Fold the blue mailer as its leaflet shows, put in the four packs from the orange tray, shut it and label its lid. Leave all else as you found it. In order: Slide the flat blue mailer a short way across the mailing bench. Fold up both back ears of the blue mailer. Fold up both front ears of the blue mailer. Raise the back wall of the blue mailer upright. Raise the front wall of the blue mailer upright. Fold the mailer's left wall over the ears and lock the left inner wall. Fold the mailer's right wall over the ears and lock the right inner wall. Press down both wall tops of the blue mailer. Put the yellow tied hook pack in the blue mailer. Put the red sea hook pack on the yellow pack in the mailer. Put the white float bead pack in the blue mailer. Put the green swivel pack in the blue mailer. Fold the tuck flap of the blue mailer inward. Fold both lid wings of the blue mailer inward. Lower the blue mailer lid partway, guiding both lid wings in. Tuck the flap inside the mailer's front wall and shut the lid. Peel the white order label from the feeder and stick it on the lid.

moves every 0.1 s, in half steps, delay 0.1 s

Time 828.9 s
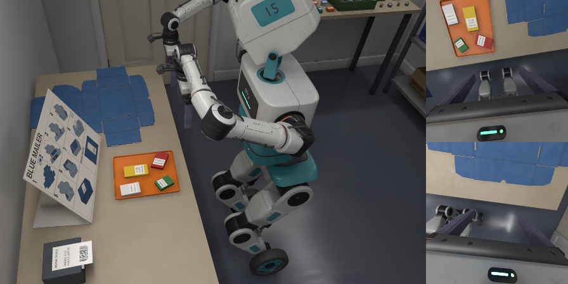C545 R472756607500600500476500597128e532670648 L492738521500600500476500597128e519681452

hold
B500500498
B498500491
B496500482
B495500473
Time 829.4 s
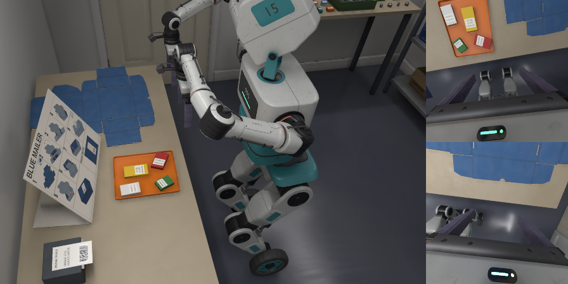C545 R475756610500600500479500598128e536670649 L492738524500600500479500598128e517681454

R501500502 B494500465
B492500457
R501500502 L501500502 B490501449
B489501442
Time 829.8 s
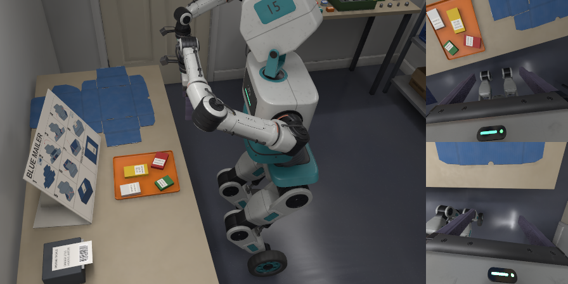C545 R489756624500600500492500600128e555670655 L495738537500600500491500600128e511681464

L501500502 B489501437
R501500502 B488501432
B487501428
B486501424
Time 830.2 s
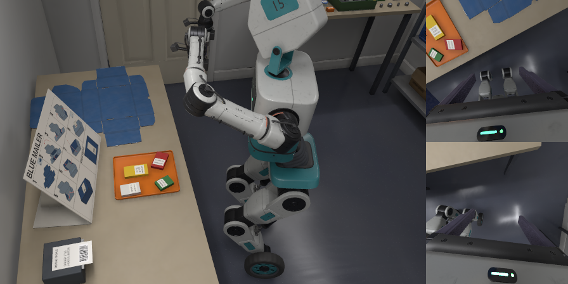C545 R520756645500600500515500599128e587671659 L505738559500600500515500599128e504681482

B485501422
B485501420
B485501420
B486501421
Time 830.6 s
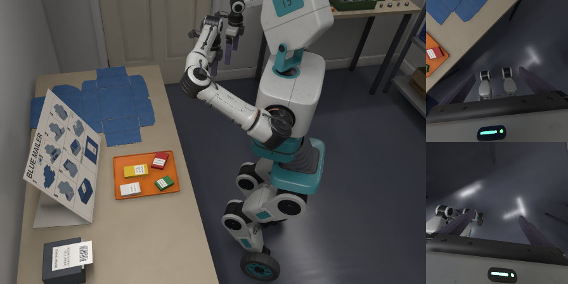C545 R551756657500600500536500593128e624671656 L518738576500600500536500593128e500681504

B486501422
B486501425
B487501429
B488501433
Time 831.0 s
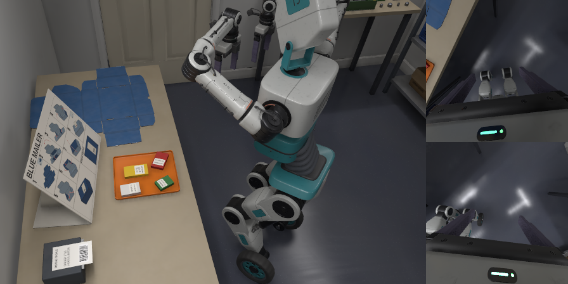C545 R587756662500600500557500582128e658671644 L536738591500600500557500582128e502681525

L498500501 B489500438
B489500444
L500500500 B491500451
R499500498 B492501459
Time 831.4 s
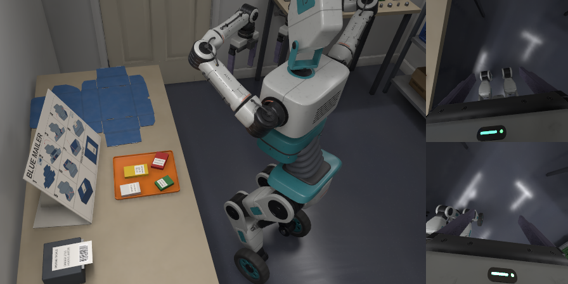C545 R615756660500600500571500571128e681671630 L552738599500600500570500571128e507681540

R497500500 B494501467
B496500476
R498500501 B497500484
L497500500
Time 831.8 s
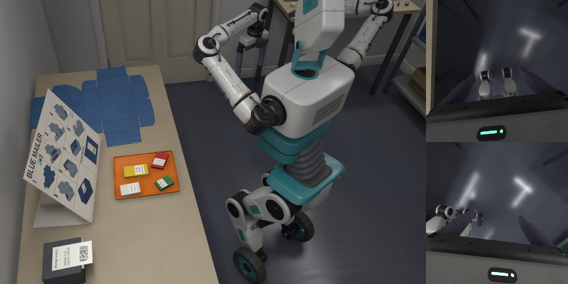C545 R626756658500600500576500565128e690670622 L559738602500600500576500565128e509681547

R497500500 B503500499
B510499500
B519500498
B527500497
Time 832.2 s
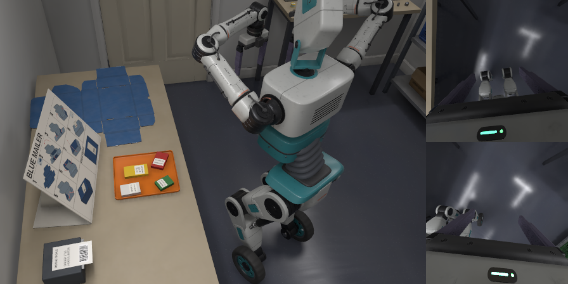C545 R624756661500600500576500565128e687670625 L557737605500600500576500565128e507681550

B535500496
B541500496
B548500496
R500500500 B554500495
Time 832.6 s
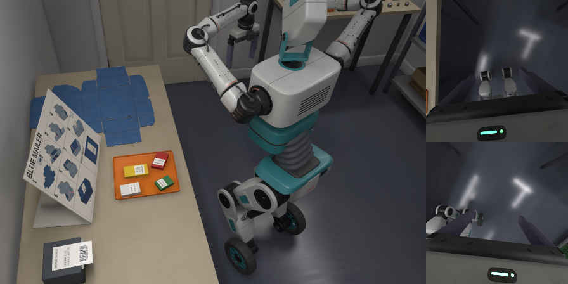C545 R614756674500600500577500564128e677670638 L546738619500600500577500564128e495681565

B558499494
B562499494
B565500494
B568500493
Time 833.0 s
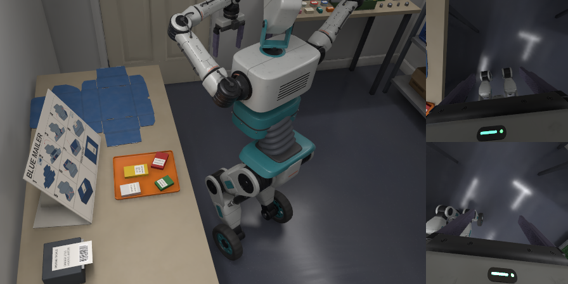C545 R599756695500600500578500562128e662670658 L530738642500600500578500563128e478681588

B569500493
B569499494
B568499494
B566500494
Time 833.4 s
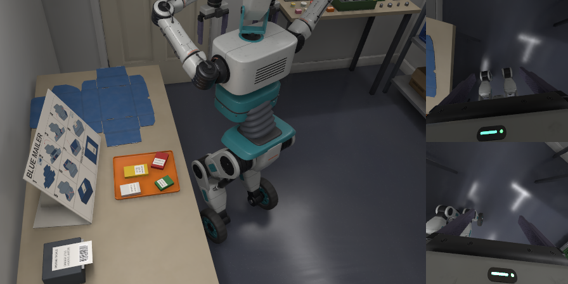C545 R583756719500600500579500561128e645670680 L513738667500600500579500561128e460681614

B563500494
B559500494
B554499494
B549499495
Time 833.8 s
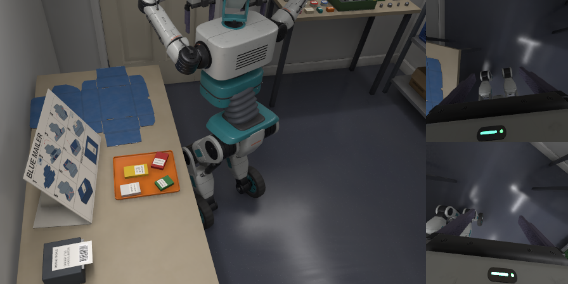C545 R569756740500600500581500559128e630670700 L498738689500600500580500559128e445681637

B543500496
B536500497
B528500498
B520500498
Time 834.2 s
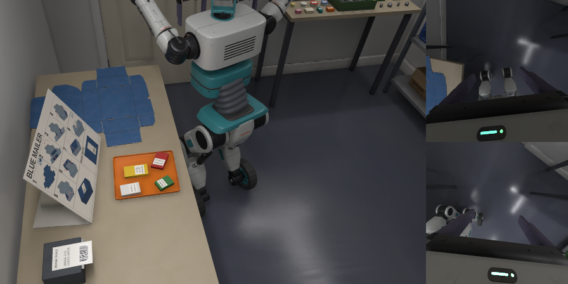C545 R561756753500600500581500558128e621670712 L489738703500600500581500559128e435681652

B512500499
hold
B500500504
B498500512
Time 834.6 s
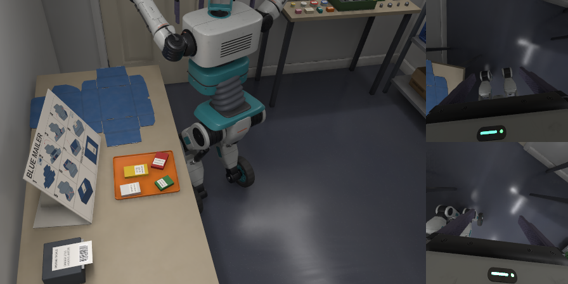C545 R559756755500600500581500559128e619670715 L487738705500600500581500559128e433681654

B498500521
B497500528
R498500501 B497500535
L499500498 B496500543
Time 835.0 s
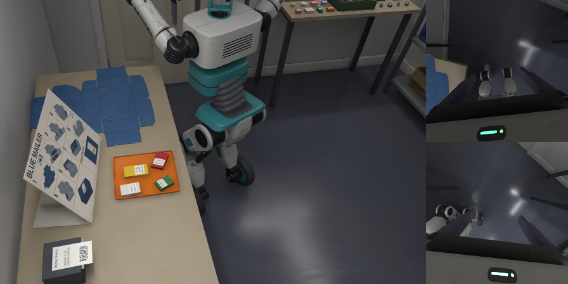C545 R549756756500600500576500565128e612670721 L482738700500600500576500565128e432681645

R497500500 B496500550
B495500555
B494500561
B493499566
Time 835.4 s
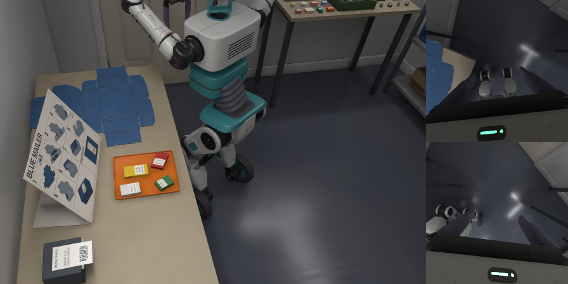C545 R527756755500600500564500577128e596670731 L471738688500600500564500577128e431681625

B493499570
B493500574
B493500577
L499500498 B492499579
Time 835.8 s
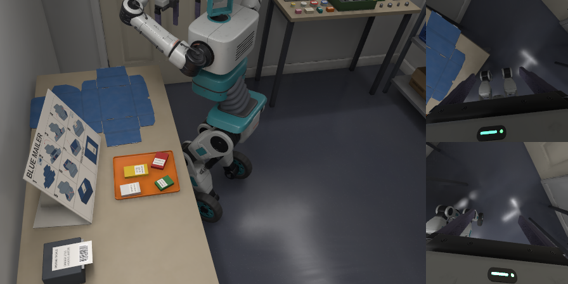C545 R500756748500600500545500589128e572670740 L460738670500600500544500590128e435681600

B492499581
R500500500 B492499581
B492500581
B492500580
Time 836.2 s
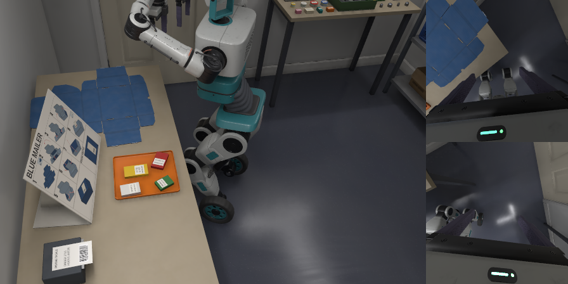C545 R472756733501600500521500598128e544670744 L453738648500600500521500598128e447681574

B492499578
B493499575
B493500572
B493500568
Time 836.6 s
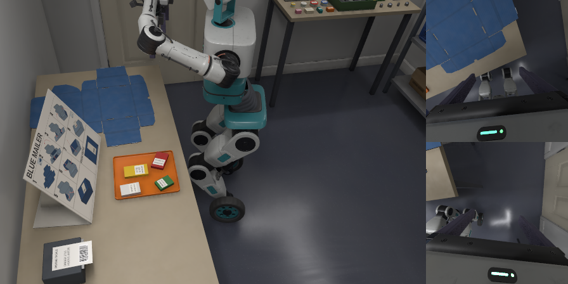C545 R448756711501600500495500600128e518670741 L452738624500600500495500600128e463681553

B494499564
B495499558
B495500552
B495500545
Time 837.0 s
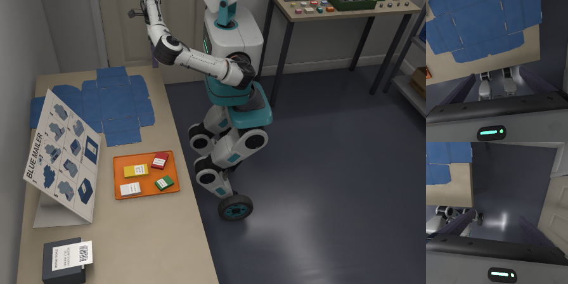C545 R437756695500600500480500598128e498670734 L454738610500600500479500598128e479681539

B496500539
R500500503 L500500503 B497500531
B498500524
R501500502 B499500516
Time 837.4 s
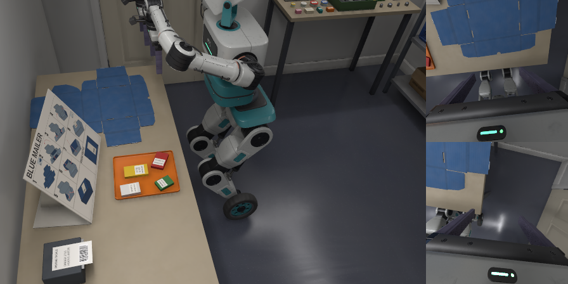C545 R431756684500600500470500595128e488670729 L457738601500600500469500595128e488681533

B499500508
R501500502
hold
hold
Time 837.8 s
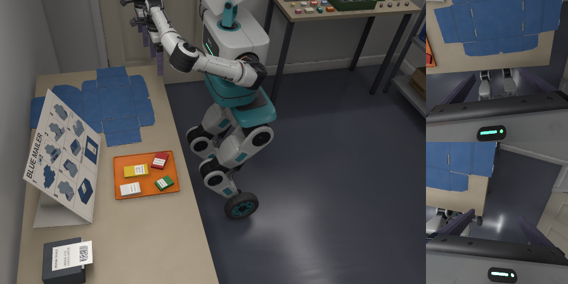C545 R431756683500600500468500595128e487670729 L457738600500600500468500595128e490681533

hold
hold
L496500501501500502500
L488504502502502503500
L477506503503504508500
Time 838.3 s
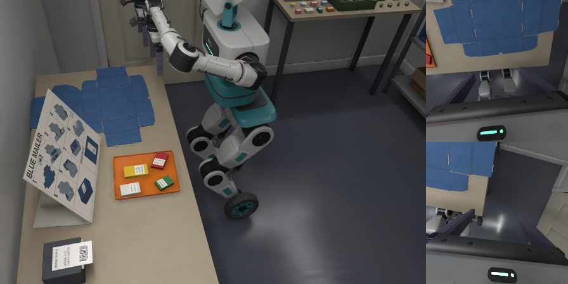C545 R431756683500600500468500595128e487670729 L456738600499600501469499595128e490682532

L465508505507506512500
L454510506508510517500
L443512505509512521500
L431512506510514525500
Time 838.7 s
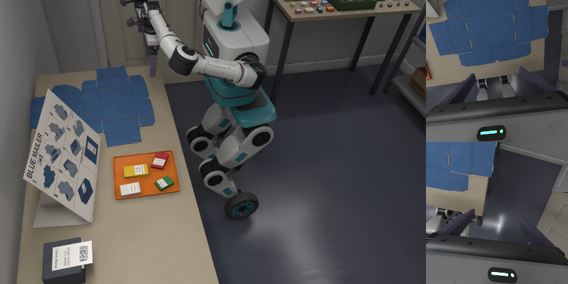C545 R431756683500600500468500595128e487670729 L444741601485598508478488597128e489685530

L421510504509518531500
L413506503507520535500e502518480
L406502501508522539500e503520478
L400496500505526545500
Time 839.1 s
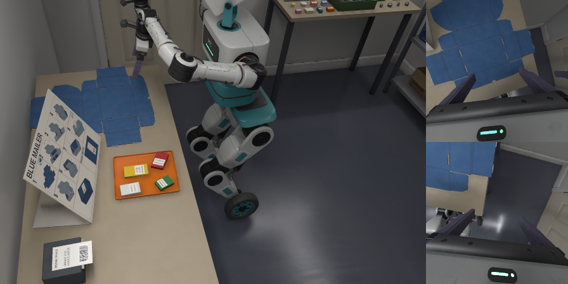C545 R431756683500600500468500595128e488670729 L427742602464592517495480598128e489689526

L398490497501530550500
L398484497497534554500
L403478493492536557500
L410472493486540562500
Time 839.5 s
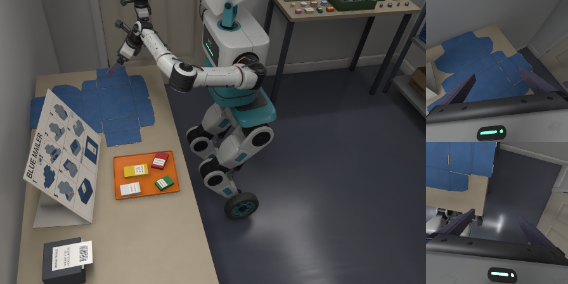C545 R431756683500600500468500595128e488670729 L402738600434569529531490594128e490696520

L421466494481542566500
L436464497475544568500e511546468
L454466500468544572500e515550465
L475472504463546573500e518552465
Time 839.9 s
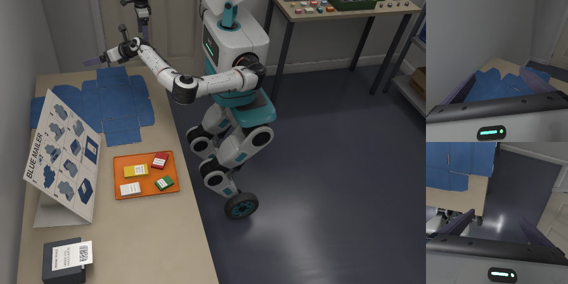C545 R431756683500600500468500595128e487670729 L390730600418538544556533576128e492705514

L497480512459548574500
L516484520451550577500
L530474535442552584500
L537456550434552596500
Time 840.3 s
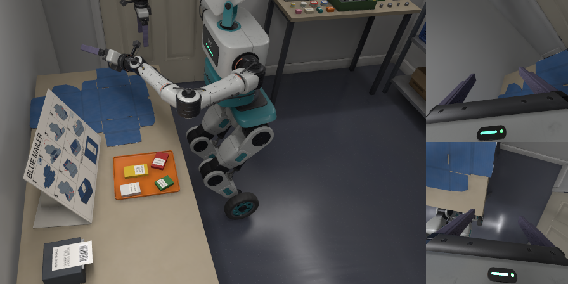C545 R431756683500600500468500595128e487670729 L393726605423514563545582537128e496713508

L540446557428550603500
L546454561427548604500
L554474554424548604500e488486514
L559502545426548603500e490482513
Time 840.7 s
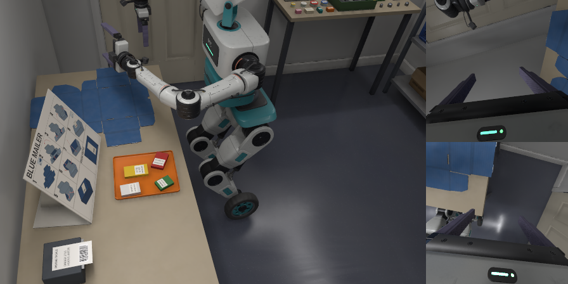C545 R431756683500600500468500595128e487670729 L403718617446504584472593478128e495713509

L559526535428550598500
L555546520428552596500
L550564501429552590500
L543576484431554583500
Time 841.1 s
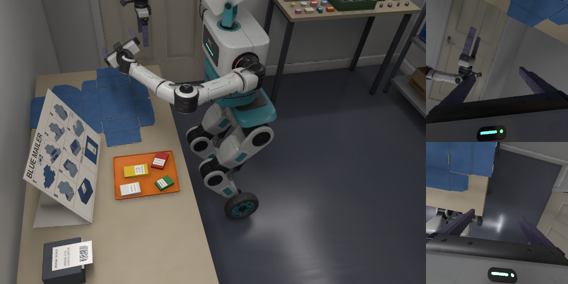C545 R431756683500600500468500595128e487670729 L415727622473525593410529466128e493710512

L534584465433556576500
L524586450434558568500
L517584435435556559500
L510576423437556553500e493488513
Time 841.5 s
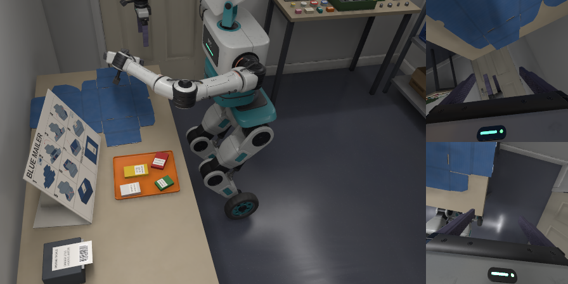C545 R431756683500600500468500595128e487670729 L421746611488560579405469509128e491706515

L506568411440554543500e493490513
L501558405443552535500e493488513
L500546403447550527500e494488512
L498534404449546520500e496484514
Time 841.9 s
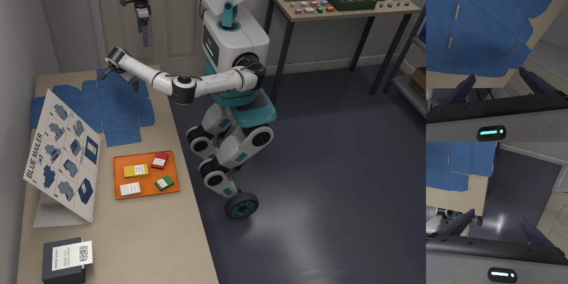C545 R431756683500600500468500595128e487670729 L422759590494586551431460560128e490704518

L499526406453540515500e496488511
L499516412459536510500e496494508
L498506417464532506500e496492508
L500504426467528503500e497488510
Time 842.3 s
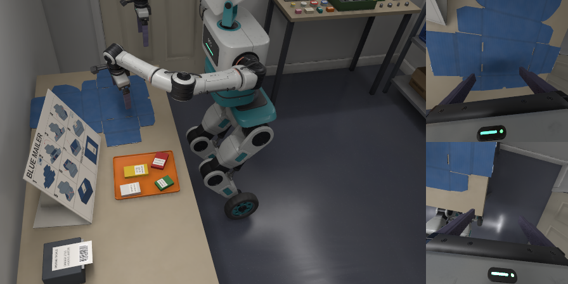C545 R431756683500600500468500595128e487670729 L422762570497597522455479587128e489702519

L501500438472524500500e497492510
L502496448476518499500e496496508
L502496458482514499500e498496504
L502498468486510498500
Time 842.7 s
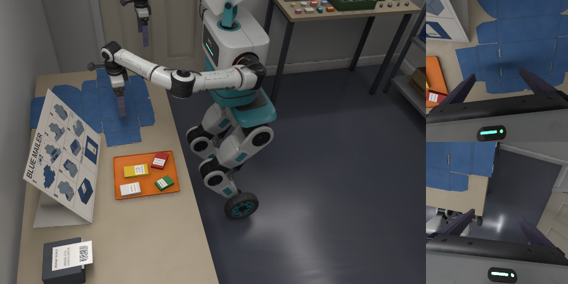C545 R431756683500600500468500595128e487670729 L422762558499600504469496595128e489701521

L501496479492506499500
hold
hold
hold
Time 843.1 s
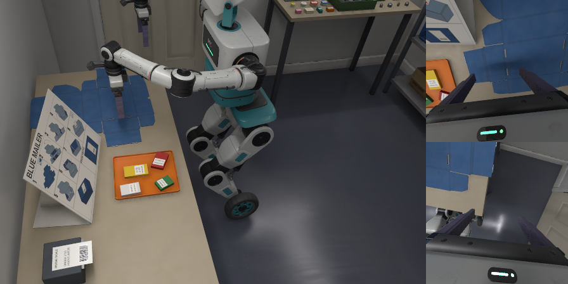C545 R431756683500600500468500595128e488670729 L422761555500600500471500596128e489700521

hold
R499500498498498501500
R498502497497498502500
R495506494495496504500e504500505
R491508492491492505500e505500503
R488506489488490507500e509504508
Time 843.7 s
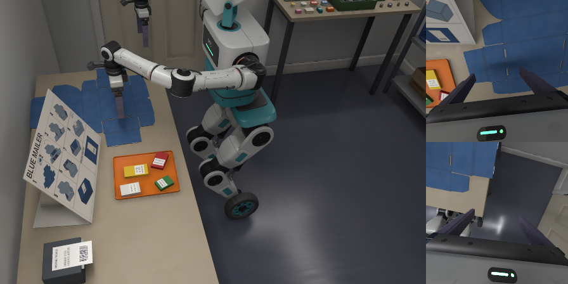C545 R430757682498600497466502594128e488671730 L422761556500600500471500596128e489700521

R486508486487490510500e512508511
R483510482486488511500e512508511
R481510479483484514500e513510513
R479508476481482518500e514514514
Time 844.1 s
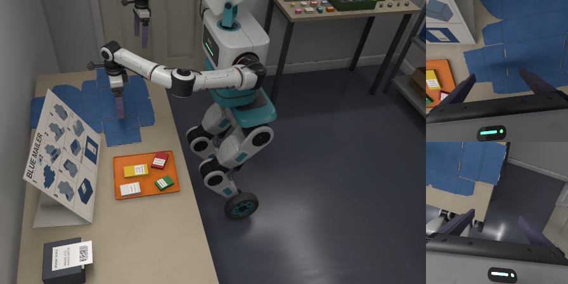C545 R427759679491599486457509590128e491673732 L422762555500600500471500596128e489700521

R476506473481482521500e519514518
R472502471479482525500e519518518
R469500468478480527500e518520519
R468496466479480532500e518522519
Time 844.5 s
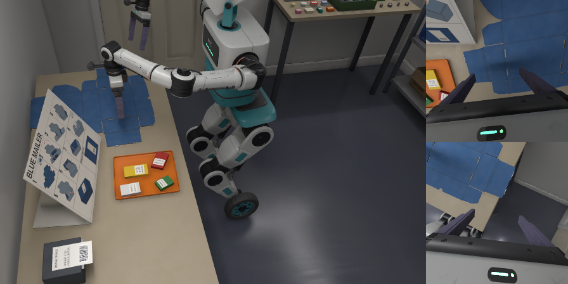C545 R421760672478592468442514580128e494677736 L422762555500600501471499596128e489700521

R467492465479480535500e518524519
R464486465480480539500e518528519
R460480466479482545500e515534519
R457472468482482548500e516532520
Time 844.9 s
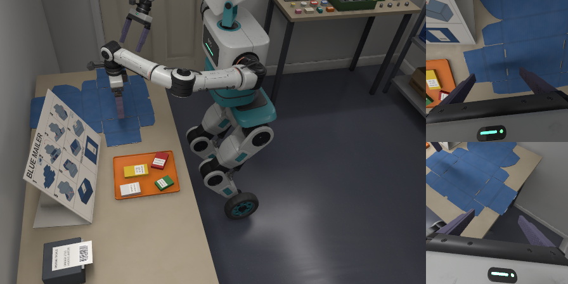C545 R413758664461577450427507568128e498683740 L422762555500600500471499596128e489700521

R454462471485484555500e511536517
R447454475489486563500
R438440480496488572500
R429422482503490584500
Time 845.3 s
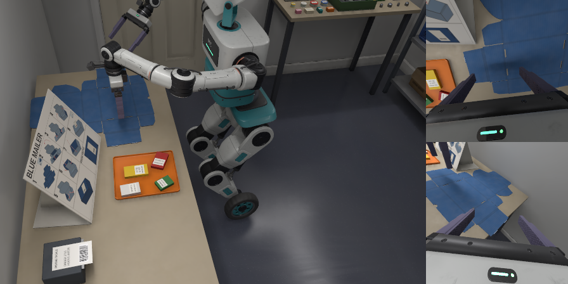C545 R402749658440549437422480559128e499694745 L422762555500600501471499596128e489700521

R433410480508488591500e480566511
R444408478513488587500e472572507
R456412474518490580500e466564499
R471420470519492575500
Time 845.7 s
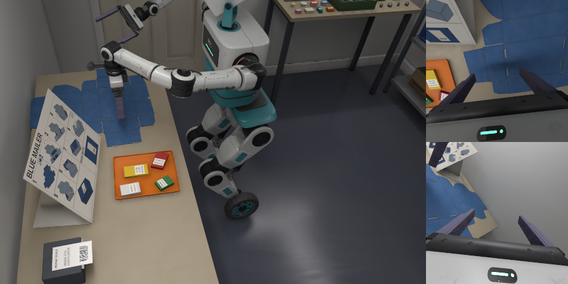C545 R388730653427508433447430549128e493708745 L422761555500600500471500596128e489700521

R483424462519490572500
R494432457520490571500
R503436449520490571500
R512442442520490571500e452540475
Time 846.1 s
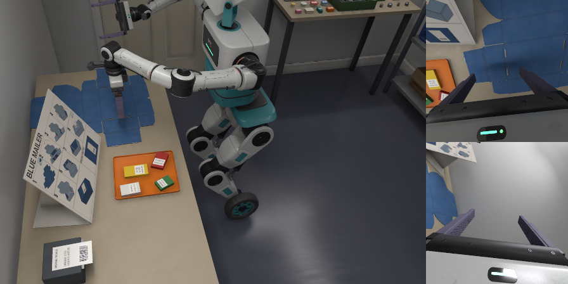C545 R386713644436480426491406533128e484719742 L422762555500600500471500596128e489700521

R523452436522488572500
R534460430523488571500
R541474426525488570500
R544484424525488570500
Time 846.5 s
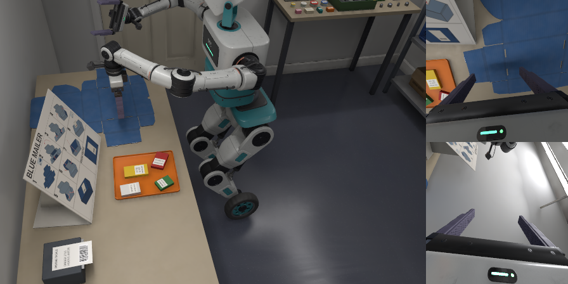C545 R391703629459464416541411519128e474726735 L422762555500600500471500596128e489700521

R547494424525488570500
R550504425526486571500
R550516427529486572500
R549530430530486570500
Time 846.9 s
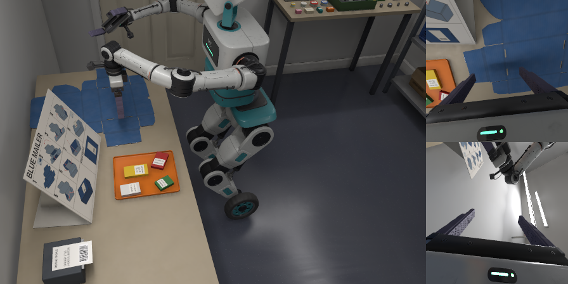C545 R402702612488467406581443510128e464729726 L422761555500600500471500596128e489700521

R547542434532486572500
R547552440531484575500
R545566447533480576500
R541580455535476577500
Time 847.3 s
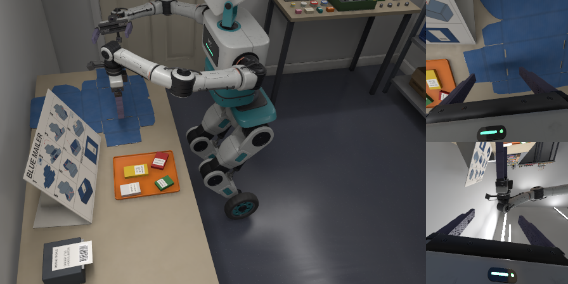C545 R414715597516494401599500516128e456727717 L422762555500600500471500596128e489700521

R536588469535472577500
R530596484537468575500
R520600497539466574500
R510598513539462571500e478466466
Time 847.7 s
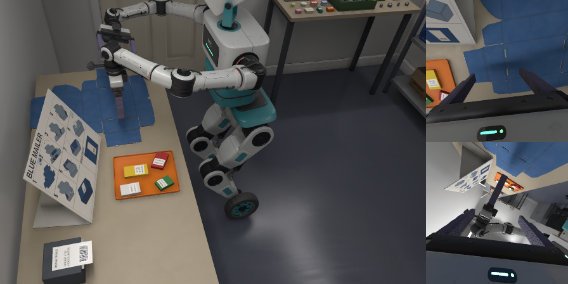C545 R420732592530529409582542540128e450723708 L422762555500600500471500596128e489700521

R500594528539460566500e481458469
R488586540541460562500
R479576550542460556500
R472562558541462549500
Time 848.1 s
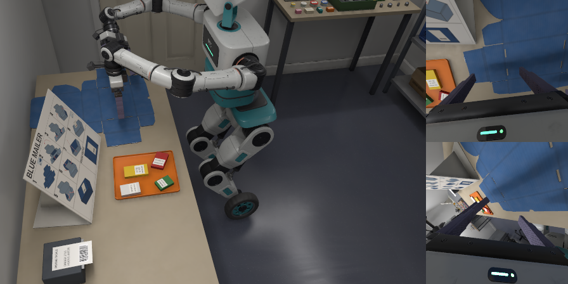C545 R419752599530569434538556574128e446715701 L422762555500600500471500596128e489700521

R466548563539464543500
R461534567540466537500e492464473
R460522565538470531500e493462475
R462512561534474527500
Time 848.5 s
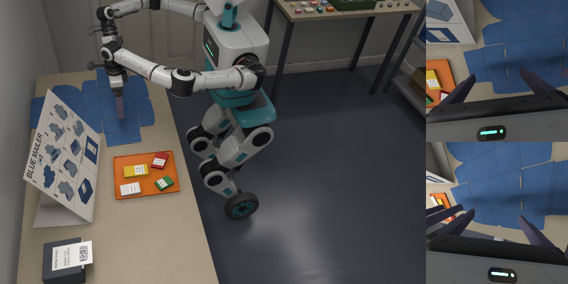C545 R411762613518592465499536593128e444707696 L422762555500600500471500596128e489700521

R464506557531476524500
R467500549528480519500
R472496542522484515500
R477494536520488512500
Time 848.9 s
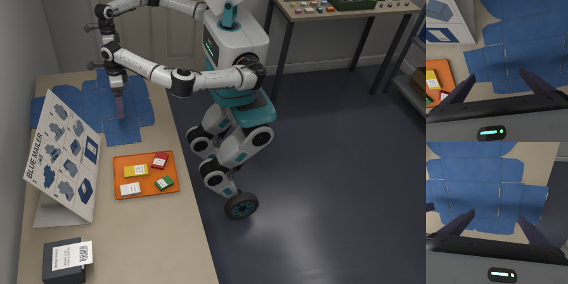C545 R403763625506599488478513597128e444703693 L422762555500600500471500596128e489700521

R481494528516492510500
R487494518511494507500
R493496511507496502500
R498498504
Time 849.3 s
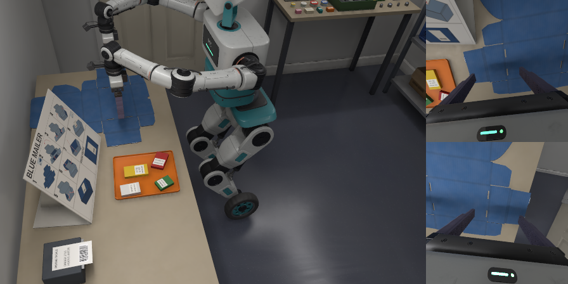C545 R400762631500600499472501596128e444701692 L422762555500600500471500596128e489700521

hold
hold
hold
R496518495500500500469 L494518499499500498469
R491536492500500500460 L490538500499500498460
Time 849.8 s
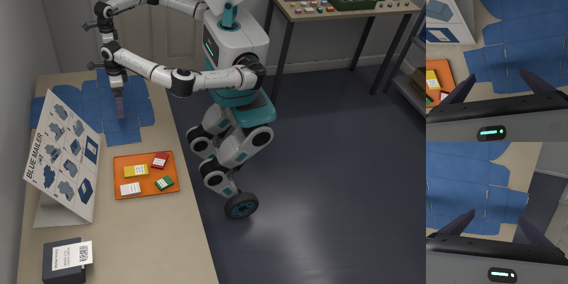C545 R400762631500600500472500596128e443702691 L422762555500600500471500596128e488701522

R488546492500500500460 L488546502500500500460
R490544490498500501460 L488544502500500500460
R491544492498500501460 L487542500498500501460
R489546493501500502460 L487548500498500501460
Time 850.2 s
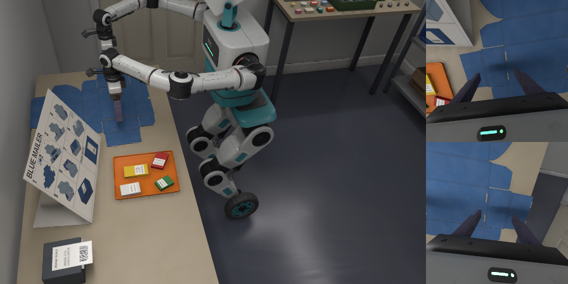C545 R397771629500600500472500596071e442706689 L419772555501600500471500596086e487706524

R491560492501500502460 L488560502500500500460
R492568493500500500472 L491570502500500500460
R496556498 L494556499
R499534498 L497534500
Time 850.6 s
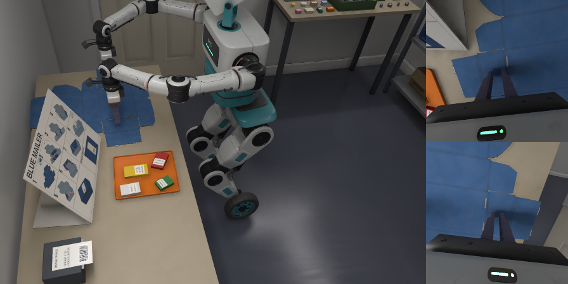C545 R396785628500600500472500596013e441712687 L417785556501600499471501596014e485712526

R502516499 L500518500
hold
hold
R522514508 L520516509
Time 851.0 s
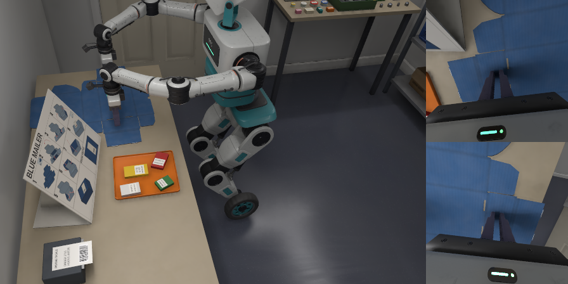C545 R395786628499600500471500596013e441712687 L417786556500600499471501596014e485713526

R542512518 L542512518
R557512524 L557512524
R557512526e516494549 L558512525
R557512526 L558512525
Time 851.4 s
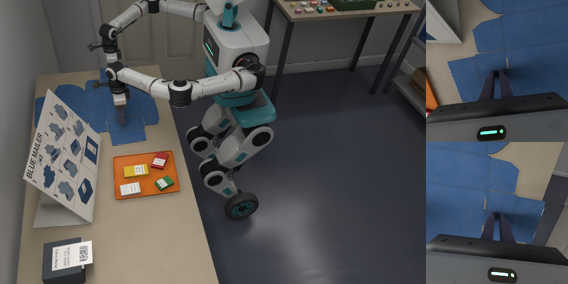C545 R403786631498600499471500596013e444711696 L425786559499600499471500596014e489711518

R557512526 L558512525
R558512525 L557512524
R553506525 L555508520
R526484520 L532484505500502497500
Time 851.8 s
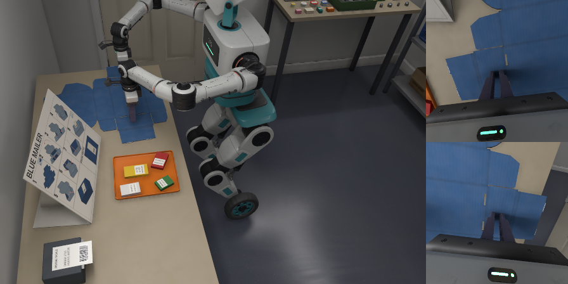C545 R414786636499600500471500596013e447711705 L435786564499600499471500596014e492710514

R494460518502498499500 L503460485500504497500
R461458521500496500500 L478458459
R440478527500494500500 L467480442500504500500
R431490529500494500500 L461490434500506500500
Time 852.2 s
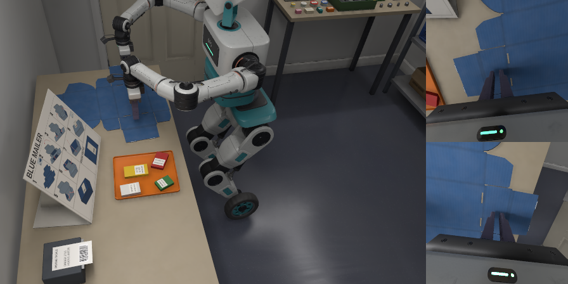C545 R411779640500600500470500595013e448709706 L435779559500600500473500596014e494708511

R430494528500494500500 L458492434499506498500
R431498522500496500500 L454498439500506500500
R436502515500496500500 L453502451500506500500
R461502508 L471504470
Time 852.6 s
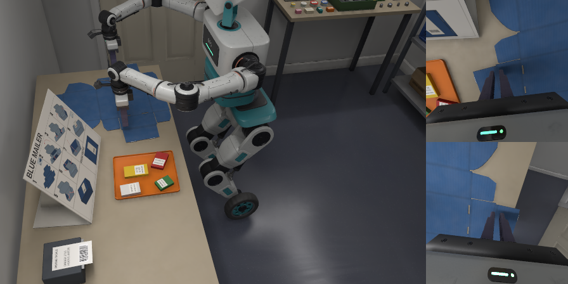C545 R395778646501600500466501594013e445709700 L425778545501600500478500597014e492709513

R487500503 L491502492498500501500
hold
hold
R485512494501498502500 L491512495
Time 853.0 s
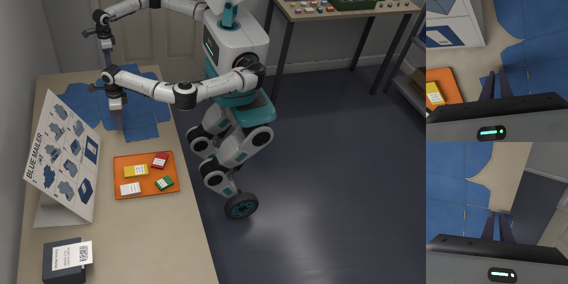C545 R392778646500600500465500594013e445709700 L423779542500600500478500598014e492709514

R473522486 L483522491500496500500
R469528481500496500500 L481526489
R472526484 L483524491498498501500
R483524488 L488524497498498501500
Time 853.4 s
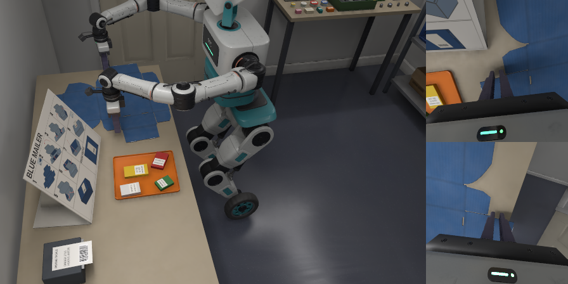C545 R386784643500600500463500593013e443712692 L419784540501600500476501597014e490712517

R495522491 L494524505
R503514488 L496514514
R506504482 L494504518
L496502514
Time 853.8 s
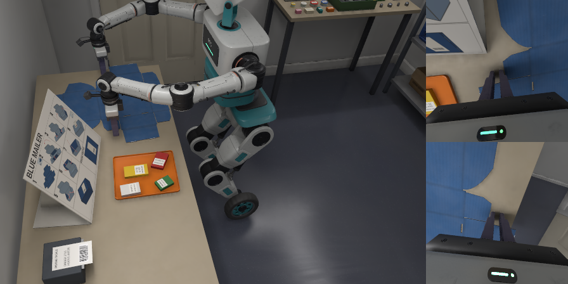C545 R386787641500600500463500593013e442713690 L418786542500600499476501597014e489713519

R504500492498498501500
R503492490495498507500 L496494511501502507500
R503484490493498513500 L496486511498502517500
R503480490489500522500e516482549 L496482511497502525500
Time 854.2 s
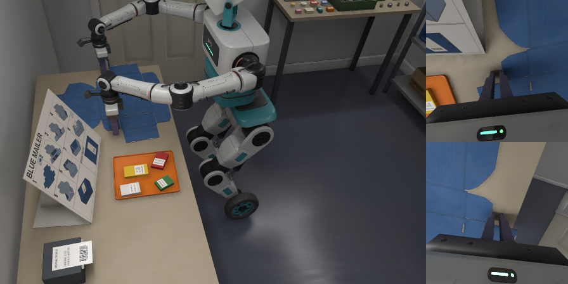C545 R386786641496600500463499593013e443712694 L418786542497600497475502597013e490712516

R503484488487500526500e522486559 L497482512495502529500e532480457
R504486486486498527500 L497486512496502531500e532478459
R504486486484498528500 L494484515496502531500e530488464
R504488486486498527500 L497488515496502531500e525494470
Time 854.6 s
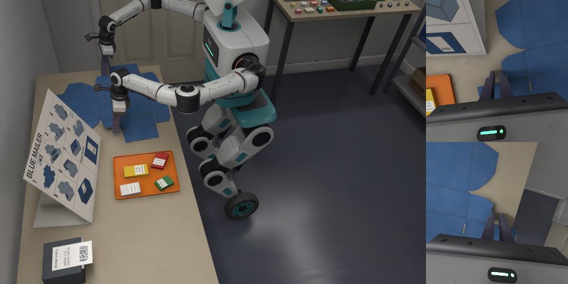C545 R386783640476597492464499593013e448711706 L417783542476597492475502597013e497709507

R503486482484498525500 L495484519500502528500e524494473
R509480475479500512500 L496478527512498521500
R514470466471504495500 L492470535527494512500
R517472461469506484500 L490474542534494504500
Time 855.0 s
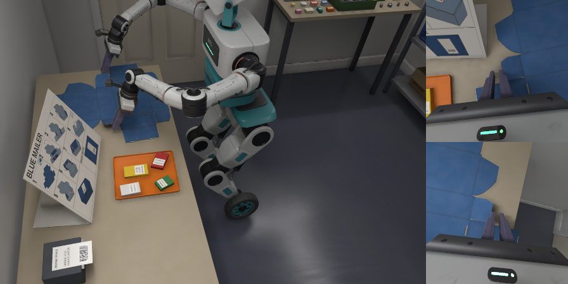C545 R387777636464591478466509594013e452711714 L416777546459591496472492596013e502708502

R518484458474504477500 L489484547534496498500
R516496456482500474500 L489494547531502491500
R515494458488494472500 L488494543528506483500
R515496452494492469500 L485496548524508479500
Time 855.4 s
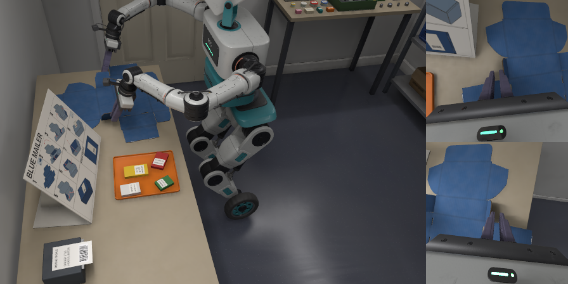C545 R390774629478592466470527592013e450711710 L414775554463592514470474592014e500711503

R518502445496490470500 L482502555520508477500
R520514441502490470500 L480516559517510476500
R520526441506490475500 L480528559511510476500
R518540445506492482500 L484540554506506482500
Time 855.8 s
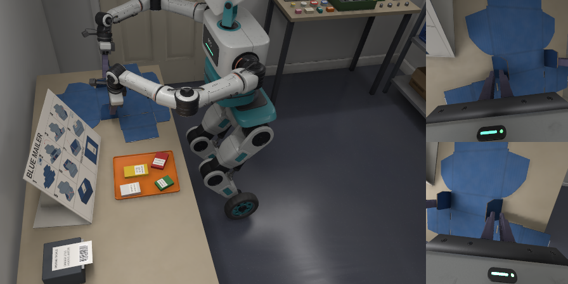C545 R394776617502594465471534589013e443713693 L410777566482594530471466589014e489715518

R515548455504496489500 L485546545503504490500
R509536473 L491536525
R504518492 L499518508
R512510503 L512512506
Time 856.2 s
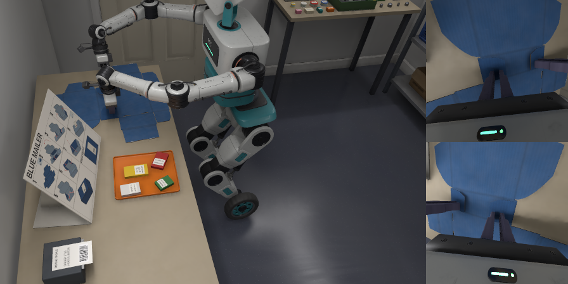C545 R397783609510594468470534589014e441716685 L408784574490594532471467590014e485718526

R523510507499500498500 L523512510
R530510509 L530512512
R530510509 L530510512
R522510505 L522510508
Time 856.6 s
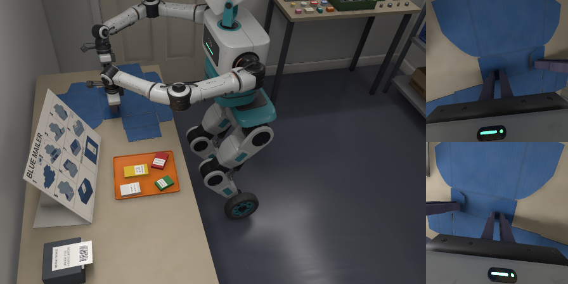C545 R401784610509594467471534589014e442716691 L412784576489594531471467590014e487718521

hold
hold
hold
R503462500 L502464503
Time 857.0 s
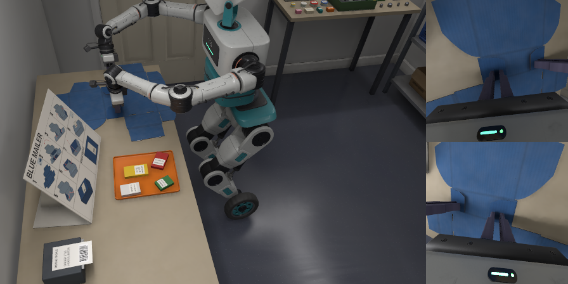C545 R402784611509594467471534589014e442716692 L414784576489594531471467590014e488718520

R507418502 L507420502
R521404517504500502500e507448518 L526404500497500500500
R543426532510500503500 L554426498492500496500e520450471
R564462551512502503500 L579460496488498494500e529458459
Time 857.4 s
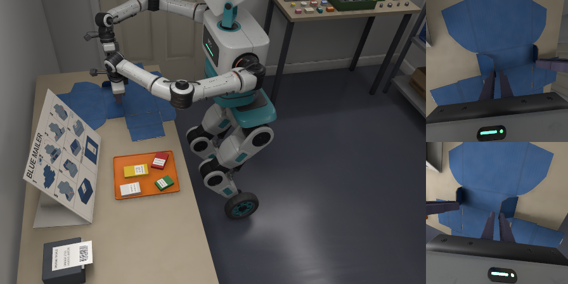C545 R408767614509595471470530590013e444707696 L420767577491595529471470591014e490708517

R576492567514502504500 L599492493485498494500e535472451
R573518580517502505500 L607518477484498492500e538484452
R563528588518504503500 L603526462484498492500
R555534594517504502500 L599532454484496492500
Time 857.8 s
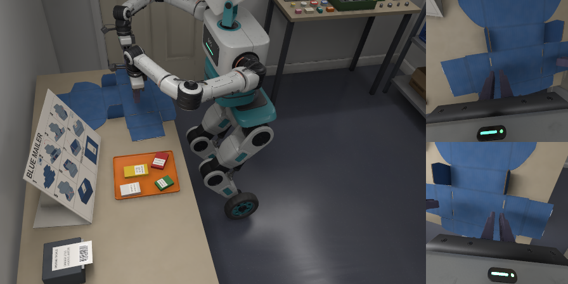C545 R423768631504598482472518594013e451705712 L442768572494598517468482593014e498704506

R552532597517504502500 L599534452484494492500
R553534596518504503500 L599534452484496492500
R552538591518504503500 L596536454484496492500
R545550579515504503500 L581550461485496494500
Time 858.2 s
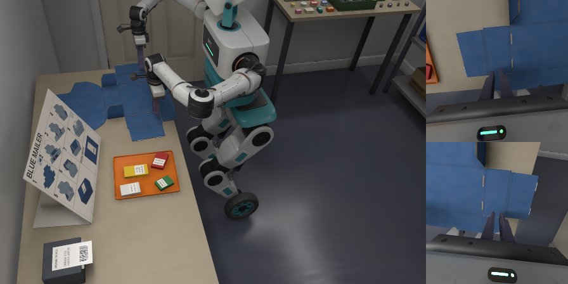C545 R435776652501600494474506596013e462708726 L464776562498600505464495593014e508704497

R534560562511504501500 L563560470488496494500
R519540533507502499500 L536540484
R506514511
hold
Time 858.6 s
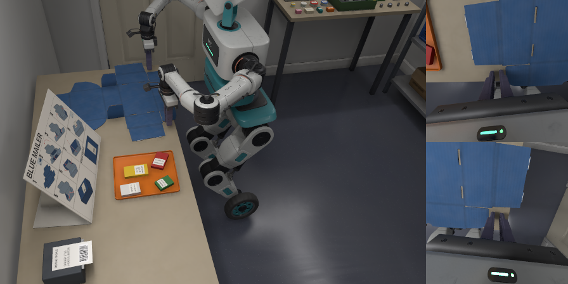C545 R440784660500600500476500597013e467711731 L473784558500600500462500593014e511707494

L500500500
L500502500
R503510498 L502510503
R508518494 L502518509
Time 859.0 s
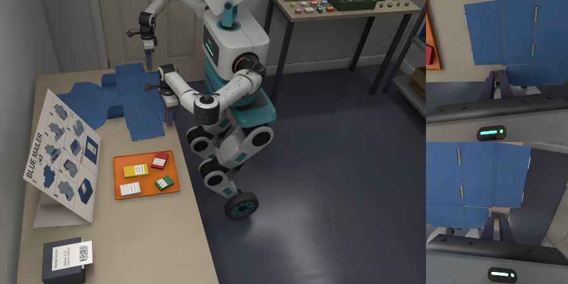C545 R440785660500600500476500597013e467711730 L473785558500600500462500593014e511708494

R508514488 L498514514
R508504484 L495506517
R504502486 L496502514
R504502492 L497500510502500499500
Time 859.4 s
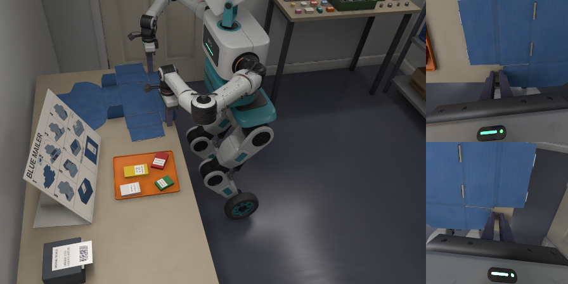C545 R441787658500600501476499597012e465712729 L473786560500600498462502593013e509709496

R504494492499500493500 L497492510505500493500
R504486492502500483500 L496484511509500485500
R503482490503500478500 L496482511512500480500
R503484488503500472500 L496486511514500476500
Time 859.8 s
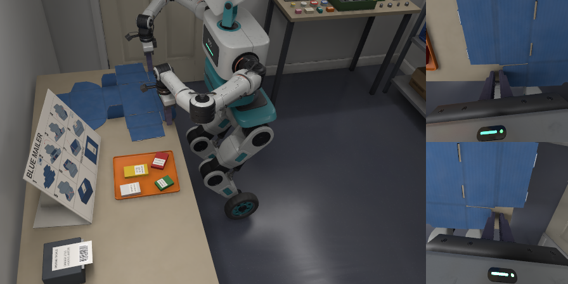C545 R441784659510599504476498597012e462711726 L473784560511599502463503593013e507709497

R504488486504500469500 L496488514514500473500e483504514
R504488486504500469500 L496488514516498472500e479504519
R506490485504500469500e470496462 L497488518517498473500
R506486482499500470500e474494464 L495484519518500478500e483518514
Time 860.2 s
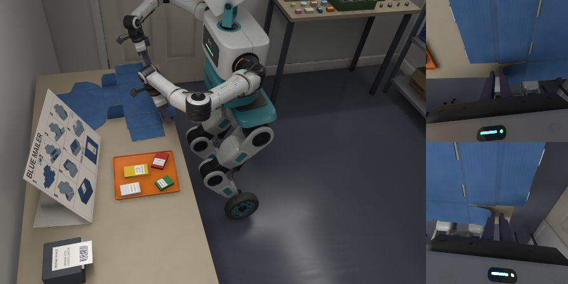C545 R441782658532594510475498597012e455710717 L473782561532594510463503593012e503709501

R507478474487498480500e490494485 L490476526524504491500e496518501
R509472467473494488500 L488472533529506505500e514512486
R512472460465494495500 L486472540531506516500e521504481
R512484457466496502500 L484484544527504522500
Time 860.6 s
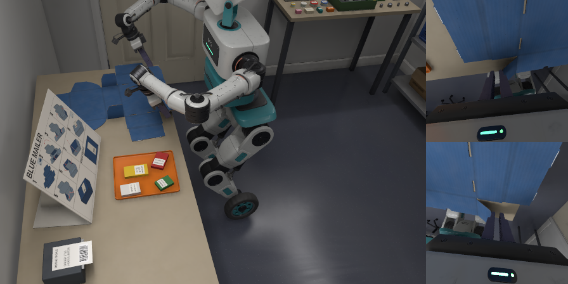C545 R443775652541591498472515595013e455709717 L471775566533591525468485594014e504711499

R511492456469500509500 L484492544520500525500
R511492456472504517500 L485492542511494530500
R515496452476508521500 L483496546506490531500
R516502446480510523500 L481502553505490532500
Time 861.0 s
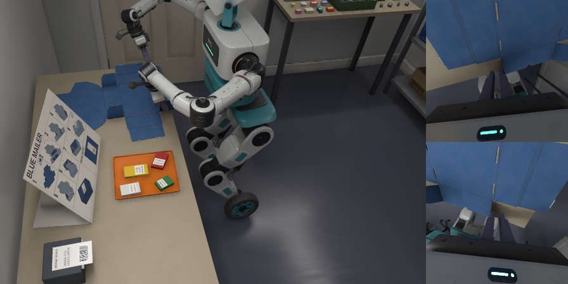C545 R446774642530593478471531590013e460711724 L467774576513593535471470591014e508712496

R518514442484510525500 L481514556500490528500
R518526442489510524500 L482526558494492525500
R518540445491508517500 L484540556495494519500
R515546452495504509500 L486546547497496512500
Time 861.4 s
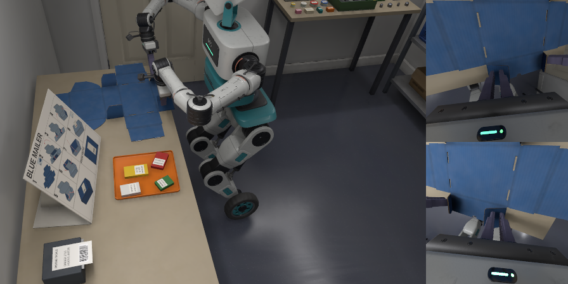C545 R450780630512594468471534590013e460713724 L463780589493594532471467590014e503713500

R509530473498502504500 L491530527499498506500e481506518
R503504490 L496504508
R500466500e502482503 L498466501e500498497
R498432501e504472505 L500434500e505470496
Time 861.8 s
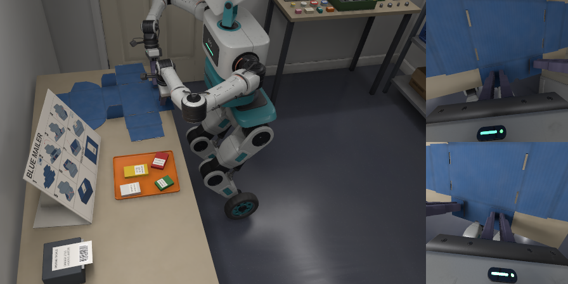C545 R451780626510594468471534590013e458712722 L462780592490594532471467590014e501713503

R500416500e504470502 L502418499e506448495
R501422502e502472499 L500422500
R500452500 L500452500
hold
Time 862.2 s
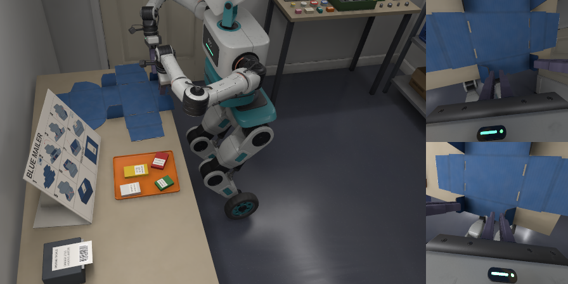C545 R451765626510594467471534590013e459707722 L462765592490594532471467590014e502704503

hold
hold
R449502513517500505512 L476508514507464487511
R398506523532500511521 L453514527516430472522
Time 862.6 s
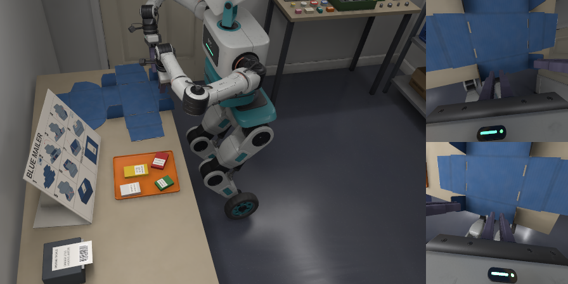C545 R447765628509596472471529591013e457706720 L460765593490594533460466585014e500704504

R383520514532500511500 L444518532519420467500
R389534499527500509526e456490425 L445516534519418467533
R393544488522500508500e458496418 L448516534518418468500
R394550479516500508503 L446518532518418468525
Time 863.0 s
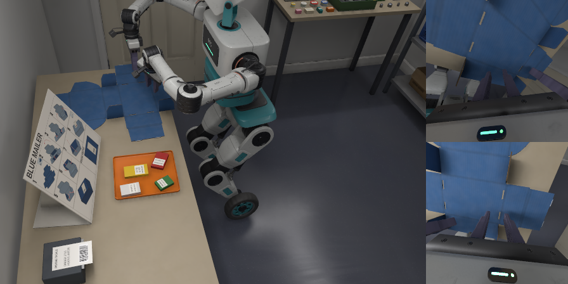C545 R422771628503600492470508595041e447704703 L448769601491591541412474539047e495708510

R396546475512500506500 L448518534519418469500
R394536472509500505500 L449522533519420469506e483508524
R391524469 L456546525516434475500
R398514468502500503500 L467570519511452481500
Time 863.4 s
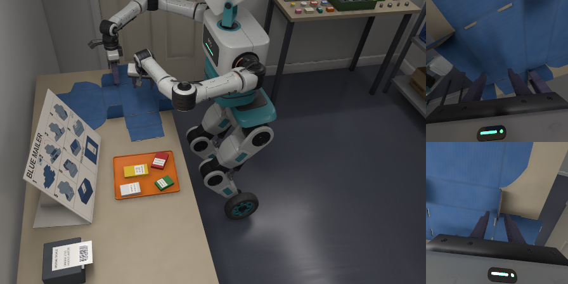C545 R396779621501600500470501595044e441707684 L436778608487588547403497477064e490711516

R434506478 L483562511507472489500
R475502491 L495536504
L500522500
L502526499
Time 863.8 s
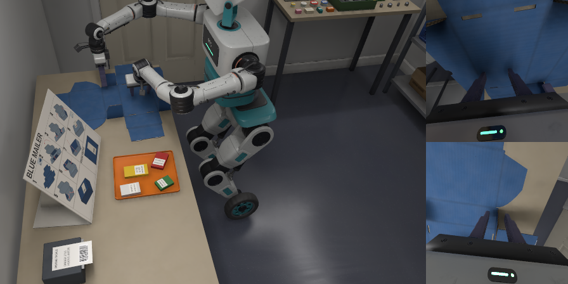C545 R391779619500600500469500595044e440709675 L435784609484587548405500469064e490716517

L502528499
hold
hold
R497502500
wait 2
R496502501
R494502499
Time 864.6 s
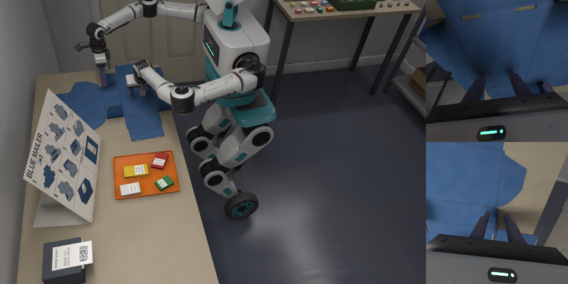C545 R391780619500600500469500595044e440709676 L435784609484586548405500469064e490717517

hold
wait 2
R496504501500500500496
R495504504
R497502502500502500500
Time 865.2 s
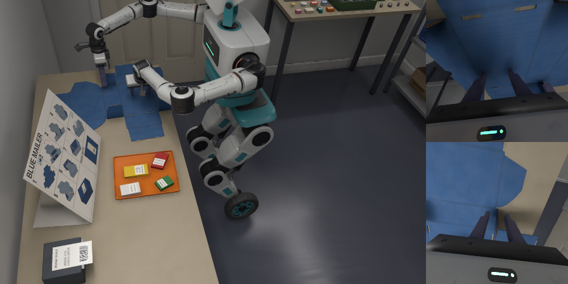C545 R390780619499600500469500595044e440709675 L435784609484586548405500469064e490717517

R497502500499502498496
R497502500
R498502501500500500496
hold
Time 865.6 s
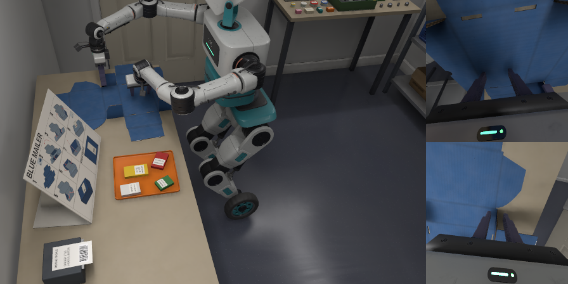C545 R390780619499600500470500595031e440709676 L435784609484586548405500469064e490717517

R497502500500500500496
hold
R497504500500500500496
hold
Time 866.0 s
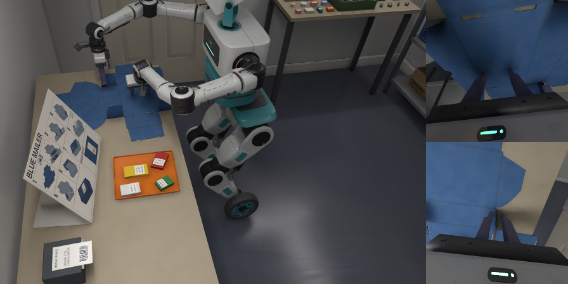C545 R390780619499600500470500595023e440709676 L435784609484586548405500469064e490717517

R498504501502500499496
hold
R497502500499500498496
hold
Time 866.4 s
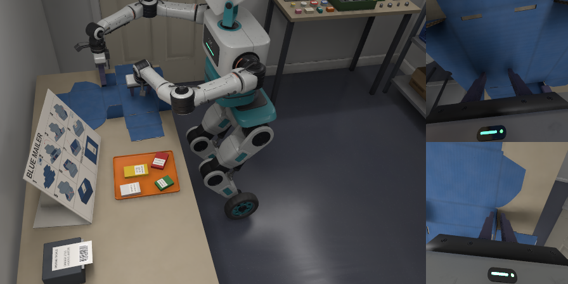C545 R390780619499600500470500595015e440709675 L435784609484586548405500469064e490717517

R497502500500500500496
hold
R497502500500500500497
hold
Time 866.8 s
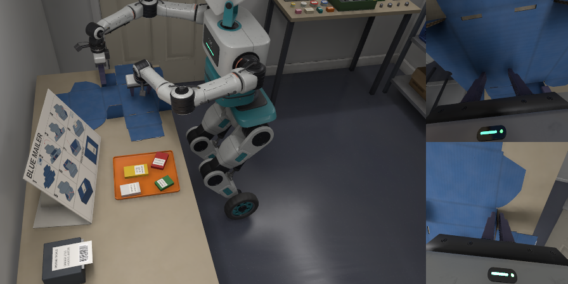C545 R390780619499600500470500595007e440709675 L435784609484586548405500469064e490717517

R497504500500500500497
hold
hold
hold
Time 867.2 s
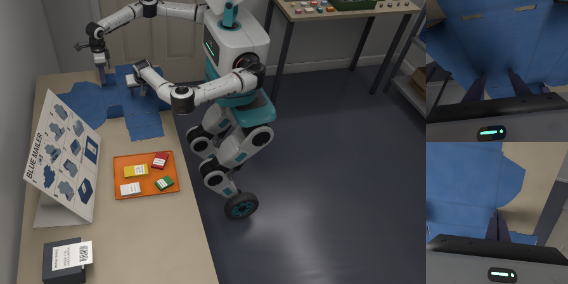C545 R390780619499600500470500595002e440709675 L435784609484586548405500469064e490717517

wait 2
R501500502
R514488504
R529472508
R543466512
R549468510
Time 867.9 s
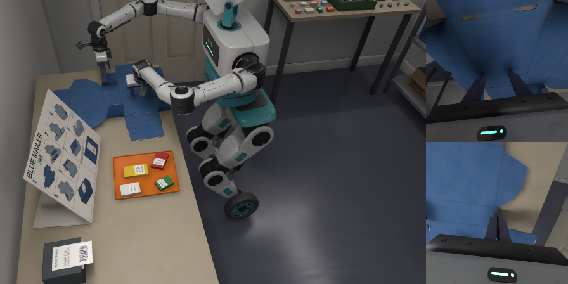C545 R393776620497600500471499596003e441706682 L435784609485586548405500469063e490717517

R550476509498498501500
R553484509495496509500 L500528497
R552494510492496519500
R549504507492496522500
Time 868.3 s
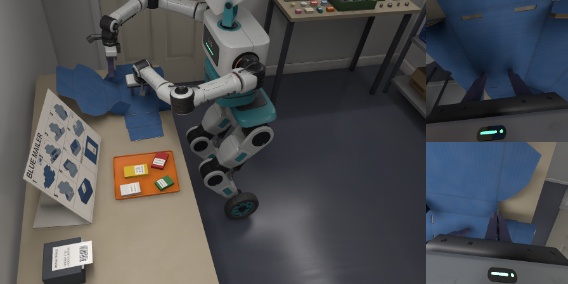C545 R402772623487599497472499596003e444704695 L435784609485586548405500470063e490717517

R547514508491496525500e522498557
R546522507491496525500e522502554
R546530507490496523500
R543536506490496523500
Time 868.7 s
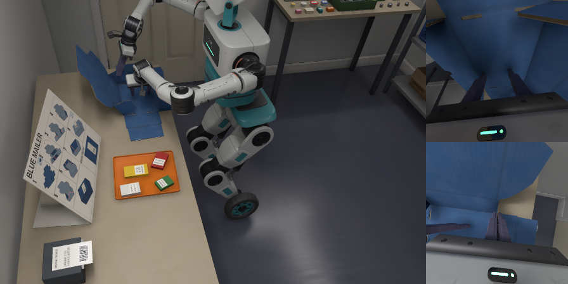C545 R409772625462592490472499596003e449704707 L435784609485586548405500470063e490717517

R539544504491496525500
R532546502492496522500
R522538498496496511500
hold
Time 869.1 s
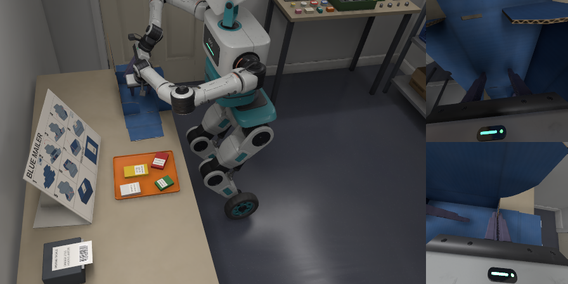C545 R416777627442580483472500596002e451709712 L435784609484586548405500470063e490717517

R508522494502494493500
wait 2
R503526495
R501528494 L502522496496500498476
L507490499
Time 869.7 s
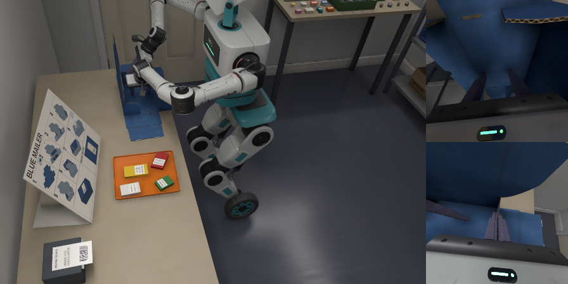C545 R416777627442580483472500596002e451709712 L435784609484586548405500470063e490717517

L518454503499500498463
R503524500 L540436514508500504500
L563452521514500504471
L577478526517502505500
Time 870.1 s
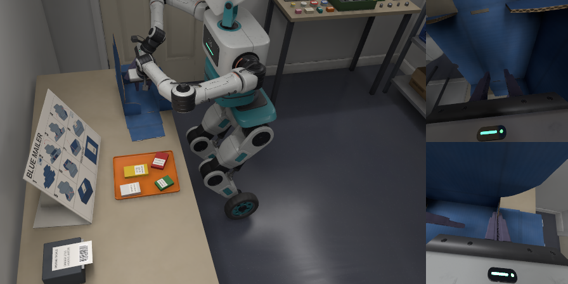C545 R415777627443580483471500596002e451709712 L442775611483585551405500469022e493712512

L582490529519502505496e530504461
L586496531519502505500
L585498530519502505496
L584506528521502504500
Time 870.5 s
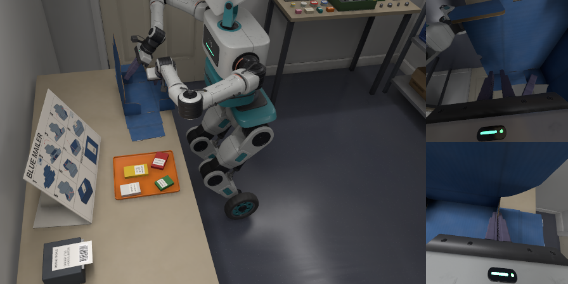C545 R415777627443580483471500596002e451709712 L461772618480576562405499470014e499714505

L577520526519502505500
L548548518512502503500
L516570508506502501500
L500552500
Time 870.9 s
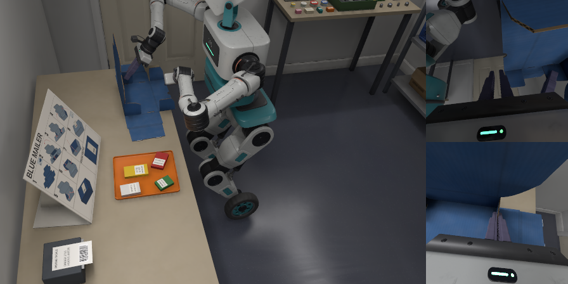C545 R415777627443580483471500596002e451709712 L474779622479567571404500471014e503727502

L499518498
hold
L497502500
L497502500
hold
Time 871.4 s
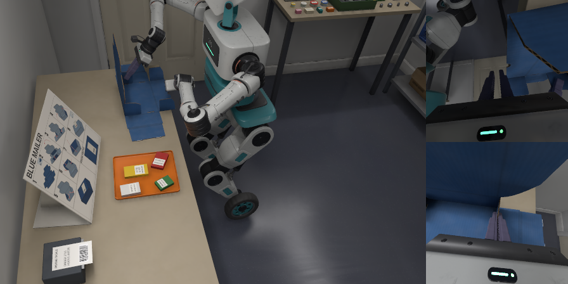C545 R415777627443580483471500596002e451709712 L474784622479567571404500471014e504728502

hold
hold
L497502500
L494502499
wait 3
L494510499500498500500e498500501
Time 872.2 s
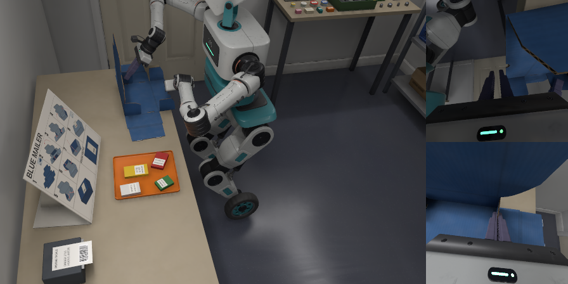C545 R415777627443580483471500596002e451709712 L474784622479567571404500471014e504728502

L489518499
L482514497502498499500
L478506495
L483502495
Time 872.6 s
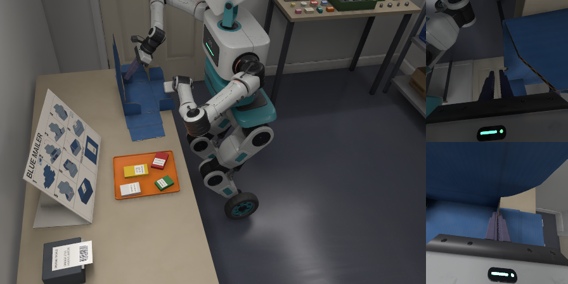C545 R415777627443580483471500596002e451709712 L471786622478567571405501470014e504728502

L486500496498498501500
L486486496
L483472495
L479466496
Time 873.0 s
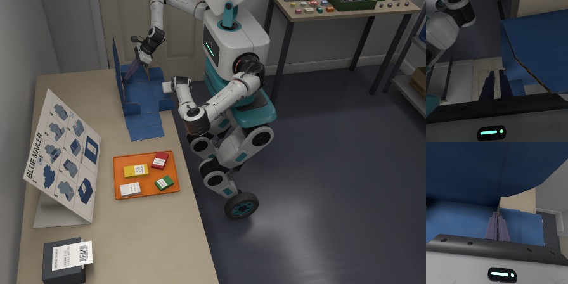C545 R415777627443580483471500596002e451709712 L471784621479567571405501470013e503726502

L473464496
L463460491
L454456488e498456497
L445462485e497464500
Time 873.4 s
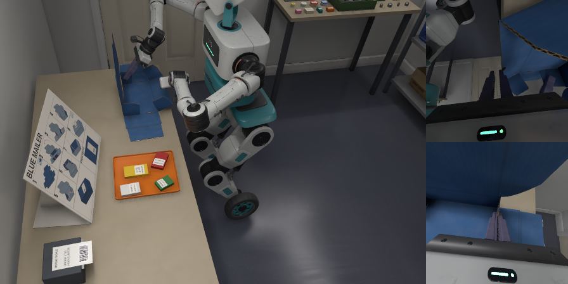C545 R414778627442580483471500596002e451709712 L467777620480568571404502471013e502718501

L435472483
L431482481
L432494482
L458500490
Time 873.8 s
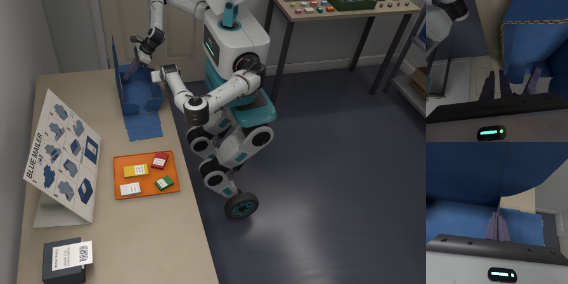C545 R414778627442580483471500596002e451709712 L456770617478567571404500470014e502716502

L483502495
hold
hold
L498504497500500500500
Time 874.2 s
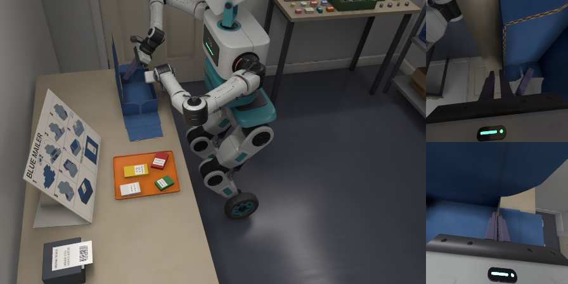C545 R414778627442580483471500596002e451709712 L453769616478567571405500470014e502716502

L498504497500502500500
R510520500498496504500
R510518500496496514500
R508516501495498519500
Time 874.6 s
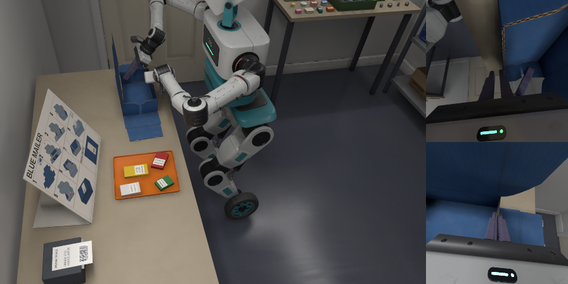C545 R414778627439577482471500596003e452711713 L453769616479567571404500471014e502716502

R508512501493498521500
R508512501493496521490
R508512501493496523500 L499500493496504501503
R510512500494498515500 L523496464485520510500
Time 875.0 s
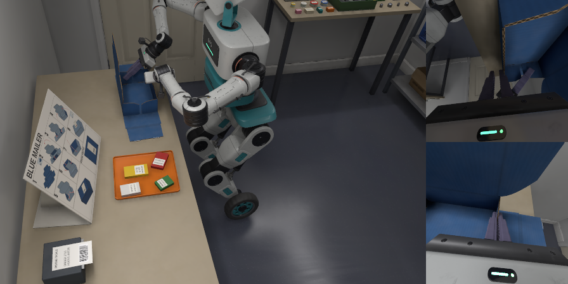C545 R414777626427565478471500596003e452715714 L453770616479567571404500472014e502716502

R510516500 L545490434472538520507
L545494418463554524500
L533500413457562526505
R504516502500500500500 L525502409456564528500e515460490
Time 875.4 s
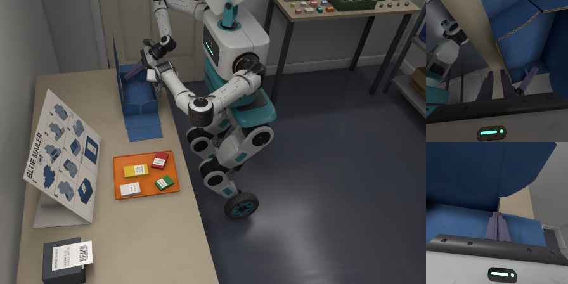C545 R415777626424561476470500595002e452716714 L461768601488579560402482505026e508710497

L522502406456564528503
L517504397454566526500
L507508387457566524500
L491512379464558516500
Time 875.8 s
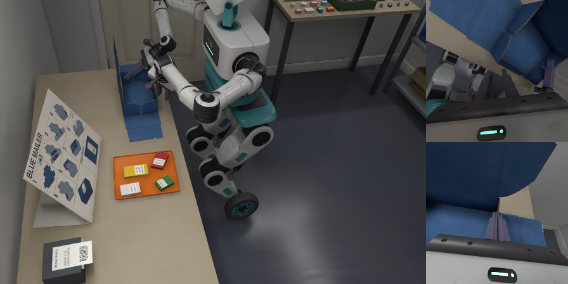C545 R415777626424561476470500595002e452716714 L465769580493593535422473557029e513704493

L476516373469548506500e524492486
Re499502498 L472516374474542500500e518492491
L467516375476540499500
L466518374477540500500
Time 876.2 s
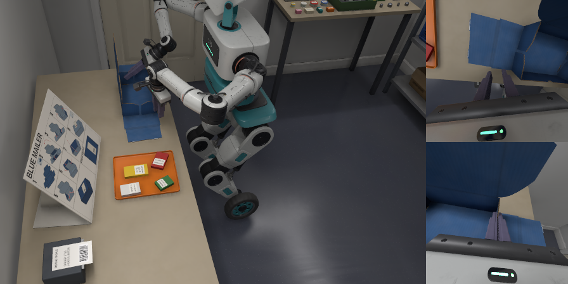C545 R415777626424560476470500595002e452716714 L461772552498599516450485585029e518704491

L468524380477538500500
L473546402480532501500
L478566428484524500500
L487548462490514500500
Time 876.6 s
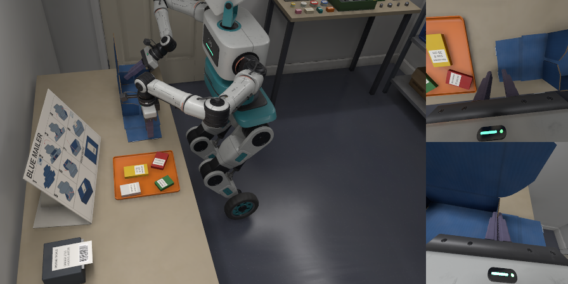C545 R415777626424560476470500595002e452716714 L454781527501600501476499597029e519707490

L496518488
hold
hold
hold
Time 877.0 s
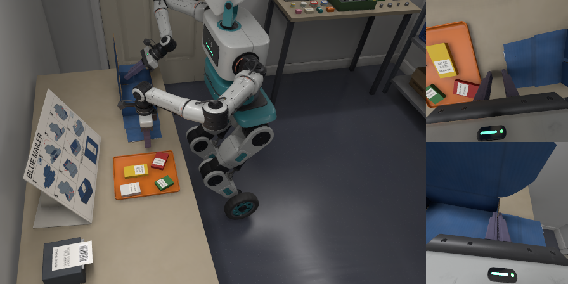C545 R415777626424561476470500595002e452716714 L454784526500600499478501598029e519708490

L492512499500502500500
L486522501500506500500
L487518510
L492508516
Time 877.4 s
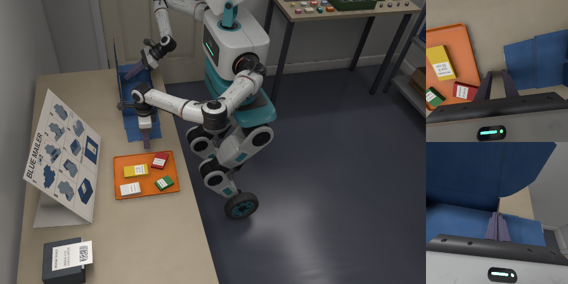C545 R415777626424561476470500595002e452716714 L452786526500600499481501598029e517709491

hold
L496500508
L496488508502500506500
L497476510500500513500
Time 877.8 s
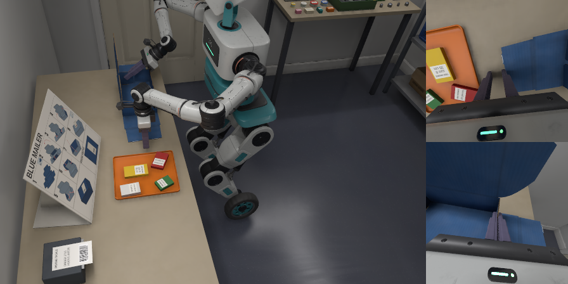C545 R415777626424561476470500595002e452716714 L452786527500600498480502598028e517709491

L496472511497502522500
L496478511497502528500e541484480
L494480512496502531500e541490480
L494482512496502531500
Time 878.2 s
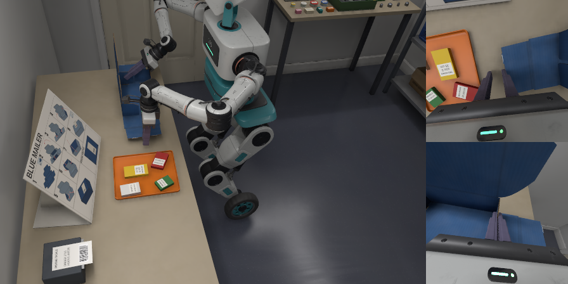C545 R415777626424561476470500596002e452716714 L451781527483598495480502598028e524707487

L494482512498502532500
L497484512501502530500
L497490515515498522500
L497500518530496512500
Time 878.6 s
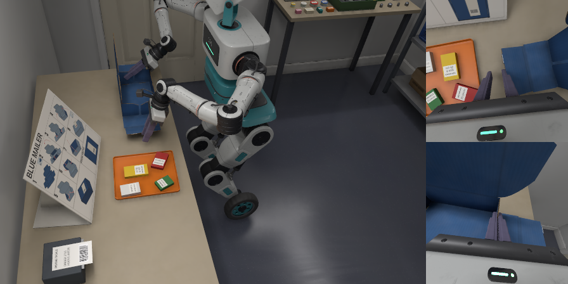C545 R415777627424560476470500596002e452715714 L451777529461592493480499598028e534708483

L496504521536496507500
L496504524538496506500
L495508532538496506500
L491508543538498503500
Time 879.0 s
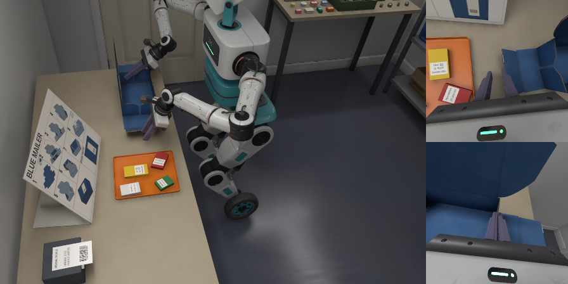C545 R415777627424560477471500596002e452715714 L450777531455588514476473593028e544712481

L485508558533504497500
L482496561525506493508
L485474555515504493500
L488454546506504495531e465480510
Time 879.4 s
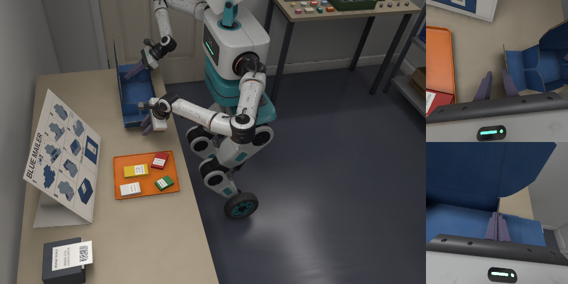C545 R415777627424560477471500596002e452715713 L447777543458584533477454586029e539713482

L487448548505504493500e460474511
L485454552507504492532e457476514
L482470558507504492500e448488518
L481484563507506492500e443494522
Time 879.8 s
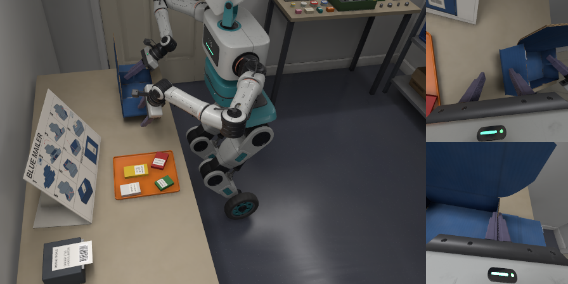C545 R415777627424560477471500596002e452716713 L445767553463585538477452585080e529709485

L480498567508506494500e443498525
L481508569508504494493e447500527
L484514566504504492500
L486516562497504490483
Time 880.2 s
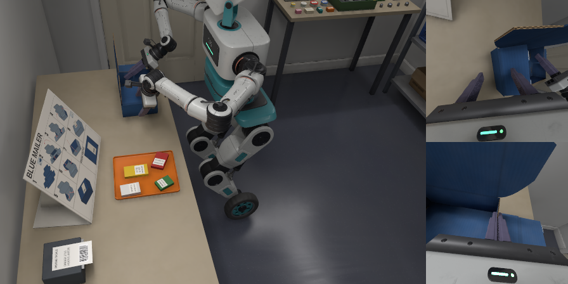C545 R415777627424561477471500596002e452716714 L441767568469584544477449583080e517708491

L487518548486506486500
L491524530473506483477
L494528512468504482500
L497530502466502483492
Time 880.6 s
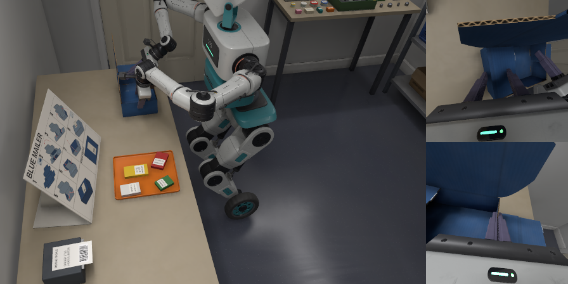C545 R415777627424561477471500596002e452716714 L439770577481592533476463590057e502704503

L500540497468502482500
L500552497469502481490
L499562493469502484491
L499562496472502487486
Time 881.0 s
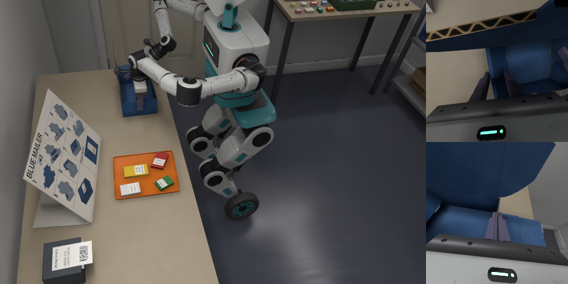C545 R415777627424561477471500596002e452716714 L439778576496599510474489596040e491702517

L503542490484500492500
L503516485496498498490
L502502480500500500472
L502500483
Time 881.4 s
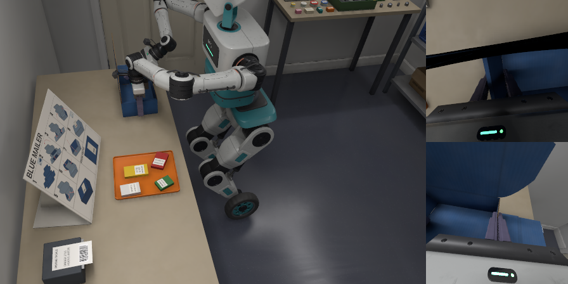C545 R415777627424561477471500596002e452716714 L440785574501600499474501597026e489704520

L501500489500500500500
hold
R503518500
L498502501500500500494
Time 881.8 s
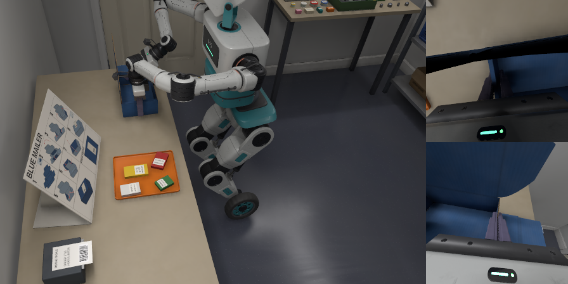C545 R415777626424561476470500595002e452716714 L440785572500600500474500597012e490704518

hold
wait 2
L497510502
L497518502
L497528502
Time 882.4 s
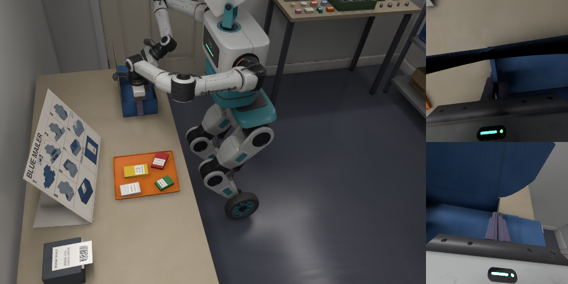C545 R415777626424561476470500595002e452716714 L440785572500600500474500597009e490704518

L498534501
L500536503
L500534503
hold
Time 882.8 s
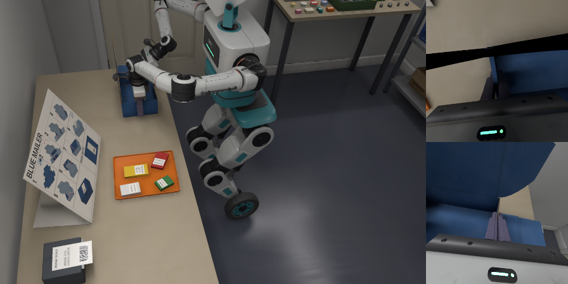C545 R415777626424561476470500595002e452716714 L440786572499600499474500597009e490704518

hold
L498522507500500497508
L497514512500500497521
L497504515
L495496519502500499512
L498496507499500498500
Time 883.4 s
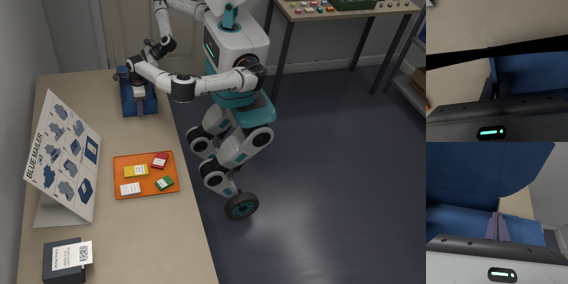C545 R415777626424560476470500595002e452716714 L440786574500600500474500597030e489704520

L501496494499500498482
L501498492
L500498497500500500494
L500498497500500500494
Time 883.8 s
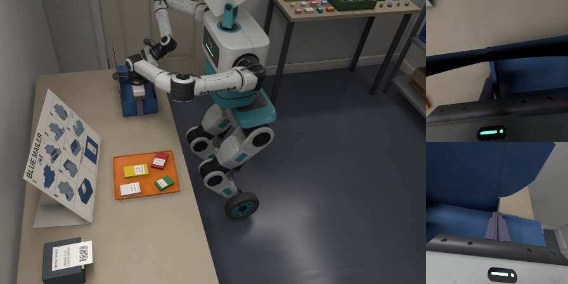C545 R415777627424560476471500596002e452716714 L440785572501600499474501596009e490704519

hold
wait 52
L500498500
hold
hold
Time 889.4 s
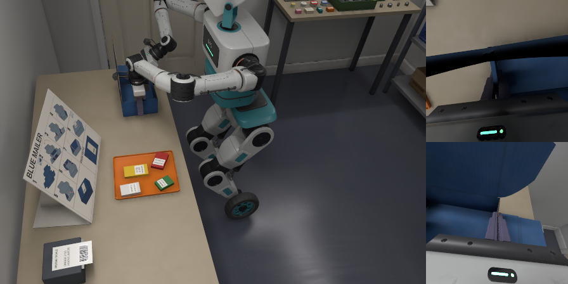C545 R415777626424560476470501596002e452716714 L440785572501600499473501596009e490704519

hold
L498506501
L498514501
L497520500
L497522500
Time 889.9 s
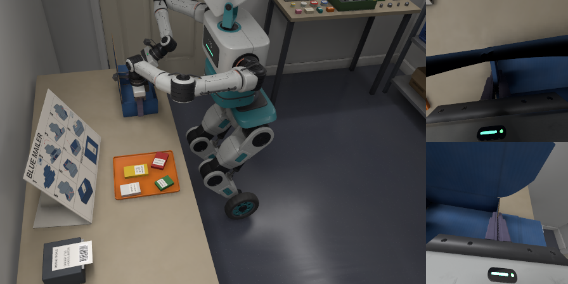C545 R415777626424560477471500596002e452716713 L440786572500600500473500596009e490705518

L499530498
L499536498
L500536500500502500495
hold
hold
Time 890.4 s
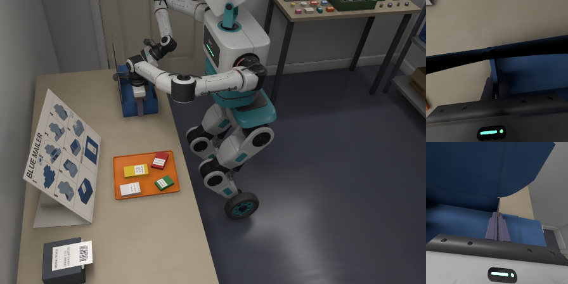C545 R415777626424560476470500596002e452716713 L440786572500600500474500596009e490705518

hold
L500536500499500498500
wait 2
L500518500
L501502502499500498510
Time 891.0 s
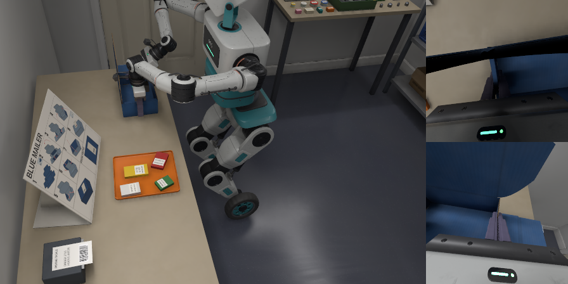C545 R415777626424560476470500596002e452716714 L440786572500600500474500596008e490705518

L501496504499500498507
L501492507499500498522
L498490507
L497492505
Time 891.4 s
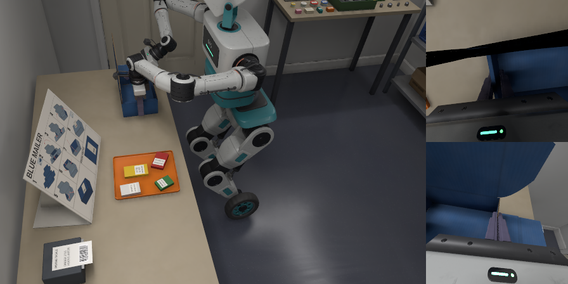C545 R415777626424560476470500595002e452716714 L440784574500600499473501596028e489704519

hold
L498500501500500500500
hold
hold
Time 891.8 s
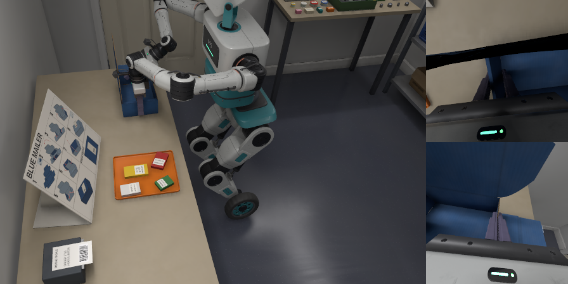C545 R415777626424560476470500595002e452716714 L440783574500600499473501596030e489704520

hold
hold
hold
L500504497
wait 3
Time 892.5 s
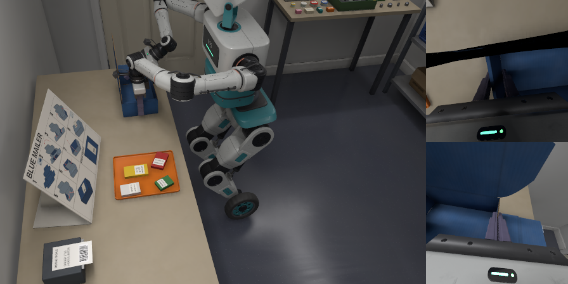C545 R415777626424560476470500595002e452716714 L440784574500600499473501596030e489704519

L499502498495500519500
L496502498488500540497
L496498495486500547500
L496498495488500546496
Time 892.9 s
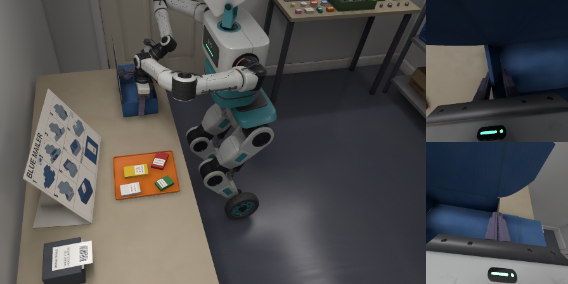C545 R415777626424560476470500595002e452716714 L440784574480598494473501596030e492699516

L495498497488500546500
L496498498490500542500e499484508
L499498498494500525492
L499500496496500508486
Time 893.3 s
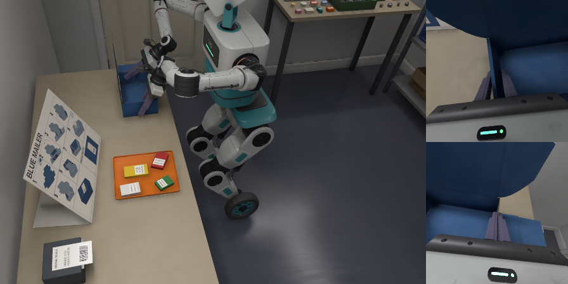C545 R415777626424560476470500595002e452716714 L440783573450586486474500596019e493696516

L499502493
L499502496499500498494
L499502496502500499494
hold
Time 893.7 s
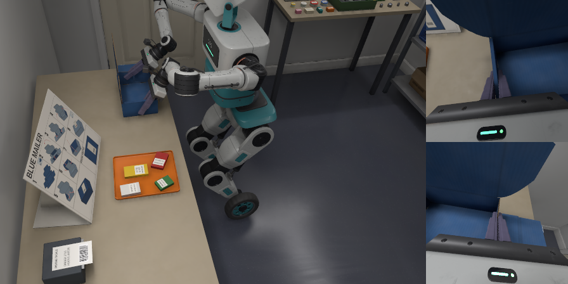C545 R415777626424560476470500596002e452716714 L440783572449585486474500596009e493696516

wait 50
L499512498
L499520498
L499530498
L499540498
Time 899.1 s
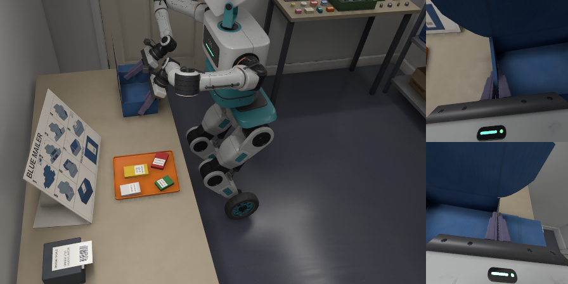C545 R415777626424560476470500596002e452716714 L440783572448584486473500596009e493697516

L500540497500500497495
hold
hold
hold
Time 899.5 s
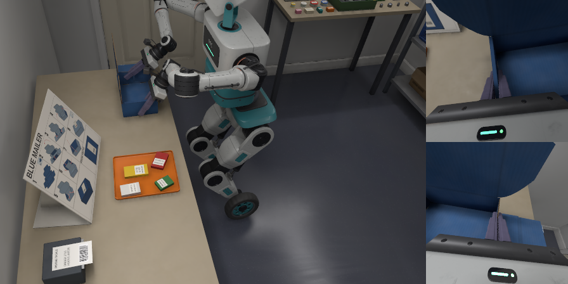C545 R415777626424560476470500596002e452716714 L439784572447584485473500596008e493697516

hold
hold
R501516502509500475500 L502524499
R498510501515500455520 L502518499
R500506500512500457500 L502514499
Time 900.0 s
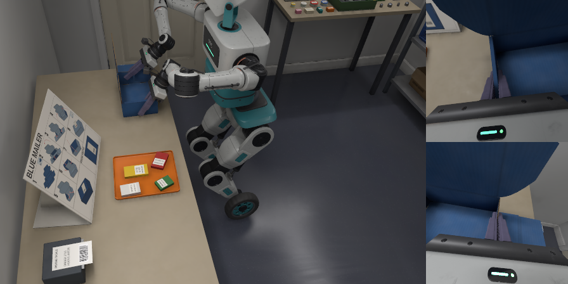C545 R415777626433572479470500595003e452712713 L439784572447584485473500596008e493697516

hold
R502502499504500492500
hold
hold
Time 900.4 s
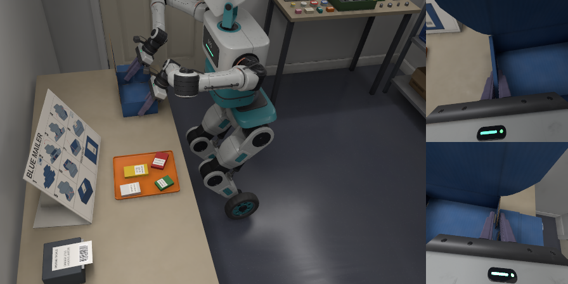C545 R415777626440578481470500595022e452710713 L439784572447584485473500596008e493697516

R498500501
R508470504503502490500
R522430505505504481496
R528418480499502473500
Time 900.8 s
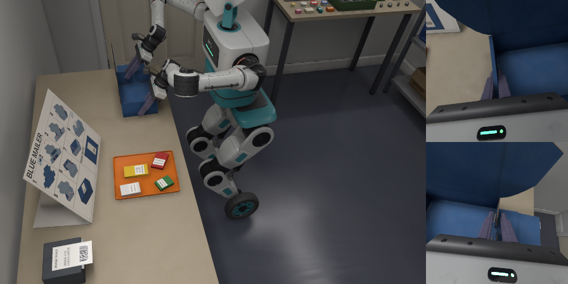C545 R418770627445582484472500596022e452706713 L439784572447584485473500596008e493697516

R528432445489500467489
R523456413480498465500
R518478391471494467496e478492453
R513490382468494466500e476508457
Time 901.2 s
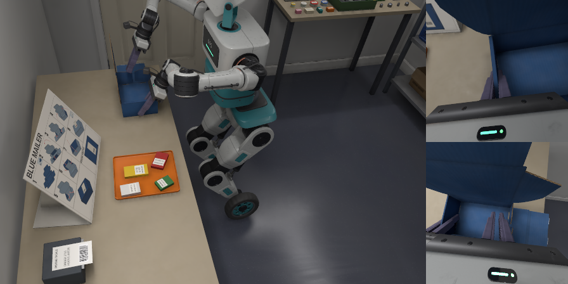C545 R423759610468590471472521594004e449700705 L439784572447584485473500596008e493697516

R512490383467494468495e476518450
R512496383469494471500
R513502385474494477500
R520512390482496484500
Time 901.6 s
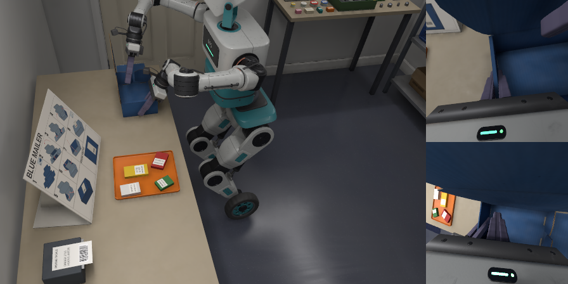C545 R426757584489586451476546585000e443705692 L439784572447584485473500596008e493697516

R523522394 L502514499501500494506
R517524428
R506522472
R499520498
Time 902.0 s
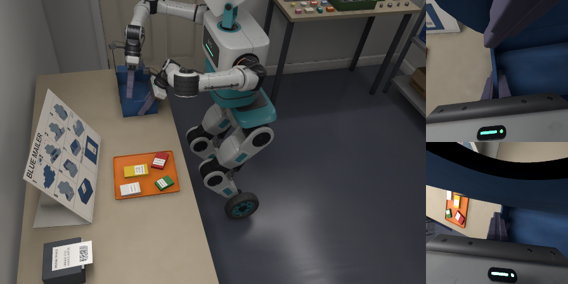C545 R430761569493585448477550584000e441708679 L439784572447584485473500596009e493697516

R498520501
R497522500
R497524500
R498526501
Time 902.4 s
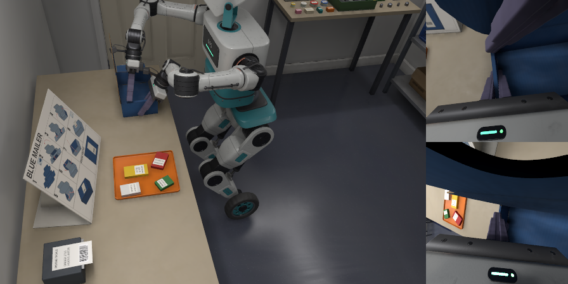C545 R430765569492584447477550583000e440710679 L439784572447584485473500596009e493697516

R498532501502500499500
R498536501
hold
hold
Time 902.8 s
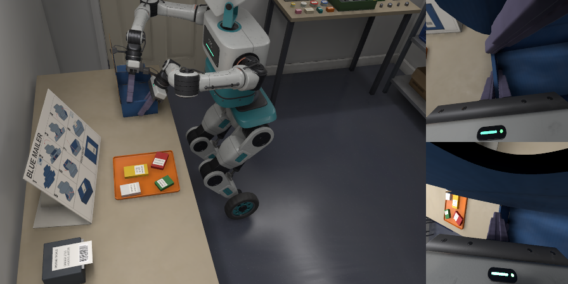C545 R430765568493583445477552582000e440710680 L439784572447584485473500596009e493697516

L496504498500500500500
hold
hold
hold
L497502500
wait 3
L497502500500500500509
hold
hold
R498536504
R498540504
R498542504
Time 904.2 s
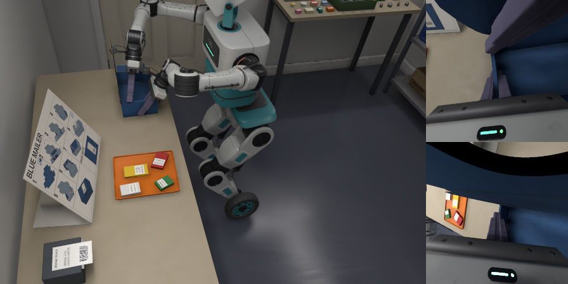C545 R430765568493583445477552582000e440711680 L439784572447584485473500596009e493697516

R497546505
R497550505
R498552507
hold
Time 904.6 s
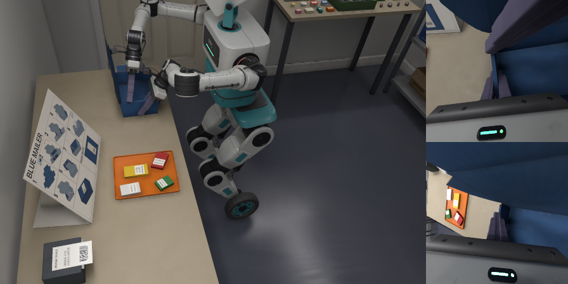C545 R430765568493583444476553581000e440711681 L439784572447584485474500596009e493697516

hold
R497522505
R497498505
R495492509
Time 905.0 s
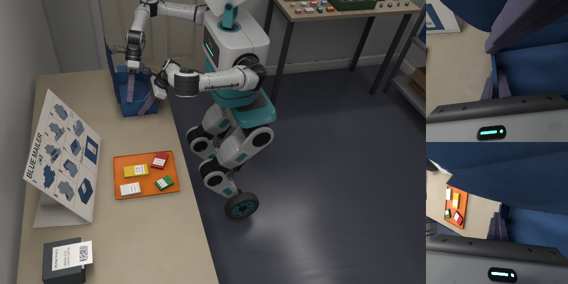C545 R430765569493584447477551583000e440710680 L439784572447584485474500596009e493697516

R494494512
R496504508
R500510503
R500516500
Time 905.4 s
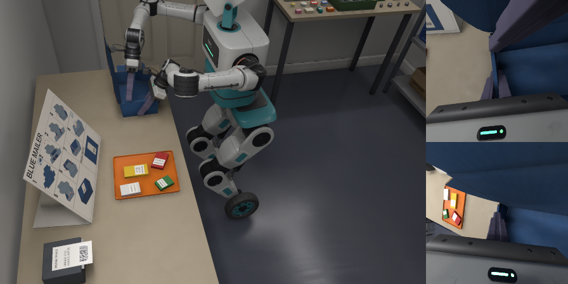C545 R429765570493585447477550584000e441710681 L439784572447584485474500596009e493697516

R500516500
R498522501
R500528503
R500534503
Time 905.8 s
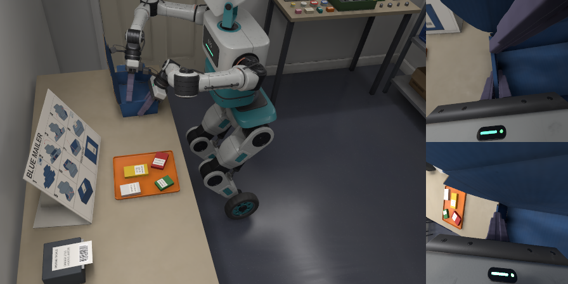C545 R429766570493584446476551583000e441711682 L439784572447584485474500596009e493697516

R500540503
hold
R500540503
hold
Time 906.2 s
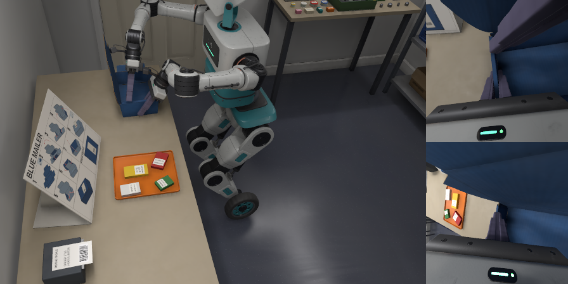C545 R429766570493583445476552582000e441712682 L439784572447584486474500596009e493697516

hold
R500546503
R498550504
R499556506
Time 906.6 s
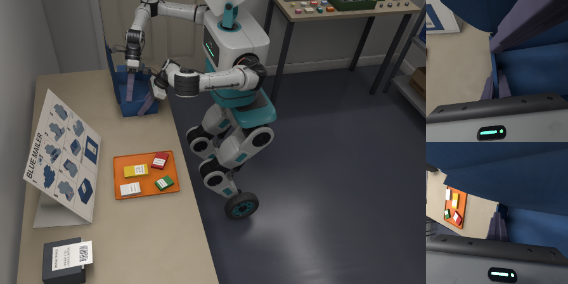C545 R429766570493583444476553581000e441712683 L439784572447584486474500596009e493697515

R498560507
hold
R499560506
hold
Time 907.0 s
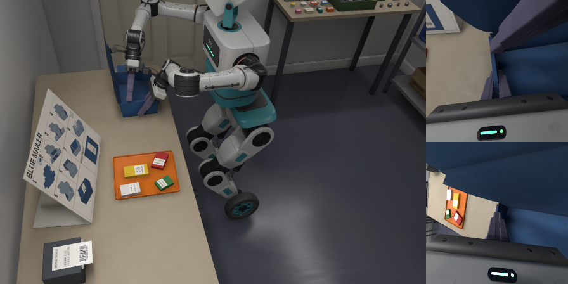C545 R429766570493582443476554581000e441713684 L439784572447584485474500596009e493697516

hold
hold
hold
hold
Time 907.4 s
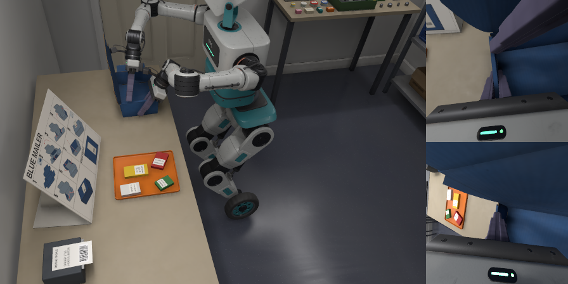C545 R429766570493582443476554581000e441713684 L439784572447584485474500596009e493697515

hold
hold
hold
hold
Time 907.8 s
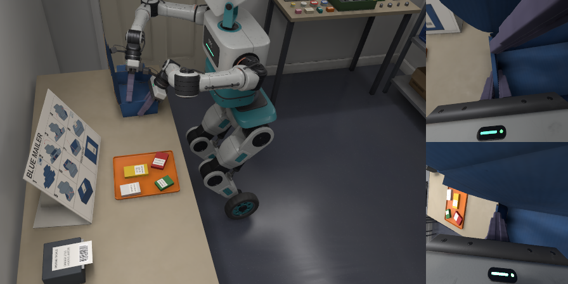C545 R429766571493582443476554581000e441713684 L439784572447584485474500596009e493697516

hold
hold
hold
hold
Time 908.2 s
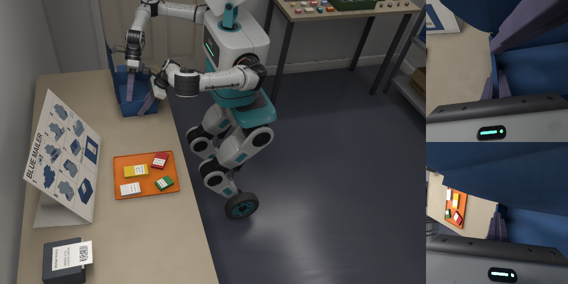C545 R429766571493582443476554581000e441713684 L439784572447584485474500596009e493697516

R500526503 L500500500500500497510
R500500500 L500498500501500494508
R502494499 L498496501
L497498502
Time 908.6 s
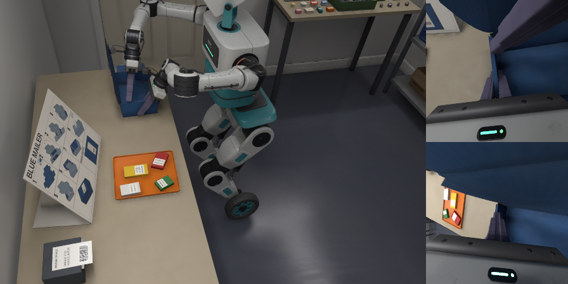C545 R429766570493585447477550583000e441711681 L439784572449585486474500596018e493697516

hold
R499502498
R499510498
R500516500
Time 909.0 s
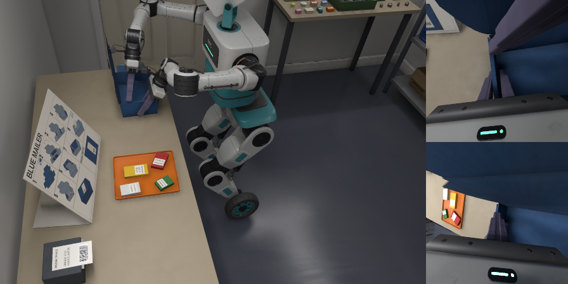C545 R429766570493585447477550583000e440711681 L439784572449585486474500596017e493697516

R500522503
R500530503 L500502500500500500496
R500530503
L499502498500500500493
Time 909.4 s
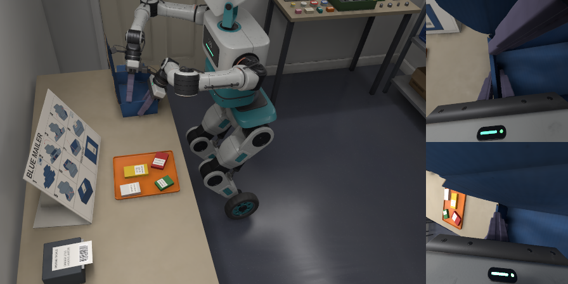C545 R429766570492584446476551582000e441712682 L439783573449585486474501596017e493697516

R500530503 L499502496
hold
L498502497
L498502497
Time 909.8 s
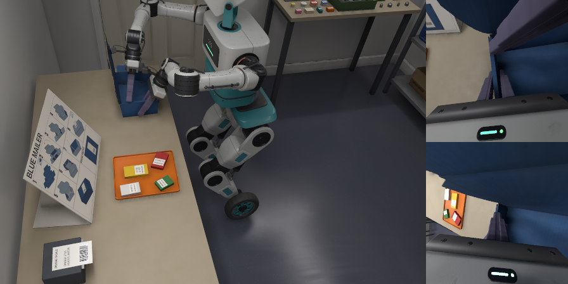C545 R429766570493583445476552582000e441712682 L439783572449585485474501596017e493697516

hold
L499502498500500500497
hold
hold
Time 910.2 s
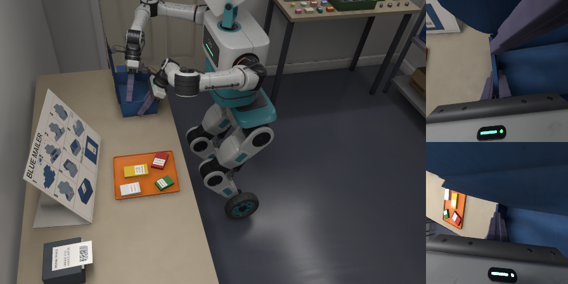C545 R429766570493583445476552582000e441712682 L439783572449585486474500596009e493697515

hold
L499502498499500498497
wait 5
R500536503
R500540503
R498546504
R499550506
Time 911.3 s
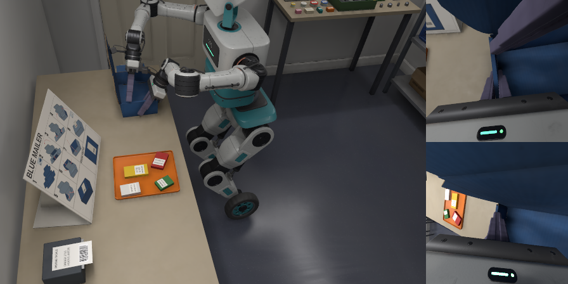C545 R429766570492583445476552582000e441712682 L439783572449585486474500596009e493697515

R499552506
hold
hold
L497502502499498498511
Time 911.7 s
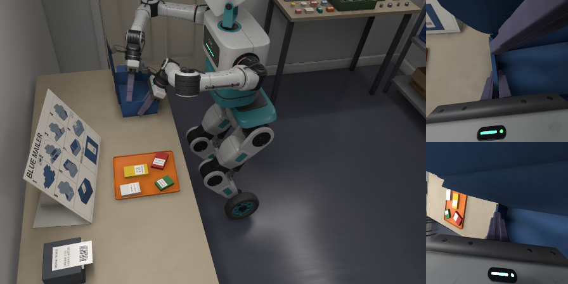C545 R429766570493582444476553581000e441713683 L439783572449585486474500596009e493697515

L495502504
hold
L495502504502500499500
hold
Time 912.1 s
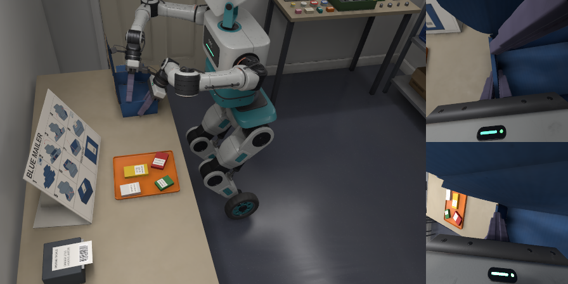C545 R429767571493583444476553582000e441713683 L439783573449585486473500596020e493697516

hold
hold
R498508504
R495478509e500476497
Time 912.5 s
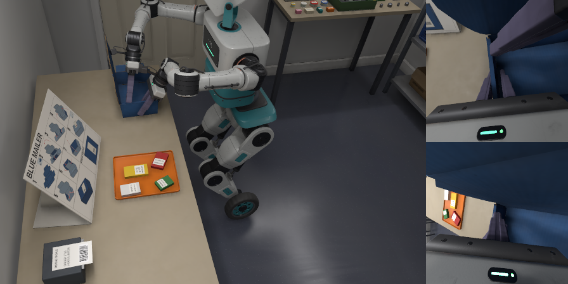C545 R429767571493584446477552582000e441713683 L439784573449585486473500596020e493697516

R490456523e504468515
R487448538501498502500
R492470529
R497492510
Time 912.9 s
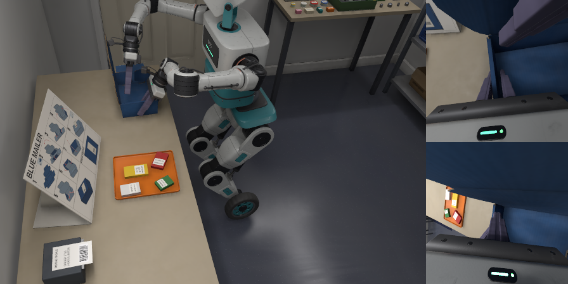C545 R427759577493584447476550583000e442708687 L438783573449585486473500596020e493697516

hold
hold
hold
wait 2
R503500500
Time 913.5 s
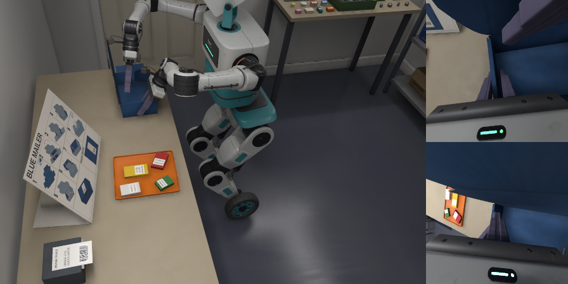C545 R427759577493585447476550583000e442708687 L438784572449585486473500596020e493697516

hold
hold
hold
R495500555514500504510 L502502499500500500497
R490500610525500509511 L500500497
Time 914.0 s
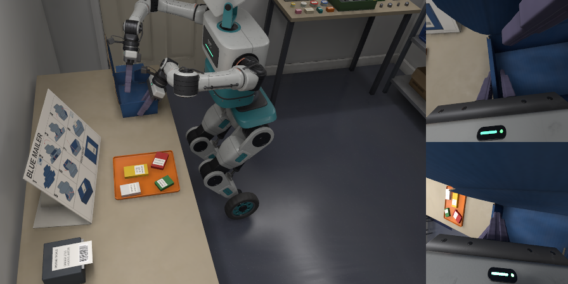C545 R427759578493585448476549584000e442707689 L438784572449585486473500596020e493697516

R490498628529502510500
R490500628530500509516 L499500498500500500497
R488504630532500508500e526478556 L500502497
R485506629531500506505e529482556
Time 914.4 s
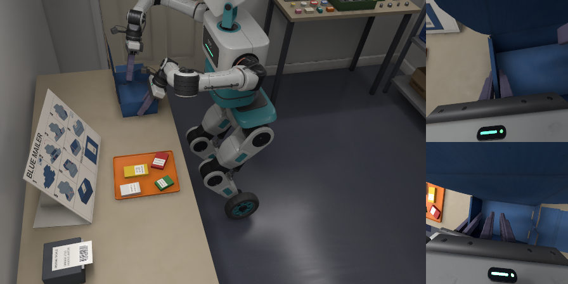C545 R424759606486593467473528592016e448702703 L438784572449585486473500596014e493697515

R480510626528500503500e529494556 L502500499
R476514627526500500504e531504555 L500500497500500500496
R474518625524498499500e532508554
R475522622522498498500e533512548 L500502500500500500497
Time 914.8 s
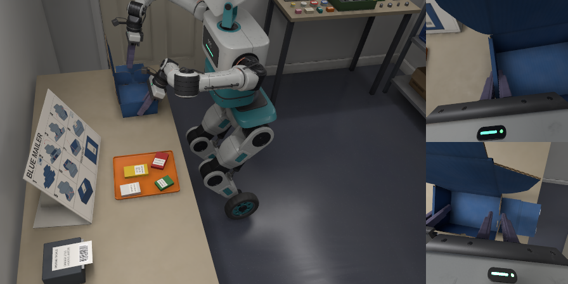C545 R419761637484598488472507596025e455703716 L439784571449585486473500596010e493697515

R472530616518496493500e532514544 L499502498
R473538611513494487503 L500504497
R473546608508494484500 L500506497
R474552602508494484500 L500510497
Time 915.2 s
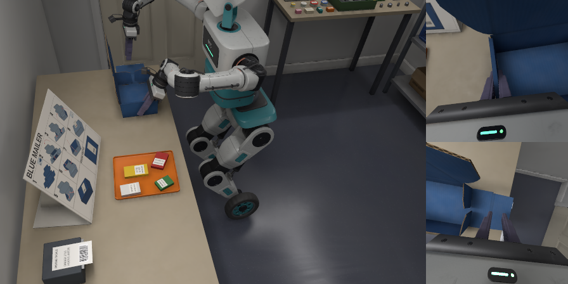C545 R413770662492600497469501595028e462707725 L439784571449585486473500596009e494697515

R479570583506494488500 L500512497
R485582555504496492500 L500516497
R491554527
R498518507502500499500
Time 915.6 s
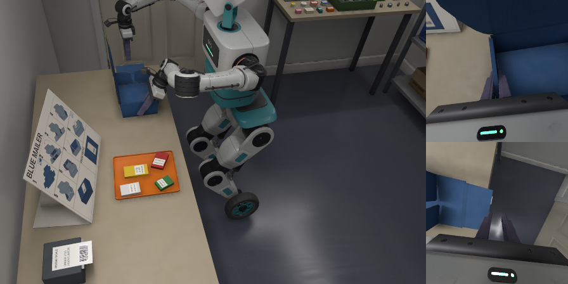C545 R410783675500600499466501594028e464712728 L439784571449585486473500596009e494697515

R499502498
hold
hold
hold
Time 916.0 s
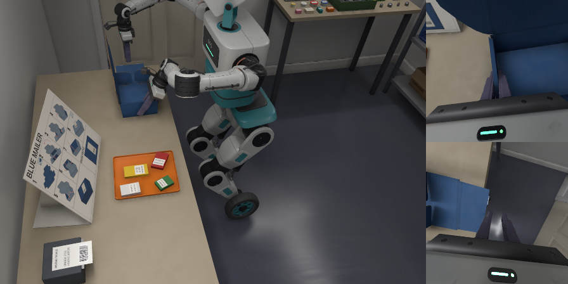C545 R410784676500600500466500594028e464712728 L439784571449585486473500596009e494697515

hold
hold
R499498498
R498498497
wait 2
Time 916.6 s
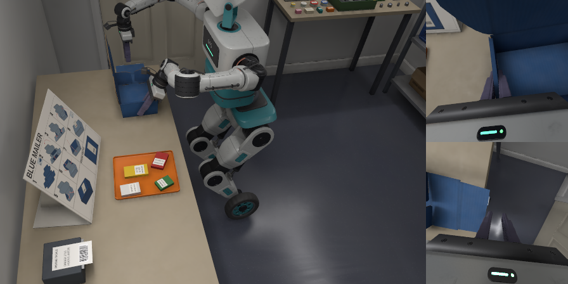C545 R410783675500600500466500594028e464712728 L439784571449585486473500596009e494697515

hold
R502516496
R507526492500502500500
R507520487
R503508482
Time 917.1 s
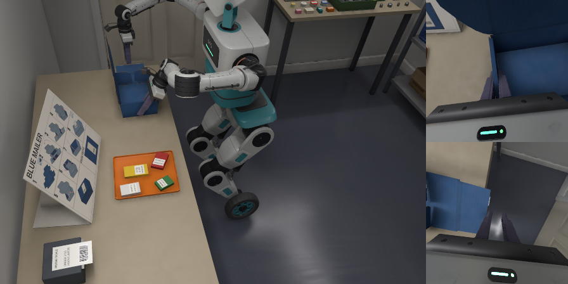C545 R411787674500600500467500594028e463713727 L439784571449585486473500596009e494697515

hold
R501498492
R501486492498498504500
R501472492496498511500
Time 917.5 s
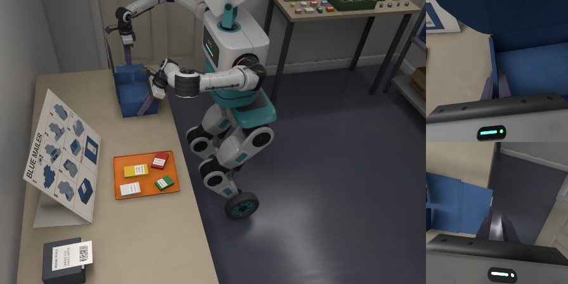C545 R411787673499600500467499594027e463713727 L439784571449585486473500596009e494697515

R500472490491498520500
R501478489488500527500
R501482489487500528500
R501482489487498528500
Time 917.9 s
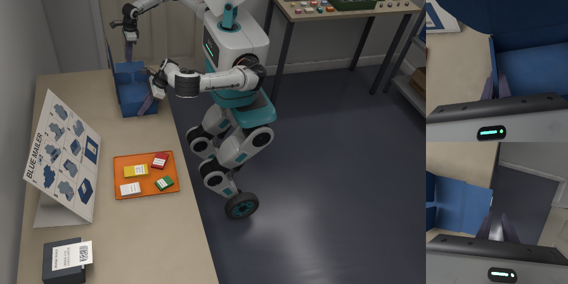C545 R411781672482598495467499595027e472713735 L439784571449585486473500596009e494697515

R500482490488498530500
R501484489486498527500
R503490488477500513500
R505496483469504496500
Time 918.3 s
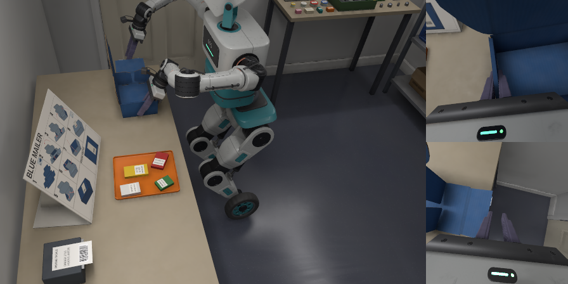C545 R411778671462592485467502594027e483715741 L439784571449585486473500596009e494697515

R505502481464504487500
R508504478463504486500 L500516500
R509506470465504485500
R513508462468502482500
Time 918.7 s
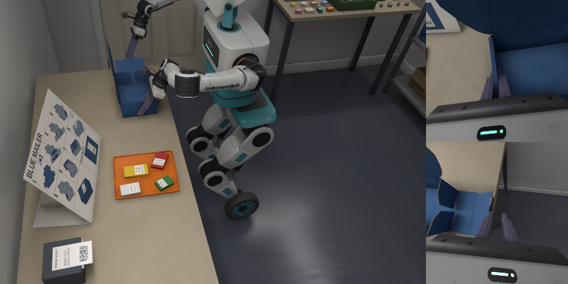C545 R412778668468588464473528592027e488715744 L439784571449585486473500596009e494697515

R515504448475498482500
R515496439481494482509
R515474445490494487500
R511454456498496491532
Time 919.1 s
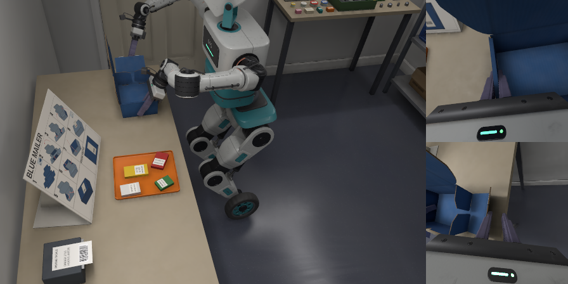C545 R415777657480584449476546585027e484715742 L439784571449585486473500596009e494697515

R511450453501496492500e467486481
R512454447498494491529e463482479
R514468440497494490500e460484476
R516484436497496490500e458486470
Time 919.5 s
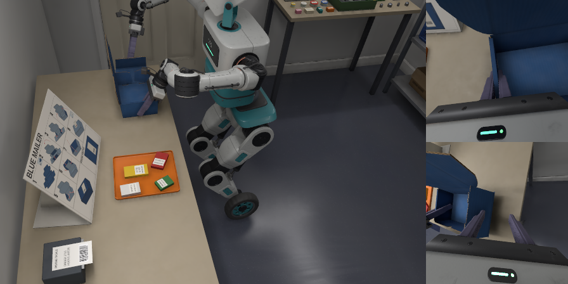C545 R418766647487584448476549584080e476712737 L439784571449585486473500596009e493697515

R518498432497496490500e459490471
R518506432497494490493
R519514434501494492500
R517518438507494492482
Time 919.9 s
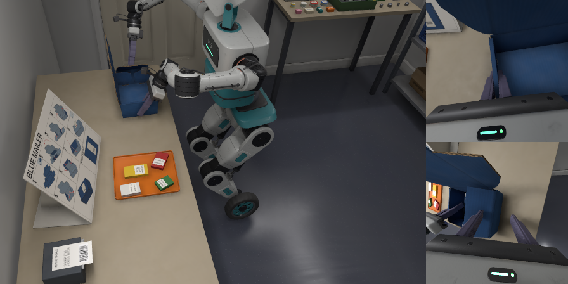C545 R422766632496584446477552582080e466710730 L439784571449585486473500596009e494697515

R514520453519494495500
R508524471532496498487
R502526486537498501500
R498528494537498501492
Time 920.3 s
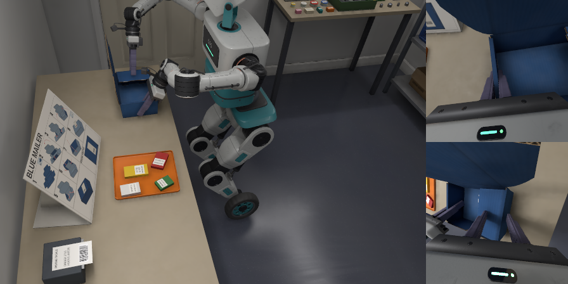C545 R426770623501592461475538589056e454706716 L439784571449585486473500596009e494697515

R497536500537496501500
R498550501536496500491
R497560505533500499500e469494432
R498562504528500500490e473500434
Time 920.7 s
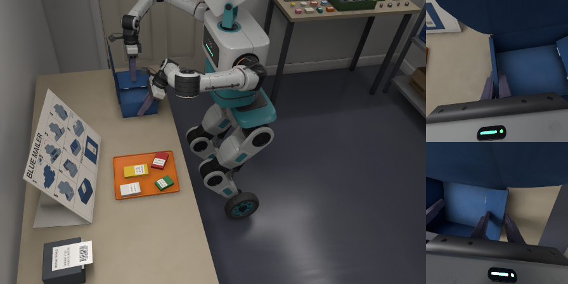C545 R425778624500599489473511596040e446703701 L439784571449585485473500596009e494697515

R495542509517500502486
R497522510504500499490
R496518514499500498490
R494518518500500500490
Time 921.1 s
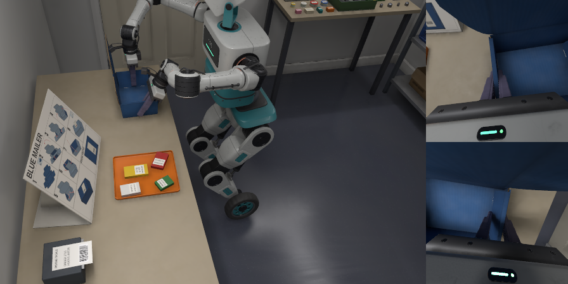C545 R424782626500600498473501596024e445703698 L439784571449585485473500596009e494697515

R495518517503500500490
R497518512506500501490
R497518510504500499491
R499516506502500499494
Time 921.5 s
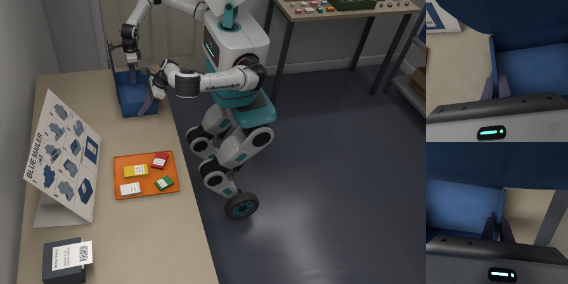C545 R424783628499600500473500596009e446703699 L439784571449585485473500596009e494697515

hold
hold
hold
R498520501
R498528501
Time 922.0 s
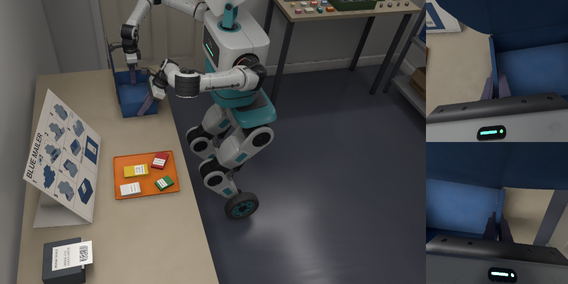C545 R424783628499600500473500596009e446703699 L439784571449585485473500596009e493697515

R500536503
R500542503
hold
hold
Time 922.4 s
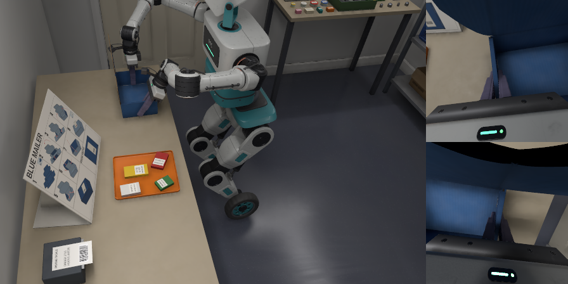C545 R424785627499600500473500596009e445704698 L439784571449585485473500596009e493697515

hold
hold
R500514500 L500510500
R499502498500500497509 L499504498500500500509
R499500498
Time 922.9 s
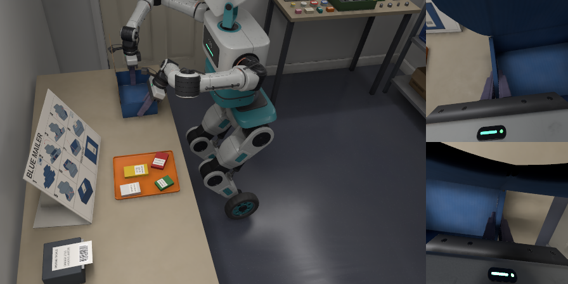C545 R424786627499600500473500596009e445704698 L439784571449585485473500596009e494697515

hold
hold
L500502500
hold
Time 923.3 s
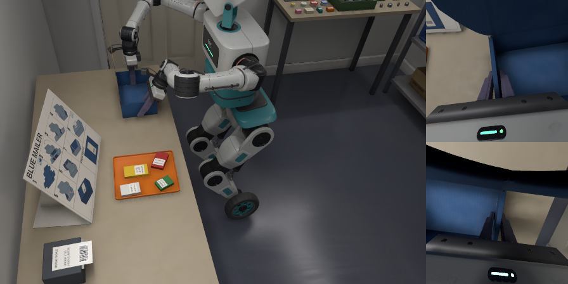C545 R424785627500600500473500596018e445704698 L439784571449585485473500596018e494697515

R500496500 L500496500500500497500
R500472500 L508472501503500482500
R500446500 L515446503508500468500
R503434500 L511436504510500461500
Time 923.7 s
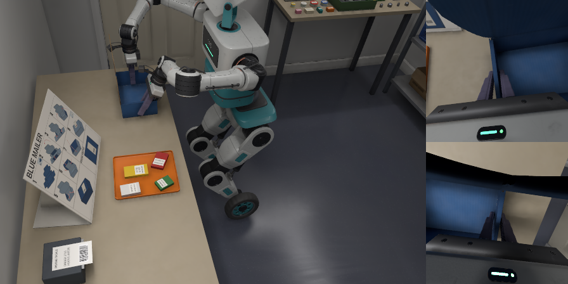C545 R424779627500600500473500596018e446702699 L440778571460591488473501596018e496693514

R503436500e507466499 L503442500510500458500
R502440503503502500500 L496448498510500458500
R499446506508502501500 L495454497508500458500
R497468510518500503500 L498472491491500463500
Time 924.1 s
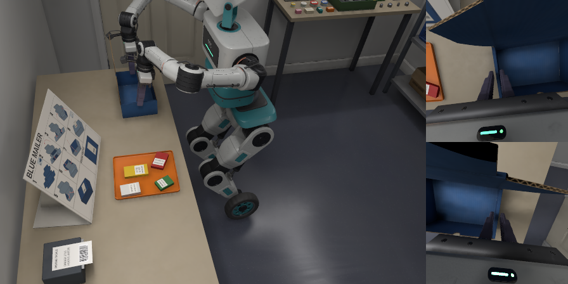C545 R424765628499600502474497597018e447695698 L440765571491599495473502596018e494691517

R497490512526500507500 L502494486478500472500
R497508510519500505500 L503512490483498485500
R498518504 L502522496
R500522500 L500528497
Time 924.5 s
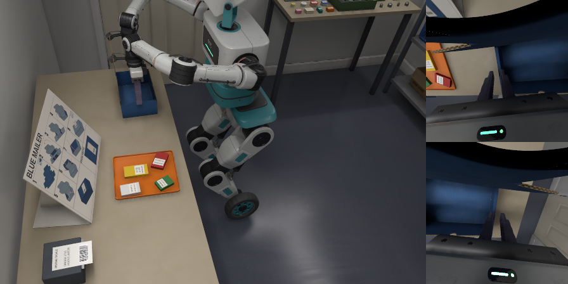C545 R423766630496599515474484595018e446693692 L440766569504599485474516595018e489691525

R500522500 L500530500
R500522500 L500532497499500498500
L500532497
hold
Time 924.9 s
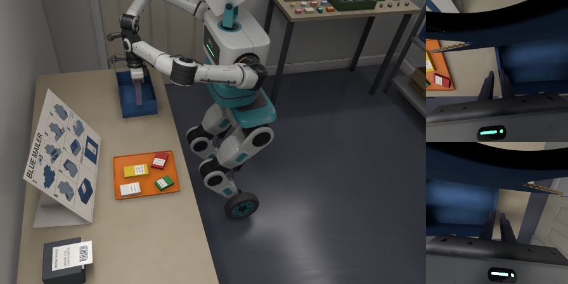C545 R424766629495599514474485595018e446693692 L440766569503599485474515595017e489692525

hold
hold
L500528497499500498509
L500514500504500499500
R498518501 L500502503511500501508
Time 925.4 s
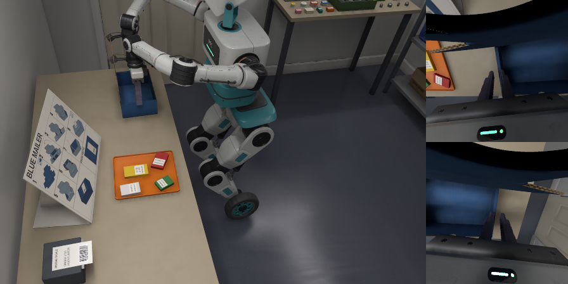C545 R424766629495599514474485595018e446693692 L440766569503599486474515595018e490692524

R498516501 L497510510519500505500
R498514501 L496524511522500505500
L497544505514498504497
R497512500500498500500 L497562502504500502487e497526492
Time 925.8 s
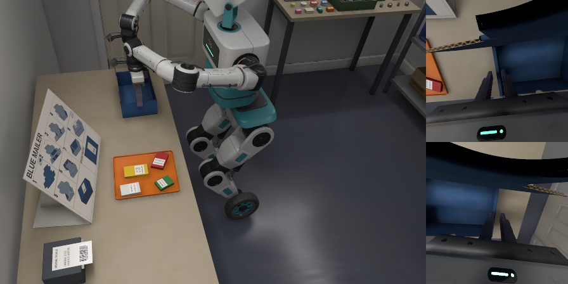C545 R424766629496599515474485595018e446693692 L440770570501600499473501596022e492696518

R497510500 L498570501e493526501
L499566498500500500500e493528501
L499542498e496518501
hold
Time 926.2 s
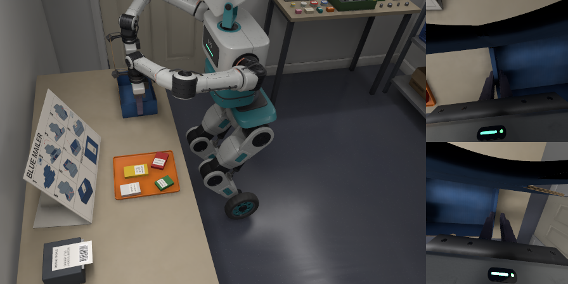C545 R423766629496599515473485595018e446693692 L440784571500600500473500596013e491702518

hold
L500500500500500500494
hold
hold
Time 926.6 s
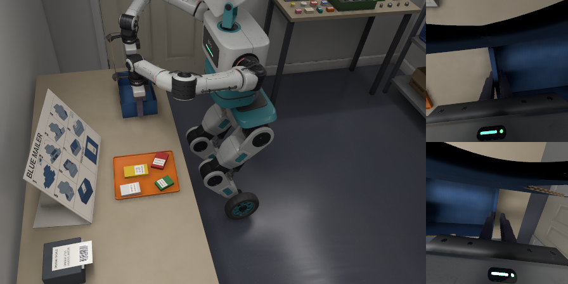C545 R423766629496599515473485595018e446694692 L440784571500600500473500596013e491702518

hold
L499502498
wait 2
L499510498
L499520498
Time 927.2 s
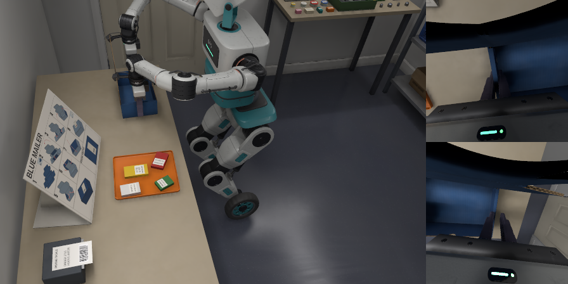C545 R423766629496599515473485595018e446694692 L440784571500600500473500596009e491702518

L499530498
L499538498
L500538497
hold
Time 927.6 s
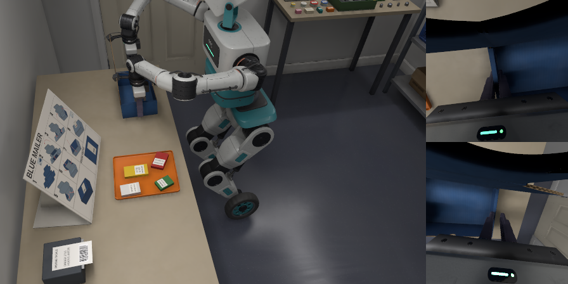C545 R423766629495599515473485595018e446694692 L440785571499600500473500596009e491702518

hold
L502530499
L502528499
L502516499
L502504499500500497511
L502502499
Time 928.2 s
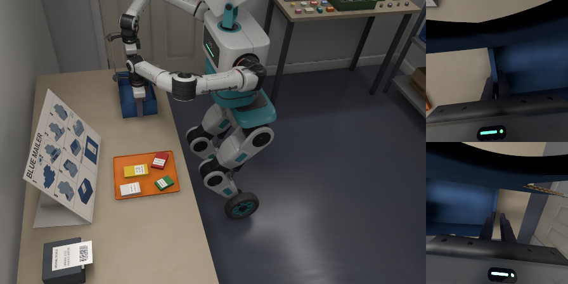C545 R423766629495599515473485595018e446694692 L440786571499600499473500596009e491702518

hold
hold
L498500501
hold
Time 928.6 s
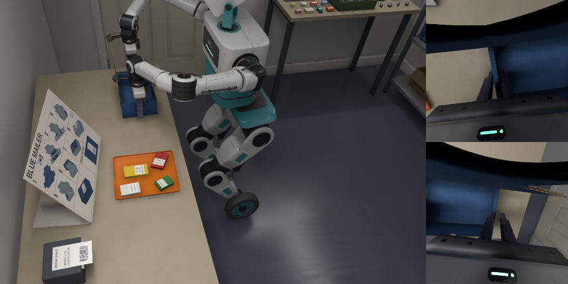C545 R423766629496599515473485595018e446694692 L440786571500600500473500596020e491702518

L498496501
L498468501
L497438500
L499426498
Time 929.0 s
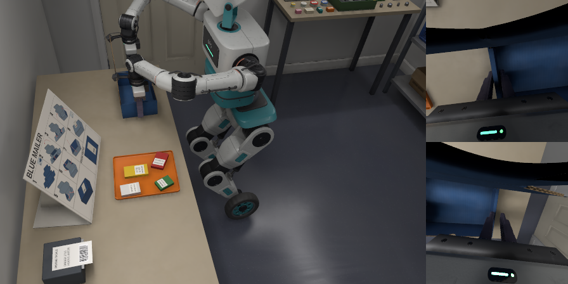C545 R423766629496599515473485595018e446694692 L440781571500600500473500596020e491699517

L500424500
L498424501
L498430501
L500458500
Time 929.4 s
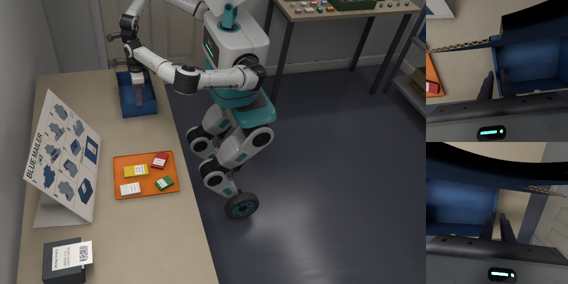C545 R423766629496599515473485595018e446694692 L440763571500600500473500596020e493692518

hold
hold
hold
R497480502 L514476466498500504521e528480470
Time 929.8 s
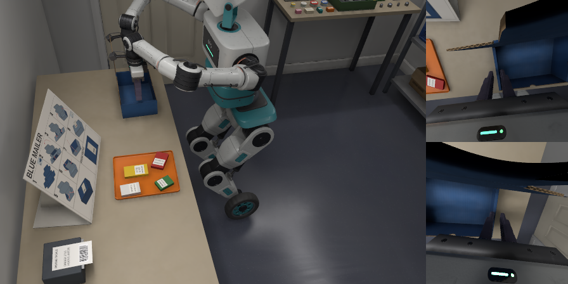C545 R423766629496599515473485595018e446694692 L440760571500600500473500596020e493691518

R496452508497504500507 L530454428496500508540e557468440
R495444522492512499500 L540468396497500512540e576486416
R490456542488518494515 L539500379497502512540e587508410
R484468551484522492500 L523520369498502507523e581522422
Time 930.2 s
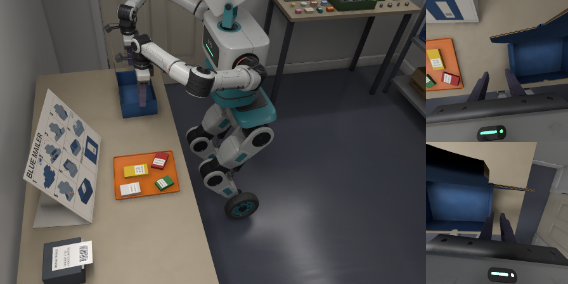C545 R422756635499600509481491598024e449691699 L448754550491600498473500596066e510688501

R484472554482524494518 L509528367498502501500
R484474554482524494500 L501532366
R481474551481526492509 L495536366499502498500
R479474545479530493500 L494536364
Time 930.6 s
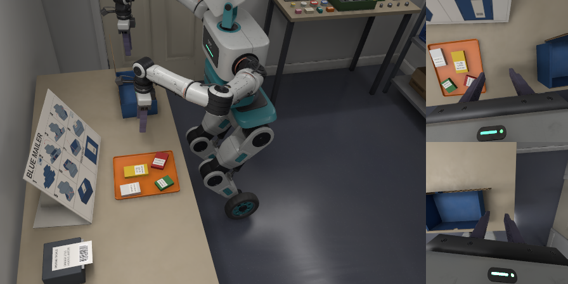C545 R418750646504600494500506600051e455694713 L448761520491600498475500597071e523696490

R480476539478530492509 L495536366498502501500e534522478
R480476539478530492500 L494536367
R481478538481528492500 L494534377
R490488523489516496500 L497532423
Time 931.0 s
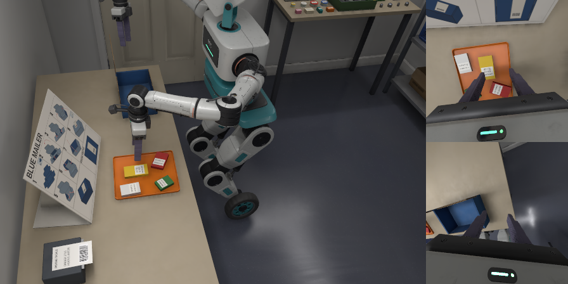C545 R414744655507597477523521595060e461698722 L448769491490600498476500597071e529702486

R498498507497506500500 L497526474
R500500500 L499514498
L500504503
hold
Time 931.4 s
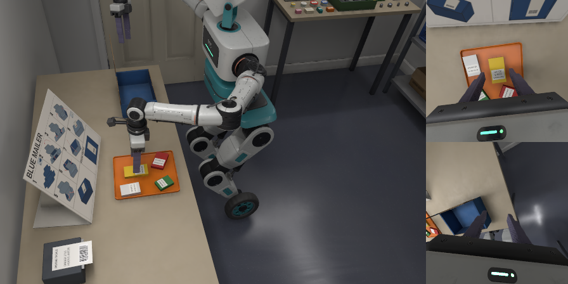C545 R413744656507597475526523594060e462698723 L448773488490599497476500597071e529703485

hold
L498500501500502500500
hold
hold
R501502502
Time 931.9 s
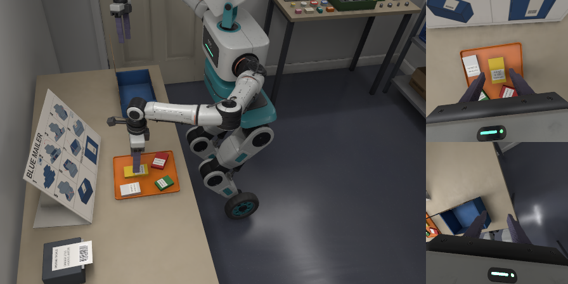C545 R413744656506597475526522594060e462698723 L447773488490599497477500597071e529703486

hold
hold
hold
L498530501
L497560500500498500500
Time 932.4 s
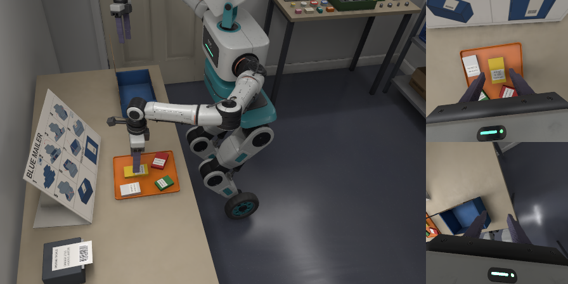C545 R413744656506597475526522594060e462698723 L447773488490599497477500597071e529704485

L499560498
L500542500
L501522502
hold
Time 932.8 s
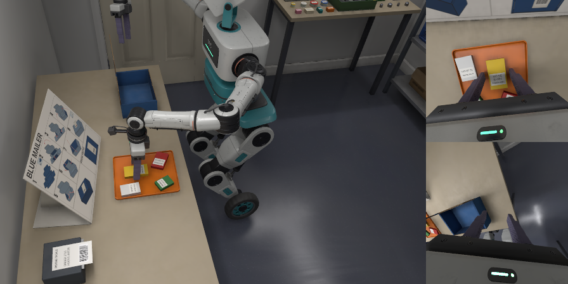C545 R413744656506597475526522594060e462698723 L447785488490599497476500597071e528708485

L499500498
L499500498500500500497
L498500501
L500500500500500500496
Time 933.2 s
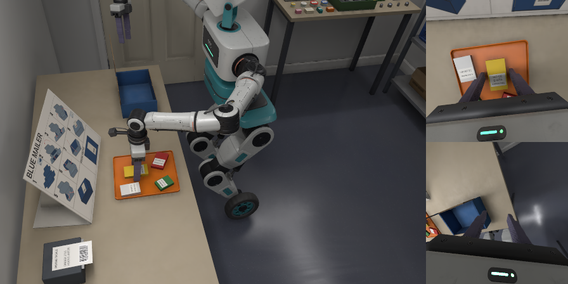C545 R413744656506597475526522594060e462698723 L447785488490599497476500597066e528708485

L500500500
L500500500500500500497
hold
L500500500500500500497
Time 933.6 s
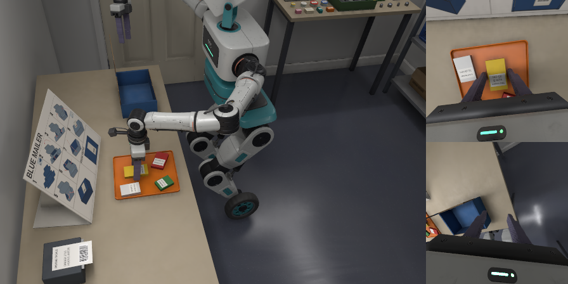C545 R413744656506597475526522594060e462698723 L447785488490599497476500597064e528708485

hold
L500500500500500500497
hold
L500500500500500500497
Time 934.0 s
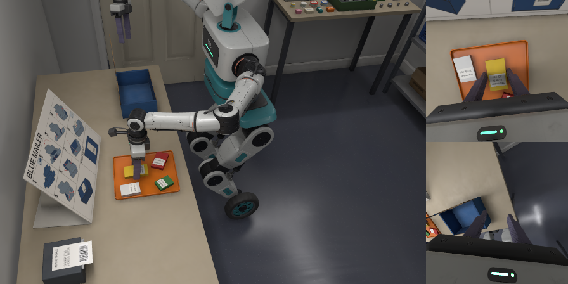C545 R413744656506597475526522594060e462698723 L447785488490599497476500597058e528708485

hold
L500500500500500500497
hold
L500500500500500500497
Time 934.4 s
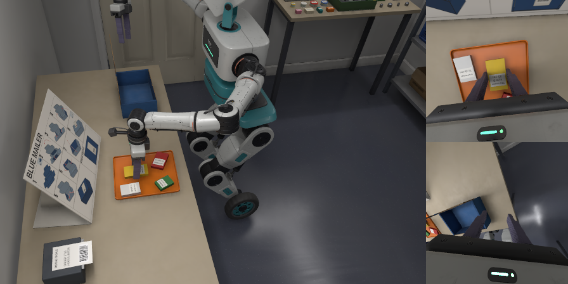C545 R413744656506597475526522594060e462698723 L447785488490599497476500597051e528708485

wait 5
L501498502
hold
L500498500
hold
hold
L501442507
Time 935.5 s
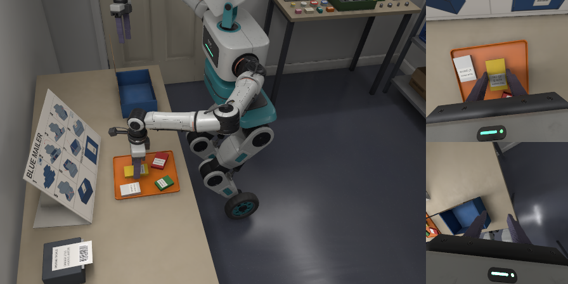C545 R413744656507597475526522594060e462698723 L447785488490599497476500597051e528708485

L500390523e504454505
L503396564e499452508
R500500500 L507432605e489464512
L508456626499498498500e477472516
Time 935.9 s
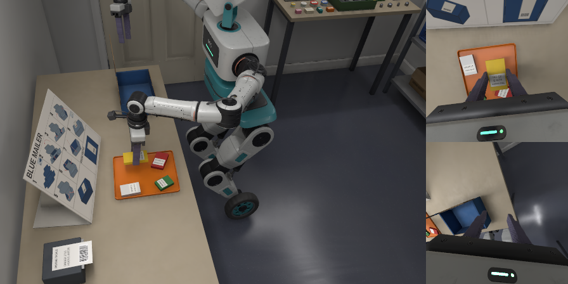C545 R413744656506597475526522594060e462698723 L448766498490599497476500597051e528699487

L509466633e468474521
L510472635502498499500e460472527
L507472635e453468535
L497474635502498499500e442468546
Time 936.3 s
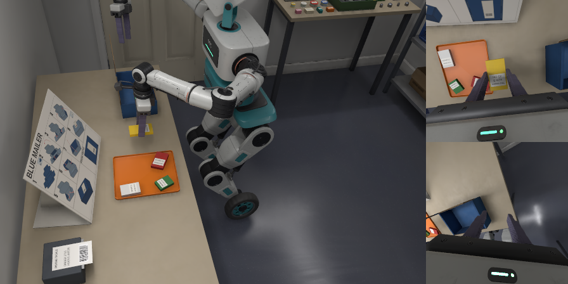C545 R413744656507597475526522594060e462698723 L449758527490599496474501597051e519692493

L487480635e431472558
L469490632e422478572
L450496627e418486586
L440502624e419494598
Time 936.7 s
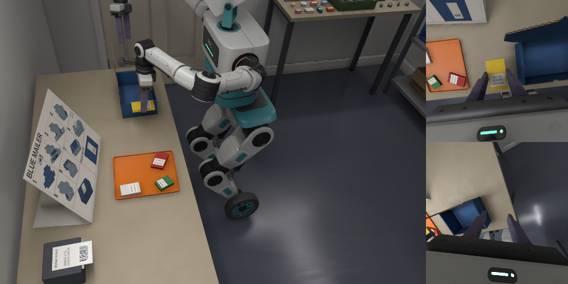C545 R413744656506597475526522594060e462698723 L443755560491600496474501596051e502687509

L438512618501500502500
L449544599
L462582574
L476614537
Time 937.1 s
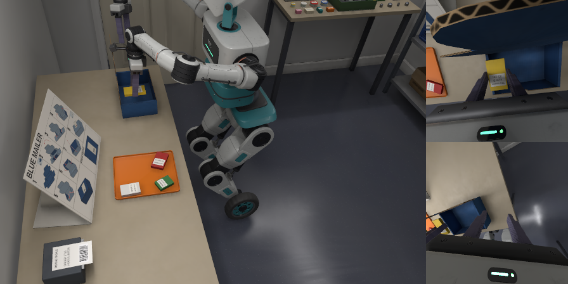C545 R413744656506597475526522594060e462698723 L433761581491600496473501596051e488692529

L492626509
L498594497
L499552496501500502509
L500520497
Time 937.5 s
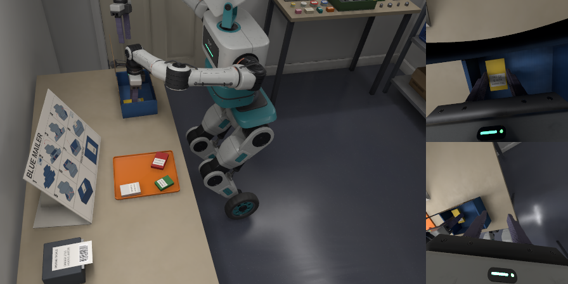C545 R413744656506597475526522594060e462698723 L431783583491599496473501596051e485702530

hold
hold
hold
L500500500
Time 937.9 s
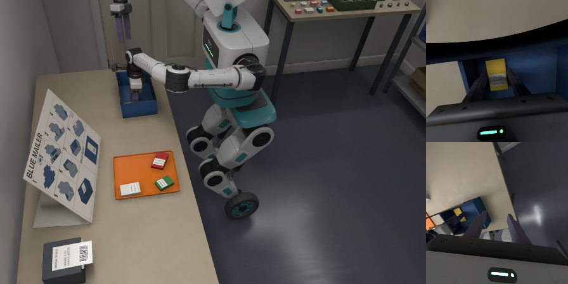C545 R413744656507597475526522594060e462698723 L431785583490599497473501596060e485702529

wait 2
L500444500e507466499
L499386498e514440499
L504366492500498500500e520434497
Re503494500 L513380477500496497503e526442487
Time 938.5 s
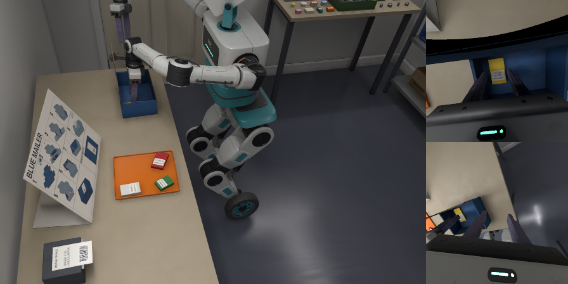C545 R413744656507597475526522594060e462698723 L432762582490599497473500596060e488692529

L532416441502492493500
L552456405504486492504
L562486385503484490500
L563502381504480489505
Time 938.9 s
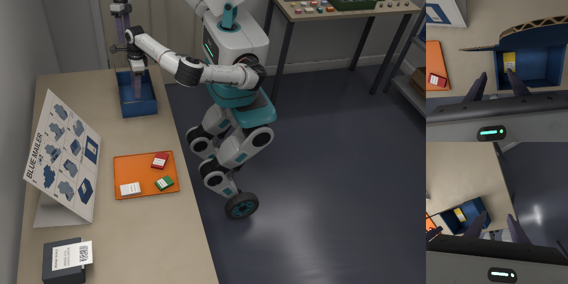C545 R413744656506597475526522594060e462697723 L441753564495600498464500593064e498687513

L562514382503472490500e572512414
L558522380502460493500e577512423
L553530381499446496500e580518431
L552538382500436497500e580526439
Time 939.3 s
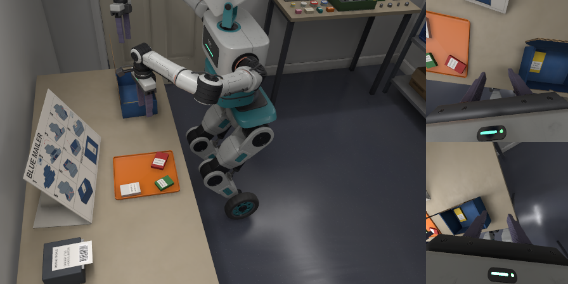C545 R413744656507597475526523594060e462697723 L454757538499600500438500579065e516690495

L550542383499432498500e584528446
L549542382499432498500e584528454
L549540382499432498500e584530461
L547540391499436498500e576530470
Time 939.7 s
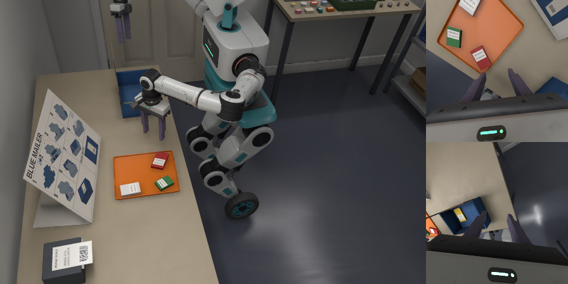C545 R413744656506597475526523594060e462697723 L465766512500600500407500537065e535697485

L529534434499460498500
L508526478
L499516498
hold
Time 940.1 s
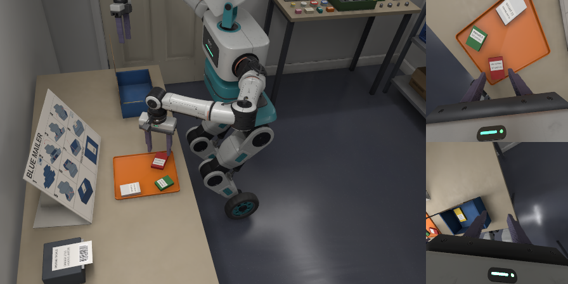C545 R413744656507597475526522594060e462697723 L469772503501600500402501519065e541701483

hold
hold
L498530501498502501500
L498560501498504501500
L500560500500504500500
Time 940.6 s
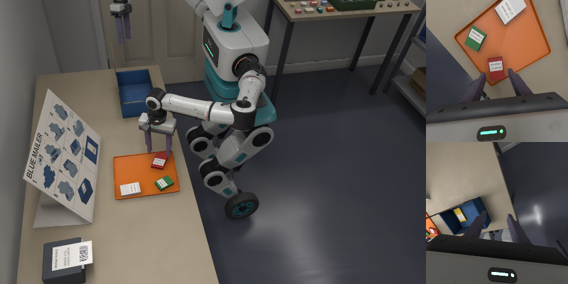C545 R413744656506597475526522594060e462697723 L469779503500600499402501521065e540703482

L500544500
L500524500
hold
hold
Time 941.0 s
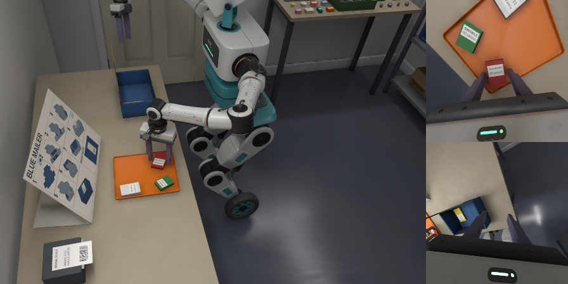C545 R413744656506597475526522594060e462697723 L469785503501600499402501522065e539705482

L500500500500500500497
hold
L500500500500500500496
hold
L500498500500500500497
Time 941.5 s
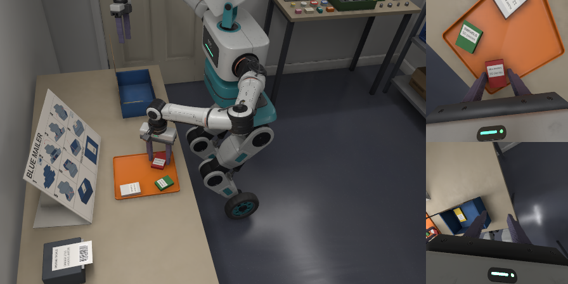C545 R413744656506597475526522594060e462697723 L469785503500600499402501522061e539705482

hold
L500500500500500500497
hold
L500500500500500500497
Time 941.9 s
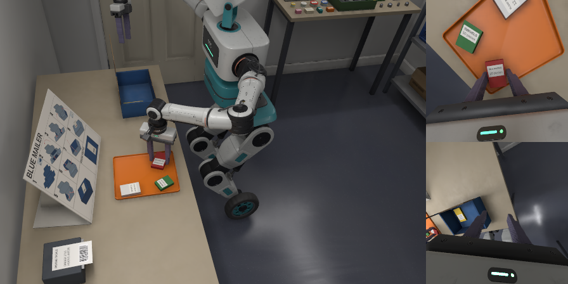C545 R413744656506597475526522594060e462697723 L469785503500600499402501522055e539705482

hold
L500500500500500500497
hold
L500500500500500500497
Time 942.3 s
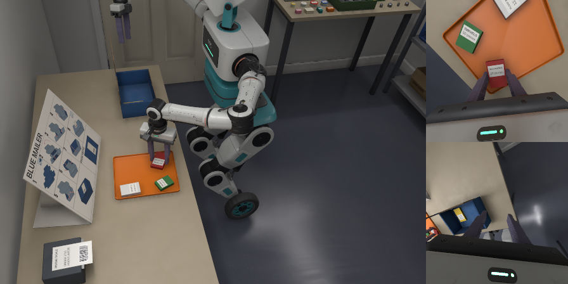C545 R413744656506597475526522594060e462697723 L469785503500600499402501522049e539705482

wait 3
L496442508500504500500
L492390522500512500500e496460508
L475392558500536500500e468452518
L459424594502558499500e436458528
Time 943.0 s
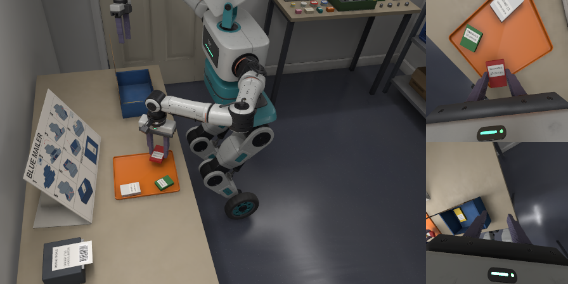C545 R413744656506597475526522594060e462697723 L467770507500600499404500529049e537698484

L450448614502570499500e416464539
L448460621500574500500e411468548
L447466624500572500500e406474559
L446470625500566500500e410478567
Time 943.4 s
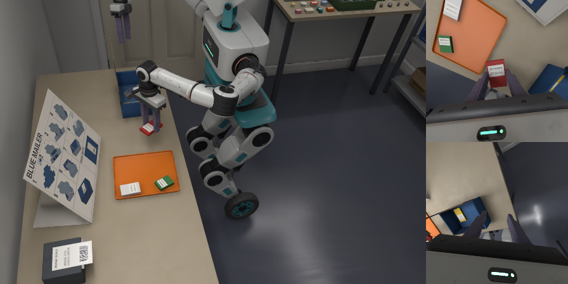C545 R413744656506597475526522594060e462697723 L456759532501600499433501574049e517691495

L442480623501552502500e412484575
L439492623503534500500e415490586
L436498622501522502500
L438506621501516502500
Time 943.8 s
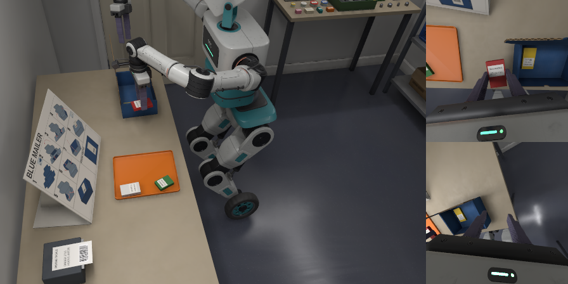C545 R413744656506597475526522594060e462697723 L443755560501600499463501593049e497688514

L443530612501514502500
L449560594501510502500
L470598555501506502500
L488620517e480552513
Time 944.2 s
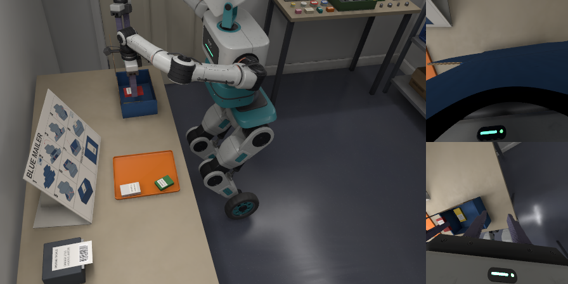C545 R413744656506597475526522594060e462697723 L431768583501600499473501596049e485696532

L496594498e490536500
L498552497500498503509e498524494
L499520498
L502506499
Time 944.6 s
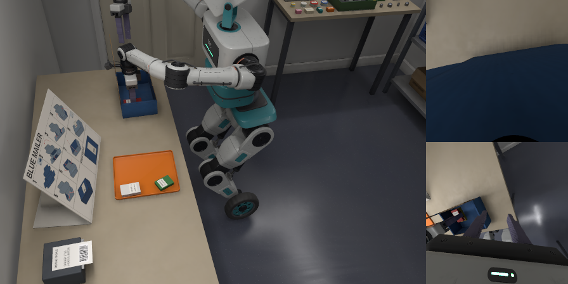C545 R413744656506597475526522594060e462697723 L431782583500600499473501596049e484702532

hold
hold
L499500498
hold
hold
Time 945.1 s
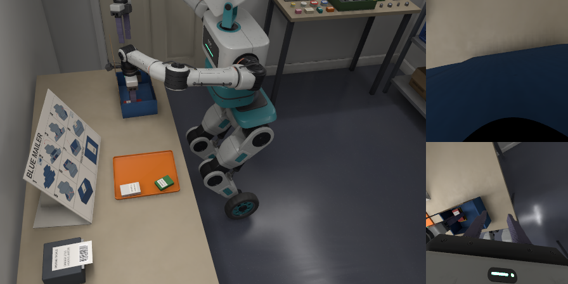C545 R413744656507597475526522594060e462697723 L431782583500600499473501596058e484702532

hold
L500436500
L502376496500500500505
L516366472500494500500
L532392441500488497516
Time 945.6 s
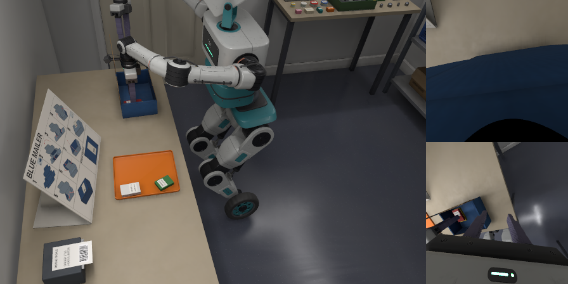C545 R413744656506597475526522594060e462697723 L431765582500600500472500596058e487692529

L551438406502482499500e556460417
L563480381500476500510
L565502366499468498500
L554512362500462497500
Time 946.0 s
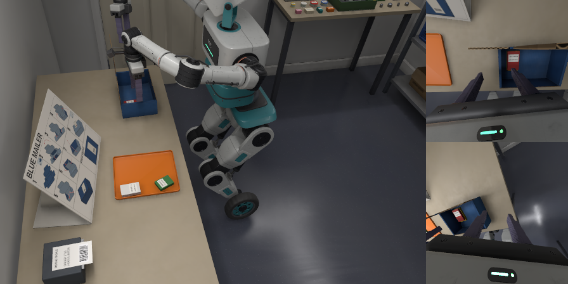C545 R413744656507597475526523594060e462697723 L443753560499600500457500590083e502688508

L532518357500450497500e575514425
L511524353499440498500e563516445
L498528353499434498500e549520459
L494530354499432498500
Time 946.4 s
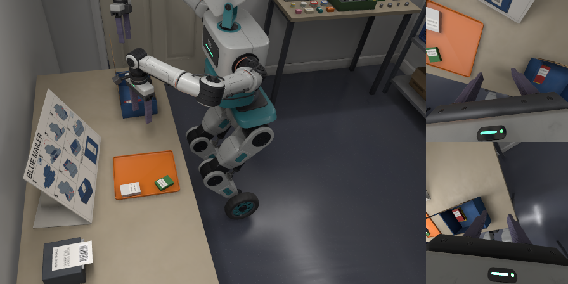C545 R413744656507597475526523594060e462697723 L449757529500600500425500566083e517692494

L493528353497432500500
L493528353497432500500
L492528355497432500500
L492528355498432501500
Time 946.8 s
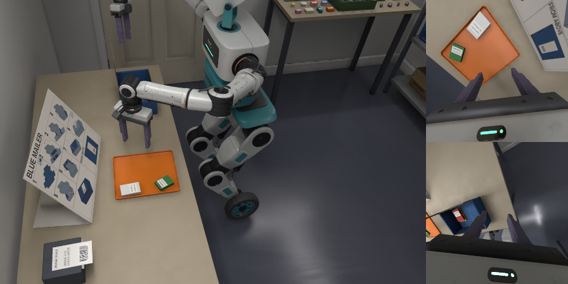C545 R413744656506597475526523594060e462697723 L447763496501600500402501519083e522697490

L493526360498434501500e481516505
L492526368497440500500
L491524415496460501500
L495526468
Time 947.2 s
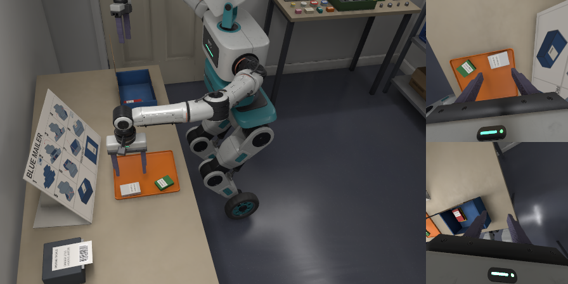C545 R413744656506597475526522594060e462697723 L446769467501600501404501472083e516702492

L496516495
L498506501
hold
L498500501500500500500
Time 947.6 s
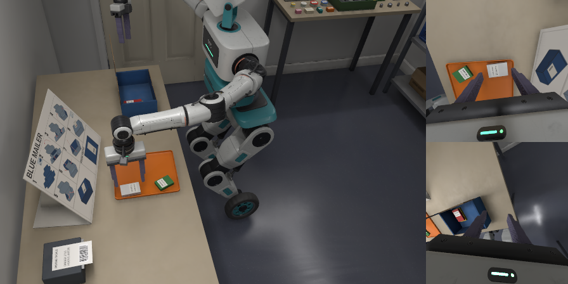C545 R413744656506597475526522594060e462697723 L446772465501600499405500470083e516703492

hold
L498500501
L498502501
L501524502
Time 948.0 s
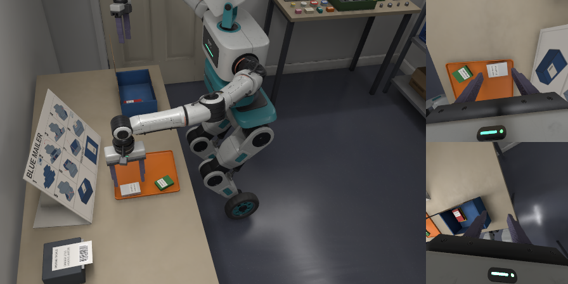C545 R413744656506597475526522594060e462697723 L446773465500600499405500470083e516703492

L502554503500502500500
L501562502
L500548500
L500526500
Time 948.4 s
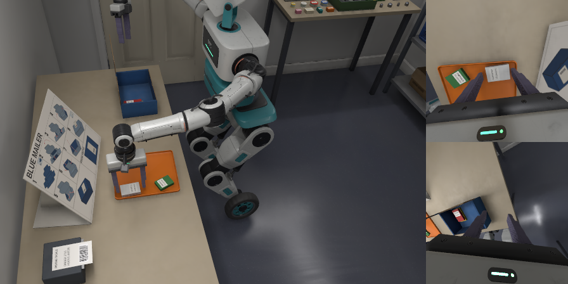C545 R413744656507597475526522594060e462697723 L446784466501600499404500471083e516708491

hold
hold
L500500500500500500497
hold
hold
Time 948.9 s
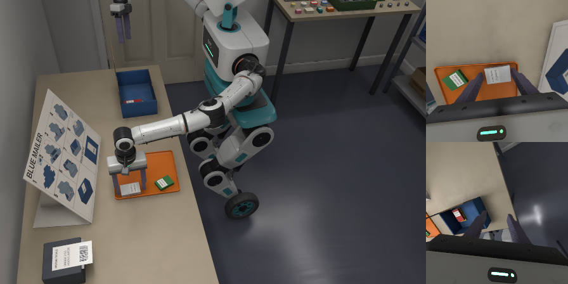C545 R413744656506597475526522594060e462697723 L446785466501600499404500471083e516708491

L500500500500500500496
L498500501500500500497
hold
L500500500500500500497
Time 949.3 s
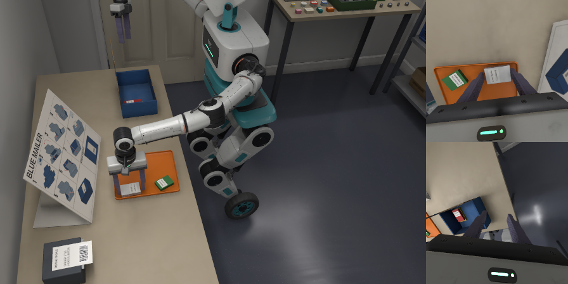C545 R413744656506597475526522594060e462697723 L446785466501600499404500471077e516708491

hold
L500498500500500500497
hold
L500500500501500502497
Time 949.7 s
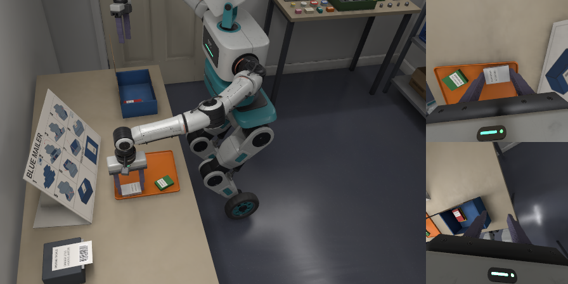C545 R413744656506597475526522594060e462697723 L446785466501600499404501471071e516708491

hold
L500502500500500500500
L500502500
hold
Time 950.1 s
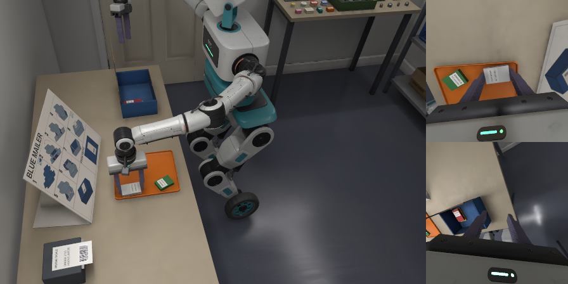C545 R413744656506597475526522594060e462697723 L446785466500600500404500471069e516708491

hold
L501442507500504500500
L501390524500512500500
L508398568500532500500
L516440610500552500500e538458487
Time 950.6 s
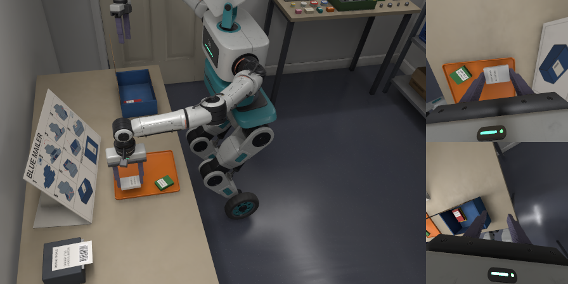C545 R413744656507597475526522594060e462697723 L446770470500600499403500478069e520700490

L518466632502562499500
L518476639502566499500
L520480640502568499500
L520478640502568499500
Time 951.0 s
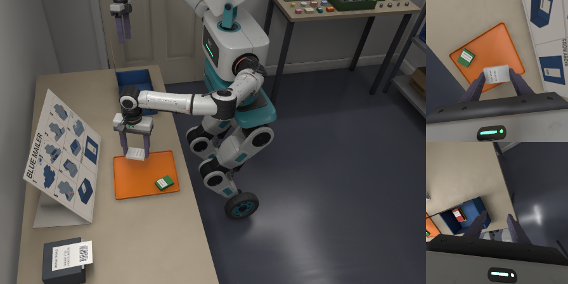C545 R413744656507597475526522594060e462697723 L450762499500600499403500525069e525695489

L518478642503566498500e478478517
L518480642503566498500e467474526
L516482643502566499500e461476531
L511482642502562499500
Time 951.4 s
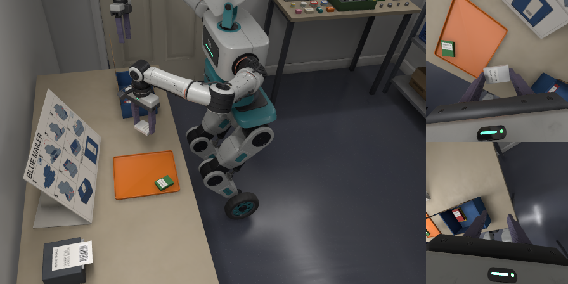C545 R413744656507597475526522594060e462697723 L454757529500600499427501569069e518690494

L498488642502548499500
L486496639502536499500
L472498638502524499500e422486582
L463500637502516499500e425488595
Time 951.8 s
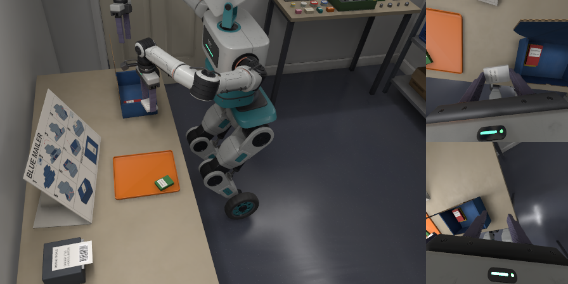C545 R413744656506597475526522594060e462697723 L452755560500600498455501589069e502686510

L463502637503514500500e432496600
L463504637503514500500e438504608
L461504634501514502500e445508618
L461510631501512502500e456514622
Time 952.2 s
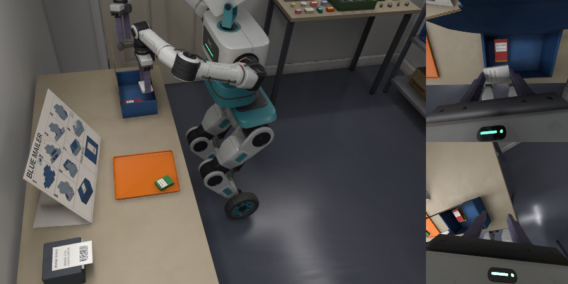C545 R413744656506597475526522594060e462697723 L444755591501600499466501594069e487686535

L467542613501510502500e467530603
L473580585501508502500e474548577
L484614544e478560540
L493628511
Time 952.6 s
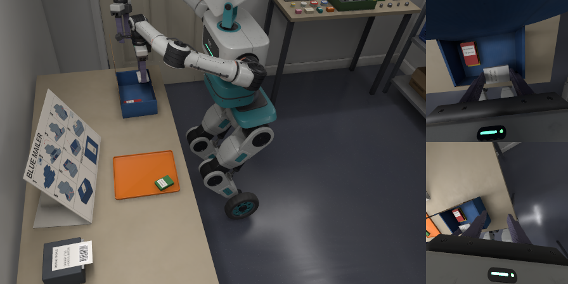C545 R413744656506597475526522594060e462697723 L438768613501600499473501596069e481696554

L498596497501500502500
L498552497501500502509
L499520498
hold
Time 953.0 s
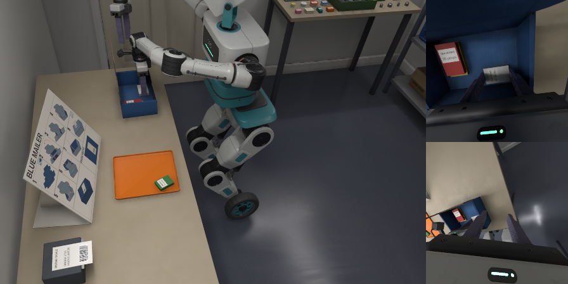C545 R413744656506597475526522594060e462697723 L438785613501600499473501596070e479703553

L499502498
hold
hold
L500440500
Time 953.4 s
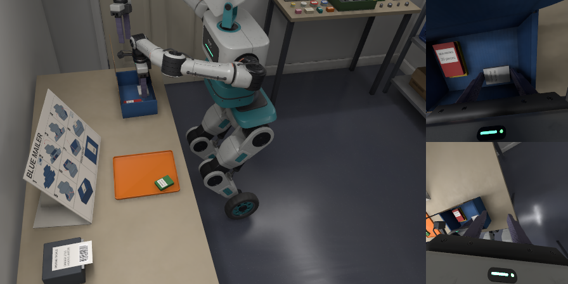C545 R413744656506597475526522594060e462697723 L438786613500600499473501596078e479703553

L499380498
L503360488
L511374468500500500497
L521416427
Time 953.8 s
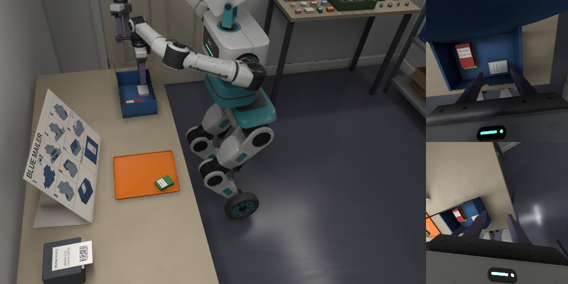C545 R413744656507597475526522594060e462697723 L438758610500600500472500596078e483690549

L532462385499498498500e535466393
L537488366500496497497
L540498364500496497500
L538504362499496498497
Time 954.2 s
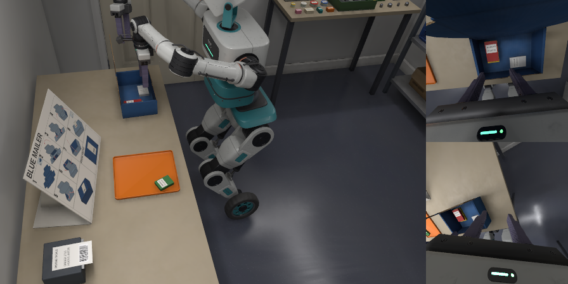C545 R413744656507597475526523594060e462697723 L446753583499600500471500596072e492686524

L538504362499496498500
L538506362499496498497e576508403
L538508362499494498500e581512412
L541514365499490498497e585522420
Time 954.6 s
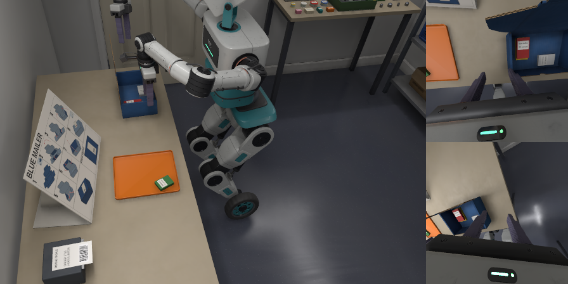C545 R413744656507597475526523594060e462697723 L454754553499600500467499594066e510688501

L544524366498486497500e589526429
L542528367498484497497
L541528368499484498500
L541528368499484498500
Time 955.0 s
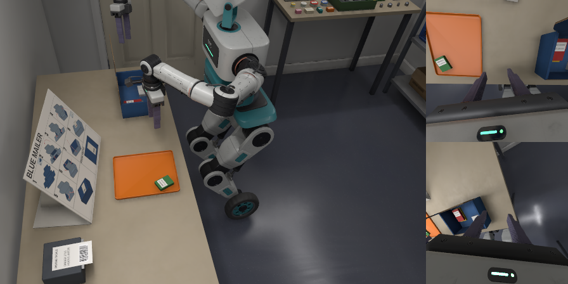C545 R413744656507597475526523594060e462697723 L464759524500600500457500590060e530695487

L541528368499484498500
L541528368497484500500e578526476
L542528370497484500500e569524484
L540528371500484500500e563524489
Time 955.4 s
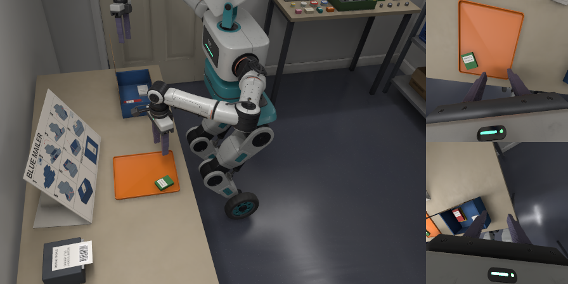C545 R413744656506597475526523594060e462697723 L473765494500600500446500584060e547702481

L538528378500484500500
L523526423497490500500
L507524477
L498514501
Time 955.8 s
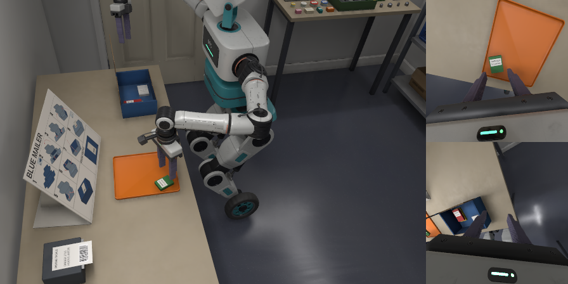C545 R413744656506597475526522594060e462697723 L479771477500600500440500580060e554706480

L498504501
hold
L498500501
hold
hold
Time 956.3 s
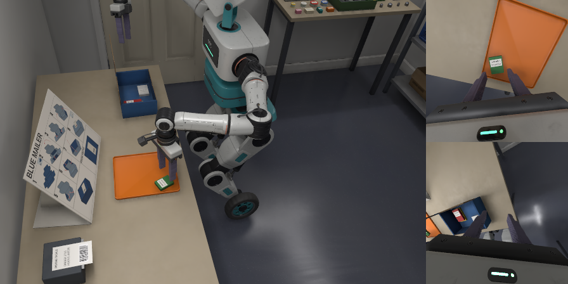C545 R413744656506597475526522594060e462697723 L479772477500600499440501580060e554706480

L497530500500498500500
L494560499
L497562500
L500544500
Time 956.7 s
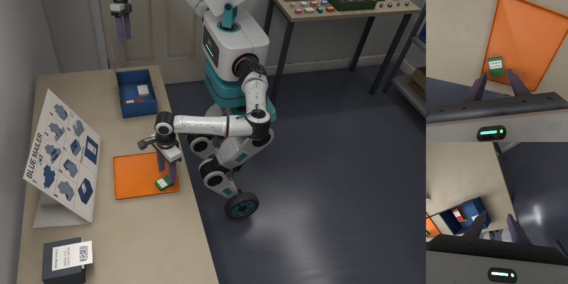C545 R413744656506597475526522594060e462697723 L478780477501600500439501579060e552708480

L500522500
hold
L500500500
L500500500500500500497
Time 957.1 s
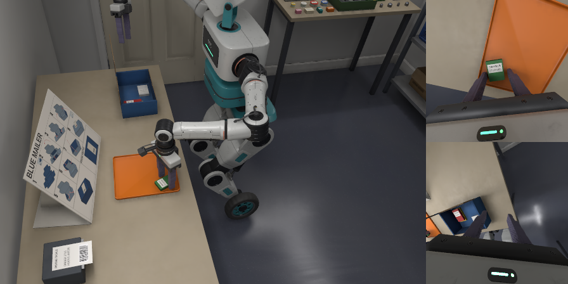C545 R413744656506597475526522594060e462697723 L478785477500600499439501579060e552709480

hold
hold
L500500500500500500497
hold
L500500500500500500497
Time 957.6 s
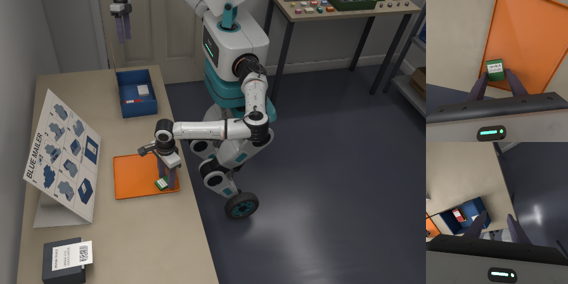C545 R413744656506597475526522594060e462697723 L478785477501600499439501579054e552709480

hold
L500500500500500500497
hold
L500500500500500500497
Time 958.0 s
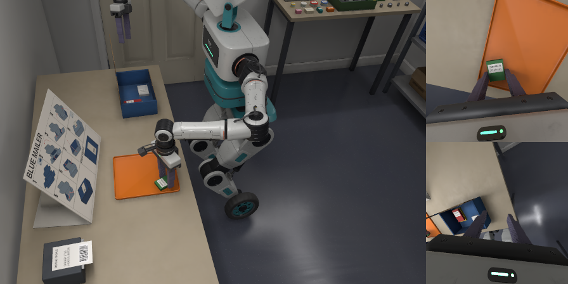C545 R413744656506597475526522594060e462697723 L478785477501600499439501579048e552709480

hold
L500500500500500500497
hold
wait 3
L496442508
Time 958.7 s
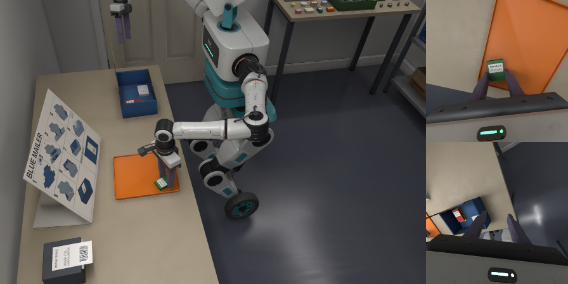C545 R413744656506597475526522594060e462697723 L478785477501600499439501579044e552709480

L490390523500502500500
L476398563500508500500e477464506
L462436600500514500500e456462509
L451460618500516500500
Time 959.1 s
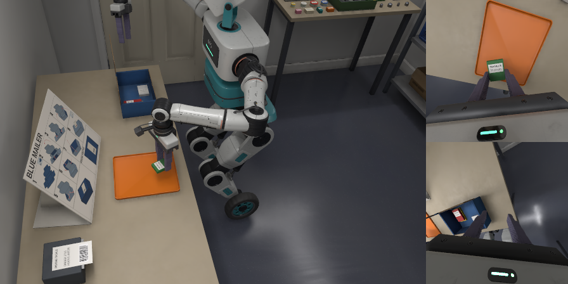C545 R413744656506597475526522594060e462697723 L473765490500600499444501583044e547702481

L450472627502518499500
L450478629502518499500
L448478628500518500500e413468536
L450476627501518502500e415464544
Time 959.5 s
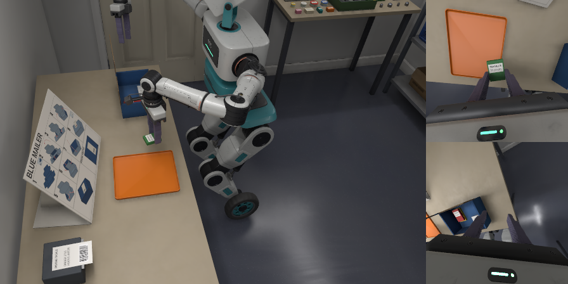C545 R413744656506597475526522594060e462697723 L461760518501600499456502590044e529696487

L450476627503516500500e414468553
L450480627503516500500e410476561
L448484628501514502500e412480570
L448492628501510502500e415484580
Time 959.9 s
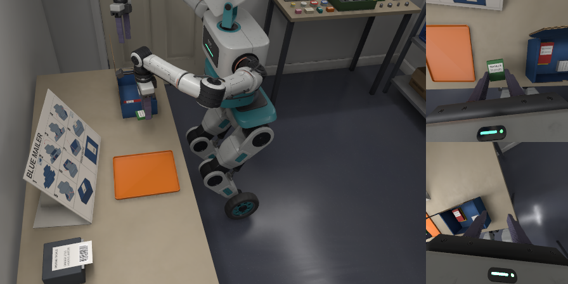C545 R413744656506597475526522594060e462697723 L450755547501600499467501594044e509689501

L450498629501506502500e420490589
L451502628501504502500e425496595
L451502628501504502500e431500603
L450502629501504502500e439504613
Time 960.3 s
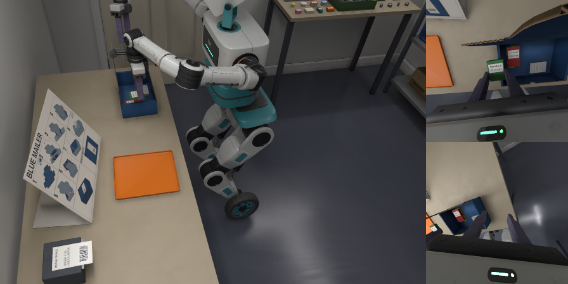C545 R413744656506597475526522594060e462697723 L439755575501600499470501595044e492688523

L452510625501504502500e448512618
L460544604501504502500e459530599
L469582576e469546573
L481614541
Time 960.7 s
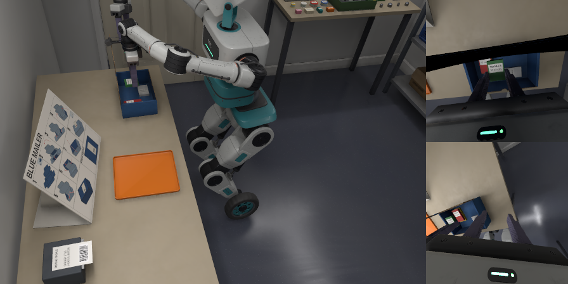C545 R413744656506597475526522594060e462697723 L430765599501600499473501596044e482694546

L493626511
L498594497
L499552496501500502509
L500520497
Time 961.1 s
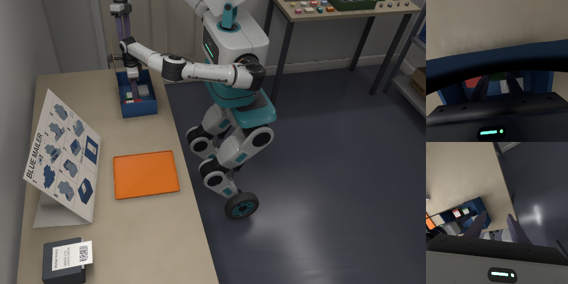C545 R413744656506597475526522594060e462697723 L430785601501600500473500596044e480705546

L500506497
hold
hold
hold
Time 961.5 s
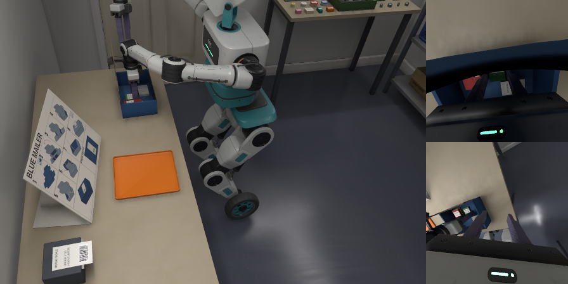C545 R413744656506597475526522594060e462697723 L430786600500600500473500596053e480705546

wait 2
R500478500 L498456501
R500454500 L498414501
R500444500 L500400500
R500448500 L502402499
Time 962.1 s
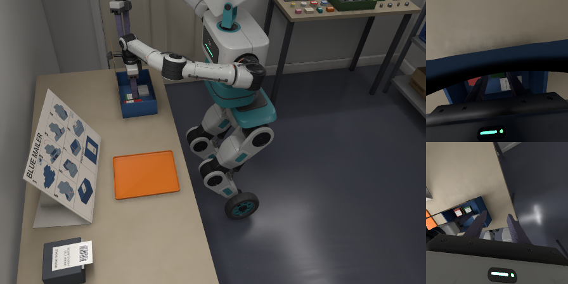C545 R413738656506597475526523594060e461695721 L429773600500600500473500596053e481698546

R500450500 L499402498
R502450496500496500486 L502408493500498500497
R503464478502482509500 L518438452509484498500
R504478456507468518471 L533470407519468498500e542478372
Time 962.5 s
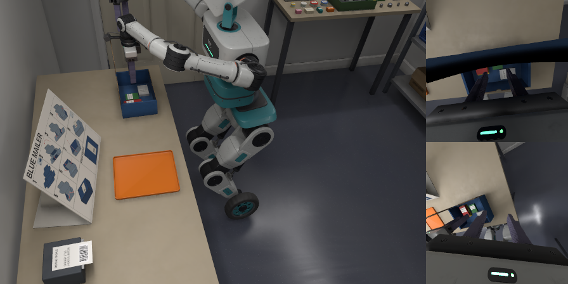C545 R413727655506597475523523595060e460691718 L430753599500600501471499596053e484689542

R506484444507462522500 L542484385524460499500e559492349
R506484444507462522460 L546486384524458499497e572508353
R499484447507462522500 L544486388524460499500e583516367
R488484443506462521500 L541488388523460497497e593518385
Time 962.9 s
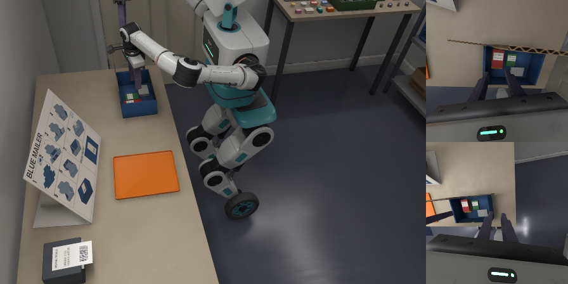C545 R415723644496598481491518598016e457686711 L439749574497598518444483581047e501690509

R457488450504474515500e480480449 L535486393525458493500
R426494459501488507500e475482436 L522480409528458490497
R409496465500496503500 L497474438532458485500
R413498464500498503497 L475468469534458478497
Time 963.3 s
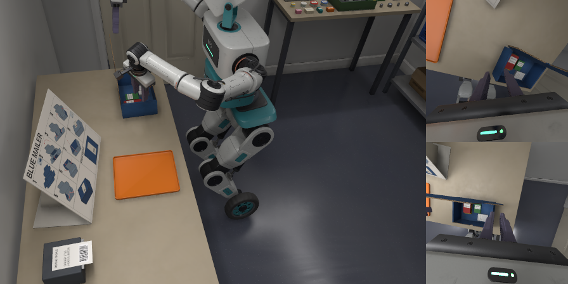C545 R403720633491598483473514595016e452682697 L445744553492593537421472554041e517695493

R440496448 L463464486535458477500
R474492429 L460464491535458477500
R507488415 L460464491535458477500
R528488414500502500500 L458464492537458479500
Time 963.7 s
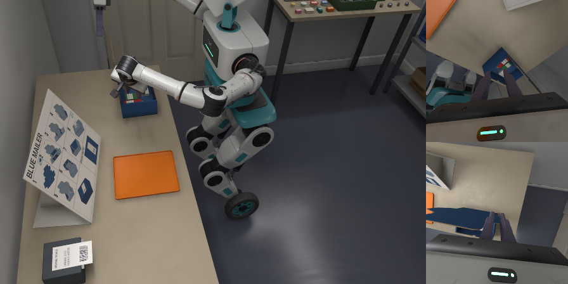C545 R393719620490598483473514595013e448681680 L437737549492581559404478518038e514698494

R537490412 L458464495538458477500
R539490410 L458466498537460479500
R539494410 L456476522531466481500
R535498419 L458488544526472484500
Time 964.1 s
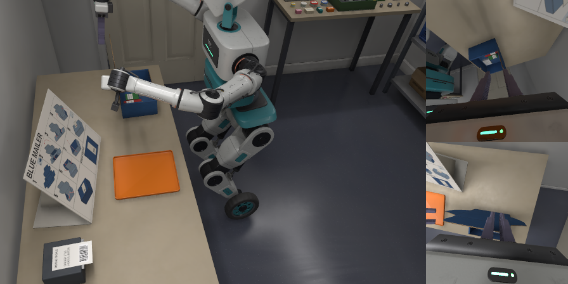C545 R401717600490598483473514595013e449678666 L428729548484564575402495483038e512702495

R520500451e508490465 L473498534514484492500e495502504
R506500482 L492500509503494498500
hold
hold
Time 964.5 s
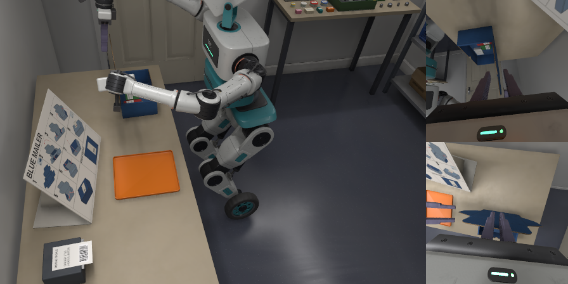C545 R405717591490598483473514595013e450677661 L423728554479558579404502473038e511702495

hold
hold
L493518526501500502495
L487538551500500500492
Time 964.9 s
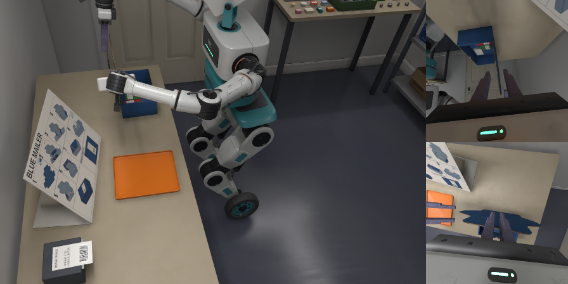C545 R405717591490598483473514595013e450677662 L423729556479558579404502473038e511702495

L486546562500500500500
L485542561500500500488
L485542558
L485540555
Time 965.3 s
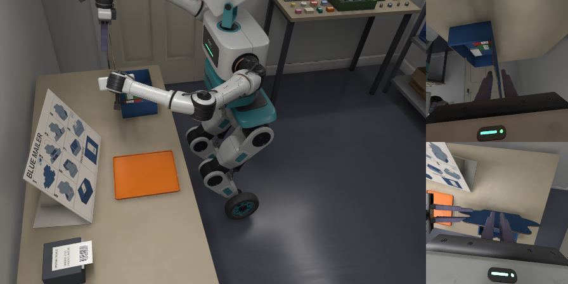C545 R405717591490598483473514595013e450677662 L419740571479558579404502473026e506706499

L492526535
hold
hold
L499500498500500500474
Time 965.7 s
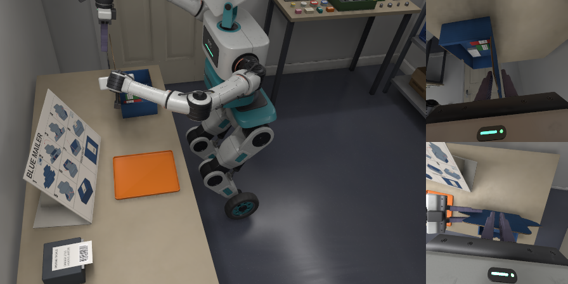C545 R405717591490598483473514595013e450677662 L418743574479558579404502473026e504708500

hold
hold
hold
hold
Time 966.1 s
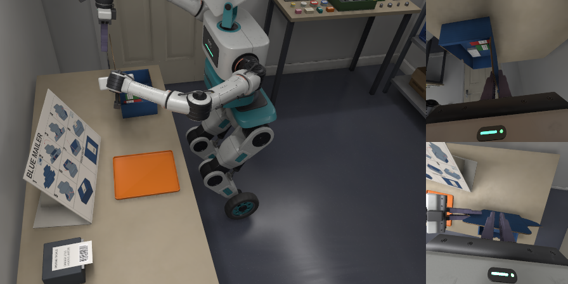C545 R405717591490598483473514595013e450677662 L418743574479558579404502473003e504708500

hold
R504500502
R525498509
R547496514
R556502516
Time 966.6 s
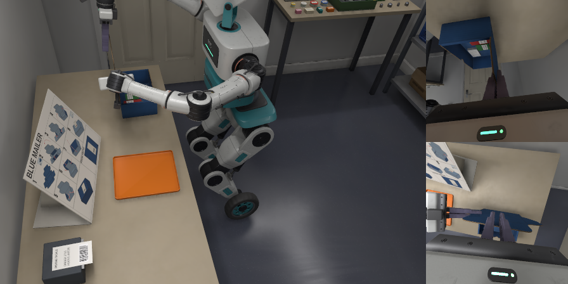C545 R410716593490598483473514595013e450676667 L418743574480558579404502473002e504708500

R559510517
R555524515
R551538513
R539550510
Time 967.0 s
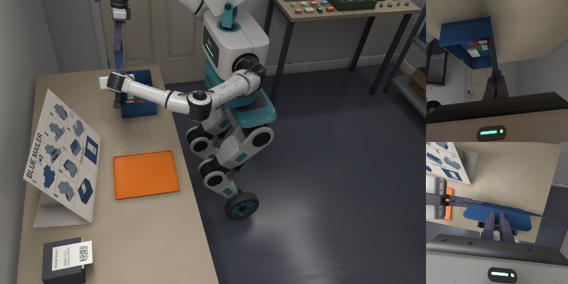C545 R420719596489598482473514595013e450677677 L419743574480558579403501475002e504708500

R525558506
R511564504
R501562502e491520507
R499542498
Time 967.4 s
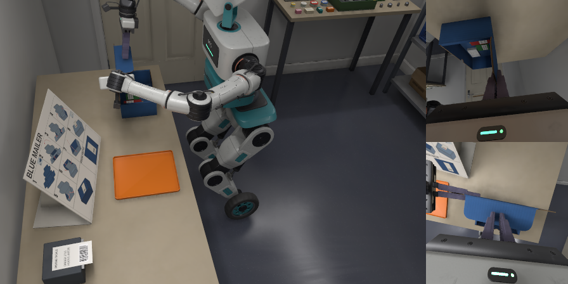C545 R424731597489598482473514595013e448681681 L419743574480558579403501475002e504708500

hold
hold
R500510500
R500506503 L499500498502496499522
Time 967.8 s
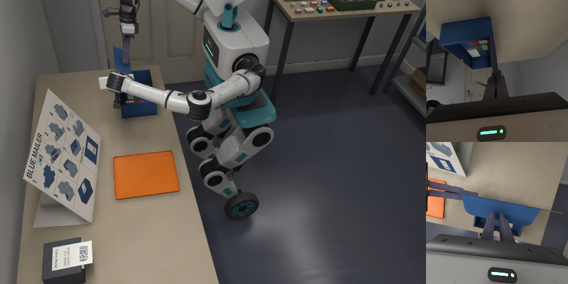C545 R424734597489598482473514595013e448681681 L419743574480558579403502475002e504708500

R494490512
R488470520 L499500498502496499525
R484458525 L499500498
R486456524 L500500500500500500507
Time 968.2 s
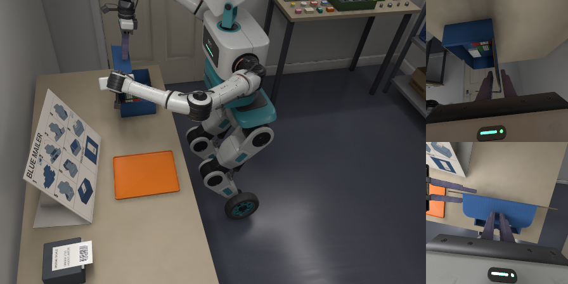C545 R423728600490598483473514595013e449680682 L418743574479558579404502473027e505708500

R484454525
R483458527500504500509 L501500494
R474474544500524497500 L509498467
R463490563501544492517 L517498435
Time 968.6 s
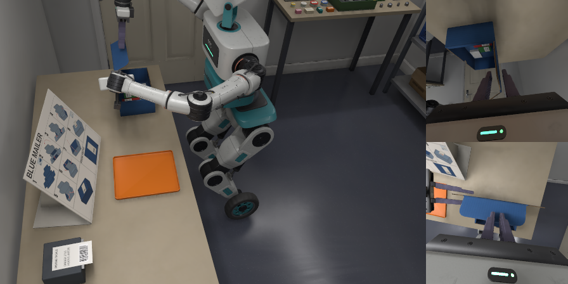C545 R418720607490598484481514597013e451678685 L419742571479558579404502473030e506708499

R456498570500554490500e509498531 L521500420e534500473
R455500572500554490508e509498531 L521502420497500500508e531494478
R456498573500554490500 L514502430485500497500
R456498573501556489508 L502502442471500492518
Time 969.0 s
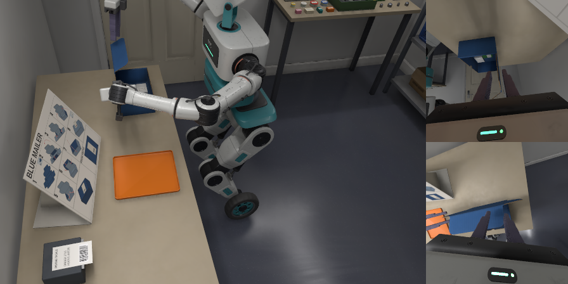C545 R409719623492599487523515596039e452678692 L423743554479561576404501473030e512706494

R455500575501556489500 L493504459461500490500
R455502569500554490510 L488504469457500491527
R458512554501554492500 L486504476457500491500
R462524536501554492512 L485504478457500491510
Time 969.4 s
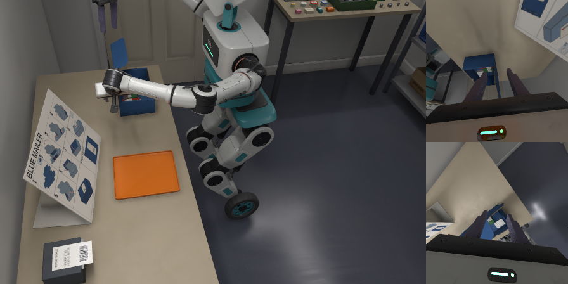C545 R398721639496599490566510574067e452679694 L421743545485585551404500473067e506697501

R462538517502554493500 L485504478458500492500
R465548505503554495512 L485504478458500492510
R466554499503556495500e490510477 L485506481458500490500
R469560496502552496503 L484506487460500491507
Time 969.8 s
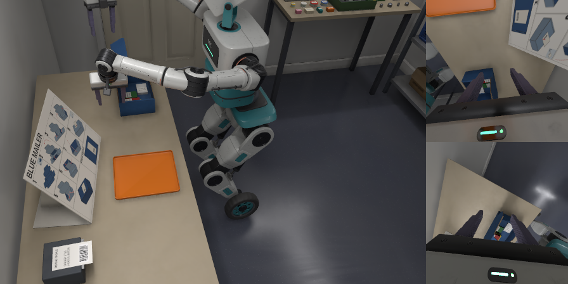C545 R391730640497600493589506545081e450682690 L418744541491596525404498473077e498689513

R478578492500538497500 L483506501464498493500
R490590487500522497500 L481508515469498494500
R497562490 L488508514482500497500
L497504505
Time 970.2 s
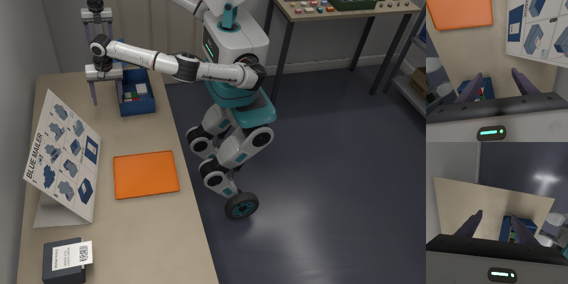C545 R388747638498600494596503527084e447688689 L415746543496600503404497473084e491687526

hold
hold
hold
R496500498 L495500509
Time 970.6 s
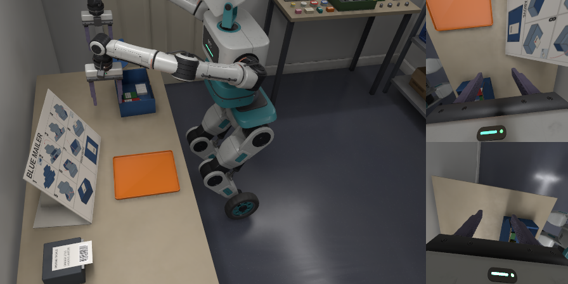C545 R388746638498600494596504527084e447688690 L415746543496600504404497473084e491687526

R494500492 L491500517500498500500
R491502489500498500500 L490502523
R495500491 L495502522
R513500497 L509500518
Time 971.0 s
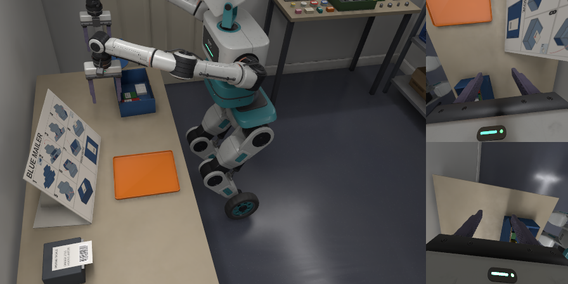C545 R387746636498600494596503528084e446689687 L413746547496600503404497472084e489687529

R531500501 L528500519e520478477
R538498503497500500500 L535500521504498502500
R539500497494498499500 L533500525507500502500
R538502490492496499500 L525500528507504502500
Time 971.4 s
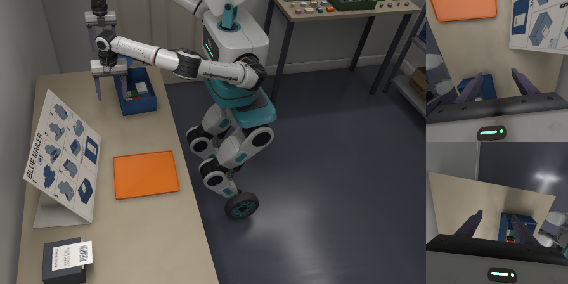C545 R394746636498600492596504529084e448688694 L419746552494600506404496472084e494683523

R536500487491492502500 L522498534507508505500
R533498481491490502500 L519498536506510508500
R533498477491490502500 L516498536506510508500
R527500476491492505500 L509500534505508509500
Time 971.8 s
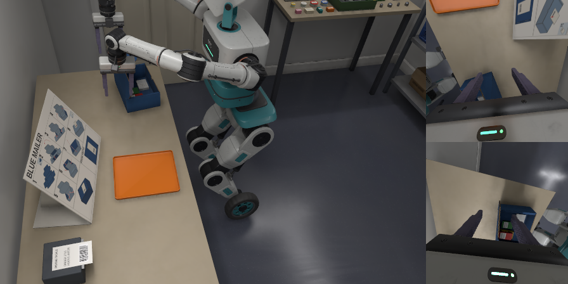C545 R402746632497599485593508535084e450688700 L424746559490599510403492478084e498682518

R520498477493492508500 L503498533502508509500
R516498472496492508500 L499498534501508507500
R519500462498490504500e500490490 L494498543499508506500
R516502459501492504500 L489502544499508506500
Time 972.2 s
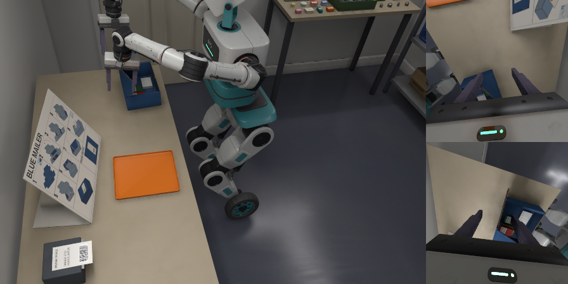C545 R406745626493598481590514541084e451688702 L424745567485598511402487485084e498681519

R510500461501492504500 L486502537499508506500
R506500475 L490502523
hold
hold
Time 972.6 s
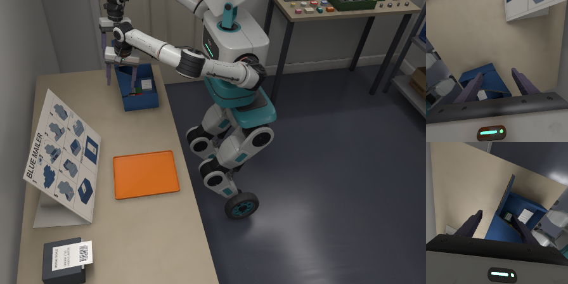C545 R408746621492598481588516544084e450687699 L422745572483598511402485489084e496681522

L500500500500500500500
hold
hold
hold
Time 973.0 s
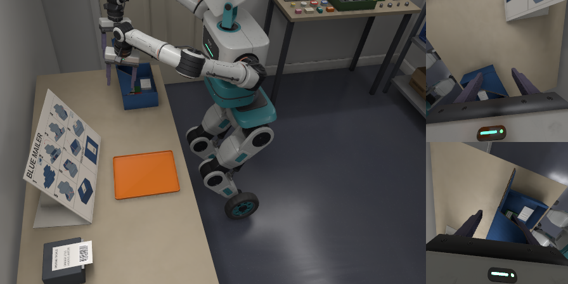C545 R408746621492598481588516544084e450687699 L422745572483598511402485489084e496681522

hold
hold
hold
hold
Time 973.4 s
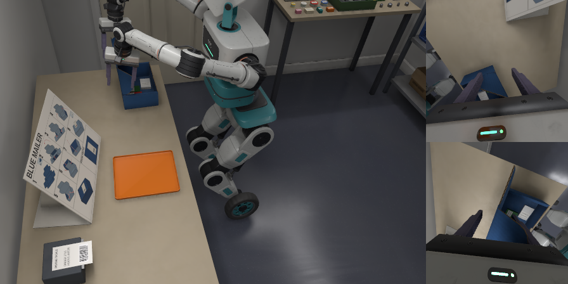C545 R408745621492598481588516544084e450687699 L422745572483598511402485489084e496681522

hold
R495500532
R489500563500500500491
R485500571492502493500
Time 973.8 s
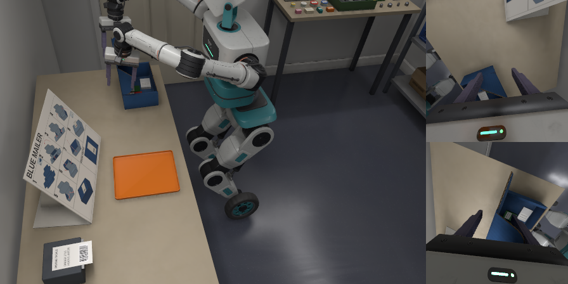C545 R407745628492598481588516544084e452688704 L422745572483598511402484489084e496681522

R483502559486506486476
R485504542480508478500
R490504529476510476461
R492504522473512476500
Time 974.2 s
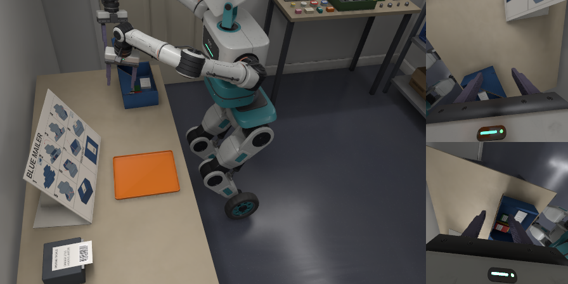C545 R403746638506593464593507536045e454695712 L422745572483598511402485489084e496681522

R492504522474512474486
R491504520474510474500
R491502517474510477470
R494502512483506485500
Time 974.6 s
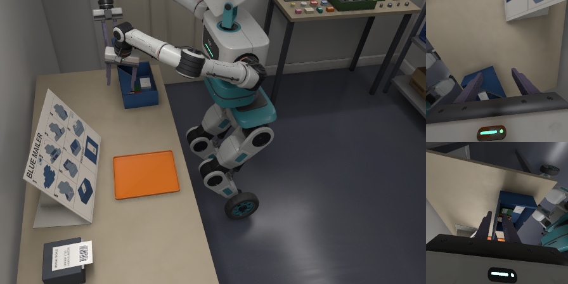C545 R401747642518583448596497528009e454701714 L422745572483598511402485489084e496681522

L500500500
hold
hold
hold
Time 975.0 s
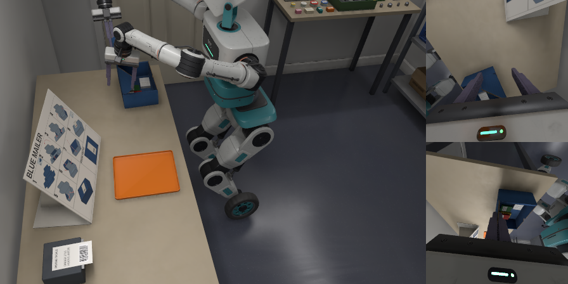C545 R401747643520582446596495528002e454702714 L422746572483598511402485489084e496681522

R504500505501520502500e525494531
R510500510501540504500
R515500509500552503500
R515500503500556500500
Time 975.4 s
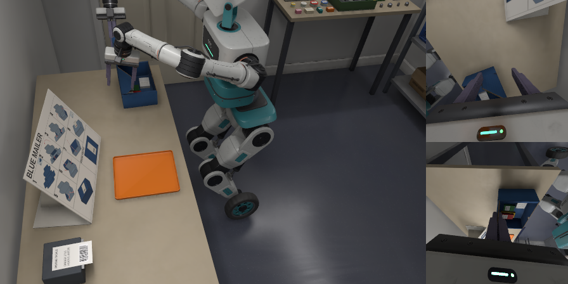C545 R403747644503583444600498503002e462702724 L422745572483598511402484489084e496681522

R516500498502558499500
R518500496502558499500
R516500495502556499500
R517500492502556499500
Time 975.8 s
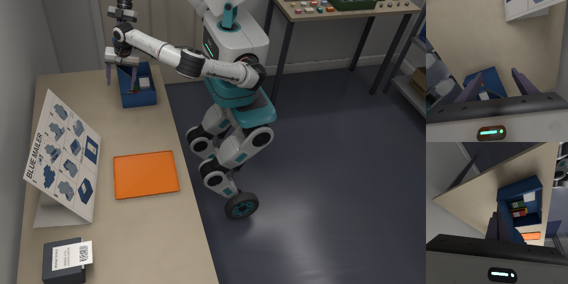C545 R407746644479583448592498460002e471703733 L422745572483598511402485489084e496681522

R515502490502558499500
R514502489502558499500e499482496
R513502487502558499500e488472484
R510502487502558499500e475466472
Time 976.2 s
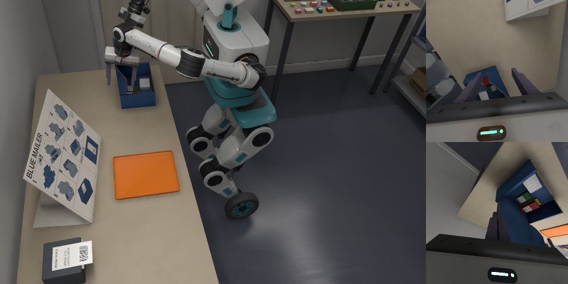C545 R410746641458583462566499425002e472700733 L422745572483598511402485489084e496681522

R509502485502558499500
R508502484503558498500
R505502483503558498500
R503502482502558499500
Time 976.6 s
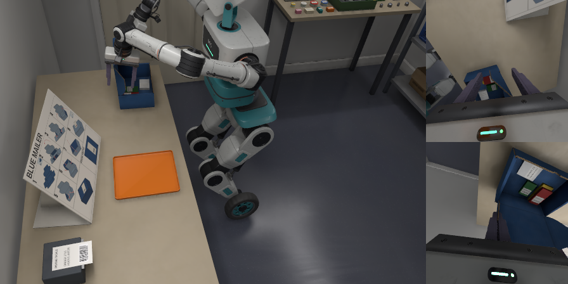C545 R412746638447583484528500404002e463691722 L422745572483598511402485489084e496680522

R503502482503558500500e455448411
R500502484503550498510e465454418
R500502497502510499509
R500502513500466500520
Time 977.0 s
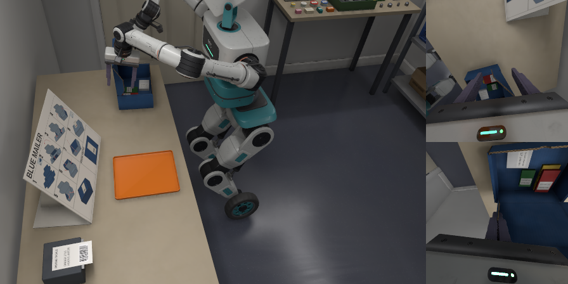C545 R412746635445583501499500400002e457684709 L422746571483598511402485489084e496681522

R499502521499446498500
R497500518499442498500
R494500515500442500500
R491500515500442500500
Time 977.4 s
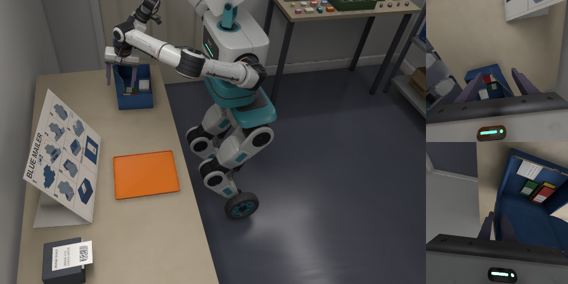C545 R411747639450583477540500408022e466695726 L422745572483598511402485489084e496681522

R491500515499442498500
R492496516499446498500
R506466526498462501500
R520440535501476502509
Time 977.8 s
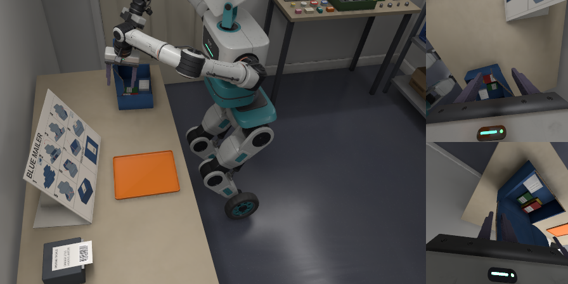C545 R410744643462583460571498430022e473702734 L422746572483598511402485489084e496681522

R513442536510472500500e511486504
R492462529519460498518
R475484517523450497500
R467500511526448497509
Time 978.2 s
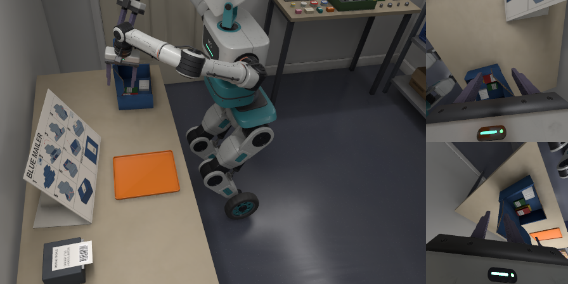C545 R410734650475588460588504453040e472698732 L422745572483598511402485489084e496681522

R463506509527448496500
R463508509529448498508
R463508509527446499500
R463506509527448499510
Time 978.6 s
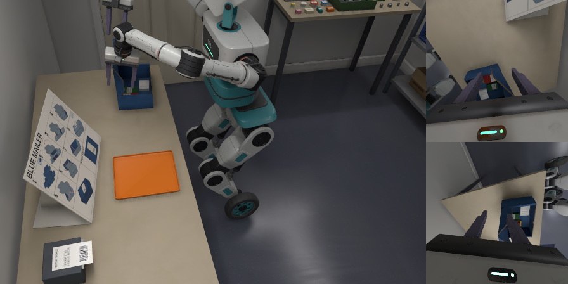C545 R402736652491596472599507493057e461692720 L422745572483598511402484489084e496680522

R463508509527448499500e461474431
R465516507524450499517
R475540497520460499500
R484560490513474500500
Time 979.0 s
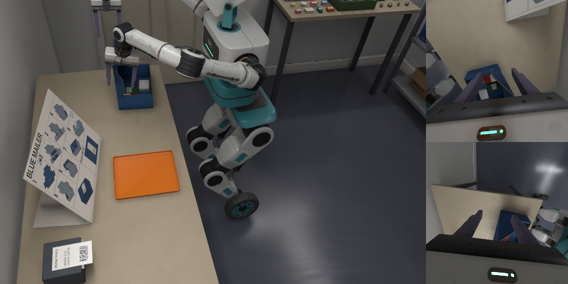C545 R395741652500599488595503530084e453689706 L422745572483598511402484489084e496681522

R494542492506486501500
R499514498
R500500500501500502500
hold
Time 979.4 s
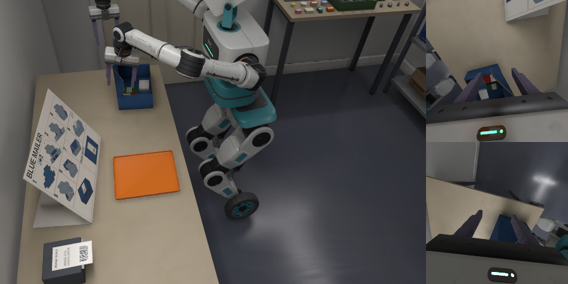C545 R394746651501600491593502536084e451691704 L422745572483598511402484489084e496681522

R502500499500502500500 L498500494
R505500493498506501500 L498500468
R508498488500512503500 L492500445499498498500
R512498486500514503500 L472502448495498491500
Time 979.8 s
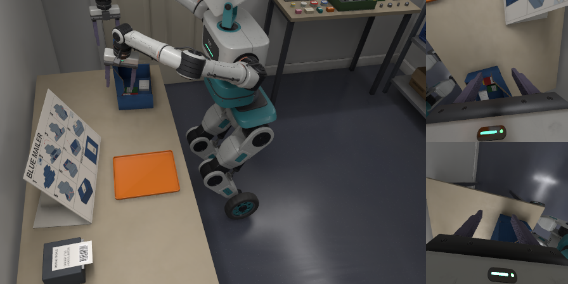C545 R395746650499600491595503531084e452690705 L421745565484598510402485489084e497682520

R511500488497512502500 L451502470492496483500
R510502490497512502500 L443502505492496486500
R513500487498512501500 L453502527494498492500
R519498482497506502500 L485500532499500498500
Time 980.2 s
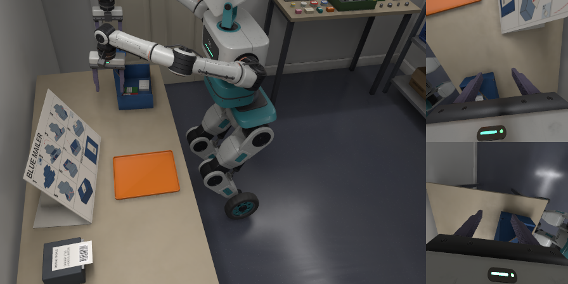C545 R398746647496599490597506522084e453690706 L411746564494600506401494487084e486687537

R522498483494498502500 L512500531504502502500
R522498480493496501500 L522498531509504505500
R521498475491494502500 L519498533509506505500
R518500475494492502500 L515498534507508505500
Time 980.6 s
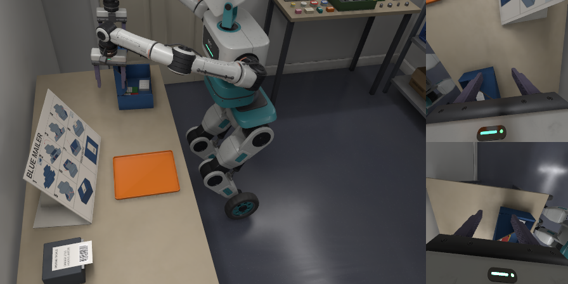C545 R402746642495599485597509524084e454691709 L414746571491599511401492489084e488686533

R518500478497492502500 L513498536505510503500e509488493
R517500473497492502500 L510498535504508505500
R514498473498492504500 L506498533501508504500
R510500471501490504500e498490488 L502500534500508503500
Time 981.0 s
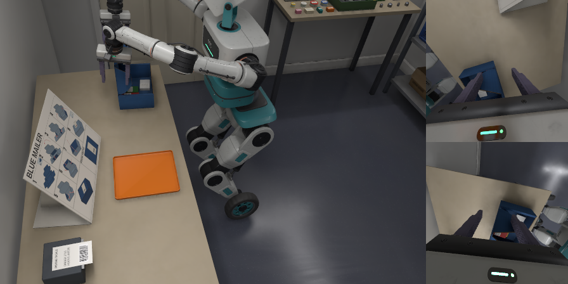C545 R406746637493598483595512530084e454691709 L416745578488598513401489496084e489683532

R509498473500492503500e497488487 L499500534500508503500
R506498482498496501500 L499498521
R502500493
hold
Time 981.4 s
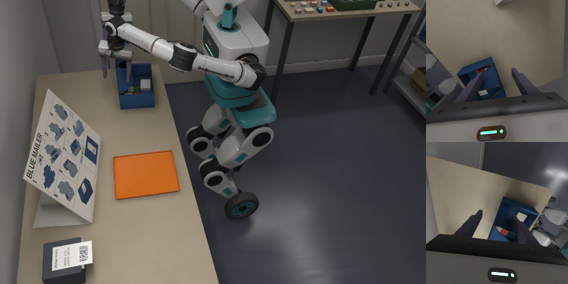C545 R407745633492598483593513534084e453689707 L416745583488598513401488500084e489683535

R500500500500500500500 L498500501500500500500
hold
hold
hold
R512502503498500507496 L514502502499500508496
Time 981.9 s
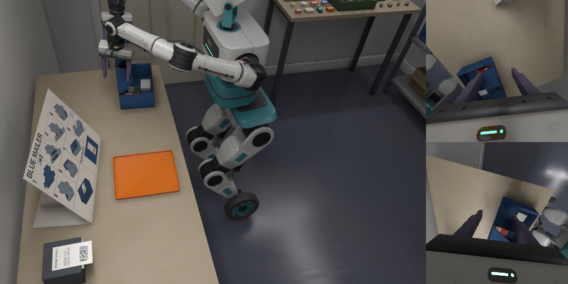C545 R407745633492598483593513534084e453689707 L416745583488598513401488500084e489683535

R525504506495500517489 L528504503497500515489
R528506506495500522500 L532504505498500520500
R525508506496500524493 L527508504497500522493
R522510505497498525500 L524512501497500525500
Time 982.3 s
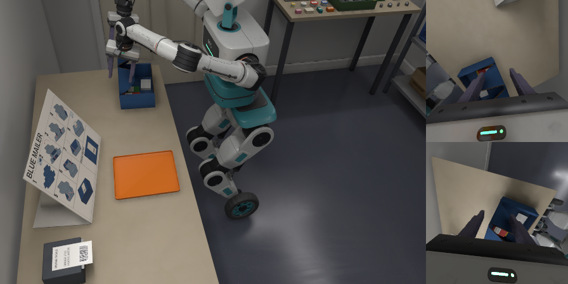C545 R412746635480596480590526534066e459691717 L422746584475596511403475501066e495678526

R522510505497498525493 L522512503496500527493
R521512507496500524500 L522512503494502525500
R519516505494500525493 L522514503494502525493
R519518505494500525500 L521516501496500524500
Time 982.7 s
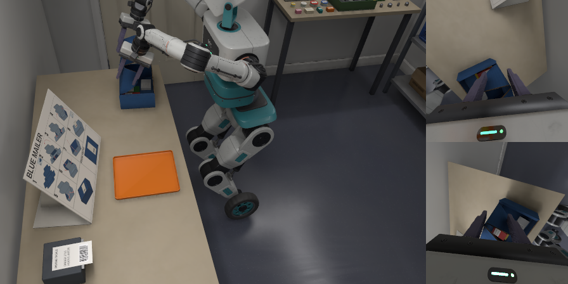C545 R417749636461589478583544534052e464695724 L426749584456590507410456503052e502672521

R519518505497498522504 L520518502497502522504
R516526510500496513500 L518526503497504512500e508488504
R514532514504492502500 L515532503494508499500
R510526513509484493500 L514528502491516489500
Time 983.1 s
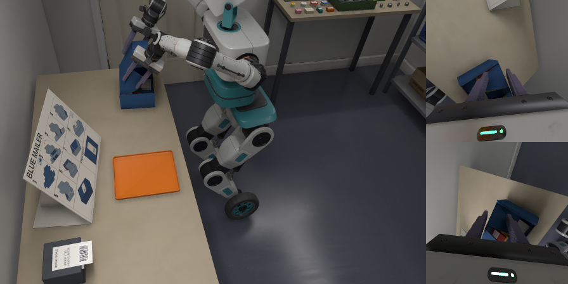C545 R421754638450583475575556536056e468699729 L431754584446584506417445508056e504670521

R509520511514478489500 L512518496490522485500
R509516511516476485500 L512516493491524479500
R510516510515476480500e494490492 L511516494491524476500
R513522507513482474500e488486484 L515522496496518473500
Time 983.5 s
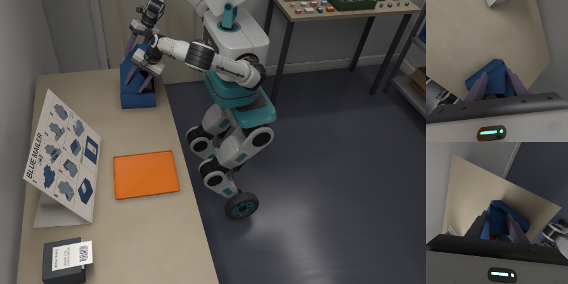C545 R423757640462589477573545552056e467699729 L433757584457590508413456524057e502674520

R517526505512488473500 L517526499500512472500
R511518504506494482500 L513518500502506480500
R504506502502498493500
hold
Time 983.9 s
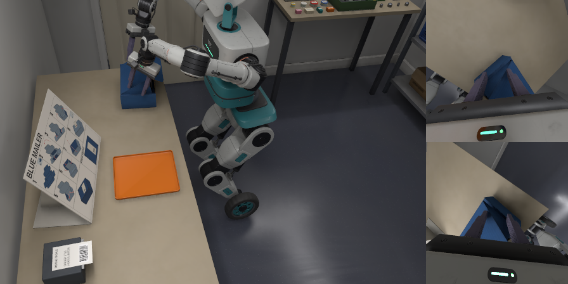C545 R425761641477595480574531560056e465698726 L436761584472595511410470531057e500678519

hold
R491492515 L498492484
R482482529 L494482467
R481476533 L492476461
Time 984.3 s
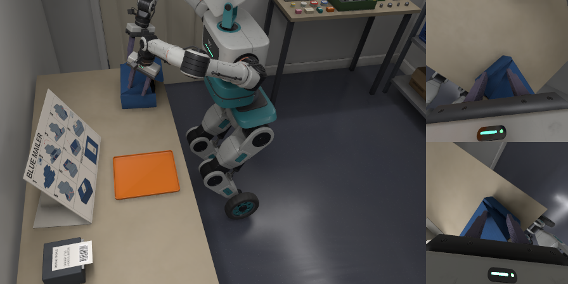C545 R424760644477595480574530560056e467698728 L436760581472595511410470531057e501678517

R477480529500498500485 L494472464499496498504
R454490513499482493500 L501448482498482491500e510472510
R432498495500466487471 L509422495496466485509e506454536
R422504485499460486500 L512412503496460482500e503454546
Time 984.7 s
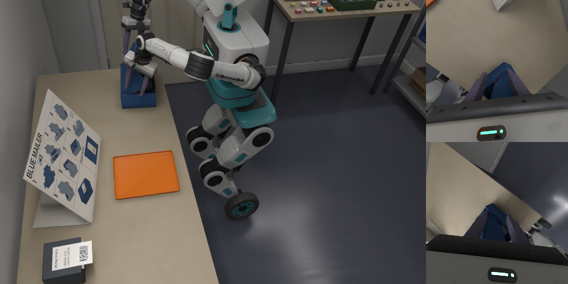C545 R416756648483596478569528567056e464698726 L435750575476597508406474522066e504673518

R424506481497458487460 L515412506496458482504
R432508472497456490500 L512412516496458482500
R445510467497460492500 L511420524498462484500
R469508476498476497500 L507454518500478490500e485498530
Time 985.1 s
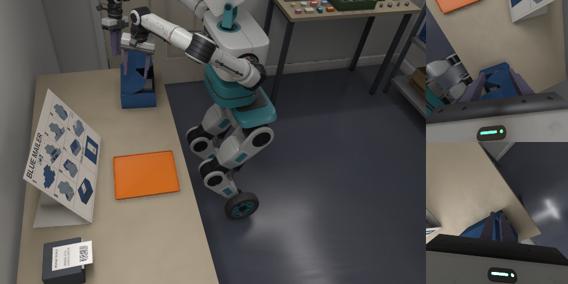C545 R400758643501596473546523586016e453698711 L438730578488599500401488492069e503665530

R488502492 L501486504e479526496
R499498498500500500500 Le476538483
L499502498498500501500e476540483
L500502500e476542486
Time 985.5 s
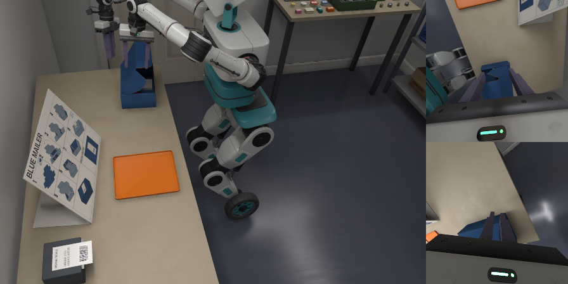C545 R398758641505596473541523588016e451698708 L439726579491600499402491485069e498672528

R500506487498496501497 L498500514500498500500e474538500
R503518452493482501500 L493496552500496497500
R506528418486470498500 L486496588500496497500
R512536406486470498500e473516447 L483500603
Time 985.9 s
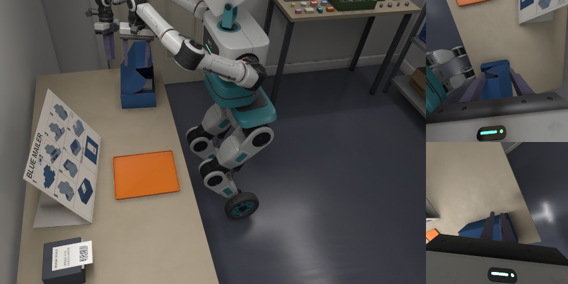C545 R399761633507595470533526591013e448700703 L438726587492600498402492483069e492676537

R519540405489476499500 L482504606
R526546410493486501500 L483506603
R526546426496494501500 L484506592
R514526460 L490504552
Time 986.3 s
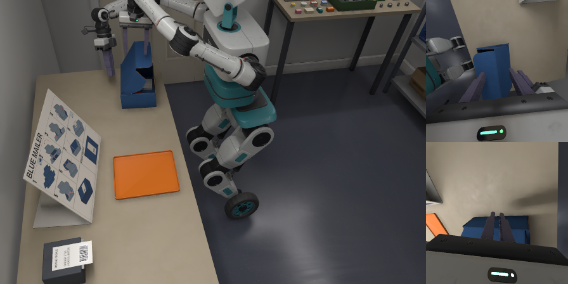C545 R403771613514593465519532593013e443704693 L434727610492600498402492483069e488678559

R504508489 L497500512
hold
hold
hold
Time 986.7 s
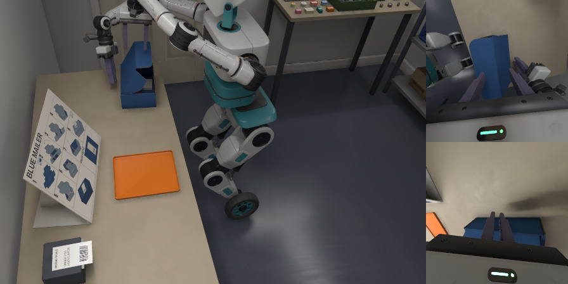C545 R404773610513593464518533593013e443705692 L433727613492600498402492483069e488678561

R507498502 L503512500
R514498502 L508524501
R517500502500502500500 L512528498500502500500
R515500503 L512530498499502498497
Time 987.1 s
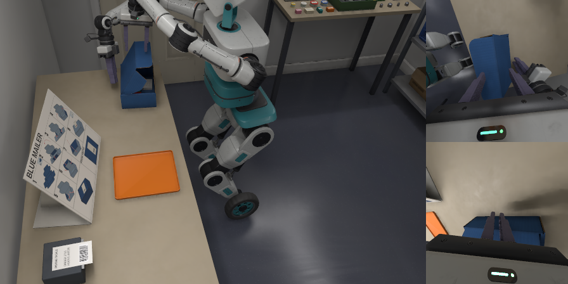C545 R406773610513592464518533593013e444705694 L434730614491600498402491483069e487679558

R510500503 L514534502
L521538504500500500496
L522540503e491516476
L521540501
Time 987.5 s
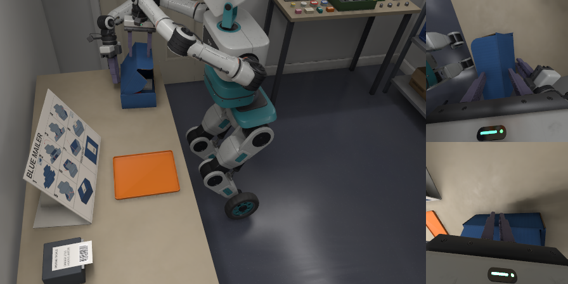C545 R408773611513592464519533592013e444704695 L438738614492600498402491484065e486682553

L520538502
L520538502498500504495
L512532503497500515500
L506524501496500527497
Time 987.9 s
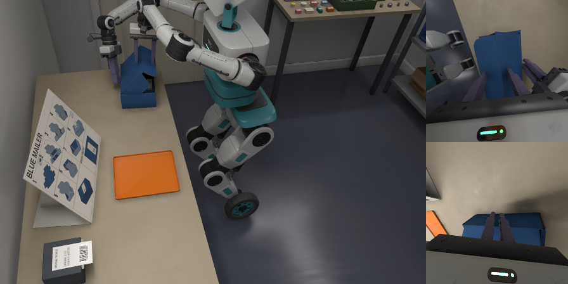C545 R408773611513592464519533592013e444704695 L442746615489599497402488484061e486683549

L503520500493500533500
L503520500495500535497
L503520500495502535500
L502520499495500532496
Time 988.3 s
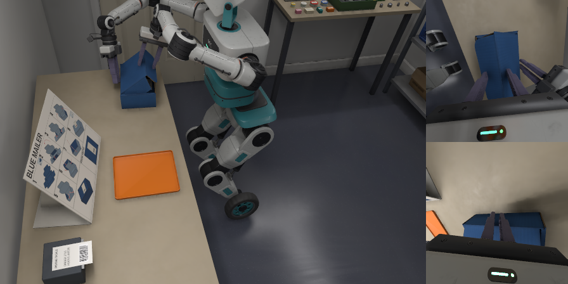C545 R408773611513592464519533592013e444704695 L443751615464593494408463485055e488678547

L500518500495500532500
L497514500493500533496
L496512498493500533500
L496512498495500532500
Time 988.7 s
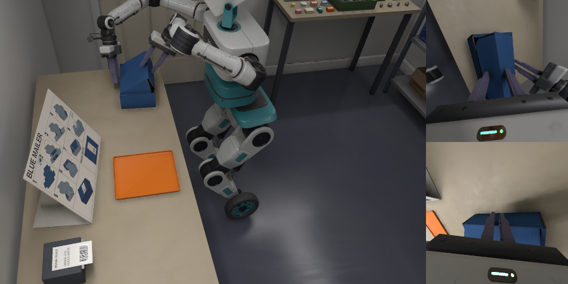C545 R408773611513592464519533592013e444704695 L443754615441580490421440487047e490674552

L500516500497502528500
L504522502496500524500
L507526502497500515500e491518530
L508524501497500510500e482532512
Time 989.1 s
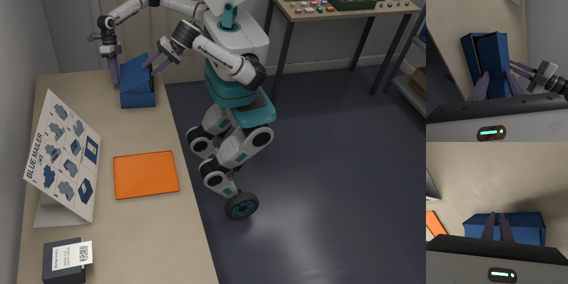C545 R408773611513592464519533592013e444704695 L444758615426566487435425490047e489675560

L506516501e485526504
hold
L500502500500500500503
hold
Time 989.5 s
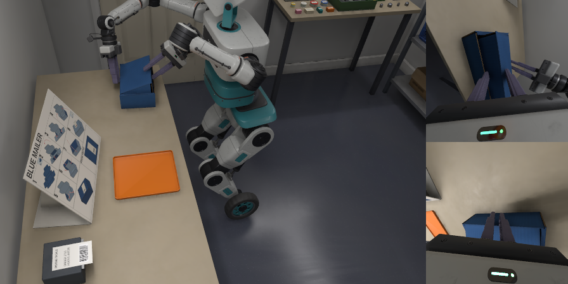C545 R408773611513592464519533592013e444704695 L445760615424564487437423490047e488678560

hold
hold
L499506498500500497497
hold
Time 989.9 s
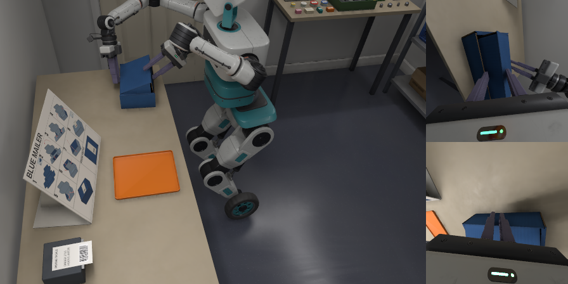C545 R408773611513592464519533592013e444704695 L445760615424563487437423490050e488678560

hold
L497502500
hold
L500502500501500492514
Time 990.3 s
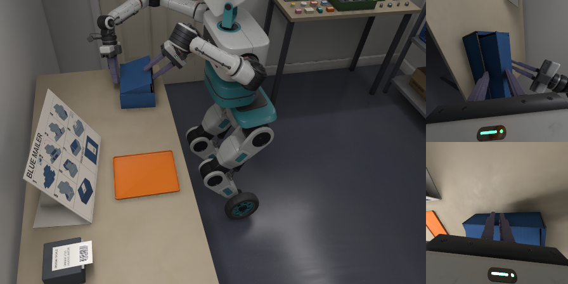C545 R408773611513592464519533592013e444704695 L445761615424564487437423490047e488678560

L507504502504500476500
L511504504505500465527
L514504504506500462500
R495492509 L514506504505500465521
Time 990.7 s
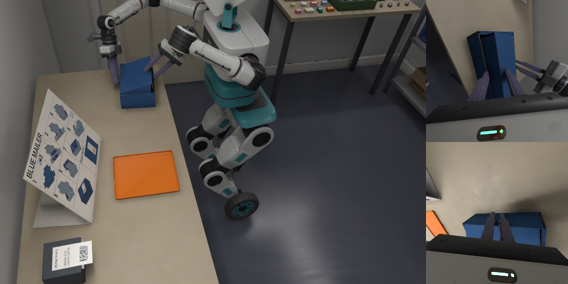C545 R408773611513592464519533592013e444704695 L447761616438577489424437488066e487680553

R486478521 L512508503505500471500
R480468529 L511510504504500476500
R479468535 L511512501504500476500
R479468535 L511516501503500475503
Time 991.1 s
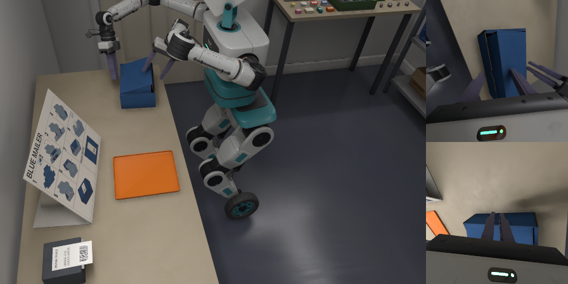C545 R405768616513592464519533592013e445703698 L450763616456589492412455486077e485684549

R478466533 L508516501503500475500
R478466533 L508516501504500476500
R478468533e507482505 L507516499506500475500
R493466546508502504509 L506516501504500479500
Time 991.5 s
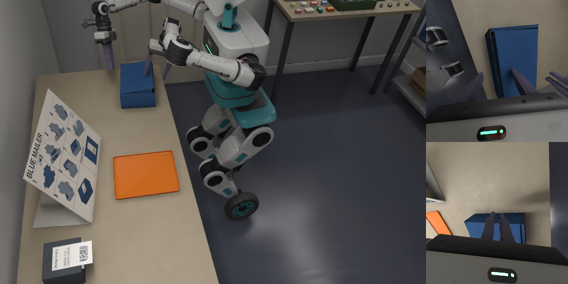C545 R400760623513592464519533592013e446700699 L452766617473596495405473485080e484689547

R520462571520502509500 L503514500500500487500
R540460589528502513517 L502512499499500493500
R543460593528502513500 L502510499
R533470571523502510500 L500510500500500497500
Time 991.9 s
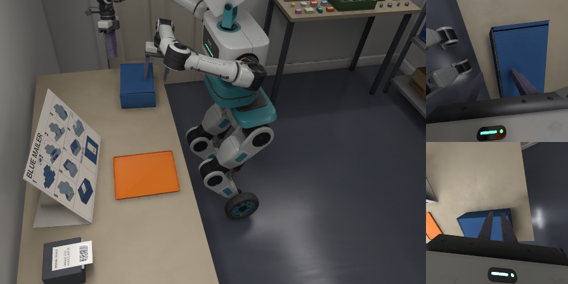C545 R405752639505597478519521596030e454693711 L452768617482598497403482484080e483691547

R515486534
R503498508504500499500
hold
hold
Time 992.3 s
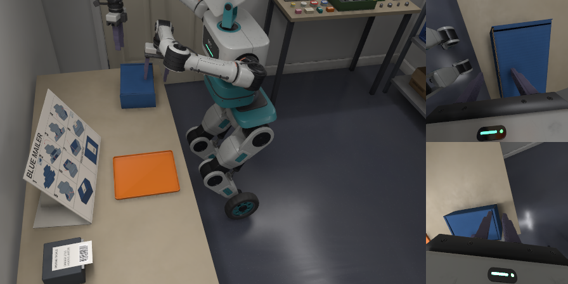C545 R408749646502599486519514597030e455692712 L452769617483598497403483484080e483692547

hold
hold
R520502509503494500504 L502450496
R543504519504490502508 L504406486499506498497
R551502523504488502500 L517414454499522496500
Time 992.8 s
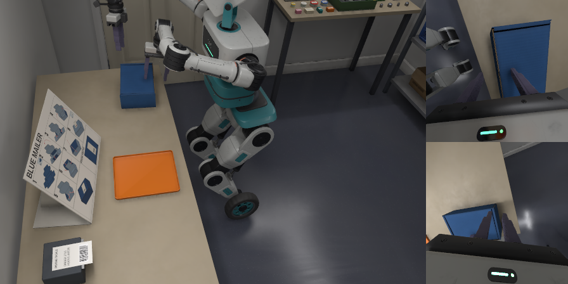C545 R411749648502599487516512598032e457693716 L452762616483598497403483485080e484687545

R550504524506488501505 L528448419498540494494
R547506521506488501500e524502530 L532476395497550492500
R550504521506488501504e524500527 L537494389497552492492
R551504523506488501500 L540500386495554491500
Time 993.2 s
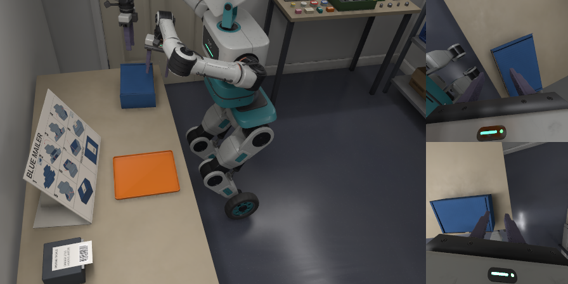C545 R422750653501600491507509599047e462694722 L458752598487599500402487516070e492688523

R549504523506488501504 L539502385495554491496
R549504523506488501500 L539502385495554491500e563526406
R550504521506486501504 L539502385494554492497e571522416
R549504523506486501500 L540502386494556492500e574528423
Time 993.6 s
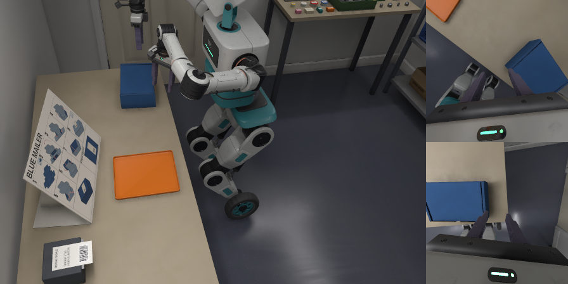C545 R433751658500600495497505600055e467696728 L467751573492600502416492554063e506693502

R549504523506488501505 L540502386495556491497e577528433
R549504523506488501500 L539500385494554489500
R547504521504490499500 L537500392495550491500
R528504513502494499500 L523502433496532495500
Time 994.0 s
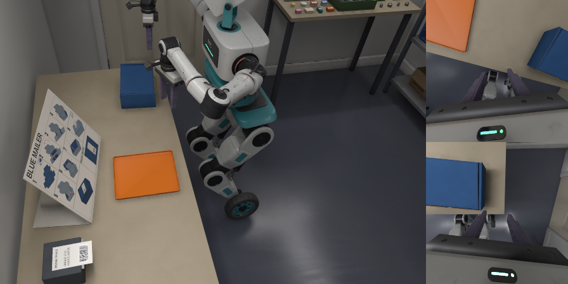C545 R444752663499600499487501599060e472699733 L476751548499600501445498583060e524700488

R508502504502498499500
hold
L500500500499500498500
hold
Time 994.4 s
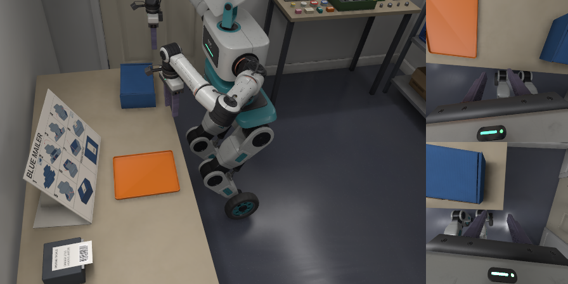C545 R447752664500600500486500599060e473699733 L478752543500600500453500588060e526701487

L500500500
B499500505
B497500513
B495500522
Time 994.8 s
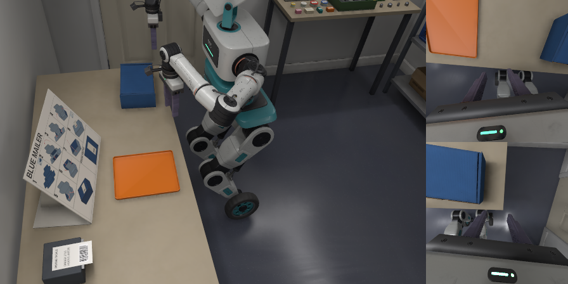C545 R446752663500600500485500599060e471699732 L479751542500600500452500588060e528701487

B493500531
B491500540
L502500499 B490499549
R500498497 B488499556
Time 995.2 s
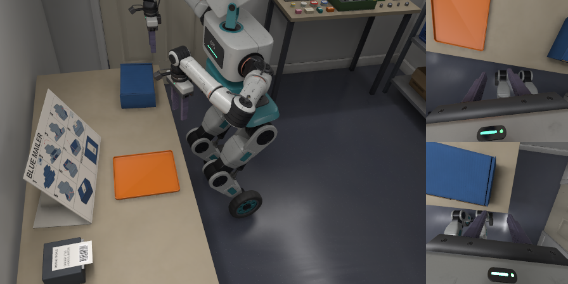C545 R445752653500600500474500597060e461699723 L490752536500600500443500582060e548701487

B487499561
B486499566
B485499572
B483499576
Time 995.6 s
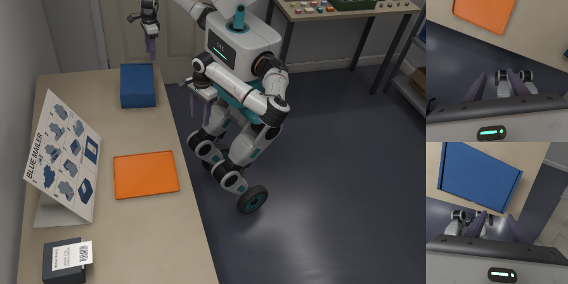C545 R446752634500600500456500590060e447699705 L513752529500600500428500569060e580701492

L502500499 B483499578
R500500500 B483499579
B483499579
B483499579
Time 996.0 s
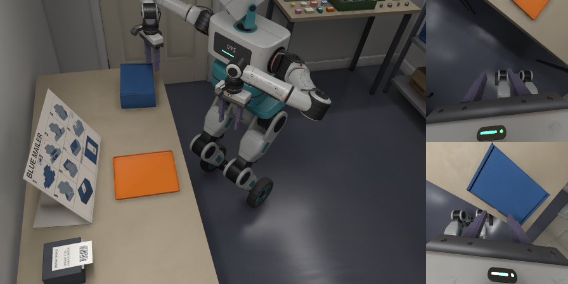C545 R453752610500600500433500575060e436699682 L547752526500600500412500547060e617701507

B483499577
B484499574
B485499570
B486499565
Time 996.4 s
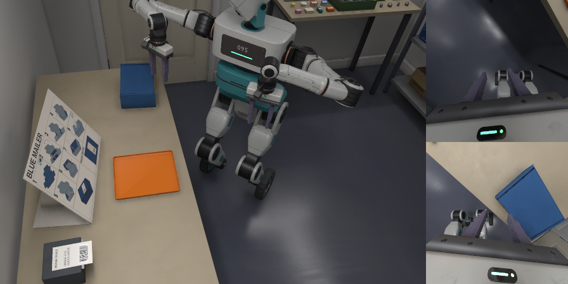C545 R463752593500600500420500559060e431699657 L571751530500600500404500528060e648701529

B487499559
B489499553
R498500501 B491499545
L497500500 B492500537
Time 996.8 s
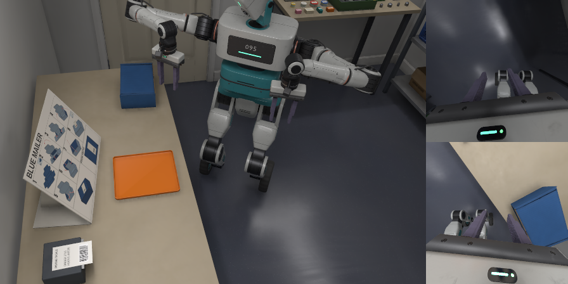C545 R474752581500600500410500544060e431699639 L592751538500600500401500511060e666701549

B494500528
B496500519
R498502501 B498500510
B501500504
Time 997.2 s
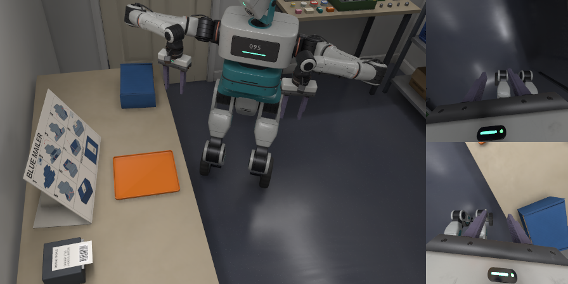C545 R479752576500600500407500537060e432699633 L600751542500600500400500503060e672701557

B508500502
L499502498 B517500505
B526500509
B535500512
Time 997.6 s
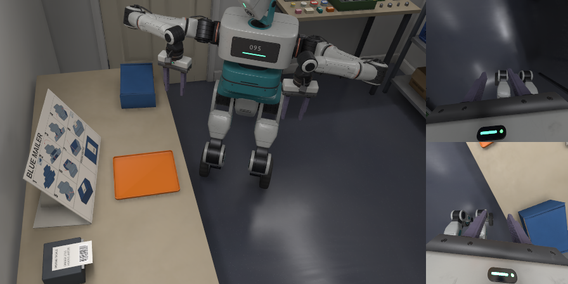C545 R479752570500600500407500536060e431699624 L600752538500600500400500502060e671701552

B543501514
B549501516
B554501518
B559501520
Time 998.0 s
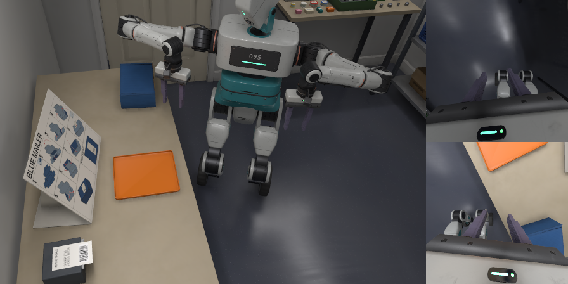C545 R479752546500600500405500532060e428699596 L601752520500600500400500497060e672701536

B564501521
B567501522
B568502522
B568502523
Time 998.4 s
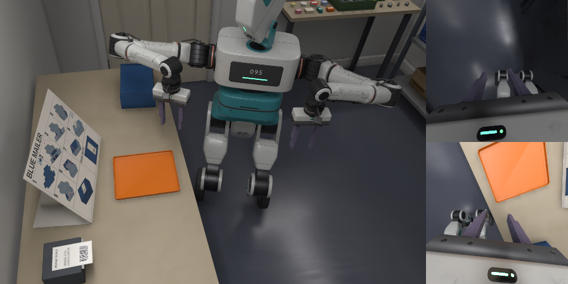C545 R480752512500600500403500525060e427699558 L604752494500600500400500491060e674701514

B567501523
B565501522
R500500500 B562501520
B557501519
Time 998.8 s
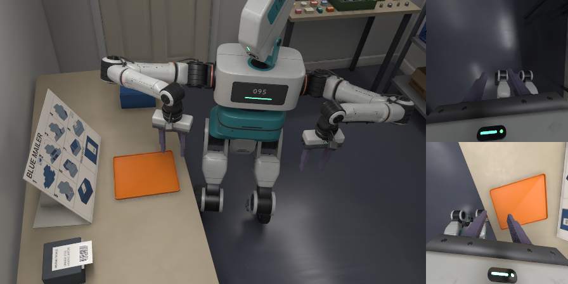C545 R485752477500600500402500519060e428699520 L610752467500600500401500484060e678701493

B552501517
B546501515
B539501513
B531500511
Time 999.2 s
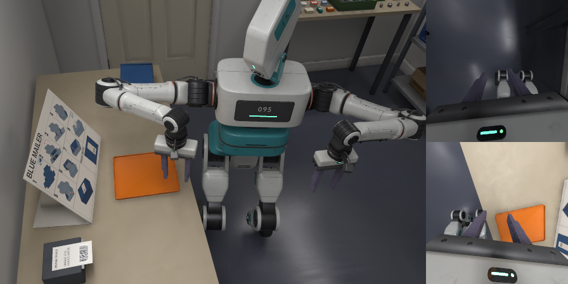C545 R490752451500600500401500514060e431699492 L615752447500600500402500479060e682701477

R500498503 B523500508
B514500505
hold
B501500496
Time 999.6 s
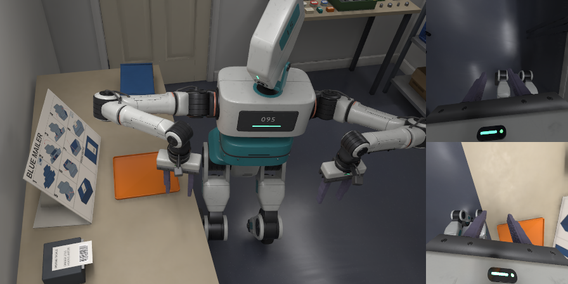C545 R492752441500600500401500511060e432699483 L618752440500600500403500477060e683701473

B501500489
B503500482
B504500474
R498500501 B505500467
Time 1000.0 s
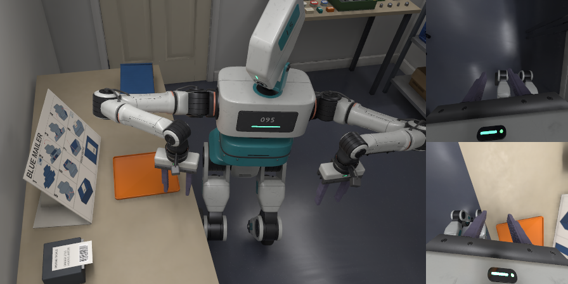C545 R489752443500600500401500515060e430699489 L614752437500600500402500481060e680701465

L497500500 B506500461
B507500454
B508499448
B508499443
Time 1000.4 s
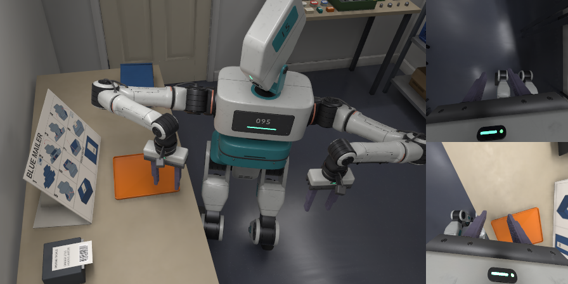C545 R478752451500600500404500528060e425699506 L601752428500600500400500494060e670701446

B509499438
R498500501 B509500433
B510500428
B510499425
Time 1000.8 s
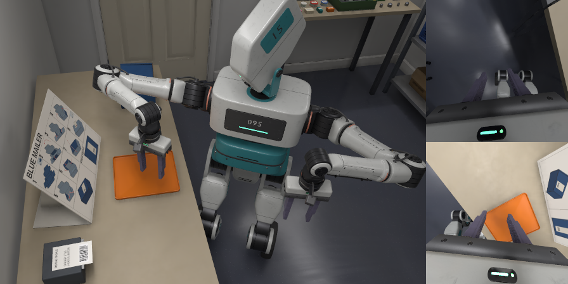C545 R463752467500600500413500549060e424700530 L578752417500600500401500516060e651701422

B511499423
L497498500 B511499421
B511499419
L500500500 B511499418
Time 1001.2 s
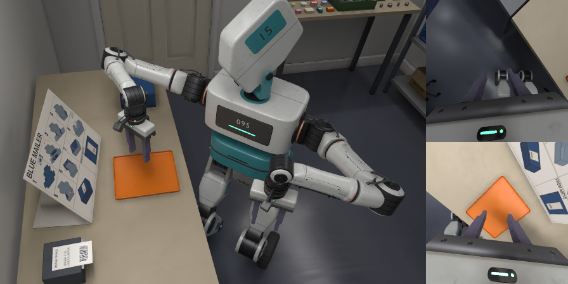C545 R452752485500600500425500566060e428700559 L553752412500600500407500537060e621701399

B512499418
B512499419
B511499420
B510500422
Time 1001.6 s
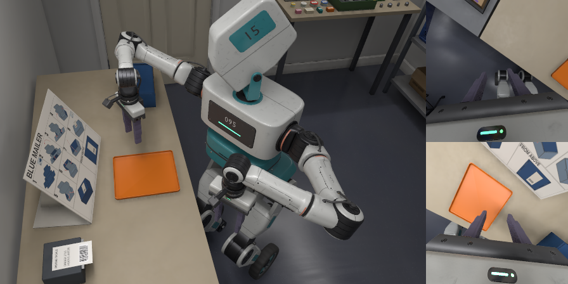C545 R444752509500600500444500583060e439700586 L524752413501600500419500559060e587701383

B510500425
B510499429
B510499433
B509500437
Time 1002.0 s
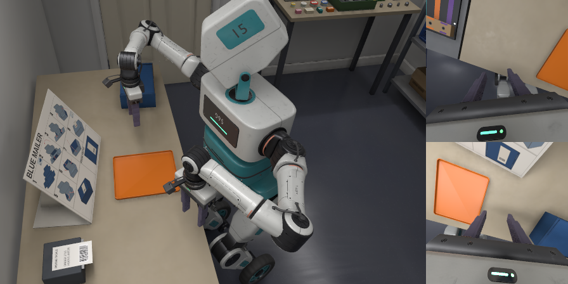C545 R443752532500600500465500594060e455700607 L499752420501600500435500576060e554701376

B508500441
B507499447
B507499454
B506500460
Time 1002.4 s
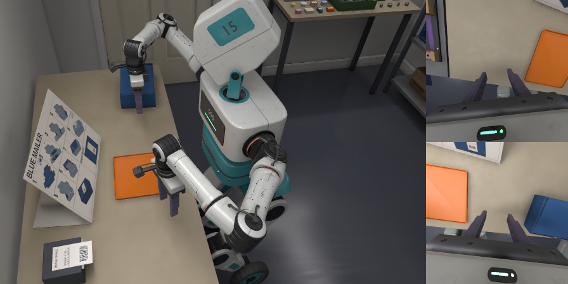C545 R445752549500600500482500598060e470700621 L481752429500600500449501586060e529701376

R500500497 L502500499 B505500466
B504500473
B502500481
B501500489
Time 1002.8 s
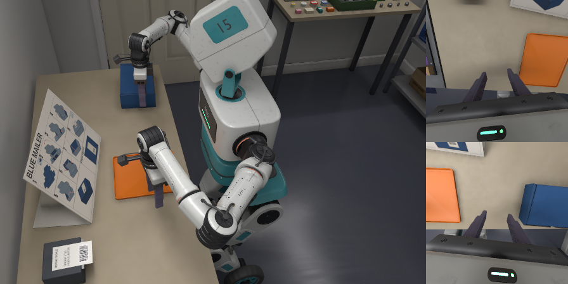C545 R448752558500600500491500600060e478700626 L472752435500600500458501591060e516701378

R499500498 L503500498 B501500496
R499500498
L499500498
hold
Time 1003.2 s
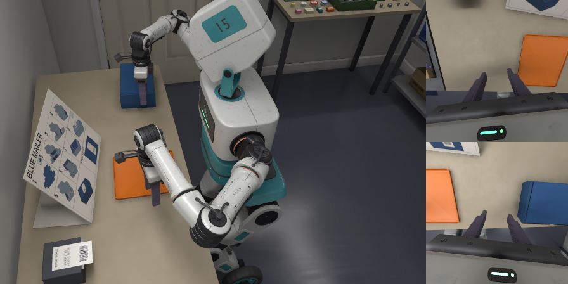C545 R448752559500600500493500600060e478699627 L471752436500600500459500591060e515701378

hold
hold
R502500499500500500497 L497498477508472488497
R503500498500502500495 L494496454517444476496
R502500496 L494498444519434472500
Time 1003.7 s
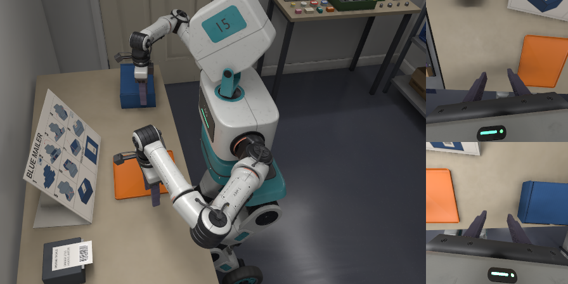C545 R448752559500600500493500600060e478699627 L470751433506600505446499584060e518702376

R502498496500502500500 L494498444519436472500
R503498498500502500497 L494496444519436472500
R502500496500502500495 L492496445519434472497
R502500496 L493498447516436472500e525506490
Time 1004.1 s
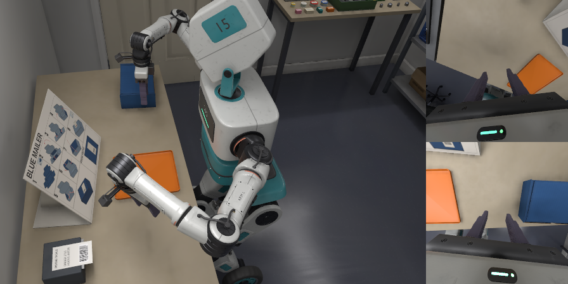C545 R449752558500600500494500600050e478699626 L469750420520594527412505548053e523706373

R503500498500502500497 L493498447516436472500
R505500496 L493494447517436473500
R503500495500502500500 L495496445519436472497
L495496445519436472500
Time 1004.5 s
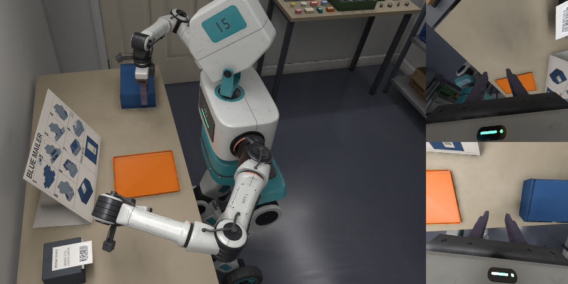C545 R449752557499600500496500600047e478699626 L467749407519583553403525496050e528708372

R503500498500502500495 L493498447517436473500
R505498496 L493498447517436473500
L492498445519436472496
R503500498500502500500 L492496445519436472500
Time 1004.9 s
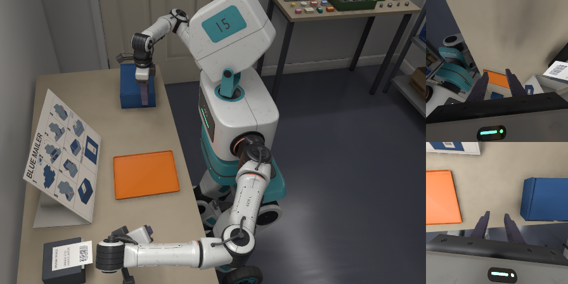C545 R450752557499600500497500600042e477698626 L466749396507572569419545461046e533711370

R503500498499502498495 L492498448519436472500
R503500498 L483504460520436471500
R502500496500502500500 L472512474525438470494
R502500496e499496498 L453526496530442471500e513512497
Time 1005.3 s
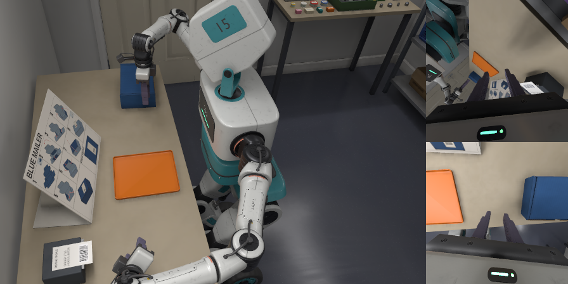C545 R451752556500600499498501600037e477698625 L463749386485561578458567439040e539714369

R503500498500502500495 L438538516538446470496e506516501
R503500498 L430542528542446472500
R502500496502502499500 L427546530540448473493
R502498496 L425556521534454475500
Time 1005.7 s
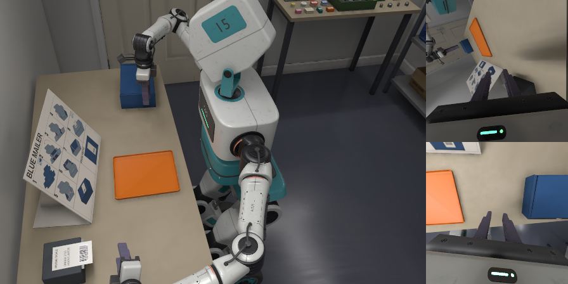C545 R451752555500600500499500600032e477697625 L449757389463543582499589454029e540718369

R502500499500502500500 L427562514528464480500
R502500499 L447544507515478490500
R502500499500500500497 L473518501
R500500500500500500500 L490504497
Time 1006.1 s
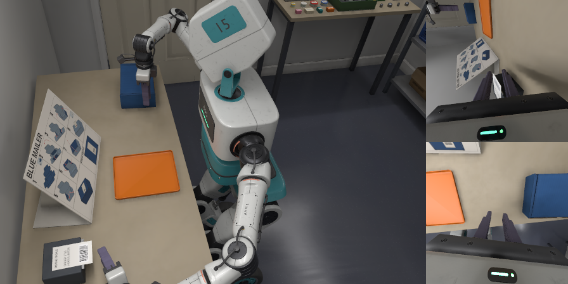C545 R452752555500600500501500600032e476697625 L436768392449534579519594472029e535723370

L497500500500500500500
R500500500
hold
hold
hold
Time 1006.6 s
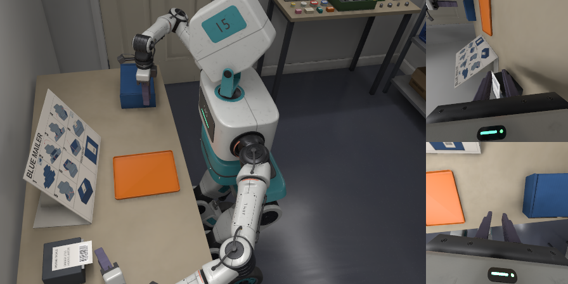C545 R452752555500600500501500600029e477697625 L435768391449534579519594472029e534723370

L485500497
L471498492500500500496
L467498491
L468498489
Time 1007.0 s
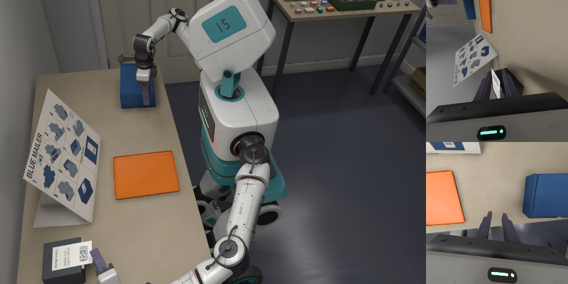C545 R452752555500600500501500600029e477697625 L430768390449534579519594472025e528724372

L481500495
hold
hold
L502500499500500500475
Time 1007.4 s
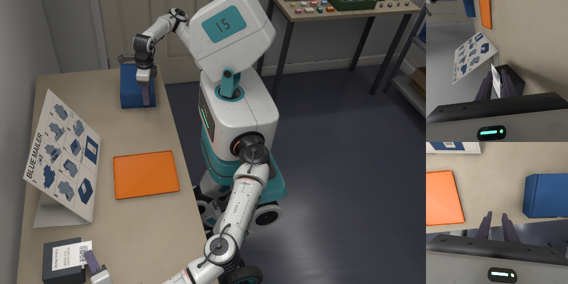C545 R452752555500600500501500600029e477697625 L428768389449534579519594472025e525725373

hold
hold
hold
hold
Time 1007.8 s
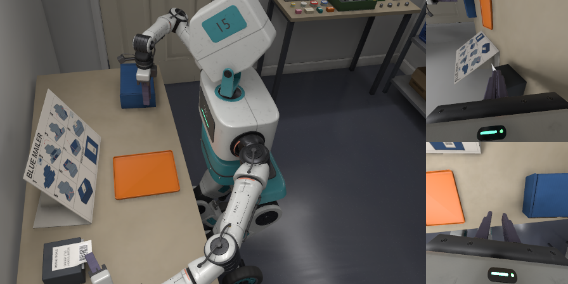C545 R452752555500600500501500600029e477697625 L428767389449533579518594472000e525725373

hold
L502496499
L502482499
L502470499
L507464499
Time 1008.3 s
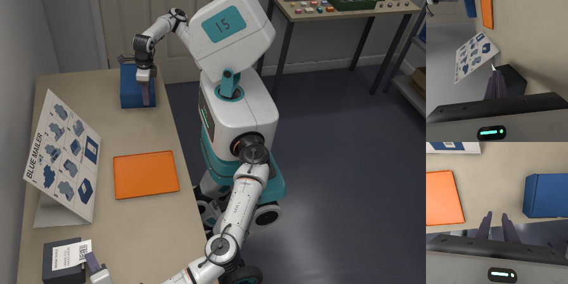C545 R452752555500600500501500600029e477697625 L428764389449534579518594472000e526723372

L521444504
L540428509
L568444512e589466480
L591470515
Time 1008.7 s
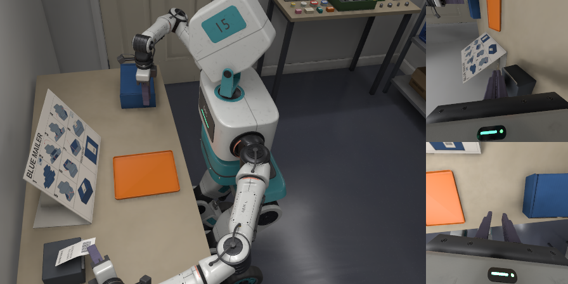C545 R452752555500600500501500600029e477697625 L435751391449534579519594471000e539717369

L599486516
L602490516
L602490516
L595490517
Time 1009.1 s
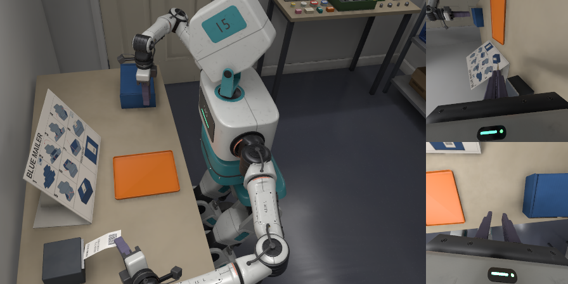C545 R452752555500600500501500600029e476697625 L457748394448534579519594471000e563716369

L559494510500502500500
L520500502
L501502502
hold
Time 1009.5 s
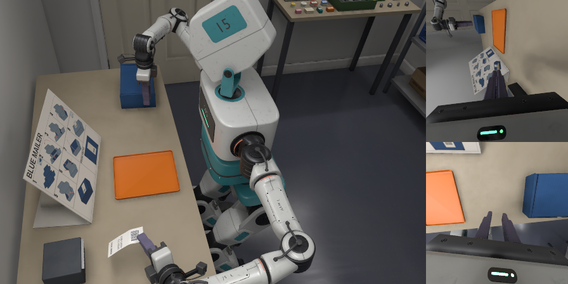C545 R452752555500600500501500600029e477697625 L467747396449534579519594471000e571715371

B500500501
B499500506
B498500516
B497500529
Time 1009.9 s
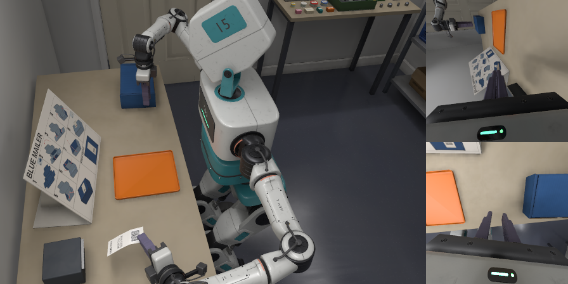C545 R451752554500600500499500600029e474697623 L469747395448534578519594471000e574715372

L503500498 B496500540
R499500498 B495500550
B494500558
B493499566
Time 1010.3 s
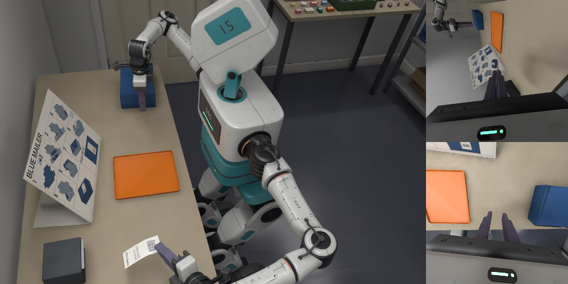C545 R448752541500600500486500599029e460697612 L486747386438534571523594474000e596715378

L502500499 B492499571
B492499574
B492500575
B492500575
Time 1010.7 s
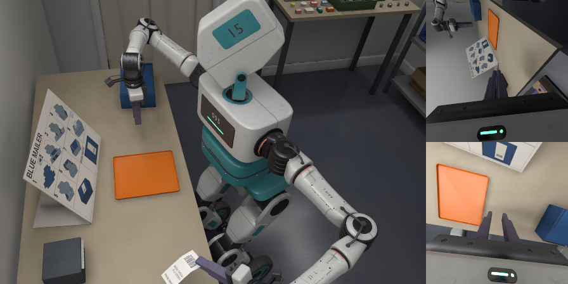C545 R446752520500600500465500594029e442697591 L518747377424534555528594480000e627715394

B492500573
B493499569
R500500500 B493499563
B494500555
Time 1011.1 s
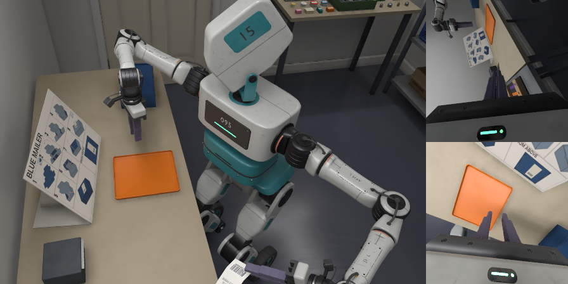C545 R449752498500600500445500583029e429697568 L551747375414534537531594486000e653715415

L498500501 B495500546
B496500536
R498500501 L497500500 B497500525
B499500513
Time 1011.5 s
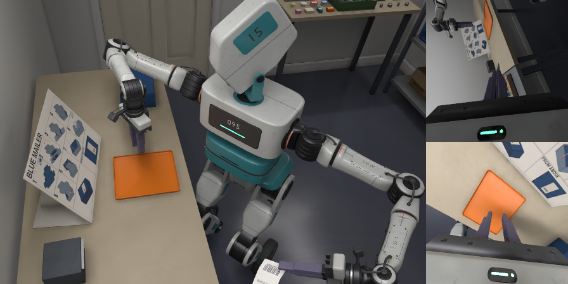C545 R453752486500600500434500575029e425697554 L570747377410534525533594491000e665715428

L497500500 B497500503
R498500501 B489500497
B477500493
B465500490
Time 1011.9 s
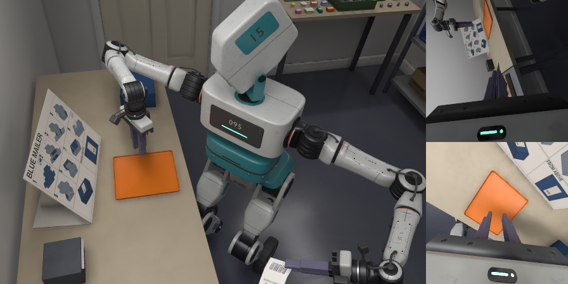C545 R455752488500600500434500575029e428697559 L572747380409534525533594491000e667715432

B454500488
R501500502 B446501486
B441501484
B438501483
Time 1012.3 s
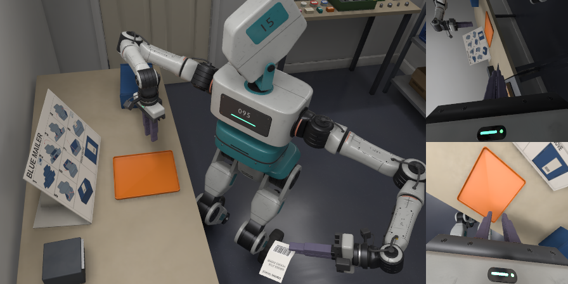C545 R466752510500600500437500577029e443697583 L579747397411534529533594490000e676715446

B437501483
B439501483
B443501484
B450501486
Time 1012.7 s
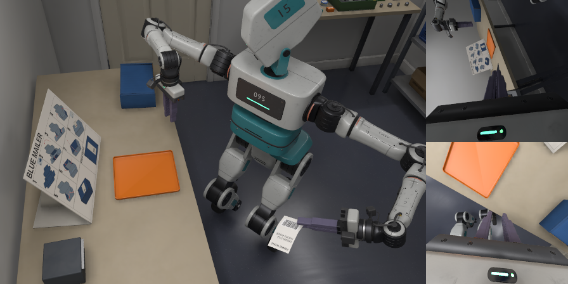C545 R481752538500600500441500581029e462697612 L588747419412534533532594488000e688715462

B458501488
B468500491
B480500494
B492500497
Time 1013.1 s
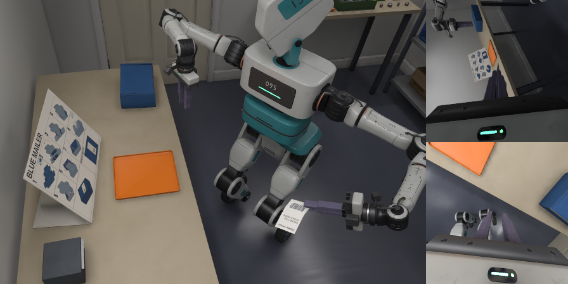C545 R492752555500600500444500583029e473697627 L595747433413534536531594487000e694715471

B500500494
B504500485
B506500472
L497500500 B507500460
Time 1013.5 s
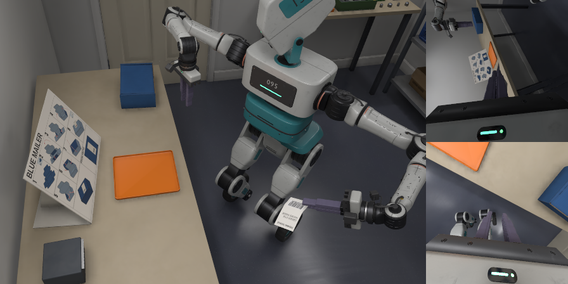C545 R491752558500600500447500585029e475697632 L590747432414534539531594486000e689715465

B508499450
R500500503 B510499441
L498500501 B511499434
B512499429
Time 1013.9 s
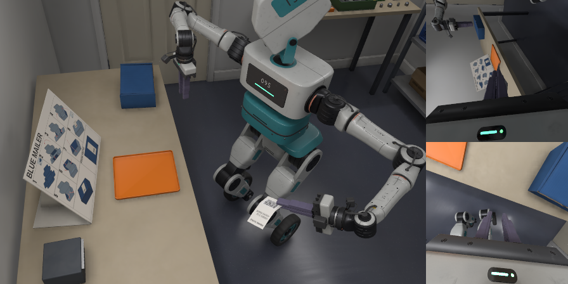C545 R488752576500600500464500593029e485697650 L560747433424534555528594480000e666715448

L498500501 B513499426
B513499425
B513499426
B512499429
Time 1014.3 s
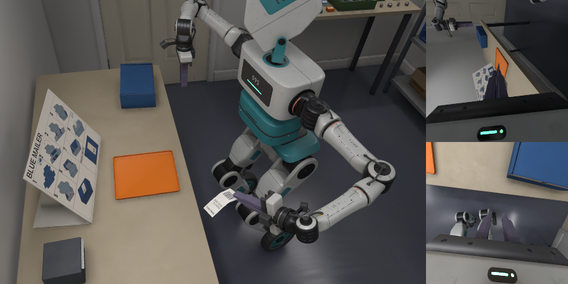C545 R487752594500600500483500599029e502697669 L529747440436534569523594475000e631715431

B511500435
B510500442
L502500499 B509500451
B507499461
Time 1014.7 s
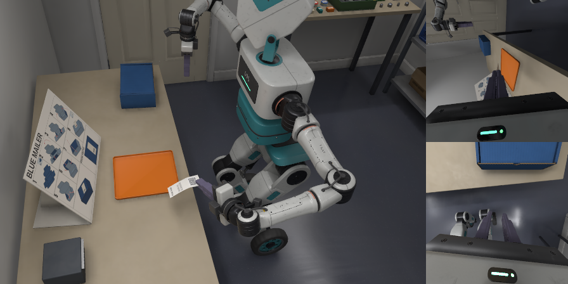C545 R491752611500600500503500600029e519697682 L502747452451534580518594471000e602715424

L502500499 B505500472
R499500498 B503500484
L503500498
hold
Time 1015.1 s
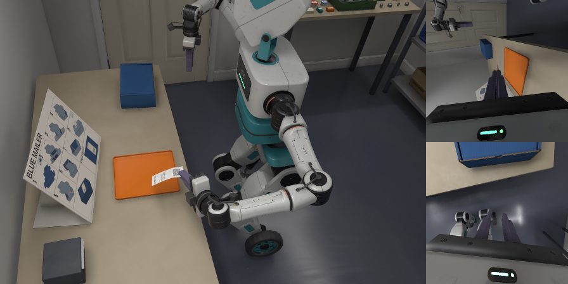C545 R492752618500600500510500600029e524697685 L493747458457534583516594470000e593715423

hold
hold
hold
R481500505 L486500544501500502500
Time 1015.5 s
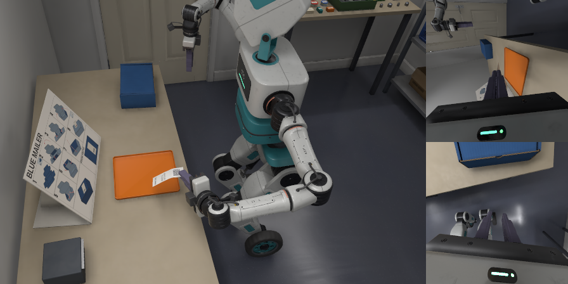C545 R492752618500600500510500600029e524697685 L493747458457534583516594470000e594715423

R460498511497502500500 L471502589504500502500
R452498513 L465502604504500502500
R453498512497502500500 L467502603504500502500
R453498512 L467502603504500502500
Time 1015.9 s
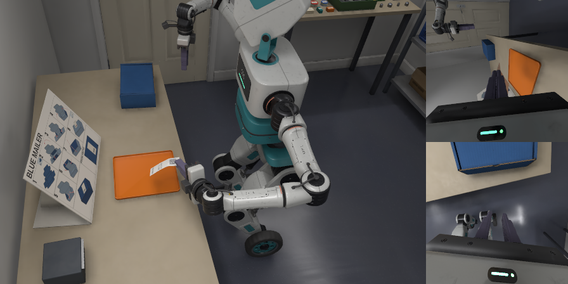C545 R484751620501600498511501599029e522698684 L487747476456532584514595472000e590715423

R453498512497502500500 L467502603504500502500
R453500512497502500500 L466502601504500502500
R453498512498502501500 L467502603504500502500
R453498512498502501500 L467502603504498502500
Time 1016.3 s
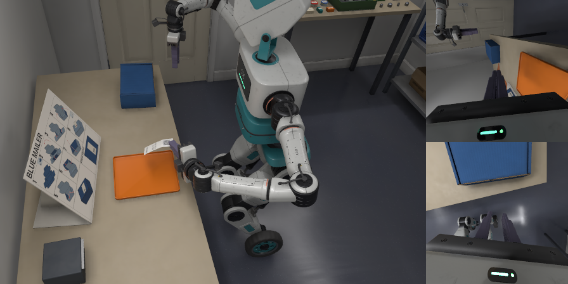C545 R474751622502600496512503599029e519697682 L480748499457529585513596475000e579717422

R453498512498502501500e488490489 L466500601504498502500e431502506
R453498512497502500500 L466502601504500502500
R453496512496502501500 L467502603504500502500
R453498512 L467502603504500502500
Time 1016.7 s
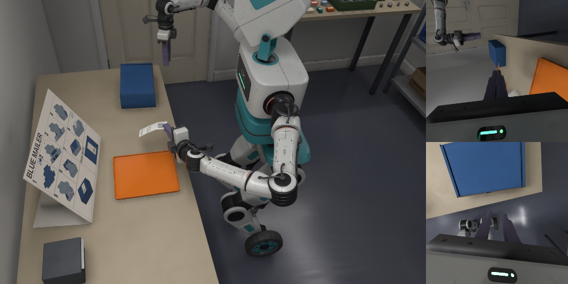C545 R462750625502600494514506599029e516696679 L471748524456525586512597478000e562718424

R453498512498502501500 L467502603504500502500
R453498512 L466504601504498502500
R453498512498502501500 L464504603504498502500
R455498510497502500500 L464502603504500505500
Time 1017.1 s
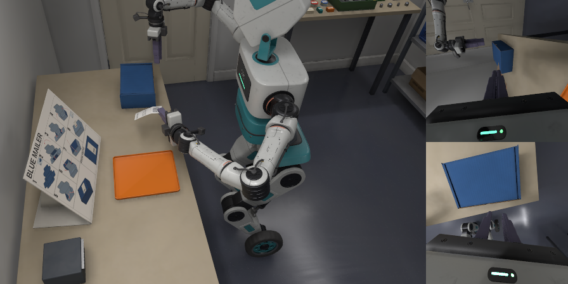C545 R453750627502600493515507599029e511695675 L465749544456522587510598481000e542720433

R455498510497502500500 L466502601504500502500
R453498512 L466502601504498502500
R453498512498502501500 L464502603504498502500
R453498512496502501500 L464504603504500502500
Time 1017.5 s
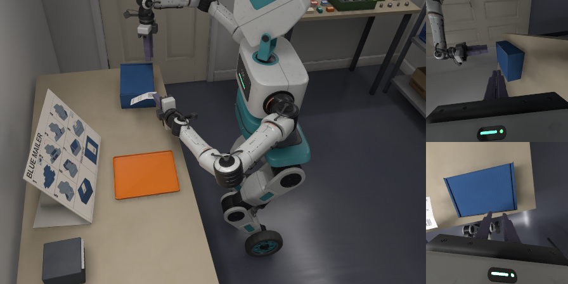C545 R441749630502600491516509598029e506695670 L457749570456518588509598484000e524722447

R453498512e479492473 L466502601504500502500
R453498512498502501500 L466502601504498502500
R452498510498502501500 L464502603504498502500
R453500512498502501500 L464504603502500503500
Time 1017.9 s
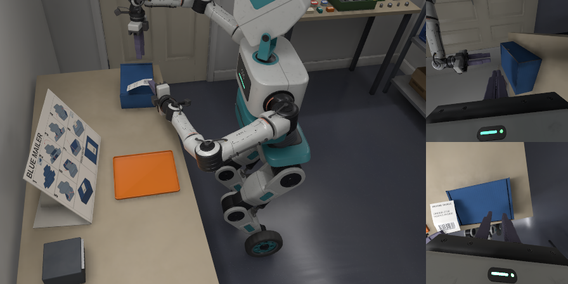C545 R432749632502599488517511598029e500694663 L450750590456515588507599487000e511726466

R453498512498502501500 L466510601502498503500
R453496512497502500500 L472528596504498502500
R455500508 L476544583
R474510487504496502500 L486538550
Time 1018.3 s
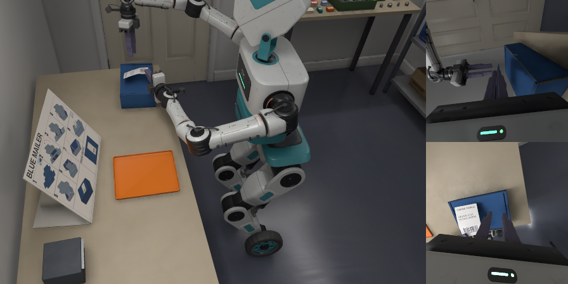C545 R422749635503599486519513597029e492695651 L444754612455512589506599489000e507736487

R494520467508492504500 L495522517
R502524460509490505500 L500516500
R503524459510490503500 L502516499
R503524459508490501500 L503514500
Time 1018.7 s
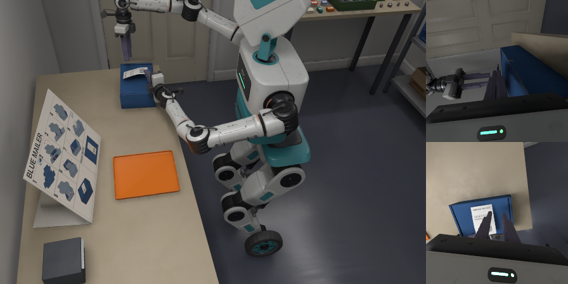C545 R420753628501600492512508599029e492696650 L443759616455512588506599489000e508740490

R502524458507488502500 L503514500
R502524458508488504500 L503514500
R503522462510490503500 L502514499
R501514476506494501500 L500508500
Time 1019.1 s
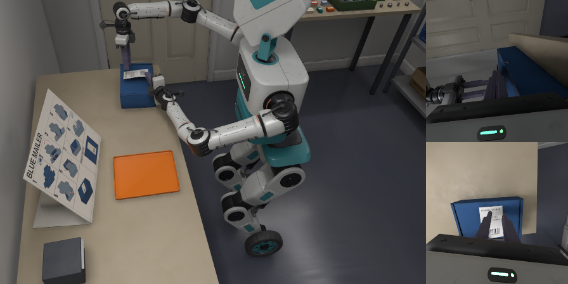C545 R421758619500600499503501600029e490697647 L443762616455512588506599489000e509743490

hold
hold
hold
R500516500
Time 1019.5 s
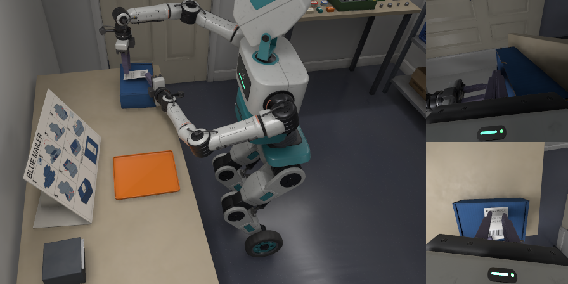C545 R421759617500600500502500600029e490697646 L443763616455512588506599489000e509743491

R500532500
R500540500
R500536500 L500500500500500500510
R500522500 L500496500500500500508
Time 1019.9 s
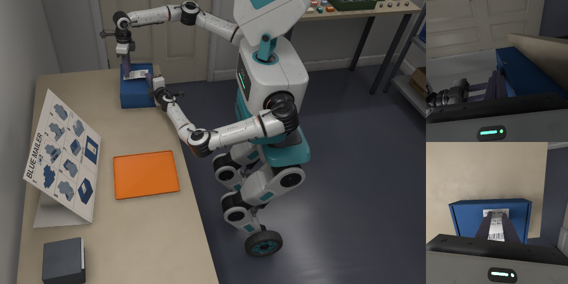C545 R421766617500600500502500600029e490700647 L443763616455512588506599489000e509743491

L500494500500500500512
L502492499
L503492498
L510494484
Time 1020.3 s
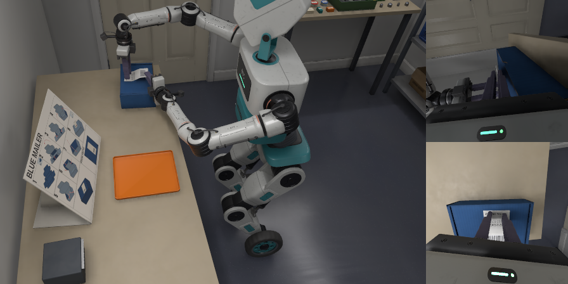C545 R421767617499600500502500600029e490700647 L443761616455512588506599489012e508741490

L519496472
L521498465
R501508502 L519496462500500500509
R506496501 L512488447
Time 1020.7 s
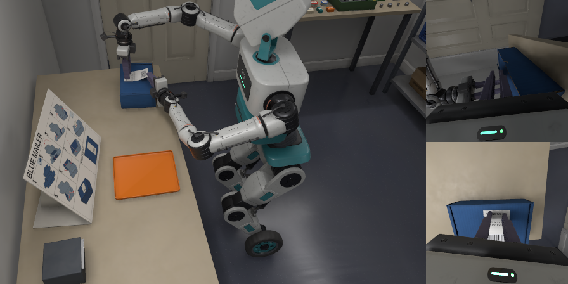C545 R421767617499600500502500600029e490700648 L448760610455512588506599489021e509740481

R514484502 L505480432500502500510
R527482504e516478523 L501476425
R536490507e520484535 L501474425500500500509
R541498506e521494539 L501474425
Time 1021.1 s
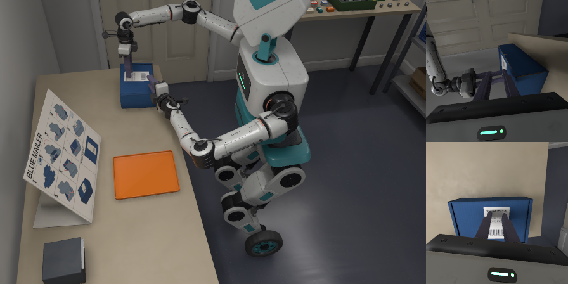C545 R425764617500600500502500600029e493697653 L449756594455512588506599489040e513735467

R537502504e520498535 L501478430
R522516503e512504521 L499486457
R507528502
R501522502 L498500501
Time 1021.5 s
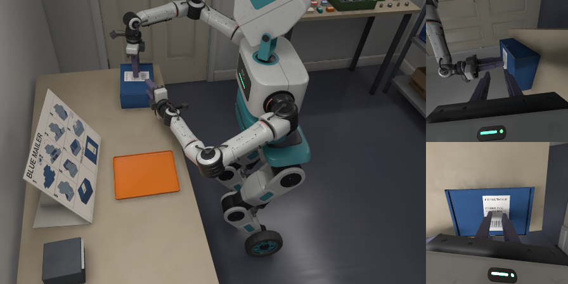C545 R431766618499600500502500600029e495698658 L449752582455512588506599489040e517733459

R503508500
R512496503
R529482505
R543480506
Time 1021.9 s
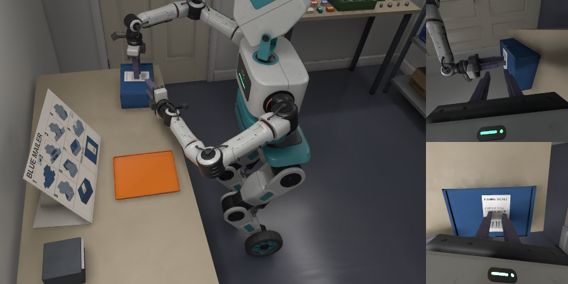C545 R434766619500600500502500600029e497697660 L449752583455512588506599489040e517733459

R552494507
R535516505
R510528503
R500522500
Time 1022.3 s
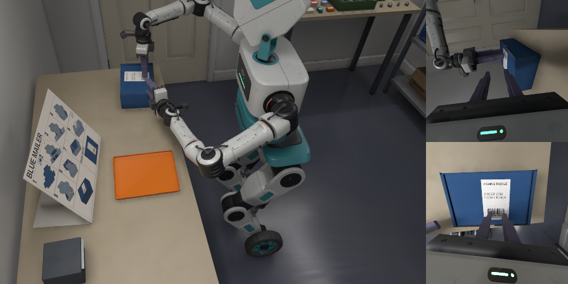C545 R441767620499600500502500600029e501698666 L449752583455512588506599489040e517733459

hold
hold
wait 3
L497502500
hold
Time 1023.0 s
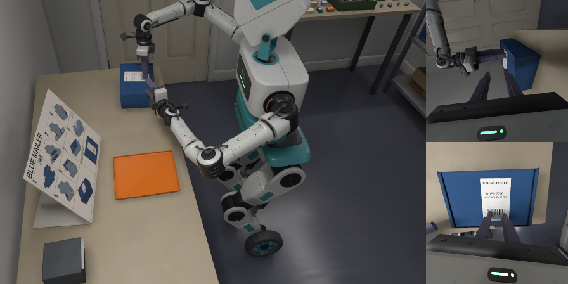C545 R441767620499600500502500600029e501698666 L449752583455512588506599489040e517733459

hold
hold
R496472508500502497505
R489434519499506498519
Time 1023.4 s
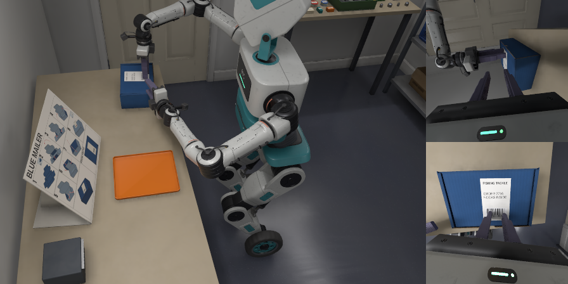C545 R441765621500600500502500600029e501698666 L449752583455512588506599489040e517733459

R477424539497512500500e508470497
R468438559495516497535
R461450570493520498500
R459454571493522498534
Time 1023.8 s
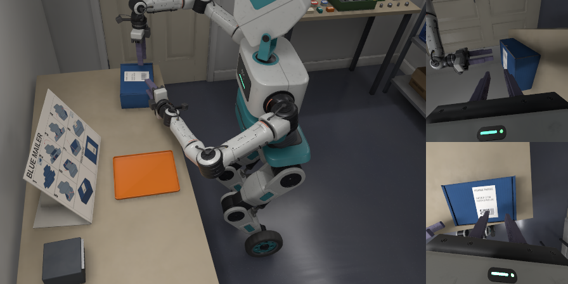C545 R434751632501600495514504599065e502693665 L449752583455512588506599489040e517733459

R458454572494520499500
R461458567494518499500
R477476541497512500500
R493492513
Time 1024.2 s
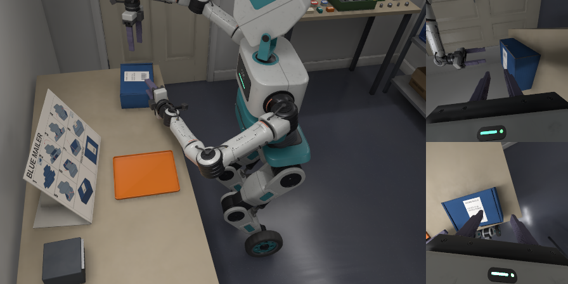C545 R427742645501600490527509596080e499692660 L449752583455512588506599489040e517733459

hold
hold
hold
hold
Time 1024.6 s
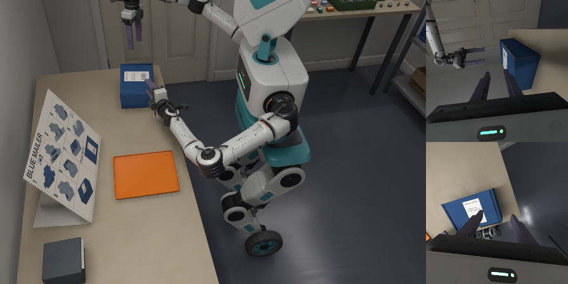C545 R427742646501600491527508596080e499692660 L449752583455512588506599489040e517733459

hold
hold
hold
hold
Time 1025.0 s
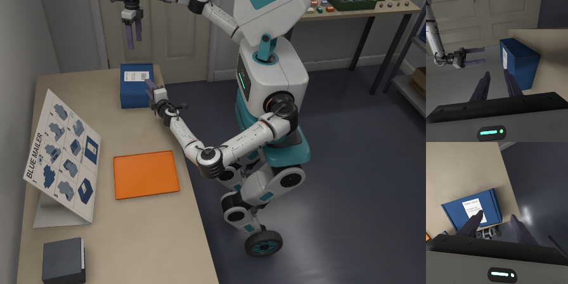C545 R427742646501600491527508596080e499692660 L449752583455512588506599489040e517733459

hold
hold
hold
hold
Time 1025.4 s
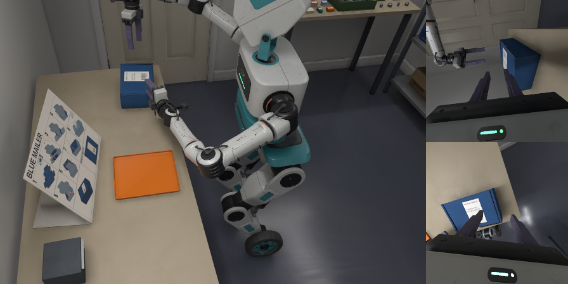C545 R427742646501600491527508596080e499692660 L449752583455512588506599489040e517733459

done
